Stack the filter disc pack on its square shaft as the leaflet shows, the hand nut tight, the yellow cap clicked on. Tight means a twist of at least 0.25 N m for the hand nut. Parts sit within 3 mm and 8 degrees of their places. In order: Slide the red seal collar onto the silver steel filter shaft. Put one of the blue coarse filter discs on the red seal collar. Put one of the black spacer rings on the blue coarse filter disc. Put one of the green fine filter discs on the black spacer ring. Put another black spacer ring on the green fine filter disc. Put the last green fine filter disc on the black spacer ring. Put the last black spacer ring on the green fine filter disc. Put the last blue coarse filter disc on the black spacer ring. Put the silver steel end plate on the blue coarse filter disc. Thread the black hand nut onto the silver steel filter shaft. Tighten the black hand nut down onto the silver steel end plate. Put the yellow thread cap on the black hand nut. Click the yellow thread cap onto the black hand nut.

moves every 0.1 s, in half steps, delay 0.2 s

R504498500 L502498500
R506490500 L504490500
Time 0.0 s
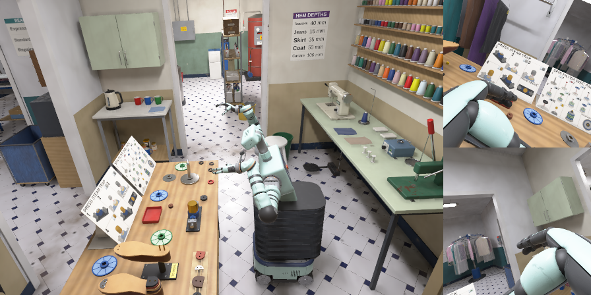C528 R488672721410525466458458580080t513490603i518589604m503590605e558724767 L488715589446536576581498558081t513510603i518411604m503411605e548732505

R510476499500500502500e514478499 L508476499500500502500e510478499
R514460499e520460501 L510460499e520458499
R514448501500500502500e530444500 L512448499500500502500e524442498
R508442499e540434497 L508442499e524436500
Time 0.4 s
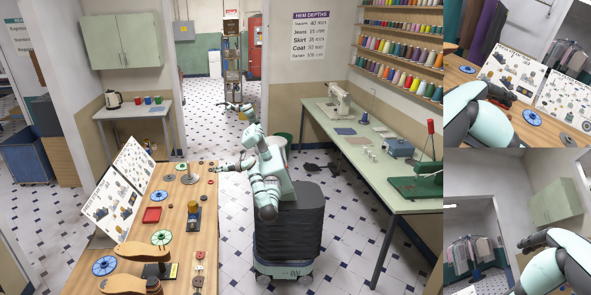C528 R490667721409524466458457580080t513490603i518589604m503590605e561718766 L489710589446536576582499558081t513510603i518411604m503411605e550727505

R502450500e534438496 L504450498e522438500
R500458500e530444498 L500458498e522442500
R498460500e528446498 L498460500e522440500
R500460502e530444498 L500460500e522440500
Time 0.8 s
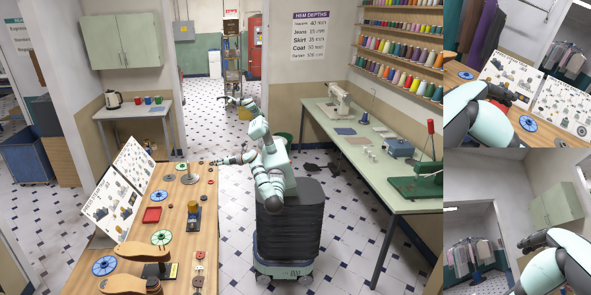C528 R491656721409524466458457580080t513490603i518589604m503590605e569705766 L490698588446535577582499558081t513510603i518411604m503411605e555714505

R500458500e536438496 L502456500e524438502
R500460500e536438494 L502458500e522438502
R500466500e532442494 L500466498e520444503
R496472500500500498500e530444494 L496472498500500498500e520444503
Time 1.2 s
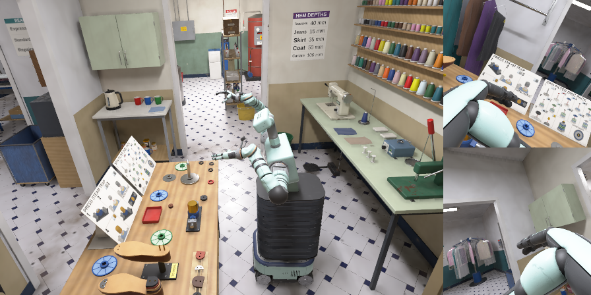C528 R490648721409524466458457580080t513490603i518589604m503590605e575694765 L489691589446535576582499558081t513510603i518411604m503411605e559704505

R494480500e522452496 L496480498e518446503
R496492500e512474499 L498492500e508470501
R500500500
R500500502
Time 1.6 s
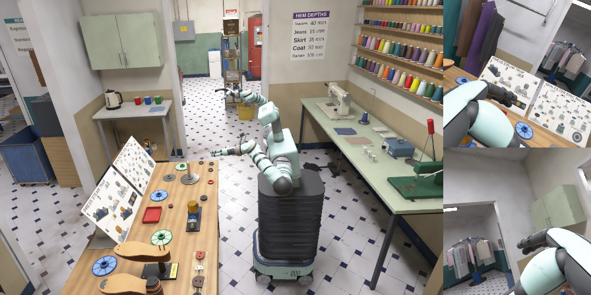C528 R489643721409525466458457580080t513490603i518589604m503590605e581683764 L488686589447536577582499558081t513510603i518411604m503411605e563692506

hold
R504494500500500500500
hold
Li499500500m500506500
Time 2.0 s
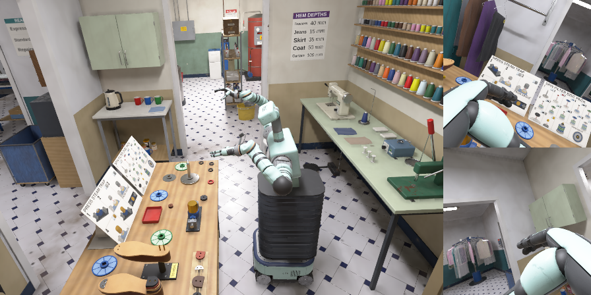C528 R488644721410525466458458580080t513490603i518589604m503590605e581682764 L488686589447536576582498558081t513510603i518411604m503411605e563691506

Li498500500m500528495
Li496500500m501547477
Li496500500m502542464
R504496500 Lm503523467
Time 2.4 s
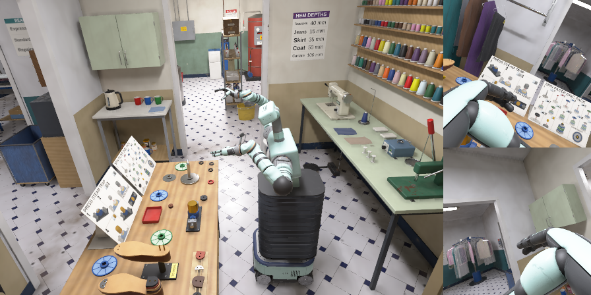C528 R488644721410525466458458580080t513490603i518589604m503590605e581682764 L488686589446536576582499558072t513510603i516411604m502441599e563691506

hold
Lm500502493
Lm500500495
hold
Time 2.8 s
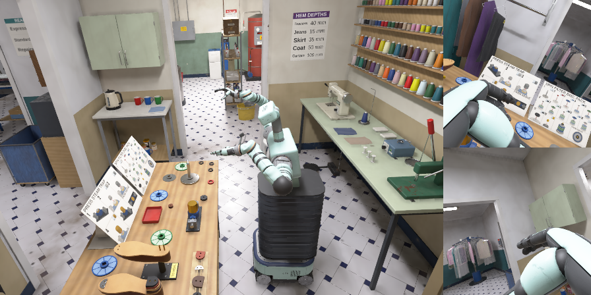C528 R488644721410525466458458580080t513490603i518589604m503590605e581682764 L488686589446536576582498558060t513510603i513412604m505463566e563691506

L498498494m500500498
L487504481500498498500
L472512466e485544489
L457526457500500496500e469572488
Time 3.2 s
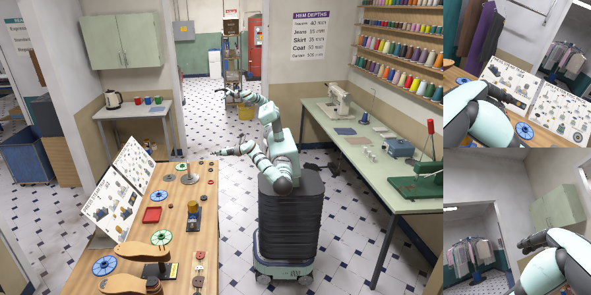C528 R488644721409525466458458580080t513490603i518589604m503590605e581682764 L486687587446536576581498558060t513511603i513412604m505463563e563692505

L441548460497504492500e452588495
L430570479493512488500e438598504
L427594511487522487500e421604521
L430612555479532485500e403604543
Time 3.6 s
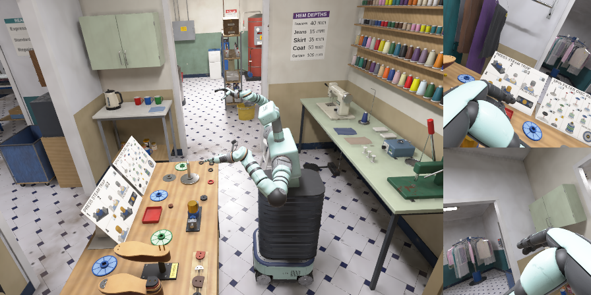C528 R488644721410525466458458580080t513490603i518589604m503590605e581682764 L476695580450540577583495556060t513511603i513412604m505463563e557706504

L443620604473544486500e390592566
L464620645467554490500e388574584
L487612667462560497500
L512598670458562503500
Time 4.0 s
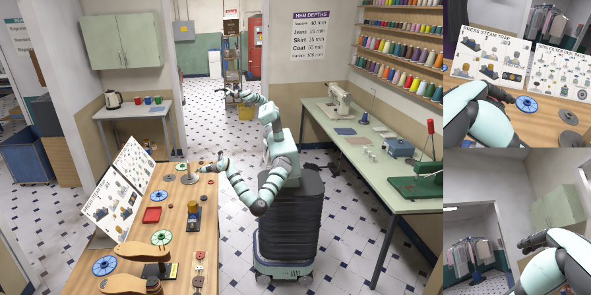C528 R488644721409525466458458580080t513490603i518589604m503590605e581682764 L462722596478557579595493531060t513511603i513412604m505463563e536728513

L529582656460560507500
L537562628466552508500e440508588
L534544592475538510500e458498565
L526524552484524507500
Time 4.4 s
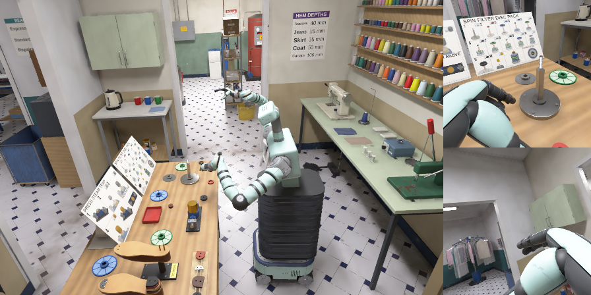C528 R488644721409525466458458580080t513490603i518589604m503590605e581682764 L466744631509579560599498487060t513511603i513412604m505463563e515737535

L513508519494510502500
hold
hold
L502496498500500500500
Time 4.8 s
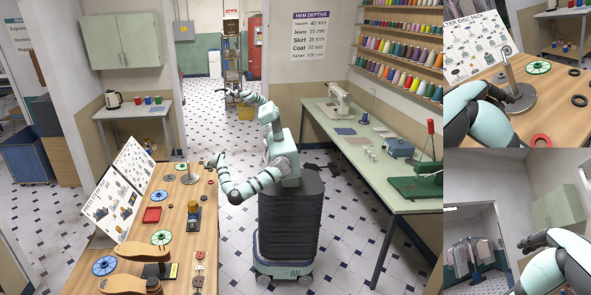C528 R488644721409525466458458580080t513490603i518589604m503590605e581682764 L470749641514585550596500473060t513511603i513412604m505463563e509736545

L502498498t500499501i500502501
L498516500t500493501i500505501
L494540502t500490501
L488564503t500495501i500505500
L484580503i500504500
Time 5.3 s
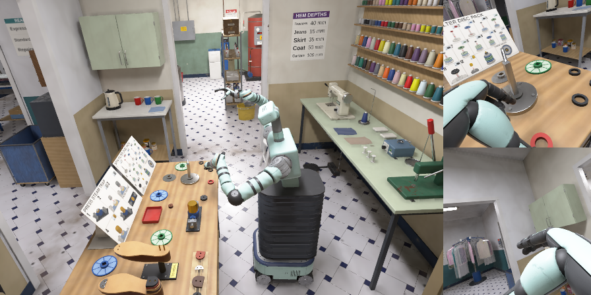C528 R488644721409525466458458580080t513490603i518589604m503590605e581682764 L470751641515585550596500472057t513509604i513415605m505463563e510737545

L486574503t500499500
L492554503
L498528500t500499499
Lt500499500i500503500
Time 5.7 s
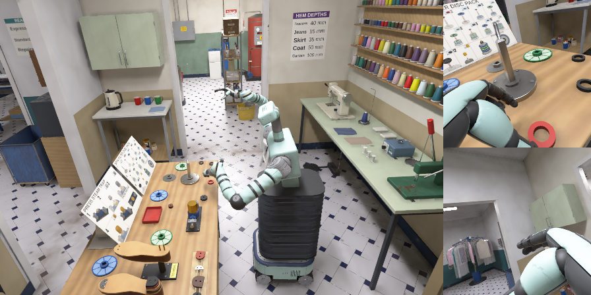C528 R488644721410525466458458580080t513490603i518589604m503590605e581682764 L466768642515585550596499472047t513502605i513421605m505463563e514748548

L502498498t500490501i500511501m500500498
Lt500498500i499500500m500500499
Lm500500501
Li500494499m500500501
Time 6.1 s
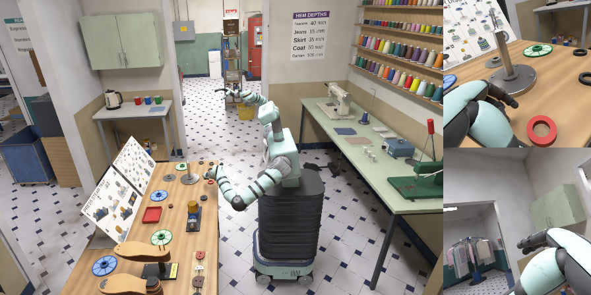C528 R488644721409525466458458580080t513490603i518589604m503590605e581682764 L466771642514585550596500472043t513499605i513425606m505463562e514749548

hold
L504494498
hold
hold
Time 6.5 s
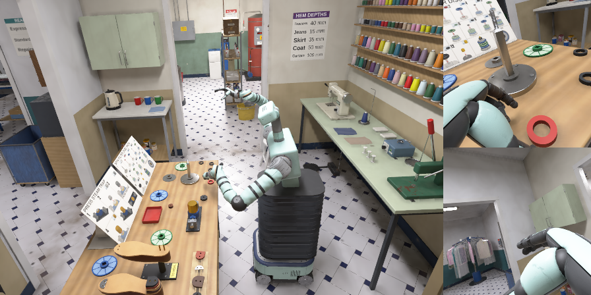C528 R488644721409525466458458580080t513490603i518589604m503590605e581682764 L466771642514585550596500473044t513499605i513421605m505463562e514749548

L499510510t500499500i500502500
L498524522t500495500i500506500
L500530524
L502530522t500492500i500509500m500500499
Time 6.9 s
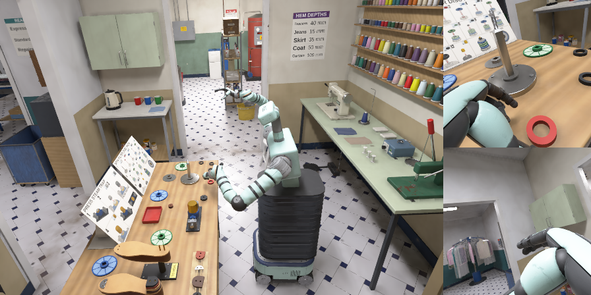C528 R488644721409525466458458580080t513490603i518589604m503590605e581682764 L466772643514585550596500472044t513499605i513422605m505463562e514749549

L503528514502498500500t500499500i500501500m500501500
L505522508m500500501
L504512502500500502500
L504502500
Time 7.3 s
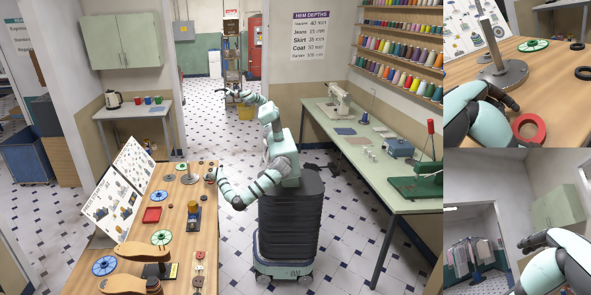C528 R488644721409525466458458580080t513490603i518589604m503590605e581682764 L466780648515585551596499473034t513493605i513429605m505464562e515755554

hold
Lt498501500m500500499
Lt498498500i499504500
Lt499496500i500506500
hold
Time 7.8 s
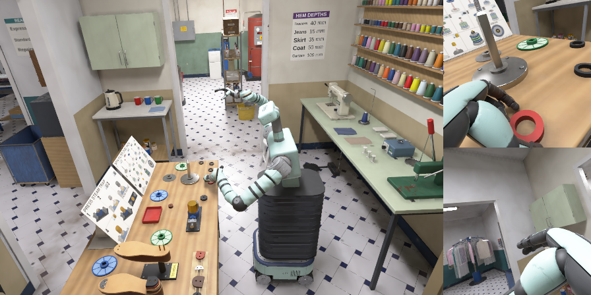C528 R488644721409525466458458580080t513490603i518589604m503590605e581682764 L466780649514585550596500473036t514494605i513427605m505463562e515755554

Li500506500
Lt499496500i500505500
Lt499496500i500505500
Lt499495500i500505500
hold
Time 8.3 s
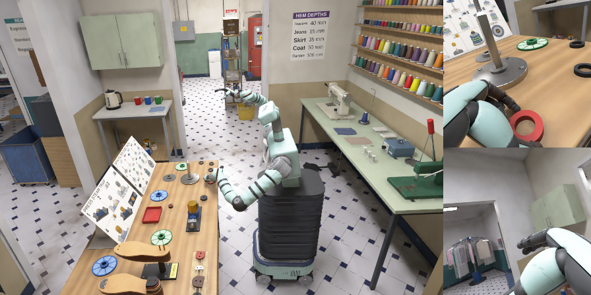C528 R488644721409525466458458580080t513490603i518589604m503590605e581682764 L466780649514585551596500473031t514492605i513433605m505463562e515755554

Lt499495500i500505500
Lt499497500i500503500
Lt499491499i500509499m500500499
Lt499485498i501515497m500500497
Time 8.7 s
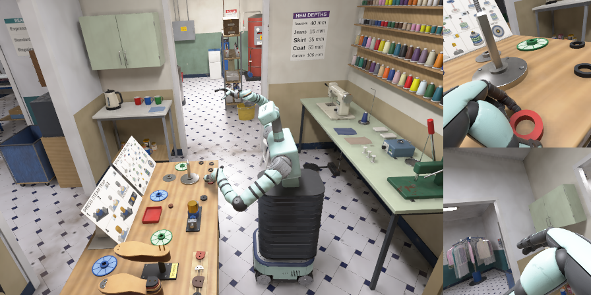C528 R488644721409525466458458580080t513490603i518589604m503590605e581682764 L466780649514585551596500473029t514491605i513435605m505463562e515755554

L502498500t499483498i501517497
L502478498t500483497i502518496m500500497
L498452498500498500500t500482497m500500497
L486428503500490500500t500487498i501512498
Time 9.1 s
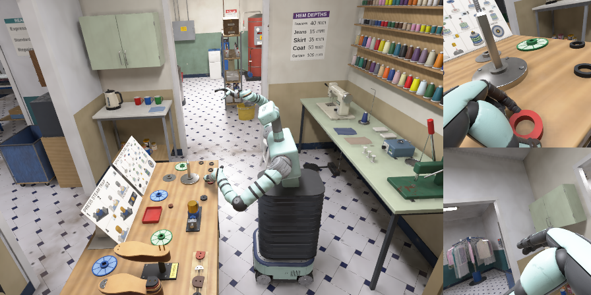C528 R488644721410525466458458580080t513490603i518589604m503590605e581682764 L466780649514585550596500473026t514489605i513437605m505463559e515755554

L472412508500482500500t500492499i500508499m500500497
L461406513500476500500
L451404515500470500500m500500498
L449402514500468500500t500491499m500499498
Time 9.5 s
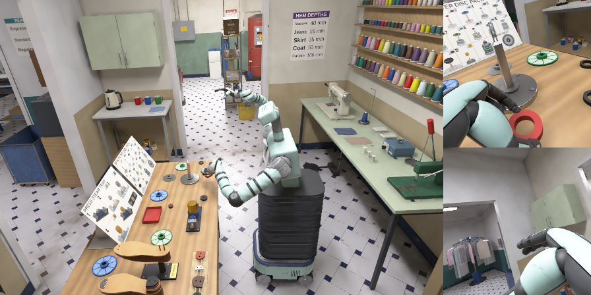C528 R488644721409525466458458580080t513490603i518589604m503590605e581682764 L461764650509585552598500482027t514489604i513436605m505463556e510748556

L449404514500468500500t500489499i501511498
L447406516500468502500t500487499i501512498m500499498
L445410518500468502500t501485498i502514497
L433434521500468502500t501484498i502516497
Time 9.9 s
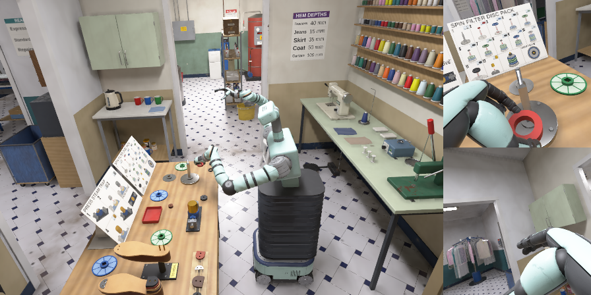C528 R488644721409525466458458580080t513490603i518589604m503590605e581682764 L449743654497585552600499506027t513489604i512437605m505462554e502735566

L423464521500468502500t500482497i502517496
L433486519500474502500t501482497
L451498511500482502500
L474500504
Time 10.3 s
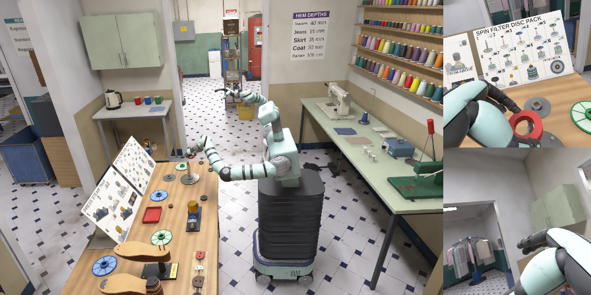C528 R488644721409525466458458580080t513490603i518589604m503590605e581682764 L433732659486585550596499529026t514488605i512437605m505462553e498722581

hold
Lt500485498i502514498
L504498498500500502500t500490499i502509499
L502502498t499492499i501507499
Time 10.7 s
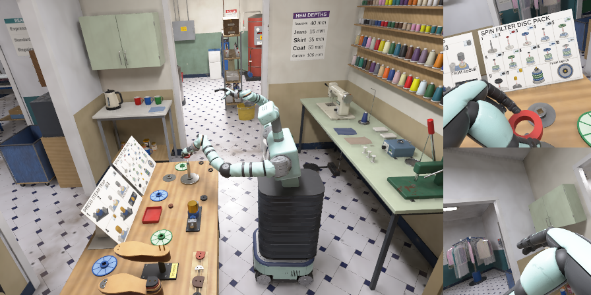C528 R488644721409525466458458580080t513490603i518589604m503590605e581682764 L428732660482585549594500534026t514489605i512437605m505462553e499719588

L502516498500500502500t500492499i501508499
L502534498500500504500m500500501
L504546496
L504548498
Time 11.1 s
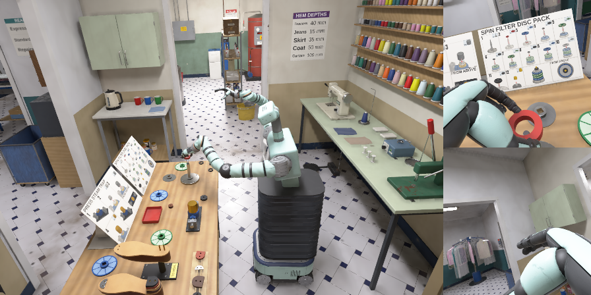C528 R488644721409525466458458580080t513490603i518589604m503590605e581682764 L428735661481585549594501535027t513489605i513436605m505462553e499720588

L502542498
L502534498
L504536498e502512498
L504544498
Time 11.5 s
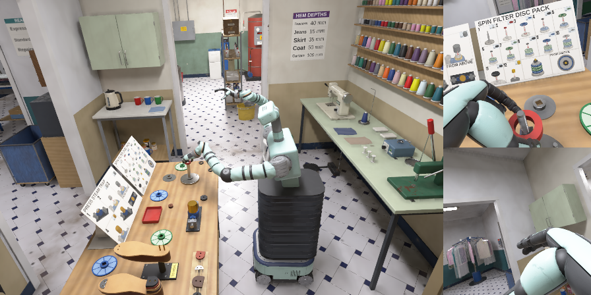C528 R488644721409525466458458580080t513490603i518589604m503590605e581682764 L428746661480585549594502534027t513489604i513436605m505462553e500727586

L502552496
L502560498
L502564498
L502560498
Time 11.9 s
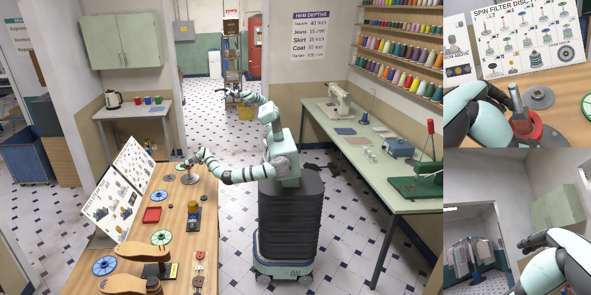C528 R488644721409525466458458580080t513490603i518589604m503590605e581682764 L428757660480585549594502534027t513489604i513436605m505462553e501731586

L504554498
L504550498
L502536496
L502522496
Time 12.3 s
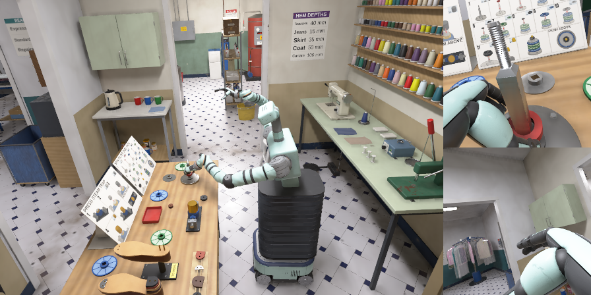C528 R488644721409525466458458580080t513490603i518589604m503590605e581682764 L428772661480585549594502534027t513489604i513436605m505462553e503739586

L504508498
hold
Lt501490499i501510498
Lt500488499i501512498
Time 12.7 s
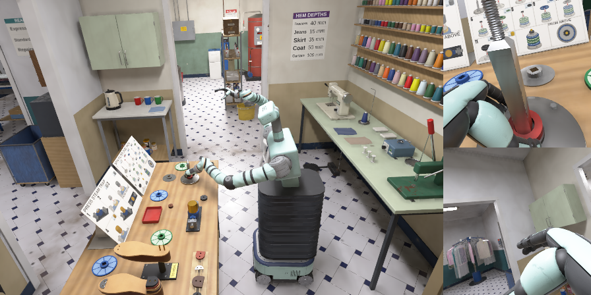C528 R488644721409525466458458580080t513490603i518589604m503590605e581682764 L428775660480585549594502534027t514489604i513436606m505462553e504740587

Lt500491499i501509498
Lt500497500i500503500
Lt500501500i500499500
Lt500501500i500498500
Lt500502500i500498500
Lt500502500i500498500
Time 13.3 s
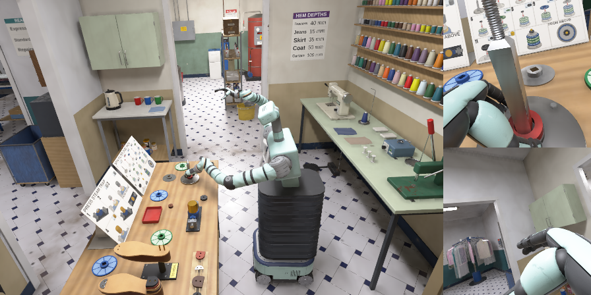C528 R488644721409525466458458580080t513490603i518589604m503590605e581682764 L428775660480585549594502534028t515490605i513436605m505462553e504740587

Lt499505500i500493500m500500501
Lt499509500i500489500m500501504
L502496498t499506500m500500505
Lm500500505
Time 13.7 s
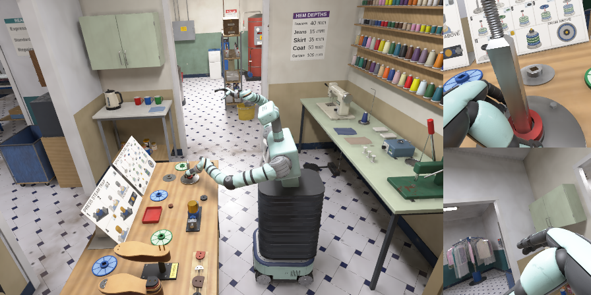C528 R488644721409525466458458580080t513490603i518589604m503590605e581682764 L428775660480585549594502534033t514492605i513432605m505462554e504740587

Lt499501500m500500504
Lm500501504
hold
L504494498
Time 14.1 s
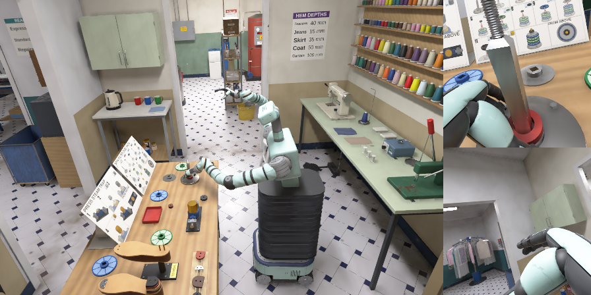C528 R488644721409525466458458580080t513490603i518589604m503590605e581682764 L428775660480585549594502534043t513498605i513423605m505463560e504740587

L504490496
L507476487e493488486
L510460475
L511446461500498498500
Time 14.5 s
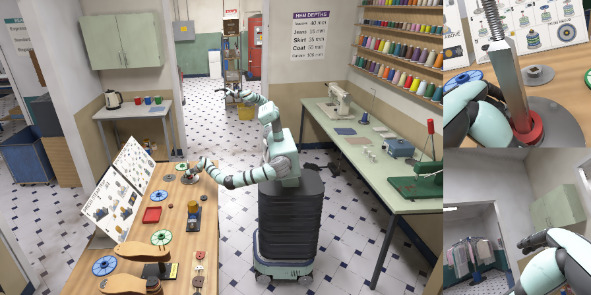C528 R488644721409525466458458580080t513490603i518589604m503590605e581682764 L428775660480585549594502534043t513499605i513423605m505463562e504740586

L513438449498496498500
L513438433498494498500
L514442417496492496500
L514444411496490496500
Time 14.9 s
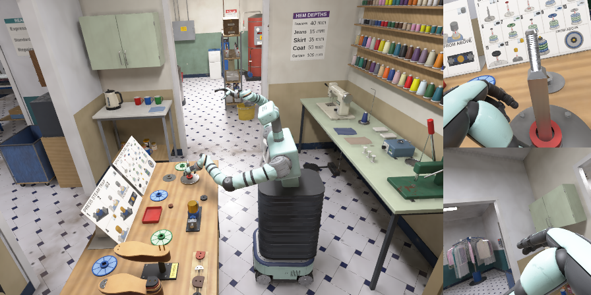C528 R488644721410525466458458580080t513490603i518589604m503590605e581682764 L430764653480585548593502536043t513499605i513423605m505463562e502737577

L514444411496490496500e502476438
L514444411494490496500e504470440
L512442411494490496500e506470443
L512442411496490494500
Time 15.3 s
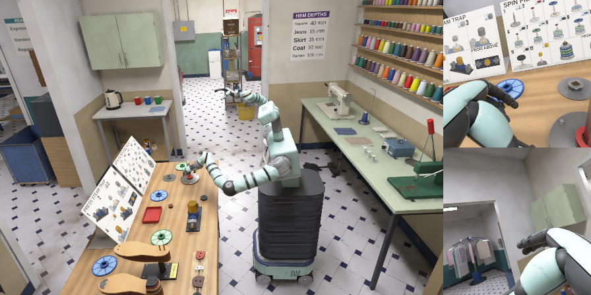C528 R488644721410525465458458580080t513490603i518589604m503590605e581682764 L433751632478587544590501543043t513499605i513423605m505463562e503733559

L514444411496488494500
L514442411496488496500
L512442411494490496500
L512442411494490496500
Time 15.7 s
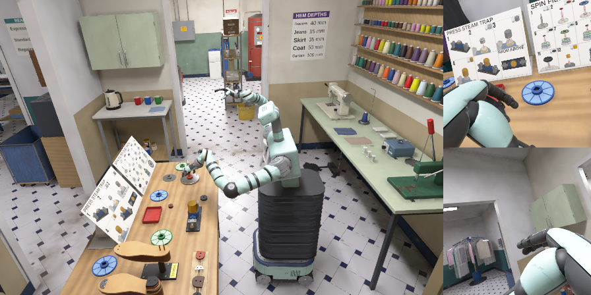C528 R488644721410525465458458580080t513490603i518589604m503590605e581682764 L435741615477589540587500550043t513499605i513423605m505463562e505728550

L514444411496490496500
L514444411496490496500
L514442411496490496500
L512444411494490496500
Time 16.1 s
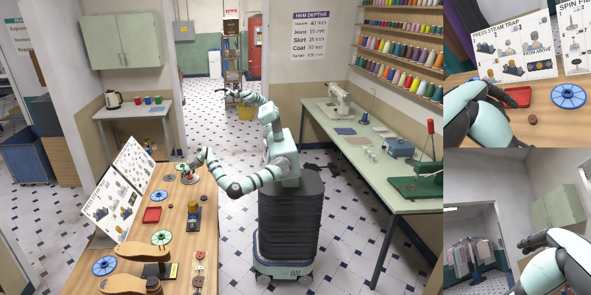C528 R488644721410525465458458580080t513490603i518589604m503590605e581682764 L437729595476591534583500556043t513499605i513423605m505463562e509720539

L512444413494490496500
L512446417496490496500
L513450423496490496500
L512460439496492496500
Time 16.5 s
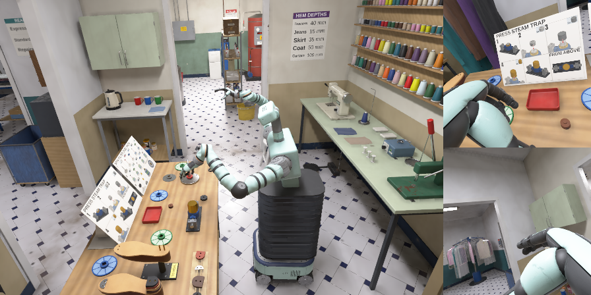C528 R488644721410525466458458580080t513490603i518589604m503590605e581682764 L439717575476593529578501562043t513499605i513423605m505463562e515712529

L509470457496494498500
L504484478
hold
L502496500
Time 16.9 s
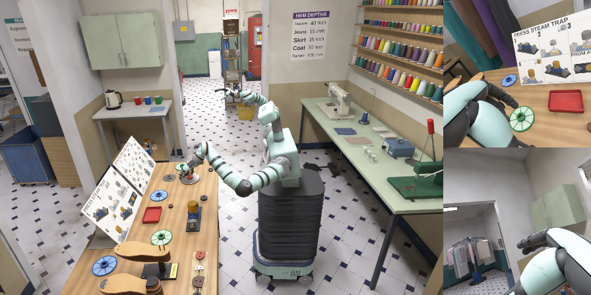C528 R488644721409525466458458580080t513490603i518589604m503590605e581682764 L441709562477594525575501566043t513499605i513423605m505463562e519706525

hold
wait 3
L502498502
hold
hold
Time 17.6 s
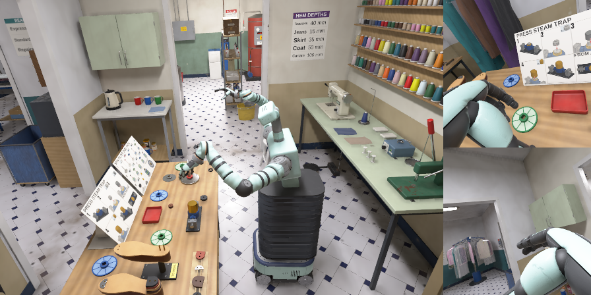C528 R488644721409525466458458580080t513490603i518589604m503590605e581682764 L441708561477594525574501567043t513499605i513423605m505463562e519706525

hold
hold
B499503498
B497506497
B495509495
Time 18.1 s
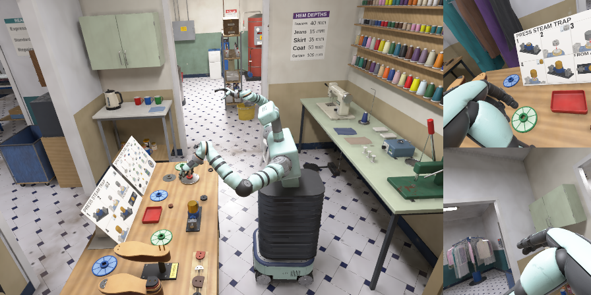C528 R488644721409525466458458580080t513490603i518589604m503590605e581682764 L441708561477594525574501567043t513499605i513423605m505463562e519706525

B494513493
B493516492
B492518490
B490521488
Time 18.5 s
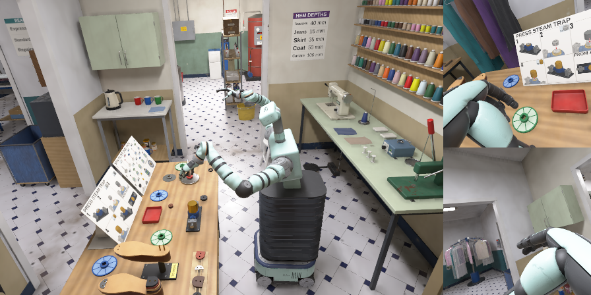C528 R493644717409525467460458581080t513490603i518589604m503590605e586682758 L442708559477594525576501565043t513499605i513423605m505463562e519706521

B489525487
B488528486
B486530484
B485533482
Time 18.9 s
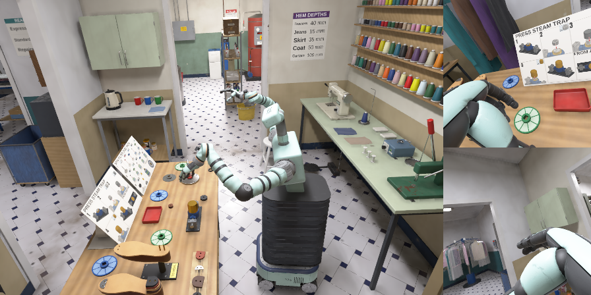C528 R499644712408525471462458582080t513490603i518589604m503590605e593682751 L443708555478594526578501563043t513499605i513423605m505463562e519706515

B484536481
B483539479
B482542478
B481544477
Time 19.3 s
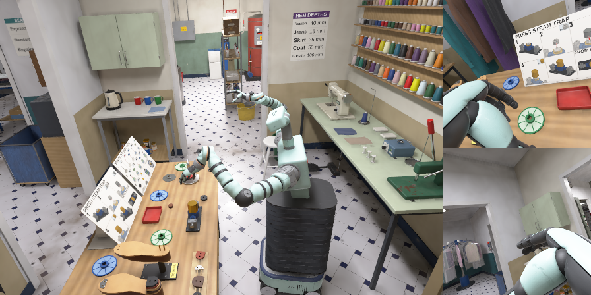C528 R511644700406525477468458585080t513490603i518589604m503590605e608682731 L445708547480594527582501557043t513499605i513423605m505463562e518706502

B480546475
B479549474
B478551473
B477553472
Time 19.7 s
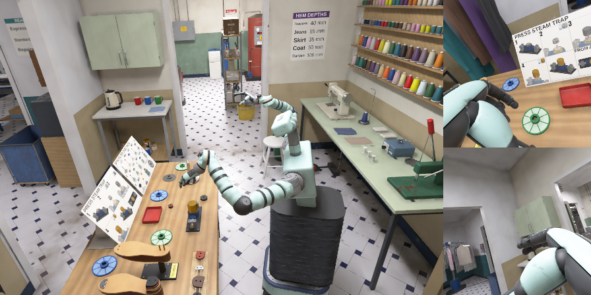C528 R523644686405525484474458587080t513490603i518589604m503590605e623682709 L446708538482594529586501551043t513499605i513423605m505463562e515706487

B476555471
B475557469
B474559468
B474560468
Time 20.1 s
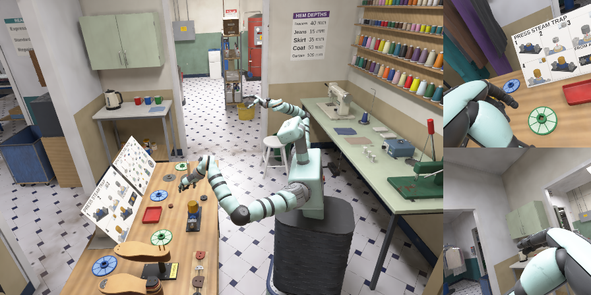C528 R535644670404525491481458589080t513490603i518589604m503590605e634682689 L446708529484594530590501544043t513499605i513423605m505463562e512706475

B474562467
B473563467
B472564466
B472565465
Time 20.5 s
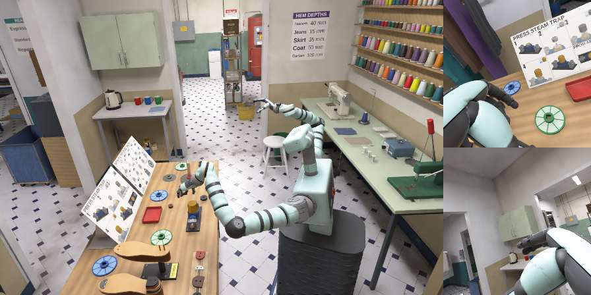C528 R549644648403525501490458590080t513490603i518589604m503590605e649682658 L446708517487594532594501535043t513499605i513423605m505463562e506706457

B472567465
B471567465
B471568464
B471569463
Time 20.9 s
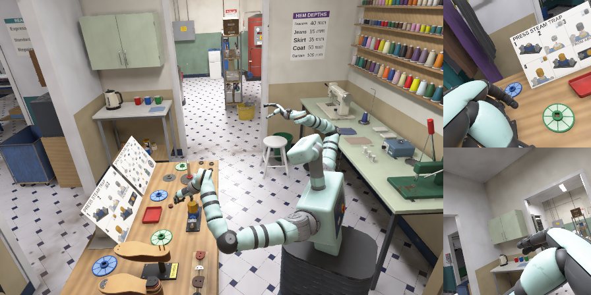C528 R561644623404525512500458591080t513490603i518589604m503590605e661682623 L444708504491594533597501524043t513499605i513423605m505463562e498706438

B471569463
B471569463
B471569464
B471569464
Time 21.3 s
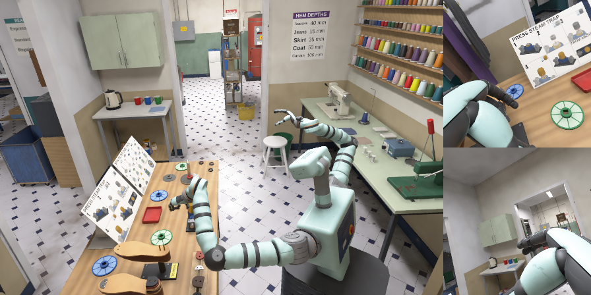C528 R570644596406525523510458590080t513490603i518589604m503590605e670682584 L441708491495594534599501513043t513499605i513423605m505463562e487706420

B471568463
B471568463
B471568464
B471567465
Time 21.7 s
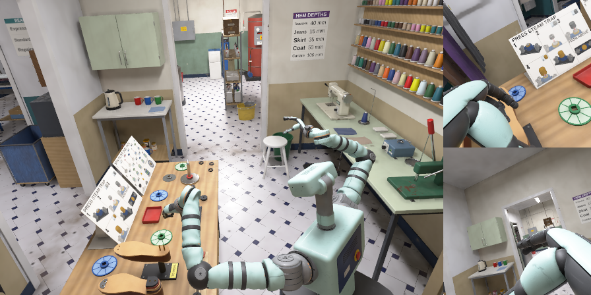C528 R576644568409525533521458588080t513490603i518589604m503590605e674682545 L436708478499594534600501502043t513499605i513423605m505463562e473706402

B471566465
B472565465
B473565466
B473563467
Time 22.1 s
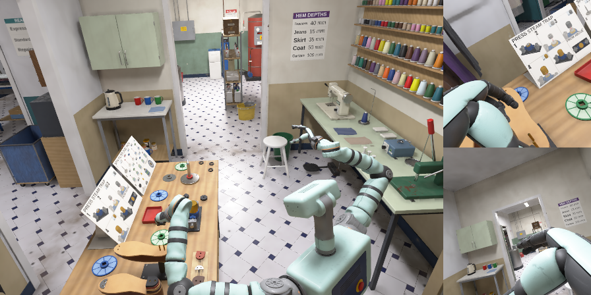C528 R580644541413525543530458585080t513490603i518589604m503590605e674682507 L430708466502594534600501491043t513499605i513423605m505463562e459706387

L500498498 B474561467
B475560468
B475558469
B475556470
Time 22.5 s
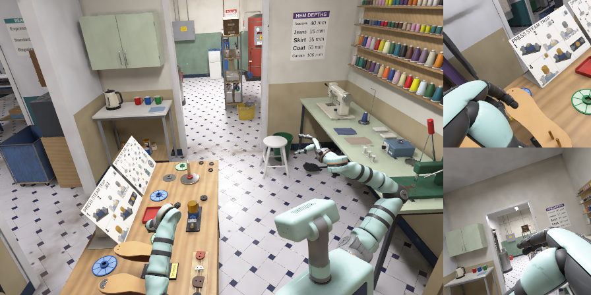C528 R579644514418525552539458582080t513490603i518589604m503590605e670682471 L423708456506594534598501481043t513499605i513423605m505463562e443706374

B476555471
B477553472
B478550473
B479548474
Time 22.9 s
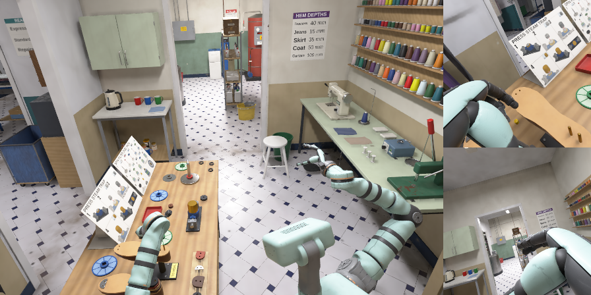C528 R577644491423525559546458578080t513490603i518589604m503590605e664682439 L417708447509594533596501472043t513499605i513423605m505463562e429706364

B480546476
B481544477
B482541478
B483538480
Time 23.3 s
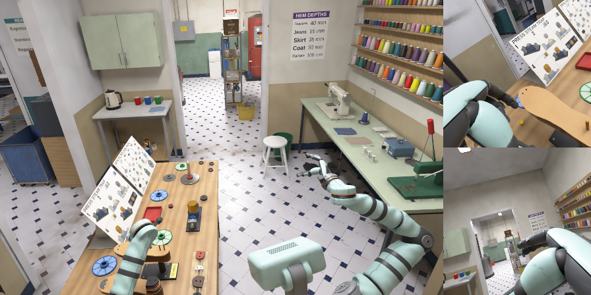C528 R574644472428525565552458574080t513490603i518589604m503590605e655682412 L410708441512594532593501464043t513499605i513423605m505463562e415706356

B485535481
B486533482
B486530484
B488526486
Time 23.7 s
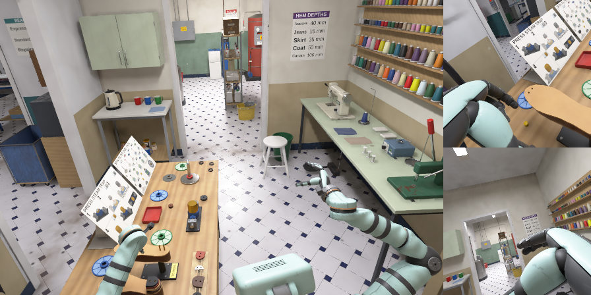C528 R570644457432525569557458571080t513490603i518589604m503590605e647682391 L404708436514594532591501458043t513499605i513423605m505463562e404706351

B489524487
B490521489
B492518491
B494514492
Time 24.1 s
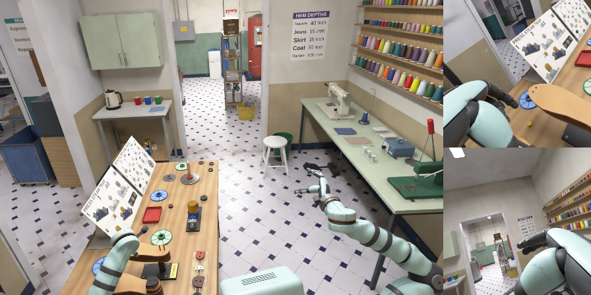C528 R567644446435525572560458568080t513490603i518589604m503590605e641682377 L400708432515594531589501455043t513499605i513423605m505463562e396706347

B495511493
B496509495
B498506498
B499503499
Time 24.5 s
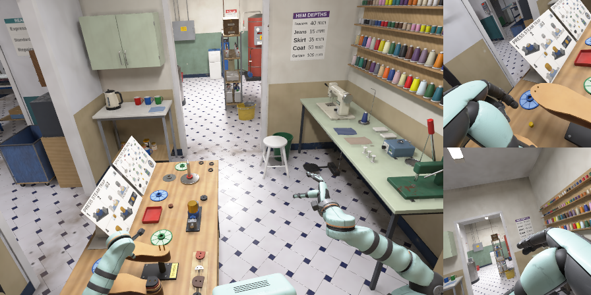C528 R565644441437525574561458567080t513490603i518589604m503590605e637682369 L398708431516594531588501453043t513499605i513423605m505463562e392706346

B501506495
B505516487
B510528478
B514540470
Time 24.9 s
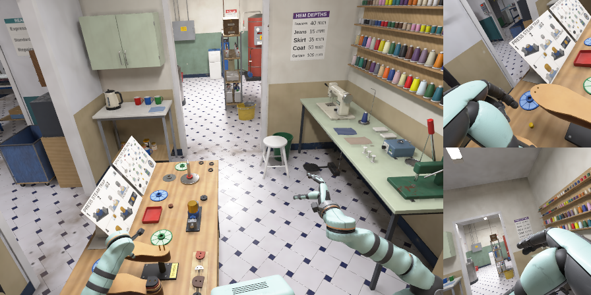C528 R565644440438525574562458566080t513490603i518589604m503590605e635682366 L398708432516594530587501451043t513499605i513423605m505463562e389706346

B517549464
B519554459
B520557456
B520557456
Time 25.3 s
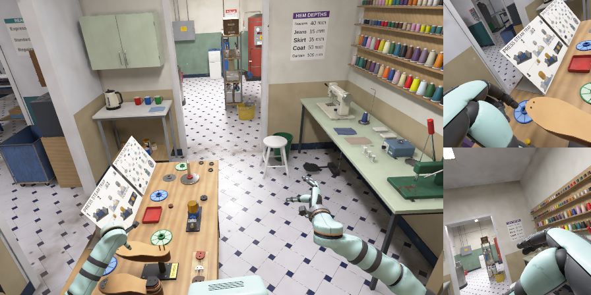C528 R557644436446525580568457560080t513490603i518589604m503590605e622681356 L390708445519594529582501443043t513499605i513423605m505463562e376706358

B519554459
B517548464
B514539470
B510528479
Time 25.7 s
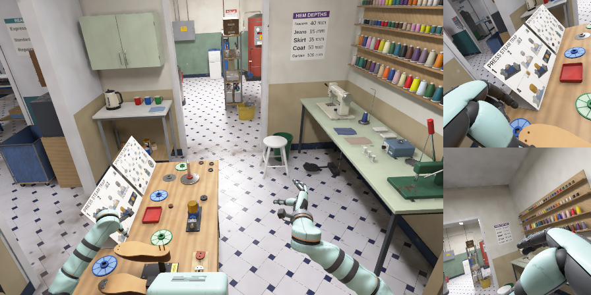C528 R547644432456525586575458550080t513490603i518589604m503590605e603682345 L384708463523594526574501433043t513499605i513423605m505463562e358706379

B505516488
hold
hold
hold
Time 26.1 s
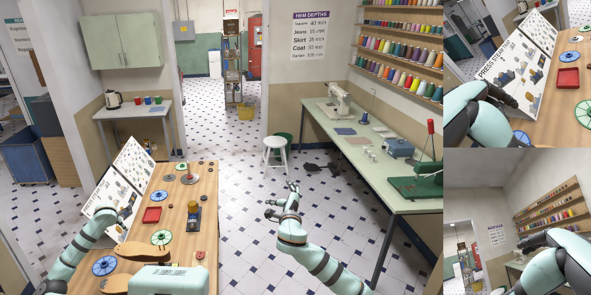C528 R542644432462525589578457546080t513490603i518589604m503590605e592683341 L381709471524594524570500429043t513499605i513423605m505463562e350706391

hold
hold
hold
hold
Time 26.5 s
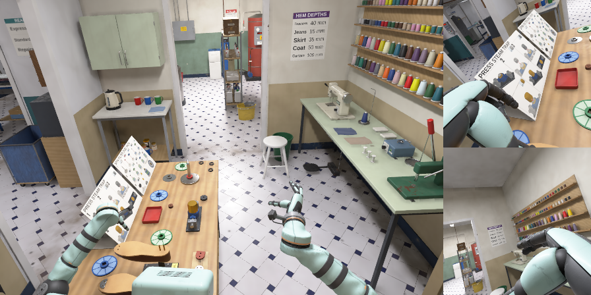C528 R544644431461525589578458546080t513490603i518589604m503590605e591682340 L382708470524594525570501429043t513499605i513423605m505463562e350706391

hold
L480496497502502500500t500499500i500501500
L450498499502504498500t500498500i500503500
L422498501502506496500t500492500i500509500m500500498
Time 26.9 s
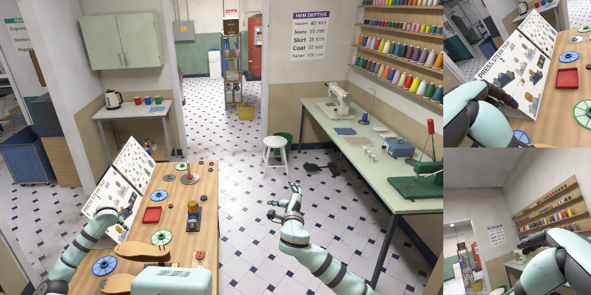C528 R544644431461525589578458546080t513490603i518589604m503590605e591682340 L382708471524594525570501429043t513499605i513423605m505463562e350706391

L406500502504506494500t500499500i500502500m500500501
L400512503506508494500i500497500m500500501
L404526501506508494500m500500501
L418548500506508494500
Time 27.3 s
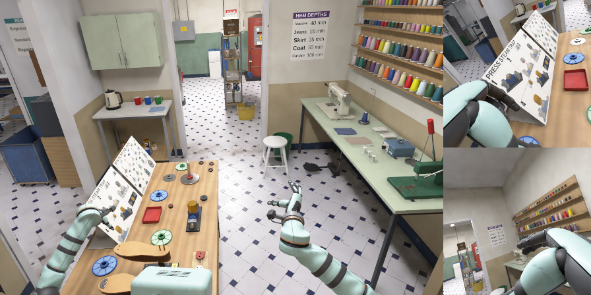C528 R544644431461525589578458546080t513490603i518589604m503590605e591682341 L361710472529592525566500425038t513496605i513427606m505463563e343709383

L434570501506508494500
L452586501506508496500e486554473
L466594500506508496500e490560475
L474598500506508494500
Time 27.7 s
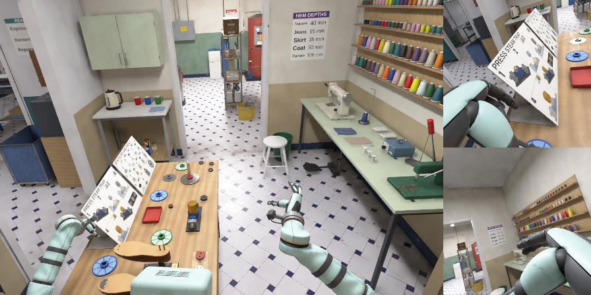C528 R544644431461525589578458546080t513490603i518589604m503590605e591682341 L346724473536590527561499420041t513497605i513424605m505463563e338718375

L478598498504508494500
L478598498504508496500
L478598498506506496500
L478594500506506494500
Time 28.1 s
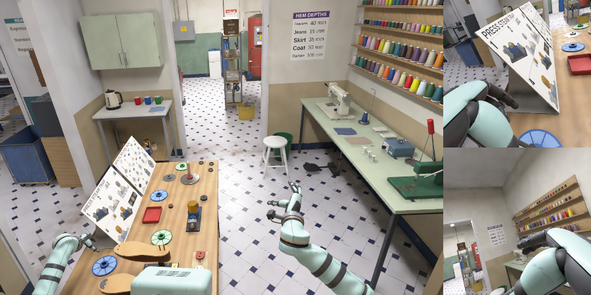C528 R544644431461525589578458546080t513490603i518589604m503590605e591682340 L341747473541587527555500417041t513497605i513424605m505463563e337730370

L480586499504506496500
L486568499502506498500
L490546499502504498500
L496522496
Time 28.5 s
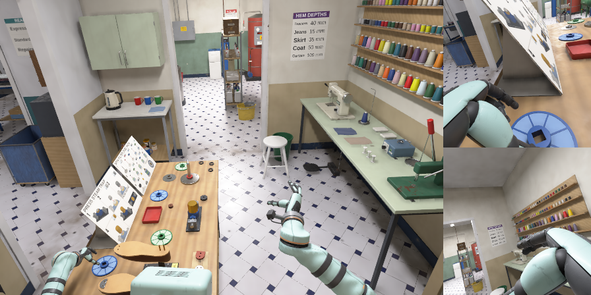C528 R544644431461525589578458546080t513490603i518589604m503590605e591682340 L337765473545585527552500414041t513497605i513424605m505463563e339739369

L500504496
hold
hold
hold
hold
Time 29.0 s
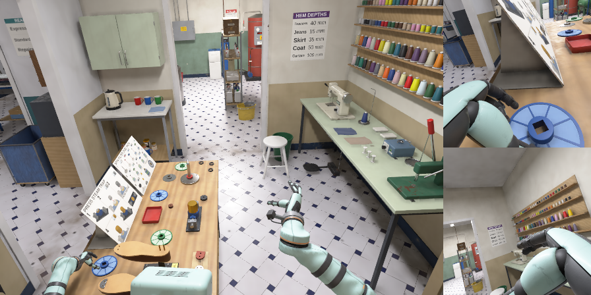C528 R544644431461525589578458546080t513490603i518589604m503590605e591682340 L335769473546584527551500414041t513497605i513424605m505463563e340742369

hold
L502494500
hold
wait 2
L506510506t500496500i500504500
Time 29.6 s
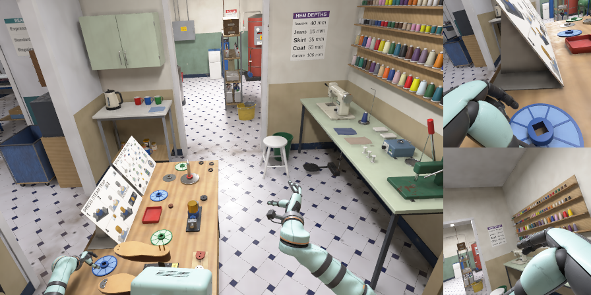C528 R544644431461525589578458546080t513490603i518589604m503590605e591682340 L336769473546584527551500414041t513497605i513424605m505463563e341742369

L513524515
L517530517t500496500i500504500
L517530515t500499500
L515526509t500494500i500507500m500500499
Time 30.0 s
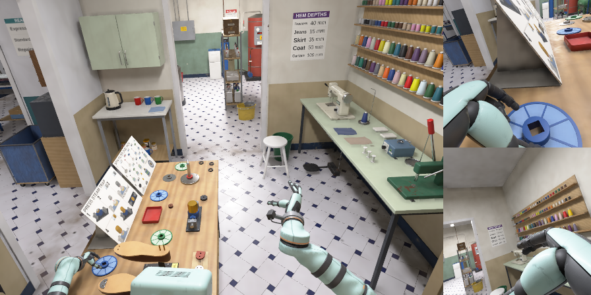C528 R544644431461525589578458546080t513490603i518589604m503590605e591682340 L338774476546584527550500414035t513494605i513428605m505463563e343744372

L508520503t500501500i499500500m500500499
L504512500t500494500i500506500
L502502498t500501500i500498500m500500501
Lm500500501
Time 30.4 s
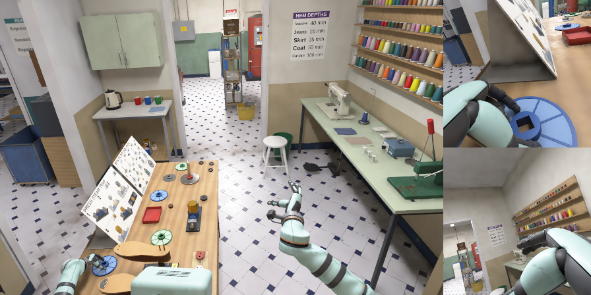C528 R544644431461525589578458546080t513490603i518589604m503590605e591682340 L340779478547584527551500414031t513491605i513431606m505463562e345746373

Li500497500
Lt499498500i500502500
Lt499496500i500505500
hold
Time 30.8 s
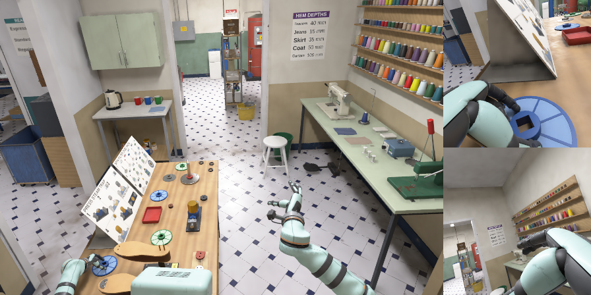C528 R544644431461525589578458546080t513490603i518589604m503590605e591682340 L340779478546584527551500414028t514489605i513434606m505463563e345746373

Lt499495500
Li500505500
Lt499496500
Lt499495500i500505500
Li499506500
Lt498500500i499502500
R500498498 Lt499494499i500507499m500500499
Lt500487498i501513497m500500497
Lt500483496i502517495
L500498498m500500497
L500478498t500482496i502518495m500500497
L502454498
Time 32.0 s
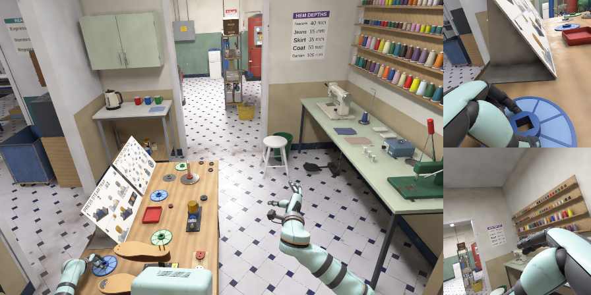C528 R544644431461525589578458546080t513490603i518589604m503590605e591682340 L340779478546584528551500414022t514486605i513439605m505463560e345746373

L506430504500502498500t500488498i501512498m500500497
L513412509t500492499i500508499
L519404513500502500500m500500497
L521400517t501492499
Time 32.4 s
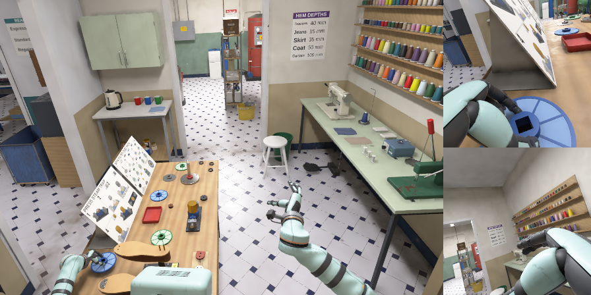C528 R544644431461525589578458546080t513490603i518589604m503590605e591682340 L341768479547584527550500413022t513485604i513438605m505463556e343741375

L523398520500502500500m500499498
L523396520t501491499i501510498
L523398518502502500500t501492499i501509498
L523398518502504500500
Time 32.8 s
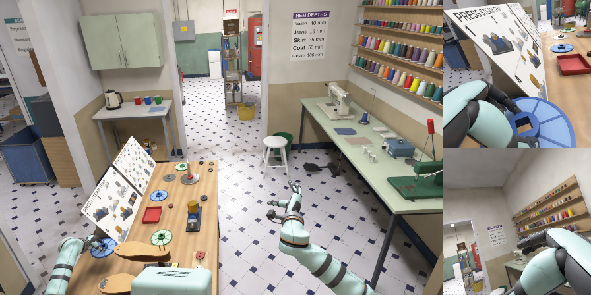C528 R544644431461525589578458546080t513490603i518589604m503590605e591682340 L345747483547584526549500413023t513486604i512438605m505463554e344730382

L525398518t501491499
L529400518500502500500t501489498i502510498
L543406513t501488498i502512498
L558416504500502502500t500489498i501510498m500500499
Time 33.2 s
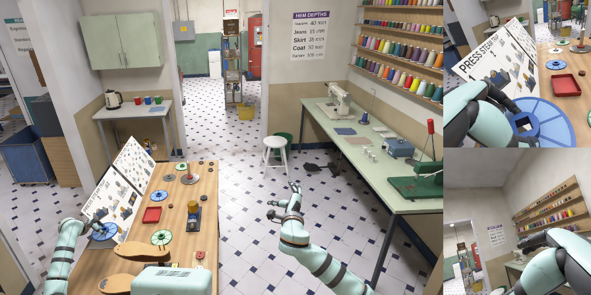C528 R544644431461525589578458546080t513490603i518589604m503590605e591682340 L351725488548584526547500412023t513486605i512439605m505462553e349718390

L576438493t501491499i501509499
L589458482502502500500t500489498i501511498
L596478473500504500500t501487498i502513497
L598492471t501486498i502515497
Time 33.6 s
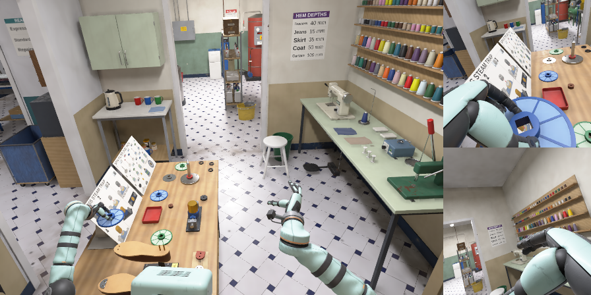C528 R544644431461525589578458546080t513490603i518589604m503590605e591682340 L363710489548584525546500411023t513486604i513438605m505462553e352713394

L600498469500502498500t502484497i502516496
L600498469500504498500t502482497i502517496
L600498469
L600498469
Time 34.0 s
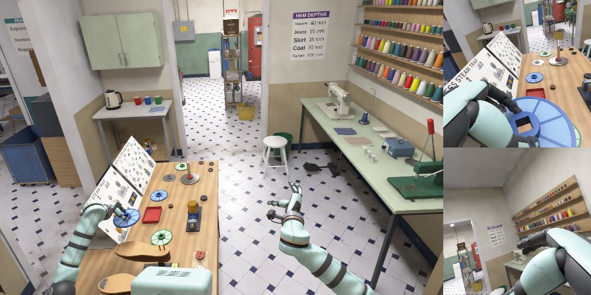C528 R544644431461525589578458546080t513490603i518589604m503590605e591682340 L387708482548584525545501411022t513486604i513439605m505462553e353714394

L600498469500504498500
L598498469e532502526
L594496469
L588498472500504500500
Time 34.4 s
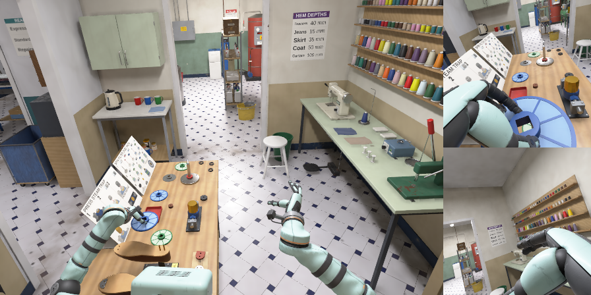C528 R544644431461525589578458546080t513490603i518589604m503590605e591682340 L406708476548584524543501410022t514485605i513439605m505462553e356713397

L569498477
L547496485
L523496490t501485497i501515497
Lt501490498i500510498
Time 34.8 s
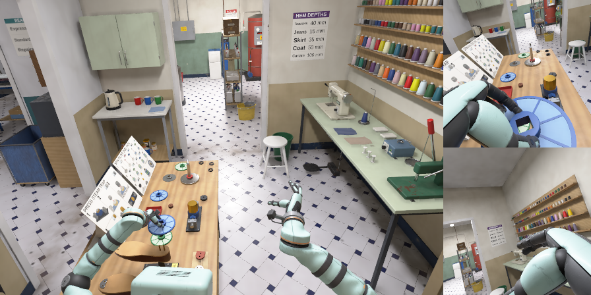C528 R544644431461525589578458546080t513490603i518589604m503590605e591682341 L425708471549584523542501409022t514485605i513439605m505462553e363712402

Lt501492499i500509499
hold
Lm500500501
Li501509498
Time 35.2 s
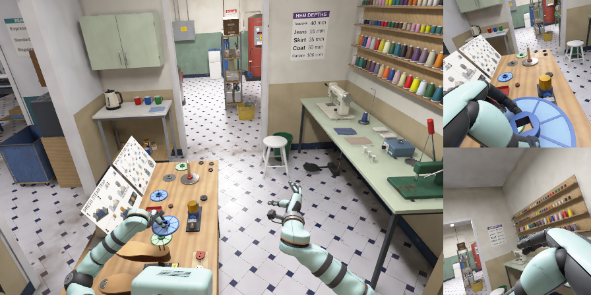C528 R544644431461525589578458546080t513490603i518589604m503590605e591682341 L429708470549584523542501409023t514486605i512438606m505462553e364712403

L498498496
hold
hold
hold
B499498502
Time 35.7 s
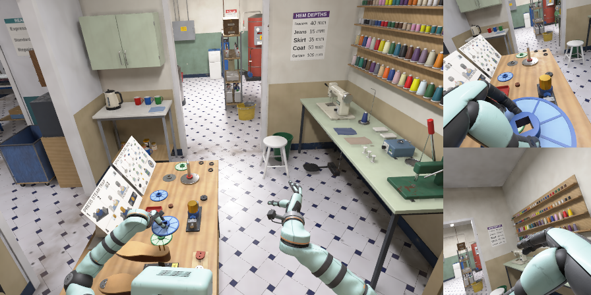C528 R544644431461525589578458546080t513490603i518589604m503590605e591682341 L428708470549584523541501409023t514486605i512439605m505462553e364712403

B497491507
B495480515
L508494495500500500500 B493470523
B490461530
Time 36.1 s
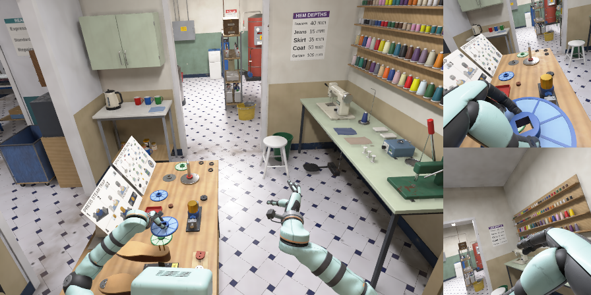C528 R543644432460525588577457547080t513490603i518589604m503590605e593682341 L427708469549584524543500410023t514486605i512439605m505462553e365712401

B488453536
B487446541
B486441545
B485437548
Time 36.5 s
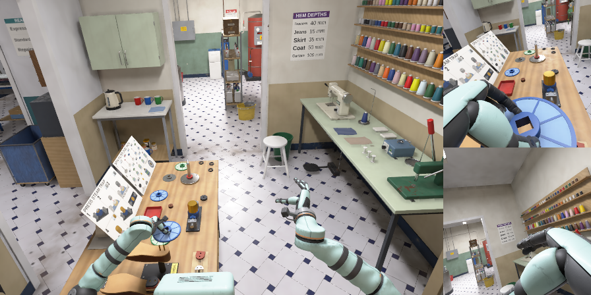C528 R551644435451525584572458555080t513490603i518589604m503590605e607682349 L432708460546584528552500414023t514486605i512439605m505462553e374712388

B484436548
B485437548
B486439546
B486443544
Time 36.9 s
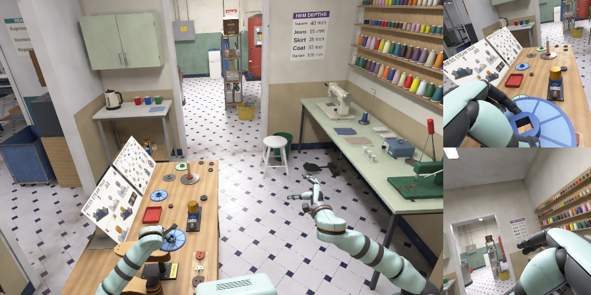C528 R563644441438525575562458566080t513490603i518589604m503590605e633682367 L441708446541584536565500424023t514486605i512439605m505462553e397712364

B487449540
B489456534
L494498494 B491464527
B493473520
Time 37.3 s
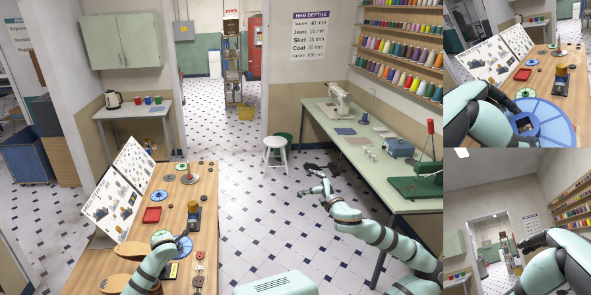C528 R569644447430525567555458572080t513490603i518589604m503590605e645682379 L447708438537584540573500432023t514486605i512439605m505462553e411712353

B496484512
Lt499491499
B501498501
B503496502
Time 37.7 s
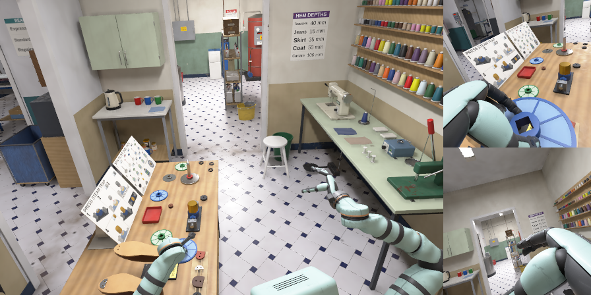C528 R573644450427525563551458575080t513490603i518589604m503590605e653681387 L451708435534584542577500436023t514486605i512439605m505462553e421712346

B505492503
B508489504
B510486506
B512483508
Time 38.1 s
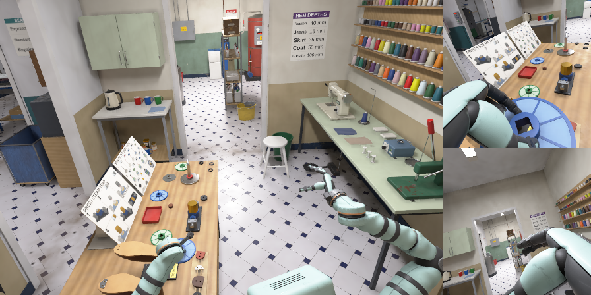C528 R572644452426525563550458576080t513490603i518589604m503590605e655682392 L451708436535584542577500436023t512486605i512439605m505462553e423712349

B514479509
Lt501491499 B516476510
B518474512
B521471513
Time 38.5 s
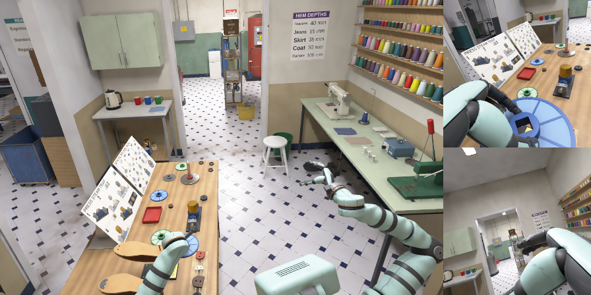C528 R573644461425525561548458577080t513490603i518589604m503590605e657682401 L453708442534584543579500438023t512486605i512439605m505462553e426712353

B523468514
B524466515
B526463516
B528460518
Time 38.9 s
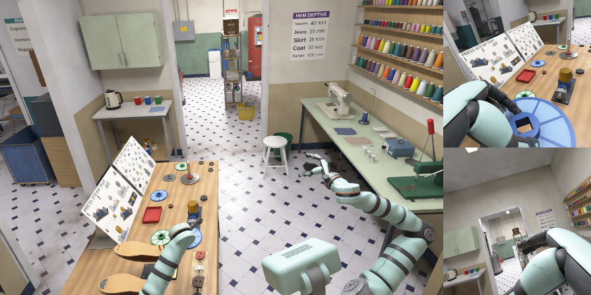C528 R575644476422525558545458579080t513490603i518589604m503590605e661682418 L455708453532584544581500441023t512486605i512439605m505462553e432712361

B529458519
B531456519
Lt502491499 B533454520
B534452521
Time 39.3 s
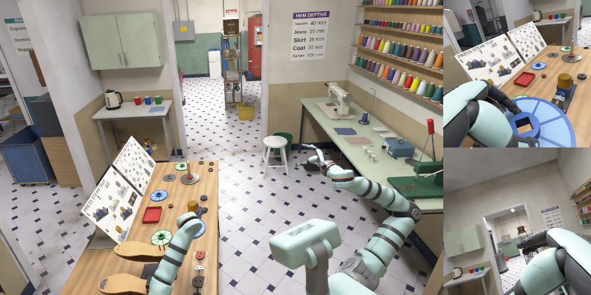C528 R577644497419525554541458581080t513490603i518589604m503590605e665682443 L459708466529584546584500446023t512486605i512439605m505462553e440712373

B535449522
B536448523
B538447524
B539445524
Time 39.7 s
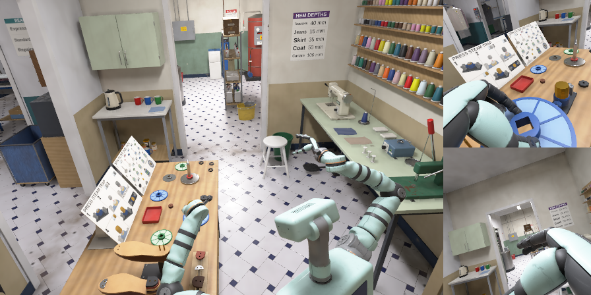C528 R577644521416525548535458583080t513490603i518589604m503590605e669682473 L461708483526584548588500452023t514486605i512439605m505462553e449712389

B540444525
B541443525
B541441526
B542441526
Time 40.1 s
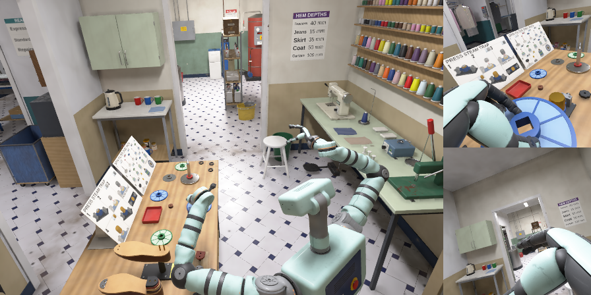C528 R575644553412525541528458586080t513490603i518589604m503590605e671682517 L463708505522584550591500459023t514486605i512439605m505462553e459712413

B543440526
B543440527
B543439527
B543439526
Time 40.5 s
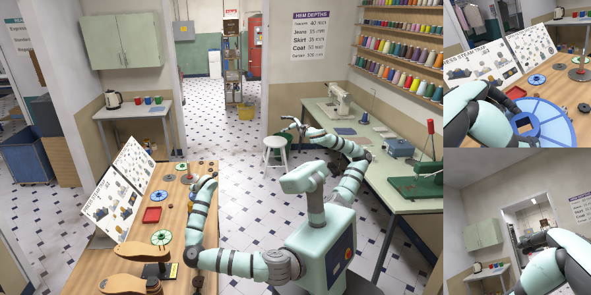C528 R571644583409525533521458588080t513490603i518589604m503590605e669682555 L463708526518584551594500467023t514486605i512439605m505462553e467712433

B543439527
B543440527
B543440527
B543440527
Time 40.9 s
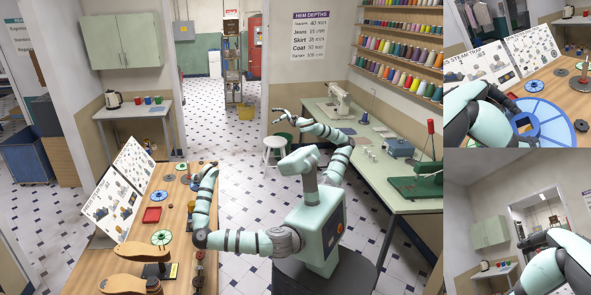C528 R565644614407525526513458590080t513490603i518589604m503590605e664682593 L462708548513584553597500475023t514486605i512439605m505462553e473712455

B542441526
B542441526
B541442525
B540443525
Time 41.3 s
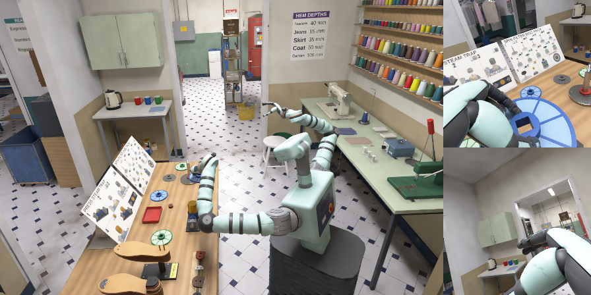C528 R556644639405525519507458590080t513490603i518589604m503590605e659682621 L458708566510584553598500482023t514486605i512439605m505462553e476712472

B539445524
B538447524
B537448523
B536449522
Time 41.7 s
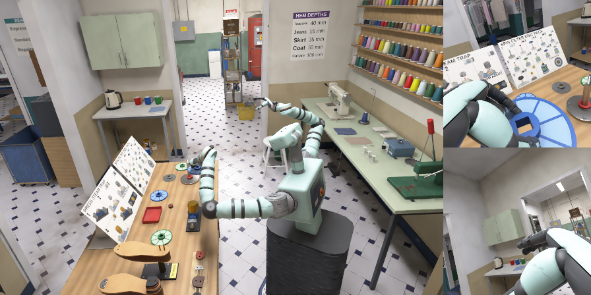C528 R546644666404525511500458591080t513490603i518589604m503590605e649682656 L454708585505584554599500490023t514486605i512439605m505462553e479712493

Lt499490499 B534451521
B533454521
B532456520
B530457519
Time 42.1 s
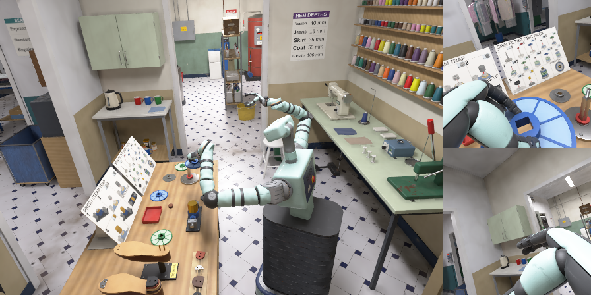C528 R533644691403525504493458590080t513490603i518589604m503590605e635682693 L448708604501584554600500497023t513486605i512439605m505462553e480712516

Lt501491499 B528460517
B526462516
B524465516
B523468515
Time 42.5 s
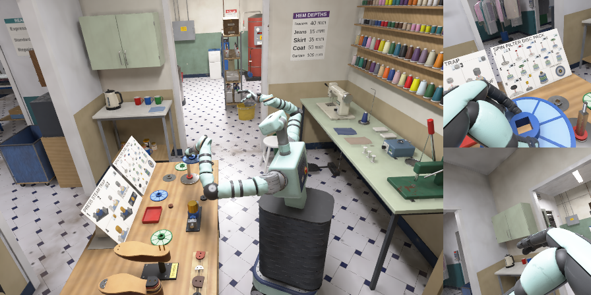C528 R524644707403525499489458590080t513490603i518589604m503590605e627682711 L443708616499584554600500502023t512486605i512439605m505462553e479712528

B521470513
B519472512
B517476511
B515479509
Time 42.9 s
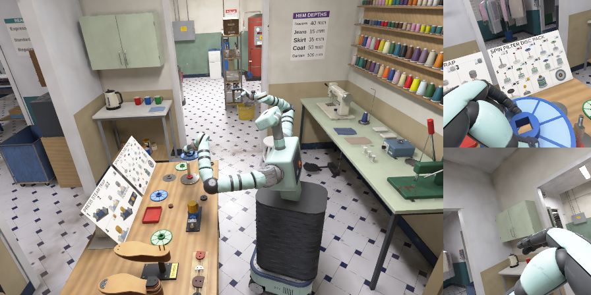C528 R515644720403525495485458589080t513490603i518589604m503590605e618682730 L438708625496584554600500507023t512486605i512439605m505462553e478712540

B512482507
B510485507
B508488506
Lt502491499i501508499 B506491504
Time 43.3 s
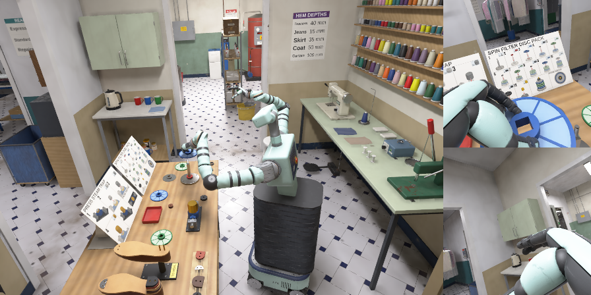C528 R510644729403525493482458589080t513490603i518589604m503590605e612682742 L435708632495584554600500509023t512486605i512439605m505462553e477712548

B504494502
hold
hold
hold
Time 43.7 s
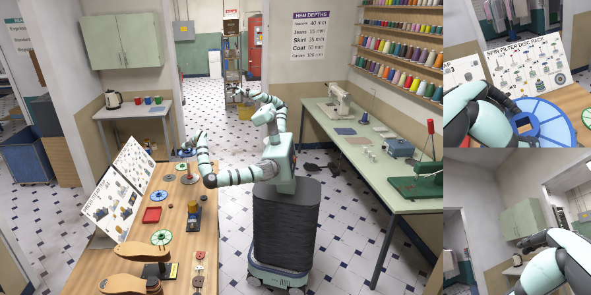C528 R507644732404525491481458589080t513490603i518589604m503590605e609682748 L434708634494584554599500510023t513486605i512438606m505462553e477712552

L502518500500502500500
L498544506500504500500
L497568510500508500500
L495582516500510500500
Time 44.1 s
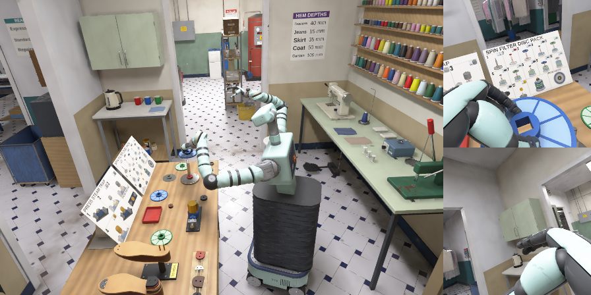C528 R508644731404525492481458589080t513490603i518589604m503590605e609682748 L434711634495584554600500509023t514486605i512438606m505462553e477713551

L491570539500510500500
L486550565500512500500
L482528581500512500500t500489498i501510498
L482510585500508502500t501488497i502512497
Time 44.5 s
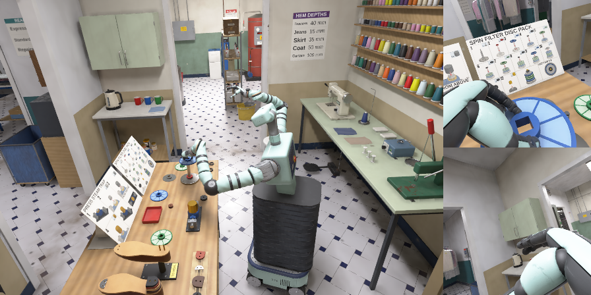C528 R508644731404525492481458589080t513490603i518589604m503590605e609682748 L432727642499584554600500502023t514486605i512438606m505462553e478724553

L487500569500506502500t501486497i502514497m500500499
L491498545502504502500t501485497i502515497
L495496520502502502500t501483497i502517496
Lt501482496
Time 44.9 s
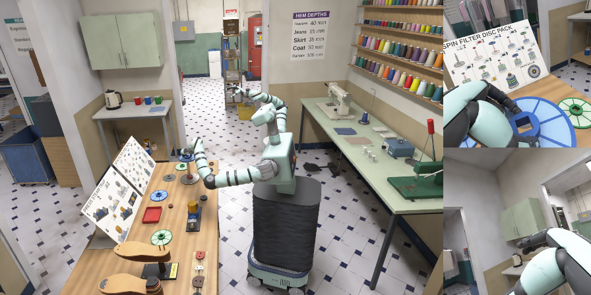C528 R508644732404525492481458589080t513490603i518589604m503590605e609682747 L429731658503585553600500495022t514485604i513439605m505462553e476725568

Lt500487498i501512498
Lt501492499i501508499
L502498498
L502512500500496500500t501492499i501509498m500500501
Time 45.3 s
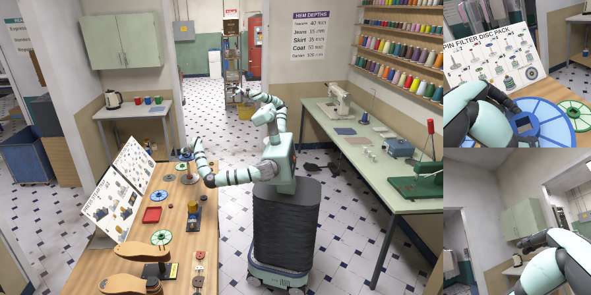C528 R508644732404525492481458589080t513490603i518589604m503590605e609682748 L428731660503584554600500494022t513485604i513438606m505462553e476725571

L500530502500494500500
L500542500
L502546498
L502540496
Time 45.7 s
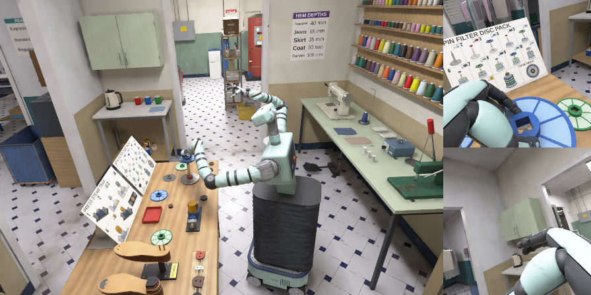C528 R508644732404525492481458589080t513490603i518589604m503590605e609682748 L428736661501584554600500497023t514486605i513438605m505462553e476727571

L502532496
L502532498
L502538498
L502548498
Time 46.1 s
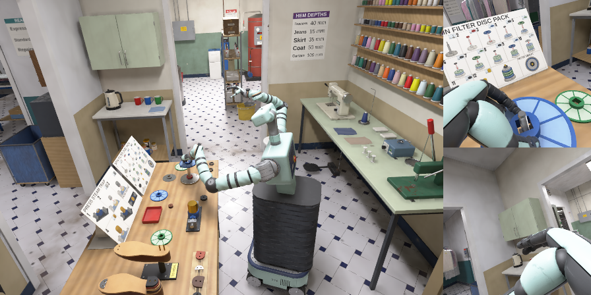C528 R508644732404525492481458589080t513490603i518589604m503590605e609682748 L428745660501584554600500497023t514486605i513438605m505462553e478733570

L502556498
L502558498
L502558496
L502554498
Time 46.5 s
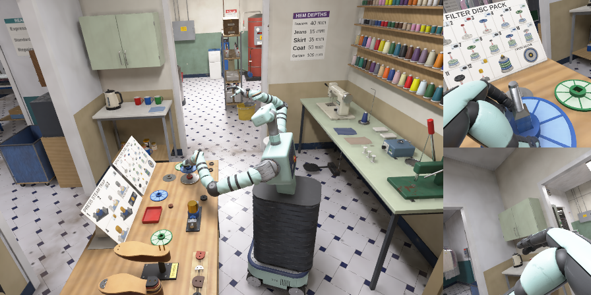C528 R508644732404525491481458589080t513490603i518589604m503590605e609682748 L428759661501584554600500497023t514486605i513438605m505462553e480740569

L504544498
L502530498
L502520496
L502508498
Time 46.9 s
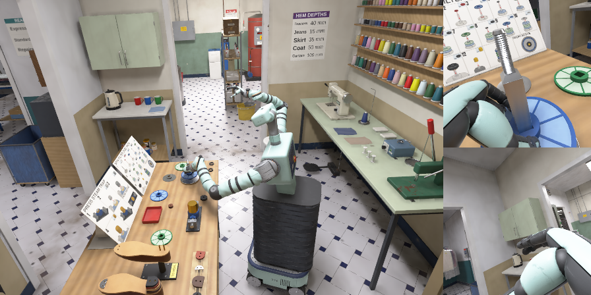C528 R508644732404525492481458589080t513490603i518589604m503590605e609682748 L428769660501584554600500497023t514486605i513438605m505462553e482745569

L502500498
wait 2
Lt500493499i501506499
Lt500498500i500502500
Lt500501500i500499500
Lt500501500i500499500
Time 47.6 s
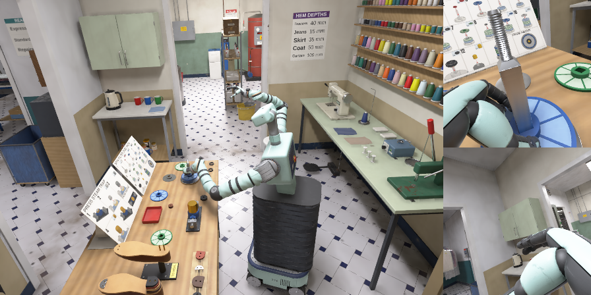C528 R508644732404525492481458589080t513490603i518589604m503590605e609682748 L428771660501584554600500497025t514487605i513437605m505462553e483746569

Lt500502500i500498500
Lt500503500i500498500
Lt500506500i500493500m500500501
Lt499512500i500486500m500501504
Lt499513499i500485499m500501506
Lt499510499i500488499m500501506
Lt499506499i500498500m500500505
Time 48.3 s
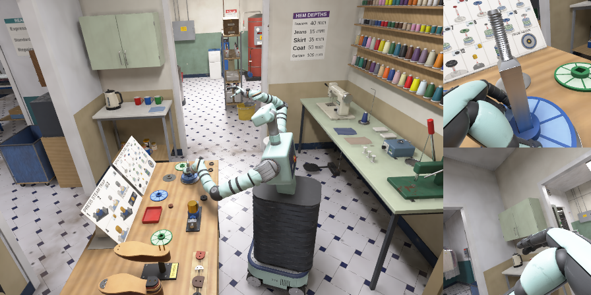C528 R508644732404525492481458589080t513490603i518589604m503590605e609682748 L428771660501584554600500497034t514493605i513430606m505463555e483746569

Lt499499500i500503500
Lt500495500i500505500
Li500503500
L502492494t500496500
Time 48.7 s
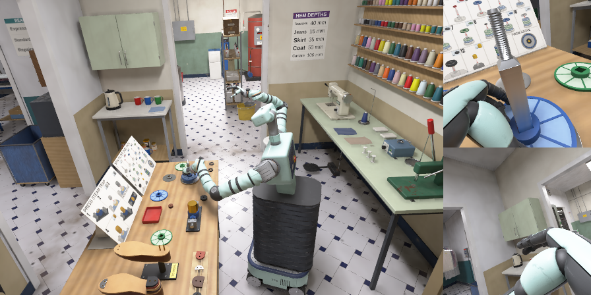C528 R508644732404525492481458589080t513490603i518589604m503590605e609682748 L428771660501584554600500497047t513502604i513422605m505463562e483746569

L501476486
L504458474
L521454462
L543460457
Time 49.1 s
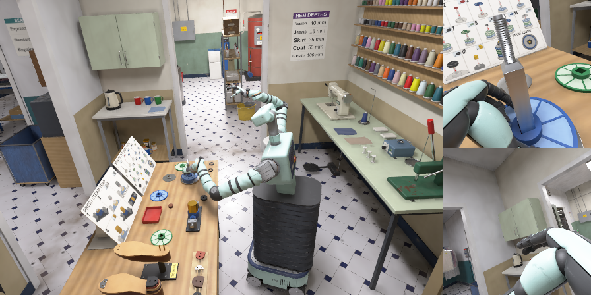C528 R508644732404525491481458589080t513490603i518589604m503590605e609682748 L428769659501584554600500497041t513497604i513424605m505463562e483746568

L570478471
L588498496500498500500e511514481
L584514532e507520520
L575520565e504524556
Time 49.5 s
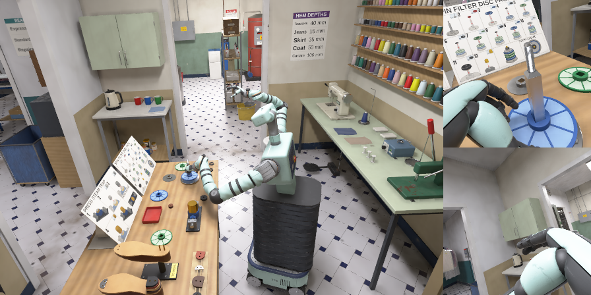C528 R508644731404525491481458589080t513490603i518589604m503590605e609682748 L439762652500584554600501498040t513497604i513424605m505463562e484746558

L566520582500500498500e505524576
L560518584500498498500e510520582
L558518580e514514581
L555518574e515512575
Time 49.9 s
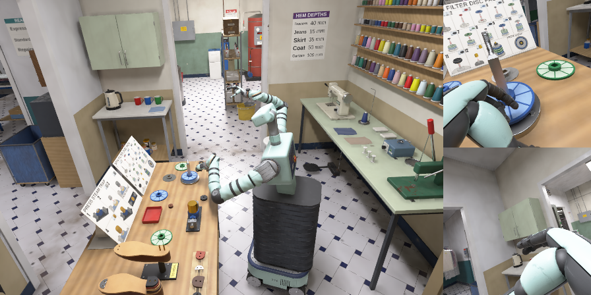C528 R508644732404525492481458589080t513490603i518589604m503590605e609682747 L455766666500584554600500499040t513497604i513425605m505463562e485751573

L544512559
L529508540
L515502519
hold
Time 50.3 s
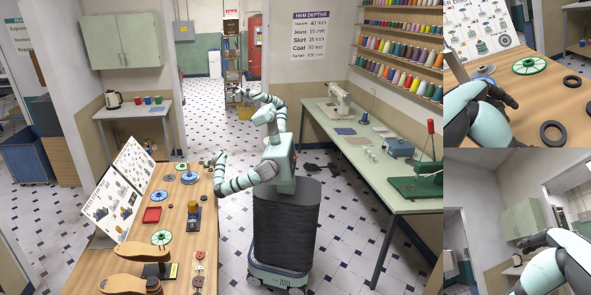C528 R508644732404525492481458589080t513490603i518589604m503590605e609682747 L465770680500584554600500499040t513497604i513425605m505463562e488753584

hold
hold
L496510506t500496500i500504500
L491522517t500497500i500503500
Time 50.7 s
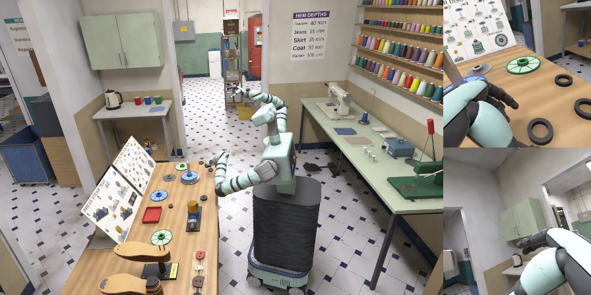C528 R508644732404525492481458589080t513490603i518589604m503590605e609682747 L467771683500584554600500499040t513497604i513425605m505463562e489754587

L493528521t500492500i500508500m500500499
L495528518500498500500t500500501i500501500m500500501
L499526512t500493500i500507500m500500499
L500522506t500500501i500499500m500500501
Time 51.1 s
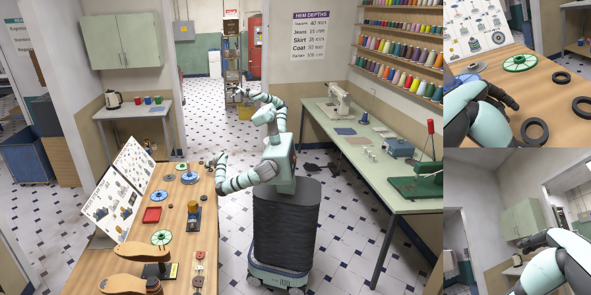C528 R508644732404525492481458589080t513490603i518589604m503590605e609682747 L465775686500584554600500499034t513493604i513429605m505463562e490754589

Lt500499500i500499500
L502500498t500502500
hold
hold
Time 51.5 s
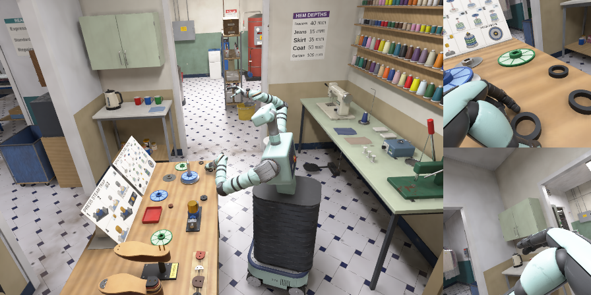C528 R508644732404525492481458589080t513490603i518589604m503590605e609682747 L465780689500584554600500500030t513490605i513431605m505463562e492755591

Lt499498500i500503500
Lt499495500i500505500
Li500505500
L500498498i500505500
Lt499496500i500505500
Lt499496500i500505500
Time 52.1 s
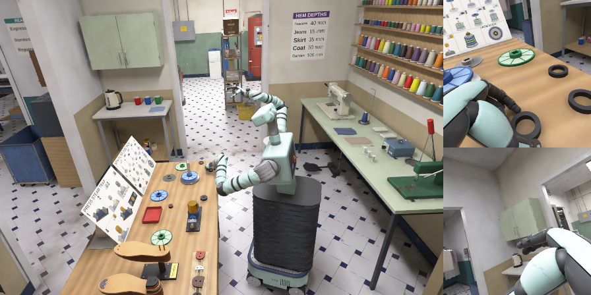C528 R508644732404525492481458589080t513490603i518589604m503590605e609682747 L465780689500584554600500500026t514488605i513435605m505463563e492755591

Lt499496500i500505500
Li500503499m500500499
Lt500490498i501509498m500500498
Lt500484497i502515497m500500497
L502494498t500483496i502515497m500500497
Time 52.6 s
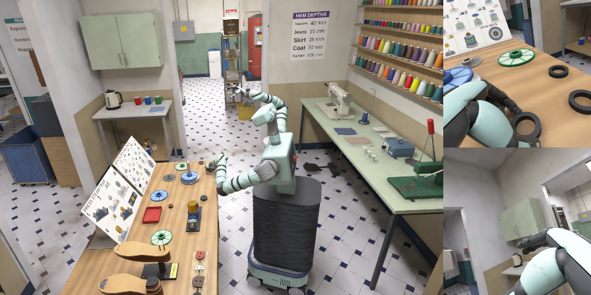C528 R508644732404525492481458589080t513490603i518589604m503590605e609682747 L465780689500584554600500500023t514487605i513438605m505463562e492755591

L502476498t500486497i501513497m500500497e492486503
L498456496t500488498i501512498m500500497
L489438487500498500500t500494499i500507499
L478426477500494500500i500506499m500500497
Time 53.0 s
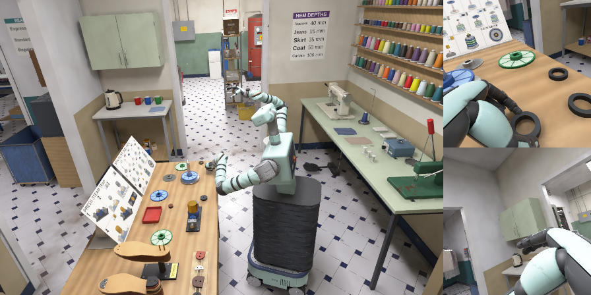C528 R508644732404525492481458589080t513490603i518589604m503590605e609682747 L465777689500584554600500500021t513485604i513439605m505463558e491754591

L466420470500492500500
L457420463500492500500t501492499i501508498m500500498e475462488
L453420459500490500500t501494499i501506499m500500498e473458486
L453420459500488500500m500499498e477460490
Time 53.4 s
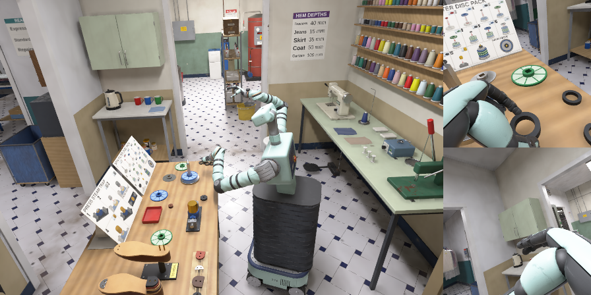C528 R508644732404525491481458589080t513490603i518589604m503590605e609682747 L459762684498584554600500504022t513485604i512438605m505463555e488749590

L453418459500490500500e479460491
L453420459500490500500e481458491
L453422459500490500500e483456491
L449430455500488502500e485458489
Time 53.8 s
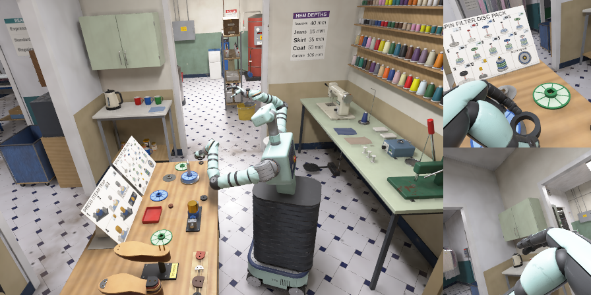C528 R508644732404525491481458589080t513490603i518589604m503590605e609682747 L446742674494584553599499513023t513485604i513438605m505462553e481738587

L444452450500488502500
L440476448500490500500
L449492455500492500500
L466500466
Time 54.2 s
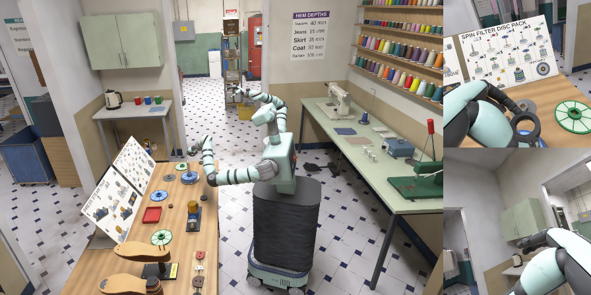C528 R508644732404525492481458589080t513490603i518589604m503590605e609682748 L435732665489584553598500520023t513485604i513438605m505462553e479732584

L483500481
L498496494500498502500
L502496498
hold
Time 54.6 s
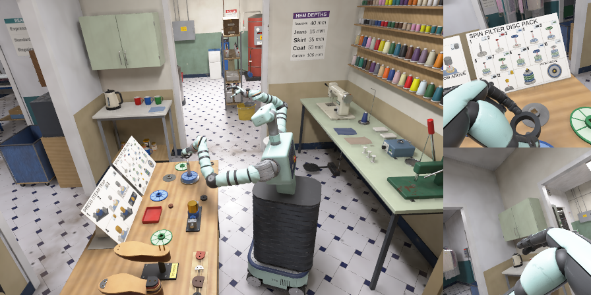C528 R508644732404525492481458589080t513490603i518589604m503590605e609682748 L428732660488584552597500523023t513485604i513438605m505462553e478731580

L502500498
L504516498
L504534500
L504546500
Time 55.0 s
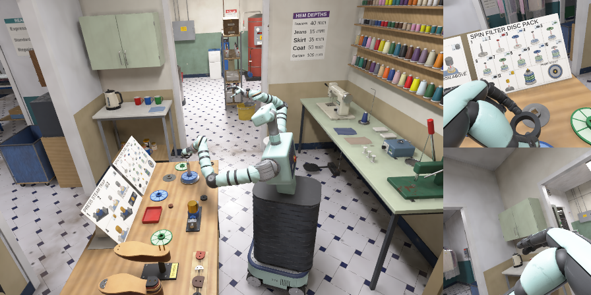C528 R508644732404525491481458589080t513490603i518589604m503590605e609682748 L428733660487584552597500524023t513485604i513438605m505462553e478731580

L502550498
L502542496
L502532496
L502536498
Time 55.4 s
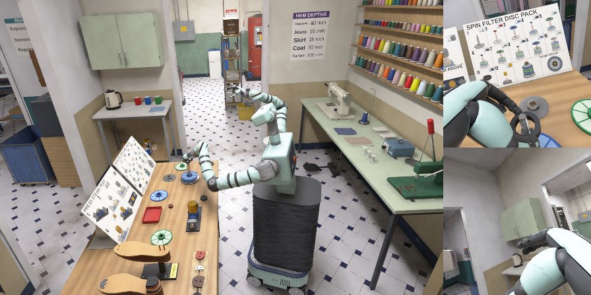C528 R508644732404525492481458589080t513490603i518589604m503590605e609682748 L428744660487584552597500524023t513485604i513438605m505462553e479737578

L504546498
L502556498e507522491
L502560498
L502558496
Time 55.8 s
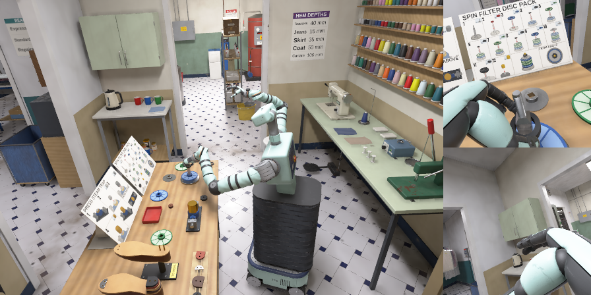C528 R508644732404525491481458589080t513490603i518589604m503590605e609682748 L428753660487584552597500524023t514485604i513438605m505462553e481742577

L502550496
L502536498
L502522498
L502508498
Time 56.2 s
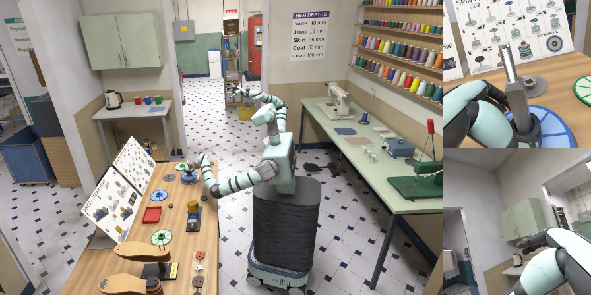C528 R508644732404525492481458589080t513490603i518589604m503590605e609682748 L428767660487584552597500524023t514485604i513438605m505462553e484748575

L502500498
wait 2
Lt500497500i500503500
Lt499500500i499500500
Lt500501500i500499500
Lt500502500i500498500
Lt500502500
Lt500503500i500497500
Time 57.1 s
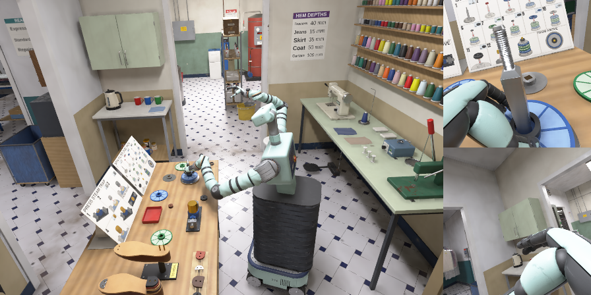C528 R508644732404525492481458589080t513490603i518589604m503590605e609682748 L428768660487584552597500524025t513487604i512437605m505462553e484749575

Lt500508500i500491500m500501503
Lt499509500i500489500m500501506
Lm500501506
Lm500500505
Lm500500504
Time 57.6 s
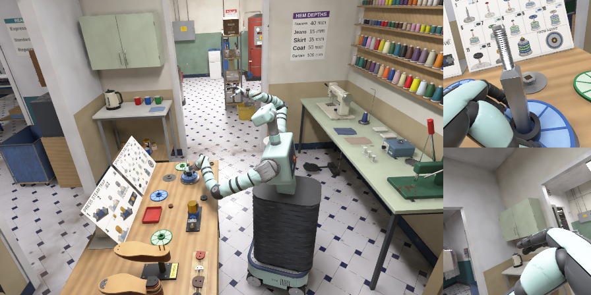C528 R508644732404525492481458589080t513490603i518589604m503590605e609682748 L428768660487584552597500524035t513494604i512428606m505463556e484749575

hold
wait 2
L502496496
L502494496
L503484490
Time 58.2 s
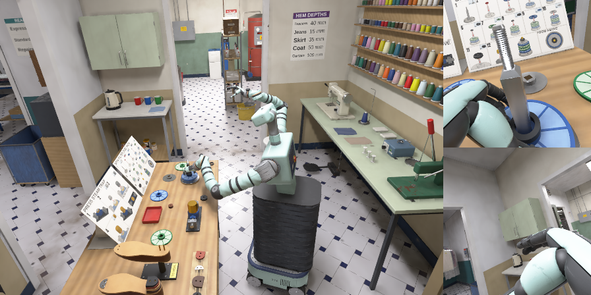C528 R508644732404525492481458589080t513490603i518589604m503590605e609682748 L428768660487584552597500524041t512497604i512425605m505463562e484749575

L507466481
L506456464
L502456440500498500500e493486454
L496466420500494500500e498488438
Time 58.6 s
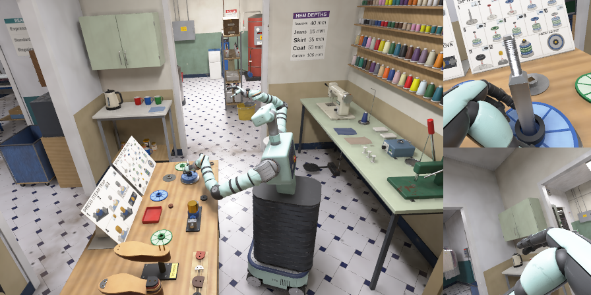C528 R508644732404525491481458589080t513490603i518589604m503590605e609682748 L429765658487584552597500524041t512497604i512424605m505463562e484748573

L491482402500492500500e505496425
L487494393500492500500
L484498391500492500500
L487498393500492498500
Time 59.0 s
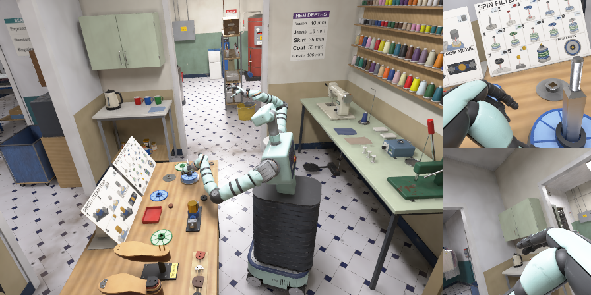C528 R508644732404525491481458589080t513490603i518589604m503590605e609682748 L428758642485584552596501527041t512497604i512424605m505463562e484746559

L487498393500492498500
L487498393500490500500
L487498393498490500500
L487498393498492500500e533476430
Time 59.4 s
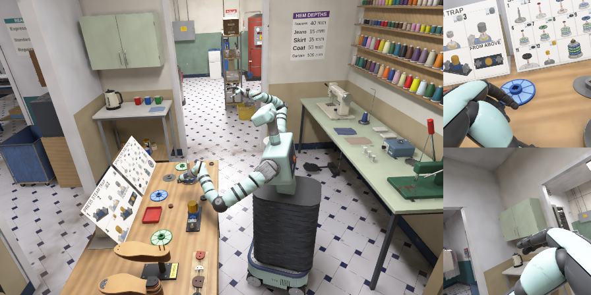C528 R508644732404525491481458589080t513490603i518589604m503590605e609682748 L424758618482584551594500533041t512497604i512424605m505463562e489746541

L485498393500492500500
L485498393500490500500
L487498395500490500500
L487498393500492500500
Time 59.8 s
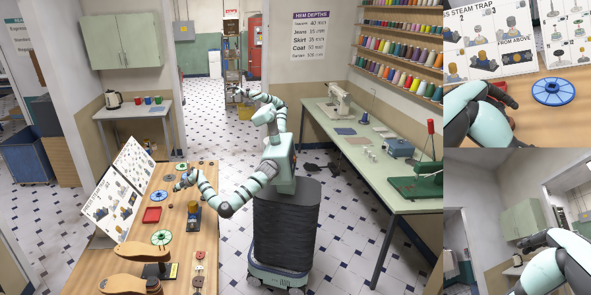C528 R508644731404525491481458589080t513490603i518589604m503590605e609682748 L420758592478584549592500540041t512497604i512424605m505463562e499740522

L487498393500492500500
L487502395500490500500
L487506395500490500500
L487510397498490500500
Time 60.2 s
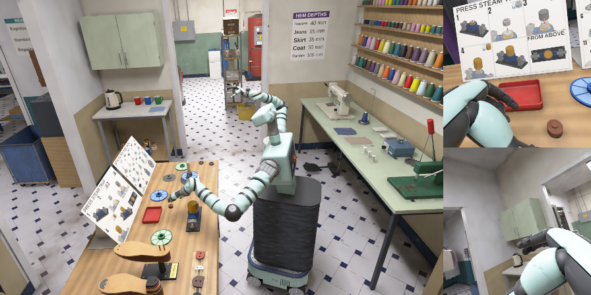C528 R508644731404525491481458589080t513490603i518589604m503590605e609682748 L416759571476584549589500545041t512497604i512424605m505463562e505736513

L487514397498492500500
L487518397500492500500
L489522397500490500500
L489524399500490500500
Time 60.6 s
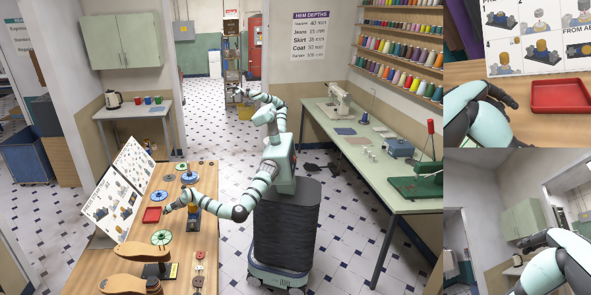C528 R508644731404525491481458589080t513490603i518589604m503590605e609682748 L413761548473584547586500551041t512497604i512424605m505463562e512732507

L487524405500490500500
L490520416498492502500
L494514438498494502500
L498506464
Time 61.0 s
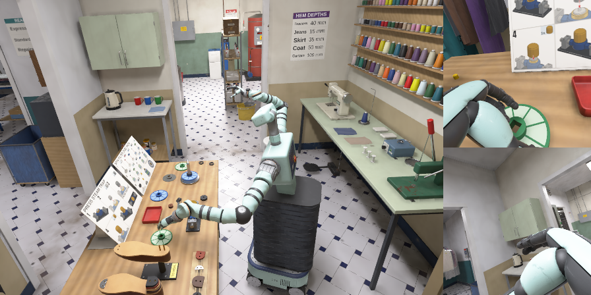C528 R508644731404525491481458589080t513490603i518589604m503590605e609682748 L409767525470584546582499557041t512497604i512424605m505463562e515732505

L499500486
hold
hold
hold
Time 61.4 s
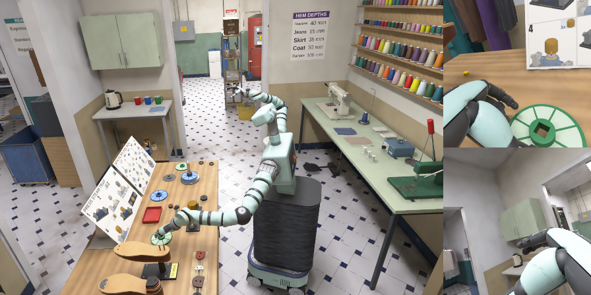C528 R508644731404525492481458589080t513490603i518589604m503590605e609682747 L408770516468584544581500559041t512497604i512424605m505463562e515733505

hold
hold
L504496504
hold
hold
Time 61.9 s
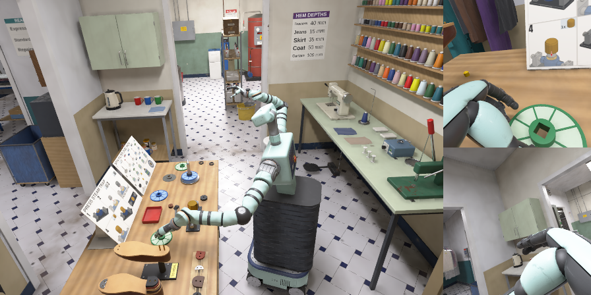C528 R508644731404525492481458589080t513490603i518589604m503590605e609682747 L408770516468584544581500559041t512497604i512424605m505463562e515733505

hold
L492508507t500495500i500504500
L485522513
L483526515t500495500i500504500
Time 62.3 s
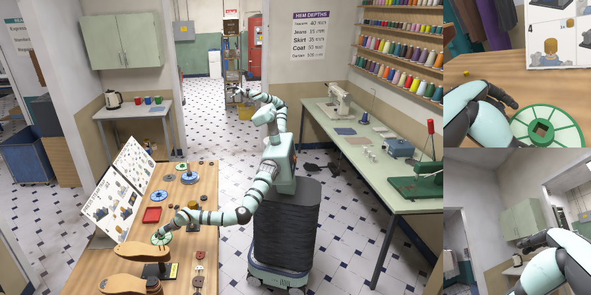C528 R508644731404525492481458589080t513490603i518589604m503590605e609682747 L407771517468584544581500559039t512496604i512425605m505463562e515734506

L487526515500498500500t500496500i500503500
L493524513t500499500i500501500
L497520508t500496500i500505500
L500510504t500501500i500501500
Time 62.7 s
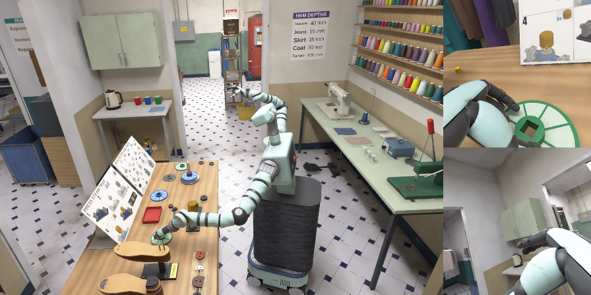C528 R507644731404525492481458589080t513490603i518589604m503590605e609682747 L404777520468584544581499559032t512491604i513429605m505463562e512738509

Li500499500
Lt500502500
hold
Lt500498500i500502500
Lt500495500i500505500
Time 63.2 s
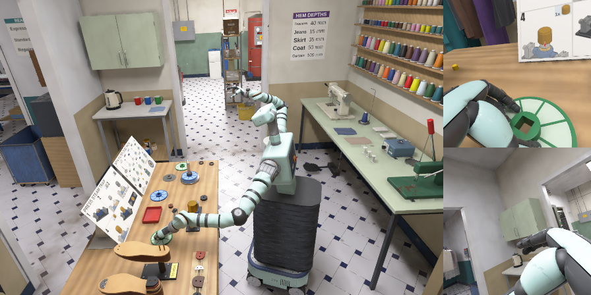C528 R508644731404525492481458589080t513490603i518589604m503590605e609682747 L404779520468584544581500559032t513491604i513431605m505463562e511739510

hold
Lt500495500i500505500
Lt500496500i500505500
Lt500501500i500505500
Lt499501500i499505500
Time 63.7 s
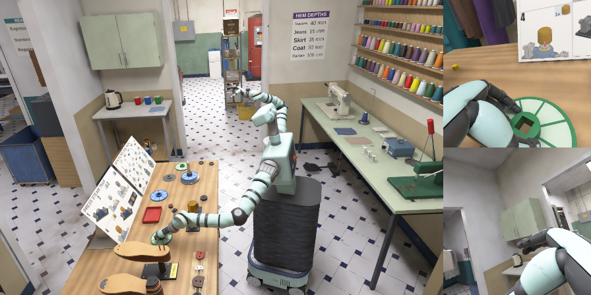C528 R508644731404525492481458589080t513490603i518589604m503590605e609682747 L404779520468584544581500559025t513487605i513435606m505463562e511739510

Li499506500
Li500506500
hold
Lt501492499i501507498
Lt501485498i501512497m500500497
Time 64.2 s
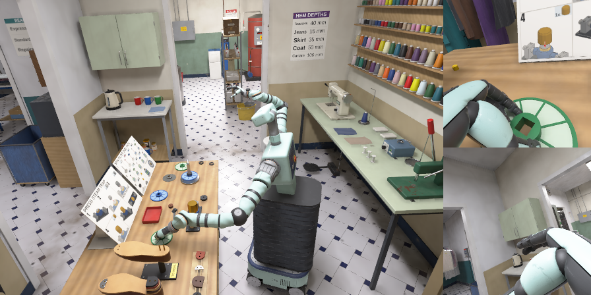C528 R508644731404525492481458589080t513490603i518589604m503590605e609682747 L403779520468584544581500559025t513489605i513440606m505463562e511739510

L502496500t501480496i502516495
L502474500t501481497
L503452508500502500500t501484497i502514496m500500497
L508442536500510500500t501489499i501509498
L513442567500518500500t500491499i500507498m500500497
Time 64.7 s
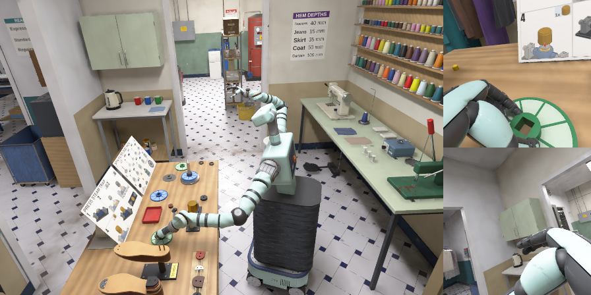C528 R507644731404525492481458589080t513490603i518589604m503590605e609682747 L403777520468584544580500559022t513487604i513441605m505463559e511738510

L516448587500524500500t501490499i501509498m500500497
L517454599500528500500t501489499i501511498
L517458603502530500500t501487498i501513497m500500498
L517460603502528500500t501485498i501514497m500499498
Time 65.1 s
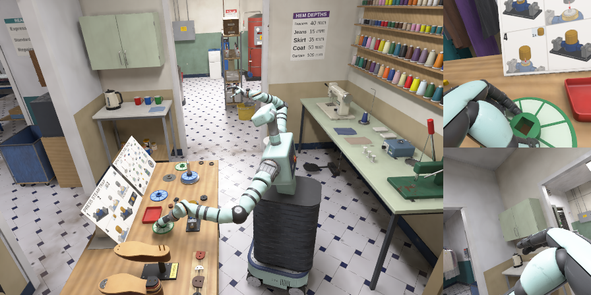C528 R508644731404525492481458589080t513490603i518589604m503590605e609682747 L406766533473584547587500549023t513487604i513440605m505463556e511734508

L517460603500528500500t501483497i502516496
L517458603500530500500t501482497i503517496
L517460603502530500500
L517460605502528500500
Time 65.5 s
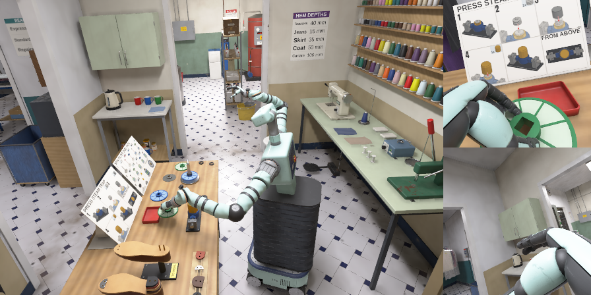C528 R508644731404525492481458589080t513490603i518589604m503590605e609682747 L410757559485584551596500527023t513487604i512441605m505462553e505732512

L517458603502528500500i502517495
L517460603502528500500
L517460603500528500500
L517460603500528500500
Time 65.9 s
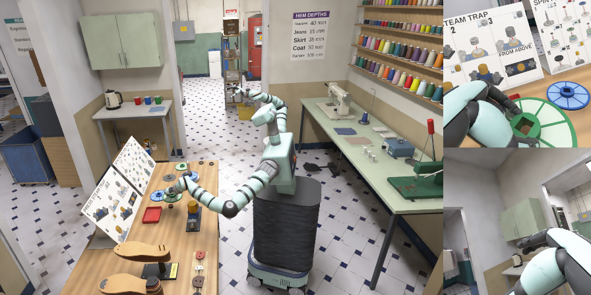C528 R508644731404525492481458589080t513490603i518589604m503590605e609682747 L413750579495584554600500509023t513487604i513441606m505462553e499732517

L517458603502528500500
L517458601502528500500
L517460601500528500500
L519460603500528500500
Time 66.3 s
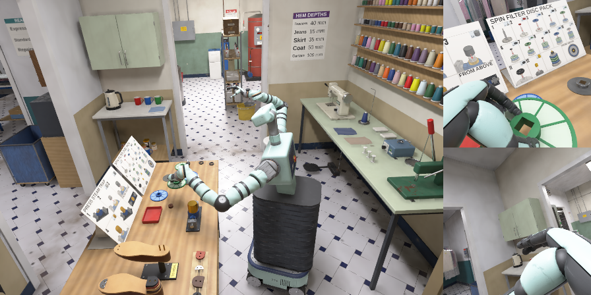C528 R508644731404525492481458589080t513490603i518589604m503590605e609682747 L417742602507584553599500488023t513487605i512441605m505462553e490731529

L517460603502528500500
L517462601502528500500
L517470603502528502500
L517480605502526502500
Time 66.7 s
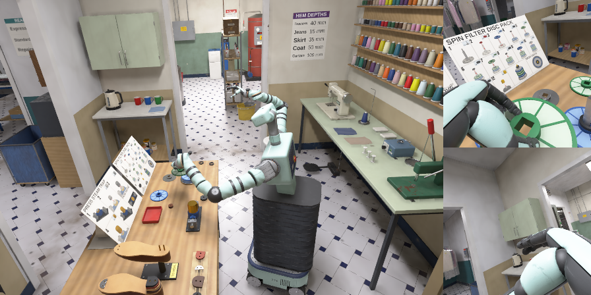C528 R508644731404525492481458589080t513490603i518589604m503590605e609682747 L421734625519584551594499467023t513487605i512441605m505462553e481727544

L517492603500526500500
L517500597500524500500
L515502577502518502500
L512500551502512502500
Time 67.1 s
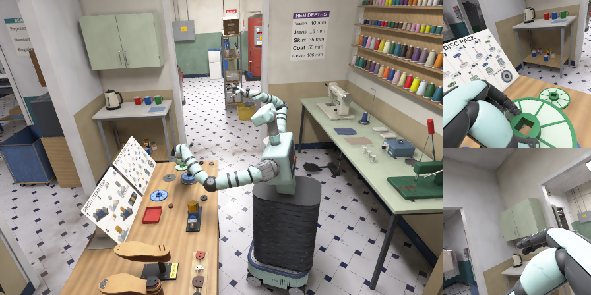C528 R508644732404525492481458589080t513490603i518589604m503590605e609682747 L425730648530584545585499447023t513487605i512441605m505462553e476724564

L506498524500506502500
L502498504t500487498i502512497m500500499
Lt500492499i502508499
L502498496502500500500
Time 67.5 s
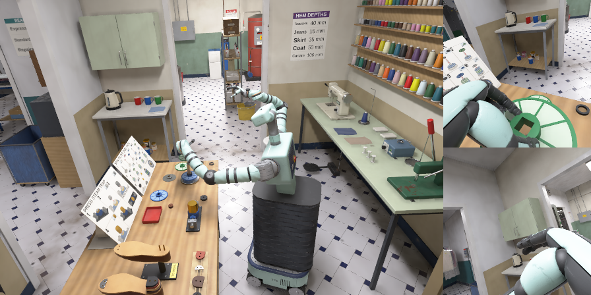C528 R508644732404525492481458589080t513490603i518589604m503590605e609682748 L428730661534584542579499438023t513487605i512441605m505462553e476722576

Lm500500501
Li501509498
L502496498
hold
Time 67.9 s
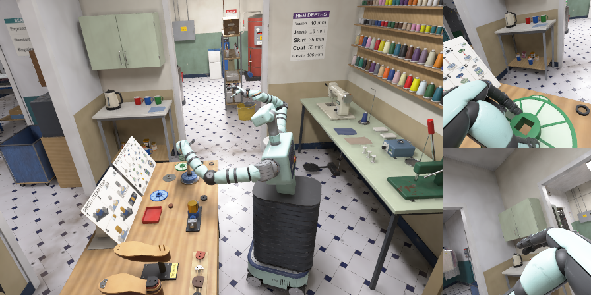C528 R508644732404525492481458589080t513490603i518589604m503590605e609682748 L428731661534584542579500438023t512487604i513440606m505462553e476722576

L502496496
L502496494
hold
hold
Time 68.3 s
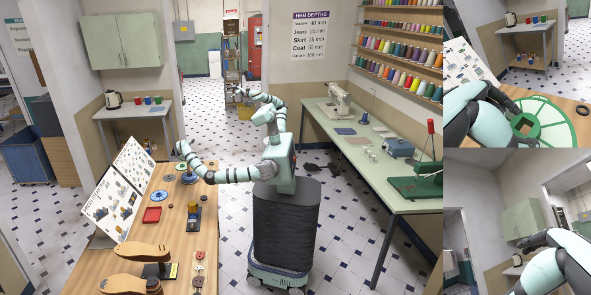C528 R508644732404525492481458589080t513490603i518589604m503590605e609682748 L427731661534584543579500438023t512487605i513440606m505462553e476722576

hold
L500514498
L500534498
L502544498
L502546498
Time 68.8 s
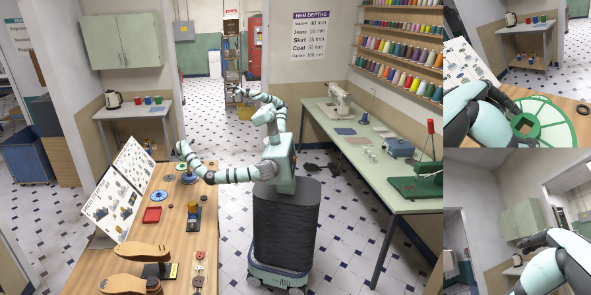C528 R508644732404525492481458589080t513490603i518589604m503590605e609682748 L427733661534584542579500438023t512487605i513440606m505462553e476725575

L502542498
L502534498
L502532498
L502538498
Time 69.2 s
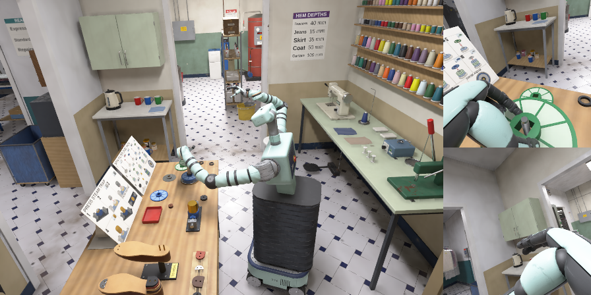C528 R508644732404525492481458589080t513490603i518589604m503590605e609682748 L427742661534584543579500438023t512487605i513440606m505462553e477729575

L502550498t501491499
L502556496
L502552496
L502546496
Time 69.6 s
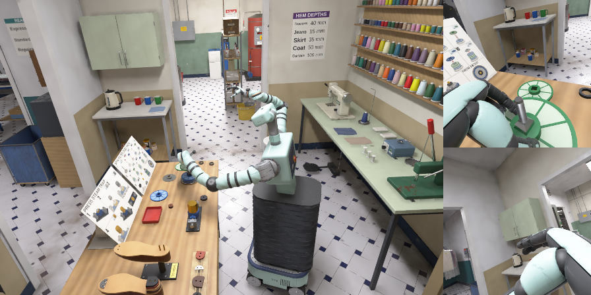C528 R508644732404525492481458589080t513490603i518589604m503590605e609682748 L427752661534584542579500438023t513487605i513440606m505462553e478735574

L502534496t501490499
L502522496t501489498i501511497
Lt501487498i501513497
L502500498t500492499i500509498m500500499
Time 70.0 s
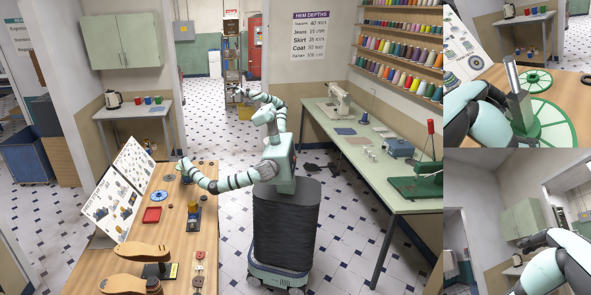C528 R508644732404525492481458589080t513490603i518589604m503590605e609682748 L427763661534584543579500438023t513487605i513440606m505462553e480740574

Lt500490499i501510498
L502498496t500488498i501512497
Lt500490499i501510498
Lt500497500i500503500
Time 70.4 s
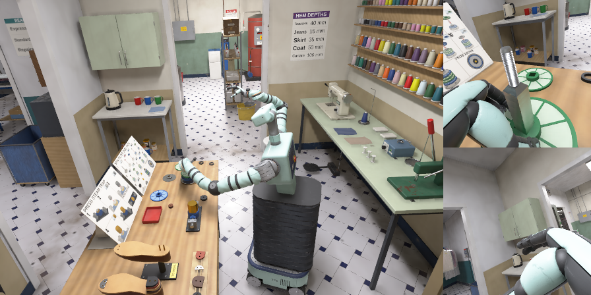C528 R508644732404525492481458589080t513490603i518589604m503590605e609682748 L427764661534584543579500438023t513487604i513440605m505462552e480741575

Lt500501500i500499500
Lt500501500i500499500
Lt500502500i500498500
Lt500503500i500498500
Lt500506500i500493500m500500502
Lt500512499i500485499m500500505
Lt499513499i500483499
Lt499508500i500485499m500500505
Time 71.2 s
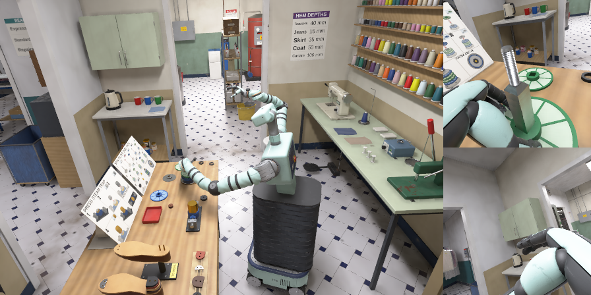C528 R508644732404525492481458589080t513490603i518589604m503590605e609682748 L427764661534584543579500438031t514492605i513435606m505462554e480741574

Lt499500500m500500504
Lt500495500i500502500m500501505
Lt500493501i500510501m500501503
L502494498t500488501i500516501m500500499
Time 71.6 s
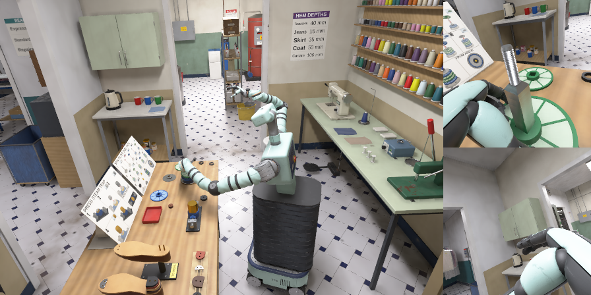C528 R508644732404525492481458589080t513490603i518589604m503590605e609682748 L427764661534584542579500438047t513500604i513418605m505463561e480741574

L500492496t500482500i501520500m500500497
L495478488t500502500i500497500m500500501
L491460481
L492444470502496500500t500511499
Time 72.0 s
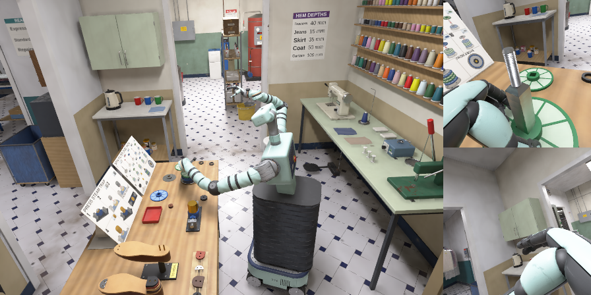C528 R508644732404525491481458589080t513490603i518589604m503590605e609682748 L426763660534584543579500438026t513488605i513435606m505463560e480740574

L497434462500488500500t500505499
L511426453500478500500
L524424446500472500500e500482438
L530426446500470498500e502480440
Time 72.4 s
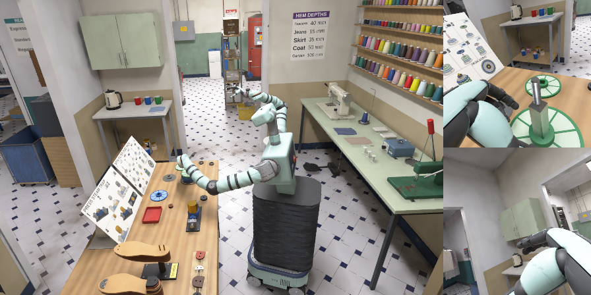C528 R508644732404525491481458589080t513490603i518589604m503590605e609682748 L425751654531584545583500444041t513497604i513425606m505463562e479736569

L529432450498470498500t500499500
L523446462498476500500
L516460475500484500500
L509480485
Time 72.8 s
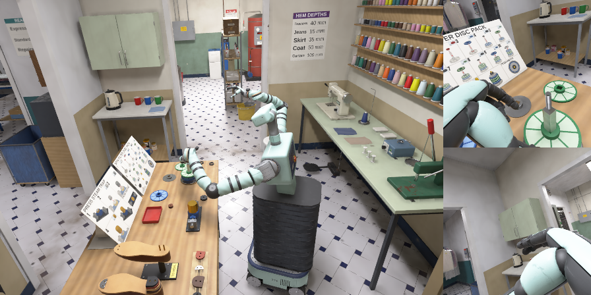C528 R508644731404525491481458589080t513490603i518589604m503590605e609682748 L430736643519584550593500464041t513497604i513425606m505463562e479731555

L504492494
hold
hold
hold
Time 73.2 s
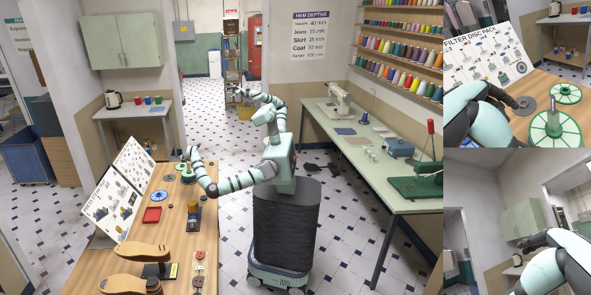C528 R508644732404525492481458589080t513490603i518589604m503590605e609682748 L432733640517584551595500469040t513497604i513425606m505463562e479728551

hold
hold
L502498500
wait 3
R506492498 L504490498
R508476497e513472491 L504474498e504468498
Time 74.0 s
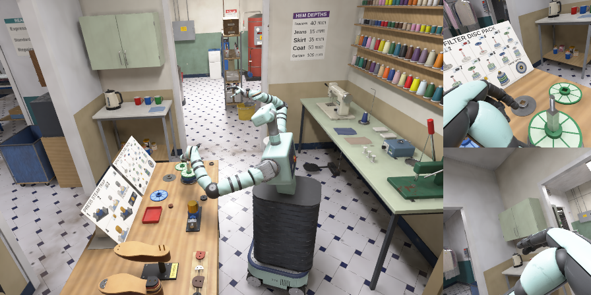C528 R508644732404525492481458589080t513490603i518589604m503590605e609682748 L432733641517584551595500468040t513497604i513425606m505463562e479728551

R510460495500500502500e529444482 L504456498e510442495
R512448495e538420471 L506444496500500502500e512434497
R510446495e538416465 L506446496e512438501
R504454498e528422470 L502454498e510446505
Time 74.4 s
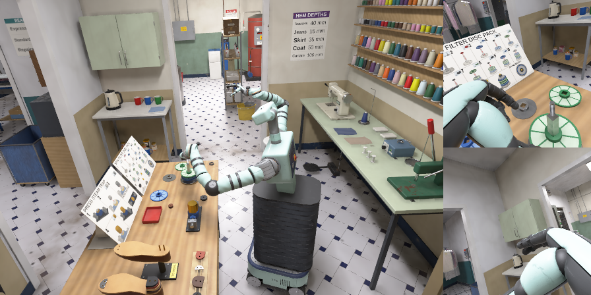C528 R508639731403524492482458589080t513490603i518589604m503590605e612676745 L432728641517584551595500468040t513497604i513425606m505463562e480721551

R498460500e522430474 L498460498e511452507
R496464502e517434479 L498464500e510454505
R496466500e513438483 L500468500e510456505
R498474500e509446489 L500476500e510462505
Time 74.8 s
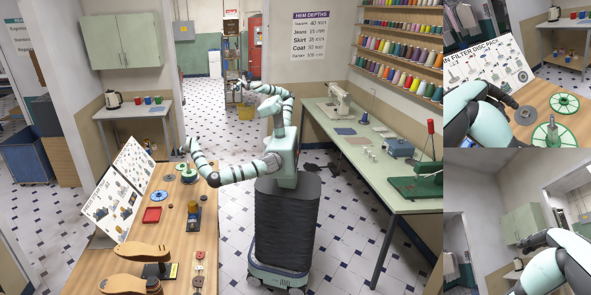C528 R509629731403524492482458589080t513490603i518589604m503590605e619659739 L432717640517584551595500468040t513497604i513425606m505463562e482708551

R500490500500500498500 L500490498500498498500
L502500498
L500502498500500500500
hold
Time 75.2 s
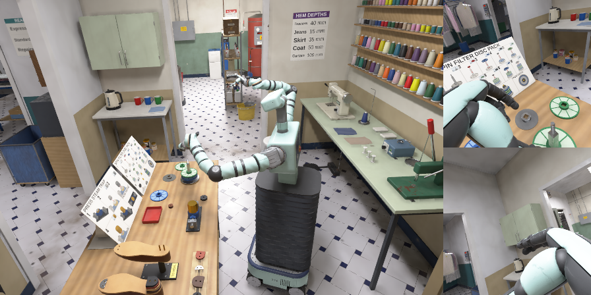C528 R508624731404525491481458589080t513490603i518589604m503590605e621648736 L432713641518584551595499469040t513497604i513425606m505463562e484701552

hold
B501499499
B504497492
B510492478
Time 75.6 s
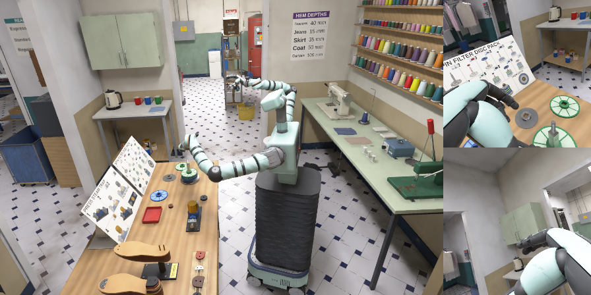C528 R507624732404525492481458589080t513490603i518589604m503590605e621648736 L431713641518584551595499469040t513497604i513425606m505463562e484701551

B516485463
B522480450
B526476441
B529473434
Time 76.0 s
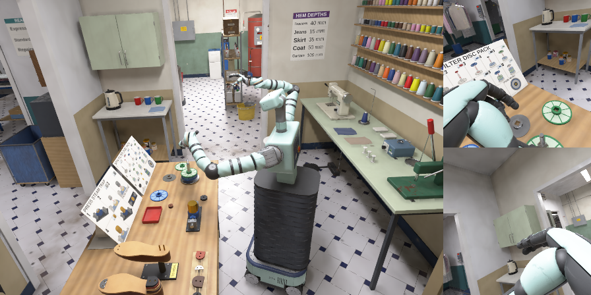C528 R513623739403525498487457589080t513490603i518589604m503590605e626648739 L431713654521584550593500463040t513497604i513425606m505463562e478701564

B530472431
B529473432
B527475438
B523478446
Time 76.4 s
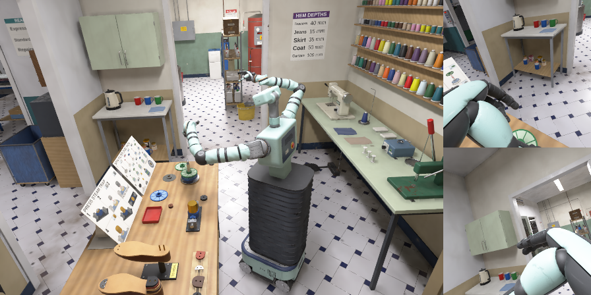C528 R530624770405525517505458591080t513490603i518589604m503590605e641648745 L433713702530584544584499445040t513497604i513425606m505463562e462701602

B518483458
B512489472
B506496488
hold
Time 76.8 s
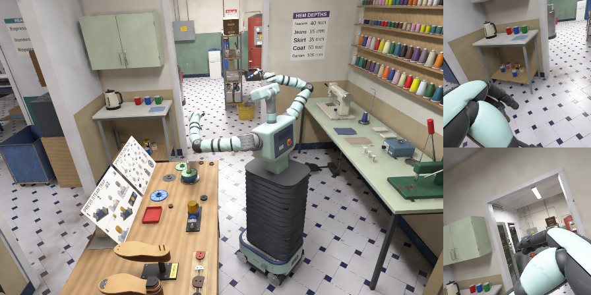C528 R551625791409525532520458589080t513490603i518589604m503590605e655649747 L444713740537585539573499432040t513497604i513425606m505463562e454701636

hold
hold
hold
hold
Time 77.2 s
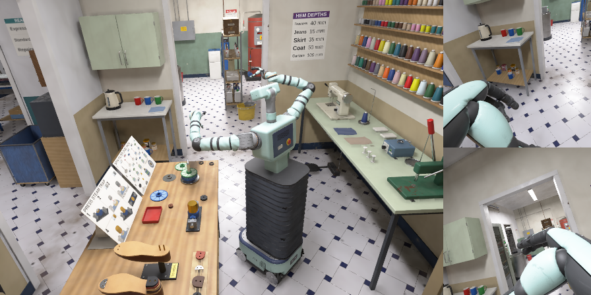C528 R553624791409525534522457588080t513490603i518589604m503590605e657648747 L445713743538584538572500430040t513497604i513425606m505463562e454701640

hold
R502496496
hold
hold
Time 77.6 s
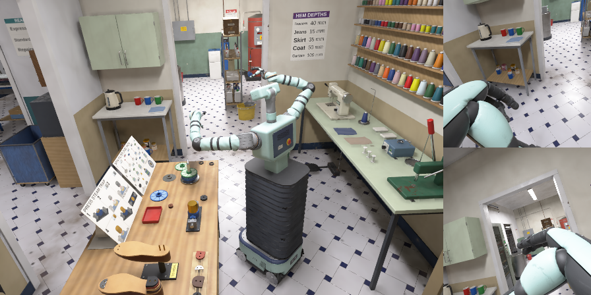C528 R553624793409525534522458588080t513490603i518589604m503590605e657648747 L445713744538584538572499430040t513497604i513425606m505463562e454701640

L501516486500494500500
L502540474500486500500
L503560462500480500500
L503574452500476500500
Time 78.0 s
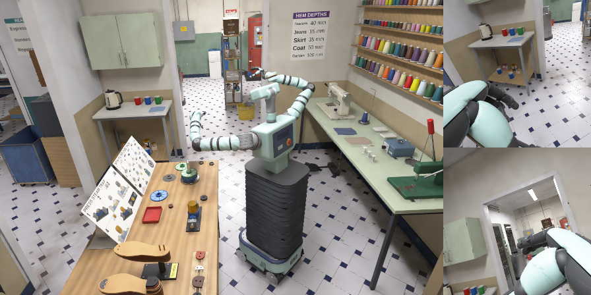C528 R553624793409525534522458588080t513490603i518589604m503590605e657648747 L445715742537584539573499432040t513497604i513425606m505463562e454702639

L504582446498472502500
L504584446498472502500
L504586446500472500500
L504586446500472500500
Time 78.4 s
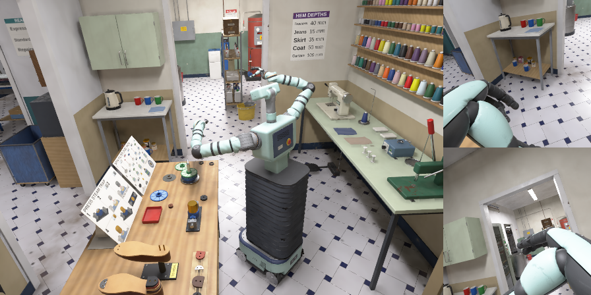C528 R553624793409525534522458588080t513490603i518589604m503590605e657648747 L445733732527585545586500449040t513497604i513425606m505463562e454712625

L504588448498472500500
L504586448498472500500
L505584450498472500500
L503576454498474502500
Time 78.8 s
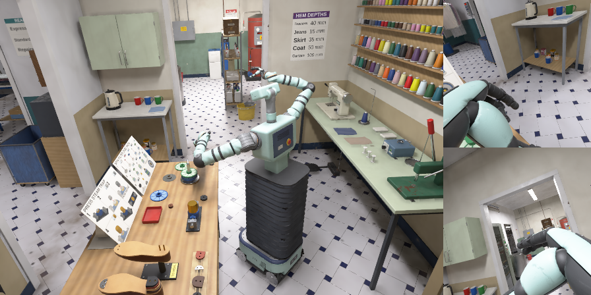C528 R553624793409525534522458588080t513490603i518589604m503590605e657648747 L445751722518585549594500466040t513497604i513425606m505463562e457720617

L503560462500480502500
L502542474500486500500
L501520486498492500500
L502504494
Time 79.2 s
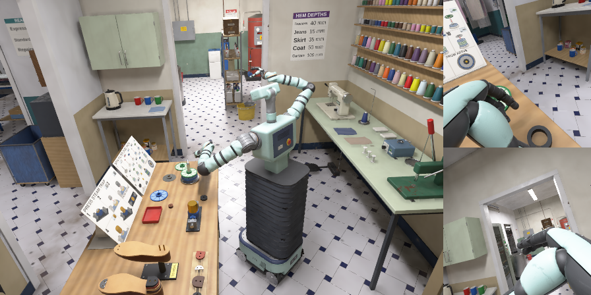C528 R553624793409525534522458588080t513490603i518589604m503590605e657648747 L445767712508585552599500484040t513497604i513425606m505463562e463730610

hold
hold
L499508512t500497500i500502500
L496522524t500495500i500504500
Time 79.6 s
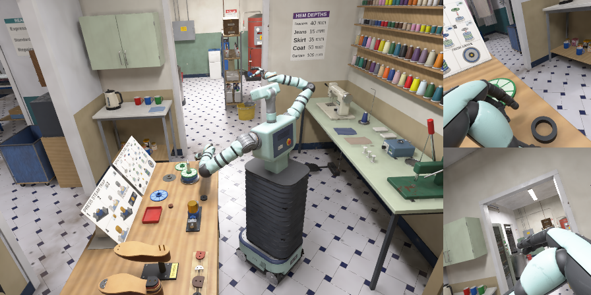C528 R553624793409525534522458588080t513490603i518589604m503590605e657648747 L445771710506586551599500488040t513497604i513425606m505463562e464732610

L496528528
L500528524t500499500i500500499
L501526516t500494500i500505500m500500499e505510520
L503522508502500500500t500499500i500502500m499500500e503506512
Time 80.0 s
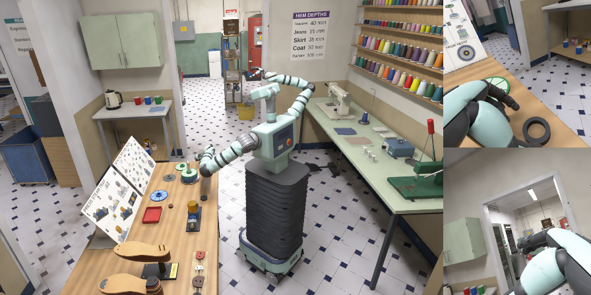C528 R553624793409525534522458588080t513490603i518589604m503590605e657648747 L444776715506586551599500488034t513493604i513428606m505463562e466736616

L502512502t500495500i500506500m500500499
Lt500502500i500499500m500500501
hold
hold
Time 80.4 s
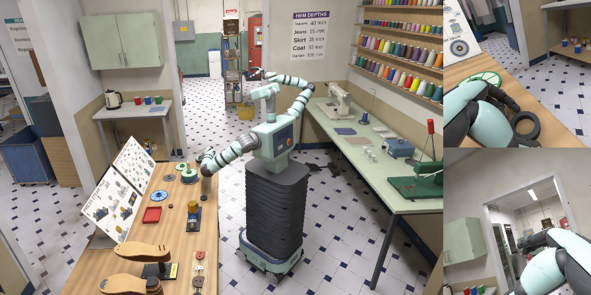C528 R553624793409525534522458588080t513490603i518589604m503590605e657648747 L445780717507585552599500488030t513490604i513431605m505463562e466737617

Lt499502500
hold
Lt500495500i500505500
hold
Li500505500
Lt499496500i500505500
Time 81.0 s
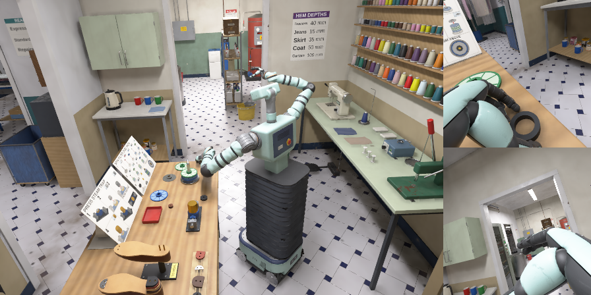C528 R553624793409525534522458588080t513490603i518589604m503590605e657648747 L445780717507585552599500488031t513491604i513431605m505463563e466737617

Lt499496500i500505500
Lt499496500i499505500
Li500504500m500500499
Lt500490498i501509498m500500497
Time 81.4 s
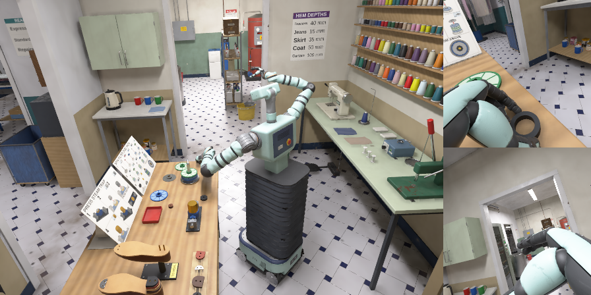C528 R553624793409525534522458588080t513490603i518589604m503590605e657648747 L445780717506585552599500488024t513486605i513436606m505463563e466737617

Lt501484497i502515496
Lt501487498i502513497m500500497
L500486498t500492499i501507499m500500497
L500466498t500494499i500505499
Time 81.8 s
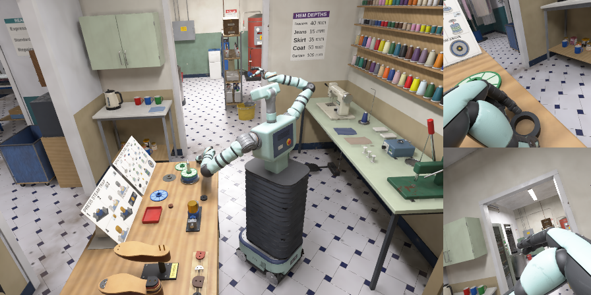C528 R553624793409525534522458588080t513490603i518589604m503590605e657648747 L445780717507585552599500488022t513485604i513438605m505463560e466737617

L497444490500498500500m500500497
L494430476500494500500
L491422461500492500500t500493499i501507499m500500497e482464471
L486418447500488500500t500491499i501508499e481456461
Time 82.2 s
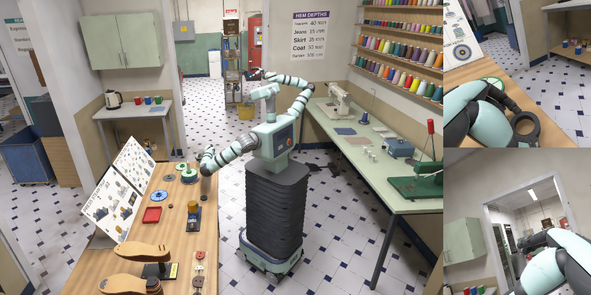C528 R553624793409525534522458588080t513490603i518589604m503590605e657648747 L444772716506585552599500489022t513485604i513437605m505463557e464733615

L484416441500486500500t500489498i501510498m500500498e483454457
L484418439500488500500t501488498i501512498m500499498
L484418439500488500500t501486497i501513497
L484418437500486500500t501485497i502515497
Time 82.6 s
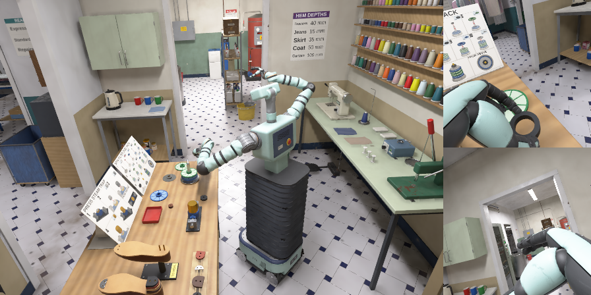C528 R553624793409525534522458588080t513490603i518589604m503590605e657648747 L441756706502585552600500497022t513485604i513438605m505463554e461726608

L483422435500486498500
L483426429500486498500
L480442419500486500500
L476466409500486500500
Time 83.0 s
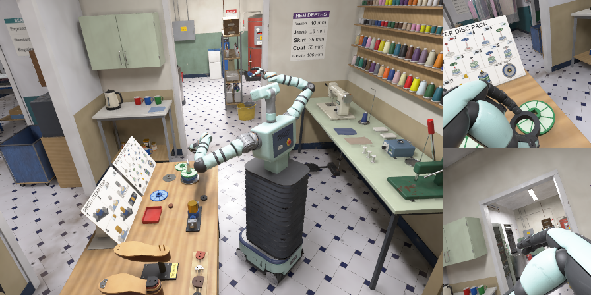C528 R553624793409525534522458588080t513490603i518589604m503590605e657648747 L437739692497585552600500506022t513484604i513438605m505462553e459713597

L473484406498486500500
L476496407498486500500e541410429
L481502421500488500500e541408451
L486502443500492500500e532434470
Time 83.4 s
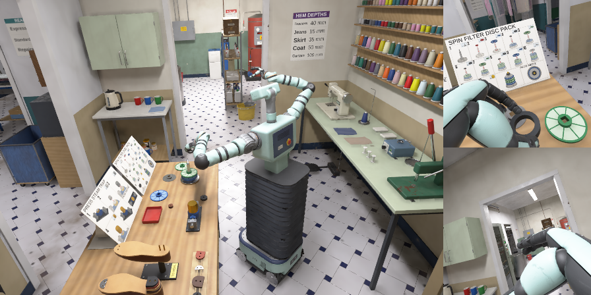C528 R553624792409525534521458588080t513490603i518589604m503590605e657648747 L431731671491585552598500518022t513484604i513438605m505462553e467691576

L492500466e519464487
L497498486498498500500e507490491
Lt501490498i500510498
L502498498t501495499i500505499
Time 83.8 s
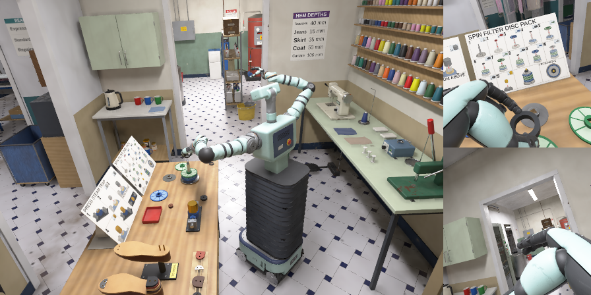C528 R553624792409525534522458588080t513490603i518589604m503590605e657648747 L428732661488585551597500523022t513484604i513438605m505462553e471682572

hold
L504504498
L506520498498500498500t500494499
L504534498
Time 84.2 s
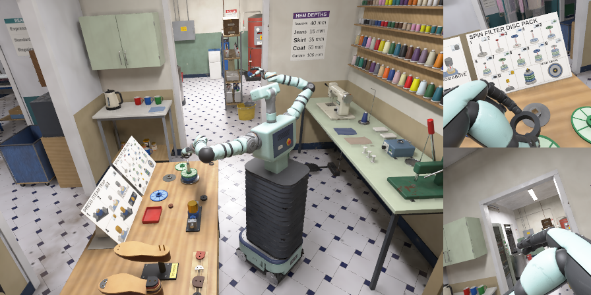C528 R553624792409525534522458588080t513490603i518589604m503590605e657648747 L428732660488585551597500523023t514485604i513437605m505462553e471683572

L502542498500500498500
L502542498
L502536498
L502530500
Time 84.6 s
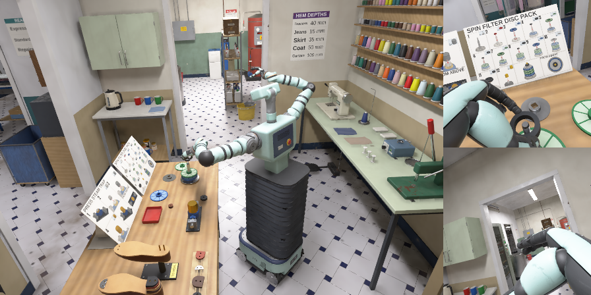C528 R553624793409525534522458588080t513490603i518589604m503590605e657648747 L428741660489586550597499523023t514485604i513437605m505462553e471692571

L502528500
L502532500
L502544498
L502548498
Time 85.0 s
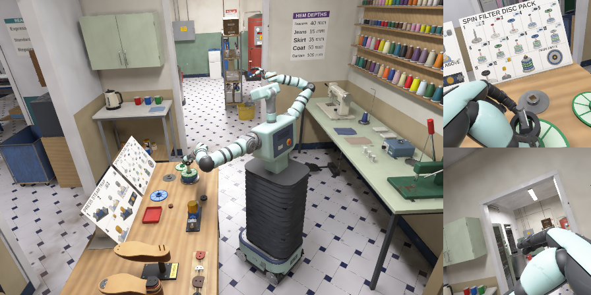C528 R553624792409525534522458588080t513490603i518589604m503590605e657648747 L428748660489586550597499523023t514485604i513437605m505462553e471698572

L502542498
L502532498t499494499
L502524498m500500501
L504514500
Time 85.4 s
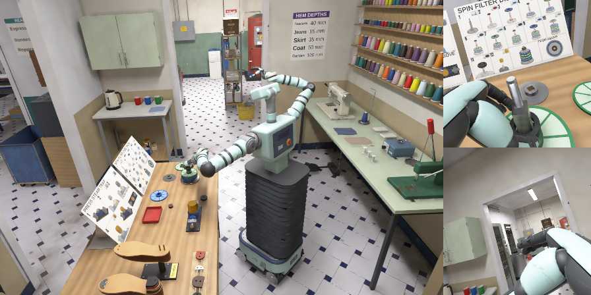C528 R553624792409525534522458588080t513490603i518589604m503590605e657648747 L428758660489586550597498523023t514485604i513437605m505462553e472707572

Lt499494500
L502498498
Lt500493499i501508499
Lt500491499i501510499m500500499
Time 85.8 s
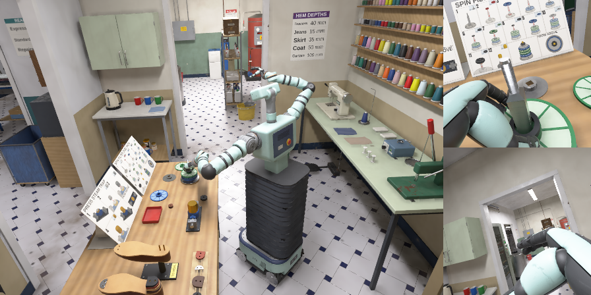C528 R553624793409525534522458588080t513490603i518589604m503590605e657648747 L428762660489586550597499523022t514485604i513437605m505462553e472710572

Lt500495499i500505499
Lt500501500i499500500m500500501
Li500499500m500500501
Lt500502500i500498500
Lt499502500i500498500
Lt500503500i500497500
Lt500508500i500492500m500501503
Lt500509500i500490500m500501505
Lt499507500m500501506
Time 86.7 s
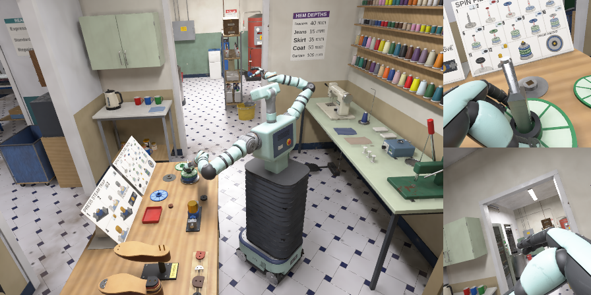C528 R553624792409525534522458588080t513490603i518589604m503590605e657648747 L428762660489586550597499523028t513489604i513433605m505462554e472710572

Lm500500505
hold
Lm500500502
hold
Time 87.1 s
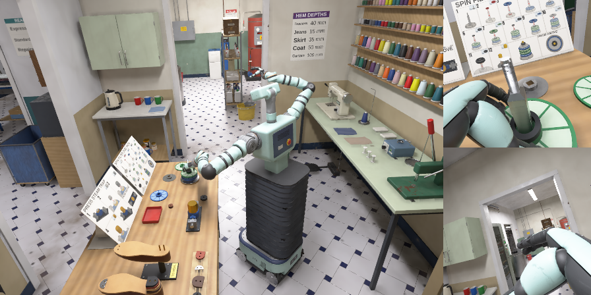C528 R553624792409525534522458588080t513490603i518589604m503590605e657648747 L428762660489586550597499523040t513497604i513425605m505463561e472710572

hold
L502496498
L502494498
L502484494
L505468484e499458490
L507452481e499436486
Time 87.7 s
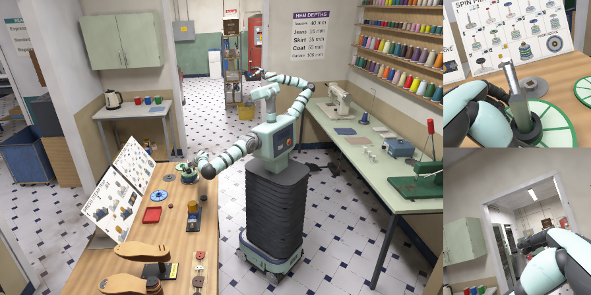C528 R553624792409525534522458588080t513490603i518589604m503590605e657648747 L428761659489586550597499523040t513497604i513424605m505464562e472709572

L503436490498498500500e494432496
L497424508498494500500e485444513
L488418533498492500500e474476530
L480428554498488498500
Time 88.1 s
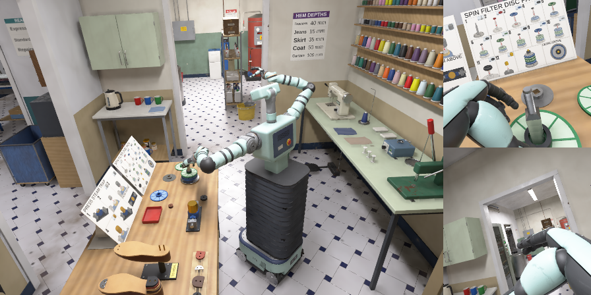C528 R553624792409525534522458588080t513490603i518589604m503590605e657648747 L429750657488586549597499525040t513497604i513424605m505464562e472698570

L475446568498486498500
L473478576496486500500
L475520578496488500500
L477548574498488500500
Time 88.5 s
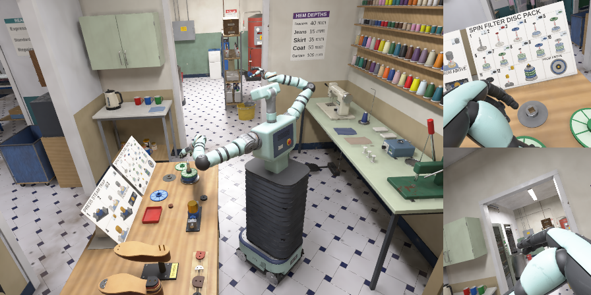C528 R553624793409525534522458588080t513490603i518589604m503590605e657648747 L424737670485587546594498534040t513497604i513424605m505464562e464700581

L480564565498488500500
L480568562498490502500
L480572560498490502500
L480570558498490502500
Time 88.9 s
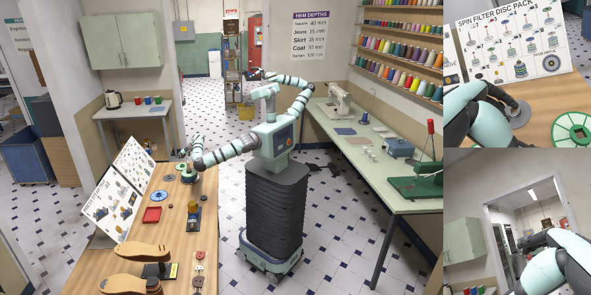C528 R553624793409525534522458588080t513490603i518589604m503590605e657648747 L418749686482589542591498542040t513497604i513424605m505464562e458716601

L482566555498490502500
L485558547500492502500
L488544533500494500500
L493526517500496500500
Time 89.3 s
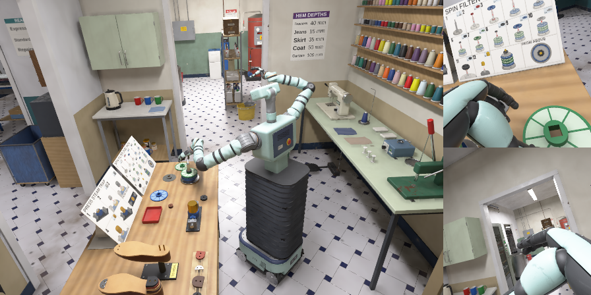C528 R553624793410525534522458588080t513490603i518589604m503590605e657648747 L414764699479590539587500549040t513497604i513424605m505464562e460726619

hold
L500500498
hold
hold
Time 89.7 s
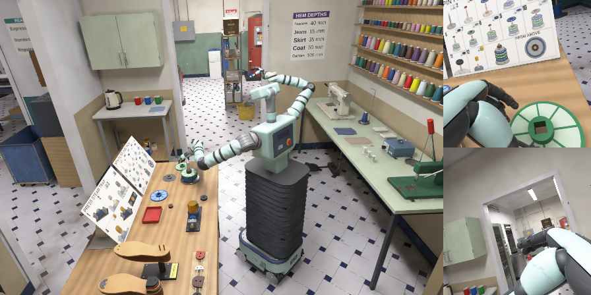C528 R553624793409525534522458588080t513490603i518589604m503590605e657648747 L412769703478590538586500551040t513497604i513424605m505464562e461728626

hold
hold
L500498498
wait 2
L492512503t500497500i500504500
L485526509t500495500i500505500
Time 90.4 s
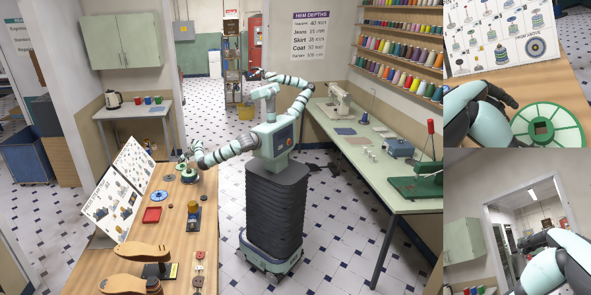C528 R553624793409525534522458588080t513490603i518589604m503590605e657648747 L412769703478590538586500551040t513497604i513424605m505464562e461729626

L485530511500500502500e501500520
L489530511t500498500i500503500
L493526509t500493500i500508500m500500499
L496520504t500501500i500502500m500500501
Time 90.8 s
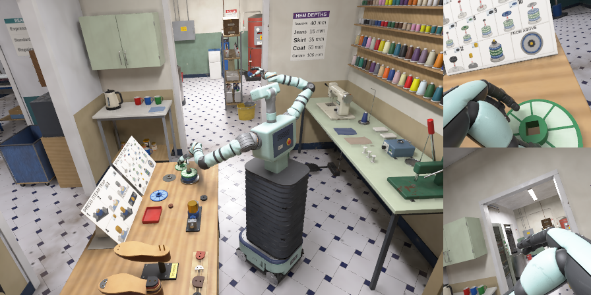C528 R553624793409525534522458588080t513490603i518589604m503590605e657648747 L409776706477590538586500551034t513493604i513429605m505464562e462729630

L500510500t500501500i500498500
Lt500502500m500500501
hold
hold
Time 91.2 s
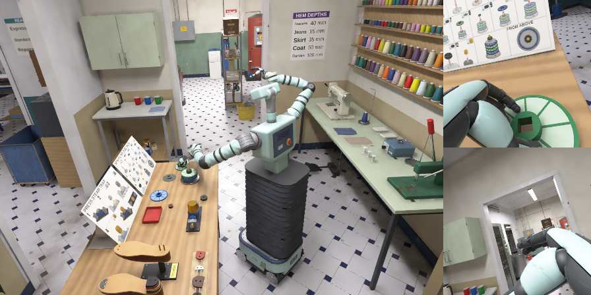C528 R553624792409525534522458588080t513490603i518589604m503590605e657648747 L408779706477589538586500551032t514491605i513430605m505464563e462730631

Lt499495500i500505500
hold
Lt499495500i500505500
Lt499495500i500505500
Li500505500
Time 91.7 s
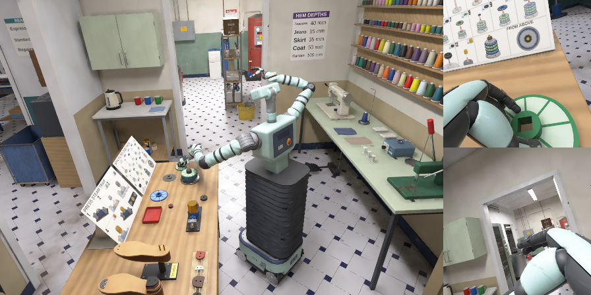C528 R553624793409525534522458588080t513490603i518589604m503590605e657648747 L408779707477589539586500551027t514489605i513434605m505464563e462730631

Lt499500500i500505500
Lt499498500i500502500m500500499
Lt499491499i500508499m500500498
Lt499484497i501514497m500500497
Lt500482496i502515496m500500497
L502488498t500482496i502517496m500500497
L502466498m500500497
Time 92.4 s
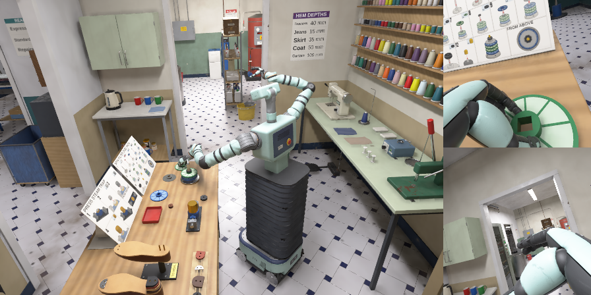C528 R553624793409525534522458588080t513490603i518589604m503590605e657648747 L408779707477589538586500551022t514486605i513438605m505464560e462730631

L503440490500502500500t500488498i501512498
L510422475500504500500t501492499i501508499m500500497
L517412461500508500500i501509498e480468447
L523408450500510500500t501490499i501511498m500500498e479462435
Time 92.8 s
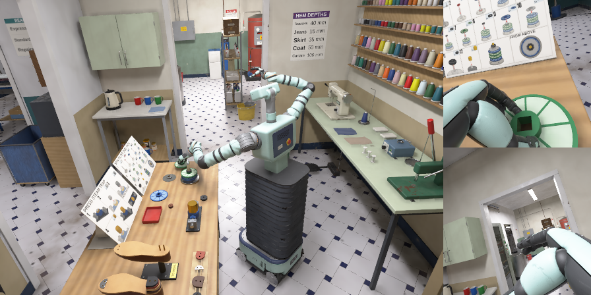C528 R553624793409525534522458588080t513490603i518589604m503590605e657648747 L409770705478589539587500550022t513485604i513438605m505463557e461728629

L522408444500512500500t501488498i501513497m500500498e485460433
L522408444500512500500t501486497i502514497e489456435
L524406444500512498500t501484497i502515497m500499498e492448436
L524408444500512498500t501482496i502517496
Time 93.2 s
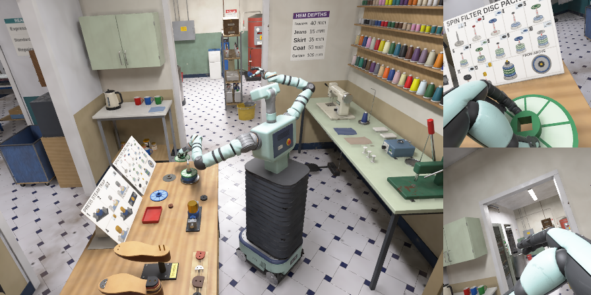C528 R553624792409525534522458588080t513490603i518589604m503590605e657648747 L413750695480589541590501543022t513486605i513438605m505463554e457721615

L528418436500512500500
L533440422500512500500
L538464411500512498500
L540486407498510498500
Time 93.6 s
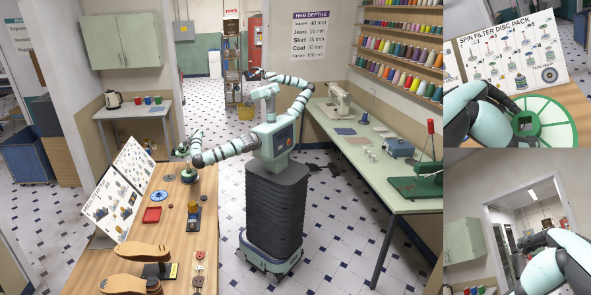C528 R553624793409525534521458588080t513490603i518589604m503590605e657648747 L419733681483589543594501534022t513485604i513438605m505462553e457709600

L536498417498510500500
L528500438
L520500465498504498500
hold
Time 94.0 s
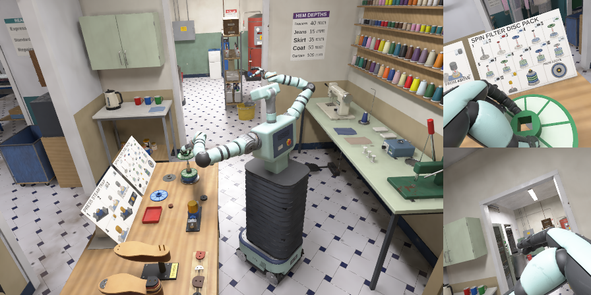C528 R553624792409525534521458588080t513490603i518589604m503590605e657648747 L426730663486589544596501527022t513485604i513438605m505462553e466693578

L502498498500502498500t501486498i501515497
Lt501491499i501510498
Lt501492499i501508499
hold
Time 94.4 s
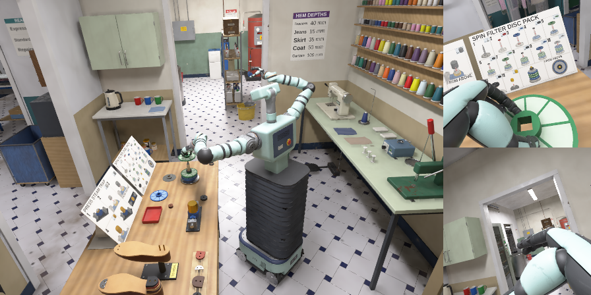C528 R553624793409525534522458588080t513490603i518589604m503590605e657648747 L428731660488589544597500525022t513485604i512438605m505462553e469685574

L504496498
L504500498m500500501
L504516498500502502500
L504532500500504502500
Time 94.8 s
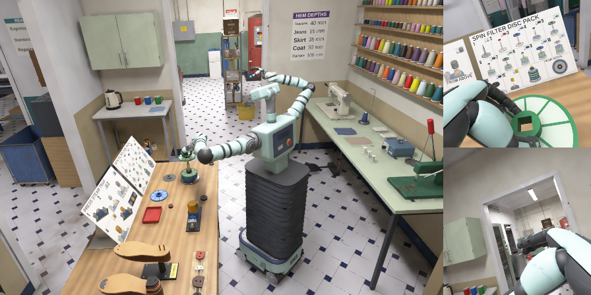C528 R553624792409525534522458588080t513490603i518589604m503590605e657648747 L428731660488589544597500525023t514486605i512438605m505462553e469685574

L504544500
L502548498
L502540498
L502532498
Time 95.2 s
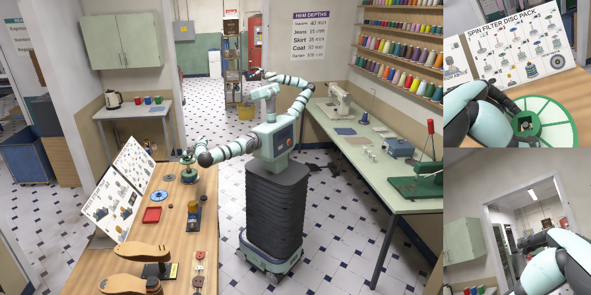C528 R553624792409525534522458588080t513490603i518589604m503590605e657648747 L428739660488589544597501524023t514486605i512438605m505462554e469691573

L502534498
L504540500
L504544500
L502542498
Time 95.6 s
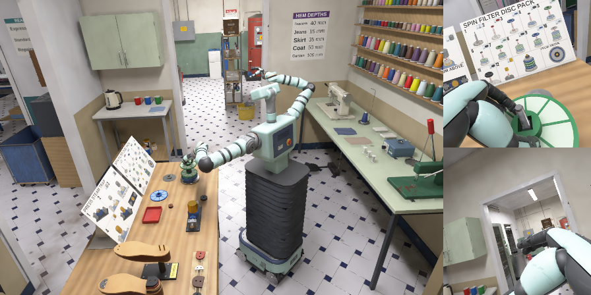C528 R553624792409525534522458588080t513490603i518589604m503590605e657648747 L428748660488589544597501524023t514486605i512438605m505462554e469699573

L502532498t499490499i501510498
L502520498t499492499i501509498m500500499
L502508498
hold
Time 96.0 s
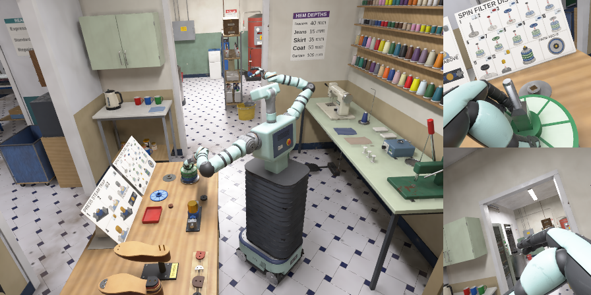C528 R553624792409525534522458588080t513490603i518589604m503590605e657648747 L428757660488589544597501524023t514486605i512438605m505462554e470707574

Lt500491499
L502498500
Lt500492499i501507499
L502498498t500498500i500503500
Lt500501500i500499500
Lt500502500i500499500
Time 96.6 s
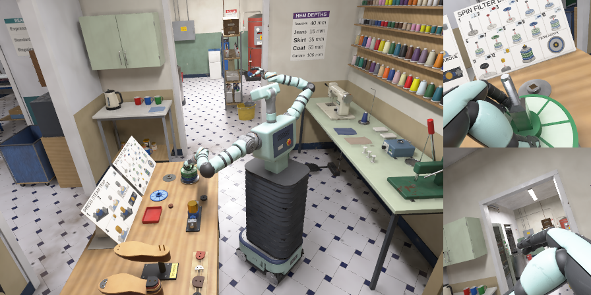C528 R553624792409525534522458588080t513490603i518589604m503590605e657648747 L428758660488589544597501524023t514486605i512437605m505462553e470708574

Lt500502500i500498500
Lt500503500i500498500
Lt499506500i500494500m500500502
Lt498512500i500487500m500501505
Lt498513499i500486499m500500505
Lt498511499i501489499m500500505
Li500498500m500500505
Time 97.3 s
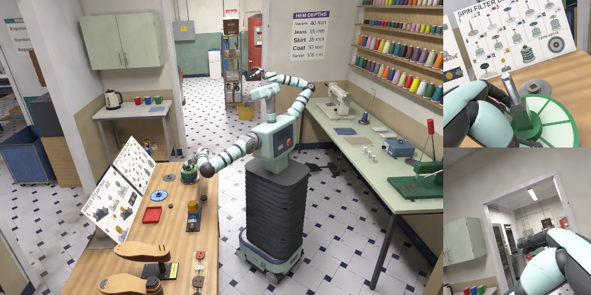C528 R553624792409525534522458588080t513490603i518589604m503590605e657648747 L428758660488589544597501524041t514497605i512424605m505463557e471708574

Li500503500
Lt499500499
L502496498m500500501
L502492496t500497500
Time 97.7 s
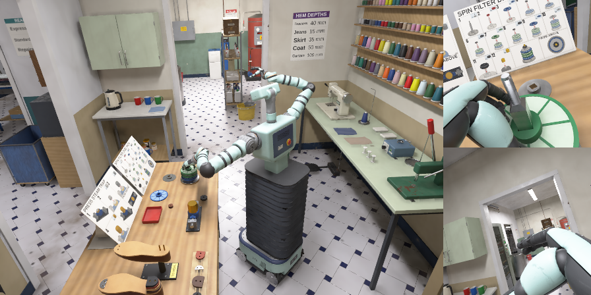C528 R553624792409525534522458588080t513490603i518589604m503590605e657648747 L428758660488589544597501524047t512503604i513423605m505463561e471708574

L503474490t500496501
L507456481t501496501
L509438481500502500500
L509422485500504500500
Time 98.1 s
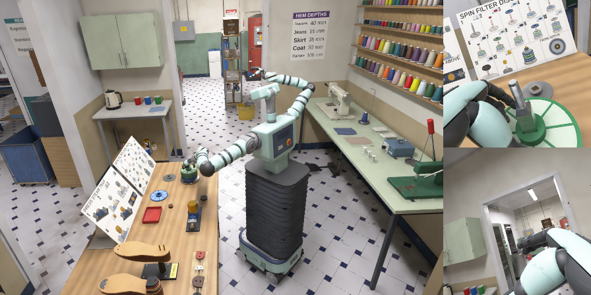C528 R553624792409525534522458588080t513490603i518589604m503590605e657648747 L429754658488589544597501524043t512500604i513424605m505463562e471705573

L512408497498508500500t500499500
L515404513498510500500t500499500
L522424533498512500500
L531446544500512500500e488458529
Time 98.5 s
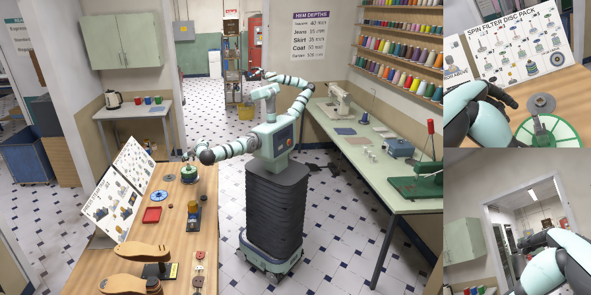C528 R553624792409525534522458588080t513490603i518589604m503590605e657648747 L431737657490589544598502519041t513498604i513424605m505463562e472685570

L535458548500510500500e474530524
L546474563500510498500
L556488578500514498500
L560492586498514500500
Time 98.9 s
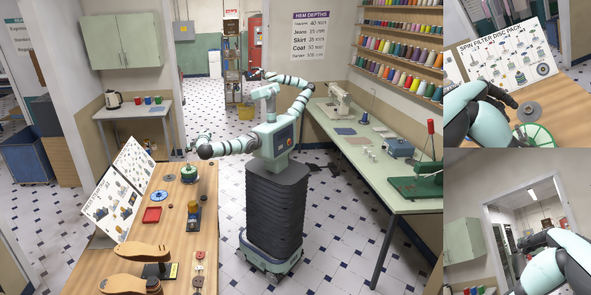C528 R553624793409525534522458588080t513490603i518589604m503590605e657648747 L438726667493590544599501512041t513497604i513424605m505463562e470679575

L562494588498514500500
L562498588500514500500
L560508582500512500500
L555528574500514500500
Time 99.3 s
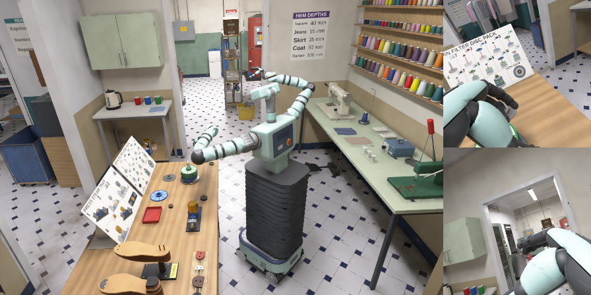C528 R553624793410525534522458588080t513490603i518589604m503590605e657648747 L453726688499590543600501500041t513497604i513424605m505463562e456700599

L548550563500516500500
L533574544500514500500
L520590527500514500500
L513598515500512498500
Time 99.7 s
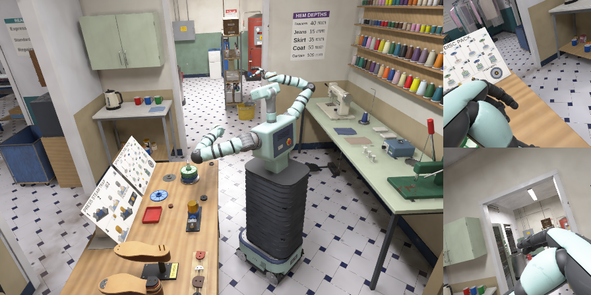C528 R553624793409525534522458588080t513490603i518589604m503590605e657648747 L462734701503591541600501491041t513497604i513424605m505463562e454708613

L509598509502512500500
L507596508502512500500
L506588506500510500500
L504568504500508500500
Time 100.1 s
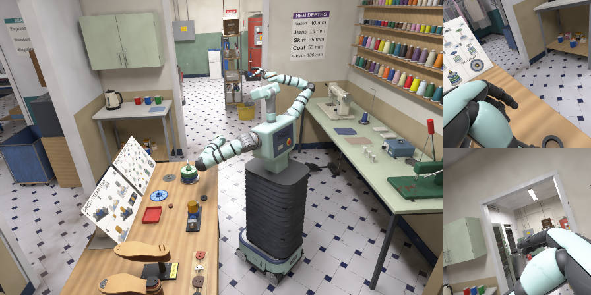C528 R553624793409525534522458588080t513490603i518589604m503590605e657648747 L466759706508591540598500480041t513497604i513424605m505463562e460726614

L502546500
L500522496
hold
hold
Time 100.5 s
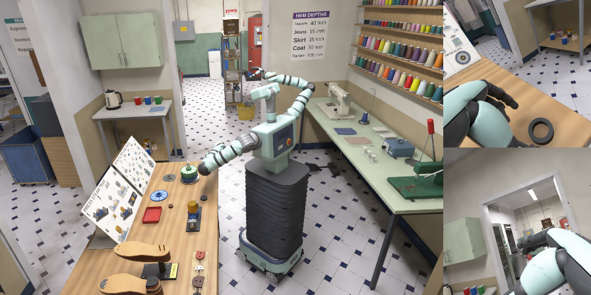C528 R553624793409525534522458588080t513490603i518589604m503590605e657648747 L467769707509591540597500476041t513497604i513424605m505463562e463730613

hold
L497512508500502500500t500496500i500506500
L493526517t500495500
L495530518
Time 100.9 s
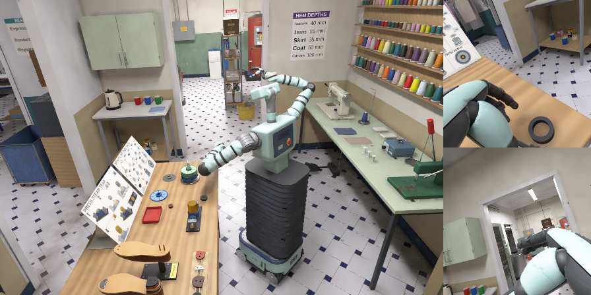C528 R553624793409525534522458588080t513490603i518589604m503590605e657648747 L466770707509591540597500476040t513497604i513424605m505463562e463731612

L497530516i500504500
L501528510t500493500i500509500m500500499e505510512
L502524504t500499500i500501500m500500501e503506508
L502512502i500497500m500500501
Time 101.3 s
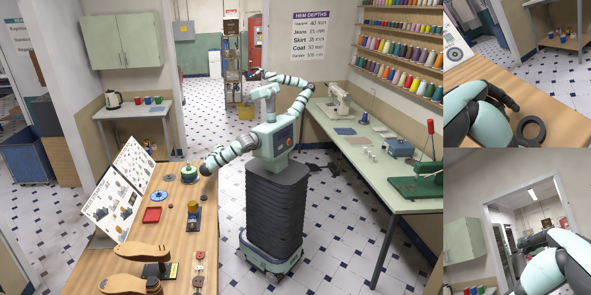C528 R553624793409525534522458588080t513490603i518589604m503590605e657648747 L465778711510591539597500476032t513492604i513431605m505463562e464734615

hold
Lt500502500
Lt500502500
Lt500498500i500503500
Lt500495500i500505500
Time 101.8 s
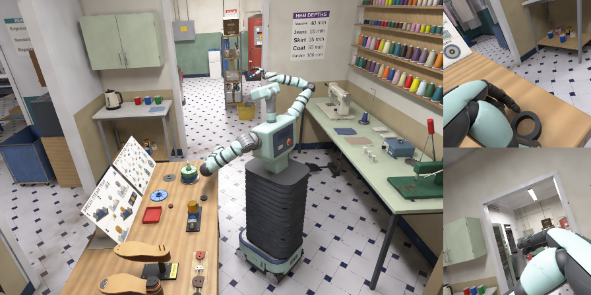C528 R553624793409525534522458588080t513490603i518589604m503590605e657648747 L466780712510591540597500476031t513490604i513430605m505463563e465735616

Li500505500
Lt499495500i500505500
L500498498t499496500i500505500
Lt499496500
Lt500495500i501504500m500500499
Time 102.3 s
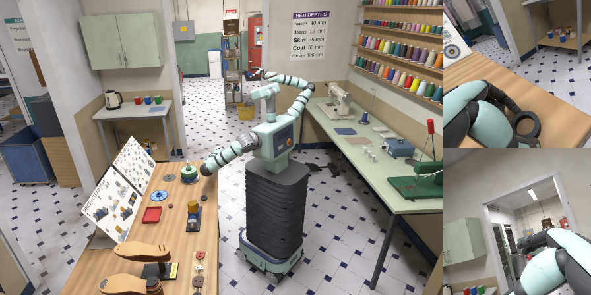C528 R553624793409525534522458588080t513490603i518589604m503590605e657648747 L466780712510591540597500476025t513487604i513436605m505463563e465735616

Lt500488498i501510498m500500497
L500494498t501483497i502515497
L500478498t500486498i501512498m500500497
L498456498t500493499i501507499m500500497
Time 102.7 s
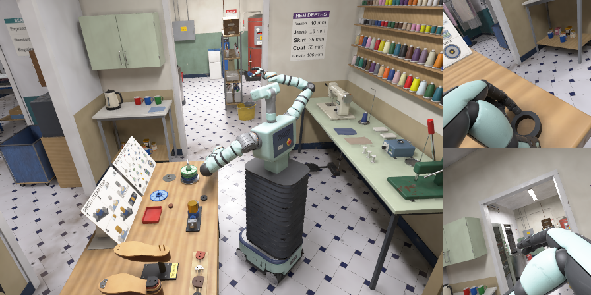C528 R553624793409525534522458588080t513490603i518589604m503590605e657648747 L466780712510591540597500476022t513485605i513438605m505463561e465735616

L487438491502496500500t500495499i500505499
L473426484500492500500m500500497
L460422477500490500500t501493499i501506499e475452486
L450420471500486500500t501491499i501508499m500500497
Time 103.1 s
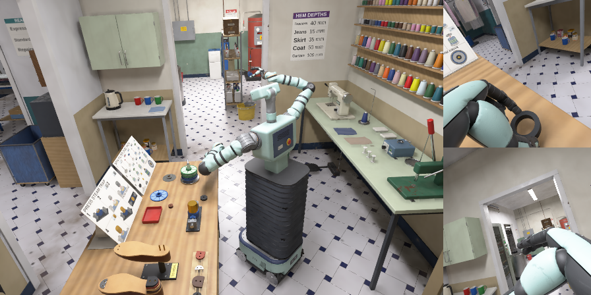C528 R553624793409525534522458588080t513490603i518589604m503590605e657648747 L462768710509591540598500479023t513486604i513437605m505463557e462730615

L446420470500484500500t501493499i501506499
L446422470500486500500t501492499i501508499m500500498
L446422468500486500500t501490498i501510498m500499498
L446420466500484500500t500495499i500506499
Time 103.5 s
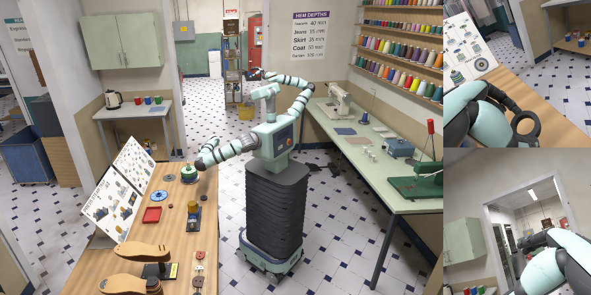C528 R553624793409525534522458588080t513490603i518589604m503590605e657648747 L452753705505591541599500488022t513485604i513437605m505463554e458721611

L451424457498484500500
L456432445498482500500
L467450428500482500500t501493499
L480466413500484500500t501491499i501508499
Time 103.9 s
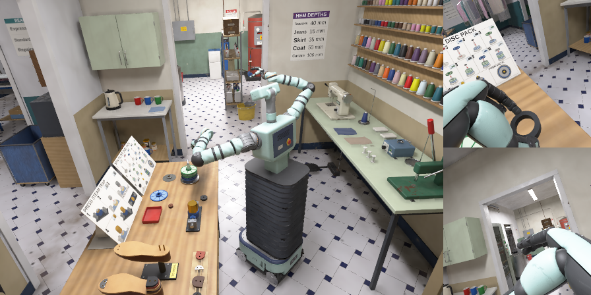C528 R553624793409525534522458588080t513490603i518589604m503590605e657648747 L440736696500591541600500500023t513486604i513437605m505462553e455709606

L489482405500484500500t501489499i501510499
L493494402500484500500t501488498i501511498
L482502407498484500500t501487498i501513497
L470506420498486500500t501486497i502515496
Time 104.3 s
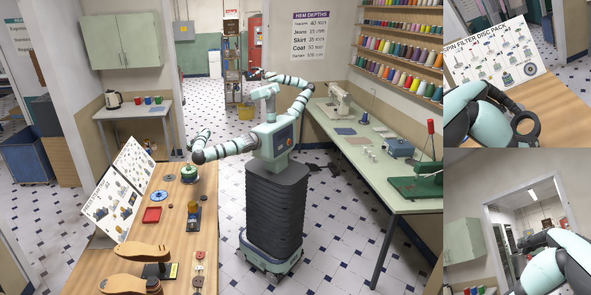C528 R553624792409525534521458588080t513490603i518589604m503590605e657648747 L435730677495591542599500513022t513485604i512437605m505462553e459696590

L468504440498490500500i502514497
L475502460498494500500t501485497
L487500479500496500500t501488498i501511498
L497498492500498500500t501493499i501506499
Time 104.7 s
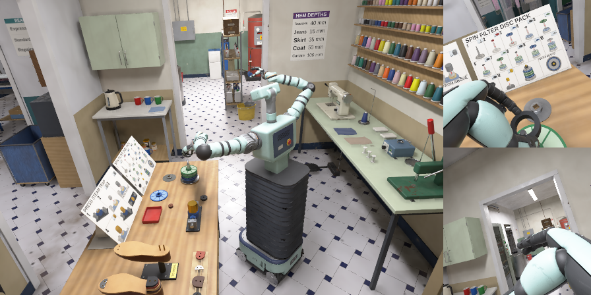C528 R553624792409525534522458588080t513490603i518589604m503590605e657648747 L429732662491591540598500522022t513485604i512438605m505462553e467680577

Lt501495499i501505499
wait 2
Lm500500501
hold
L504496500
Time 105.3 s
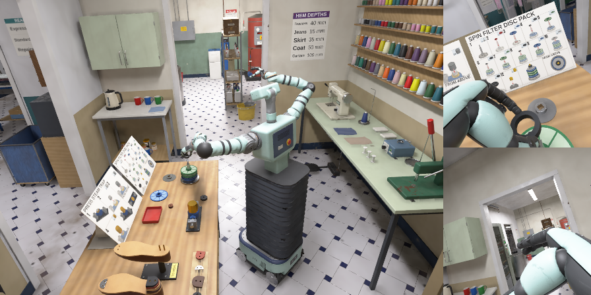C528 R553624792409525534522458588080t513490603i518589604m503590605e657648747 L428732660491591540597500523023t514486604i513437605m505462553e469677576

hold
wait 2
L502514500
L504530500498500500500
L504540498
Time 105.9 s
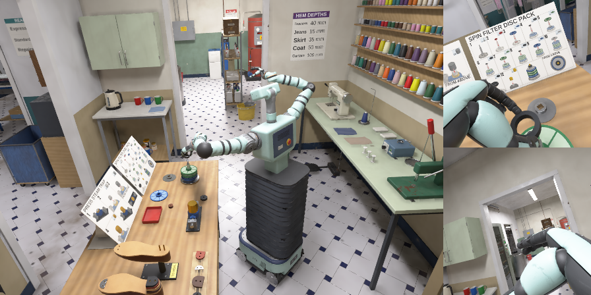C528 R553624792409525534522458588080t513490603i518589604m503590605e657648747 L428732660491591540597500523023t514486604i513437605m505462554e468679576

L502544498e492532503
L502540498
L502534500
L502530500
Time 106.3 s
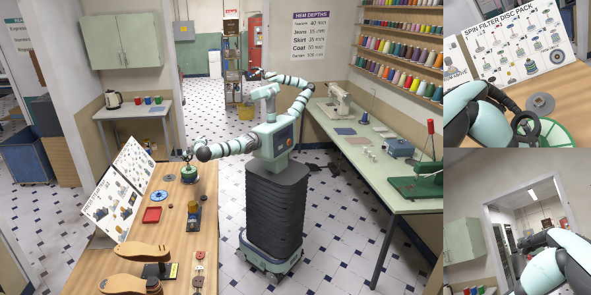C528 R553624792409525534522458588080t513490603i518589604m503590605e657648747 L428741660491592539597500523023t514486604i513437605m505462554e467684577

L502528498
L502530498
L502532500
L502526498
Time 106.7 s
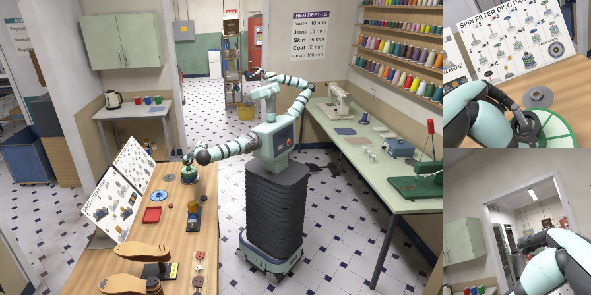C528 R553624792409525534522458588080t513490603i518589604m503590605e657648747 L428749660491592539597500523023t514486604i513437605m505462554e466690577

L502518498
hold
hold
L502498500
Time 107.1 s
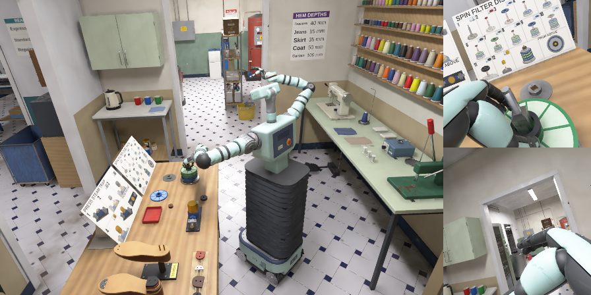C528 R553624792409525534522458588080t513490603i518589604m503590605e657648747 L428755660491592539597500523023t514486604i513437605m505462554e466695577

hold
Lt500496500i500504500
Lt500499500i500501500
Lt500501500i500499500
Lt500501500i500499500
Lt500502500i500498500
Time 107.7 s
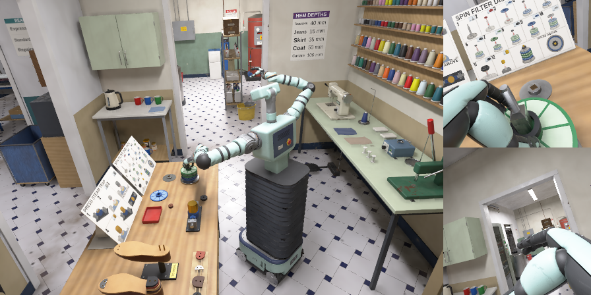C528 R553624792409525534522458588080t513490603i518589604m503590605e657648747 L428755660491592539597500523024t514486604i513437605m505462554e466696577

Lt500503500i500498500
L502496498t500506500i500494500m500500501
Lt500509500i500490500m500501504
Lt499507500i500491500m500500505
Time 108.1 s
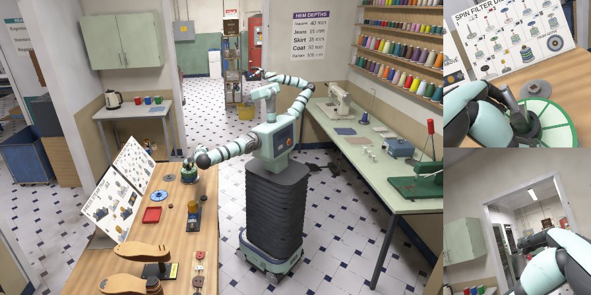C528 R553624792409525534522458588080t513490603i518589604m503590605e657648747 L428755660491592539597500523028t514489604i513434605m505462554e466696577

Lt499505500m500500505
Lm500500504
Lm500501504
hold
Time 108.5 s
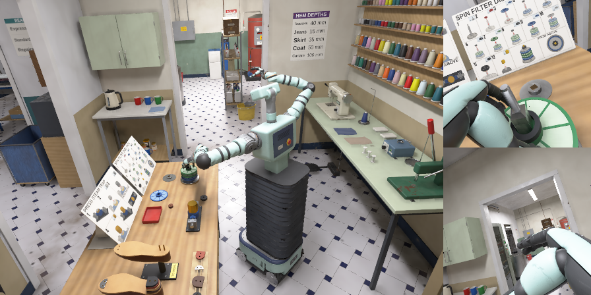C528 R553624792409525534522458588080t513490603i518589604m503590605e657648747 L428755660491592539597500523040t513497604i513425605m505463559e466696577

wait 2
L502496498
L502492498
L503476492
L505460482
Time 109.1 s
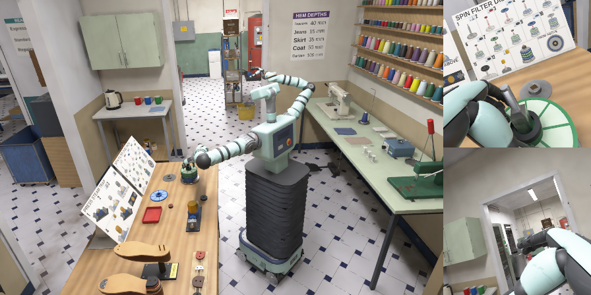C528 R553624792409525534522458588080t513490603i518589604m503590605e657648747 L428755660491592539597500523041t513498604i513425605m505464562e466695577

L500452466500496500500
L492454448500490500500
L481470431500482500500
L468488416498474500500
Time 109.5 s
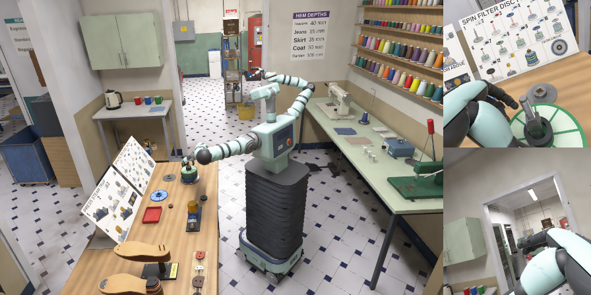C528 R553624792409525534522458588080t513490603i518589604m503590605e657648747 L428748656490591539597500524041t513498604i513425605m505464562e468685575

L462496410498472498500
L460498411498472498500
L454506415498470500500
L448516421498468500500
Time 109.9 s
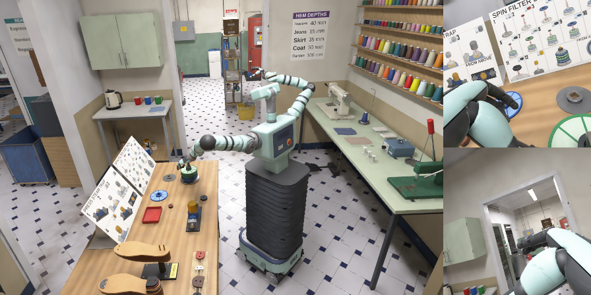C528 R553624792409525534522458588080t513490603i518589604m503590605e657648747 L421745639484592537592500540041t513498604i513425605m505464562e475664576

L441530434500468500500
L432540449498468500500
L429550463498470500500
L428558475498470500500
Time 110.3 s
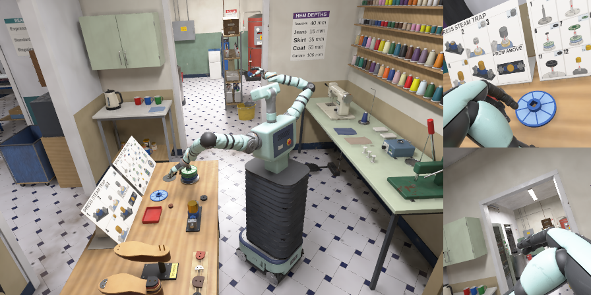C528 R553624793409525534522458588080t513490603i518589604m503590605e657648747 L409749622476592532580499560041t513498604i513425605m505464562e475664576

Re498500500 L431558483498472500500e471622512
L439554488498476500500
L453544493498480502500
L470530496498486502500
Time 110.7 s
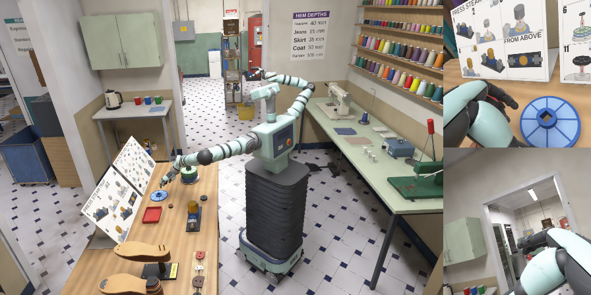C528 R553624792409525534521458588080t513490603i518589604m503590605e657648747 L391763615471593524563499578041t513498604i513425605m505464562e467695576

L486514499
L500502502500498502500
hold
hold
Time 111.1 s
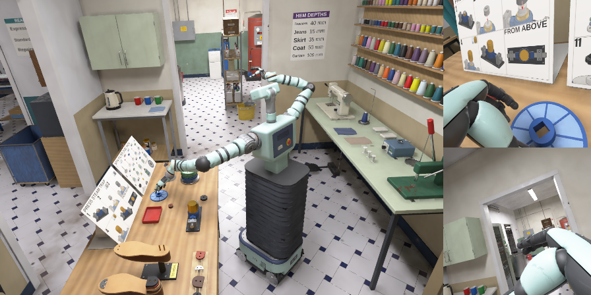C528 R553624792409525534522458588080t513490603i518589604m503590605e657648747 L384768614469593521556500583041t513498604i513425605m505464562e465702579

hold
hold
hold
L502496502
hold
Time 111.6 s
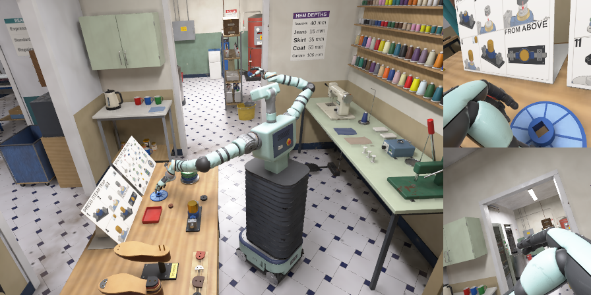C528 R553624792409525534522458588080t513490603i518589604m503590605e657648747 L385769614468592521555500583041t513498604i513425605m505464562e465702579

hold
hold
L494510500t500494500i500505500
L486526501
L482532501t500498500i500501500
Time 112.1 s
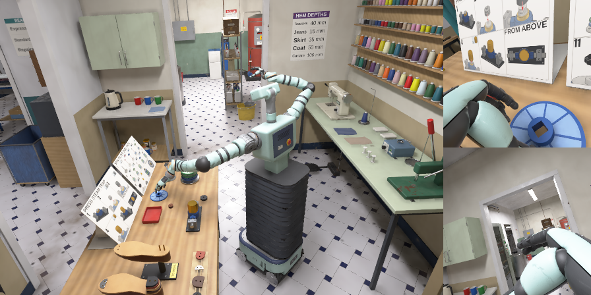C528 R553624792409525534522458588080t513490603i518589604m503590605e657648747 L384769614468592521555500583041t513497604i513425605m505464562e465702580

L486532501t500496500i500505500m500500499
L492526503500500500500t500499500i500501500m500499500
L498520502t500496500i500506500m500500499
L500510502t501500500i500499500m500500501
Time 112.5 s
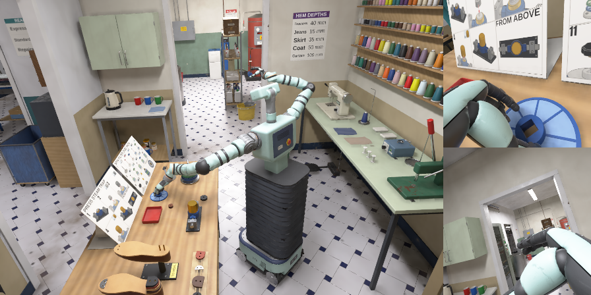C528 R553624792409525534522458588080t513490603i518589604m503590605e657648747 L380777615469593521556500583032t512491604i513431605m505463562e464710584

Lt500501500
hold
Li500498500
hold
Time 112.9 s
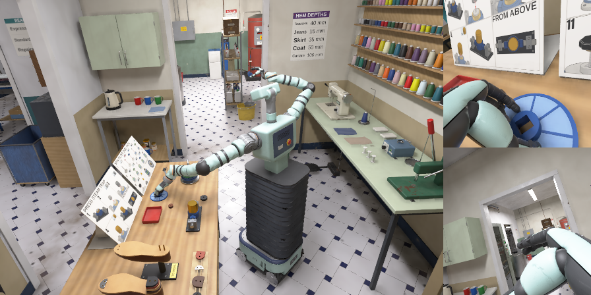C528 R553624792409525534522458588080t513490603i518589604m503590605e657648747 L380779615469593521556500583032t513491604i513430605m505463563e464711585

Le508524499
Le518548499
L502498500e524560500
Le525566508
Li500501500e525566514
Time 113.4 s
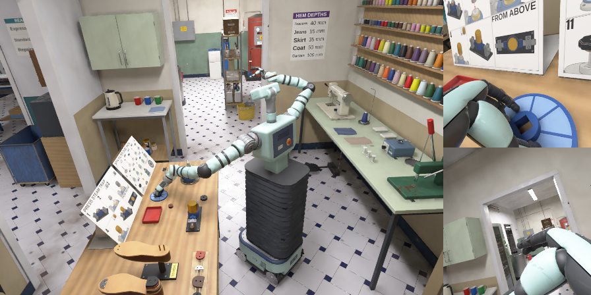C528 R553624792409525534522458588080t513490603i518589604m503590605e657648747 L380779616469593521556499583033t513492604i513429605m505463563e467720585

Le526566522
Le526566530
Le525562538
Le523554543
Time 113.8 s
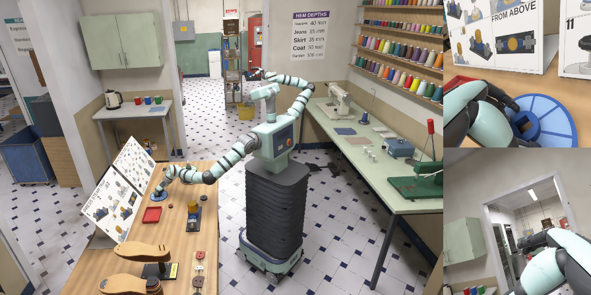C528 R553624792409525534522458588080t513490603i518589604m503590605e657648747 L380779616469593522556499583033t513492604i513430605m505463563e472734589

L502498500
hold
hold
Lt500497500i500503500
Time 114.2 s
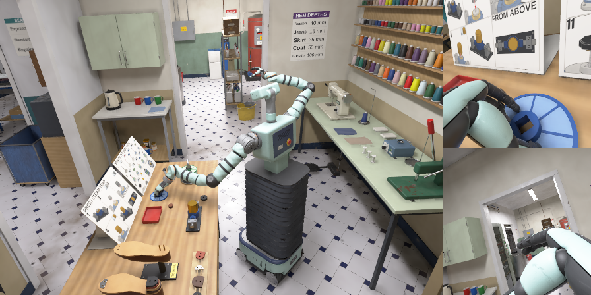C528 R553624793409525534522458588080t513490603i518589604m503590605e657648747 L380779615469593521556500583033t513492604i513430605m505463563e475741594

Lt500495500i500505500
Li500505500
Lt500495500i500505500
Lt499495500i500505500
Li500505500
Lt499500500i500505500
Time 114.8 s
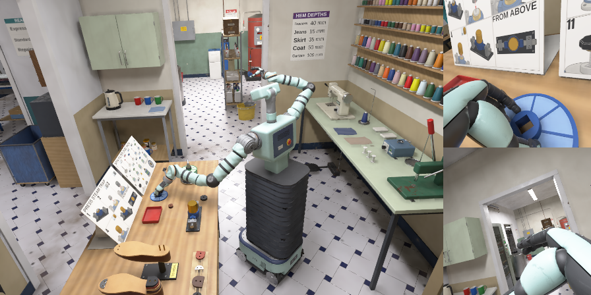C528 R553624793409525534522458588080t513490603i518589604m503590605e657648747 L380779615469593521555500583026t514488604i513435605m505463563e475741594

Lt499498500i500502500m500500499
Lt500491499i501508499m500500498
Lt500484497i501514497m500500497
Lt501483497i502515496m500500497
L502478500t501482497i502517496m500500497
L504454502500502500500m500500497
L515434513500512500500t501488498i501511498
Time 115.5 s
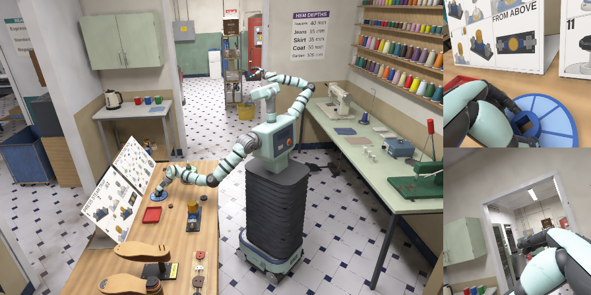C528 R553624793409525534522458588080t513490603i518589604m503590605e657648747 L380779615469593521555500583022t513486604i513439605m505463560e475741594

L528426526500522500500t500492499i500507499m500500497
L541426535500530500500t500491498i500510498
L545430541500536500500t501489498i501512497m500500498
L547432543500538500500t501487498i502513497m500500498
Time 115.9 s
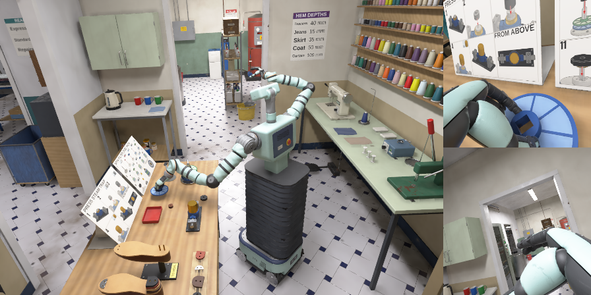C528 R553624792409525534522458588080t513490603i518589604m503590605e657648747 L384765619471593524565500576022t513486605i513438605m505463556e477740590

L547432545500538500500t501485498i502514497
L547432545500538498500t501483497i502515497m500499498
L547432545502538498500t501482496i502516496
L547432545502540498500
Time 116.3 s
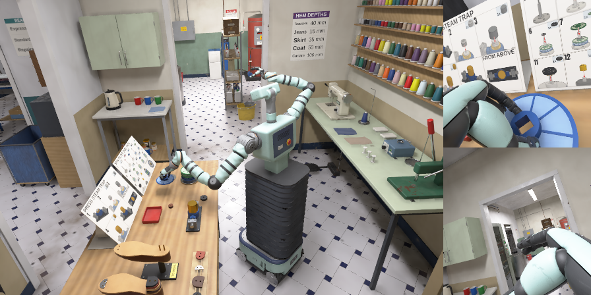C528 R553624792409525534522458588080t513490603i518589604m503590605e657648747 L394752628477593530581501558022t513486604i513439605m505463554e479739586

L547434545500540500500
L547438547500538500500
L549442549502538498500
L556460552502538498500
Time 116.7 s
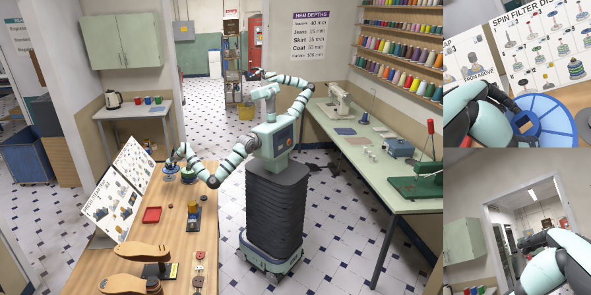C528 R553624792409525534522458588080t513490603i518589604m503590605e657648747 L404738638487593535595501533022t513485604i513439605m505462553e477735583

L560480558500538498500
L562492560500538498500
L560498558502536500500
L549500549502530500500
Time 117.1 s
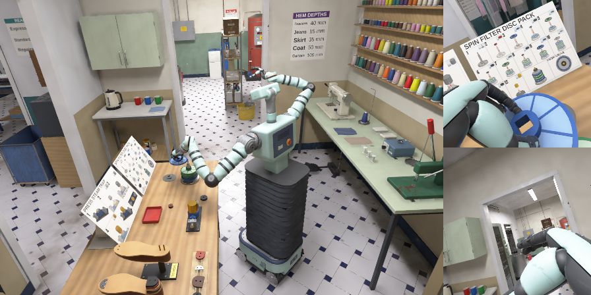C528 R553624792409525534522458588080t513490603i518589604m503590605e657648747 L418730651499593537600500502022t513485604i513439605m505462553e475731583

L536498534502522498500e497508512
L521498519502512498500
Lt501486498i501515497
Lt500491499i500510498
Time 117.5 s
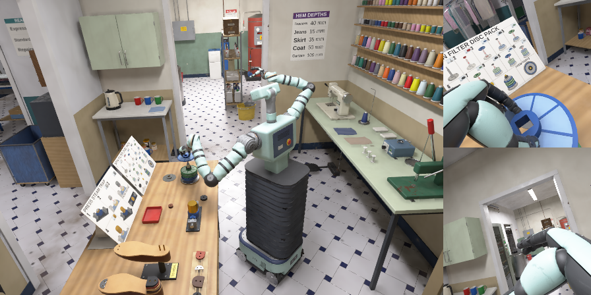C528 R553624792409525534522458588080t513490603i518589604m503590605e657648747 L427730660506593537599500483022t513485604i513439605m505462553e474732584

Lt500493499i500508499
Lt501492499
hold
L502504500500502500500m500500501
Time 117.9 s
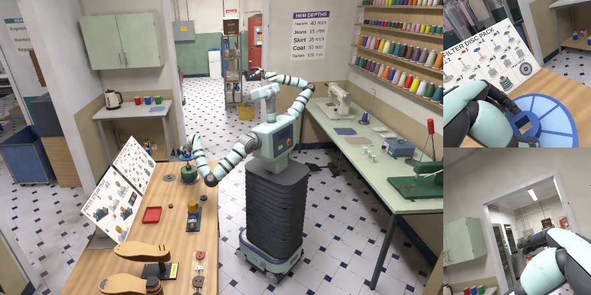C528 R553624792409525534522458588080t513490603i518589604m503590605e657648747 L428731661507593537598500482023t513486605i512438605m505462553e474733585

L502520500500504502500
L502536498500506502500
L502548498
L502548498
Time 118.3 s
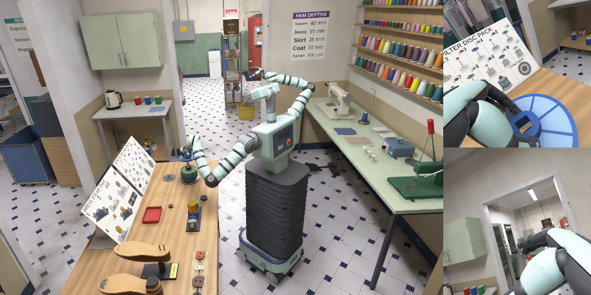C528 R553624793409525534522458588080t513490603i518589604m503590605e657648747 L428734661508593537598500479023t514486605i512438606m505462553e477737585

L502538498e525530508
L502530500
L502532500
L502530498
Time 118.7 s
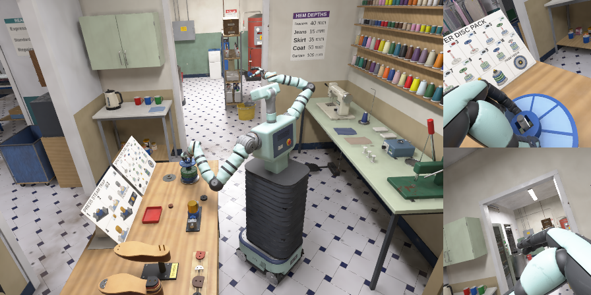C528 R553624792409525534522458588080t513490603i518589604m503590605e657648747 L428743661508593537598500478023t514486605i512438606m505462554e482742586

L502524498t499492499
L502516498
hold
hold
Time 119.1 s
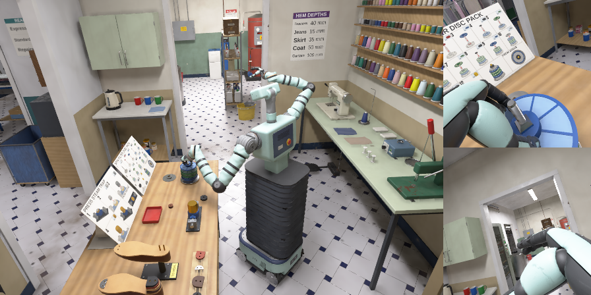C528 R553624793409525534522458588080t513490603i518589604m503590605e657648747 L428750661508593537598500478023t514486605i512438606m505462554e486746586

hold
L502500500t500493499i501507499
Lt500498500i500503500
Lt500501500i500499500
Li500499500
Lt500502500i500498500
Lt500503500i500497500
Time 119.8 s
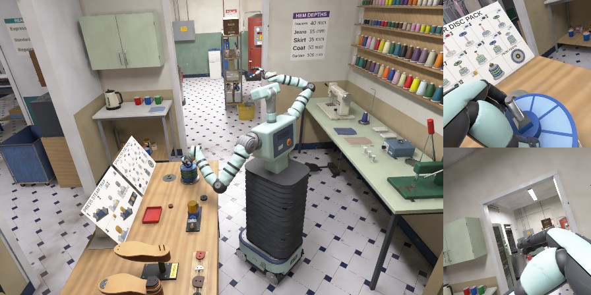C528 R553624793409525534522458588080t513490603i518589604m503590605e657648747 L428751661508593537598500478025t513487605i512437606m505462554e486746586

Lt500506500i500493500m500500501
Lt499512500i500487500m500501504
Lt499514499i500485499m500500505
L500498498t499512499i501487499m500500505
Lt499508499i501492499m500500504
Lt499501500i500499500m500501504
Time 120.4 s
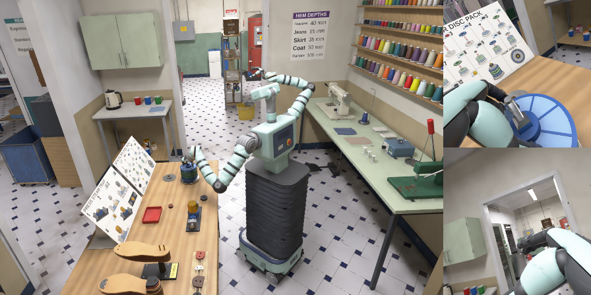C528 R553624793409525534522458588080t513490603i518589604m503590605e657648747 L428751661508593537598500478040t513497605i512425606m505463557e486746587

Lt500492501i500508501m500501502
Lt500496501i499504501m500500501
L502492498t500496501i500504501
L501476492t500491500i500509500m500500499
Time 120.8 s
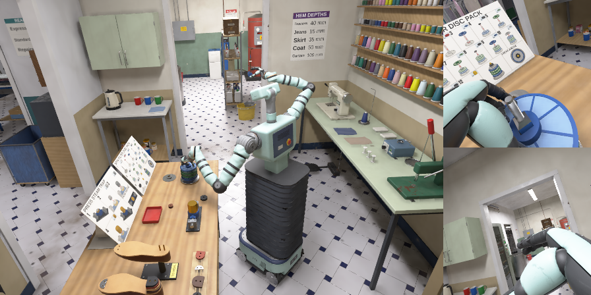C528 R553624792409525534522458588080t513490603i518589604m503590605e657648747 L428751661508593537598500478047t512501604i513421605m505464562e486746586

L497456482t501484500i501515500m500500497
L474450474500504500500t501484499i501514499e475472492
L450456465500510500500t500506499i500492499m500500502e472472498
L425474463500516500500m500500503e468474506
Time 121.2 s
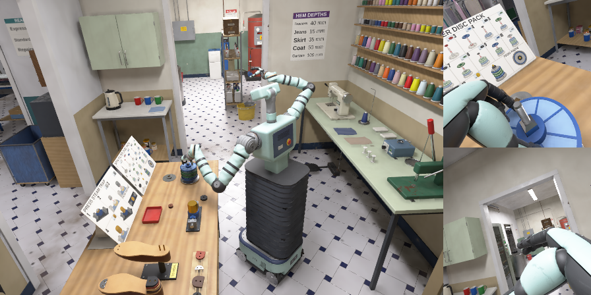C528 R553624793409525534522458588080t513490603i518589604m503590605e657648747 L427747659508593537598500479031t513491605i513432606m505463561e484743585

L407494464500520500500e465478520
L402516479500522500500e463486541
L406538498500524502500t500502500
L421560519500524502500
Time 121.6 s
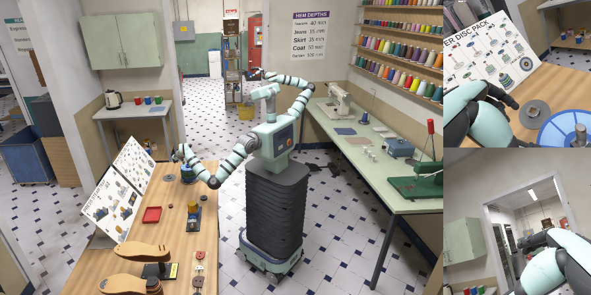C528 R553624792409525534522458588080t513490603i518589604m503590605e657648747 L412741651513593536594499467038t513495604i513425605m505463562e477738587

L438574538500522502500
L453578549500520502500
L461576551498518502500
L471562542498514504500
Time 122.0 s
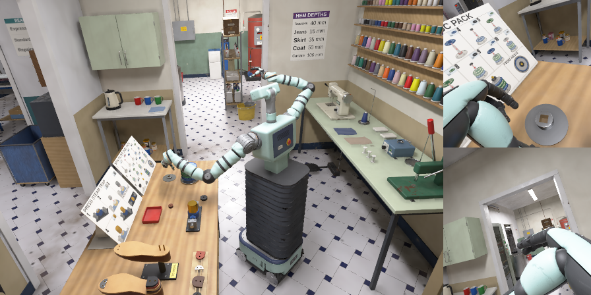C528 R553624792409525534522458588080t513490603i518589604m503590605e657648747 L394754655520592534587499450041t513497604i513424605m505463562e469736601

L482544529498510504500
L493522517
L500506506
hold
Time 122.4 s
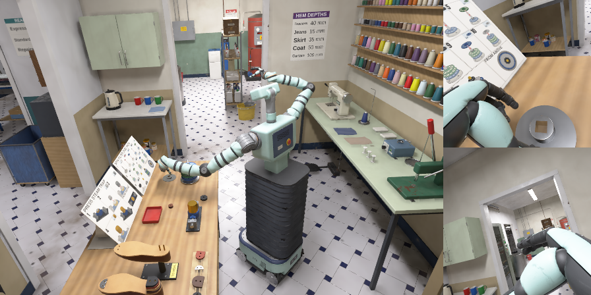C528 R553624793409525534522458588080t513490603i518589604m503590605e657648747 L387768664523592531580500440041t513497604i513424605m505463562e464733615

L502498498500500500500
hold
hold
L503510510t500497500i500504500
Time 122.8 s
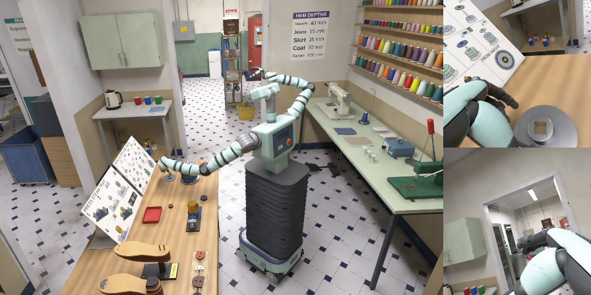C528 R553624792409525534522458588080t513490603i518589604m503590605e657648747 L387769665523592531580500440041t513497604i513424605m505463562e464733616

L505524518
L507530518t500492500i500509500m500500499
L507532516t500496500i500503500m500501500
L507528510t500494500i500507500m500500499
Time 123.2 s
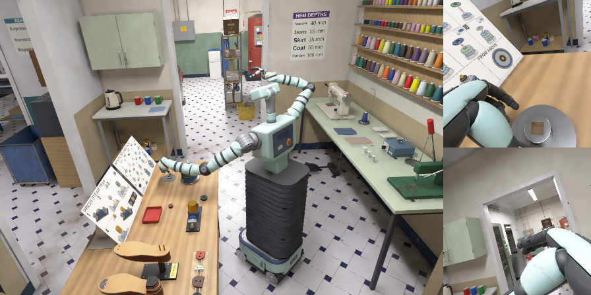C528 R553624792409525534522458588080t513490603i518589604m503590605e657648747 L387772667523592530580500440038t513496604i513427605m505463562e464733617

L506522506500502502500t500500501i500499500m500500501
L504512502t500501500
hold
L502498498
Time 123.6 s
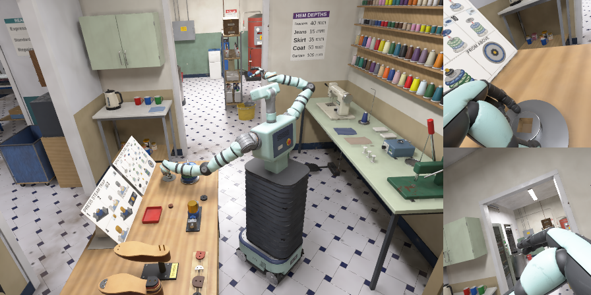C528 R553624793409525534522458588080t513490603i518589604m503590605e657648747 L388779669523592530580500440029t513490604i513433605m505464562e465735620

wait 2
Lt499501500
hold
L502496496
Lt499501500
Lt499501500
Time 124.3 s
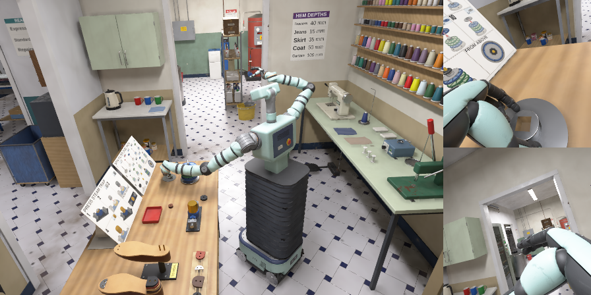C528 R553624793409525534522458588080t513490603i518589604m503590605e657648747 L388779669523593530580500439032t513491604i513430605m505463563e465735620

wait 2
Lt500495500i500505500
hold
Lt500495500i500505500
Lt500495500i500505500
Li500504500
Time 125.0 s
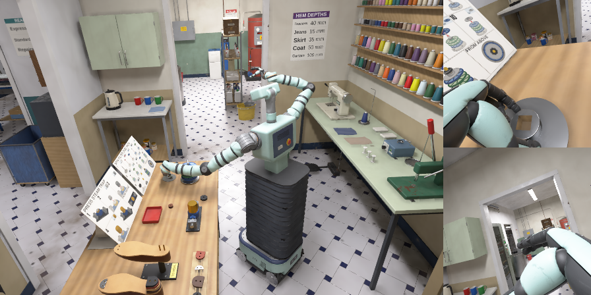C528 R553624792409525534522458588080t513490603i518589604m503590605e657648747 L388779669523593530580500439028t513489604i513434605m505463563e465735620

Lt500496500i500501500
Li500503500m500500499
Lt501491499i501509499m500500497
Lt501485497i502516497
Lt501484497m500500497
L502486500t501483497i502517496m500500497
L504464500500498500500i501517496
L506438494500492500500t501485497i501515497m500500497
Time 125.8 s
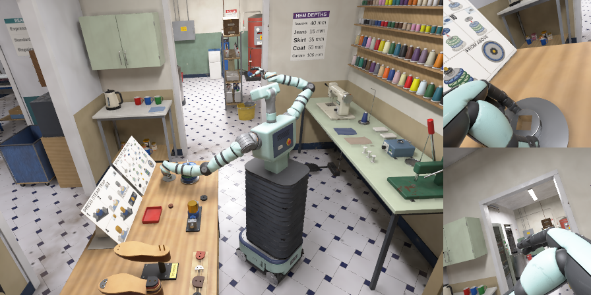C528 R553624792409525534522458588080t513490603i518589604m503590605e657648747 L388779669523593530580500439021t513485604i513438605m505463560e465735620

L511418483500484500500t501483496i501517496
L516410473500476500500t502483496m500500497
L520410467500470500500e515508455
L521410462502466500500m500500498
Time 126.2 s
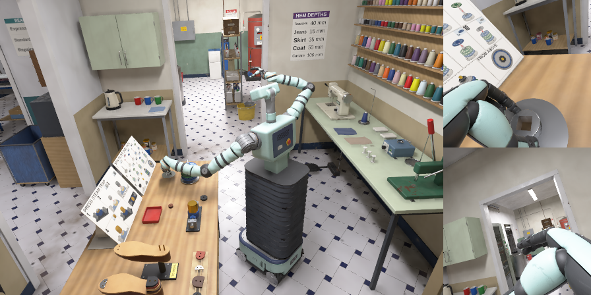C528 R552624793409525534522458588080t513490603i518589604m503590605e657648747 L388768667521593531583500445021t512485605i513438605m505463556e466736614

L521410462502464500500
L522412466500464498500
L524416470500464498500m500499499
L527422478500464500500
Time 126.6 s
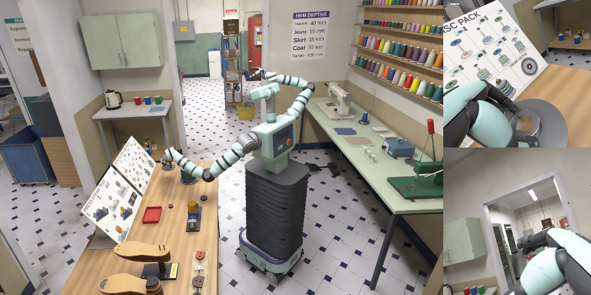C528 R553624792409525534522458588080t513490603i518589604m503590605e657648747 L393747659510593536596501471021t513485604i512438605m505463554e469736601

L532432492500464500500e495486490
L541448511500464500500
L553468536500464498500
L565486542500464498500
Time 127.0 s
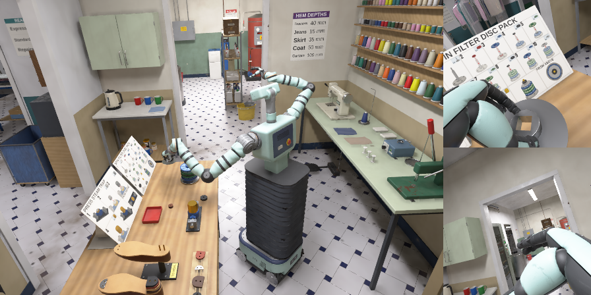C528 R553624792409525534522458588080t513490603i518589604m503590605e657648747 L398734655501593537600501495022t513485604i512438605m505462553e468733597

L574494529500464500500
L581498510500466500500
L586500494500466498500t500483497
L577500487500470498500e498490478
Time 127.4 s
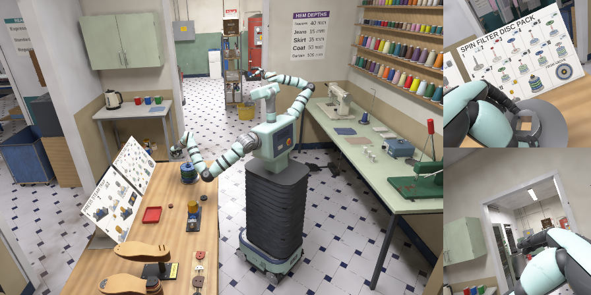C528 R553624793410525534522458588080t513490603i518589604m503590605e657648747 L411730662491593536597501523022t513485604i512438605m505462553e468734600

L557500488500478500500e487460461
L535500490500486498500e486456467
Le491476485
hold
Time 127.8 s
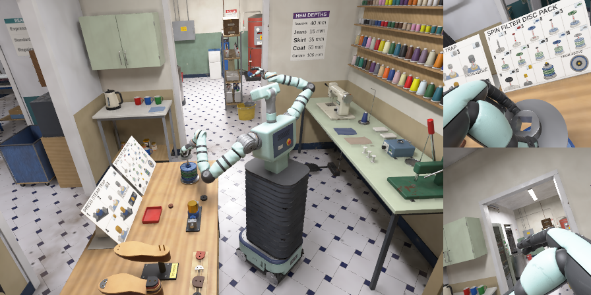C528 R553624792409525534522458588080t513490603i518589604m503590605e657648747 L426731661482592534590501543022t512485605i512439605m505462553e469732595

hold
hold
L504506502504500502500
L506516502508498503500
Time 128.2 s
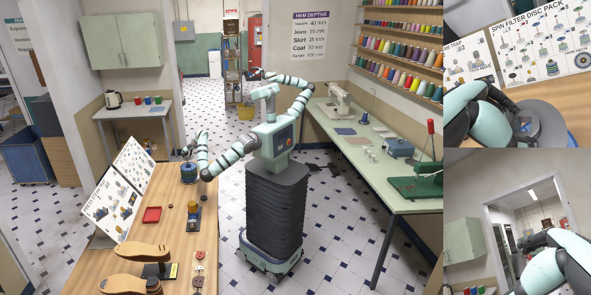C528 R553624793409525534522458588080t513490603i518589604m503590605e657648747 L428731660483593534589500546022t512485605i512439605m505462553e467729593

L504528500506498504500
L502538498
L502540498
L502536498
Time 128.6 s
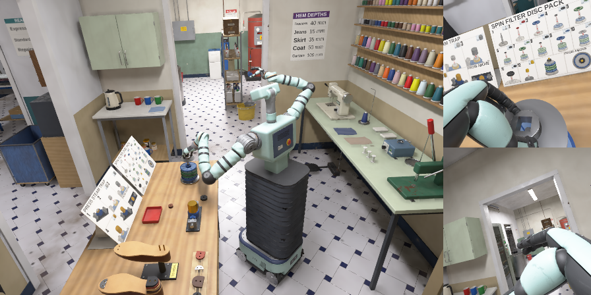C528 R553624792409525534522458588080t513490603i518589604m503590605e657648747 L428735661481591537589500546022t511485605i512439605m505462553e471735593

L502526498
L504518498
L504516500
L502514500
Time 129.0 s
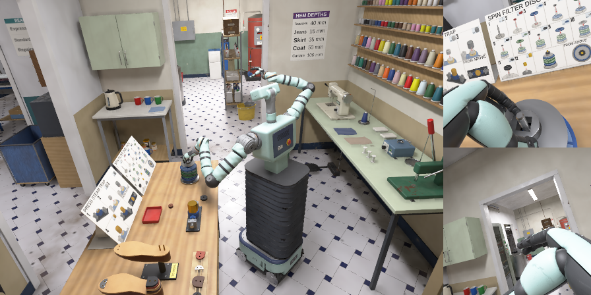C528 R553624792409525534522458588080t513490603i518589604m503590605e657648747 L428744660481591537589500546022t511485605i512439605m505462553e476739591

hold
L502498498502500500500
hold
hold
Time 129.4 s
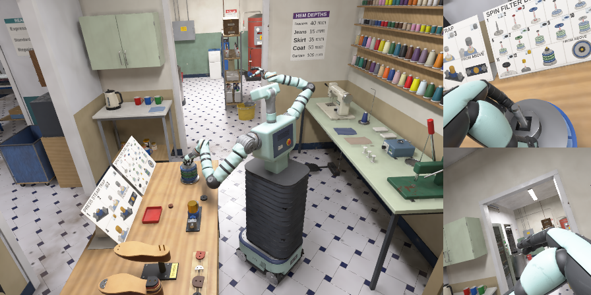C528 R553624792409525534522458588080t513490603i518589604m503590605e657648747 L428747661481591537589500546022t511485605i512439605m505462553e477740591

L502498500t502487497i502513497
Lt501496499i501504499
L502498498t500501500i500499500
Lt500501500i500499500
Lt500502500i500498500
Lt500502500i500498500
Lt500505500i500495500m500500501
Lt500511500i500490500m500501505
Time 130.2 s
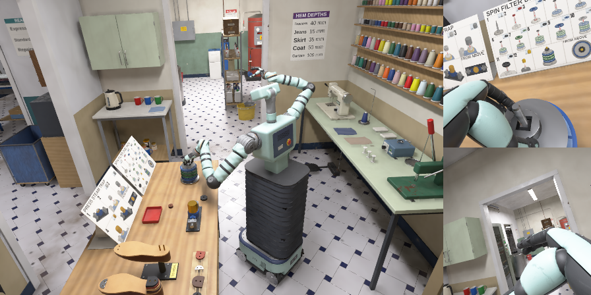C528 R553624793409525534522458588080t513490603i518589604m503590605e657648747 L428748660481591538589500546025t512487604i512436605m505462553e477740590

Lt500518499i500486500m500500505
Lt501515499m500500505
Lt501505500m500500505
Lt501499500
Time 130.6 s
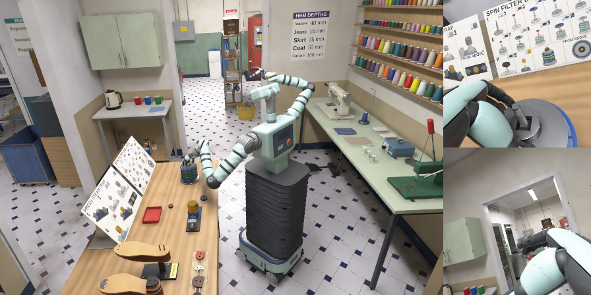C528 R553624793409525534522458588080t513490603i518589604m503590605e657648747 L428748660481591538589500546048t512503604i512422605m505463558e477740590

hold
Lt500498500
Lm500500501
L502496498
L502492498
L505478492
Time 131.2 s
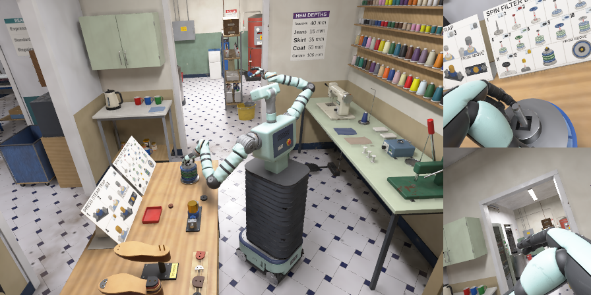C528 R553624793409525534522458588080t513490603i518589604m503590605e657648747 L428748660481591538589500546047t513502604i512421605m505463562e477740590

L509462485
L511448479
L512444475498498500500
L512450477496498498500e479460485
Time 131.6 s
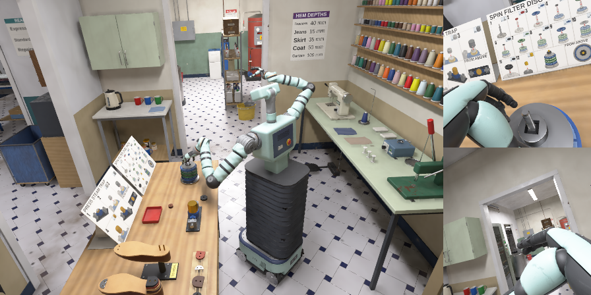C528 R553624793409525534522458588080t513490603i518589604m503590605e657648747 L430740658481590538589500546047t513502604i512420605m505463563e476738590

L511462481496498498500e476444474
L507480489498498498500e485458479
L504492496
hold
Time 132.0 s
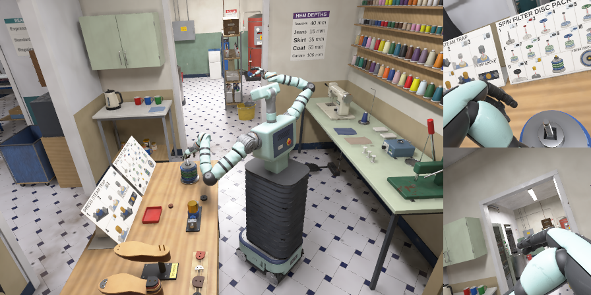C528 R553624792409525534522458588080t513490603i518589604m503590605e657648747 L432733654481591536588500548047t513502604i512420605m505463563e472729585

hold
hold
R504488498 L502490498e493466484
R506476496e501478492 L502476498e488424469
R506464494e503460490 L504464498502500500500e492402468
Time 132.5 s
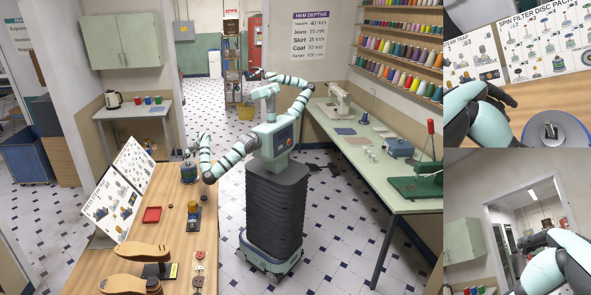C528 R553624793409525534522458588080t513490603i518589604m503590605e657647747 L432733654481592536588499548047t513502604i512420605m505463563e471726584

R506454494e503446486 L504454496e494396474
R506448496e501440482 L504446496e495392480
R504450500e501442482 L502448498500500500500e495406488
R502456502e501448486 L500456500e500426494
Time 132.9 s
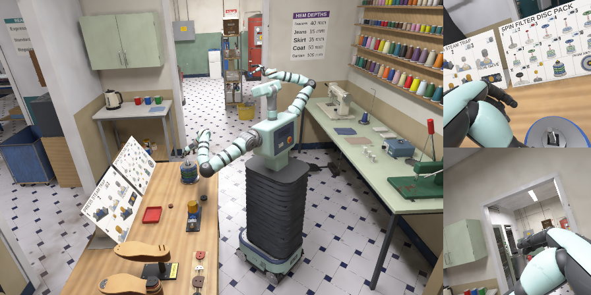C528 R554615792409525534522458588080t513490603i518589604m503590605e657637744 L432724654481591536588500548047t513502604i512420605m505463563e469702578

R500460500e501452490 L500460502e500436494
R500458500e501452490 L502458500e502436496
R502462500e501454492 L502458498e502442496
R504460498e502454494 L502460498e502444496
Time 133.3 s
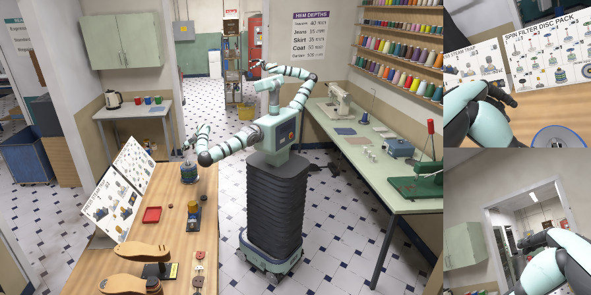C528 R554607792409525534522458588080t513490603i518589604m503590605e657628741 L432716654481591536588500548047t513502604i512420605m505463563e469690577

R504458498e500454494 L504458500e502442498
R502460500e500454494 L504458500e500444498
R500462500e500456496 L502460498e502446498
R500460500e500456498 L500460500e502446498
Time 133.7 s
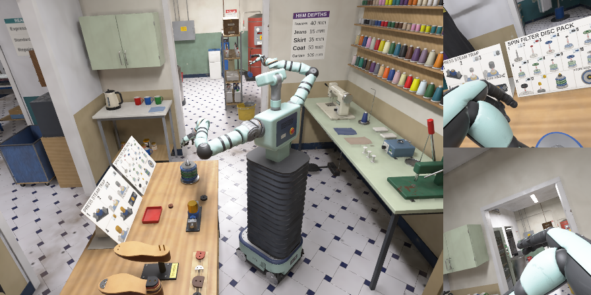C528 R553598792409525534522458588080t513490603i518589604m503590605e657617740 L432707654481591536588500548047t513502604i512420605m505463563e469677576

R502458500e500456498 L500458500e500444500
R502460500e500458498 L502460500e500442500
R502464500e500460500 L502464498e500444500
R502472500e502464504 L502470500e500452500
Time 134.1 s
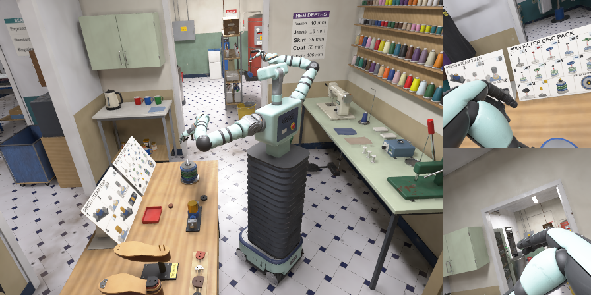C528 R553588792409525534522458588080t513490603i518589604m503590605e657605739 L432697654481591536588500548047t513502604i512420605m505463563e469662576

R502482500e502478506 L502482500e500464500
Le500480500
hold
hold
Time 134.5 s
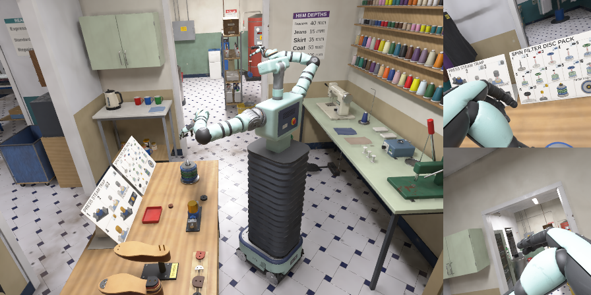C528 R553584792409525534522458588080t513490603i518589604m503590605e657600740 L432692654481591536588500548047t513502604i512420605m505463563e469654575

hold
L502494498
L497494488498500498500
L486496471496500496500
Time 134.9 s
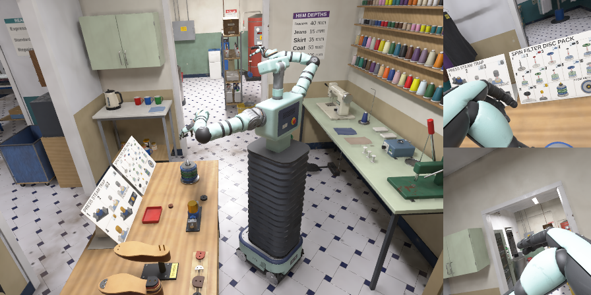C528 R553584793409525534522458588080t513490603i518589604m503590605e657600740 L432693654481591536588500548047t513502604i512420605m505463563e469654575

L476504449494500496500
L477520429492498495500
L489538423488498495500
L509558429488500495500
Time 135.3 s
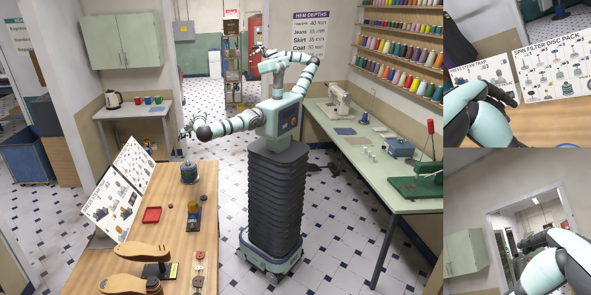C528 R553584793409525534521458588080t513490603i518589604m503590605e657600740 L428694646483593532588499548047t513502604i512420605m505463563e474646569

L528572442487500493500
L539580451489498493500
R502498502 L541582457490498495500
L541582459490498495500
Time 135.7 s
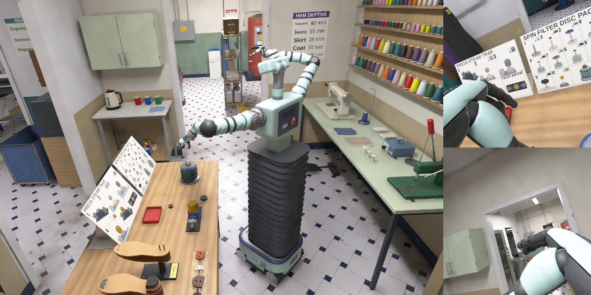C528 R553584792409525534522458588080t513490603i518589604m503590605e657600740 L430707632487596525587499549047t513502604i512420605m505463563e477641566

L543582459489498493500
L543582459489498493500
L543582459490498495500
L543582459488500495500
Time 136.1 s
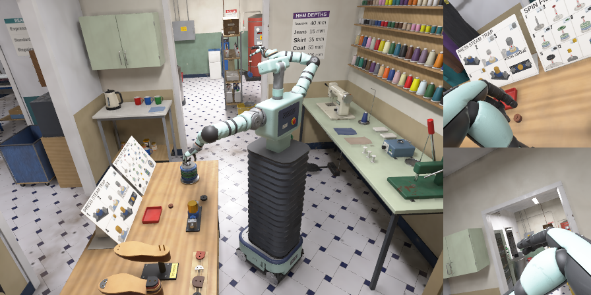C528 R553584792409525534521458588080t513490603i518589604m503590605e657600740 L439726623491598517587499550047t513502604i512420605m505463563e479649563

L543584459490500495500
L543584459490498495500
L541580459490498495500
L541576461490500495500
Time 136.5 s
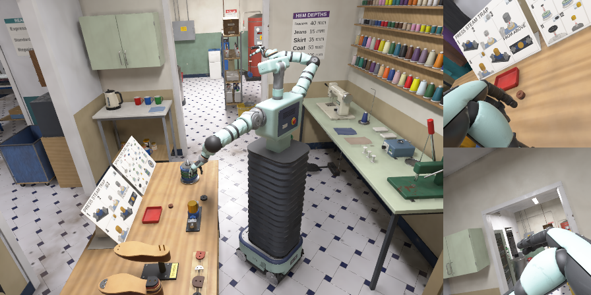C528 R553584792409525534521458588080t513490603i518589604m503590605e657600740 L448745613495599509586499550047t513502604i512420605m505463563e483662560

L536568467492500495500
L528552474494500496500
L517530483496500498500
L508510493
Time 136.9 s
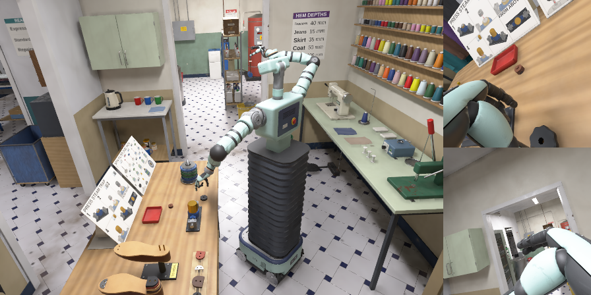C528 R553584792409525534522458588080t513490603i518589604m503590605e657600740 L457763604499600502586500551047t513502604i512420605m505463563e489674558

hold
hold
hold
hold
hold
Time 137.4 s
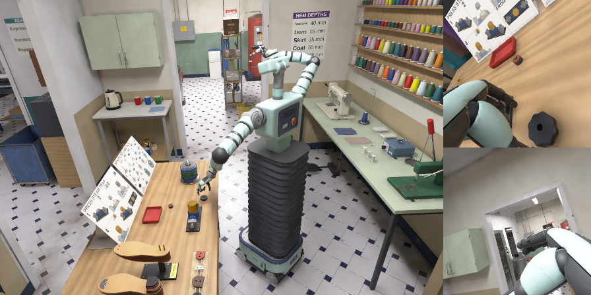C528 R553584792409525534522458588080t513490603i518589604m503590605e657600740 L459767602500600500586500551047t513502604i512420605m505463563e490677558

L498496502
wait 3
Li501499500
Lt500502500i502497500m499500508
Lt500505500i505494500m499493525
Lt500507499i506492499m499470538
Lt500507499i505494499m501451532
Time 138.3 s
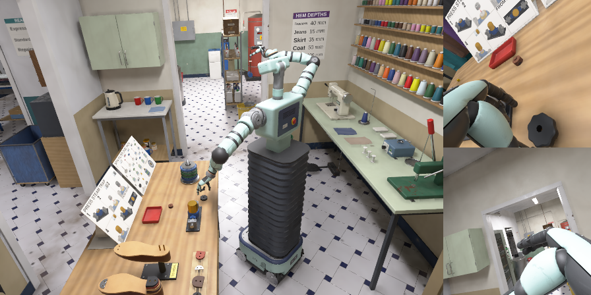C528 R553584792409525534522458588080t513490603i518589604m503590605e657600740 L458767602500600500586500551049t513503604i514418605m505464568e490677558

Li503497499m501461516
Lm501477503
Lm500489500
Lm500493500
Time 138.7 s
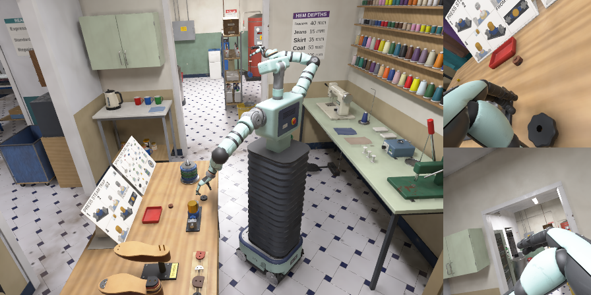C528 R553584792409525534522458588080t513490603i518589604m503590605e657600740 L458767602500600500586500551081t513511603i519412605m505419605e490677558

L500506500t500495501i500505500m500507500
L496520498500498500500t500490501i500510500m500512500
L494532496t500486501i500510500m500511500
L496536496t500494501e501524512
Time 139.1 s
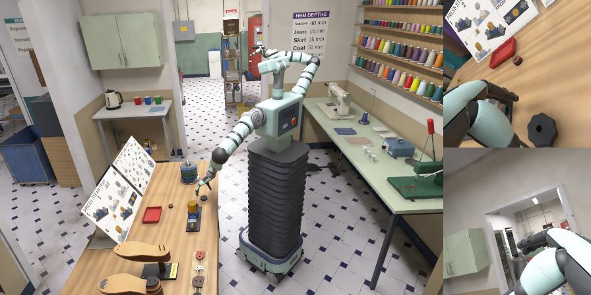C528 R553584792409525534522458588080t513490603i518589604m503590605e657600740 L458769602500600500586500551079t513508604i519417606m505417605e491679558

L498534498t500495500i501500499m500503500
L500530500t500498500m500501500
L500520500t500493500i500501500m500503500
Lt500499500m500501500
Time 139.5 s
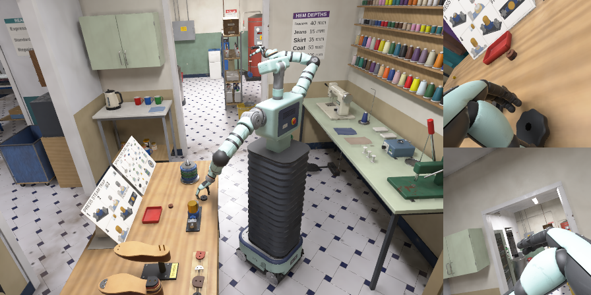C528 R553584792409525534522458588080t513490603i518589604m503590605e657600740 L457777602500600500586500552061t513498605i520424605m505425605e491684561

L502498500t500495500i500504500m500503499
Lt500501500i500501500m500499500
hold
Le512506495
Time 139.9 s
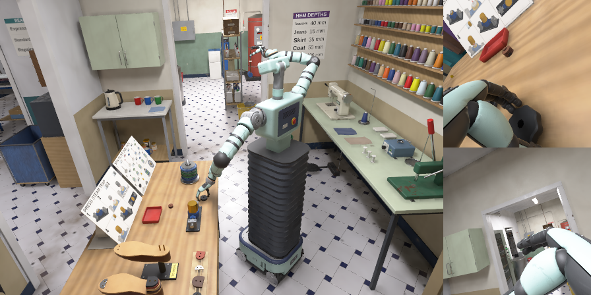C528 R553584792409525534522458588080t513490603i518589604m503590605e657600740 L457779602500600500586500552055t513494605i520426605m505427605e492685561

Le539526487
L500498500e565544483
Le575552489
Le580554496
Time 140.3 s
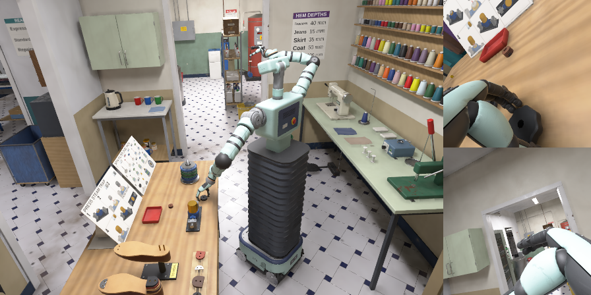C528 R553584792409525534522458588080t513490603i518589604m503590605e657600740 L457779602501600500586499552057t513495605i520426605m505425605e500690559

Le583556506
Le585556516
Le584556528
Le564542528
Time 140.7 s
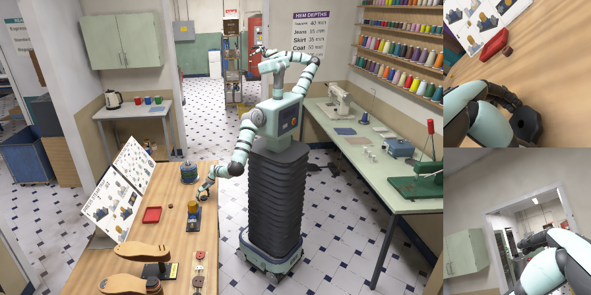C528 R553584792409525534522458588080t513490603i518589604m503590605e657600740 L457779602501600500586499552057t513495605i520426605m505425605e517702560

hold
hold
hold
hold
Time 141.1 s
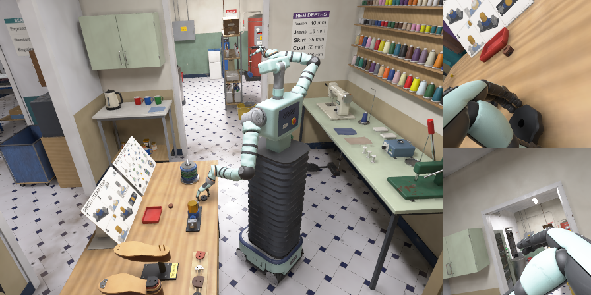C528 R553584792409525534522458588080t513490603i518589604m503590605e657600740 L457779602500600500586500552057t513495605i520426605m505425605e525707563

Lt500499500i500502500m500502500
Lt500497500i500504500m500505500
Li500504500
Lt500497500i500504500m500505500
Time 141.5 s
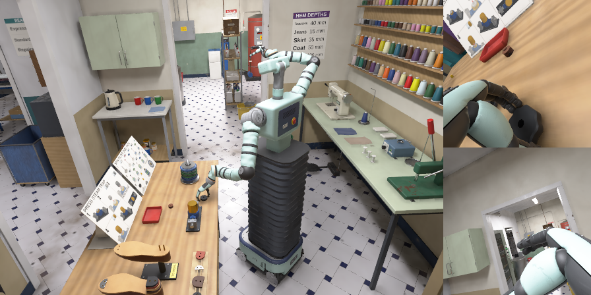C528 R553584792409525534522458588080t513490603i518589604m503590605e657600740 L457779602500600500586500552055t513495605i520427605m505426605e525707563

Lt500497500i500505500m500505500
Lt500497500i500505500m500505500
Lt500497500i500505500m500505500
Lt500496500i500505500m500505500
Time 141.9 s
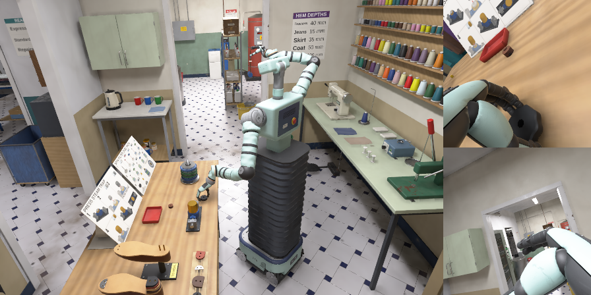C528 R553584792409525534522458588080t513490603i518589604m503590605e657600740 L457779602500600500586500552046t513491605i520433605m505433606e525707563

Lt500501500i500505500m501500500
Lt500495499i500502499m500502499
Lt500488498i500504499m500505498
Lt501481498i499506499m500508498
L500494500t501483498i499507499
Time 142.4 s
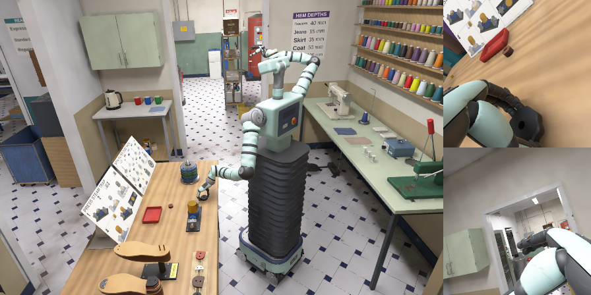C528 R553584792409525534522458588080t513490603i518589604m503590605e657600740 L457779602500600500586500552043t513492605i520437606m505435606e525707563

L500478500t501483498i499509499m500510498
L498458502
L489442521500506500500
L481436541500512500500
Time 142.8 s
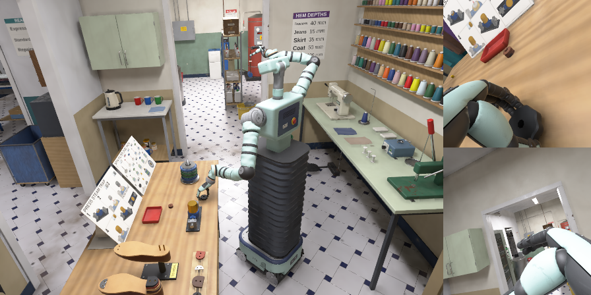C528 R553584792409525534522458588080t513490603i518589604m503590605e657600740 L457777602500600500586500552040t513489605i520436605m506436605e526707563

L470438560500516500500
L463442575500520500500e450510526
L461444579500522500500
L461444577500522500500
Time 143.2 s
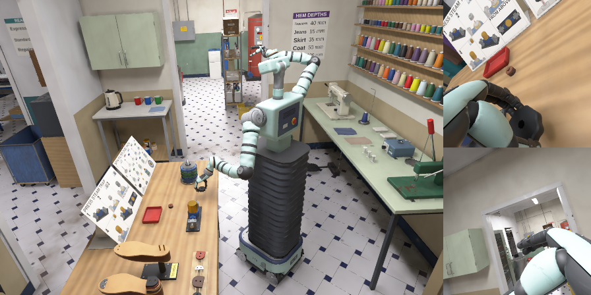C528 R553584792409525534522458588080t513490603i518589604m503590605e657600740 L453764610500600500589500545040t513489605i520437606m506436605e522708564

L465438575500522500500
L469432572500522500500e445504540
L469428568500522500500e441498540
L466426564500522500500e441496542
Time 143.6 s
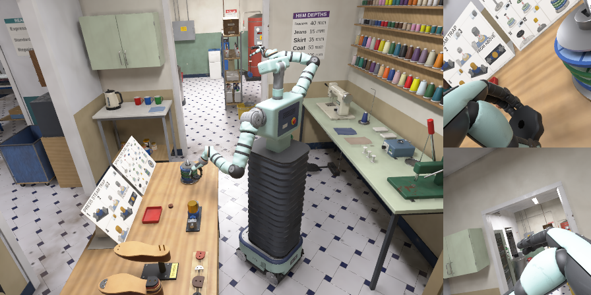C528 R553584792409525534522458588080t513490603i518589604m503590605e657600740 L445752627500600500596500529040t513489605i520437606m506436605e510710572

L464428565502522500500e441492546
L461434567502522500500e439488550
L459454571500522500500e442486554
L459478575500520500500e448486556
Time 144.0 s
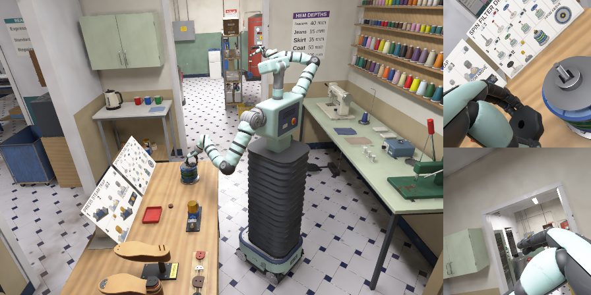C528 R553584792409525534522458588080t513490603i518589604m503590605e657600740 L438736642500600500599500512040t513489605i520437606m506436605e497709582

L468492562500516500500e461488545
L479498546502512500500e476490530
L490500523
hold
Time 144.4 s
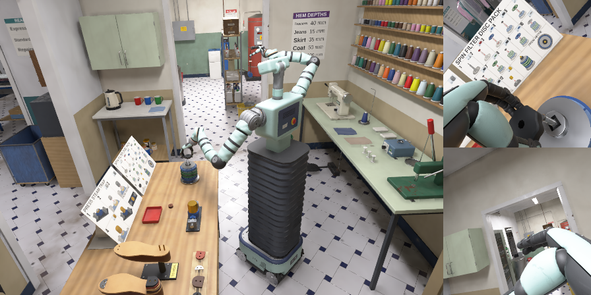C528 R553584793409525534522458588080t513490603i518589604m503590605e657600740 L429731658501600499600499497040t513489605i520437606m506436605e486706594

hold
L502498498500500502500
hold
hold
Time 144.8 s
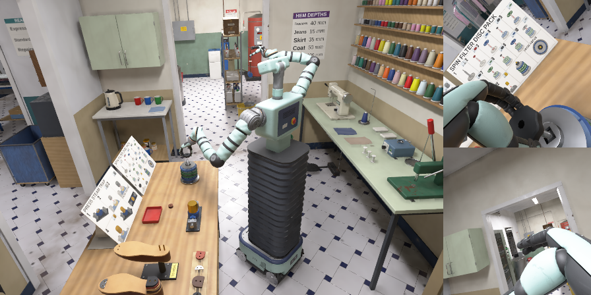C528 R553584792409525534522458588080t513490603i518589604m503590605e657600740 L428731661501600500600499495040t513489605i520437606m506436605e485706596

hold
hold
L504496498
L504496496
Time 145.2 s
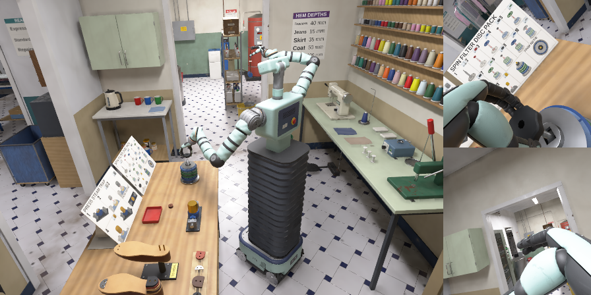C528 R553584793409525534522458588080t513490603i518589604m503590605e657600740 L428731661500600500600500495040t513489605i520437606m506436605e485706596

hold
hold
hold
L500506498
L500514498502500498500
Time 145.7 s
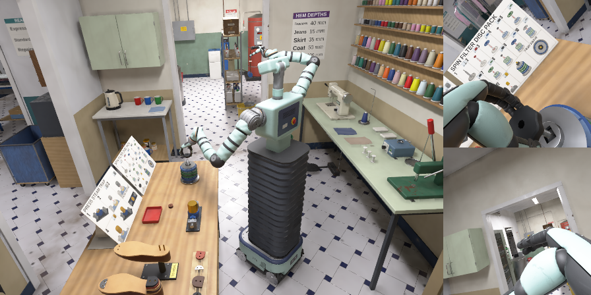C528 R553584793409525534522458588080t513490603i518589604m503590605e657600740 L428731661500600500600500495040t513489605i520437606m506436605e485706596

L500514498
L500512498500500500500t502482497
L502512498
L502512498
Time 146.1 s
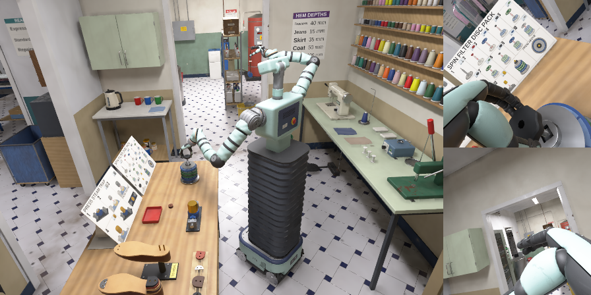C528 R553584793409525534522458588080t513490603i518589604m503590605e657600740 L428734661501600500600499495040t513489605i520437606m506436605e486706595

L502514500
L502516500
L502516498
L502516498
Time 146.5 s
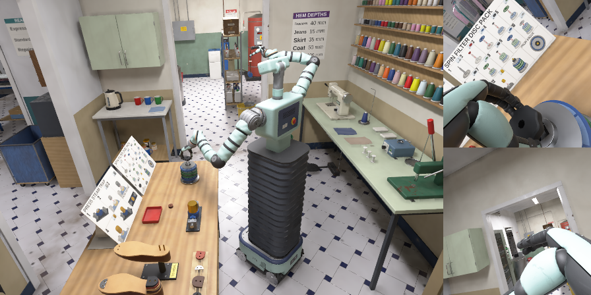C528 R553584793409525534522458588080t513490603i518589604m503590605e657600740 L428738661501600500600499495040t514489605i520437606m506436605e486707595

L502512498
L502508498
hold
hold
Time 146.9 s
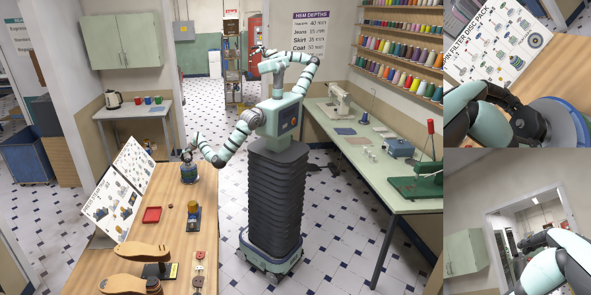C528 R553584793409525534522458588080t513490603i518589604m503590605e657600740 L428742661501600500600499495040t514489605i520437606m506436605e487707595

Lt500483497i499509498
hold
L502500498500508500500
L502500500500542500500
L502500500500580498500
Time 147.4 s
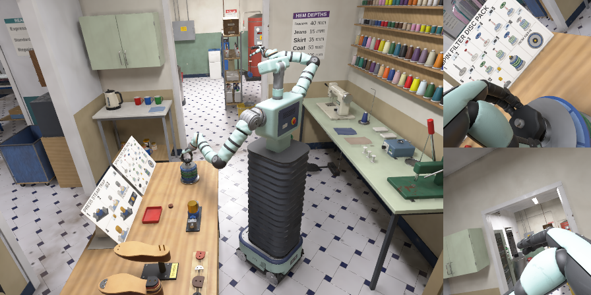C528 R553584793409525534522458588080t513490603i518589604m503590605e657600740 L428742661501600500600499494040t514489604i520437605m506436605e487707594

L504500498500596498500
L504500496502600498500
L502500496502602498500
L502500496500600498500
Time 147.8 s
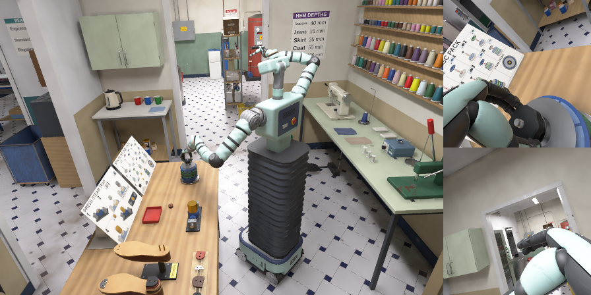C528 R553584793409525534522458588080t513490603i518589604m503590605e657600740 L428742661500600499585499448040t514489604i520436605m506436605e483698584

L502500496500598500500t499484498e475478518
L502500494502598500500
L502500494502600498500
L500500494500602498500
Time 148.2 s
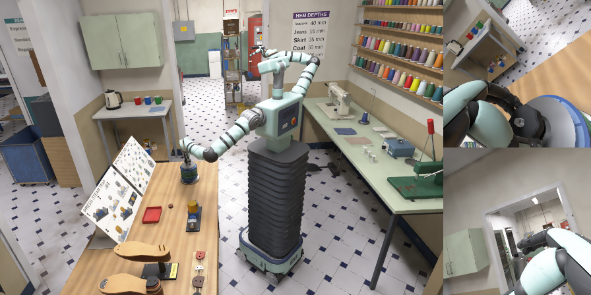C528 R553584793409525534522458588080t513490603i518589604m503590605e657600740 L428742661500600498526498403040t515488604i520436605m506436605e476688582

L500500494500602500500
L500500494498600500500
L500500494498600500500
L498500494498600500500
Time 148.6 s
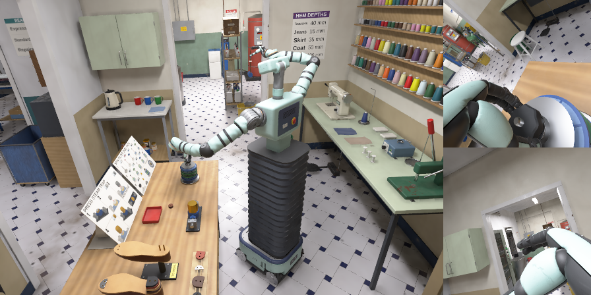C528 R553584793409525534522458588080t513490603i518589604m503590605e657600740 L428742661499600500452500412040t514488604i520435605m506435606e470687597

L498500494498600500500
L498500494498594500500
R498496494 L498500496498558500500
L498498496498522502500
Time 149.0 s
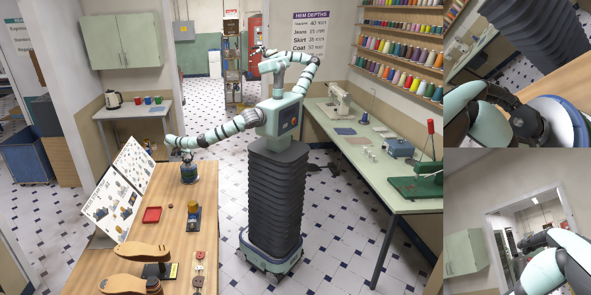C528 R553584793409525534522458588080t513490603i518589604m503590605e657600740 L428742661500600501405500469040t513487604i520435605m506435606e464682620

L498500494498506502500
Lt498486498i499512498m499512497
hold
L496500496t500489499i500509499m500509498
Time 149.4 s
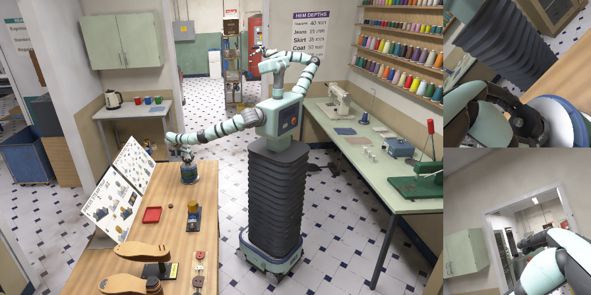C528 R553584793409525534522458588080t513490603i518589604m503590605e657600740 L428742661499600500400499495040t513487604i520435605m506435606e464681628

Lt500496500i500503500m500503500
Lt501500500i500499500m501500500
Lt500501500i500499500m500499500
Lt500502500i500499500m500499500
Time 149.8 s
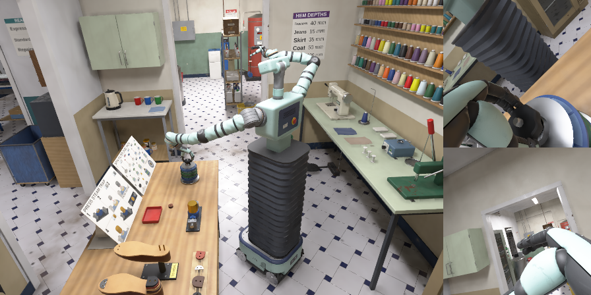C528 R554584793409525534522458588080t513490603i518589604m503590605e657600740 L428742661499600500400499495042t512488605i520434606m505433606e464680628

Lt500503500i500499500m500499500
Lt500506500i500496500m500496500
Li500495500m500495499
Li500495500
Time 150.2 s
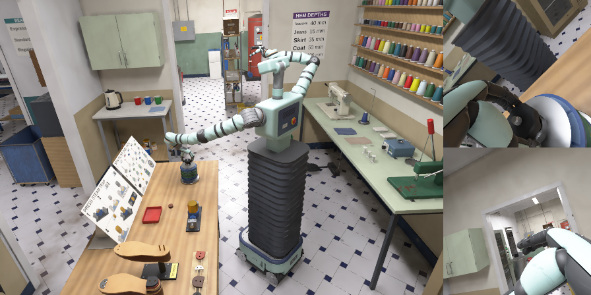C528 R553584793409525534522458588080t513490603i518589604m503590605e657600740 L428743661499600500400499495046t513490605i520431605m506430606e464680628

Li500498500m500499500
L504496498500492500500
L504496498500454500500i500501500m500501500
L502498500500414500500
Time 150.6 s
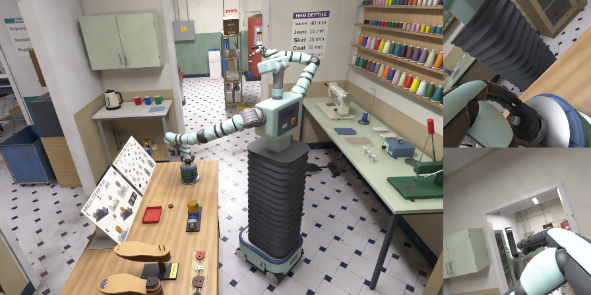C528 R553584793409525534522458588080t513490603i518589604m503590605e657600740 L427743661499600500400499495056t513494605i520426606m506426605e464680628

L502498498502396500500
L502496496502392500500
L502494496502392500500
L502496498502394502500
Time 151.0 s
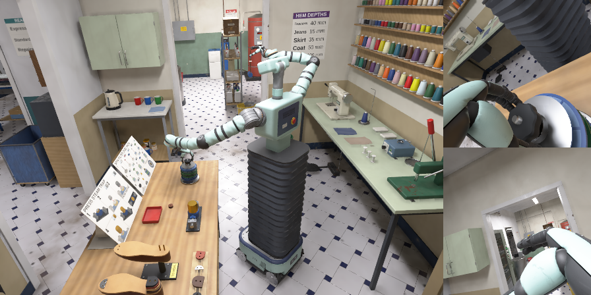C528 R553584793409525534521458588080t513490603i518589604m503590605e657600740 L428743661499600498423498436055t513495605i520427606m506427605e467686605

L502496500502394502500
L502496502504392502500
L502496502504392502500
L504496500502394502500e525502458
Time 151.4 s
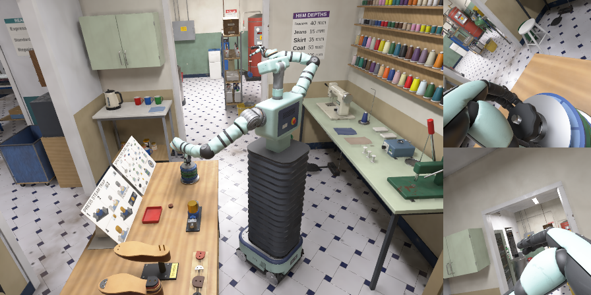C528 R553584792409525534521458588080t513490603i518589604m503590605e657600740 L428743661500600497484497401055t513495605i520427606m506427605e472687589

L504496502502394500500
L502496502502394502500
L500494502502392504500
L500494500500390504500e530576556
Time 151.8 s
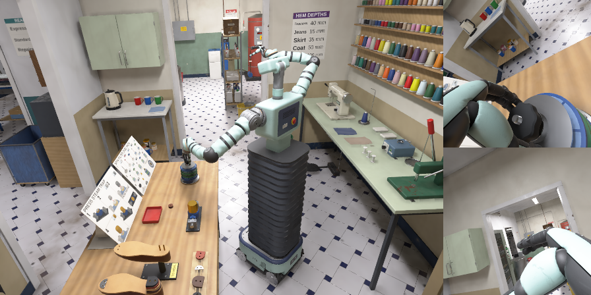C528 R553584792409525534522458588080t513490603i518589604m503590605e657600740 L428743661502600498568497427055t513495605i520427606m506427605e479691581

L500494500500392504500
L500496502498392504500
L500496502498392502500
L500496502498392502500
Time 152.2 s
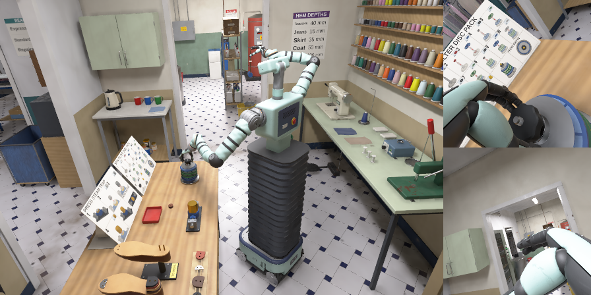C528 R553584792409525534522458588080t513490603i518589604m503590605e657600740 L428742661502600501600498490055t513495605i520427606m506427605e484703591

L502496500496392500500
L504496500496400500500
L506498502496438500500
L506498502
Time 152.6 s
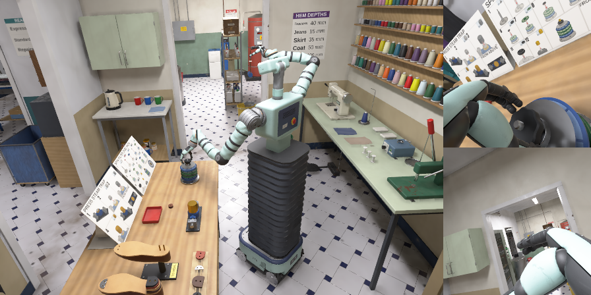C528 R553584793409525534522458588080t513490603i518589604m503590605e657600740 L427742661501600502568498573055t513495605i520427606m506427605e494715628

hold
L502498496
hold
hold
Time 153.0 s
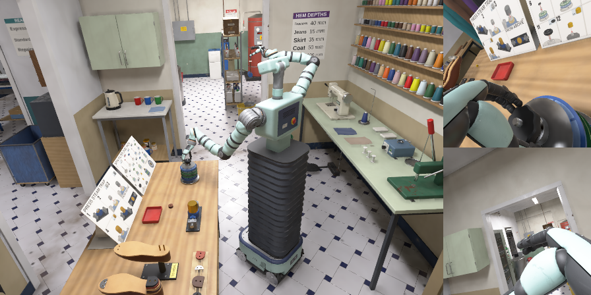C528 R553584793409525534522458588080t513490603i518589604m503590605e657600740 L428742661500600501554499584055t513495605i520427606m506427605e495714632

Lt500496500i500504500m500505500
hold
Lt500496500i500504500m500505500
Lt500496500i500505500m500505500
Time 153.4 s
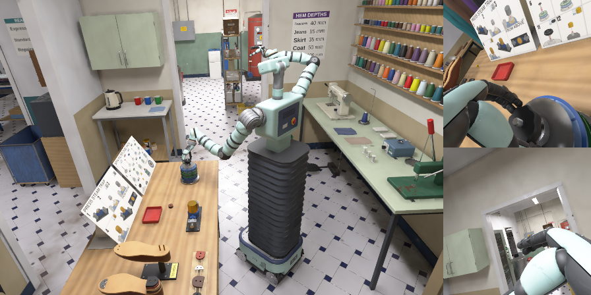C528 R553584793409525534522458588080t513490603i518589604m503590605e657600740 L428742661500600501554499584051t513493605i520429606m506429605e495714632

Lt500496500i500505500m499500500
Lt500496500i500505500m500499500
Lt500501500i500505500
Lt500497500i499502500m500503500
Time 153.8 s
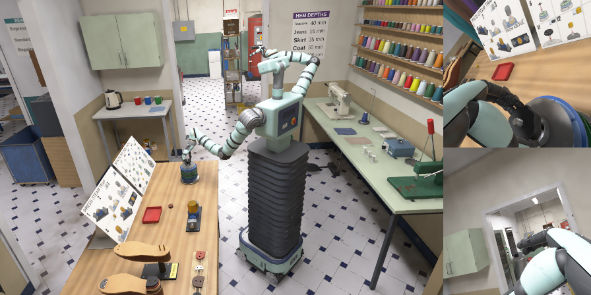C528 R553584793409525534522458588080t513490603i518589604m503590605e657600740 L428742661500600501554499584044t513490605i520434606m506432606e495714632

Lt500490499i499505499m500506499
Lt501483497i499508498m500509498
L500496498500522500500
L500496498500562502500t501483497i499510498m500509498
L500496498500590502500i499510499e469492370
L500496496500600500500t502483497
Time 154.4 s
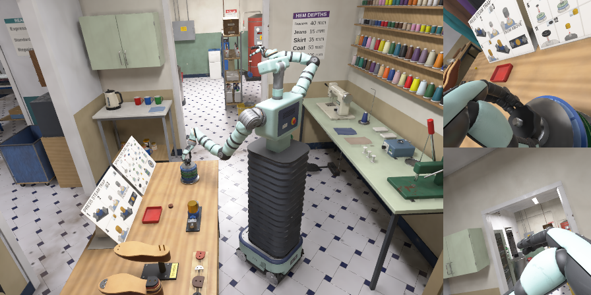C528 R553584793409525534522458588080t513490603i518589604m503590605e657600740 L428742661500600500560500580041t513488604i520435605m505433605e495715629

L500498496500602498500
L500498498502602498500
L502498498502602498500
L502498498502602498500
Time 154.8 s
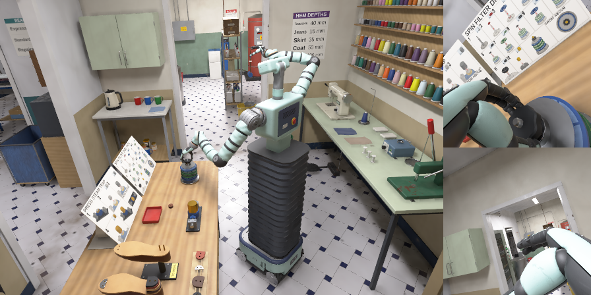C528 R553584792409525534521458588080t513490603i518589604m503590605e657600740 L428742661500600499599500511040t513488604i520436605m505434605e485706595

L502498498502602498500
L502498498502602498500
L502498498502602498500
L500498496502600500500
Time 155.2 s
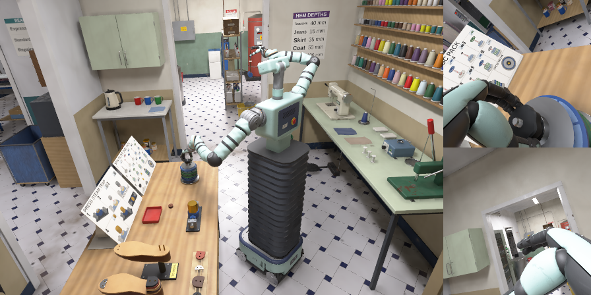C528 R553584792409525534521458588080t513490603i518589604m503590605e657600740 L428742661500600499579499438040t513488604i520436606m505434605e479691581

L500498496502598500500
L500498496500600500500
L500498498500602498500
L500498498502602498500
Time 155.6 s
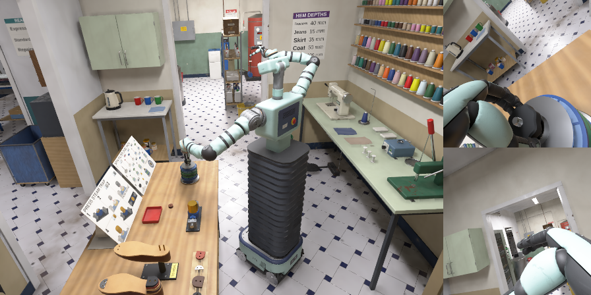C528 R553584793409525534522458588080t513490603i518589604m503590605e657600740 L428742661500600499524499403040t513487604i520435606m505434605e474684581

L500498498502602498500
L500498498500602500500
L500498498498600500500
L500498498498600500500
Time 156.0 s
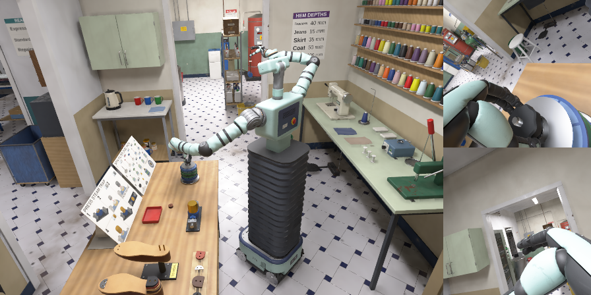C528 R553584793409525534522458588080t513490603i518589604m503590605e657600740 L428742661500600500450500414040t513487604i520435606m505434605e468685597

L500498498498602502500t499484497
L500498498498602502500
L500498496498602500500
L500498498498602500500
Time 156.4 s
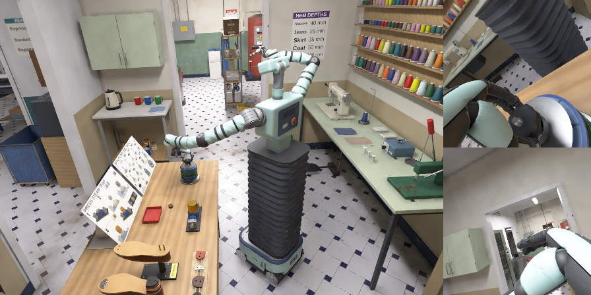C528 R553584793409525534522458588080t513490603i518589604m503590605e657600740 L428743661500600501404500473040t513487604i520435606m505434605e464682621

L500496498498578500500
L500496498498538500500
hold
Lt501486498i499510498m500508498
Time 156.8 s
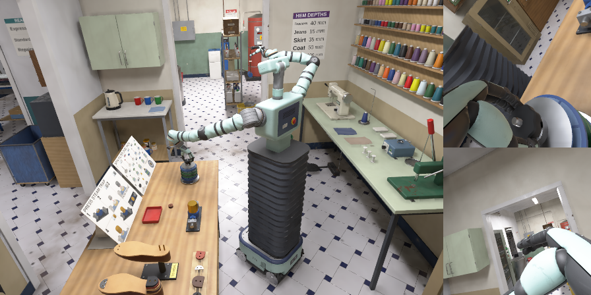C528 R553584793409525534522458588080t513490603i518589604m503590605e657600740 L428742661501600500409500541040t512487604i520435606m505433605e465679635

Lt502484498m500509498
Lt501492499i499505499m500505499
Lt500499500i500500501m501500500
Lt500501500i500499500m500499500
Lt500502500i500499500m500499500
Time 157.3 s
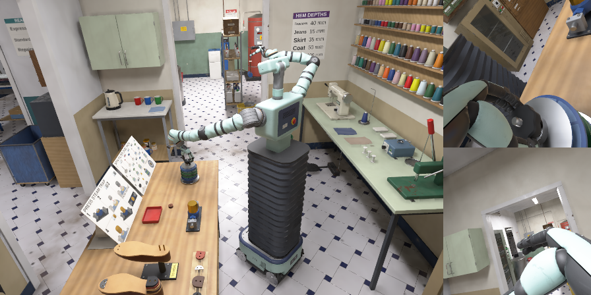C528 R553584793409525534522458588080t513490603i518589604m503590605e657600740 L428742661500600500411500545042t512488604i520434606m505432605e465679636

Lt500502500i500498500m500499500
Lt500503500i500498500m500498500
Lt500505500i500493500m500494500
Li500495500m500494500
Lt501503500m500497500
Lm500501499
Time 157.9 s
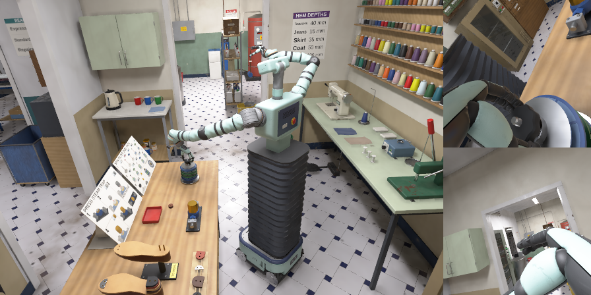C528 R553584793409525534522458588080t513490603i518589604m503590605e657600740 L428742661500600500411500545054t512493604i521427606m505426605e465679636

Lm500502500
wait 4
Le496490504
hold
Le494486502
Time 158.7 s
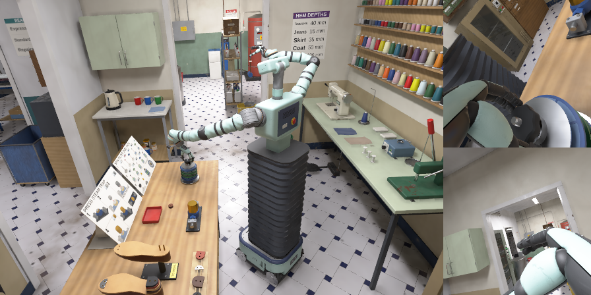C528 R553584793409525534522458588080t513490603i518589604m503590605e657600740 L428743661500600500411500545055t513494604i521427606m505427605e465679636

L502498498
hold
hold
hold
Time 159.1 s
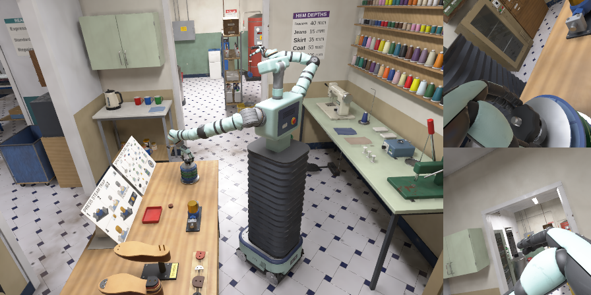C528 R553584793409525534522458588080t513490603i518589604m503590605e657600740 L428743661500600500411500545055t513494604i521427606m505427605e465676636

hold
L504496498
L506496498
hold
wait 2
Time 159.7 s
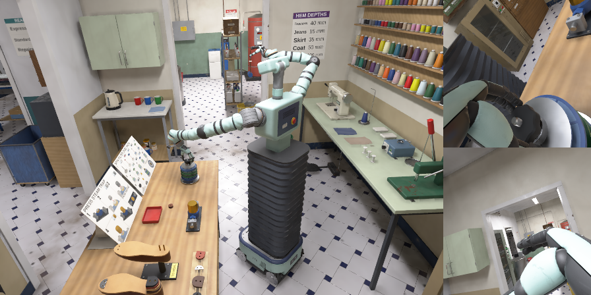C528 R553584793409525534522458588080t513490603i518589604m503590605e657600740 L428742661500600500411500545055t513494604i521427606m505427605e464677635

Lt500494500i499502499m500505500
hold
L502496498i500504500m500505500
Lt500496500i500505500m500505500
Lt500501500i500505500m500501500
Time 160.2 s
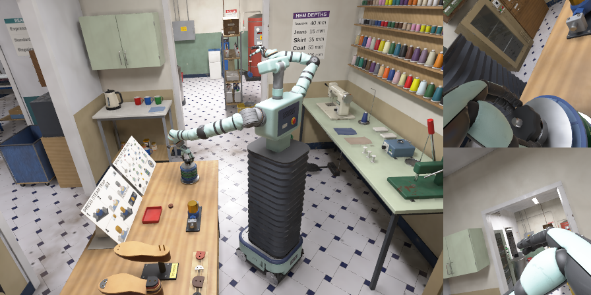C528 R553584793409525534522458588080t513490603i518589604m503590605e657600740 L428742661500600500411500545048t513490604i520429605m505431605e464677635

Lt500501500i500505500
Li500505500
Lt500499500i500501500m500501499
Lt501492500i500503500m500504499
Lt501486498i499506499m500507498
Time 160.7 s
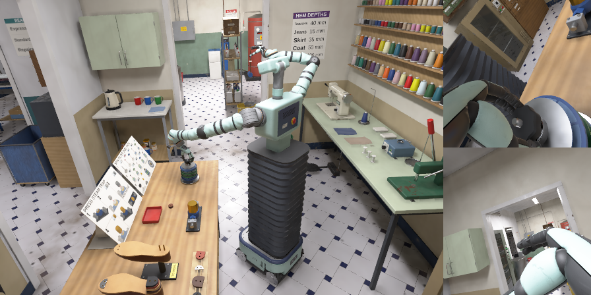C528 R553584793409525534522458588080t513490603i518589604m503590605e657600740 L428742661500600500411500545043t513489605i520435605m505433605e464677635

Lt501483498i499508499m500509499
hold
L502496498502522500500t501484497i499509498m500510498
L502496498502560500500
L502496498500586500500t501486498i499508499m500508498
L500496500500596500500t501488498i500507499m500507498e494502472
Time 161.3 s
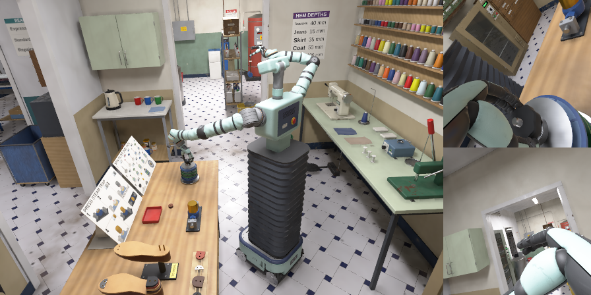C528 R553584793409525534522458588080t513490603i518589604m503590605e657600740 L428742661500600500418500557041t513488604i520435605m505434605e464677635

L500496498500596500500t500486498
L502496498500594500500t500484498i499509499m501509498
L502496498500594500500t500483497e501516452
L502496498500594500500
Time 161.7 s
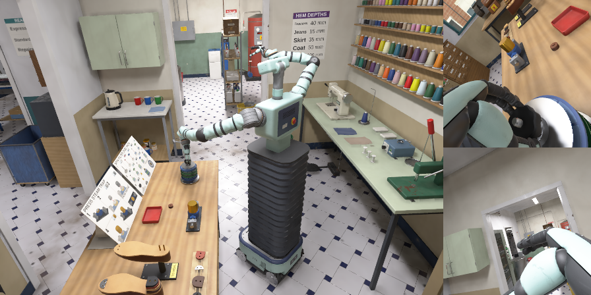C528 R553584793409525534522458588080t513490603i518589604m503590605e657600740 L428742661501600500476500597041t513488604i520435605m505434605e463678628

L502496498500572500500
L502496498500534500500
Lt500486498i499507499m500507499
Lt500487498i499506499m500506499
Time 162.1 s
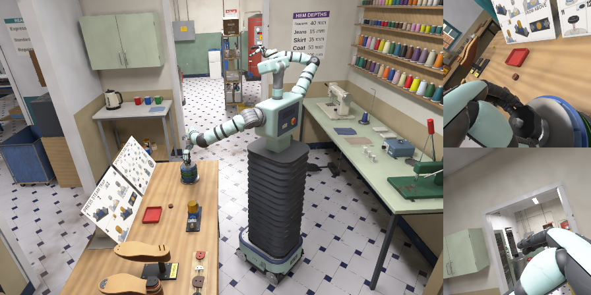C528 R553584792409525534522458588080t513490603i518589604m503590605e657600740 L428742661500600499535500594041t513488605i520436605m505434605e464682617

hold
Lt500494499i500503499m500503499
Lt501500500i500501500m500501500
Lt500501500i500499500m500499500
Lt500501500i500498500m500498500
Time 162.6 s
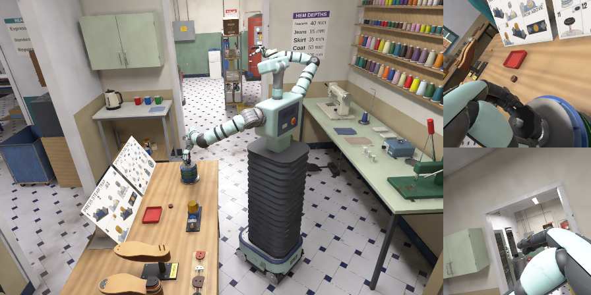C528 R553584793409525534522458588080t513490603i518589604m503590605e657600740 L428742661500600499535500594042t513489604i520435605m505434605e464683617

Lt500501500i500498500m500498500
Lt500502500i500497500m500497500
Lt500505500i500494500m500495500
Lt500504500
Li500496500
hold
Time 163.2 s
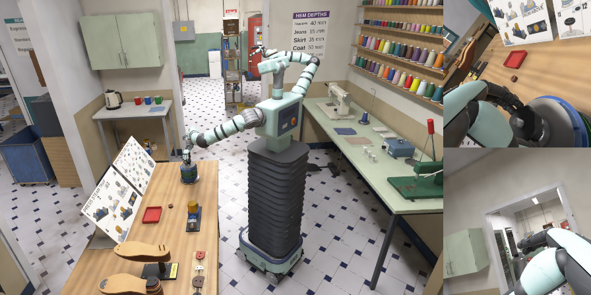C528 R553584793409525534522458588080t513490603i518589604m503590605e657600740 L428742661500600499535500594050t513492605i520431605m505429606e464683617

L502498498500480500500
L502498500500446500500
L500496500500424500500
L500496500500416500500
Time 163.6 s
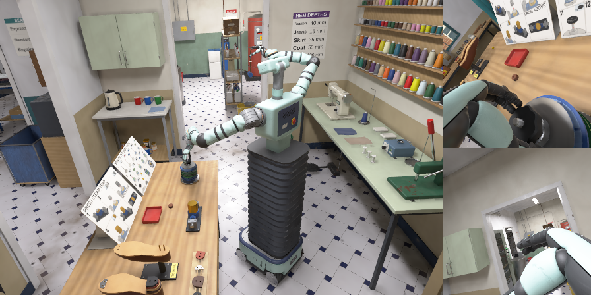C528 R553584792409525534522458588080t513490603i518589604m503590605e657600740 L428742661501600500524500597055t513495605i520427605m505427606e464681621

L502496500500414500500
L502496498500414500500
L502494496500416500500
L504496498502416500500
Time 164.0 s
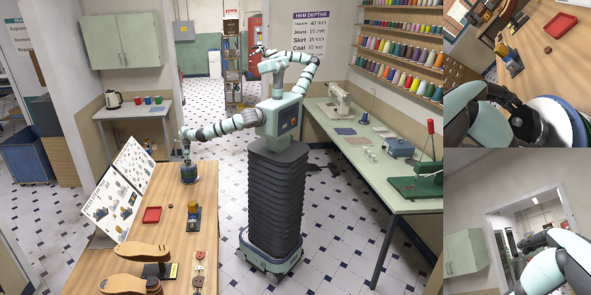C528 R553584793409525534522458588080t513490603i518589604m503590605e657600740 L428743661501600500460501592055t513495605i520427605m505427606e463677631

L502496498502434502500
L502498498500470500500
hold
hold
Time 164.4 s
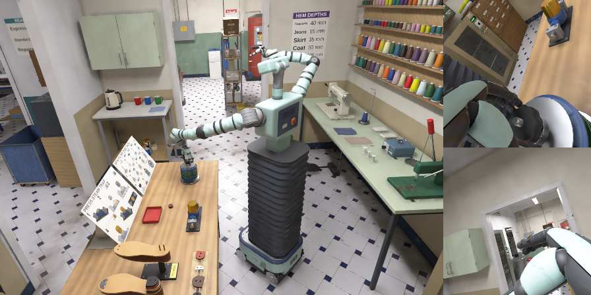C528 R553584793409525534522458588080t513490603i518589604m503590605e657600740 L428742661500600501419500558055t513495605i520427605m505427606e463676634

hold
L502496498t500495500i500505500m500505500
hold
Lt500495500i500505500m500505500
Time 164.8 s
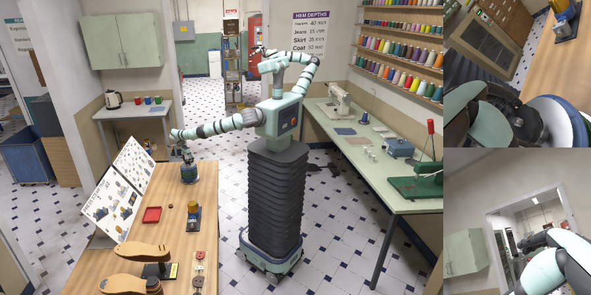C528 R553584793409525534522458588080t513490603i518589604m503590605e657600740 L428742661501600500418500558055t513495605i520427605m505427606e464676635

Lt500495500i500505500m500505500
Lt500496500i500505500m500505500
Lt500496500i499500500m500503500
Lt500495500i499502500m500503499
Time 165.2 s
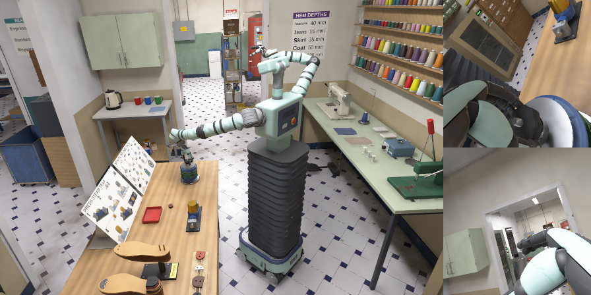C528 R553584793409525534522458588080t513490603i518589604m503590605e657600740 L428742661501600500418500558043t513489605i520433605m505434606e464676635

Lt500489498i499506499m500505498
Lt501484497i500509499m500508498
Lm500508498
L502496498500518500500t501484497i499510499m500510498
L502496498500552500500i499510499
L502496498500574502500
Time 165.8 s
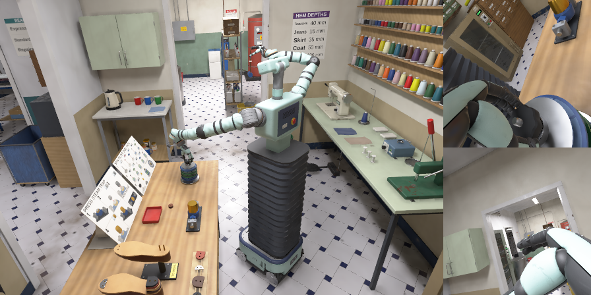C528 R553584793409525534522458588080t513490603i518589604m503590605e657600740 L428742661501600500419500559040t513487604i520434605m505434605e464676635

L502496498500582500500
L502496498500582500500
L502498500502580500500
L500496500502580500500
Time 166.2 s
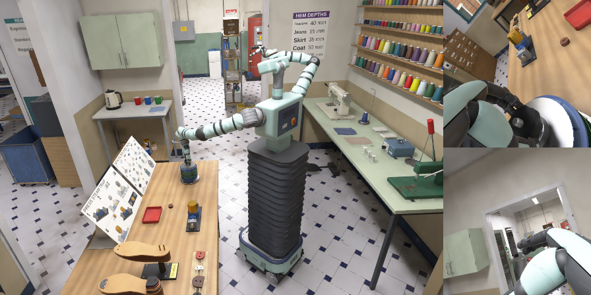C528 R553584793409525534522458588080t513490603i518589604m503590605e657600740 L428742661501600500463501593040t513487604i520434605m505435605e463677630

L502496500500582500500
L502496500500562500500
L502496500500528500500
hold
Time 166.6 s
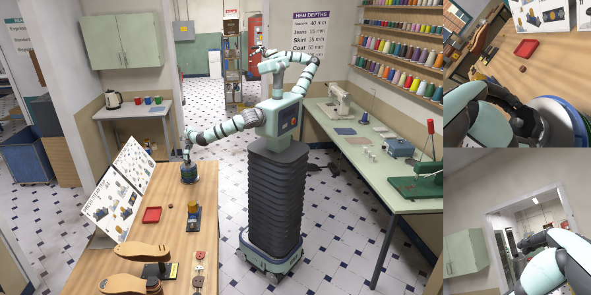C528 R553584792409525534521458588080t513490603i518589604m503590605e657600740 L428742661501600500527500596040t514487604i520434605m505435605e464682619

hold
Lt499487498i500507499m500506498
Lt500496500i500502500m500502500
Lt500501500i500499500m500499500
Lt500501500i500499500m500499500
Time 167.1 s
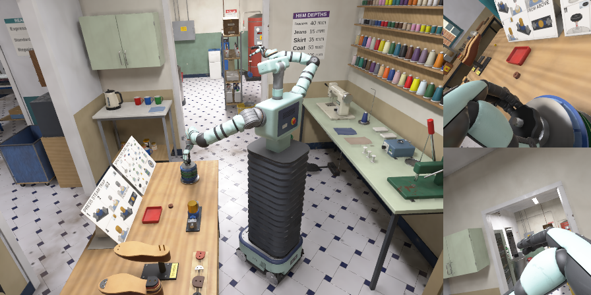C528 R553584793409525534522458588080t513490603i518589604m503590605e657600740 L428742661501600500529500596042t513488605i520433606m505434606e464682618

Lt500502500i500498500m500499500
Lt500502500i500498500m500498500
Lt500505500i500495500m500494500
Lm500494500
hold
Lt499502500
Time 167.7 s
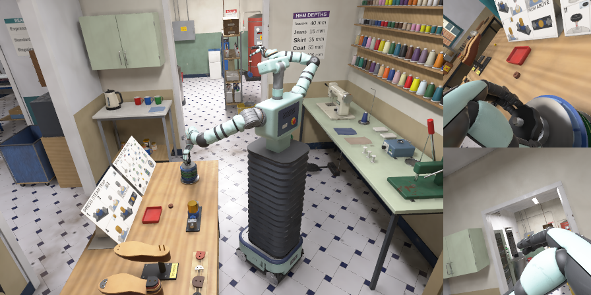C528 R553584793409525534522458588080t513490603i518589604m503590605e657600740 L428742661501600500529500596051t513492605i520429606m506429606e464682618

L502498498500494500500
L502498498500464500500
L502498498500432500500
L500496500500418502500
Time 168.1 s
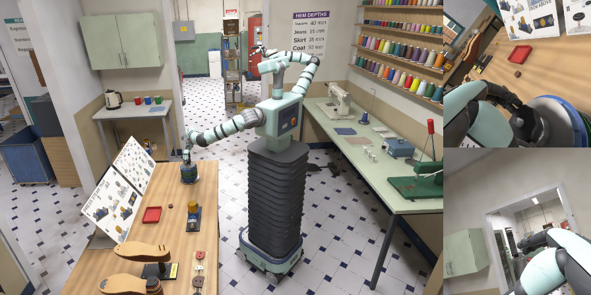C528 R553584792409525534522458588080t513490603i518589604m503590605e657600740 L428742661501600500518500598055t513495605i520427606m506426606e464681620

L500496500500414502500
L502496498502414500500
L502496498502414500500
L502496498500416500500
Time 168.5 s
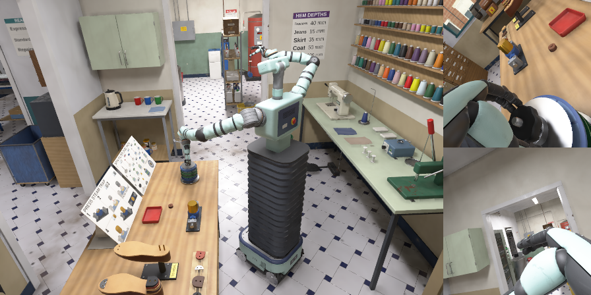C528 R553584793409525534522458588080t513490603i518589604m503590605e657600740 L428743661500600500462500592055t513495605i520427606m506426606e463678628

L502496498500422500500
L502496498500452502500
L502496498
L502498498500498500500
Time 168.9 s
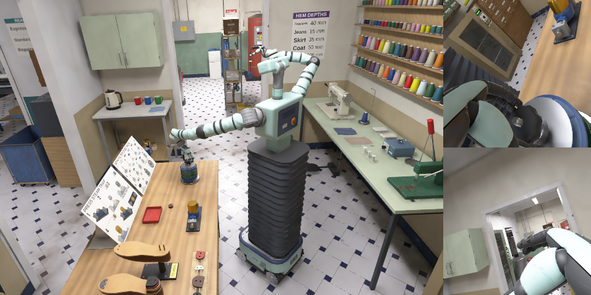C528 R553584793409525534522458588080t513490603i518589604m503590605e657600740 L428742661499600500415499553055t513495605i520427606m506426606e463675634

hold
hold
L502496498t500497500i500502500m500503500
Lt500495500i500504500m500505500
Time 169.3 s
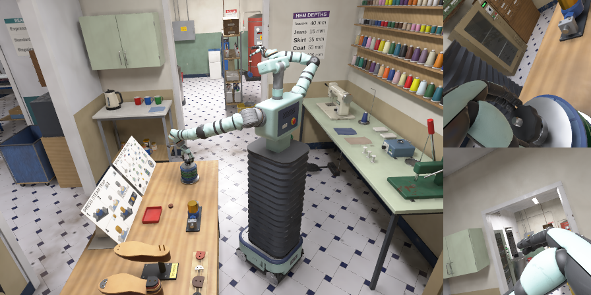C528 R553584793409525534522458588080t513490603i518589604m503590605e657600740 L428742661500600500414500552055t513495605i520427606m506426606e463676634

Lt500495500m500505500
Lt500495500i500504500m500505500
Lt500496500i500504500m500506500
Lt500496500i500505500m500506500
Lt500501500i500505500m500501499
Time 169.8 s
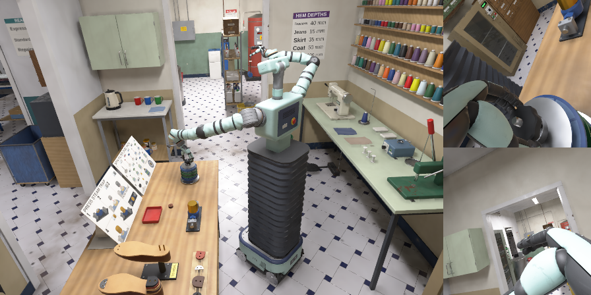C528 R553584793409525534522458588080t513490603i518589604m503590605e657600740 L428742661500600500415500552046t513490605i520431606m505432606e463676634

Lt500496500i500502500m500503499
Lt500489499i499504499m500506498
Lt501483498i499507499m500509498
L502496498500508500500t501483497
L502496498500538500500t501483497i499509499m500510498
L502496498500570500500
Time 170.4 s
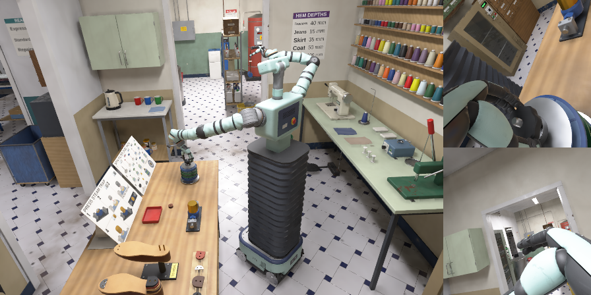C528 R553584793409525534522458588080t513490603i518589604m503590605e657600740 L428742661500600500415500553041t513487605i520434605m505434605e463676634

L504496498500586500500t500489498i499506499m500508498
L504498498500588500500t500487498i499507499m500509498
L502498498500588500500t499484497
L502496498500588500500t499482497i499508499m500509498
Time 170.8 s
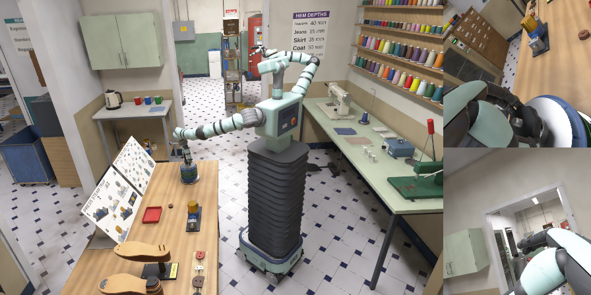C528 R553584793409525534522458588080t513490603i518589604m503590605e657600740 L428742661500600500446500584040t514488605i520435605m505435606e463677631

L502498498500588500500
L502498498500582500500
L504496498500550500500t499483497
L504496496500516500500
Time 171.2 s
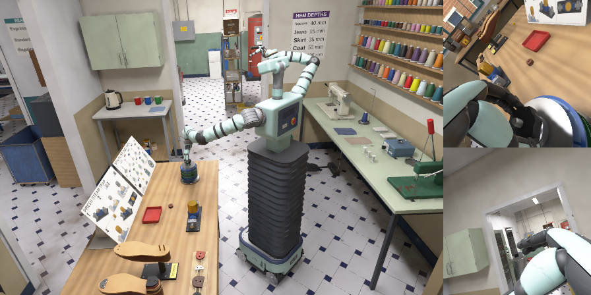C528 R553584793409525534521458588080t513490603i518589604m503590605e657600740 L428742661500600500519500598040t513488605i520435605m505435605e464682618

hold
hold
Lt499487498i500505499m500506498
Lt500496500i500502500m500502500
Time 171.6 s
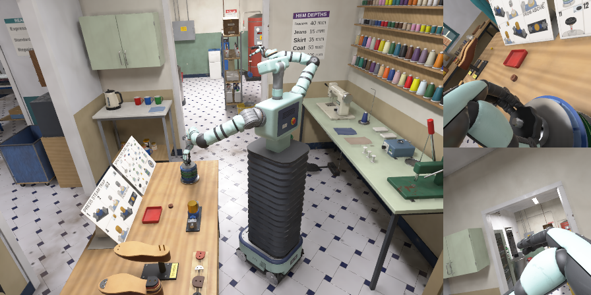C528 R553584793409525534522458588080t513490603i518589604m503590605e657600740 L428742661500600500534500594040t514488605i520435605m505435606e464683616

Lt500501500i500499500m500499500
Lt500501500m500499500
Lt500501500i499498500m500498500
Lt499502500i500497500m500497500
L502498500t499505500i500494500m500493500
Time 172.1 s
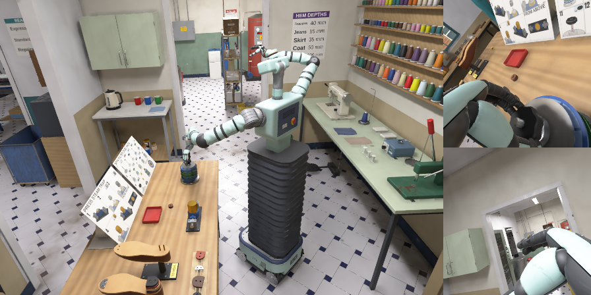C528 R553584793409525534522458588080t513490603i518589604m503590605e657600740 L428742661500600500533500594045t515491605i520434605m505434606e464682616

Lt498505500i500494500
Lt499502500
hold
L502498498500494500500
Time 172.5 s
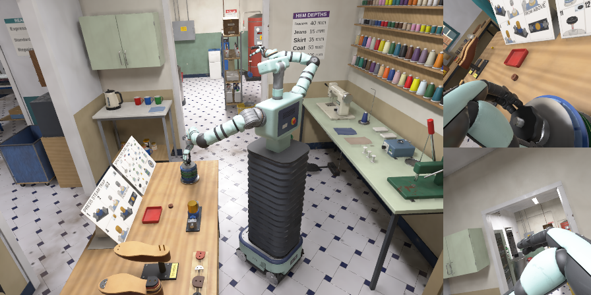C528 R553584793409525534522458588080t513490603i518589604m503590605e657600740 L428742661500600500533500594055t513495605i520428606m506428606e464682617

L502498498502456500500
L500496498500416500500
L500496500500400500500
L500496500500398500500
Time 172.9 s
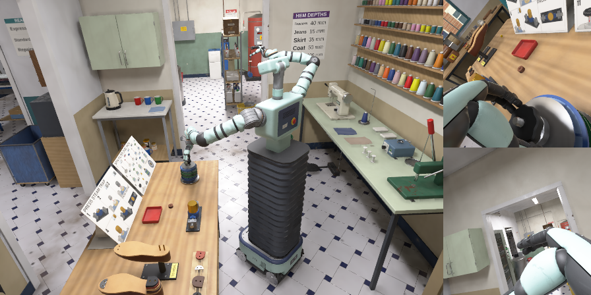C528 R553584792409525534522458588080t513490603i518589604m503590605e657600740 L428743661500600501510499599055t513495605i520427606m506427606e464682619

L502496498500398500500
L502494498500398500500
L502496498500398500500
L502496498500398500500
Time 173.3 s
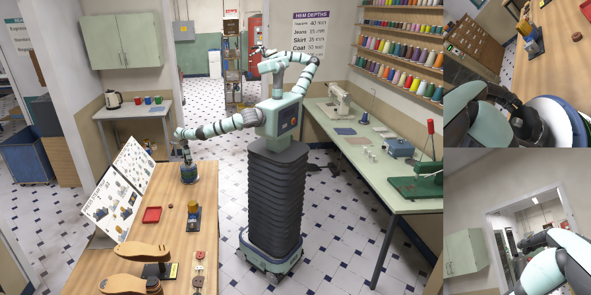C528 R553584793409525534522458588080t513490603i518589604m503590605e657600740 L428743661500600500437500577055t513495605i520427606m506427606e463677631

L502496498500398500500
L502498496500398500500
L502498496502398500500
L502496496502398502500
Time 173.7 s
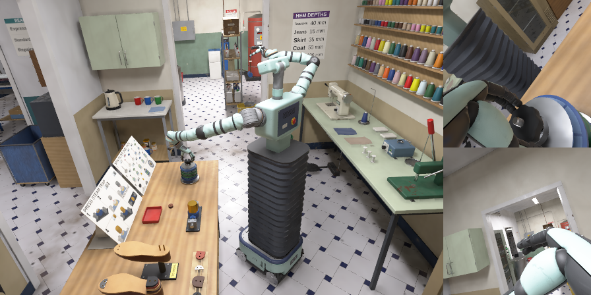C528 R553584793409525534522458588080t513490603i518589604m503590605e657600740 L428742661500600499400500509055t513495605i520427606m506427606e463676632

L502496496502398502500
L502496496502398500500e510490387
L502496496502398500500
L504498498502406502500
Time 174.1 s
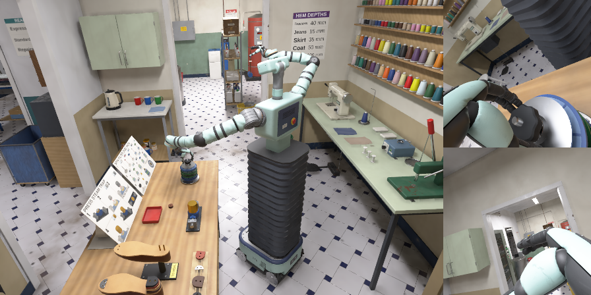C528 R553584792409525534521458588080t513490603i518589604m503590605e657600740 L428742661500600499424499435055t513495605i520427606m506427606e462677609

L504496500504444502500
L506496500504482502500
L504498500
hold
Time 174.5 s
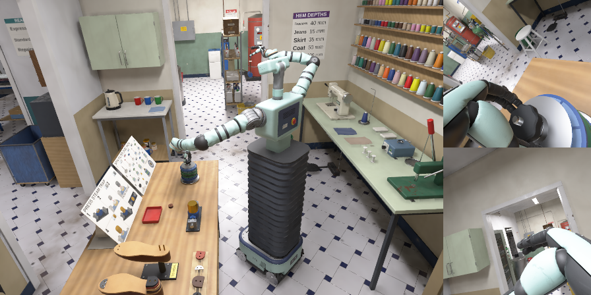C528 R553584792409525534522458588080t513490603i518589604m503590605e657600740 L428742661500600500469500405055t513495605i520427606m506427606e465673592

Lt500498500i500502500m500503500
Lt500496500i500504500m500505500
Li500504500m500505500
Lt499496500i500504500m500505500
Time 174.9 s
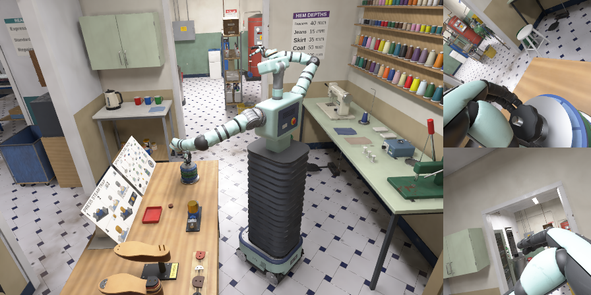C528 R553584793409525534521458588080t513490603i518589604m503590605e657600740 L428743661500600500469500405053t513494605i520428605m505429606e465673591

Lt499496500i500505500m500506500
Lt500496500i500505500m500501500
Lt500496500i500500499
Lt500498500i500501500m500503499
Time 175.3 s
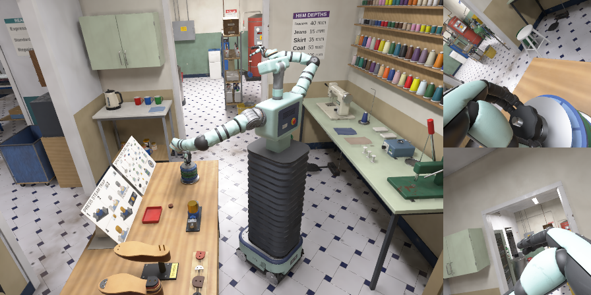C528 R553584793409525534522458588080t513490603i518589604m503590605e657600740 L428742661500600500469500405044t513490605i520433606m505433606e465673591

Lt500492499i499505499m500507498
Lt501486498i499509500m500510498
L502496498500506500500t501484497i499509499
L502496498500538500500t501484497i499510499m500511498
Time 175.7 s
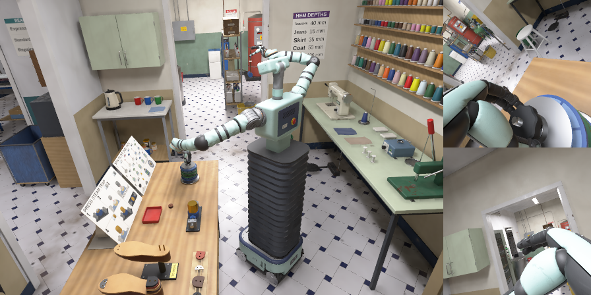C528 R553584793409525534522458588080t513490603i518589604m503590605e657600739 L428742661500600500469500405042t513488605i520433605m505434605e465673591

L502498500500570500500
L500498500500586500500t500485497m500511497
L502498500498590500500
L502498500498588500500
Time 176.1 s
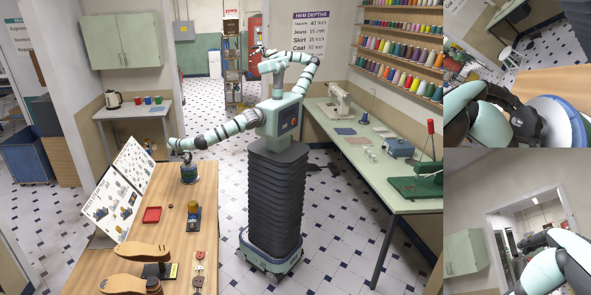C528 R553584793409525534522458588080t513490603i518589604m503590605e657600739 L428743661500600501437501422040t514487604i520434605m505435606e464675598

L500498498498588502500
L500498498498590502500
L500498500498584500500
L500498500498552500500
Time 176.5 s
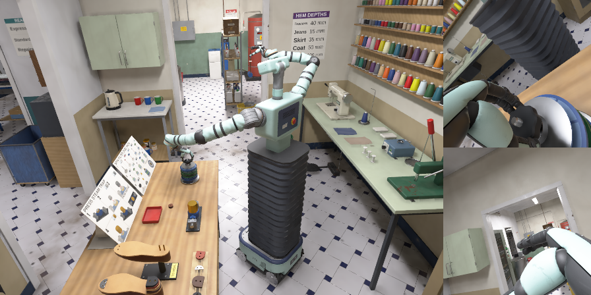C528 R553584793409525534522458588080t513490603i518589604m503590605e657600739 L428743661500600501401500488040t513488604i520434605m505435605e462677624

hold
hold
Lt499488498i499506499m500507498
Lt500496500i500502500m500503500
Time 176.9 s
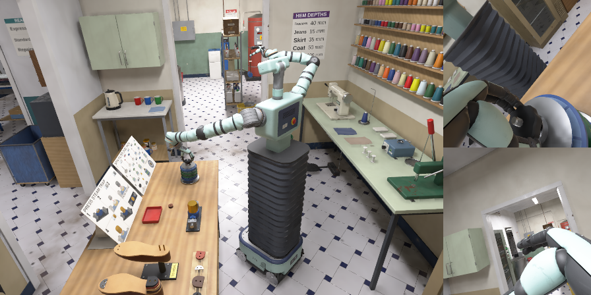C528 R553584793409525534522458588080t513490603i518589604m503590605e657600740 L428743661501600500401501511040t514488604i520434605m505435605e463676632

Lt500501500i500499500m500499500
Lt500501500i500499500m500499500
Lt500502500i500498500m500498500
L502498498t500502500i500498500m500498500
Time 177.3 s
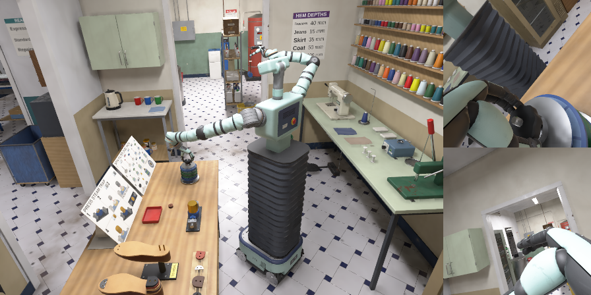C528 R553584793409525534522458588080t513490603i518589604m503590605e657600739 L428743661500600500401500511043t514489604i520433606m505433606e463676632

Lt500506500i500495500m500494500
Lt499505500
hold
Lt499501500
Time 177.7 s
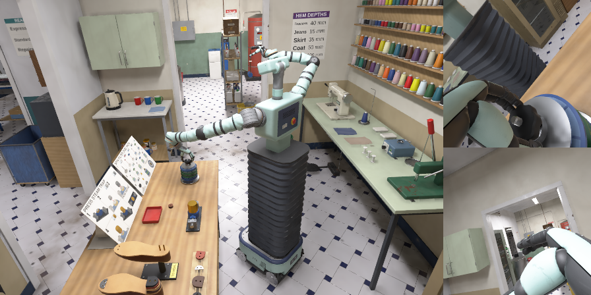C528 R553584793409525534522458588080t513490603i518589604m503590605e657600740 L428743661500600500401500510051t514493604i520429606m505429606e463676631

L502496498500494500500
L502496498500460500500
L502498498500424502500e491498424
L502498498500408500500
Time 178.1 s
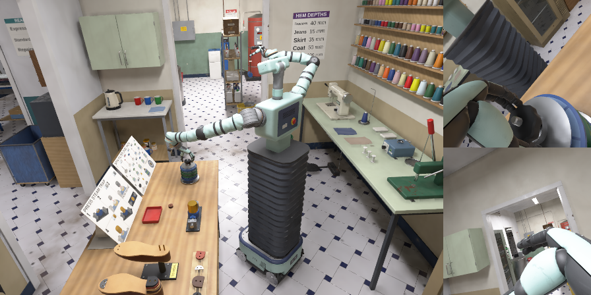C528 R553584793409525534522458588080t513490603i518589604m503590605e657600740 L428743661500600500400500504055t513495604i520427606m505427606e463676631

L504496496502404500500
L504498496502404500500
L502496498502406500500
L502496500502406500500e516480407
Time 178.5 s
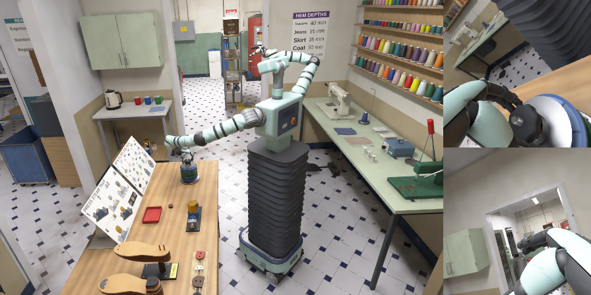C528 R553584792409525534521458588080t513490603i518589604m503590605e657600740 L428743661499600499420499440055t513495604i520427606m505427606e462676611

L502496500504404500500
L502498500502404502500
L502496500502412502500
L504494500504446500500
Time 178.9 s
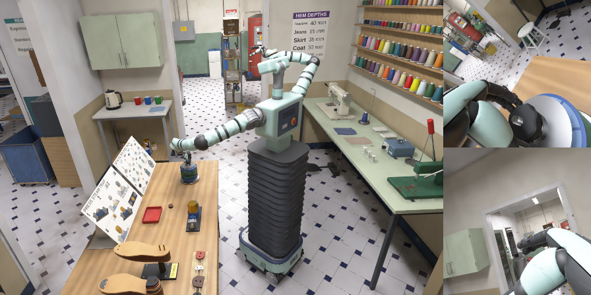C528 R553584792409525534521458588080t513490603i518589604m503590605e657600740 L428743661500600498480498402055t513495604i520427606m505427606e465673591

L504496500504482500500
hold
hold
hold
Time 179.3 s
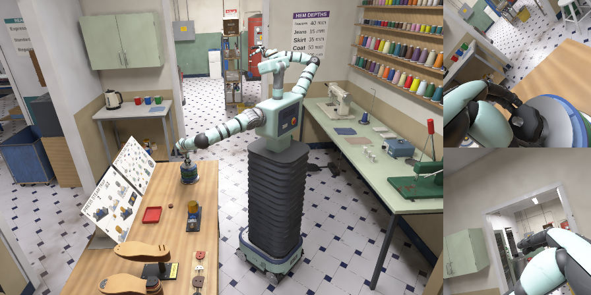C528 R553584792409525534522458588080t513490603i518589604m503590605e657600740 L428743661500600500513500401055t513495604i520427606m505427606e466667585

L504496500e508522495
Le519546489
Le525560490
Le530568496
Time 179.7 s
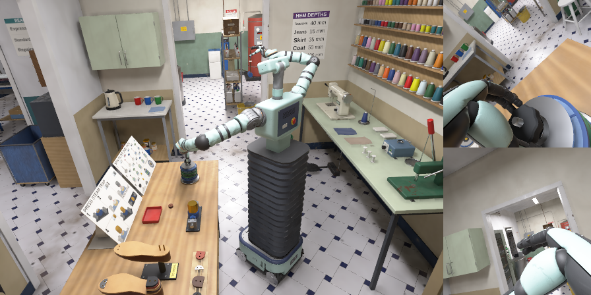C528 R553584793409525534521458588080t513490603i518589604m503590605e657600740 L428743661500600500513500401055t513495604i520427606m505427606e467669584

Le534574502
Le537578511
Le539578519
L500496502e540578531
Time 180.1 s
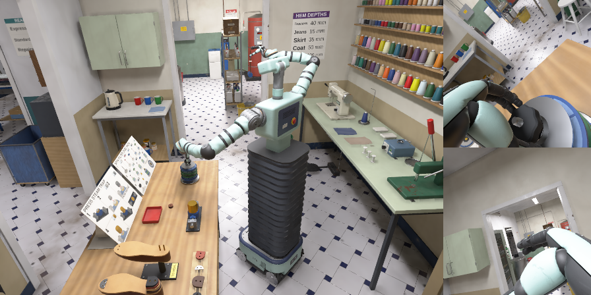C528 R553584792409525534522458588080t513490603i518589604m503590605e657600740 L428743661500600500513500401055t513495604i520427606m505427606e473683583

Le541576545
Le542572555
Le543564565
Le537552568
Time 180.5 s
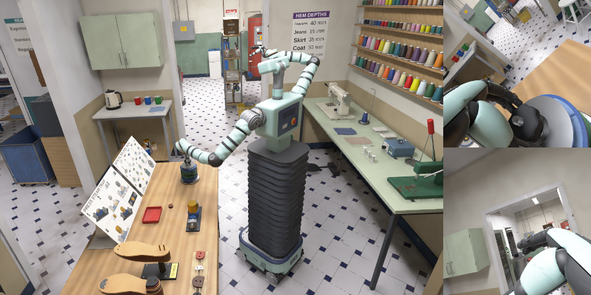C528 R553584792409525534522458588080t513490603i518589604m503590605e657600740 L428743661500600501513500401055t513495604i520427606m505427606e482701589

L502496502
Le507508516
hold
hold
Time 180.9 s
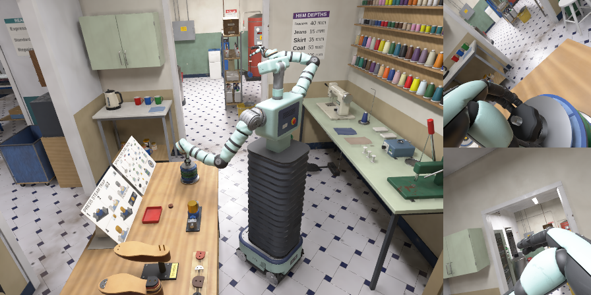C528 R553584793409525534522458588080t513490603i518589604m503590605e657600740 L428743661500600500513500401055t513495604i520427606m505427606e489711601

hold
hold
L502496500500492500500
L502496500500458500500
L502496498500420500500e550532501
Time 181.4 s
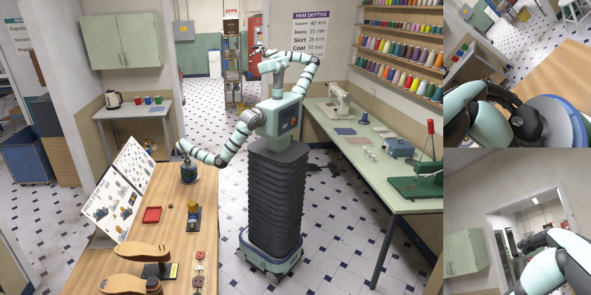C528 R553584792409525534522458588080t513490603i518589604m503590605e657600740 L428743661500600500513500401055t513495604i520427606m505427606e490711602

L504496498500404502500
L504496500500402502500e559538540
L502496502500402502500
L502496502498400500500
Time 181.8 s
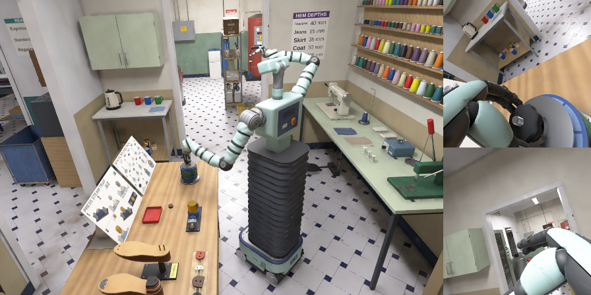C528 R553584792409525534522458588080t513490603i518589604m503590605e657600740 L428743661500600500559500419055t513495604i520427606m505427606e499717602

L502496500498400500500e522510559
L500498500498400500500e494496536
L500498500498400502500e479490540
L500498498498400500500e472484552
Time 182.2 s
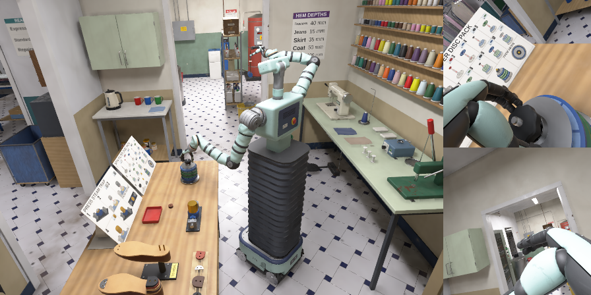C528 R553584793409525534522458588080t513490603i518589604m503590605e657600740 L428743661501600500598499482055t513495604i520427606m505427606e508722616

L500496498498400500500e475480574
L500494500496408500500
L502496502496444500500
L504496502
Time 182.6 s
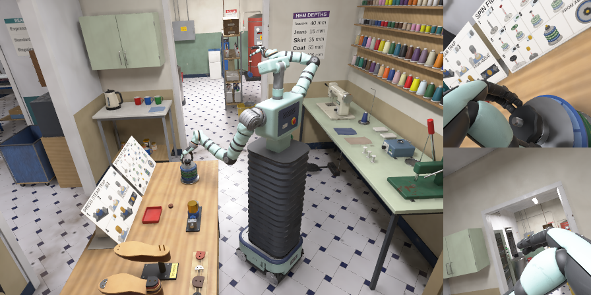C528 R553584792409525534522458588080t513490603i518589604m503590605e657600740 L428743661500600501578499562055t513495604i520427606m505427606e503718633

hold
L502498496500500500500
Lt500497500i500502500m500503500
L500498498t500495500i500504500m500505500
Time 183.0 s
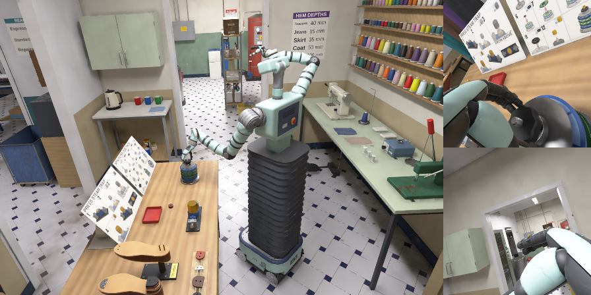C528 R553584793409525534522458588080t513490603i518589604m503590605e657600740 L428742661500600499567500574055t513495604i520427606m505427606e503717636

Lt500495500i500504500m500505500
Lt500495500i500504500m500505500
Lt500495500i500505500m500506500
Li500505500m500506500
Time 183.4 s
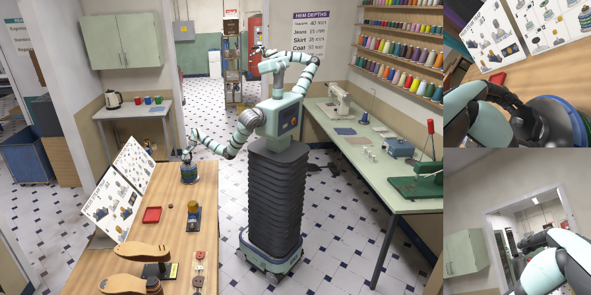C528 R553584793409525534522458588080t513490603i518589604m503590605e657600740 L428743661500600499567500574047t513490604i520431606m505431606e503717636

Lt499500500i499500500m500501499
Lt500494499i499502499m500503498
Lt501487498i499506499m500506498
Lt501483497i499508499m500508498
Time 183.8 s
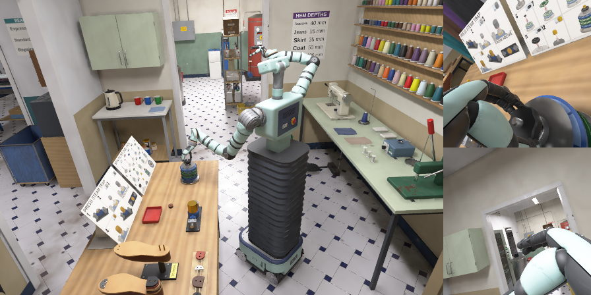C528 R553584793409525534522458588080t513490603i518589604m503590605e657600740 L428743661500600499567500574043t513489605i521433606m505434606e503717636

L502496498500506500500
L500496496500542500500t501484497i499509499m500510498e492512438
L500496496500582500500t500484497e480514379
L500496496502602500500
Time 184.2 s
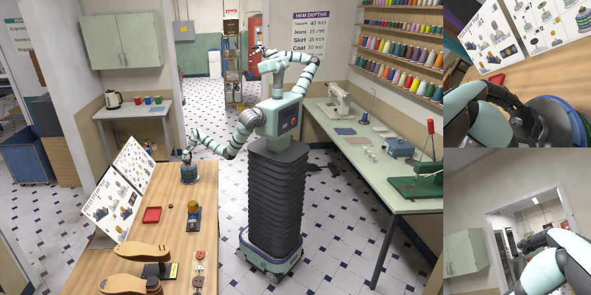C528 R553584793409525534521458588080t513490603i518589604m503590605e657600740 L428743661500600499577500564040t513487604i520434605m505434605e502718631

L500498496502606500500
L500498496502606500500
L500498496500606498500
L502498496500604498500
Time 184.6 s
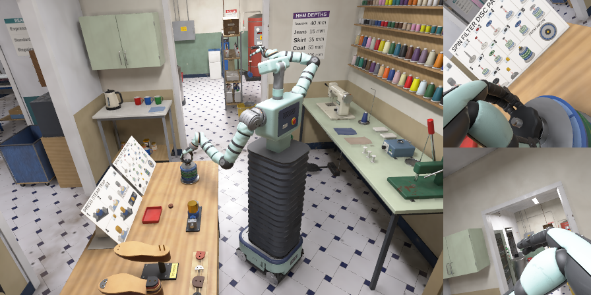C528 R553584792409525534522458588080t513490603i518589604m503590605e657600740 L428743661499600499600500491040t514487604i520434605m505435605e496715602

L502498496502604498500
L500498496502606498500
L500498496502606498500
L500498496502604498500e458458503
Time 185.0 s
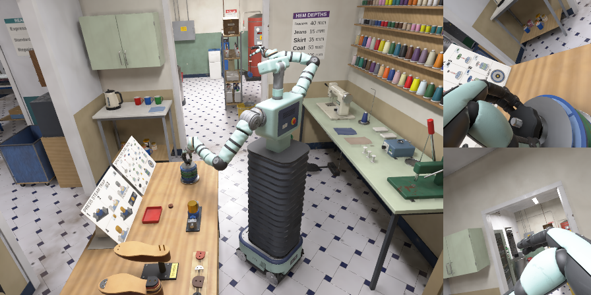C528 R553584793409525534521458588080t513490603i518589604m503590605e657600740 L428743661500600498563499422040t514487604i520434605m505435605e486702585

L498498496502602498500
L498498496502604498500
L498498496502606500500
L500498498500606500500
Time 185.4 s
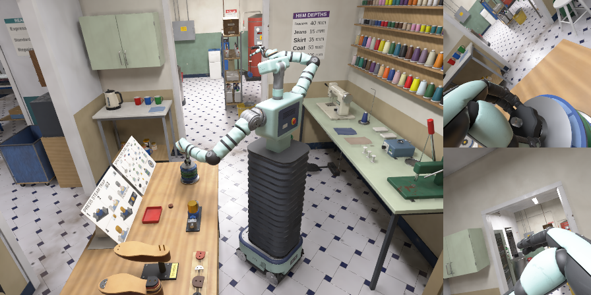C528 R553584793409525534522458588080t513490603i518589604m503590605e657600740 L428743661500600499490499401040t514487604i520434605m505435605e477694590

L500498498500604500500t498484497
L498498498500604500500
L500498498498606500500
L500498498498606500500
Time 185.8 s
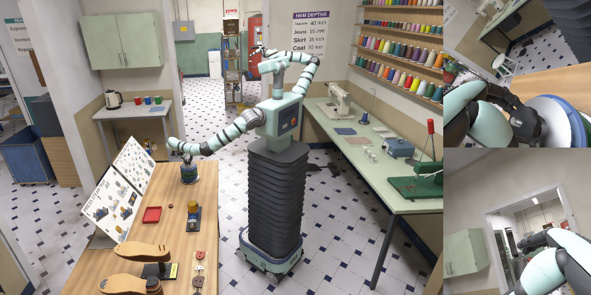C528 R553584793409525534522458588080t513490603i518589604m503590605e657600740 L428743661500600501428501430040t513487604i520434605m505435605e470690604

L500498498498598500500
L500496498498560500500
L500496498498522500500
hold
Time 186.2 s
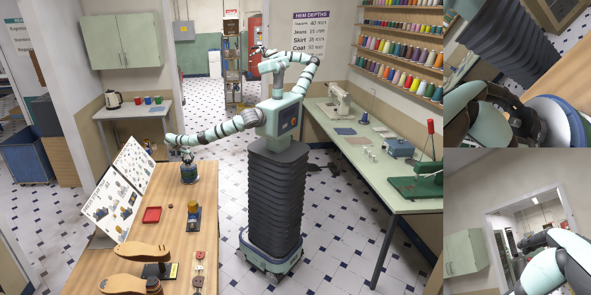C528 R553584793409525534522458588080t513490603i518589604m503590605e657600739 L428743661500600501400501496040t513486604i520434605m505434605e465682627

L502498498
Lt500488498i499506499m500507498
Lt500496500i500502500m500502500
Lt500501500i500499500m500499500
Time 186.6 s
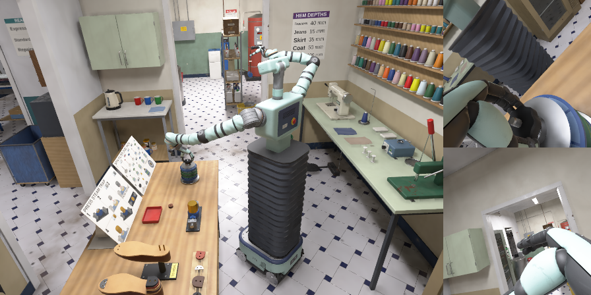C528 R553584792409525534522458588080t513490603i518589604m503590605e657600740 L428743661501600501400501500040t512486604i520434605m505434605e465681630

Lt500501500i500499500m500499500
Lt500502500i500498500m500498500
Lt500502500i500498500m500498500
Lt500506500i500494500m500495500
L502496498i499495500m500495500
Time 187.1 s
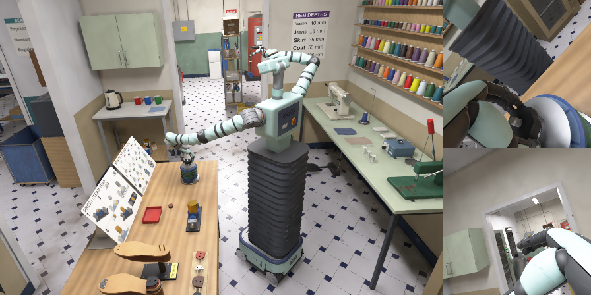C528 R553584793409525534522458588080t513490603i518589604m503590605e657600740 L428743661500600500400500500045t513489604i521431605m505431605e465681630

Li499497500
hold
L502496498500492500500
L502498498500458500500
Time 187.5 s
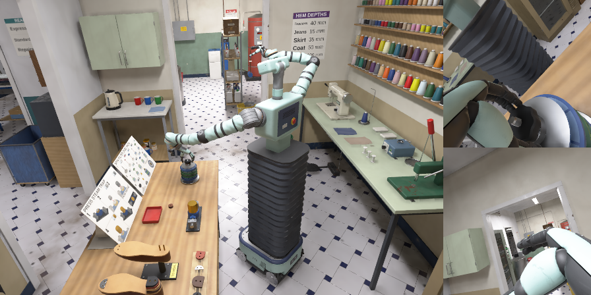C528 R553584793409525534522458588080t513490603i518589604m503590605e657600740 L428743661500600500400500500055t513494604i520427605m505427605e465681630

L502498498500422502500
L502498498500406500500
L502496496502402500500
L502496496502402500500
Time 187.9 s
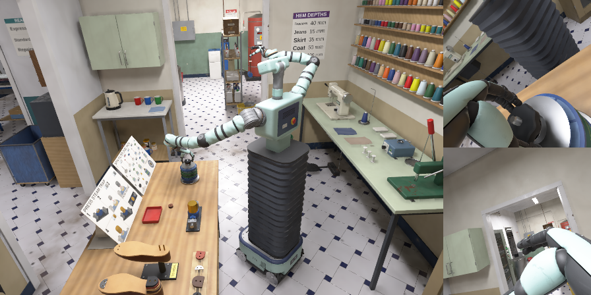C528 R553584793409525534521458588080t513490603i518589604m503590605e657600740 L428743661499600499408499461055t513494604i520427605m505427605e465684621

L502496498502402500500
L502496500502400500500
L502496502502400502500
L502498500502402502500
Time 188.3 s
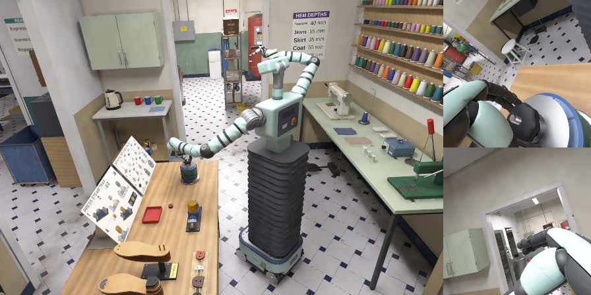C528 R553584792409525534521458588080t513490603i518589604m503590605e657600740 L428743660500600498459499409055t513494604i520427605m505427605e471691599

L504498500504402502500
L504496500504402502500e531510460
L504496500502404502500
L502496502502402502500e535544508
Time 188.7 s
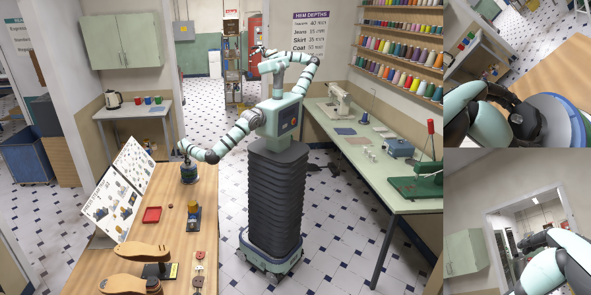C528 R553584792409525534522458588080t513490603i518589604m503590605e657600740 L428743660500600499541499409055t513494604i520427605m505427605e480694582

L500496502502400502500
L500496502500402502500
L500496500500402502500
L500496500498400502500
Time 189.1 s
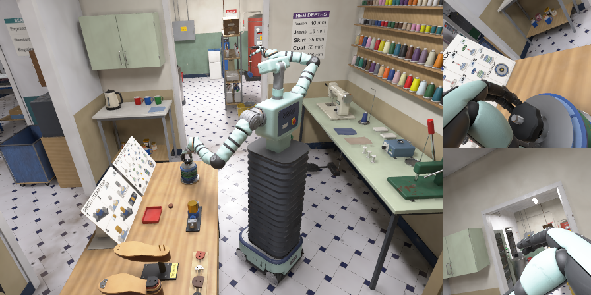C528 R553584792409525534522458588080t513490603i518589604m503590605e657600740 L428743660501600500588499452055t513494604i520427605m505427605e486701584

L502496500498400502500
L502496502498402502500
L502498502498408500500
L504498502496442500500
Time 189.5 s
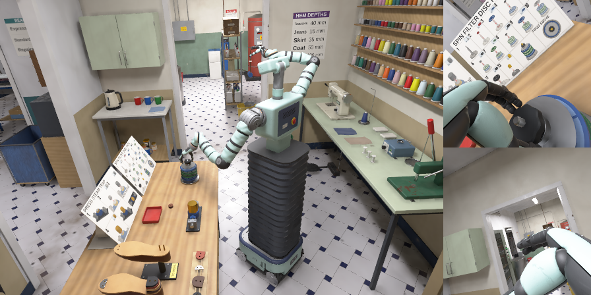C528 R553584793409525534522458588080t513490603i518589604m503590605e657600740 L428743660501600501597499525055t513494604i520427605m505427605e493714603

hold
hold
hold
L502498496
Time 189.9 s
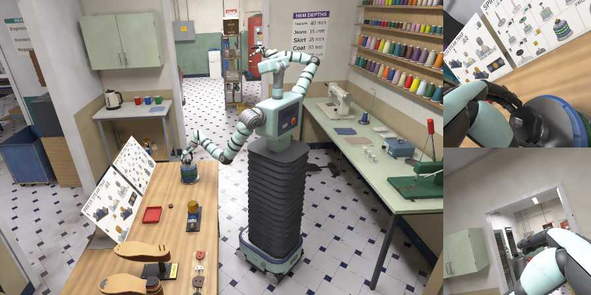C528 R553584793409525534522458588080t513490603i518589604m503590605e657600740 L428743661500600500583500556055t513494604i520427605m505427605e497717621

hold
Lt500494500i500505500m500505500
hold
Lt500494500i500505500m500505500
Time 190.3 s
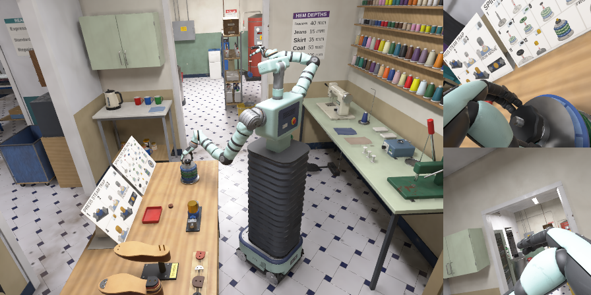C528 R553584792409525534522458588080t513490603i518589604m503590605e657600740 L428743661500600500583500556055t513494604i520427605m505427605e498717621

Lt500500501i500505500m500505500
Lt500501500i500505500m500505500
Li500505500m500505500
Li500499500m500505500
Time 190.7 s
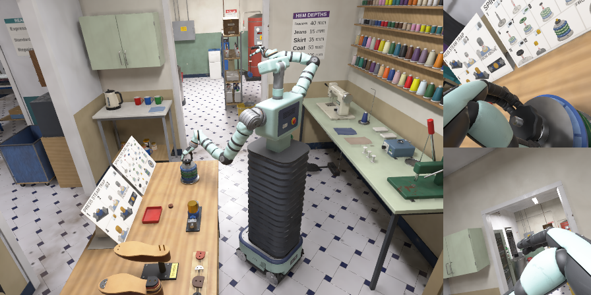C528 R553584793409525534522458588080t513490603i518589604m503590605e657600740 L428743661500600500583500556045t512491605i520433605m505434605e498717621

Lt500496500i500501500m500501500
Lt501489500i500504500m500503499
Lt501483498i499508499m500506498
L500496498502524500500t501483498i499508499m500508498
L498496498502566500500t501482497i499510498m500510497e475486405
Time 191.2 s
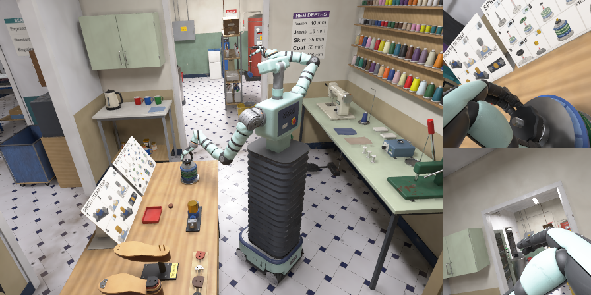C528 R553584793409525534522458588080t513490603i518589604m503590605e657600740 L428743661500600500583500556043t513491605i520435605m505436606e497717621

L500496498500596500500
L502498496500606500500
L502498498502608500500
L502496500502608498500
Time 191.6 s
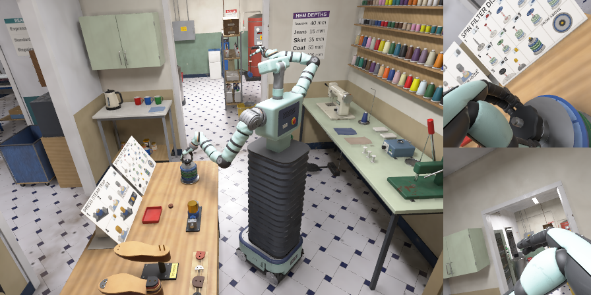C528 R553584793409525534521458588080t513490603i518589604m503590605e657600740 L428743661500600499599500517041t513490604i520436605m505437605e493714604

L504496500502608498500
L504498500502608498500
L504498498502608498500
L504496496502606498500e466462508
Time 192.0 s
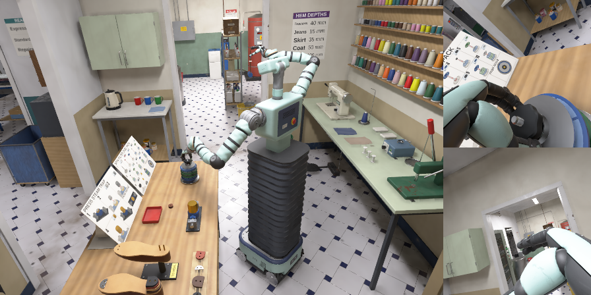C528 R553584792409525534521458588080t513490603i518589604m503590605e657600740 L428743661500600499580499439040t513489604i520435605m505437605e484700584

L502496496502606500500
L504496498502608500500
L504496498500608498500
L502496496500608498500
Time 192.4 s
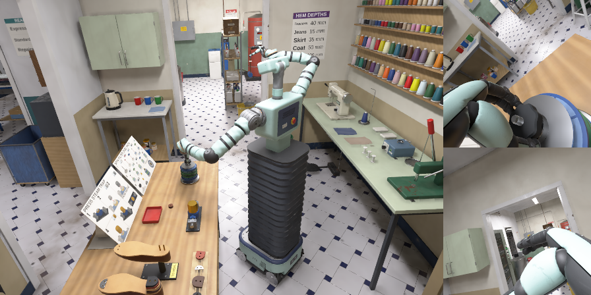C528 R553584793410525534522458588080t513490603i518589604m503590605e657600740 L428743661500600499511499401040t513488604i520435605m505436605e477691585

L502496496500606500500
L504496496500606500500
L502496496498606500500
L502496496498606502500
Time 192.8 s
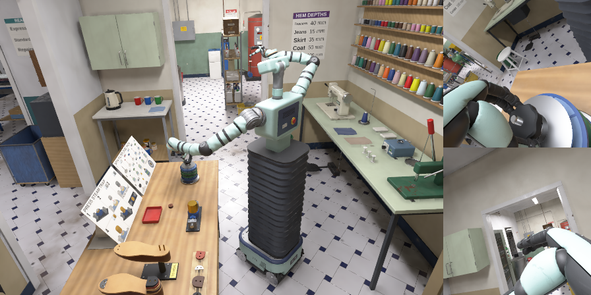C528 R553584793410525534522458588080t513490603i518589604m503590605e657600740 L428743661500600501435500424040t512488604i520435605m505436605e468688604

L502496496498582502500t502487499m500510498
L500496494496540500500t502489499i499509499m500509498
L500496494
Lt502487499i499510499
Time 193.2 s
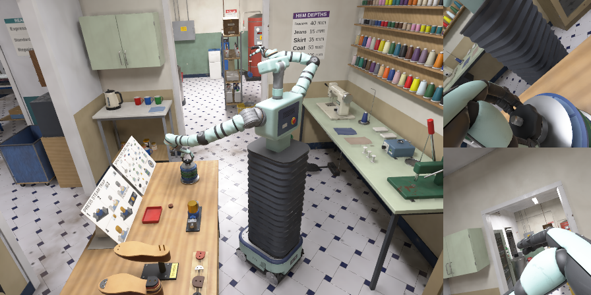C528 R553584793409525534522458588080t513490603i518589604m503590605e657600740 L428743661500600501401500488040t512488604i520435605m505436605e465682626

Lt502485498m501510497
L500496494t501493499i499505499m500505499
Lt500501500i500500499m500501500
Lt500501500i500499500m500499500
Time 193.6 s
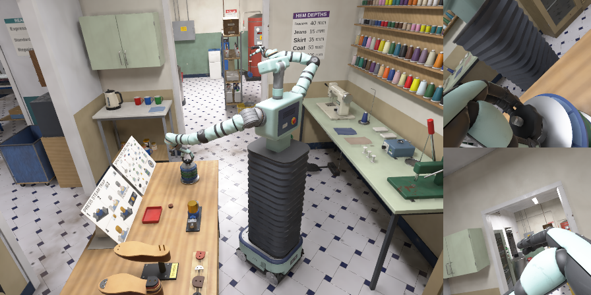C528 R553584793409525534522458588080t513490603i518589604m503590605e657600740 L428743661500600500400500493040t512488605i520435606m505436605e465681629

Lt500502500i500499500m500499500
Lt500502500i500498500m500498500
Lt500503500i500498500m500498500
Lt501505500i500494500m501493499
Lt501504500i500495500m501493499
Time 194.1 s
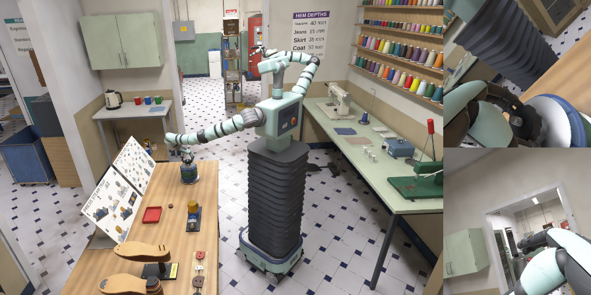C528 R553584793409525534522458588080t513490603i518589604m503590605e657600740 L428743661500600500400500493046t512491605i520432605m504433606e465681629

Lt501502500i500497500m501495499
Lm500499500
L502498500500478500500m500501500
L502498500500438500500
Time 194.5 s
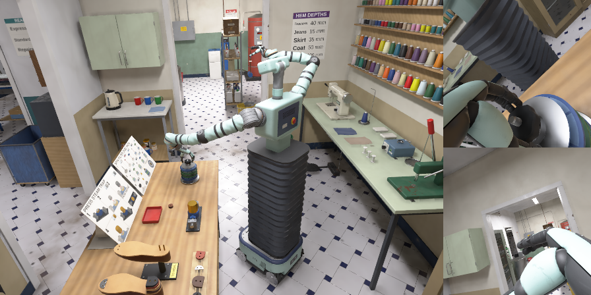C528 R553584793409525534522458588080t513490603i518589604m503590605e657600740 L428743661500600500400500493056t513495605i520427605m505426605e465681628

L502496498502412502500
L504496496502402502500
L504496496502400500500
L502496498502402500500
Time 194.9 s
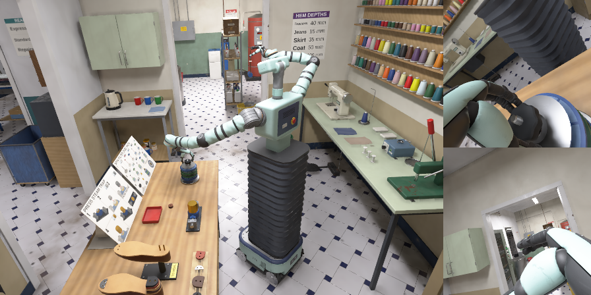C528 R553584793409525534521458588080t513490603i518589604m503590605e657600740 L428743661499600499416499446055t513495605i520427605m505427605e467686610

L500496500502402500500
L502498500504400500500
L502498500504400502500
L502496500502402502500e530502440
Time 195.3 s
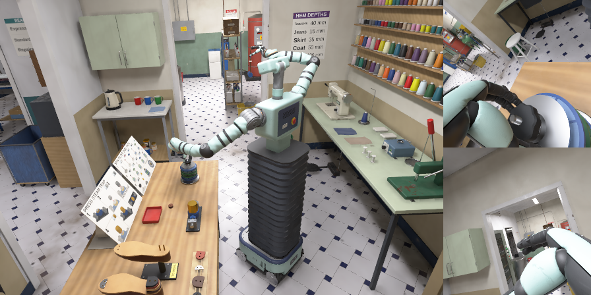C528 R553584792409525534521458588080t513490603i518589604m503590605e657600740 L428743661500600498475498403055t513495605i520427605m505427605e474689590

L504494500502404502500
L504496500502402502500e527520478
L504496502502402502500
L502496502502402502500
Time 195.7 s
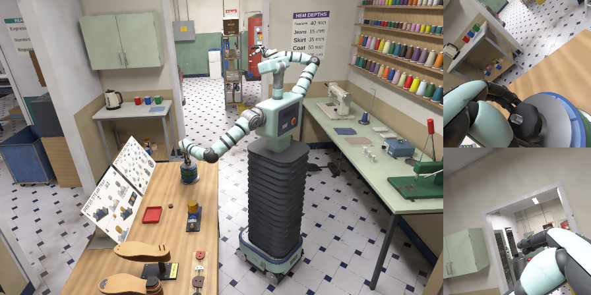C528 R553584792409525534521458588080t513490603i518589604m503590605e657600740 L428744661501600498539498408055t513495605i520427605m505427605e478689581

L500496502502402502500
L500496502500400502500e533572570
L500496502498400502500
L500496502498400502500
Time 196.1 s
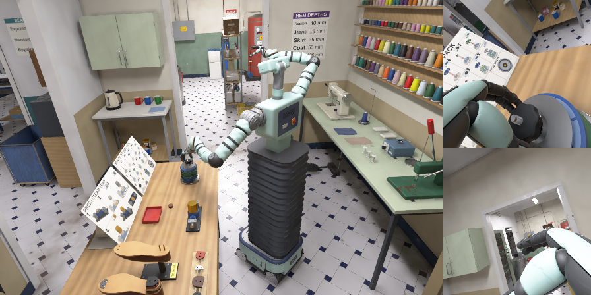C528 R553584792409525534522458588080t513490603i518589604m503590605e657600740 L428744661502600501591499459055t513495605i520427605m505427605e484700585

L502496500498400502500
L502496500496402502500
L504498502496424500500
L506498502496464500500
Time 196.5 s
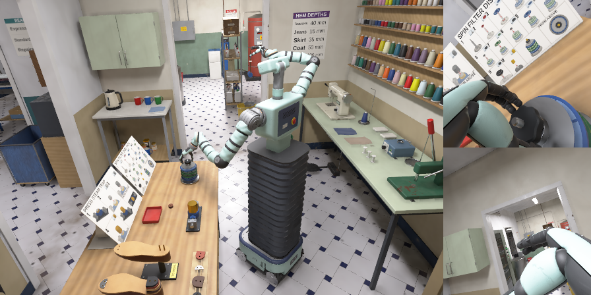C528 R553584793409525534522458588080t513490603i518589604m503590605e657600740 L428743661501600502595499533055t513495605i520427605m505427605e492714607

hold
hold
hold
hold
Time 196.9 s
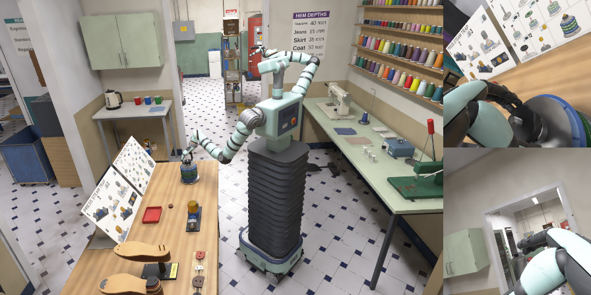C528 R553584793409525534522458588080t513490603i518589604m503590605e657600740 L428743661500600500578500563055t513495605i520427605m505427605e496716621

L500498500
L498498500
hold
L500496498
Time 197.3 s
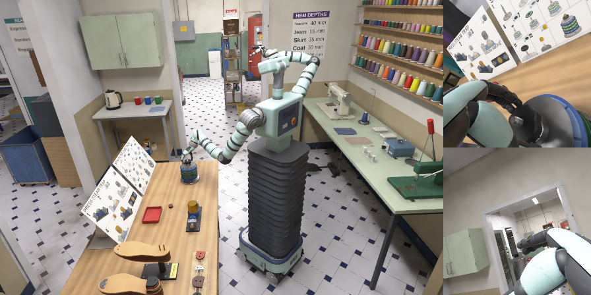C528 R553584793409525534522458588080t513490603i518589604m503590605e657600740 L428743661500600500578500563055t513495605i520427605m505427605e496716622

hold
hold
Lt500497500i500503500m500503500
Lt500495500i500505500m500505500
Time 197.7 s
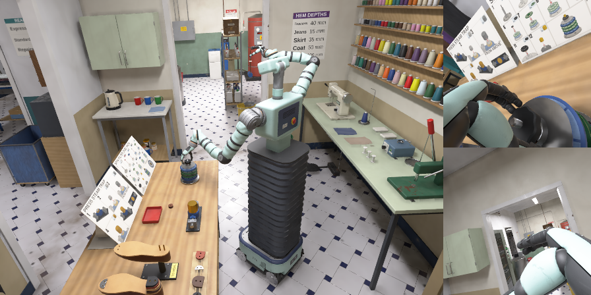C528 R553584793409525534522458588080t513490603i518589604m503590605e657600740 L428743661500600500578500563055t513495605i520427605m505427605e495716622

Li500505500m500505500
Lt500496500i500505500m500505500
Lt500496500i500505500m500505500
Lt500501500i500505500m500505500
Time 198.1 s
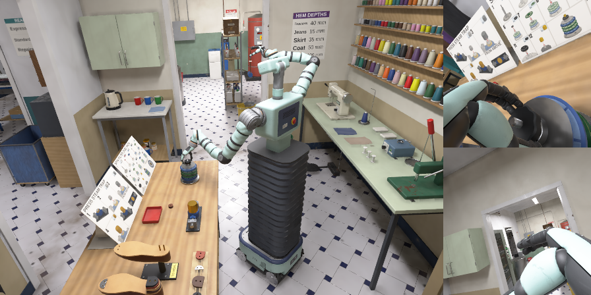C528 R553584793409525534522458588080t513490603i518589604m503590605e657600740 L428743661500600500578500562047t513491605i520432605m505431605e495716622

Li500505500m500499500
Lt500499500i500501500m500501500
Lt500491499i499502499m500503499
Lt501485498i499506499m500507498
L502496500500506502500t501482498i499508499m500508498
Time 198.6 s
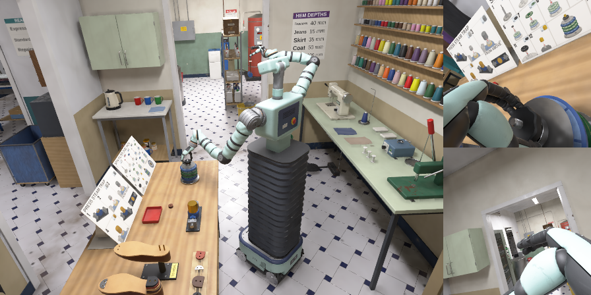C528 R553584793409525534522458588080t513490603i518589604m503590605e657600740 L428743661500600500578500562043t513491605i520436605m505434605e495716622

L500496498500544502500t501484498e479490431
L500496498502586500500t501484497i499510498m500510498
L502498496502604498500m500509498
L502498496500606498500
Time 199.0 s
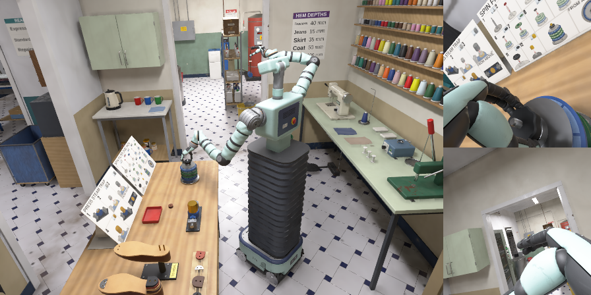C528 R553584793409525534521458588080t513490603i518589604m503590605e657600740 L428743661499600500590501543041t512489604i520436605m505434605e494715615

L502498498500608498500
L502498498502608498500
L504498498502608498500
L504498496502608498500t499483498
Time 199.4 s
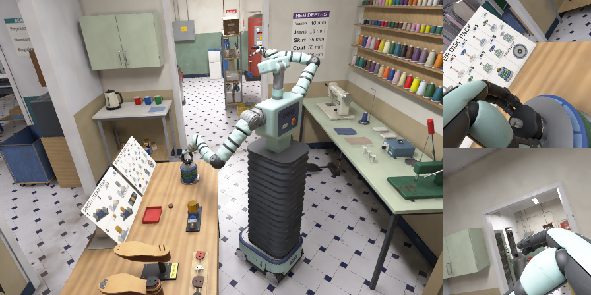C528 R553584792409525534521458588080t513490603i518589604m503590605e657600740 L428743661500600499593499464041t514489604i520437605m505435605e485704590

L502498496502606498500
L500498494502606500500
L500496494502606500500
L500496496502606498500
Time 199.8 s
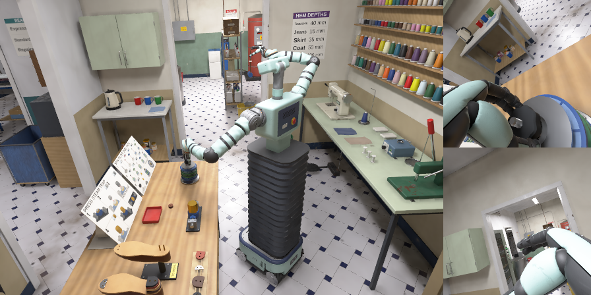C528 R553584793409525534522458588080t513490603i518589604m503590605e657600740 L428743661500600499528499404040t513488604i520436605m505434605e476687582

L500498498502608498500
L500498498500608500500
L500496498500608500500
L500498498500606500500
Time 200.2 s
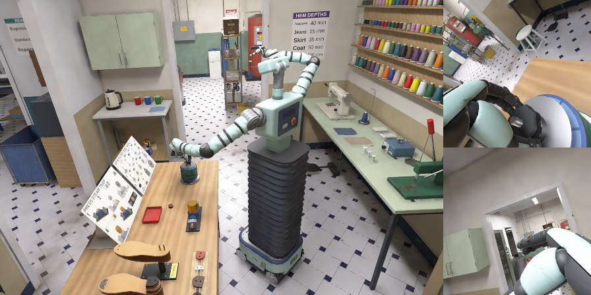C528 R553584793409525534522458588080t513490603i518589604m503590605e657600740 L428744661500600500459500409040t513488605i520435605m505434605e471687592

L500498498498606500500t499485498
L500496498498602500500
L500496498498564500500
hold
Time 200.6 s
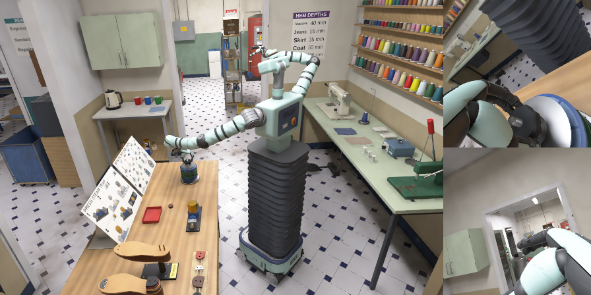C528 R553584793409525534522458588080t513490603i518589604m503590605e657600740 L428744661500600501406500466040t513488605i520435605m505434605e465683616

hold
Lt499489498i499508499m500507498
Lt500496500i500503500m500503500
Lt500501500i500499500m500499500
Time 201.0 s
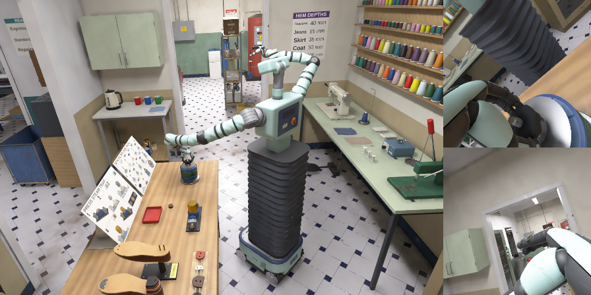C528 R553584793409525534522458588080t513490603i518589604m503590605e657600740 L428743661500600500401500484040t513488605i520435605m505434605e464681625

Lt500501500i500499500m500499500
Lt500502500i500498500m500499500
Lt500502500i500498500m500498500
L502496498t500506500i500494500m500495500
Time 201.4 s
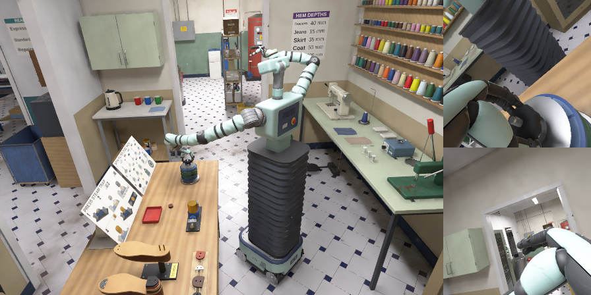C528 R553584793409525534522458588080t513490603i518589604m503590605e657600740 L428743661500600500401500484045t513489605i520433605m505431605e464681626

Lt500505500m501494500
Lm501497500
Lt500501500
L502498500500494500500
L502498500500460500500
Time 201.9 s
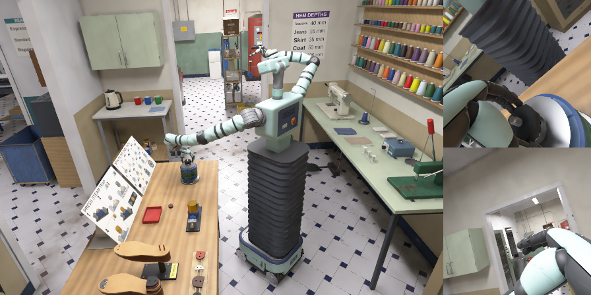C528 R553584792409525534522458588080t513490603i518589604m503590605e657600740 L428743661500600500401500484055t513494605i520427605m505426605e464681625

L502498498500422500500
L502496496500404500500
L502496494502402500500
L502498496502402500500
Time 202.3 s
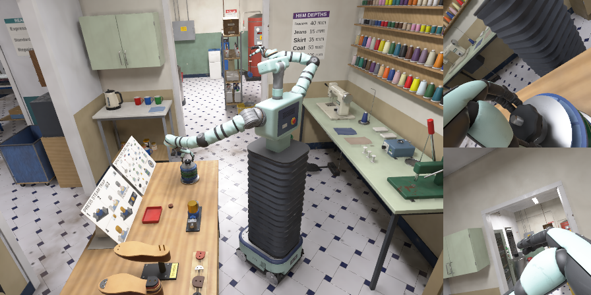C528 R553584793409525534521458588080t513490603i518589604m503590605e657600740 L428744661500600499410500455055t513495605i520427605m506426605e465683616

L502498498502402500500
L502496500502402502500
L502496500502400502500
L504496500502402502500
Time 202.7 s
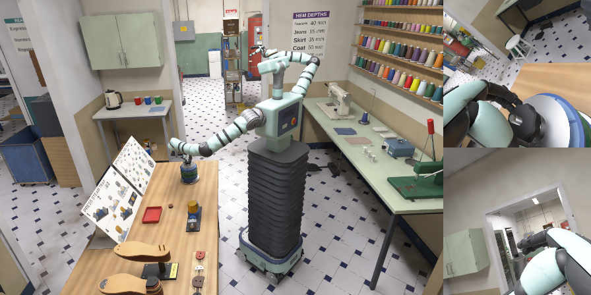C528 R553584792409525534521458588080t513490603i518589604m503590605e657600740 L428744661501600498464499407055t513495605i520427605m506426605e470687594

L504496500502402502500e521492454
L504498500502402500500
L504498502502404502500e528540496
L502496502502402504500
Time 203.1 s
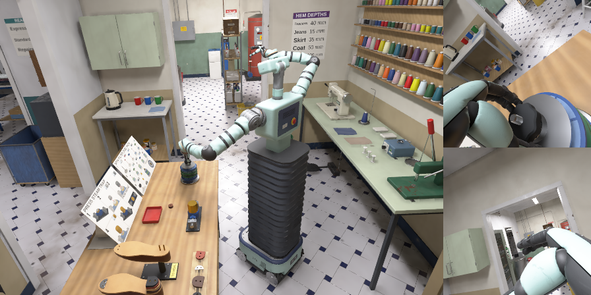C528 R553584792409525534522458588080t513490603i518589604m503590605e657600740 L428744661501600498538498408055t513495605i520427605m506426605e475685581

L500494500502400502500
L500496500500400502500
L500496502498400502500
L500496500498400502500
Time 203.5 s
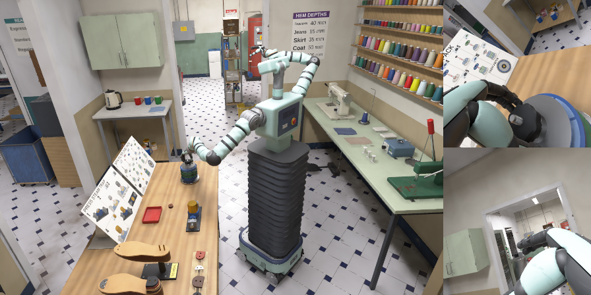C528 R553584792409525534522458588080t513490603i518589604m503590605e657600740 L428743661502600501590499457055t513495605i520427605m506426605e481696583

L502496500498402502500
L502496502496402502500
L502498500496408502500
L504498500496442502500
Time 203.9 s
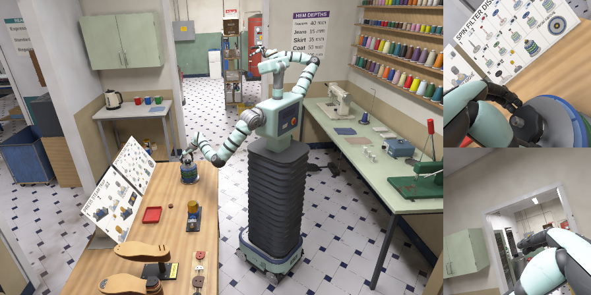C528 R553584793409525534522458588080t513490603i518589604m503590605e657600740 L428743661501600502595499531055t513495605i520427605m506426605e487710603

L506498500
L504498498
hold
hold
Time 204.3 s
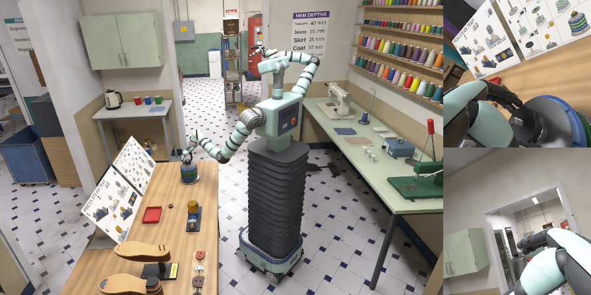C528 R553584793409525534522458588080t513490603i518589604m503590605e657600740 L428743661500600501573500568055t513495605i520427605m506426605e493715620

hold
Lt500496500i500505500m500505500
hold
Lt500496500i500505500m500505500
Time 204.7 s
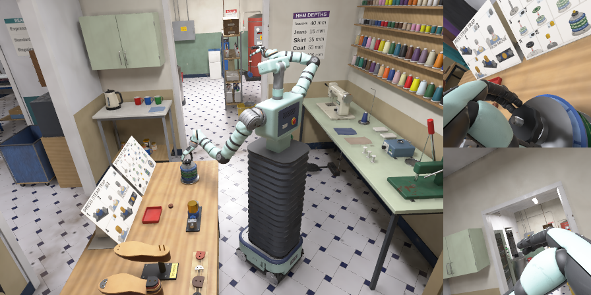C528 R553584792409525534522458588080t513490603i518589604m503590605e657600740 L428743661499600500573500568055t513495605i520427605m506426605e493715621

Lt500496500i500505500m500505500
Lt500496500i500505500m500505500
Lt500496500i499500500m500505500
Lt499500500i499501500m500501500
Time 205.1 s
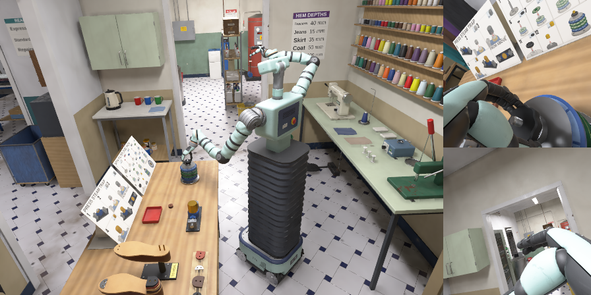C528 R553584793409525534522458588080t513490603i518589604m503590605e657600740 L428743661499600500573500568044t513490605i521433605m506433606e493715621

Lt500487498i499507499m500506498
Lt502475494i499513498m499512496
Lt503466490i499518497m499517495
L500496498500524500500m499516495
L500496498500566500500t503467489i498519496m499518494
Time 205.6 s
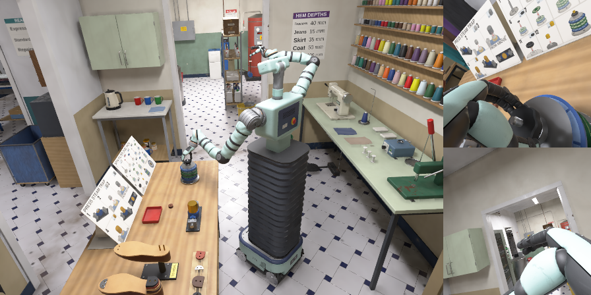C528 R553584793409525534522458588080t513490603i518589604m503590605e657600740 L428743661499600500573500568040t513487604i520434605m505435605e493715621

L500496498502596500500e459456371
L500498498502606498500
L502498498500606498500
L502498498500606498500
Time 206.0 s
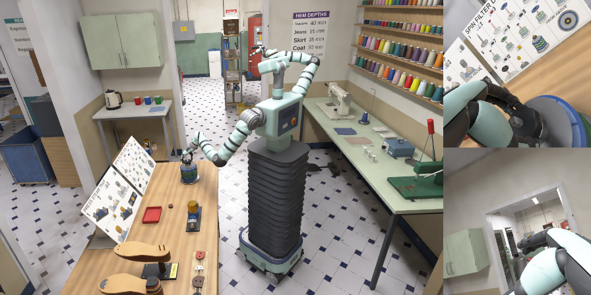C528 R553584793409525534522458588080t513490603i518589604m503590605e657600740 L428743661499600500598501522039t513487604i519435605m504436605e488710604

L502498500502608498500
L502498500502608498500t500467489
L504498498502608498500
L502498498502606498500
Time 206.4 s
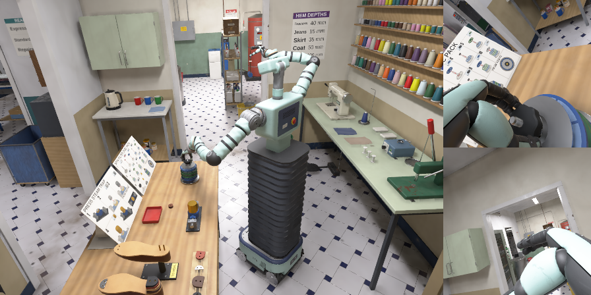C528 R553584792409525534521458588080t513490603i518589604m503590605e657600740 L428744661500600499583499444039t515487604i519434605m504436605e480695583

L500496498502582500500
L500496498502540500500t498467489
hold
hold
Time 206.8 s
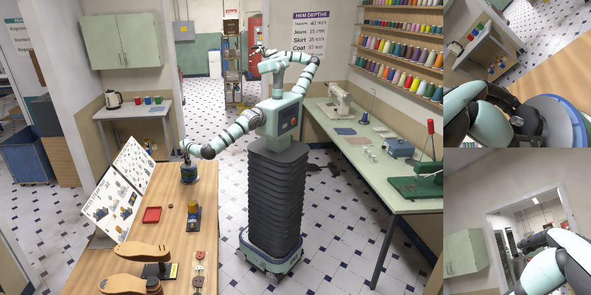C528 R553584793409525534522458588080t513490603i518589604m503590605e657600740 L428744661500600500530500405039t517487604i519434605m504436605e474682581

Lt495467489m501516495
hold
L502496498500508500500
L502498498500540500500
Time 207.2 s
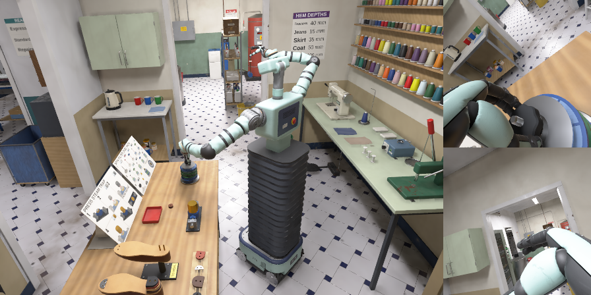C528 R553584793409525534522458588080t513490603i518589604m503590605e657600740 L428744661501600500530500405039t516487604i519434605m504436605e474682581

L502498498500568500500t495467489i500519496
L502496500502552500500
hold
Lt494467489
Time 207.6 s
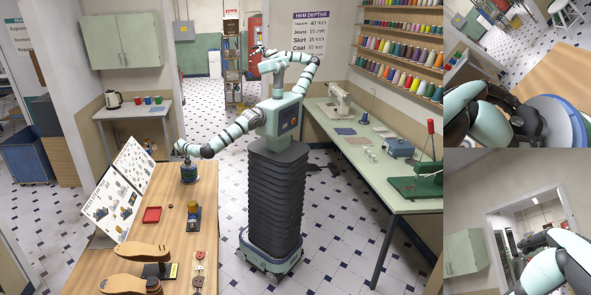C528 R553584793409525534522458588080t513490603i518589604m503590605e657600740 L428744661501600500499500400039t515487604i519434605m505436605e472683584

hold
hold
hold
hold
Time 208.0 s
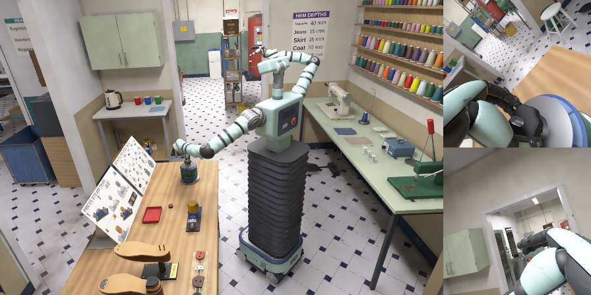C528 R553584792409525534522458588080t513490603i518589604m503590605e657600740 L428744661501600500496501400039t515487604i520434605m505436605e472684586

L504496498t493467489
hold
hold
L502496498498540500500
L502496500498570500500
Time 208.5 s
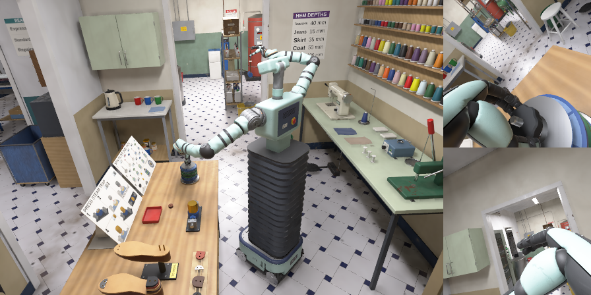C528 R553584793409525534522458588080t513490603i518589604m503590605e657600740 L428744661501600500496500400039t513487604i520434605m505436605e472684585

L502496500500552500500
hold
L502496498500506500500
hold
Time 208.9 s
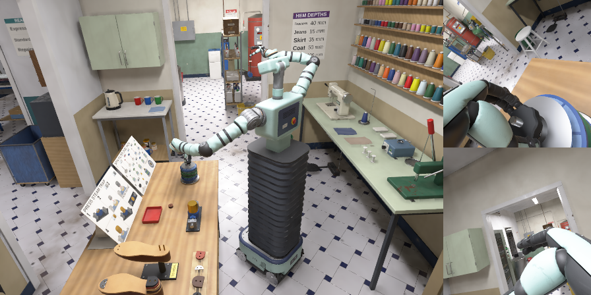C528 R553584793409525534521458588080t513490603i518589604m503590605e657600740 L428744661501600500465500406039t513487604i520434605m505436605e470685593

hold
L500496500500526502500
L500496500500546500500
L502496500500534500500
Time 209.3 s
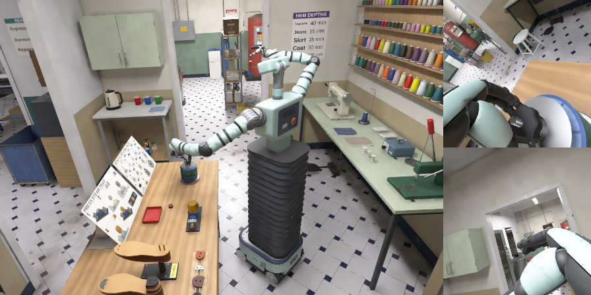C528 R553584792409525534522458588080t513490603i518589604m503590605e657600740 L428744661501600500462500408039t513487604i520434605m505436605e469685595

L500496500
hold
Lt492467488i498516496
L498496500500508500500
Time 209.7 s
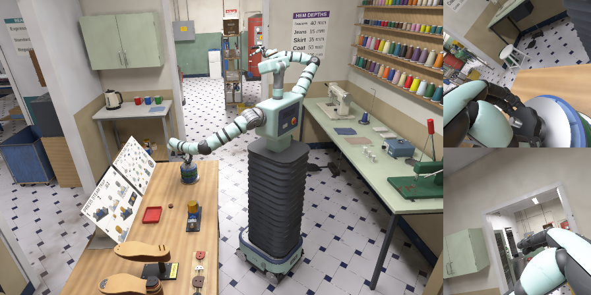C528 R553584792409525534522458588080t513490603i518589604m503590605e657600740 L428744661501600500446500416038t515486604i521436605m504436605e468685599

L498496500500532500500
L500496502500554500500
L500496502500542500500t491468489
hold
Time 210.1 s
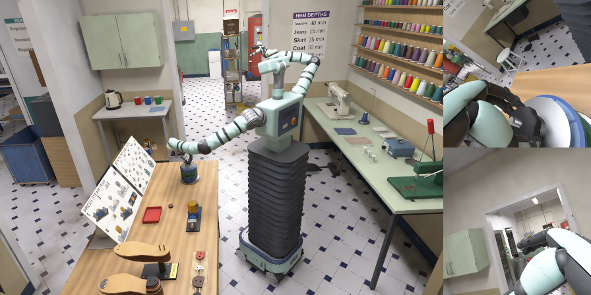C528 R553584792409525534522458588080t513490603i518589604m503590605e657600740 L428744661501600500438501422037t515486604i521436605m504436605e467685602

hold
Lt489468488m502517494
Lt494474493i499512497m501513496
Lt496491499i500504500m501505499
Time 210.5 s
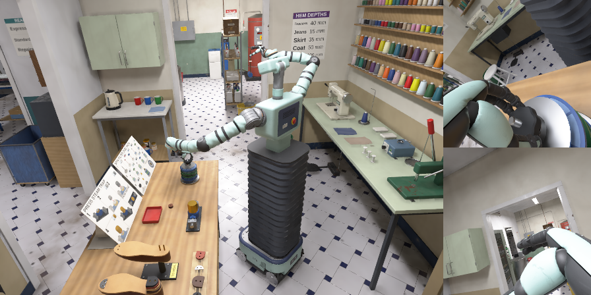C528 R553584792409525534522458588080t513490603i518589604m503590605e657600740 L428744661501600500426501433037t516486604i521436605m504436605e466684607

Lt500501500i500499500m499500500
Lt499501500m500499500
Lt498501500i499498500m500498500
Lt498501500i500498500m500497500
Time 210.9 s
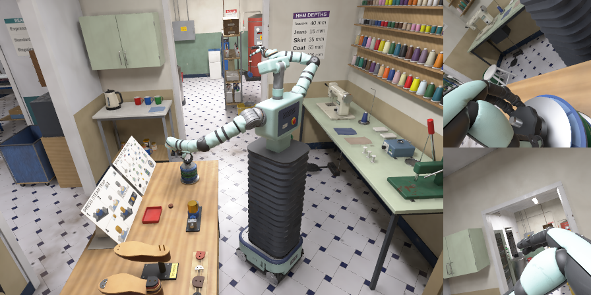C528 R553584792409525534522458588080t513490603i518589604m503590605e657600740 L428744661501600500425501433039t518487605i522435606m504435605e466684607

Lt498506500i500495500m500494500
Lt497511500i499490500m501490500
Lt497512500i499489500m501489500
Lt498507500i499493500m501493500
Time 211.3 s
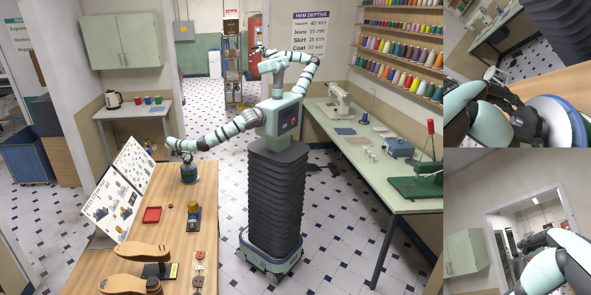C528 R553584792409525534522458588080t513490603i518589604m503590605e657600740 L428743661501600500425501434046t516490605i521432605m503431605e466684607

Lt499502500
Lt499499500m501500500
L502498500500494500500
L502498500498458502500
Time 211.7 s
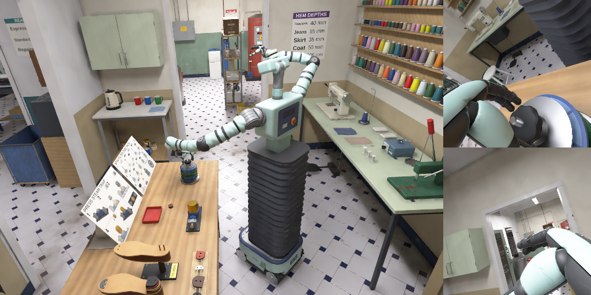C528 R553584793409525534522458588080t513490603i518589604m503590605e657600740 L428743661501600500425501434067t514501605i520422606m505421606e466684607

L502498498498420502500
L502496496500402500500
L502496496502400500500
L502496498502400502500
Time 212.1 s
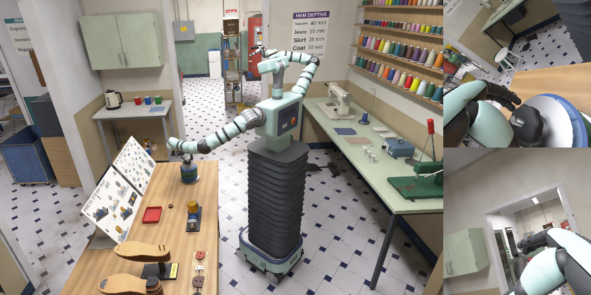C528 R553584793409525534521458588080t513490603i518589604m503590605e657600740 L428744661500600498457498410066t513500605i520422606m505422606e469685593

L502496500502406502500
L504494502502442502500
L504490502
L502474502
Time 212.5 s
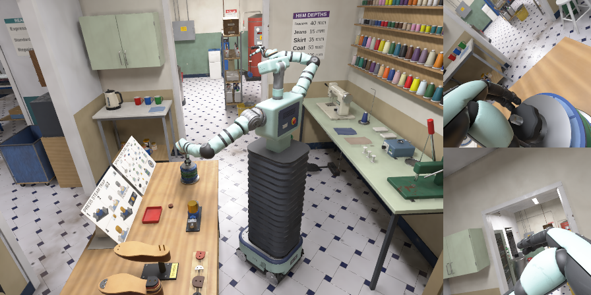C528 R553584792409525534522458588080t513490603i518589604m503590605e657600740 L428744661501600498521498402066t513500605i520422606m505422606e473682582

L500454500
L498432502502506500500
L494420504502512500500
L489414509500522500500
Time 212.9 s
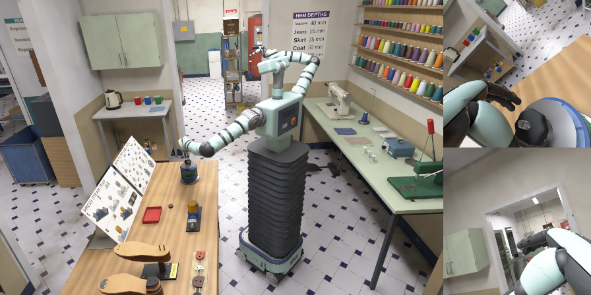C528 R553584793409525534522458588080t513490603i518589604m503590605e657600740 L428738661500600499529499404066t513500605i520422606m505422606e472678580

L485412513500532500500
L481412515500536500500
L481414515500536498500
L483412515500536498500
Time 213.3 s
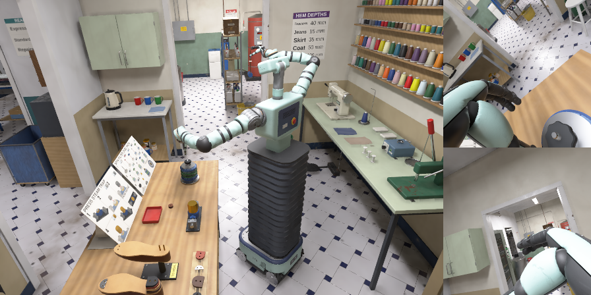C528 R553584792409525534522458588080t513490603i518589604m503590605e657600740 L425718663500600499509500400066t513500605i520422606m505422606e467668583

L483412513500536500500
L483412513500536500500
L483412513500534500500
L483416513500534500500
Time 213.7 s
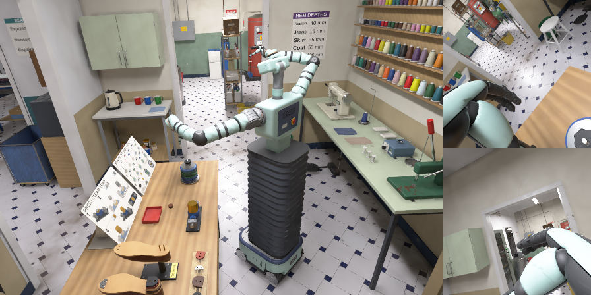C528 R553584793409525534522458588080t513490603i518589604m503590605e657600740 L421702666500600500485500401066t513500605i520422606m505422606e463664590

L485422513500532500500
L489438511500524502500
L492456507498516502500
L498476502498508500500
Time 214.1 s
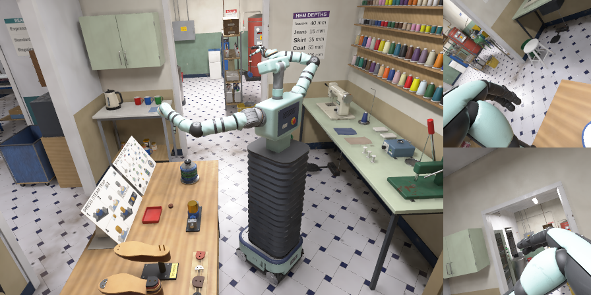C528 R553584792409525534522458588080t513490603i518589604m503590605e657600740 L417683670501600501459501409066t513500605i520422606m505422606e458656604

hold
L504496498
hold
hold
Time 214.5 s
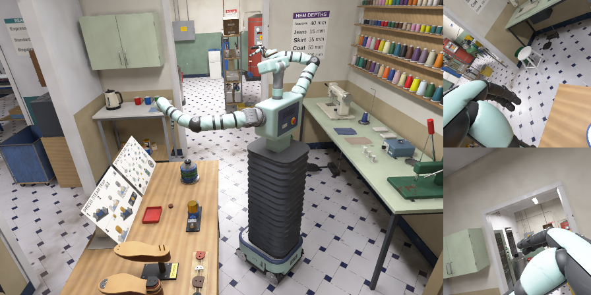C528 R553584793409525534522458588080t513490603i518589604m503590605e657600740 L416678671500600500452500412066t513500605i520422606m505422606e457652609

B499501499
B496502498
B492504498
B489506497
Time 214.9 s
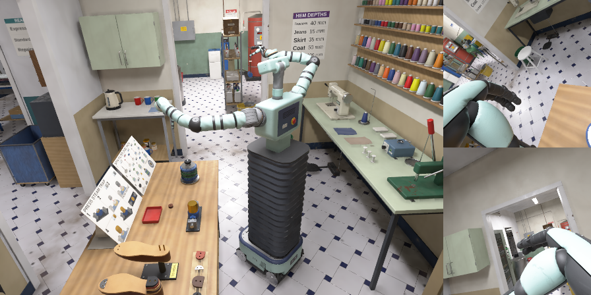C528 R553584792410525534522458588080t513490603i518589604m503590605e657600739 L416678671500600500452500412066t513500605i520422606m505422606e457652609

B486507495
B483509494
B480511493
B478512492
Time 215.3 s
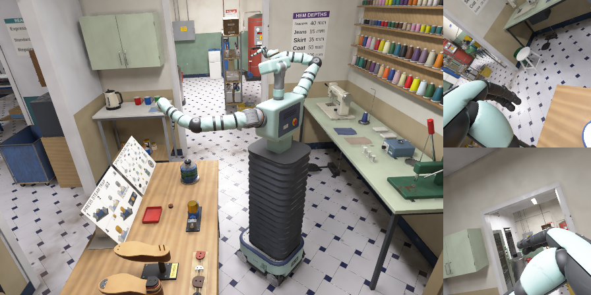C528 R556584788410525535523458588080t513490603i518589604m503590605e660600734 L417678668500600500452500413066t513500605i520422606m505422606e458652605

L500498498 B475514491
B472516489
B469517488
B466518488
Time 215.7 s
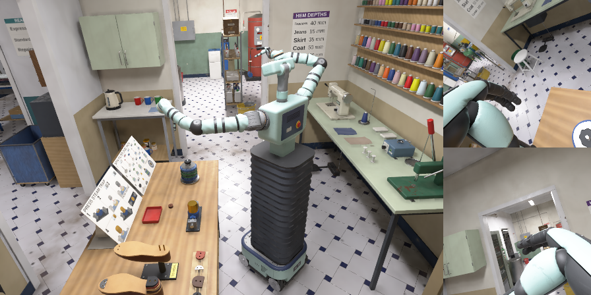C528 R562584778411525537525458587080t513490603i518589604m503590605e665600721 L421678661500600500449500414066t513500605i520422606m505422606e460652598

B463520487
B461521486
B458523485
B456524484
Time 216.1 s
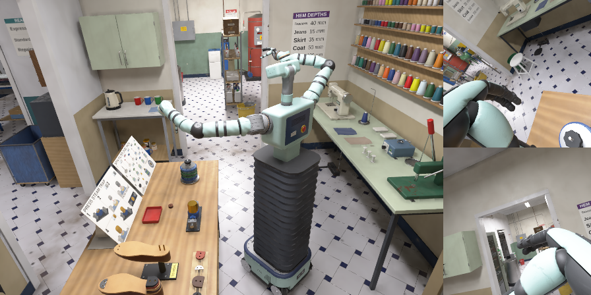C528 R572584762412525541528458586080t513490603i518589604m503590605e672600701 L426678651500600500446500416066t513500605i520422606m505422606e463652586

B454525483
B452527483
B450528482
B448529481
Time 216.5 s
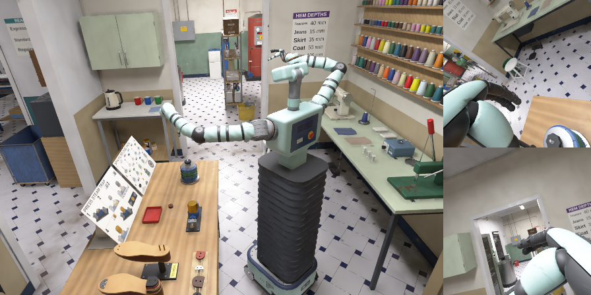C528 R583584741414525545532458585080t513490603i518589604m503590605e681600675 L432678637500600500442500419066t513500605i520422606m505422606e466652571

B446530480
B445531480
B443532480
B441533479
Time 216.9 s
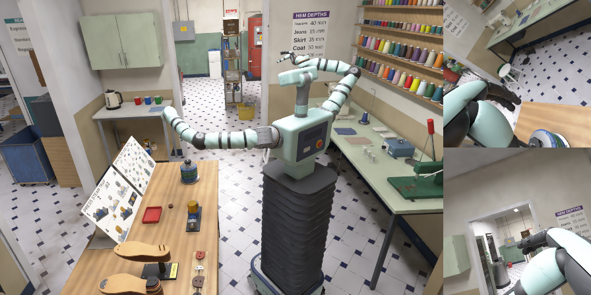C528 R597584712418525551538458582080t513490603i518589604m503590605e690600636 L439678618500600500437500423066t513500605i520422606m505422606e468652547

B440533478
B439534477
B438535477
B437535477
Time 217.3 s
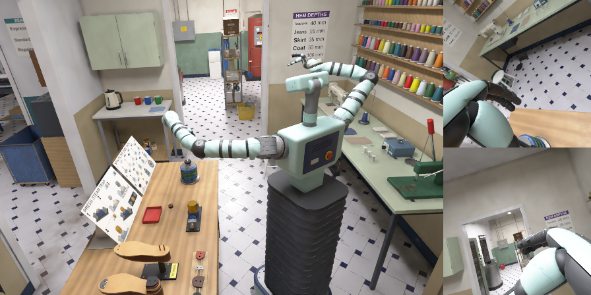C528 R607584685421525555542458580080t513490603i518589604m503590605e695600608 L444678601500600500432500426066t513500605i520422606m505422606e469652531

B436536477
B436536477
B435536477
B435536476
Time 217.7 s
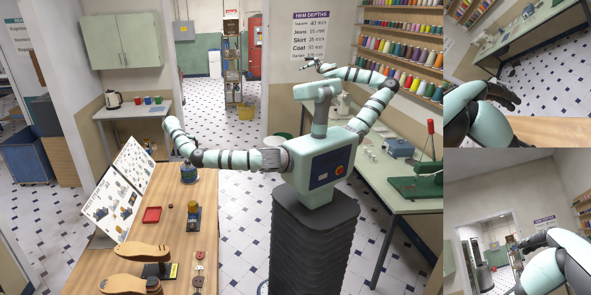C528 R619584648425525562549458576080t513490603i518589604m503590605e701600559 L450678577500600500427500432066t513500605i520422606m505422606e469652502

B435537476
B435537476
B435537476
B435536477
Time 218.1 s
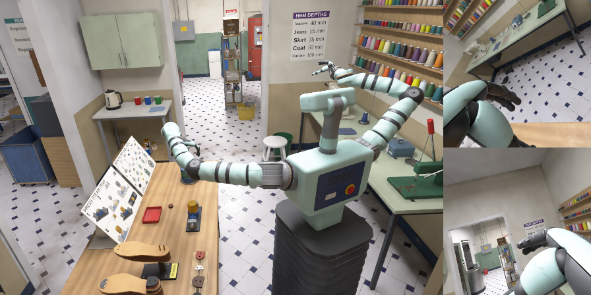C528 R626584617429525566554458573080t513490603i518589604m503590605e702600528 L453678557500600500423500437066t513500605i520422606m505422606e467652485

B435536477
B436536477
B436536477
B437535477
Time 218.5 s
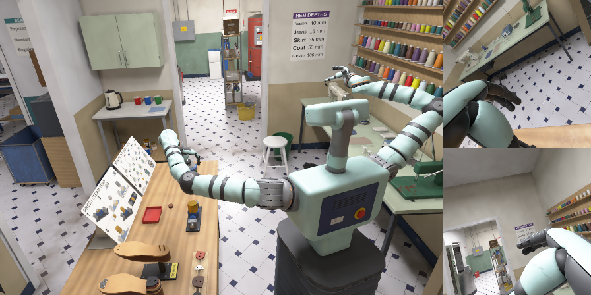C528 R632584582434525571559458569080t513490603i518589604m503590605e701600488 L454678535500600500418500443066t513500605i520422606m505422606e464652461

B438534477
B440534478
B441533479
B442532479
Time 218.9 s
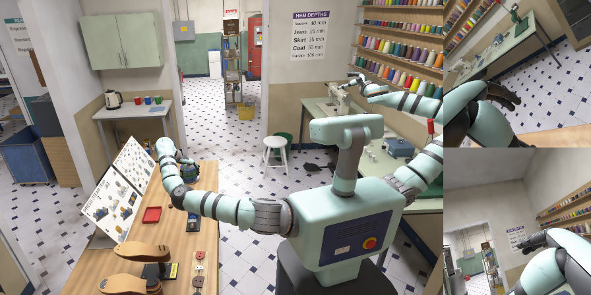C528 R635584547440525576564458565080t513490603i518589604m503590605e697600448 L455678513500600500414500449066t513500605i520422606m505422606e459652439

B443532479
B445531480
B447529481
B449528481
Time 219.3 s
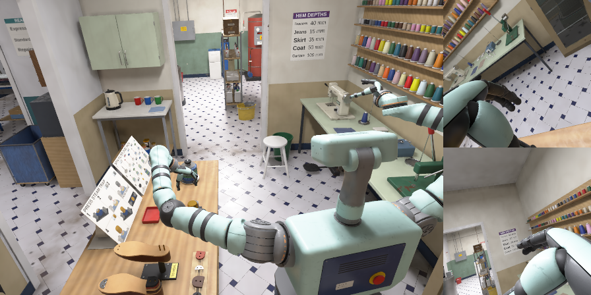C528 R636584515445525579568458560080t513490603i518589604m503590605e691600412 L453678493500600500411500454066t513500605i520422606m505422606e453652419

B451527482
B453527483
B455525484
B457523485
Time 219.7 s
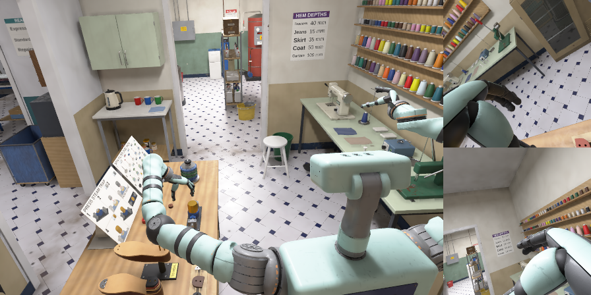C528 R634584487450525583571458556080t513490603i518589604m503590605e684600381 L451678475500600500409500460066t513500605i520422606m505422606e446652401

B460522485
B462521486
B464520487
B467518488
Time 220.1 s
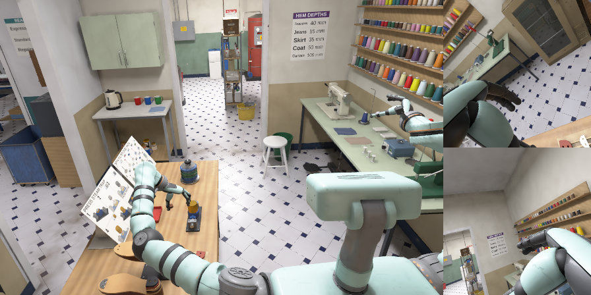C528 R632584460454525585574458552080t513490603i518589604m503590605e675600350 L448678459500600500406500465066t513500605i520422606m505422606e439652384

B471516489
B473515490
B476513491
B479511493
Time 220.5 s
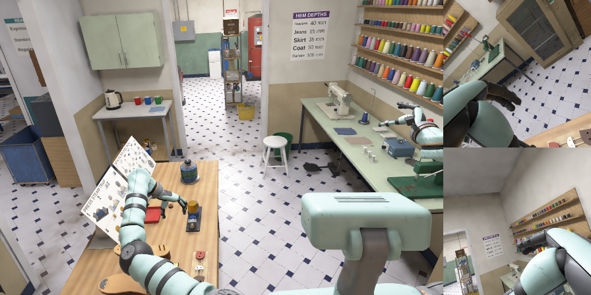C528 R629584443457525587576458550080t513490603i518589604m503590605e669600332 L446678448500600500405500468066t513500605i520422606m505422606e434652374

B482510494
B484509494
B487507495
B491505497
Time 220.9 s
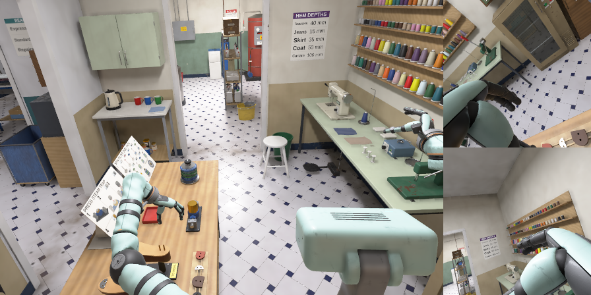C528 R627584433459525588577458548080t513490603i518589604m503590605e666600323 L444678442500600500405500470066t513500605i520422606m505422606e431652369

B494503498
hold
B499503500
B500511500
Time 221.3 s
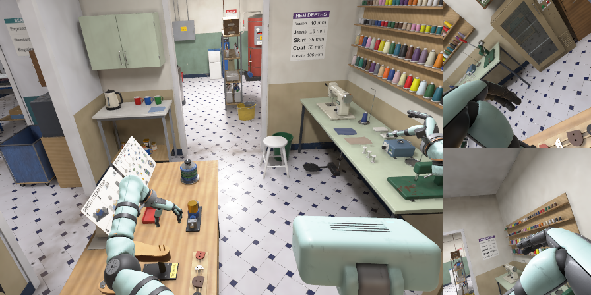C528 R626584428460525588577458547080t513490603i518589604m503590605e663600317 L443678438500600500404500471066t513500605i520422606m505422606e430652366

B500522500
B500532500
B501542500
B501550500
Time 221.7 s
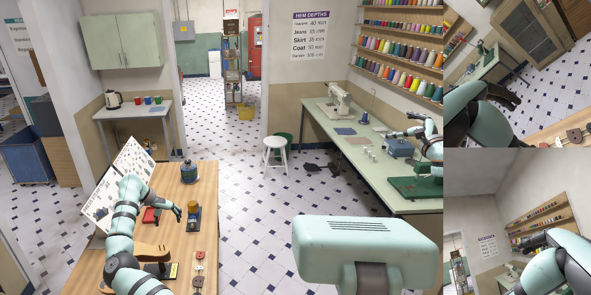C528 R623585429460525588578459547080t513490603i518589604m503590605e654600317 L439677439499600500404499471066t513500605i520422606m505422606e421652366

B500557499
B500562499
B500564500
B500565500
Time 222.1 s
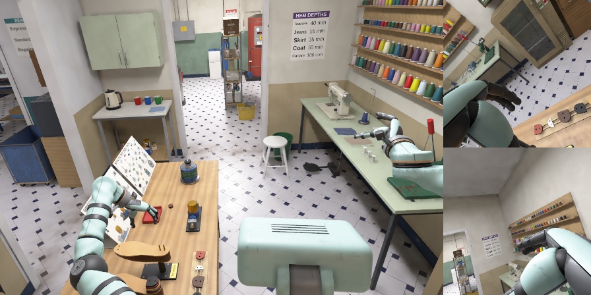C528 R596584428460525588577458547080t513490603i518589604m503590605e630600317 L413678439500600500404500471066t513500605i520422606m505422606e396652366

B500565500
B500562500
B500557500
B500552499
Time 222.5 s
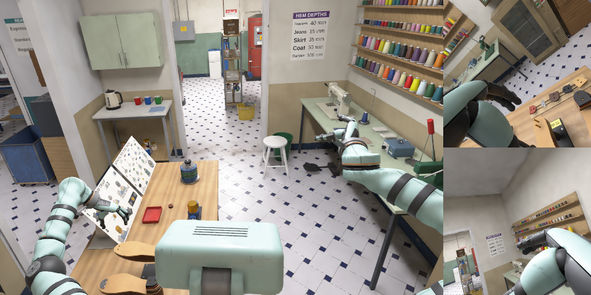C528 R572584428460525588577458547080t513490603i518589604m503590605e608600317 L389678439500600500404500471066t513500605i520422606m505422606e374652366

B500544499
B500534500
B500524500
B500514500
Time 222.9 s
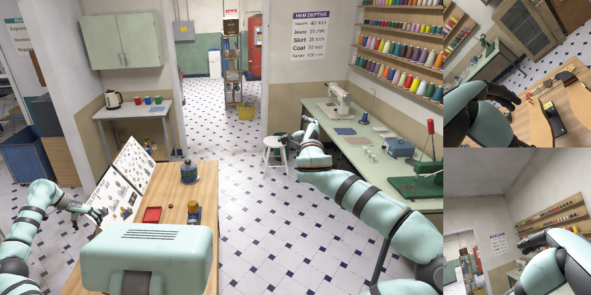C528 R547583428460525588577457547080t513490603i518589604m503590605e586600316 L364678439500600500404500471066t513500605i520422606m505422606e352652366

hold
hold
hold
hold
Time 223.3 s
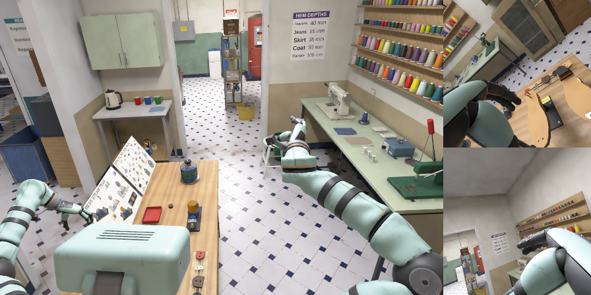C528 R541584428460525588577458547080t513490603i518589604m503590605e579601316 L358678439500600500404500471066t513500605i520422606m505422606e344652366

hold
hold
hold
hold
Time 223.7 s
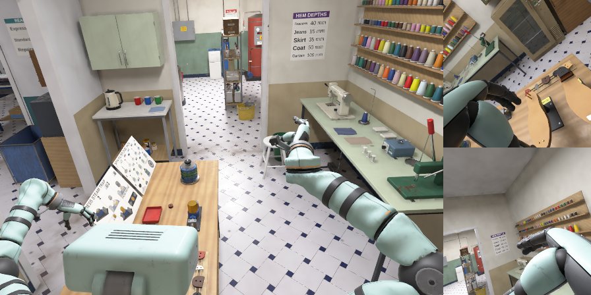C528 R543584428460525588578458547080t513490603i518589604m503590605e578600316 L359678439500600500404500471066t513500605i520422606m505422606e345652366

hold
hold
R504500496 L504498498
R500508498e500512502 L500508498e502514502
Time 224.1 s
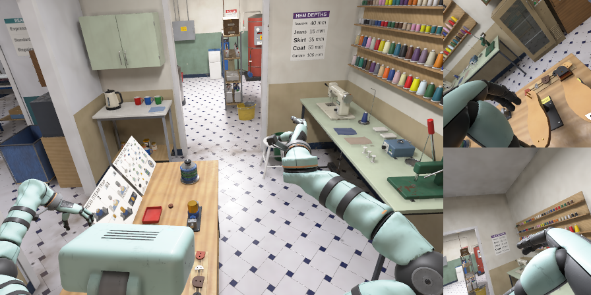C528 R541584428460525588577458547080t513490603i518589604m503590605e578600316 L358678439500600500404500471066t513500605i520422606m505422606e345652366

R500520498e500526504 L500522498e500528502
R500534498e502540504 L500534498e500542502
R500542498e504546506 L500542498e498546502
R502548500e507550508 L500548498e498550502
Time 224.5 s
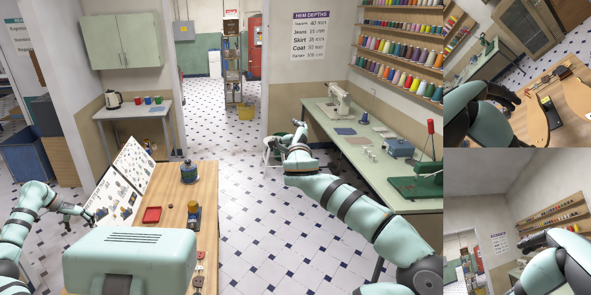C528 R542587428460525588578458547080t513490603i518589604m503590605e579603317 L359681439500600500404500471066t513500605i520422606m505422606e345656366

R502542500e504548506 L502540498e498546502
R502540498e504548506 L502538498e498544502
R502536496e502546506 L502536498e498542502
R500534496e502544506 L502534496e496540502
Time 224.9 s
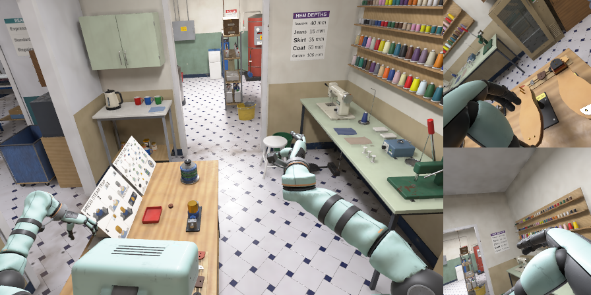C528 R542599428460525588578458547080t513490603i518589604m503590605e581616318 L359693439500600500404500471066t513500605i520422606m505422606e344669366

R500536498e505546508 L500536496e496540502
R502538498e507548508 L500538498e496542504
R502534498e505546508 L500534498e496540504
R502532498498500500500e505546508 L502532498e496538504
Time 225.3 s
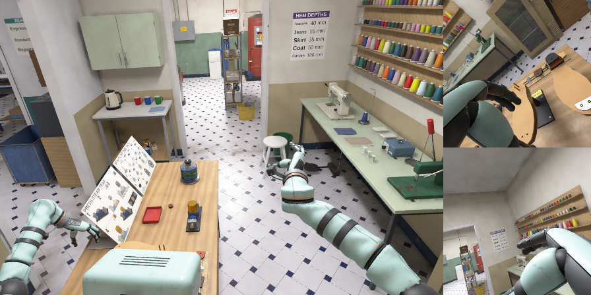C528 R542607428460525588577458547080t513490603i518589604m503590605e581624319 L359701439500600500404500471066t513500605i520422606m505422606e343676366

R502536496e507550510 L502534498e496540504
R502536496e507552510 L500534498e494540502
R500536496e507554512 L500536496e494542502
R500536496e509554513 L502536496e494542502
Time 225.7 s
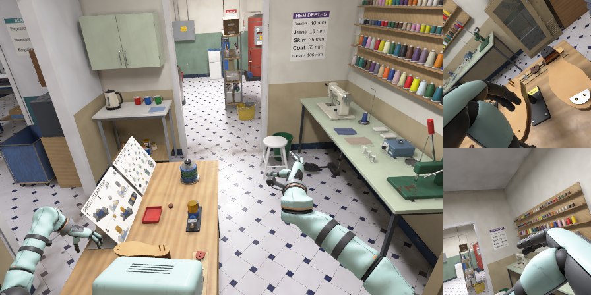C528 R542615428460526588578458547080t513490603i518589604m503590605e583635321 L359709439500600500404500471066t513500605i520422606m505422606e342685366

R502528494502500500500e507550512 L502526496e494534502
R501516492e503538508 L500514496e494526502
R501504492
R502496494
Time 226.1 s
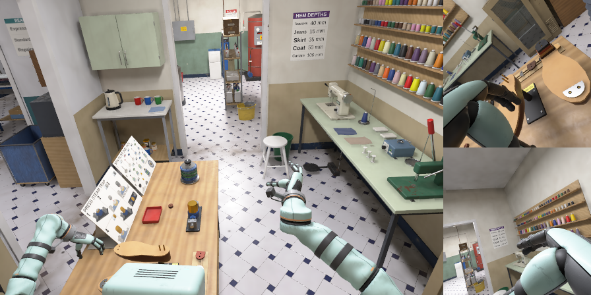C528 R542623428460526588577458547080t513490603i518589604m503590605e585647324 L359717439500600500404500471066t513500605i520422606m505422606e340694366

L502496496
L502500496
hold
L500504500t500498500i500502500m500502500
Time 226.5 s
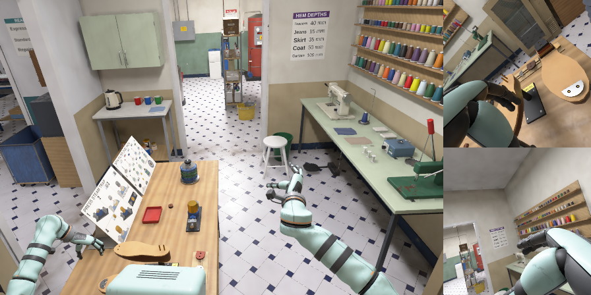C528 R542623427460525588577458547080t513490603i518589604m503590605e585650324 L359717439500600500404500471066t513500605i520422606m505422606e339695366

L498520502500498500500t500492500i500507500m500508500
L496542504500494500500t500489500i500511500m500512500
L493566509500492500500t500489500i500511500m500511500
L491584513500490500500t500497500i500501500m500502500
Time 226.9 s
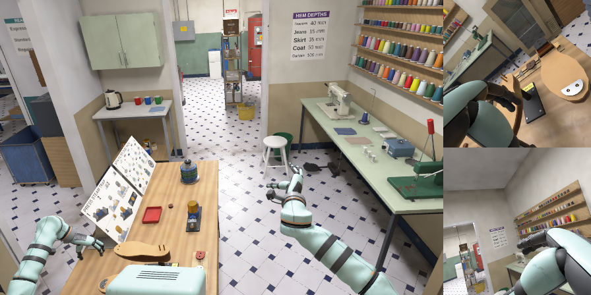C528 R542624428460525588577458547080t513490603i518589604m503590605e585650324 L359720439500600500404500471060t513498605i520424606m505424606e339696366

L489594515500490500500t501486498i499506499m500507498
L489596515502488500500t500498500i500502500m500502500
L491596515502488502500t500492499i500506499m500506499
L493594515502488502500t499503500i501500500m500499500
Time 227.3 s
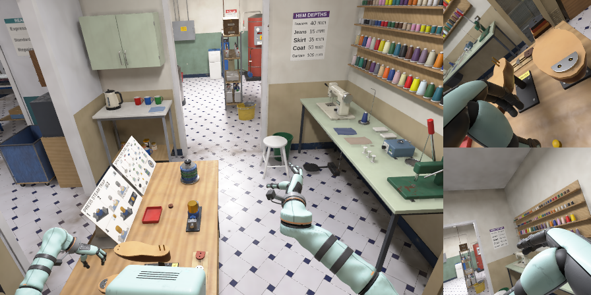C528 R542624427460525588577458547080t513490603i518589604m503590605e585650324 L356738442501600499407500464041t513487605i520433605m505434605e341705366

L505588520500490500500i500499500
L518580523500490500500
L524560522502490502500
L521536517502494502500
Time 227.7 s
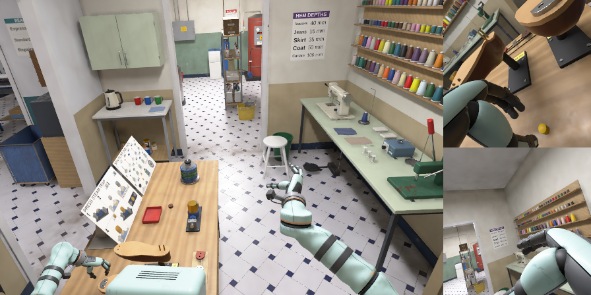C528 R542624427460525588577458547080t513490603i518589604m503590605e585650324 L355759446501600499410501456035t513484604i520436605m505437605e345715368

L513516507
hold
hold
hold
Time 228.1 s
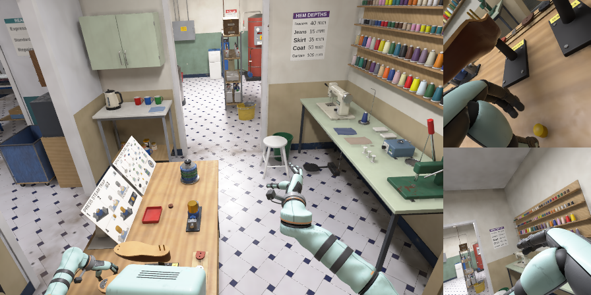C528 R542624428460526588577458547080t513490603i518589604m503590605e585650324 L359769450500600500412500452037t512486604i520435605m505436605e350720370

L504512500t500498500i500503500m500502500
L506528504t500495500i500505500m500504500
L506534504
L506532500t500497500i500501500m500501500
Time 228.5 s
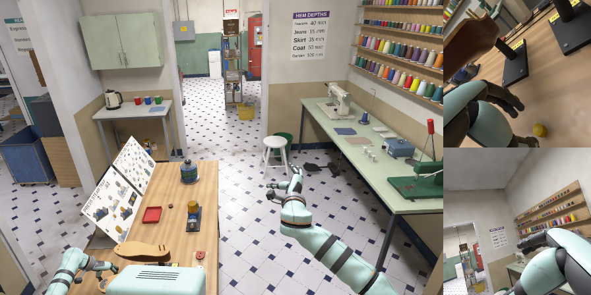C528 R542624427460525588577458547080t513490603i518589604m503590605e585650324 L360770450500600500412500452037t512485604i520436605m505436605e350721370

L504528498t501487498i499506499m500505499
L500522498500498502500t500498500i500502500m500501500
L500510498t501488497i499507499m500507499
Lt500505501i501498501m500499501
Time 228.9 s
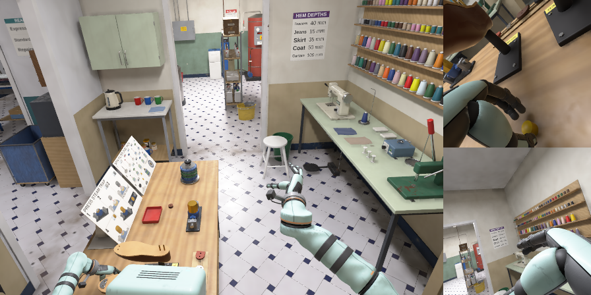C528 R542624428460526588577458547080t513490603i518589604m503590605e585650324 L361778451500600500412500452026t513479604i520441605m505440605e353723372

hold
hold
hold
Lt500496500i500507500m500505500
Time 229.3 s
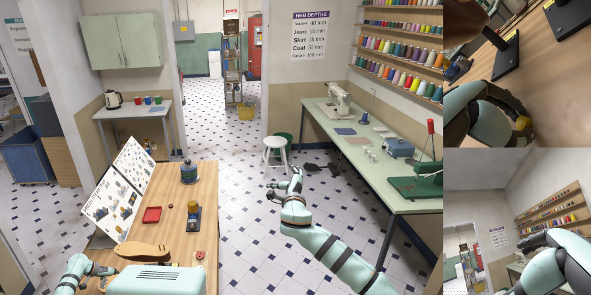C528 R542624428460525588577458547080t513490603i518589604m503590605e585650324 L361779451500600500412500452022t513477604i520442606m505442605e354724372

hold
Lt500495500i500507499m500505500
Lt500496500i500507499m500505500
L502498498i500506500m500505500
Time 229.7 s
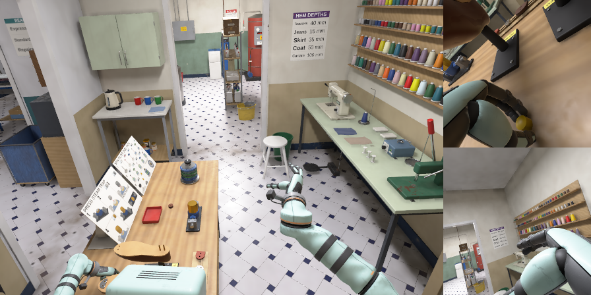C528 R542624428460525588577458547080t513490603i518589604m503590605e585650324 L360779451500600500413500452019t513477604i520446606m505444605e354724372

Lt500501500m500505500
Lt500497499i499500499m500501499
Lt500492497i499501498m500502498
Lt501487496i499502498m500503497
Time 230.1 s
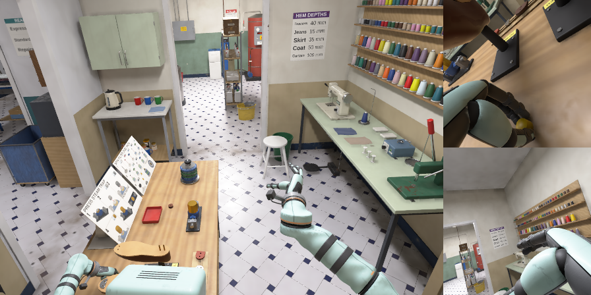C528 R542624428460525588577458547080t513490603i518589604m503590605e585650324 L361779451500600500413500452012t513475605i521452606m505449606e354724372

Lt501489497
L500484496t501491498i499504499m500505498
L500462496t500492498
L493438492502494500500
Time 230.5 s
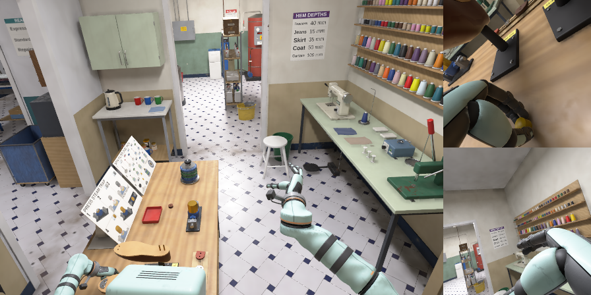C528 R542624428460526588577458547080t513490603i518589604m503590605e585650324 L361779451500600500413500452010t513472604i520451605m506448605e353724372

L485418487502486500500
L475408480500478498500
L466404472498470498500e447450454
L464400470500466498500
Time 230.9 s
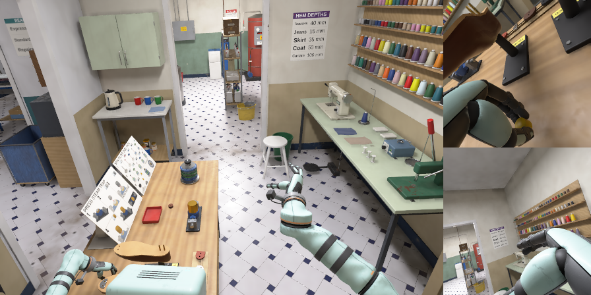C528 R542624428460525588577458547080t513490603i518589604m503590605e585650324 L358765449499600501416500445010t513473604i520451605m506448605e345718365

L464400470500464498500
L462400471500464498500
L464400470500466500500
L464400470498466500500
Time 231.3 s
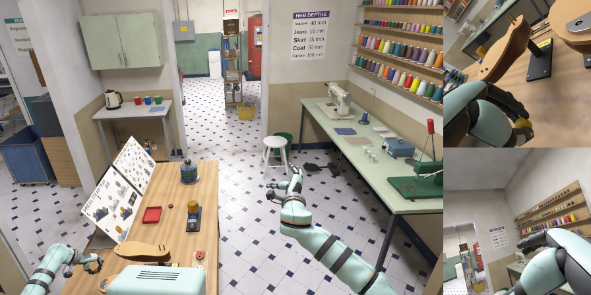C528 R542624428460525588577458547080t513490603i518589604m503590605e585650324 L351746444500600500431500427010t513473604i520451605m506448605e336708356

L464402470498466498500
L464402472500466498500
L464402474500464500500
L469410488500464500500
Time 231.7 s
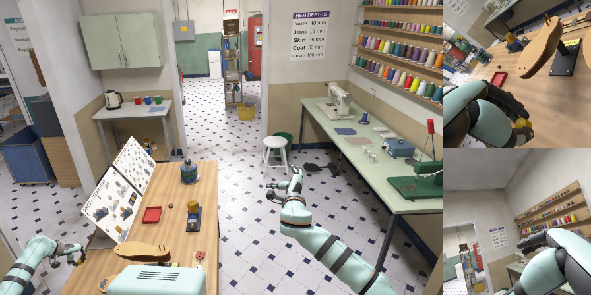C528 R542624428460525588577458547080t513490603i518589604m503590605e585650324 L343725438500600500453500412010t513473604i520451605m506448605e331693347

L476424508500464500500
L482442533500464500500
L492460561500464500500
L502478582500464502500
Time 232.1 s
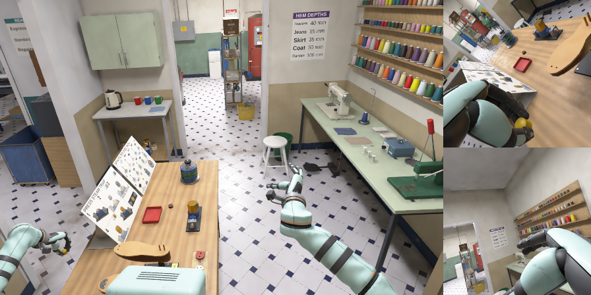C528 R542624427460525588577458547080t513490603i518589604m503590605e585650324 L336706436500600500479500402010t513473604i520452605m506448605e331682344

L508490594500466502500
L512494585502470502500
L513496565502478504500
L509498537502488504500
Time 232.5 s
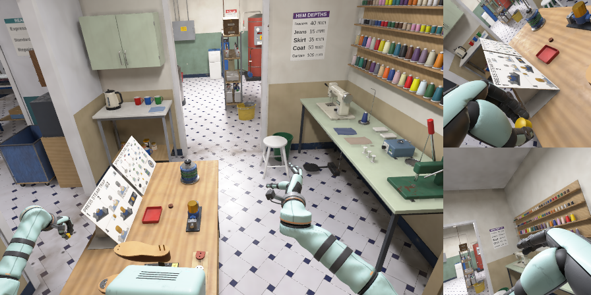C528 R542624428460526588577458547080t513490603i518589604m503590605e585650324 L335700453501600499506499400010t513473604i520452605m506448605e338684362

L505498514
hold
hold
hold
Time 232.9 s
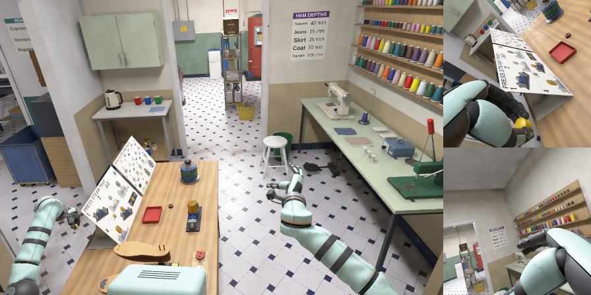C528 R542624428460526588577458547080t513490603i518589604m503590605e585650324 L337700462500600499517499401010t513473604i520452605m506448605e344684372

B500498500
L502498498500498500500 B501491500
B503481501
B504471501
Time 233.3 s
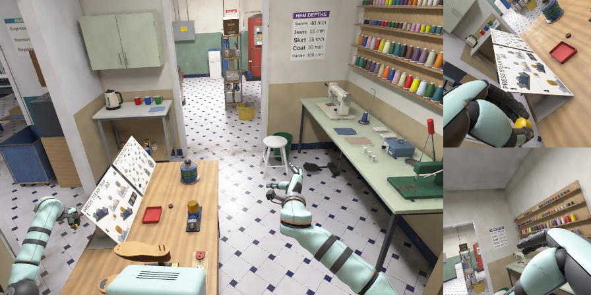C528 R542624428460526588577458547080t513490603i518589604m503590605e587650324 L337701463500600500517500401010t513473604i520452605m506448605e345684372

B505462501
B506454501
B506447501
B507441501
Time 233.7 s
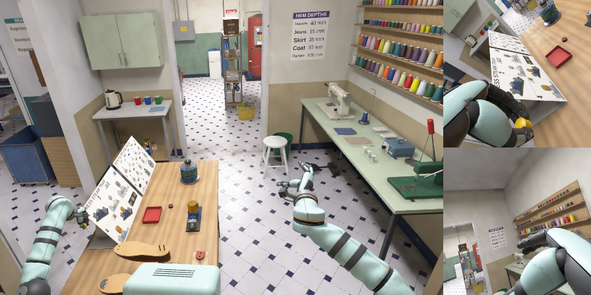C528 R556624430460526588577458547080t513490603i518589604m503590605e603651327 L351700464500600500518500402010t513473604i520452605m506448605e361684374

B508437501
B508435501
B508434502
B509434502
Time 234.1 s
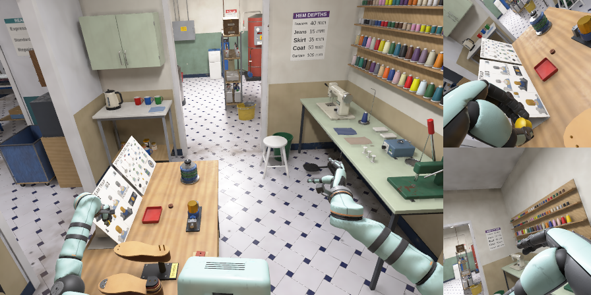C528 R579624433460525588577458548080t513490603i518589604m503590605e623650330 L373700467500600500518500402010t513473604i520452605m506448605e381684376

B508437501
B507441501
B507446501
B506452501
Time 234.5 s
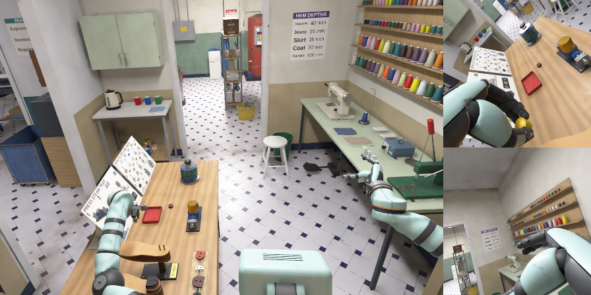C528 R611624438459526588577458548080t513490603i518589604m503590605e658650335 L406700471500600500519500402010t513473604i520452605m506448605e416684380

B505460501
B504469501
B503479500
B501489500
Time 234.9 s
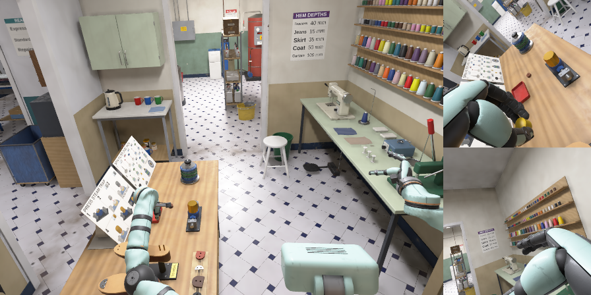C528 R630624441459525588577458548080t513490603i518589604m503590605e673650338 L424700473500600500519500402010t513473604i520452605m506448605e431684382

B501497500
B505500500
B511500500
B517500500
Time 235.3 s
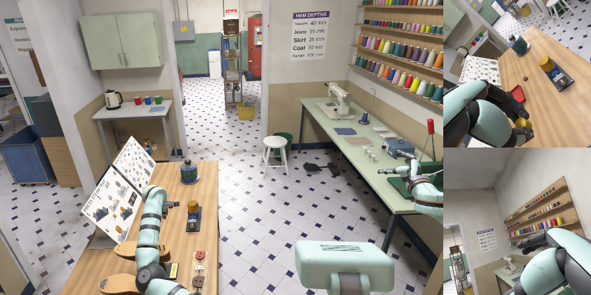C528 R635624441459525588577458548080t513490603i518589604m503590605e678649339 L429700474500600500519500402010t513473604i520452605m506448605e437684383

B522500500
B527499500
B533499500
B538499500
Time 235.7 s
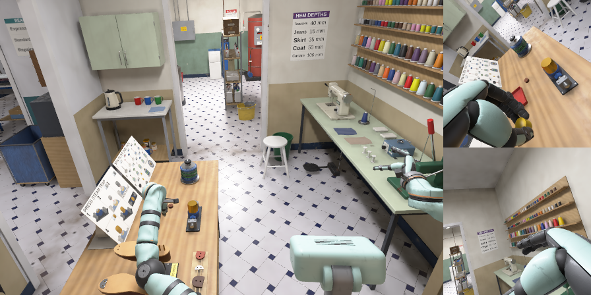C528 R634624448459525588577458548080t513490603i518589604m503590605e679650346 L428700480500600500519500402010t513473604i520452605m506448605e437685390

B542498499
B546498499
B551498500
B555498500
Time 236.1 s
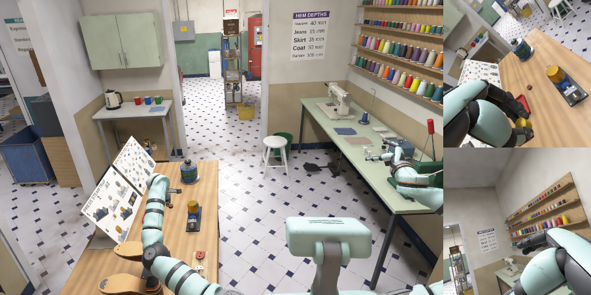C528 R635624464459525588577458548080t513490603i518589604m503590605e679650362 L429700497500600500519500402010t513473604i520452605m506448605e438684407

B558498499
B561497499
B563497499
B565497499
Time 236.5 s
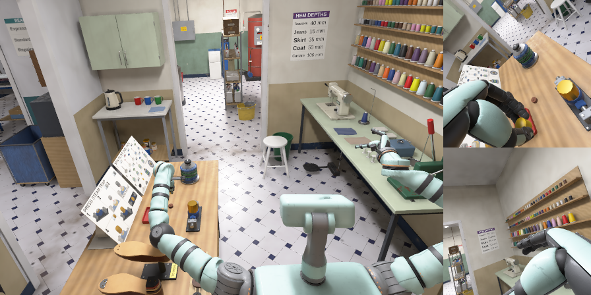C528 R636624492459526588577458548080t513490603i518589604m503590605e680650393 L430700525500600500519500402010t513473604i520452605m506448605e438684438

B567497500
B569497500
B569497499
B569498499
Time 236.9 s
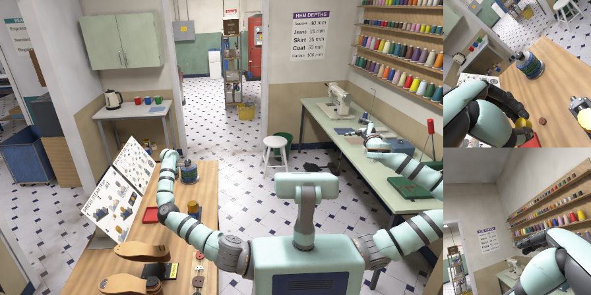C528 R637624517459525588577458548080t513490603i518589604m503590605e681650415 L431700550500600500519500402010t513473604i520452605m506448605e439684460

B569498499
B569497499
B567497500
B566497500
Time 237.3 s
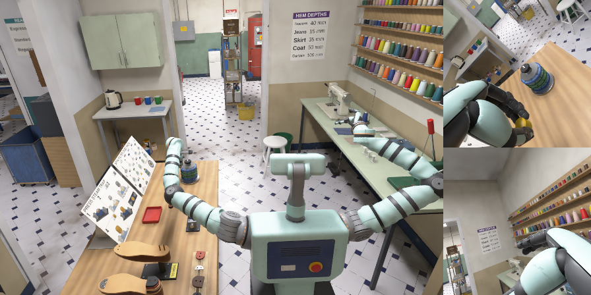C528 R638624548460526588577458548080t513490603i518589604m503590605e681650445 L432700582500600500518500402010t513473604i520452605m506448605e440684491

B564497499
B561498499
B558498499
B555498499
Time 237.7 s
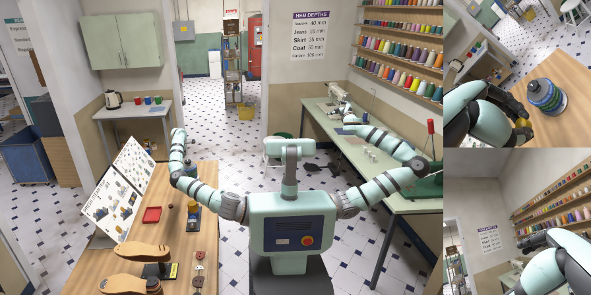C528 R639624578460526588577458548080t513490603i518589604m503590605e683650474 L433700611500600500518500402010t513473604i520452605m506448605e441684521

B551498500
B546498500
B542498499
B538498499
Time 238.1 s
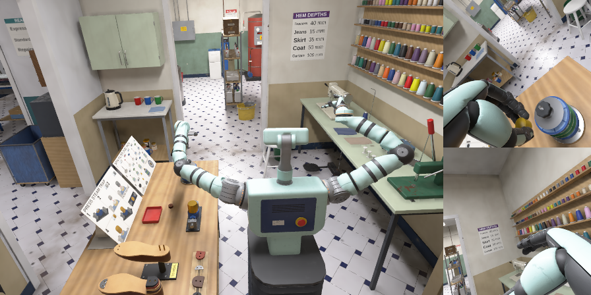C528 R640624602460526588577458547080t513490603i518589604m503590605e683650499 L434700636500600500518500402010t513473604i520452605m506448605e441684545

B533499500
B528499500
B522499500
B517499500
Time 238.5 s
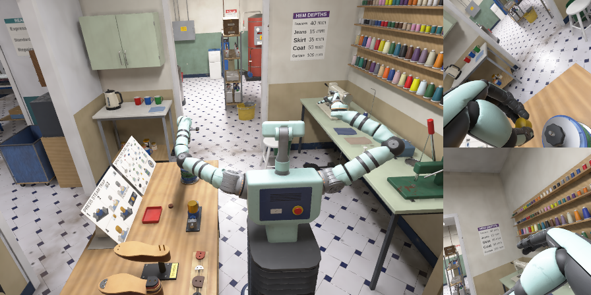C528 R641624619460526588577458547080t513490603i518589604m503590605e684650516 L435700654500600500518500402010t513473604i520452605m506448605e442684562

B511500500
B505500500
hold
hold
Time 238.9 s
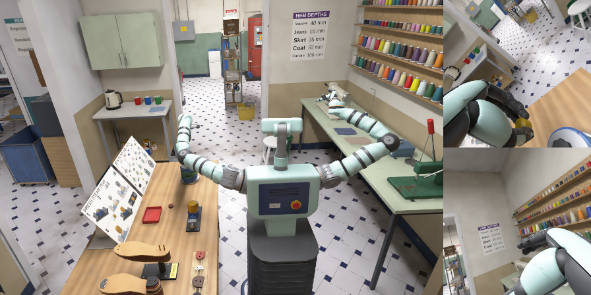C528 R641624628460526588577458547080t513490603i518589604m503590605e684650524 L435700662500600500518500402010t513473604i520452605m506448605e442684571

hold
hold
L500502502
L496520498500494500500
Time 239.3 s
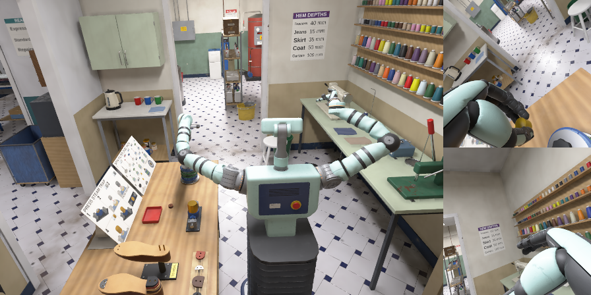C528 R641624626460525588577458547080t513490603i518589604m503590605e684650524 L435700661500600500518500402010t513473604i520452605m506448605e443684571

L490542495500486500500
L484564495500480500500
L480582495500476500500
L480590497500474500500
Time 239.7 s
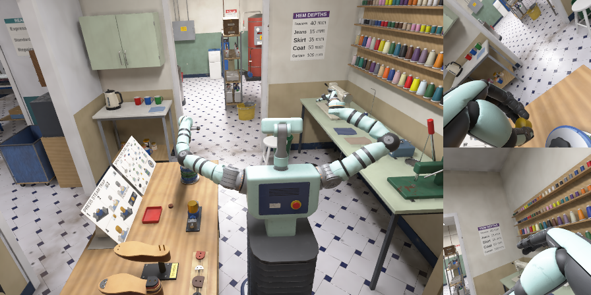C528 R641624627460526588577458547080t513490603i518589604m503590605e684650524 L434707662500600500525500403010t513473604i520452605m506448605e441688569

L480586497500474500500
L486568497500480500500
L490546497502486500500
L496522496502492500500
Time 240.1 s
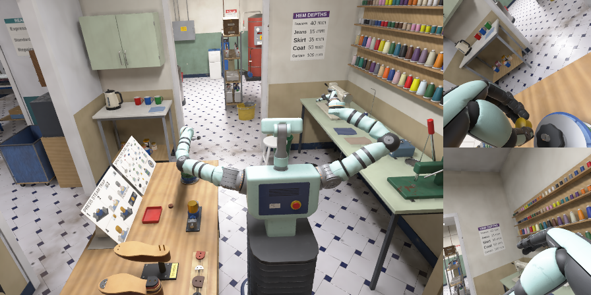C528 R641624627460526588577458547080t513490603i518589604m503590605e684650524 L430725661501600499541499409010t513473604i520452605m506448605e440694567

hold
hold
hold
L502504498496500496500
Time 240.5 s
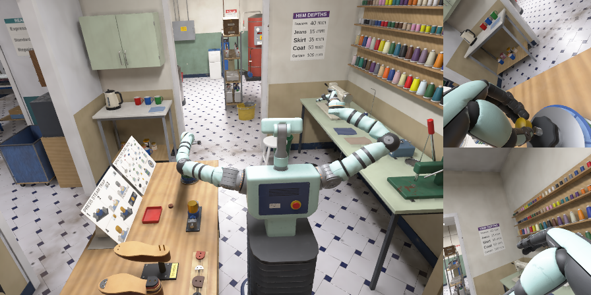C528 R641624627460526588577458547080t513490603i518589604m503590605e684650524 L428732661501600500547500412010t513473604i520452605m506448605e440697567

L504510498493500492500
L504510498496500494500
L502508498
L502508498
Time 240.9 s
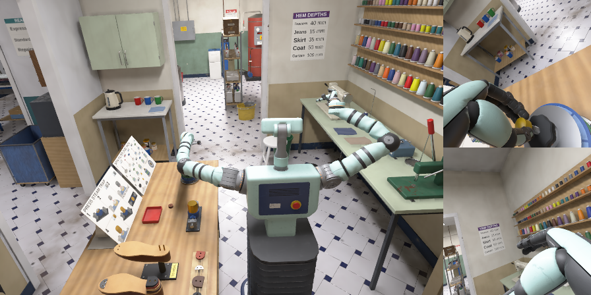C528 R641624627460526588577458547080t513490603i518589604m503590605e684650524 L429734661504600497547495412010t513473604i520452605m506448605e441697568

L502508498500500500500
L502506498
L500506498
hold
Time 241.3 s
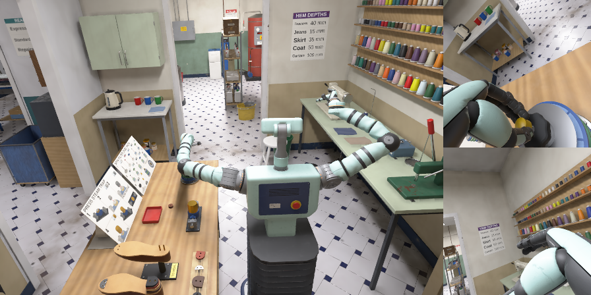C528 R641624627460526588577458547080t513490603i518589604m503590605e684650524 L429736661505600497547495412010t513473604i520452605m506448605e441698568

Lt502491497i500503499m499505498
hold
hold
Lt501485495i498506498m499508497
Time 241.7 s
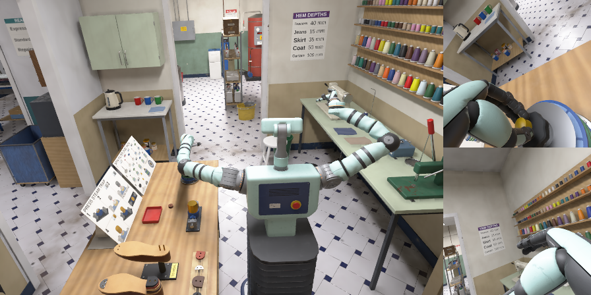C528 R641624627460526588577458547080t513490603i518589604m503590605e684650524 L429737661505600496547495412010t513473604i520452605m506448605e441699568

L502498498t502478491i497510496m499512495
L502500498t502477490
L502502498i498511496m500513495
L502504498t501479491
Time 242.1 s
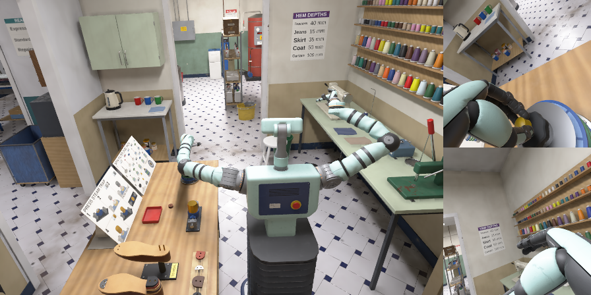C528 R641624627460525588577458547080t513490603i518589604m503590605e684650524 L429737661505600496547495412008t514471603i520452605m504448605e441699568

L500506498t500479491m501513494
L500506498m501514493
L500508496
hold
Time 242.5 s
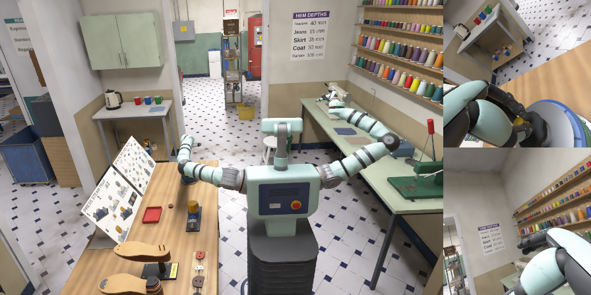C528 R641624627460525588577458547080t513490603i518589604m503590605e684650524 L429738661505600497547495412005t515469603i520454604m504449605e441699568

L500506498
hold
Lt498479491m500514494
L500500496
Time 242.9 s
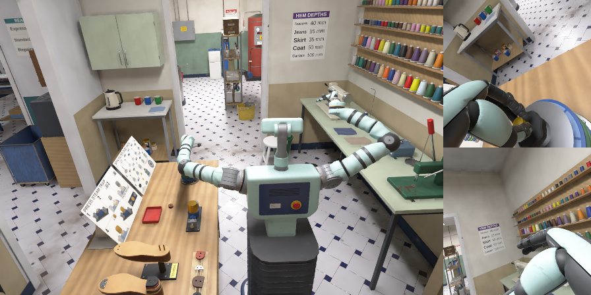C528 R641624627460525588577458547080t513490603i518589604m503590605e684650524 L429739661505600497547495412005t515469603i520455604m504449605e441700568

L500496496
L500492498
L500490498
L500492496
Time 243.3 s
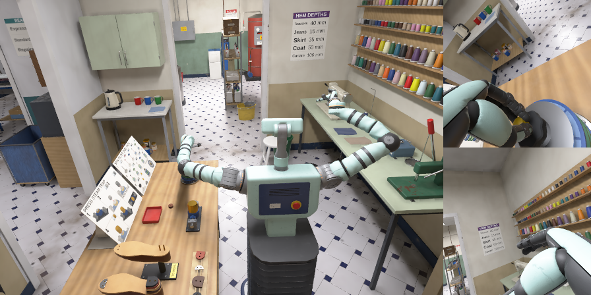C528 R641624627460526588577458547080t513490603i518589604m503590605e684650524 L429738661505600497547495412005t514469603i520455604m504448605e441699568

L500492496
Lt499480491i499507497m500516492
hold
hold
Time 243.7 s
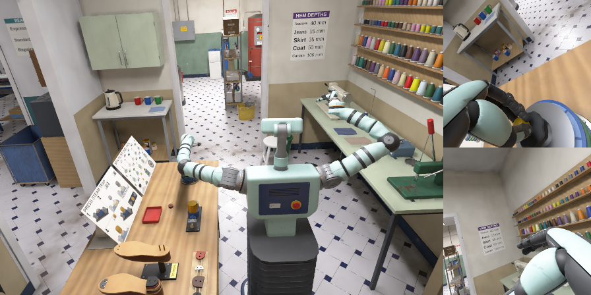C528 R641624627460526588577458547080t513490603i518589604m503590605e684650524 L429737661505600496547495412005t513469603i520455604m504448606e441699568

Lt498481491i498504498
L500498498
L500500498
L500500498t497482492m503517491
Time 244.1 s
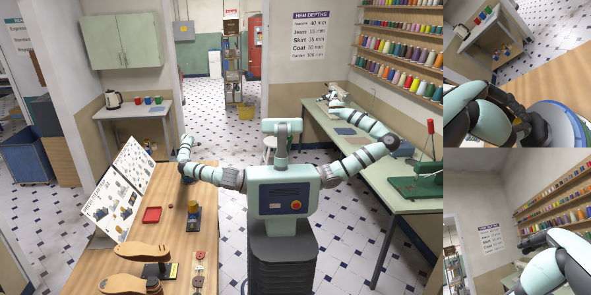C528 R641624627460525588577458547080t513490603i518589604m503590605e684650524 L429737661505600496547495412002t514467603i519458603m501448606e441699568

L500502498
hold
L500500498t498483492i500501500m500518491
hold
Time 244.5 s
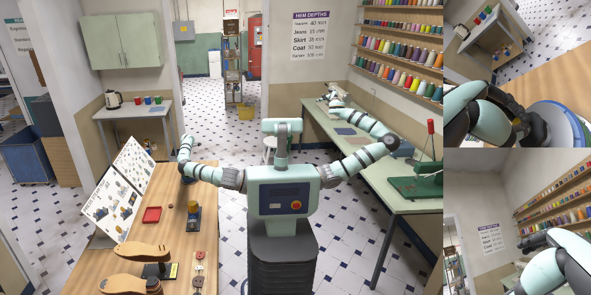C528 R641624627460525588577458547080t513490603i518589604m503590605e684650524 L430738661505600496547495412002t512467603i519459602m504446606e441699568

Lt499482492m501520489
hold
Lt498491497m504511495
Lt499500500i500500499m501499501
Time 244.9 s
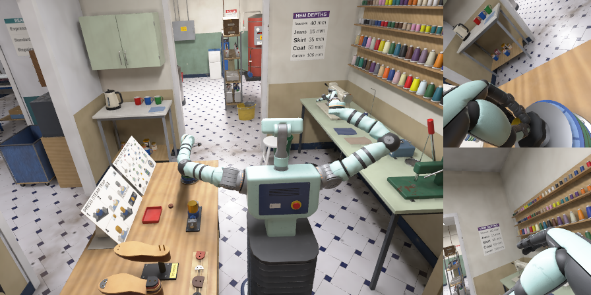C528 R641624627460525588577458547080t513490603i518589604m503590605e684650524 L430738661505600496547495412001t513467603i519459603m500448605e441699568

Lt498501500i500499500m500498501
Lt499501499i500498500m499498500
Lt499502500i500497501m500498500
Lt499502500i500496501m500497500
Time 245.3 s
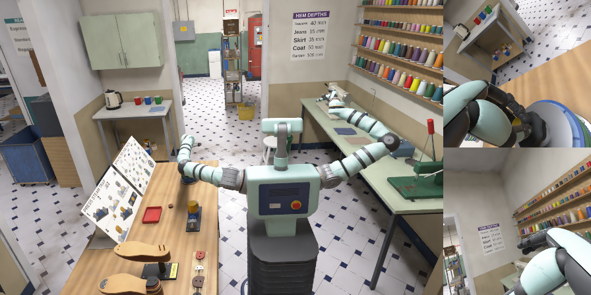C528 R641624627460525588577458547080t513490603i518589604m503590605e684650524 L430738661505600496547495412004t513469603i519459602m500446606e441699568

Lt499510501i502485502m501492500
Lt499512501i502481502m502494499
Lt500511501i501484501m503498499
Lt500504501i499494501m503501500
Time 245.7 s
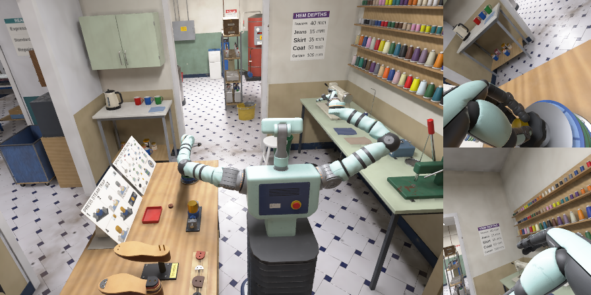C528 R641624627460526588577458547080t513490603i518589604m503590605e684650524 L430738661505600496547495412013t512473603i520453604m500442606e441699568

Li499500500m503502500
hold
Lt501499500i500502500
L500494496502500504500m501500500
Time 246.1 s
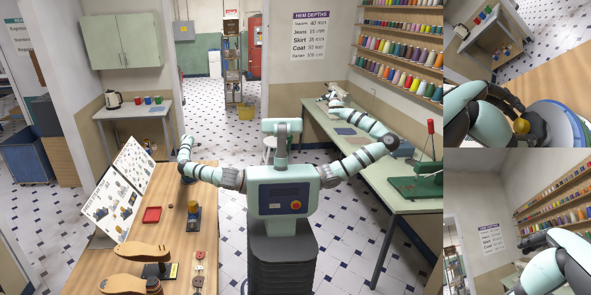C528 R641624627460525588577458547080t513490603i518589604m503590605e684650524 L429738661505600496547495412030t512482605i520439605m504440606e441699568

L498492496504500506500
L498492496504500506500
L498494496504500506500
hold
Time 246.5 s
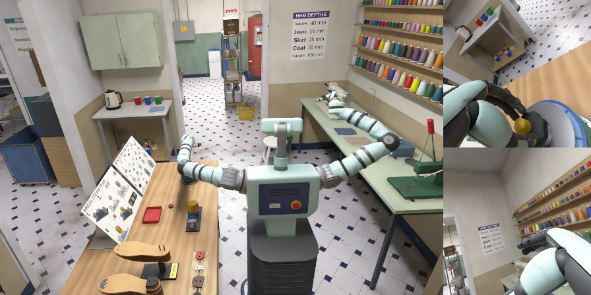C528 R641624627460526588577458547080t513490603i518589604m503590605e684650524 L429737661502600498547497412028t513481605i520441605m505440605e440699567

hold
hold
Lt500495500i500504500m500505500
hold
Lt500495500i500504500m500506500
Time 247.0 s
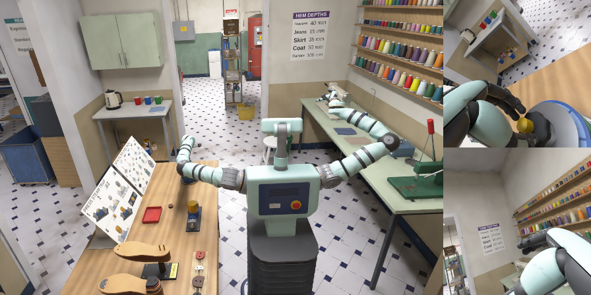C528 R641624627460526588577458547080t513490603i518589604m503590605e684650524 L429737661500600500547500412028t513481605i520441605m506441605e440699566

Lt500495500i500504500m500506500
Li500504500m500506500
Lt500495500i500505500m500503500
Lt499500500i500505500m500500499
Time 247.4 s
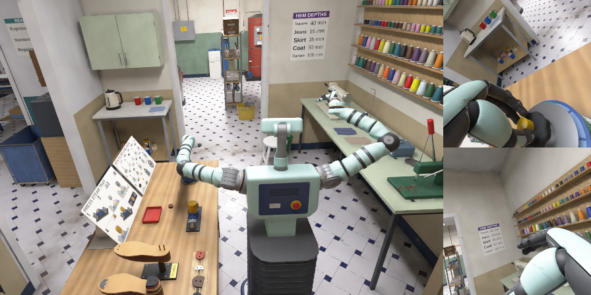C528 R641624627460526588577458547080t513490603i518589604m503590605e684650524 L429737661500600500547500412015t513475605i520446605m506448606e440699566

Li500505500
Lt500495499i500501500m500504499
Lt501490498i499501499m500506499
Lt501489497i499502498m499506498
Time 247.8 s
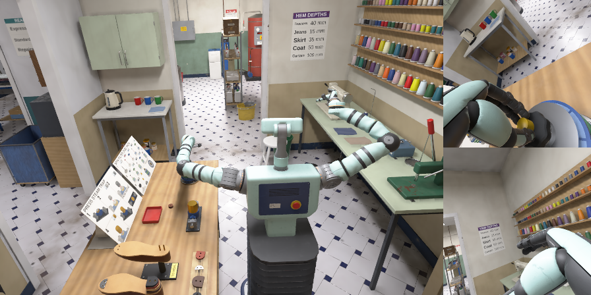C528 R641624627460526588577458547080t513490603i518589604m503590605e684650524 L429737661500600500547500412014t512475605i520450606m506447605e440699566

hold
L502494498m499506497
L502488498i499504499
L500484498
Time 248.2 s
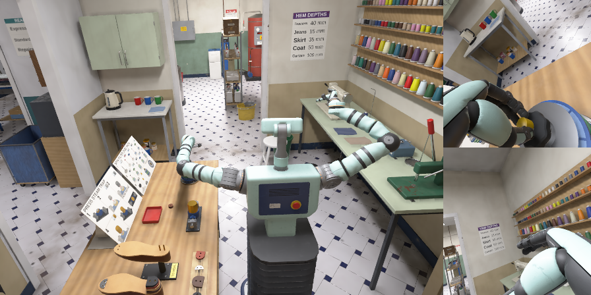C528 R641624627460525588577458547080t513490603i518589604m503590605e684650524 L429737661500600500547500412011t513473605i520449605m505448606e440699566

L500484498
L502486498
Lt500490497
hold
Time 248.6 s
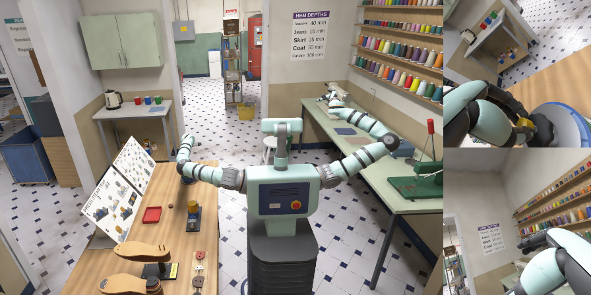C528 R641624627460526588577458547080t513490603i518589604m503590605e684650524 L429734661500600500547500412011t513473605i520450605m505449606e440698566

Lm500506498
hold
L500500498t501483494i499507497m500509496
L500504498t502476490i498511496m500513494
L500508498t502475489m500514493
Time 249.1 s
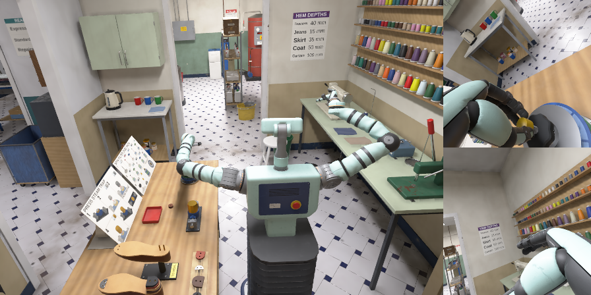C528 R641624627460526588577458547080t513490603i518589604m503590605e684650524 L429734661500600500547500412011t513473605i520450605m505449606e440698566

L500508496i498511496
L502506496
L502506498
L502506498
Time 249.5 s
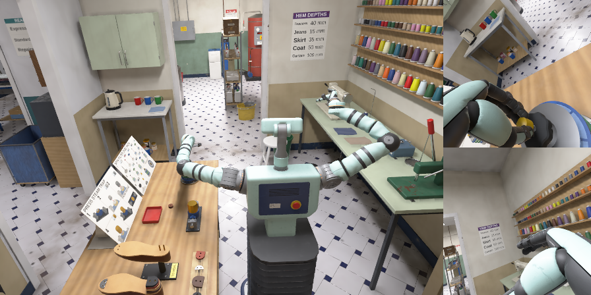C528 R641624627460526588577458547080t513490603i518589604m503590605e684650524 L428736661500600500547500412010t513472604i519450605m506449606e440699566

L500506498
L500510498t502474488i498512495m498515493
L500512498
L500512498t502475489
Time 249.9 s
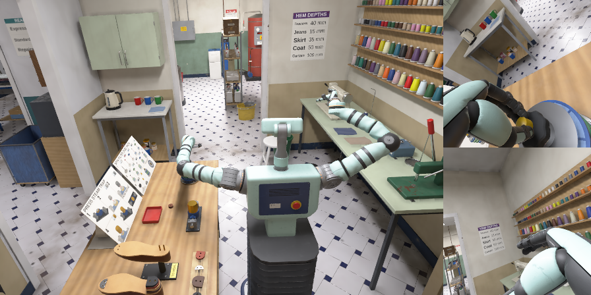C528 R641624627460525588577458547080t513490603i518589604m503590605e684650524 L429738661500600500547500412009t513472604i519450605m506449606e440699566

hold
hold
hold
L500504498
L500498498
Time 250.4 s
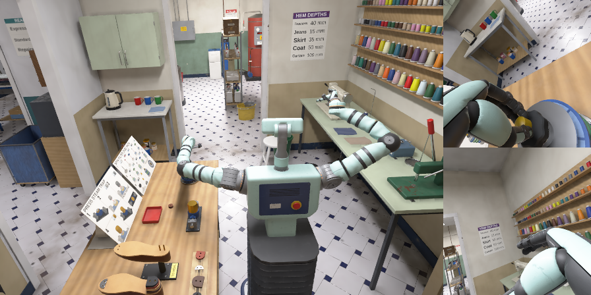C528 R641624627460525588577458547080t513490603i518589604m503590605e684650524 L429738661500600500547501412009t513471604i519451605m505449605e440700566

L500494498
L500490498
L500490498
hold
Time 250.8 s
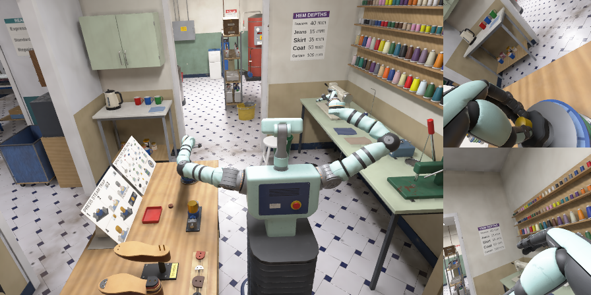C528 R641624627460526588577458547080t513490603i518589604m503590605e684650524 L429738661500600500547500412009t513472604i519451605m505449606e440699566

hold
L500492498t501486495i499506498m500508497
Lt500501500i500501500m500501500
Li500499500m500499500
Lt500501500i500498500m500498500
Lt500501499m500498499
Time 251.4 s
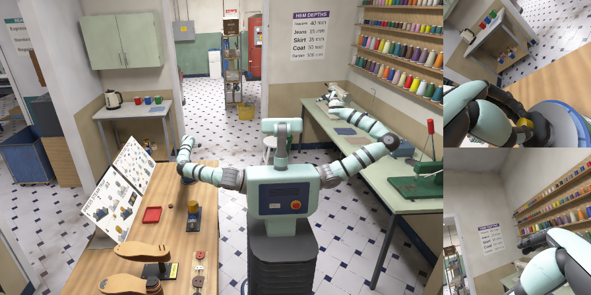C528 R641624627460526588577458547080t513490603i518589604m503590605e684650524 L429738661500600500547500412011t514473605i520450605m506449606e440699566

Lt500501500i500497500m500497500
Lt500508499i500491500m500492499
Lt499512500i500486500m500488499
Lt499516500i500482500m500485499
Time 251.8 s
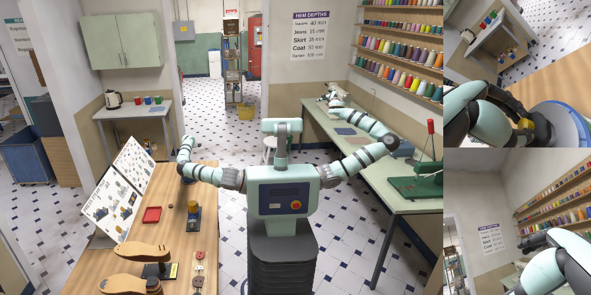C528 R641624627460525588577458547080t513490603i518589604m503590605e684650524 L428737661500600500547500412017t514476605i520447605m506445606e440699566

Lt499513500i500486500m500487500
Li500493500
Lt500504500
Li500499500
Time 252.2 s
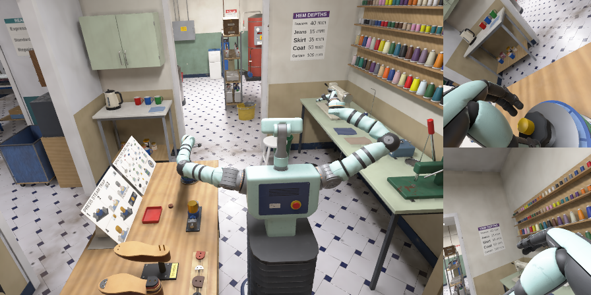C528 R641624627460526588577458547080t513490603i518589604m503590605e684650524 L428737661500600500547500412051t512492604i520428605m506429605e440699566

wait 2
L502494498
L502480498
L500458496
L514446493502498496500
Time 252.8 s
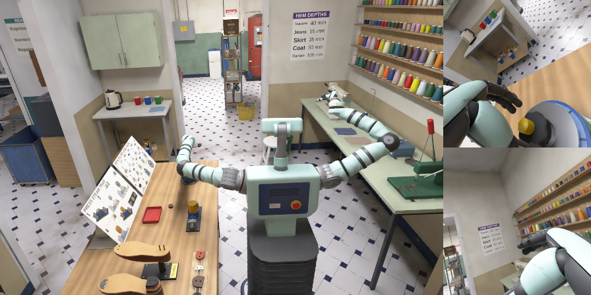C528 R641624627460526588577458547080t513490603i518589604m503590605e684650524 L429737661500600500547500412055t512495604i520427605m506427605e440699566

L539444489507492489500
L565454483511484485500
L587472478515480479500
L599484475516480475500
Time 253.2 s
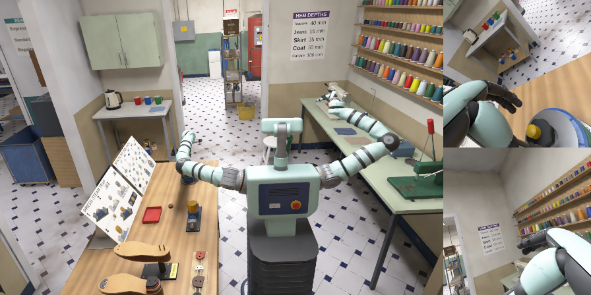C528 R641624627460526588577458547080t513490603i518589604m503590605e684650524 L432727660504600502550500413055t512495605i520427605m506427605e439695565

L599488475516480475500e491488485
L585490478515482479500e495492492
L565492483511486483500
L541494489507492487500
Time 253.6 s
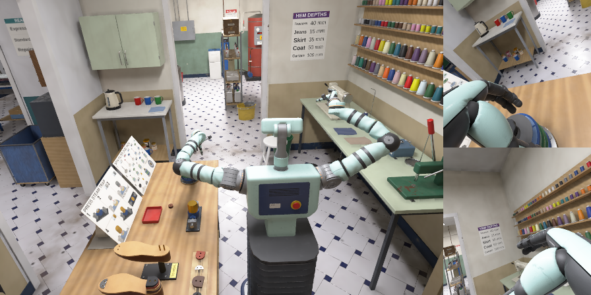C528 R641624627460525588577458547080t513490603i518589604m503590605e684650524 L453723656518597516563501422055t512495605i520427605m506427605e436693560

L518496495
hold
hold
hold
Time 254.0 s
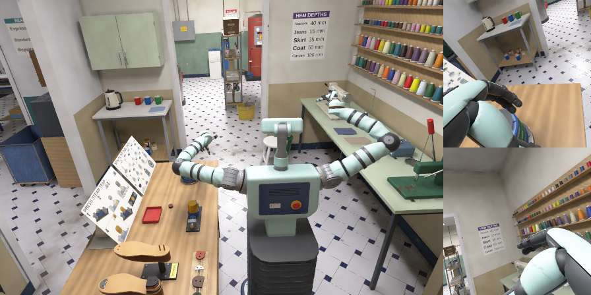C528 R641624627460526588577458547080t513490603i518589604m503590605e684650524 L463722654525594523568500427055t512495605i520427605m506427605e435693559

hold
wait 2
L500498498500498500500
hold
hold
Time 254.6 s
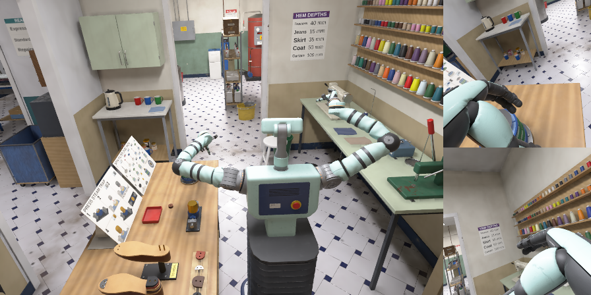C528 R641624627460525588577458547080t513490603i518589604m503590605e684650524 L463722654525594523568500427055t512495605i520427605m506427605e435693559

hold
hold
hold
hold
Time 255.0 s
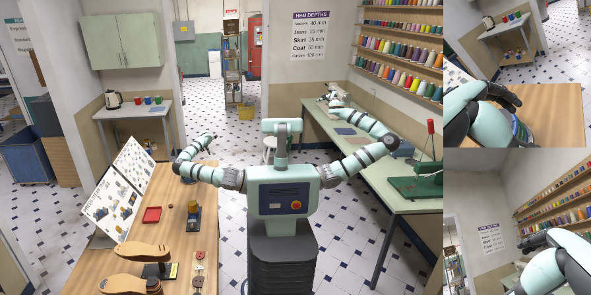C528 R641624627460526588577458547080t513490603i518589604m503590605e684650524 L463722654525594523569500427055t512495605i520427605m506427605e435693560

hold
hold
hold
hold
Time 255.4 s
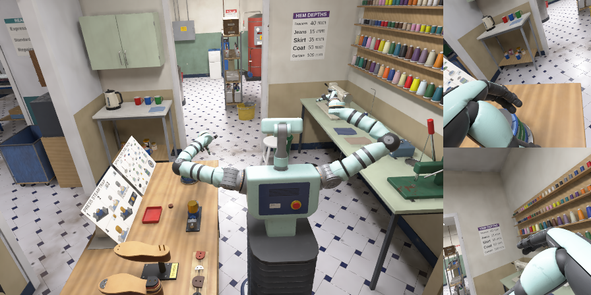C528 R641624627460525588577458547080t513490603i518589604m503590605e684650524 L463722654525594523569500427055t512495605i520427605m506427605e435693560

done
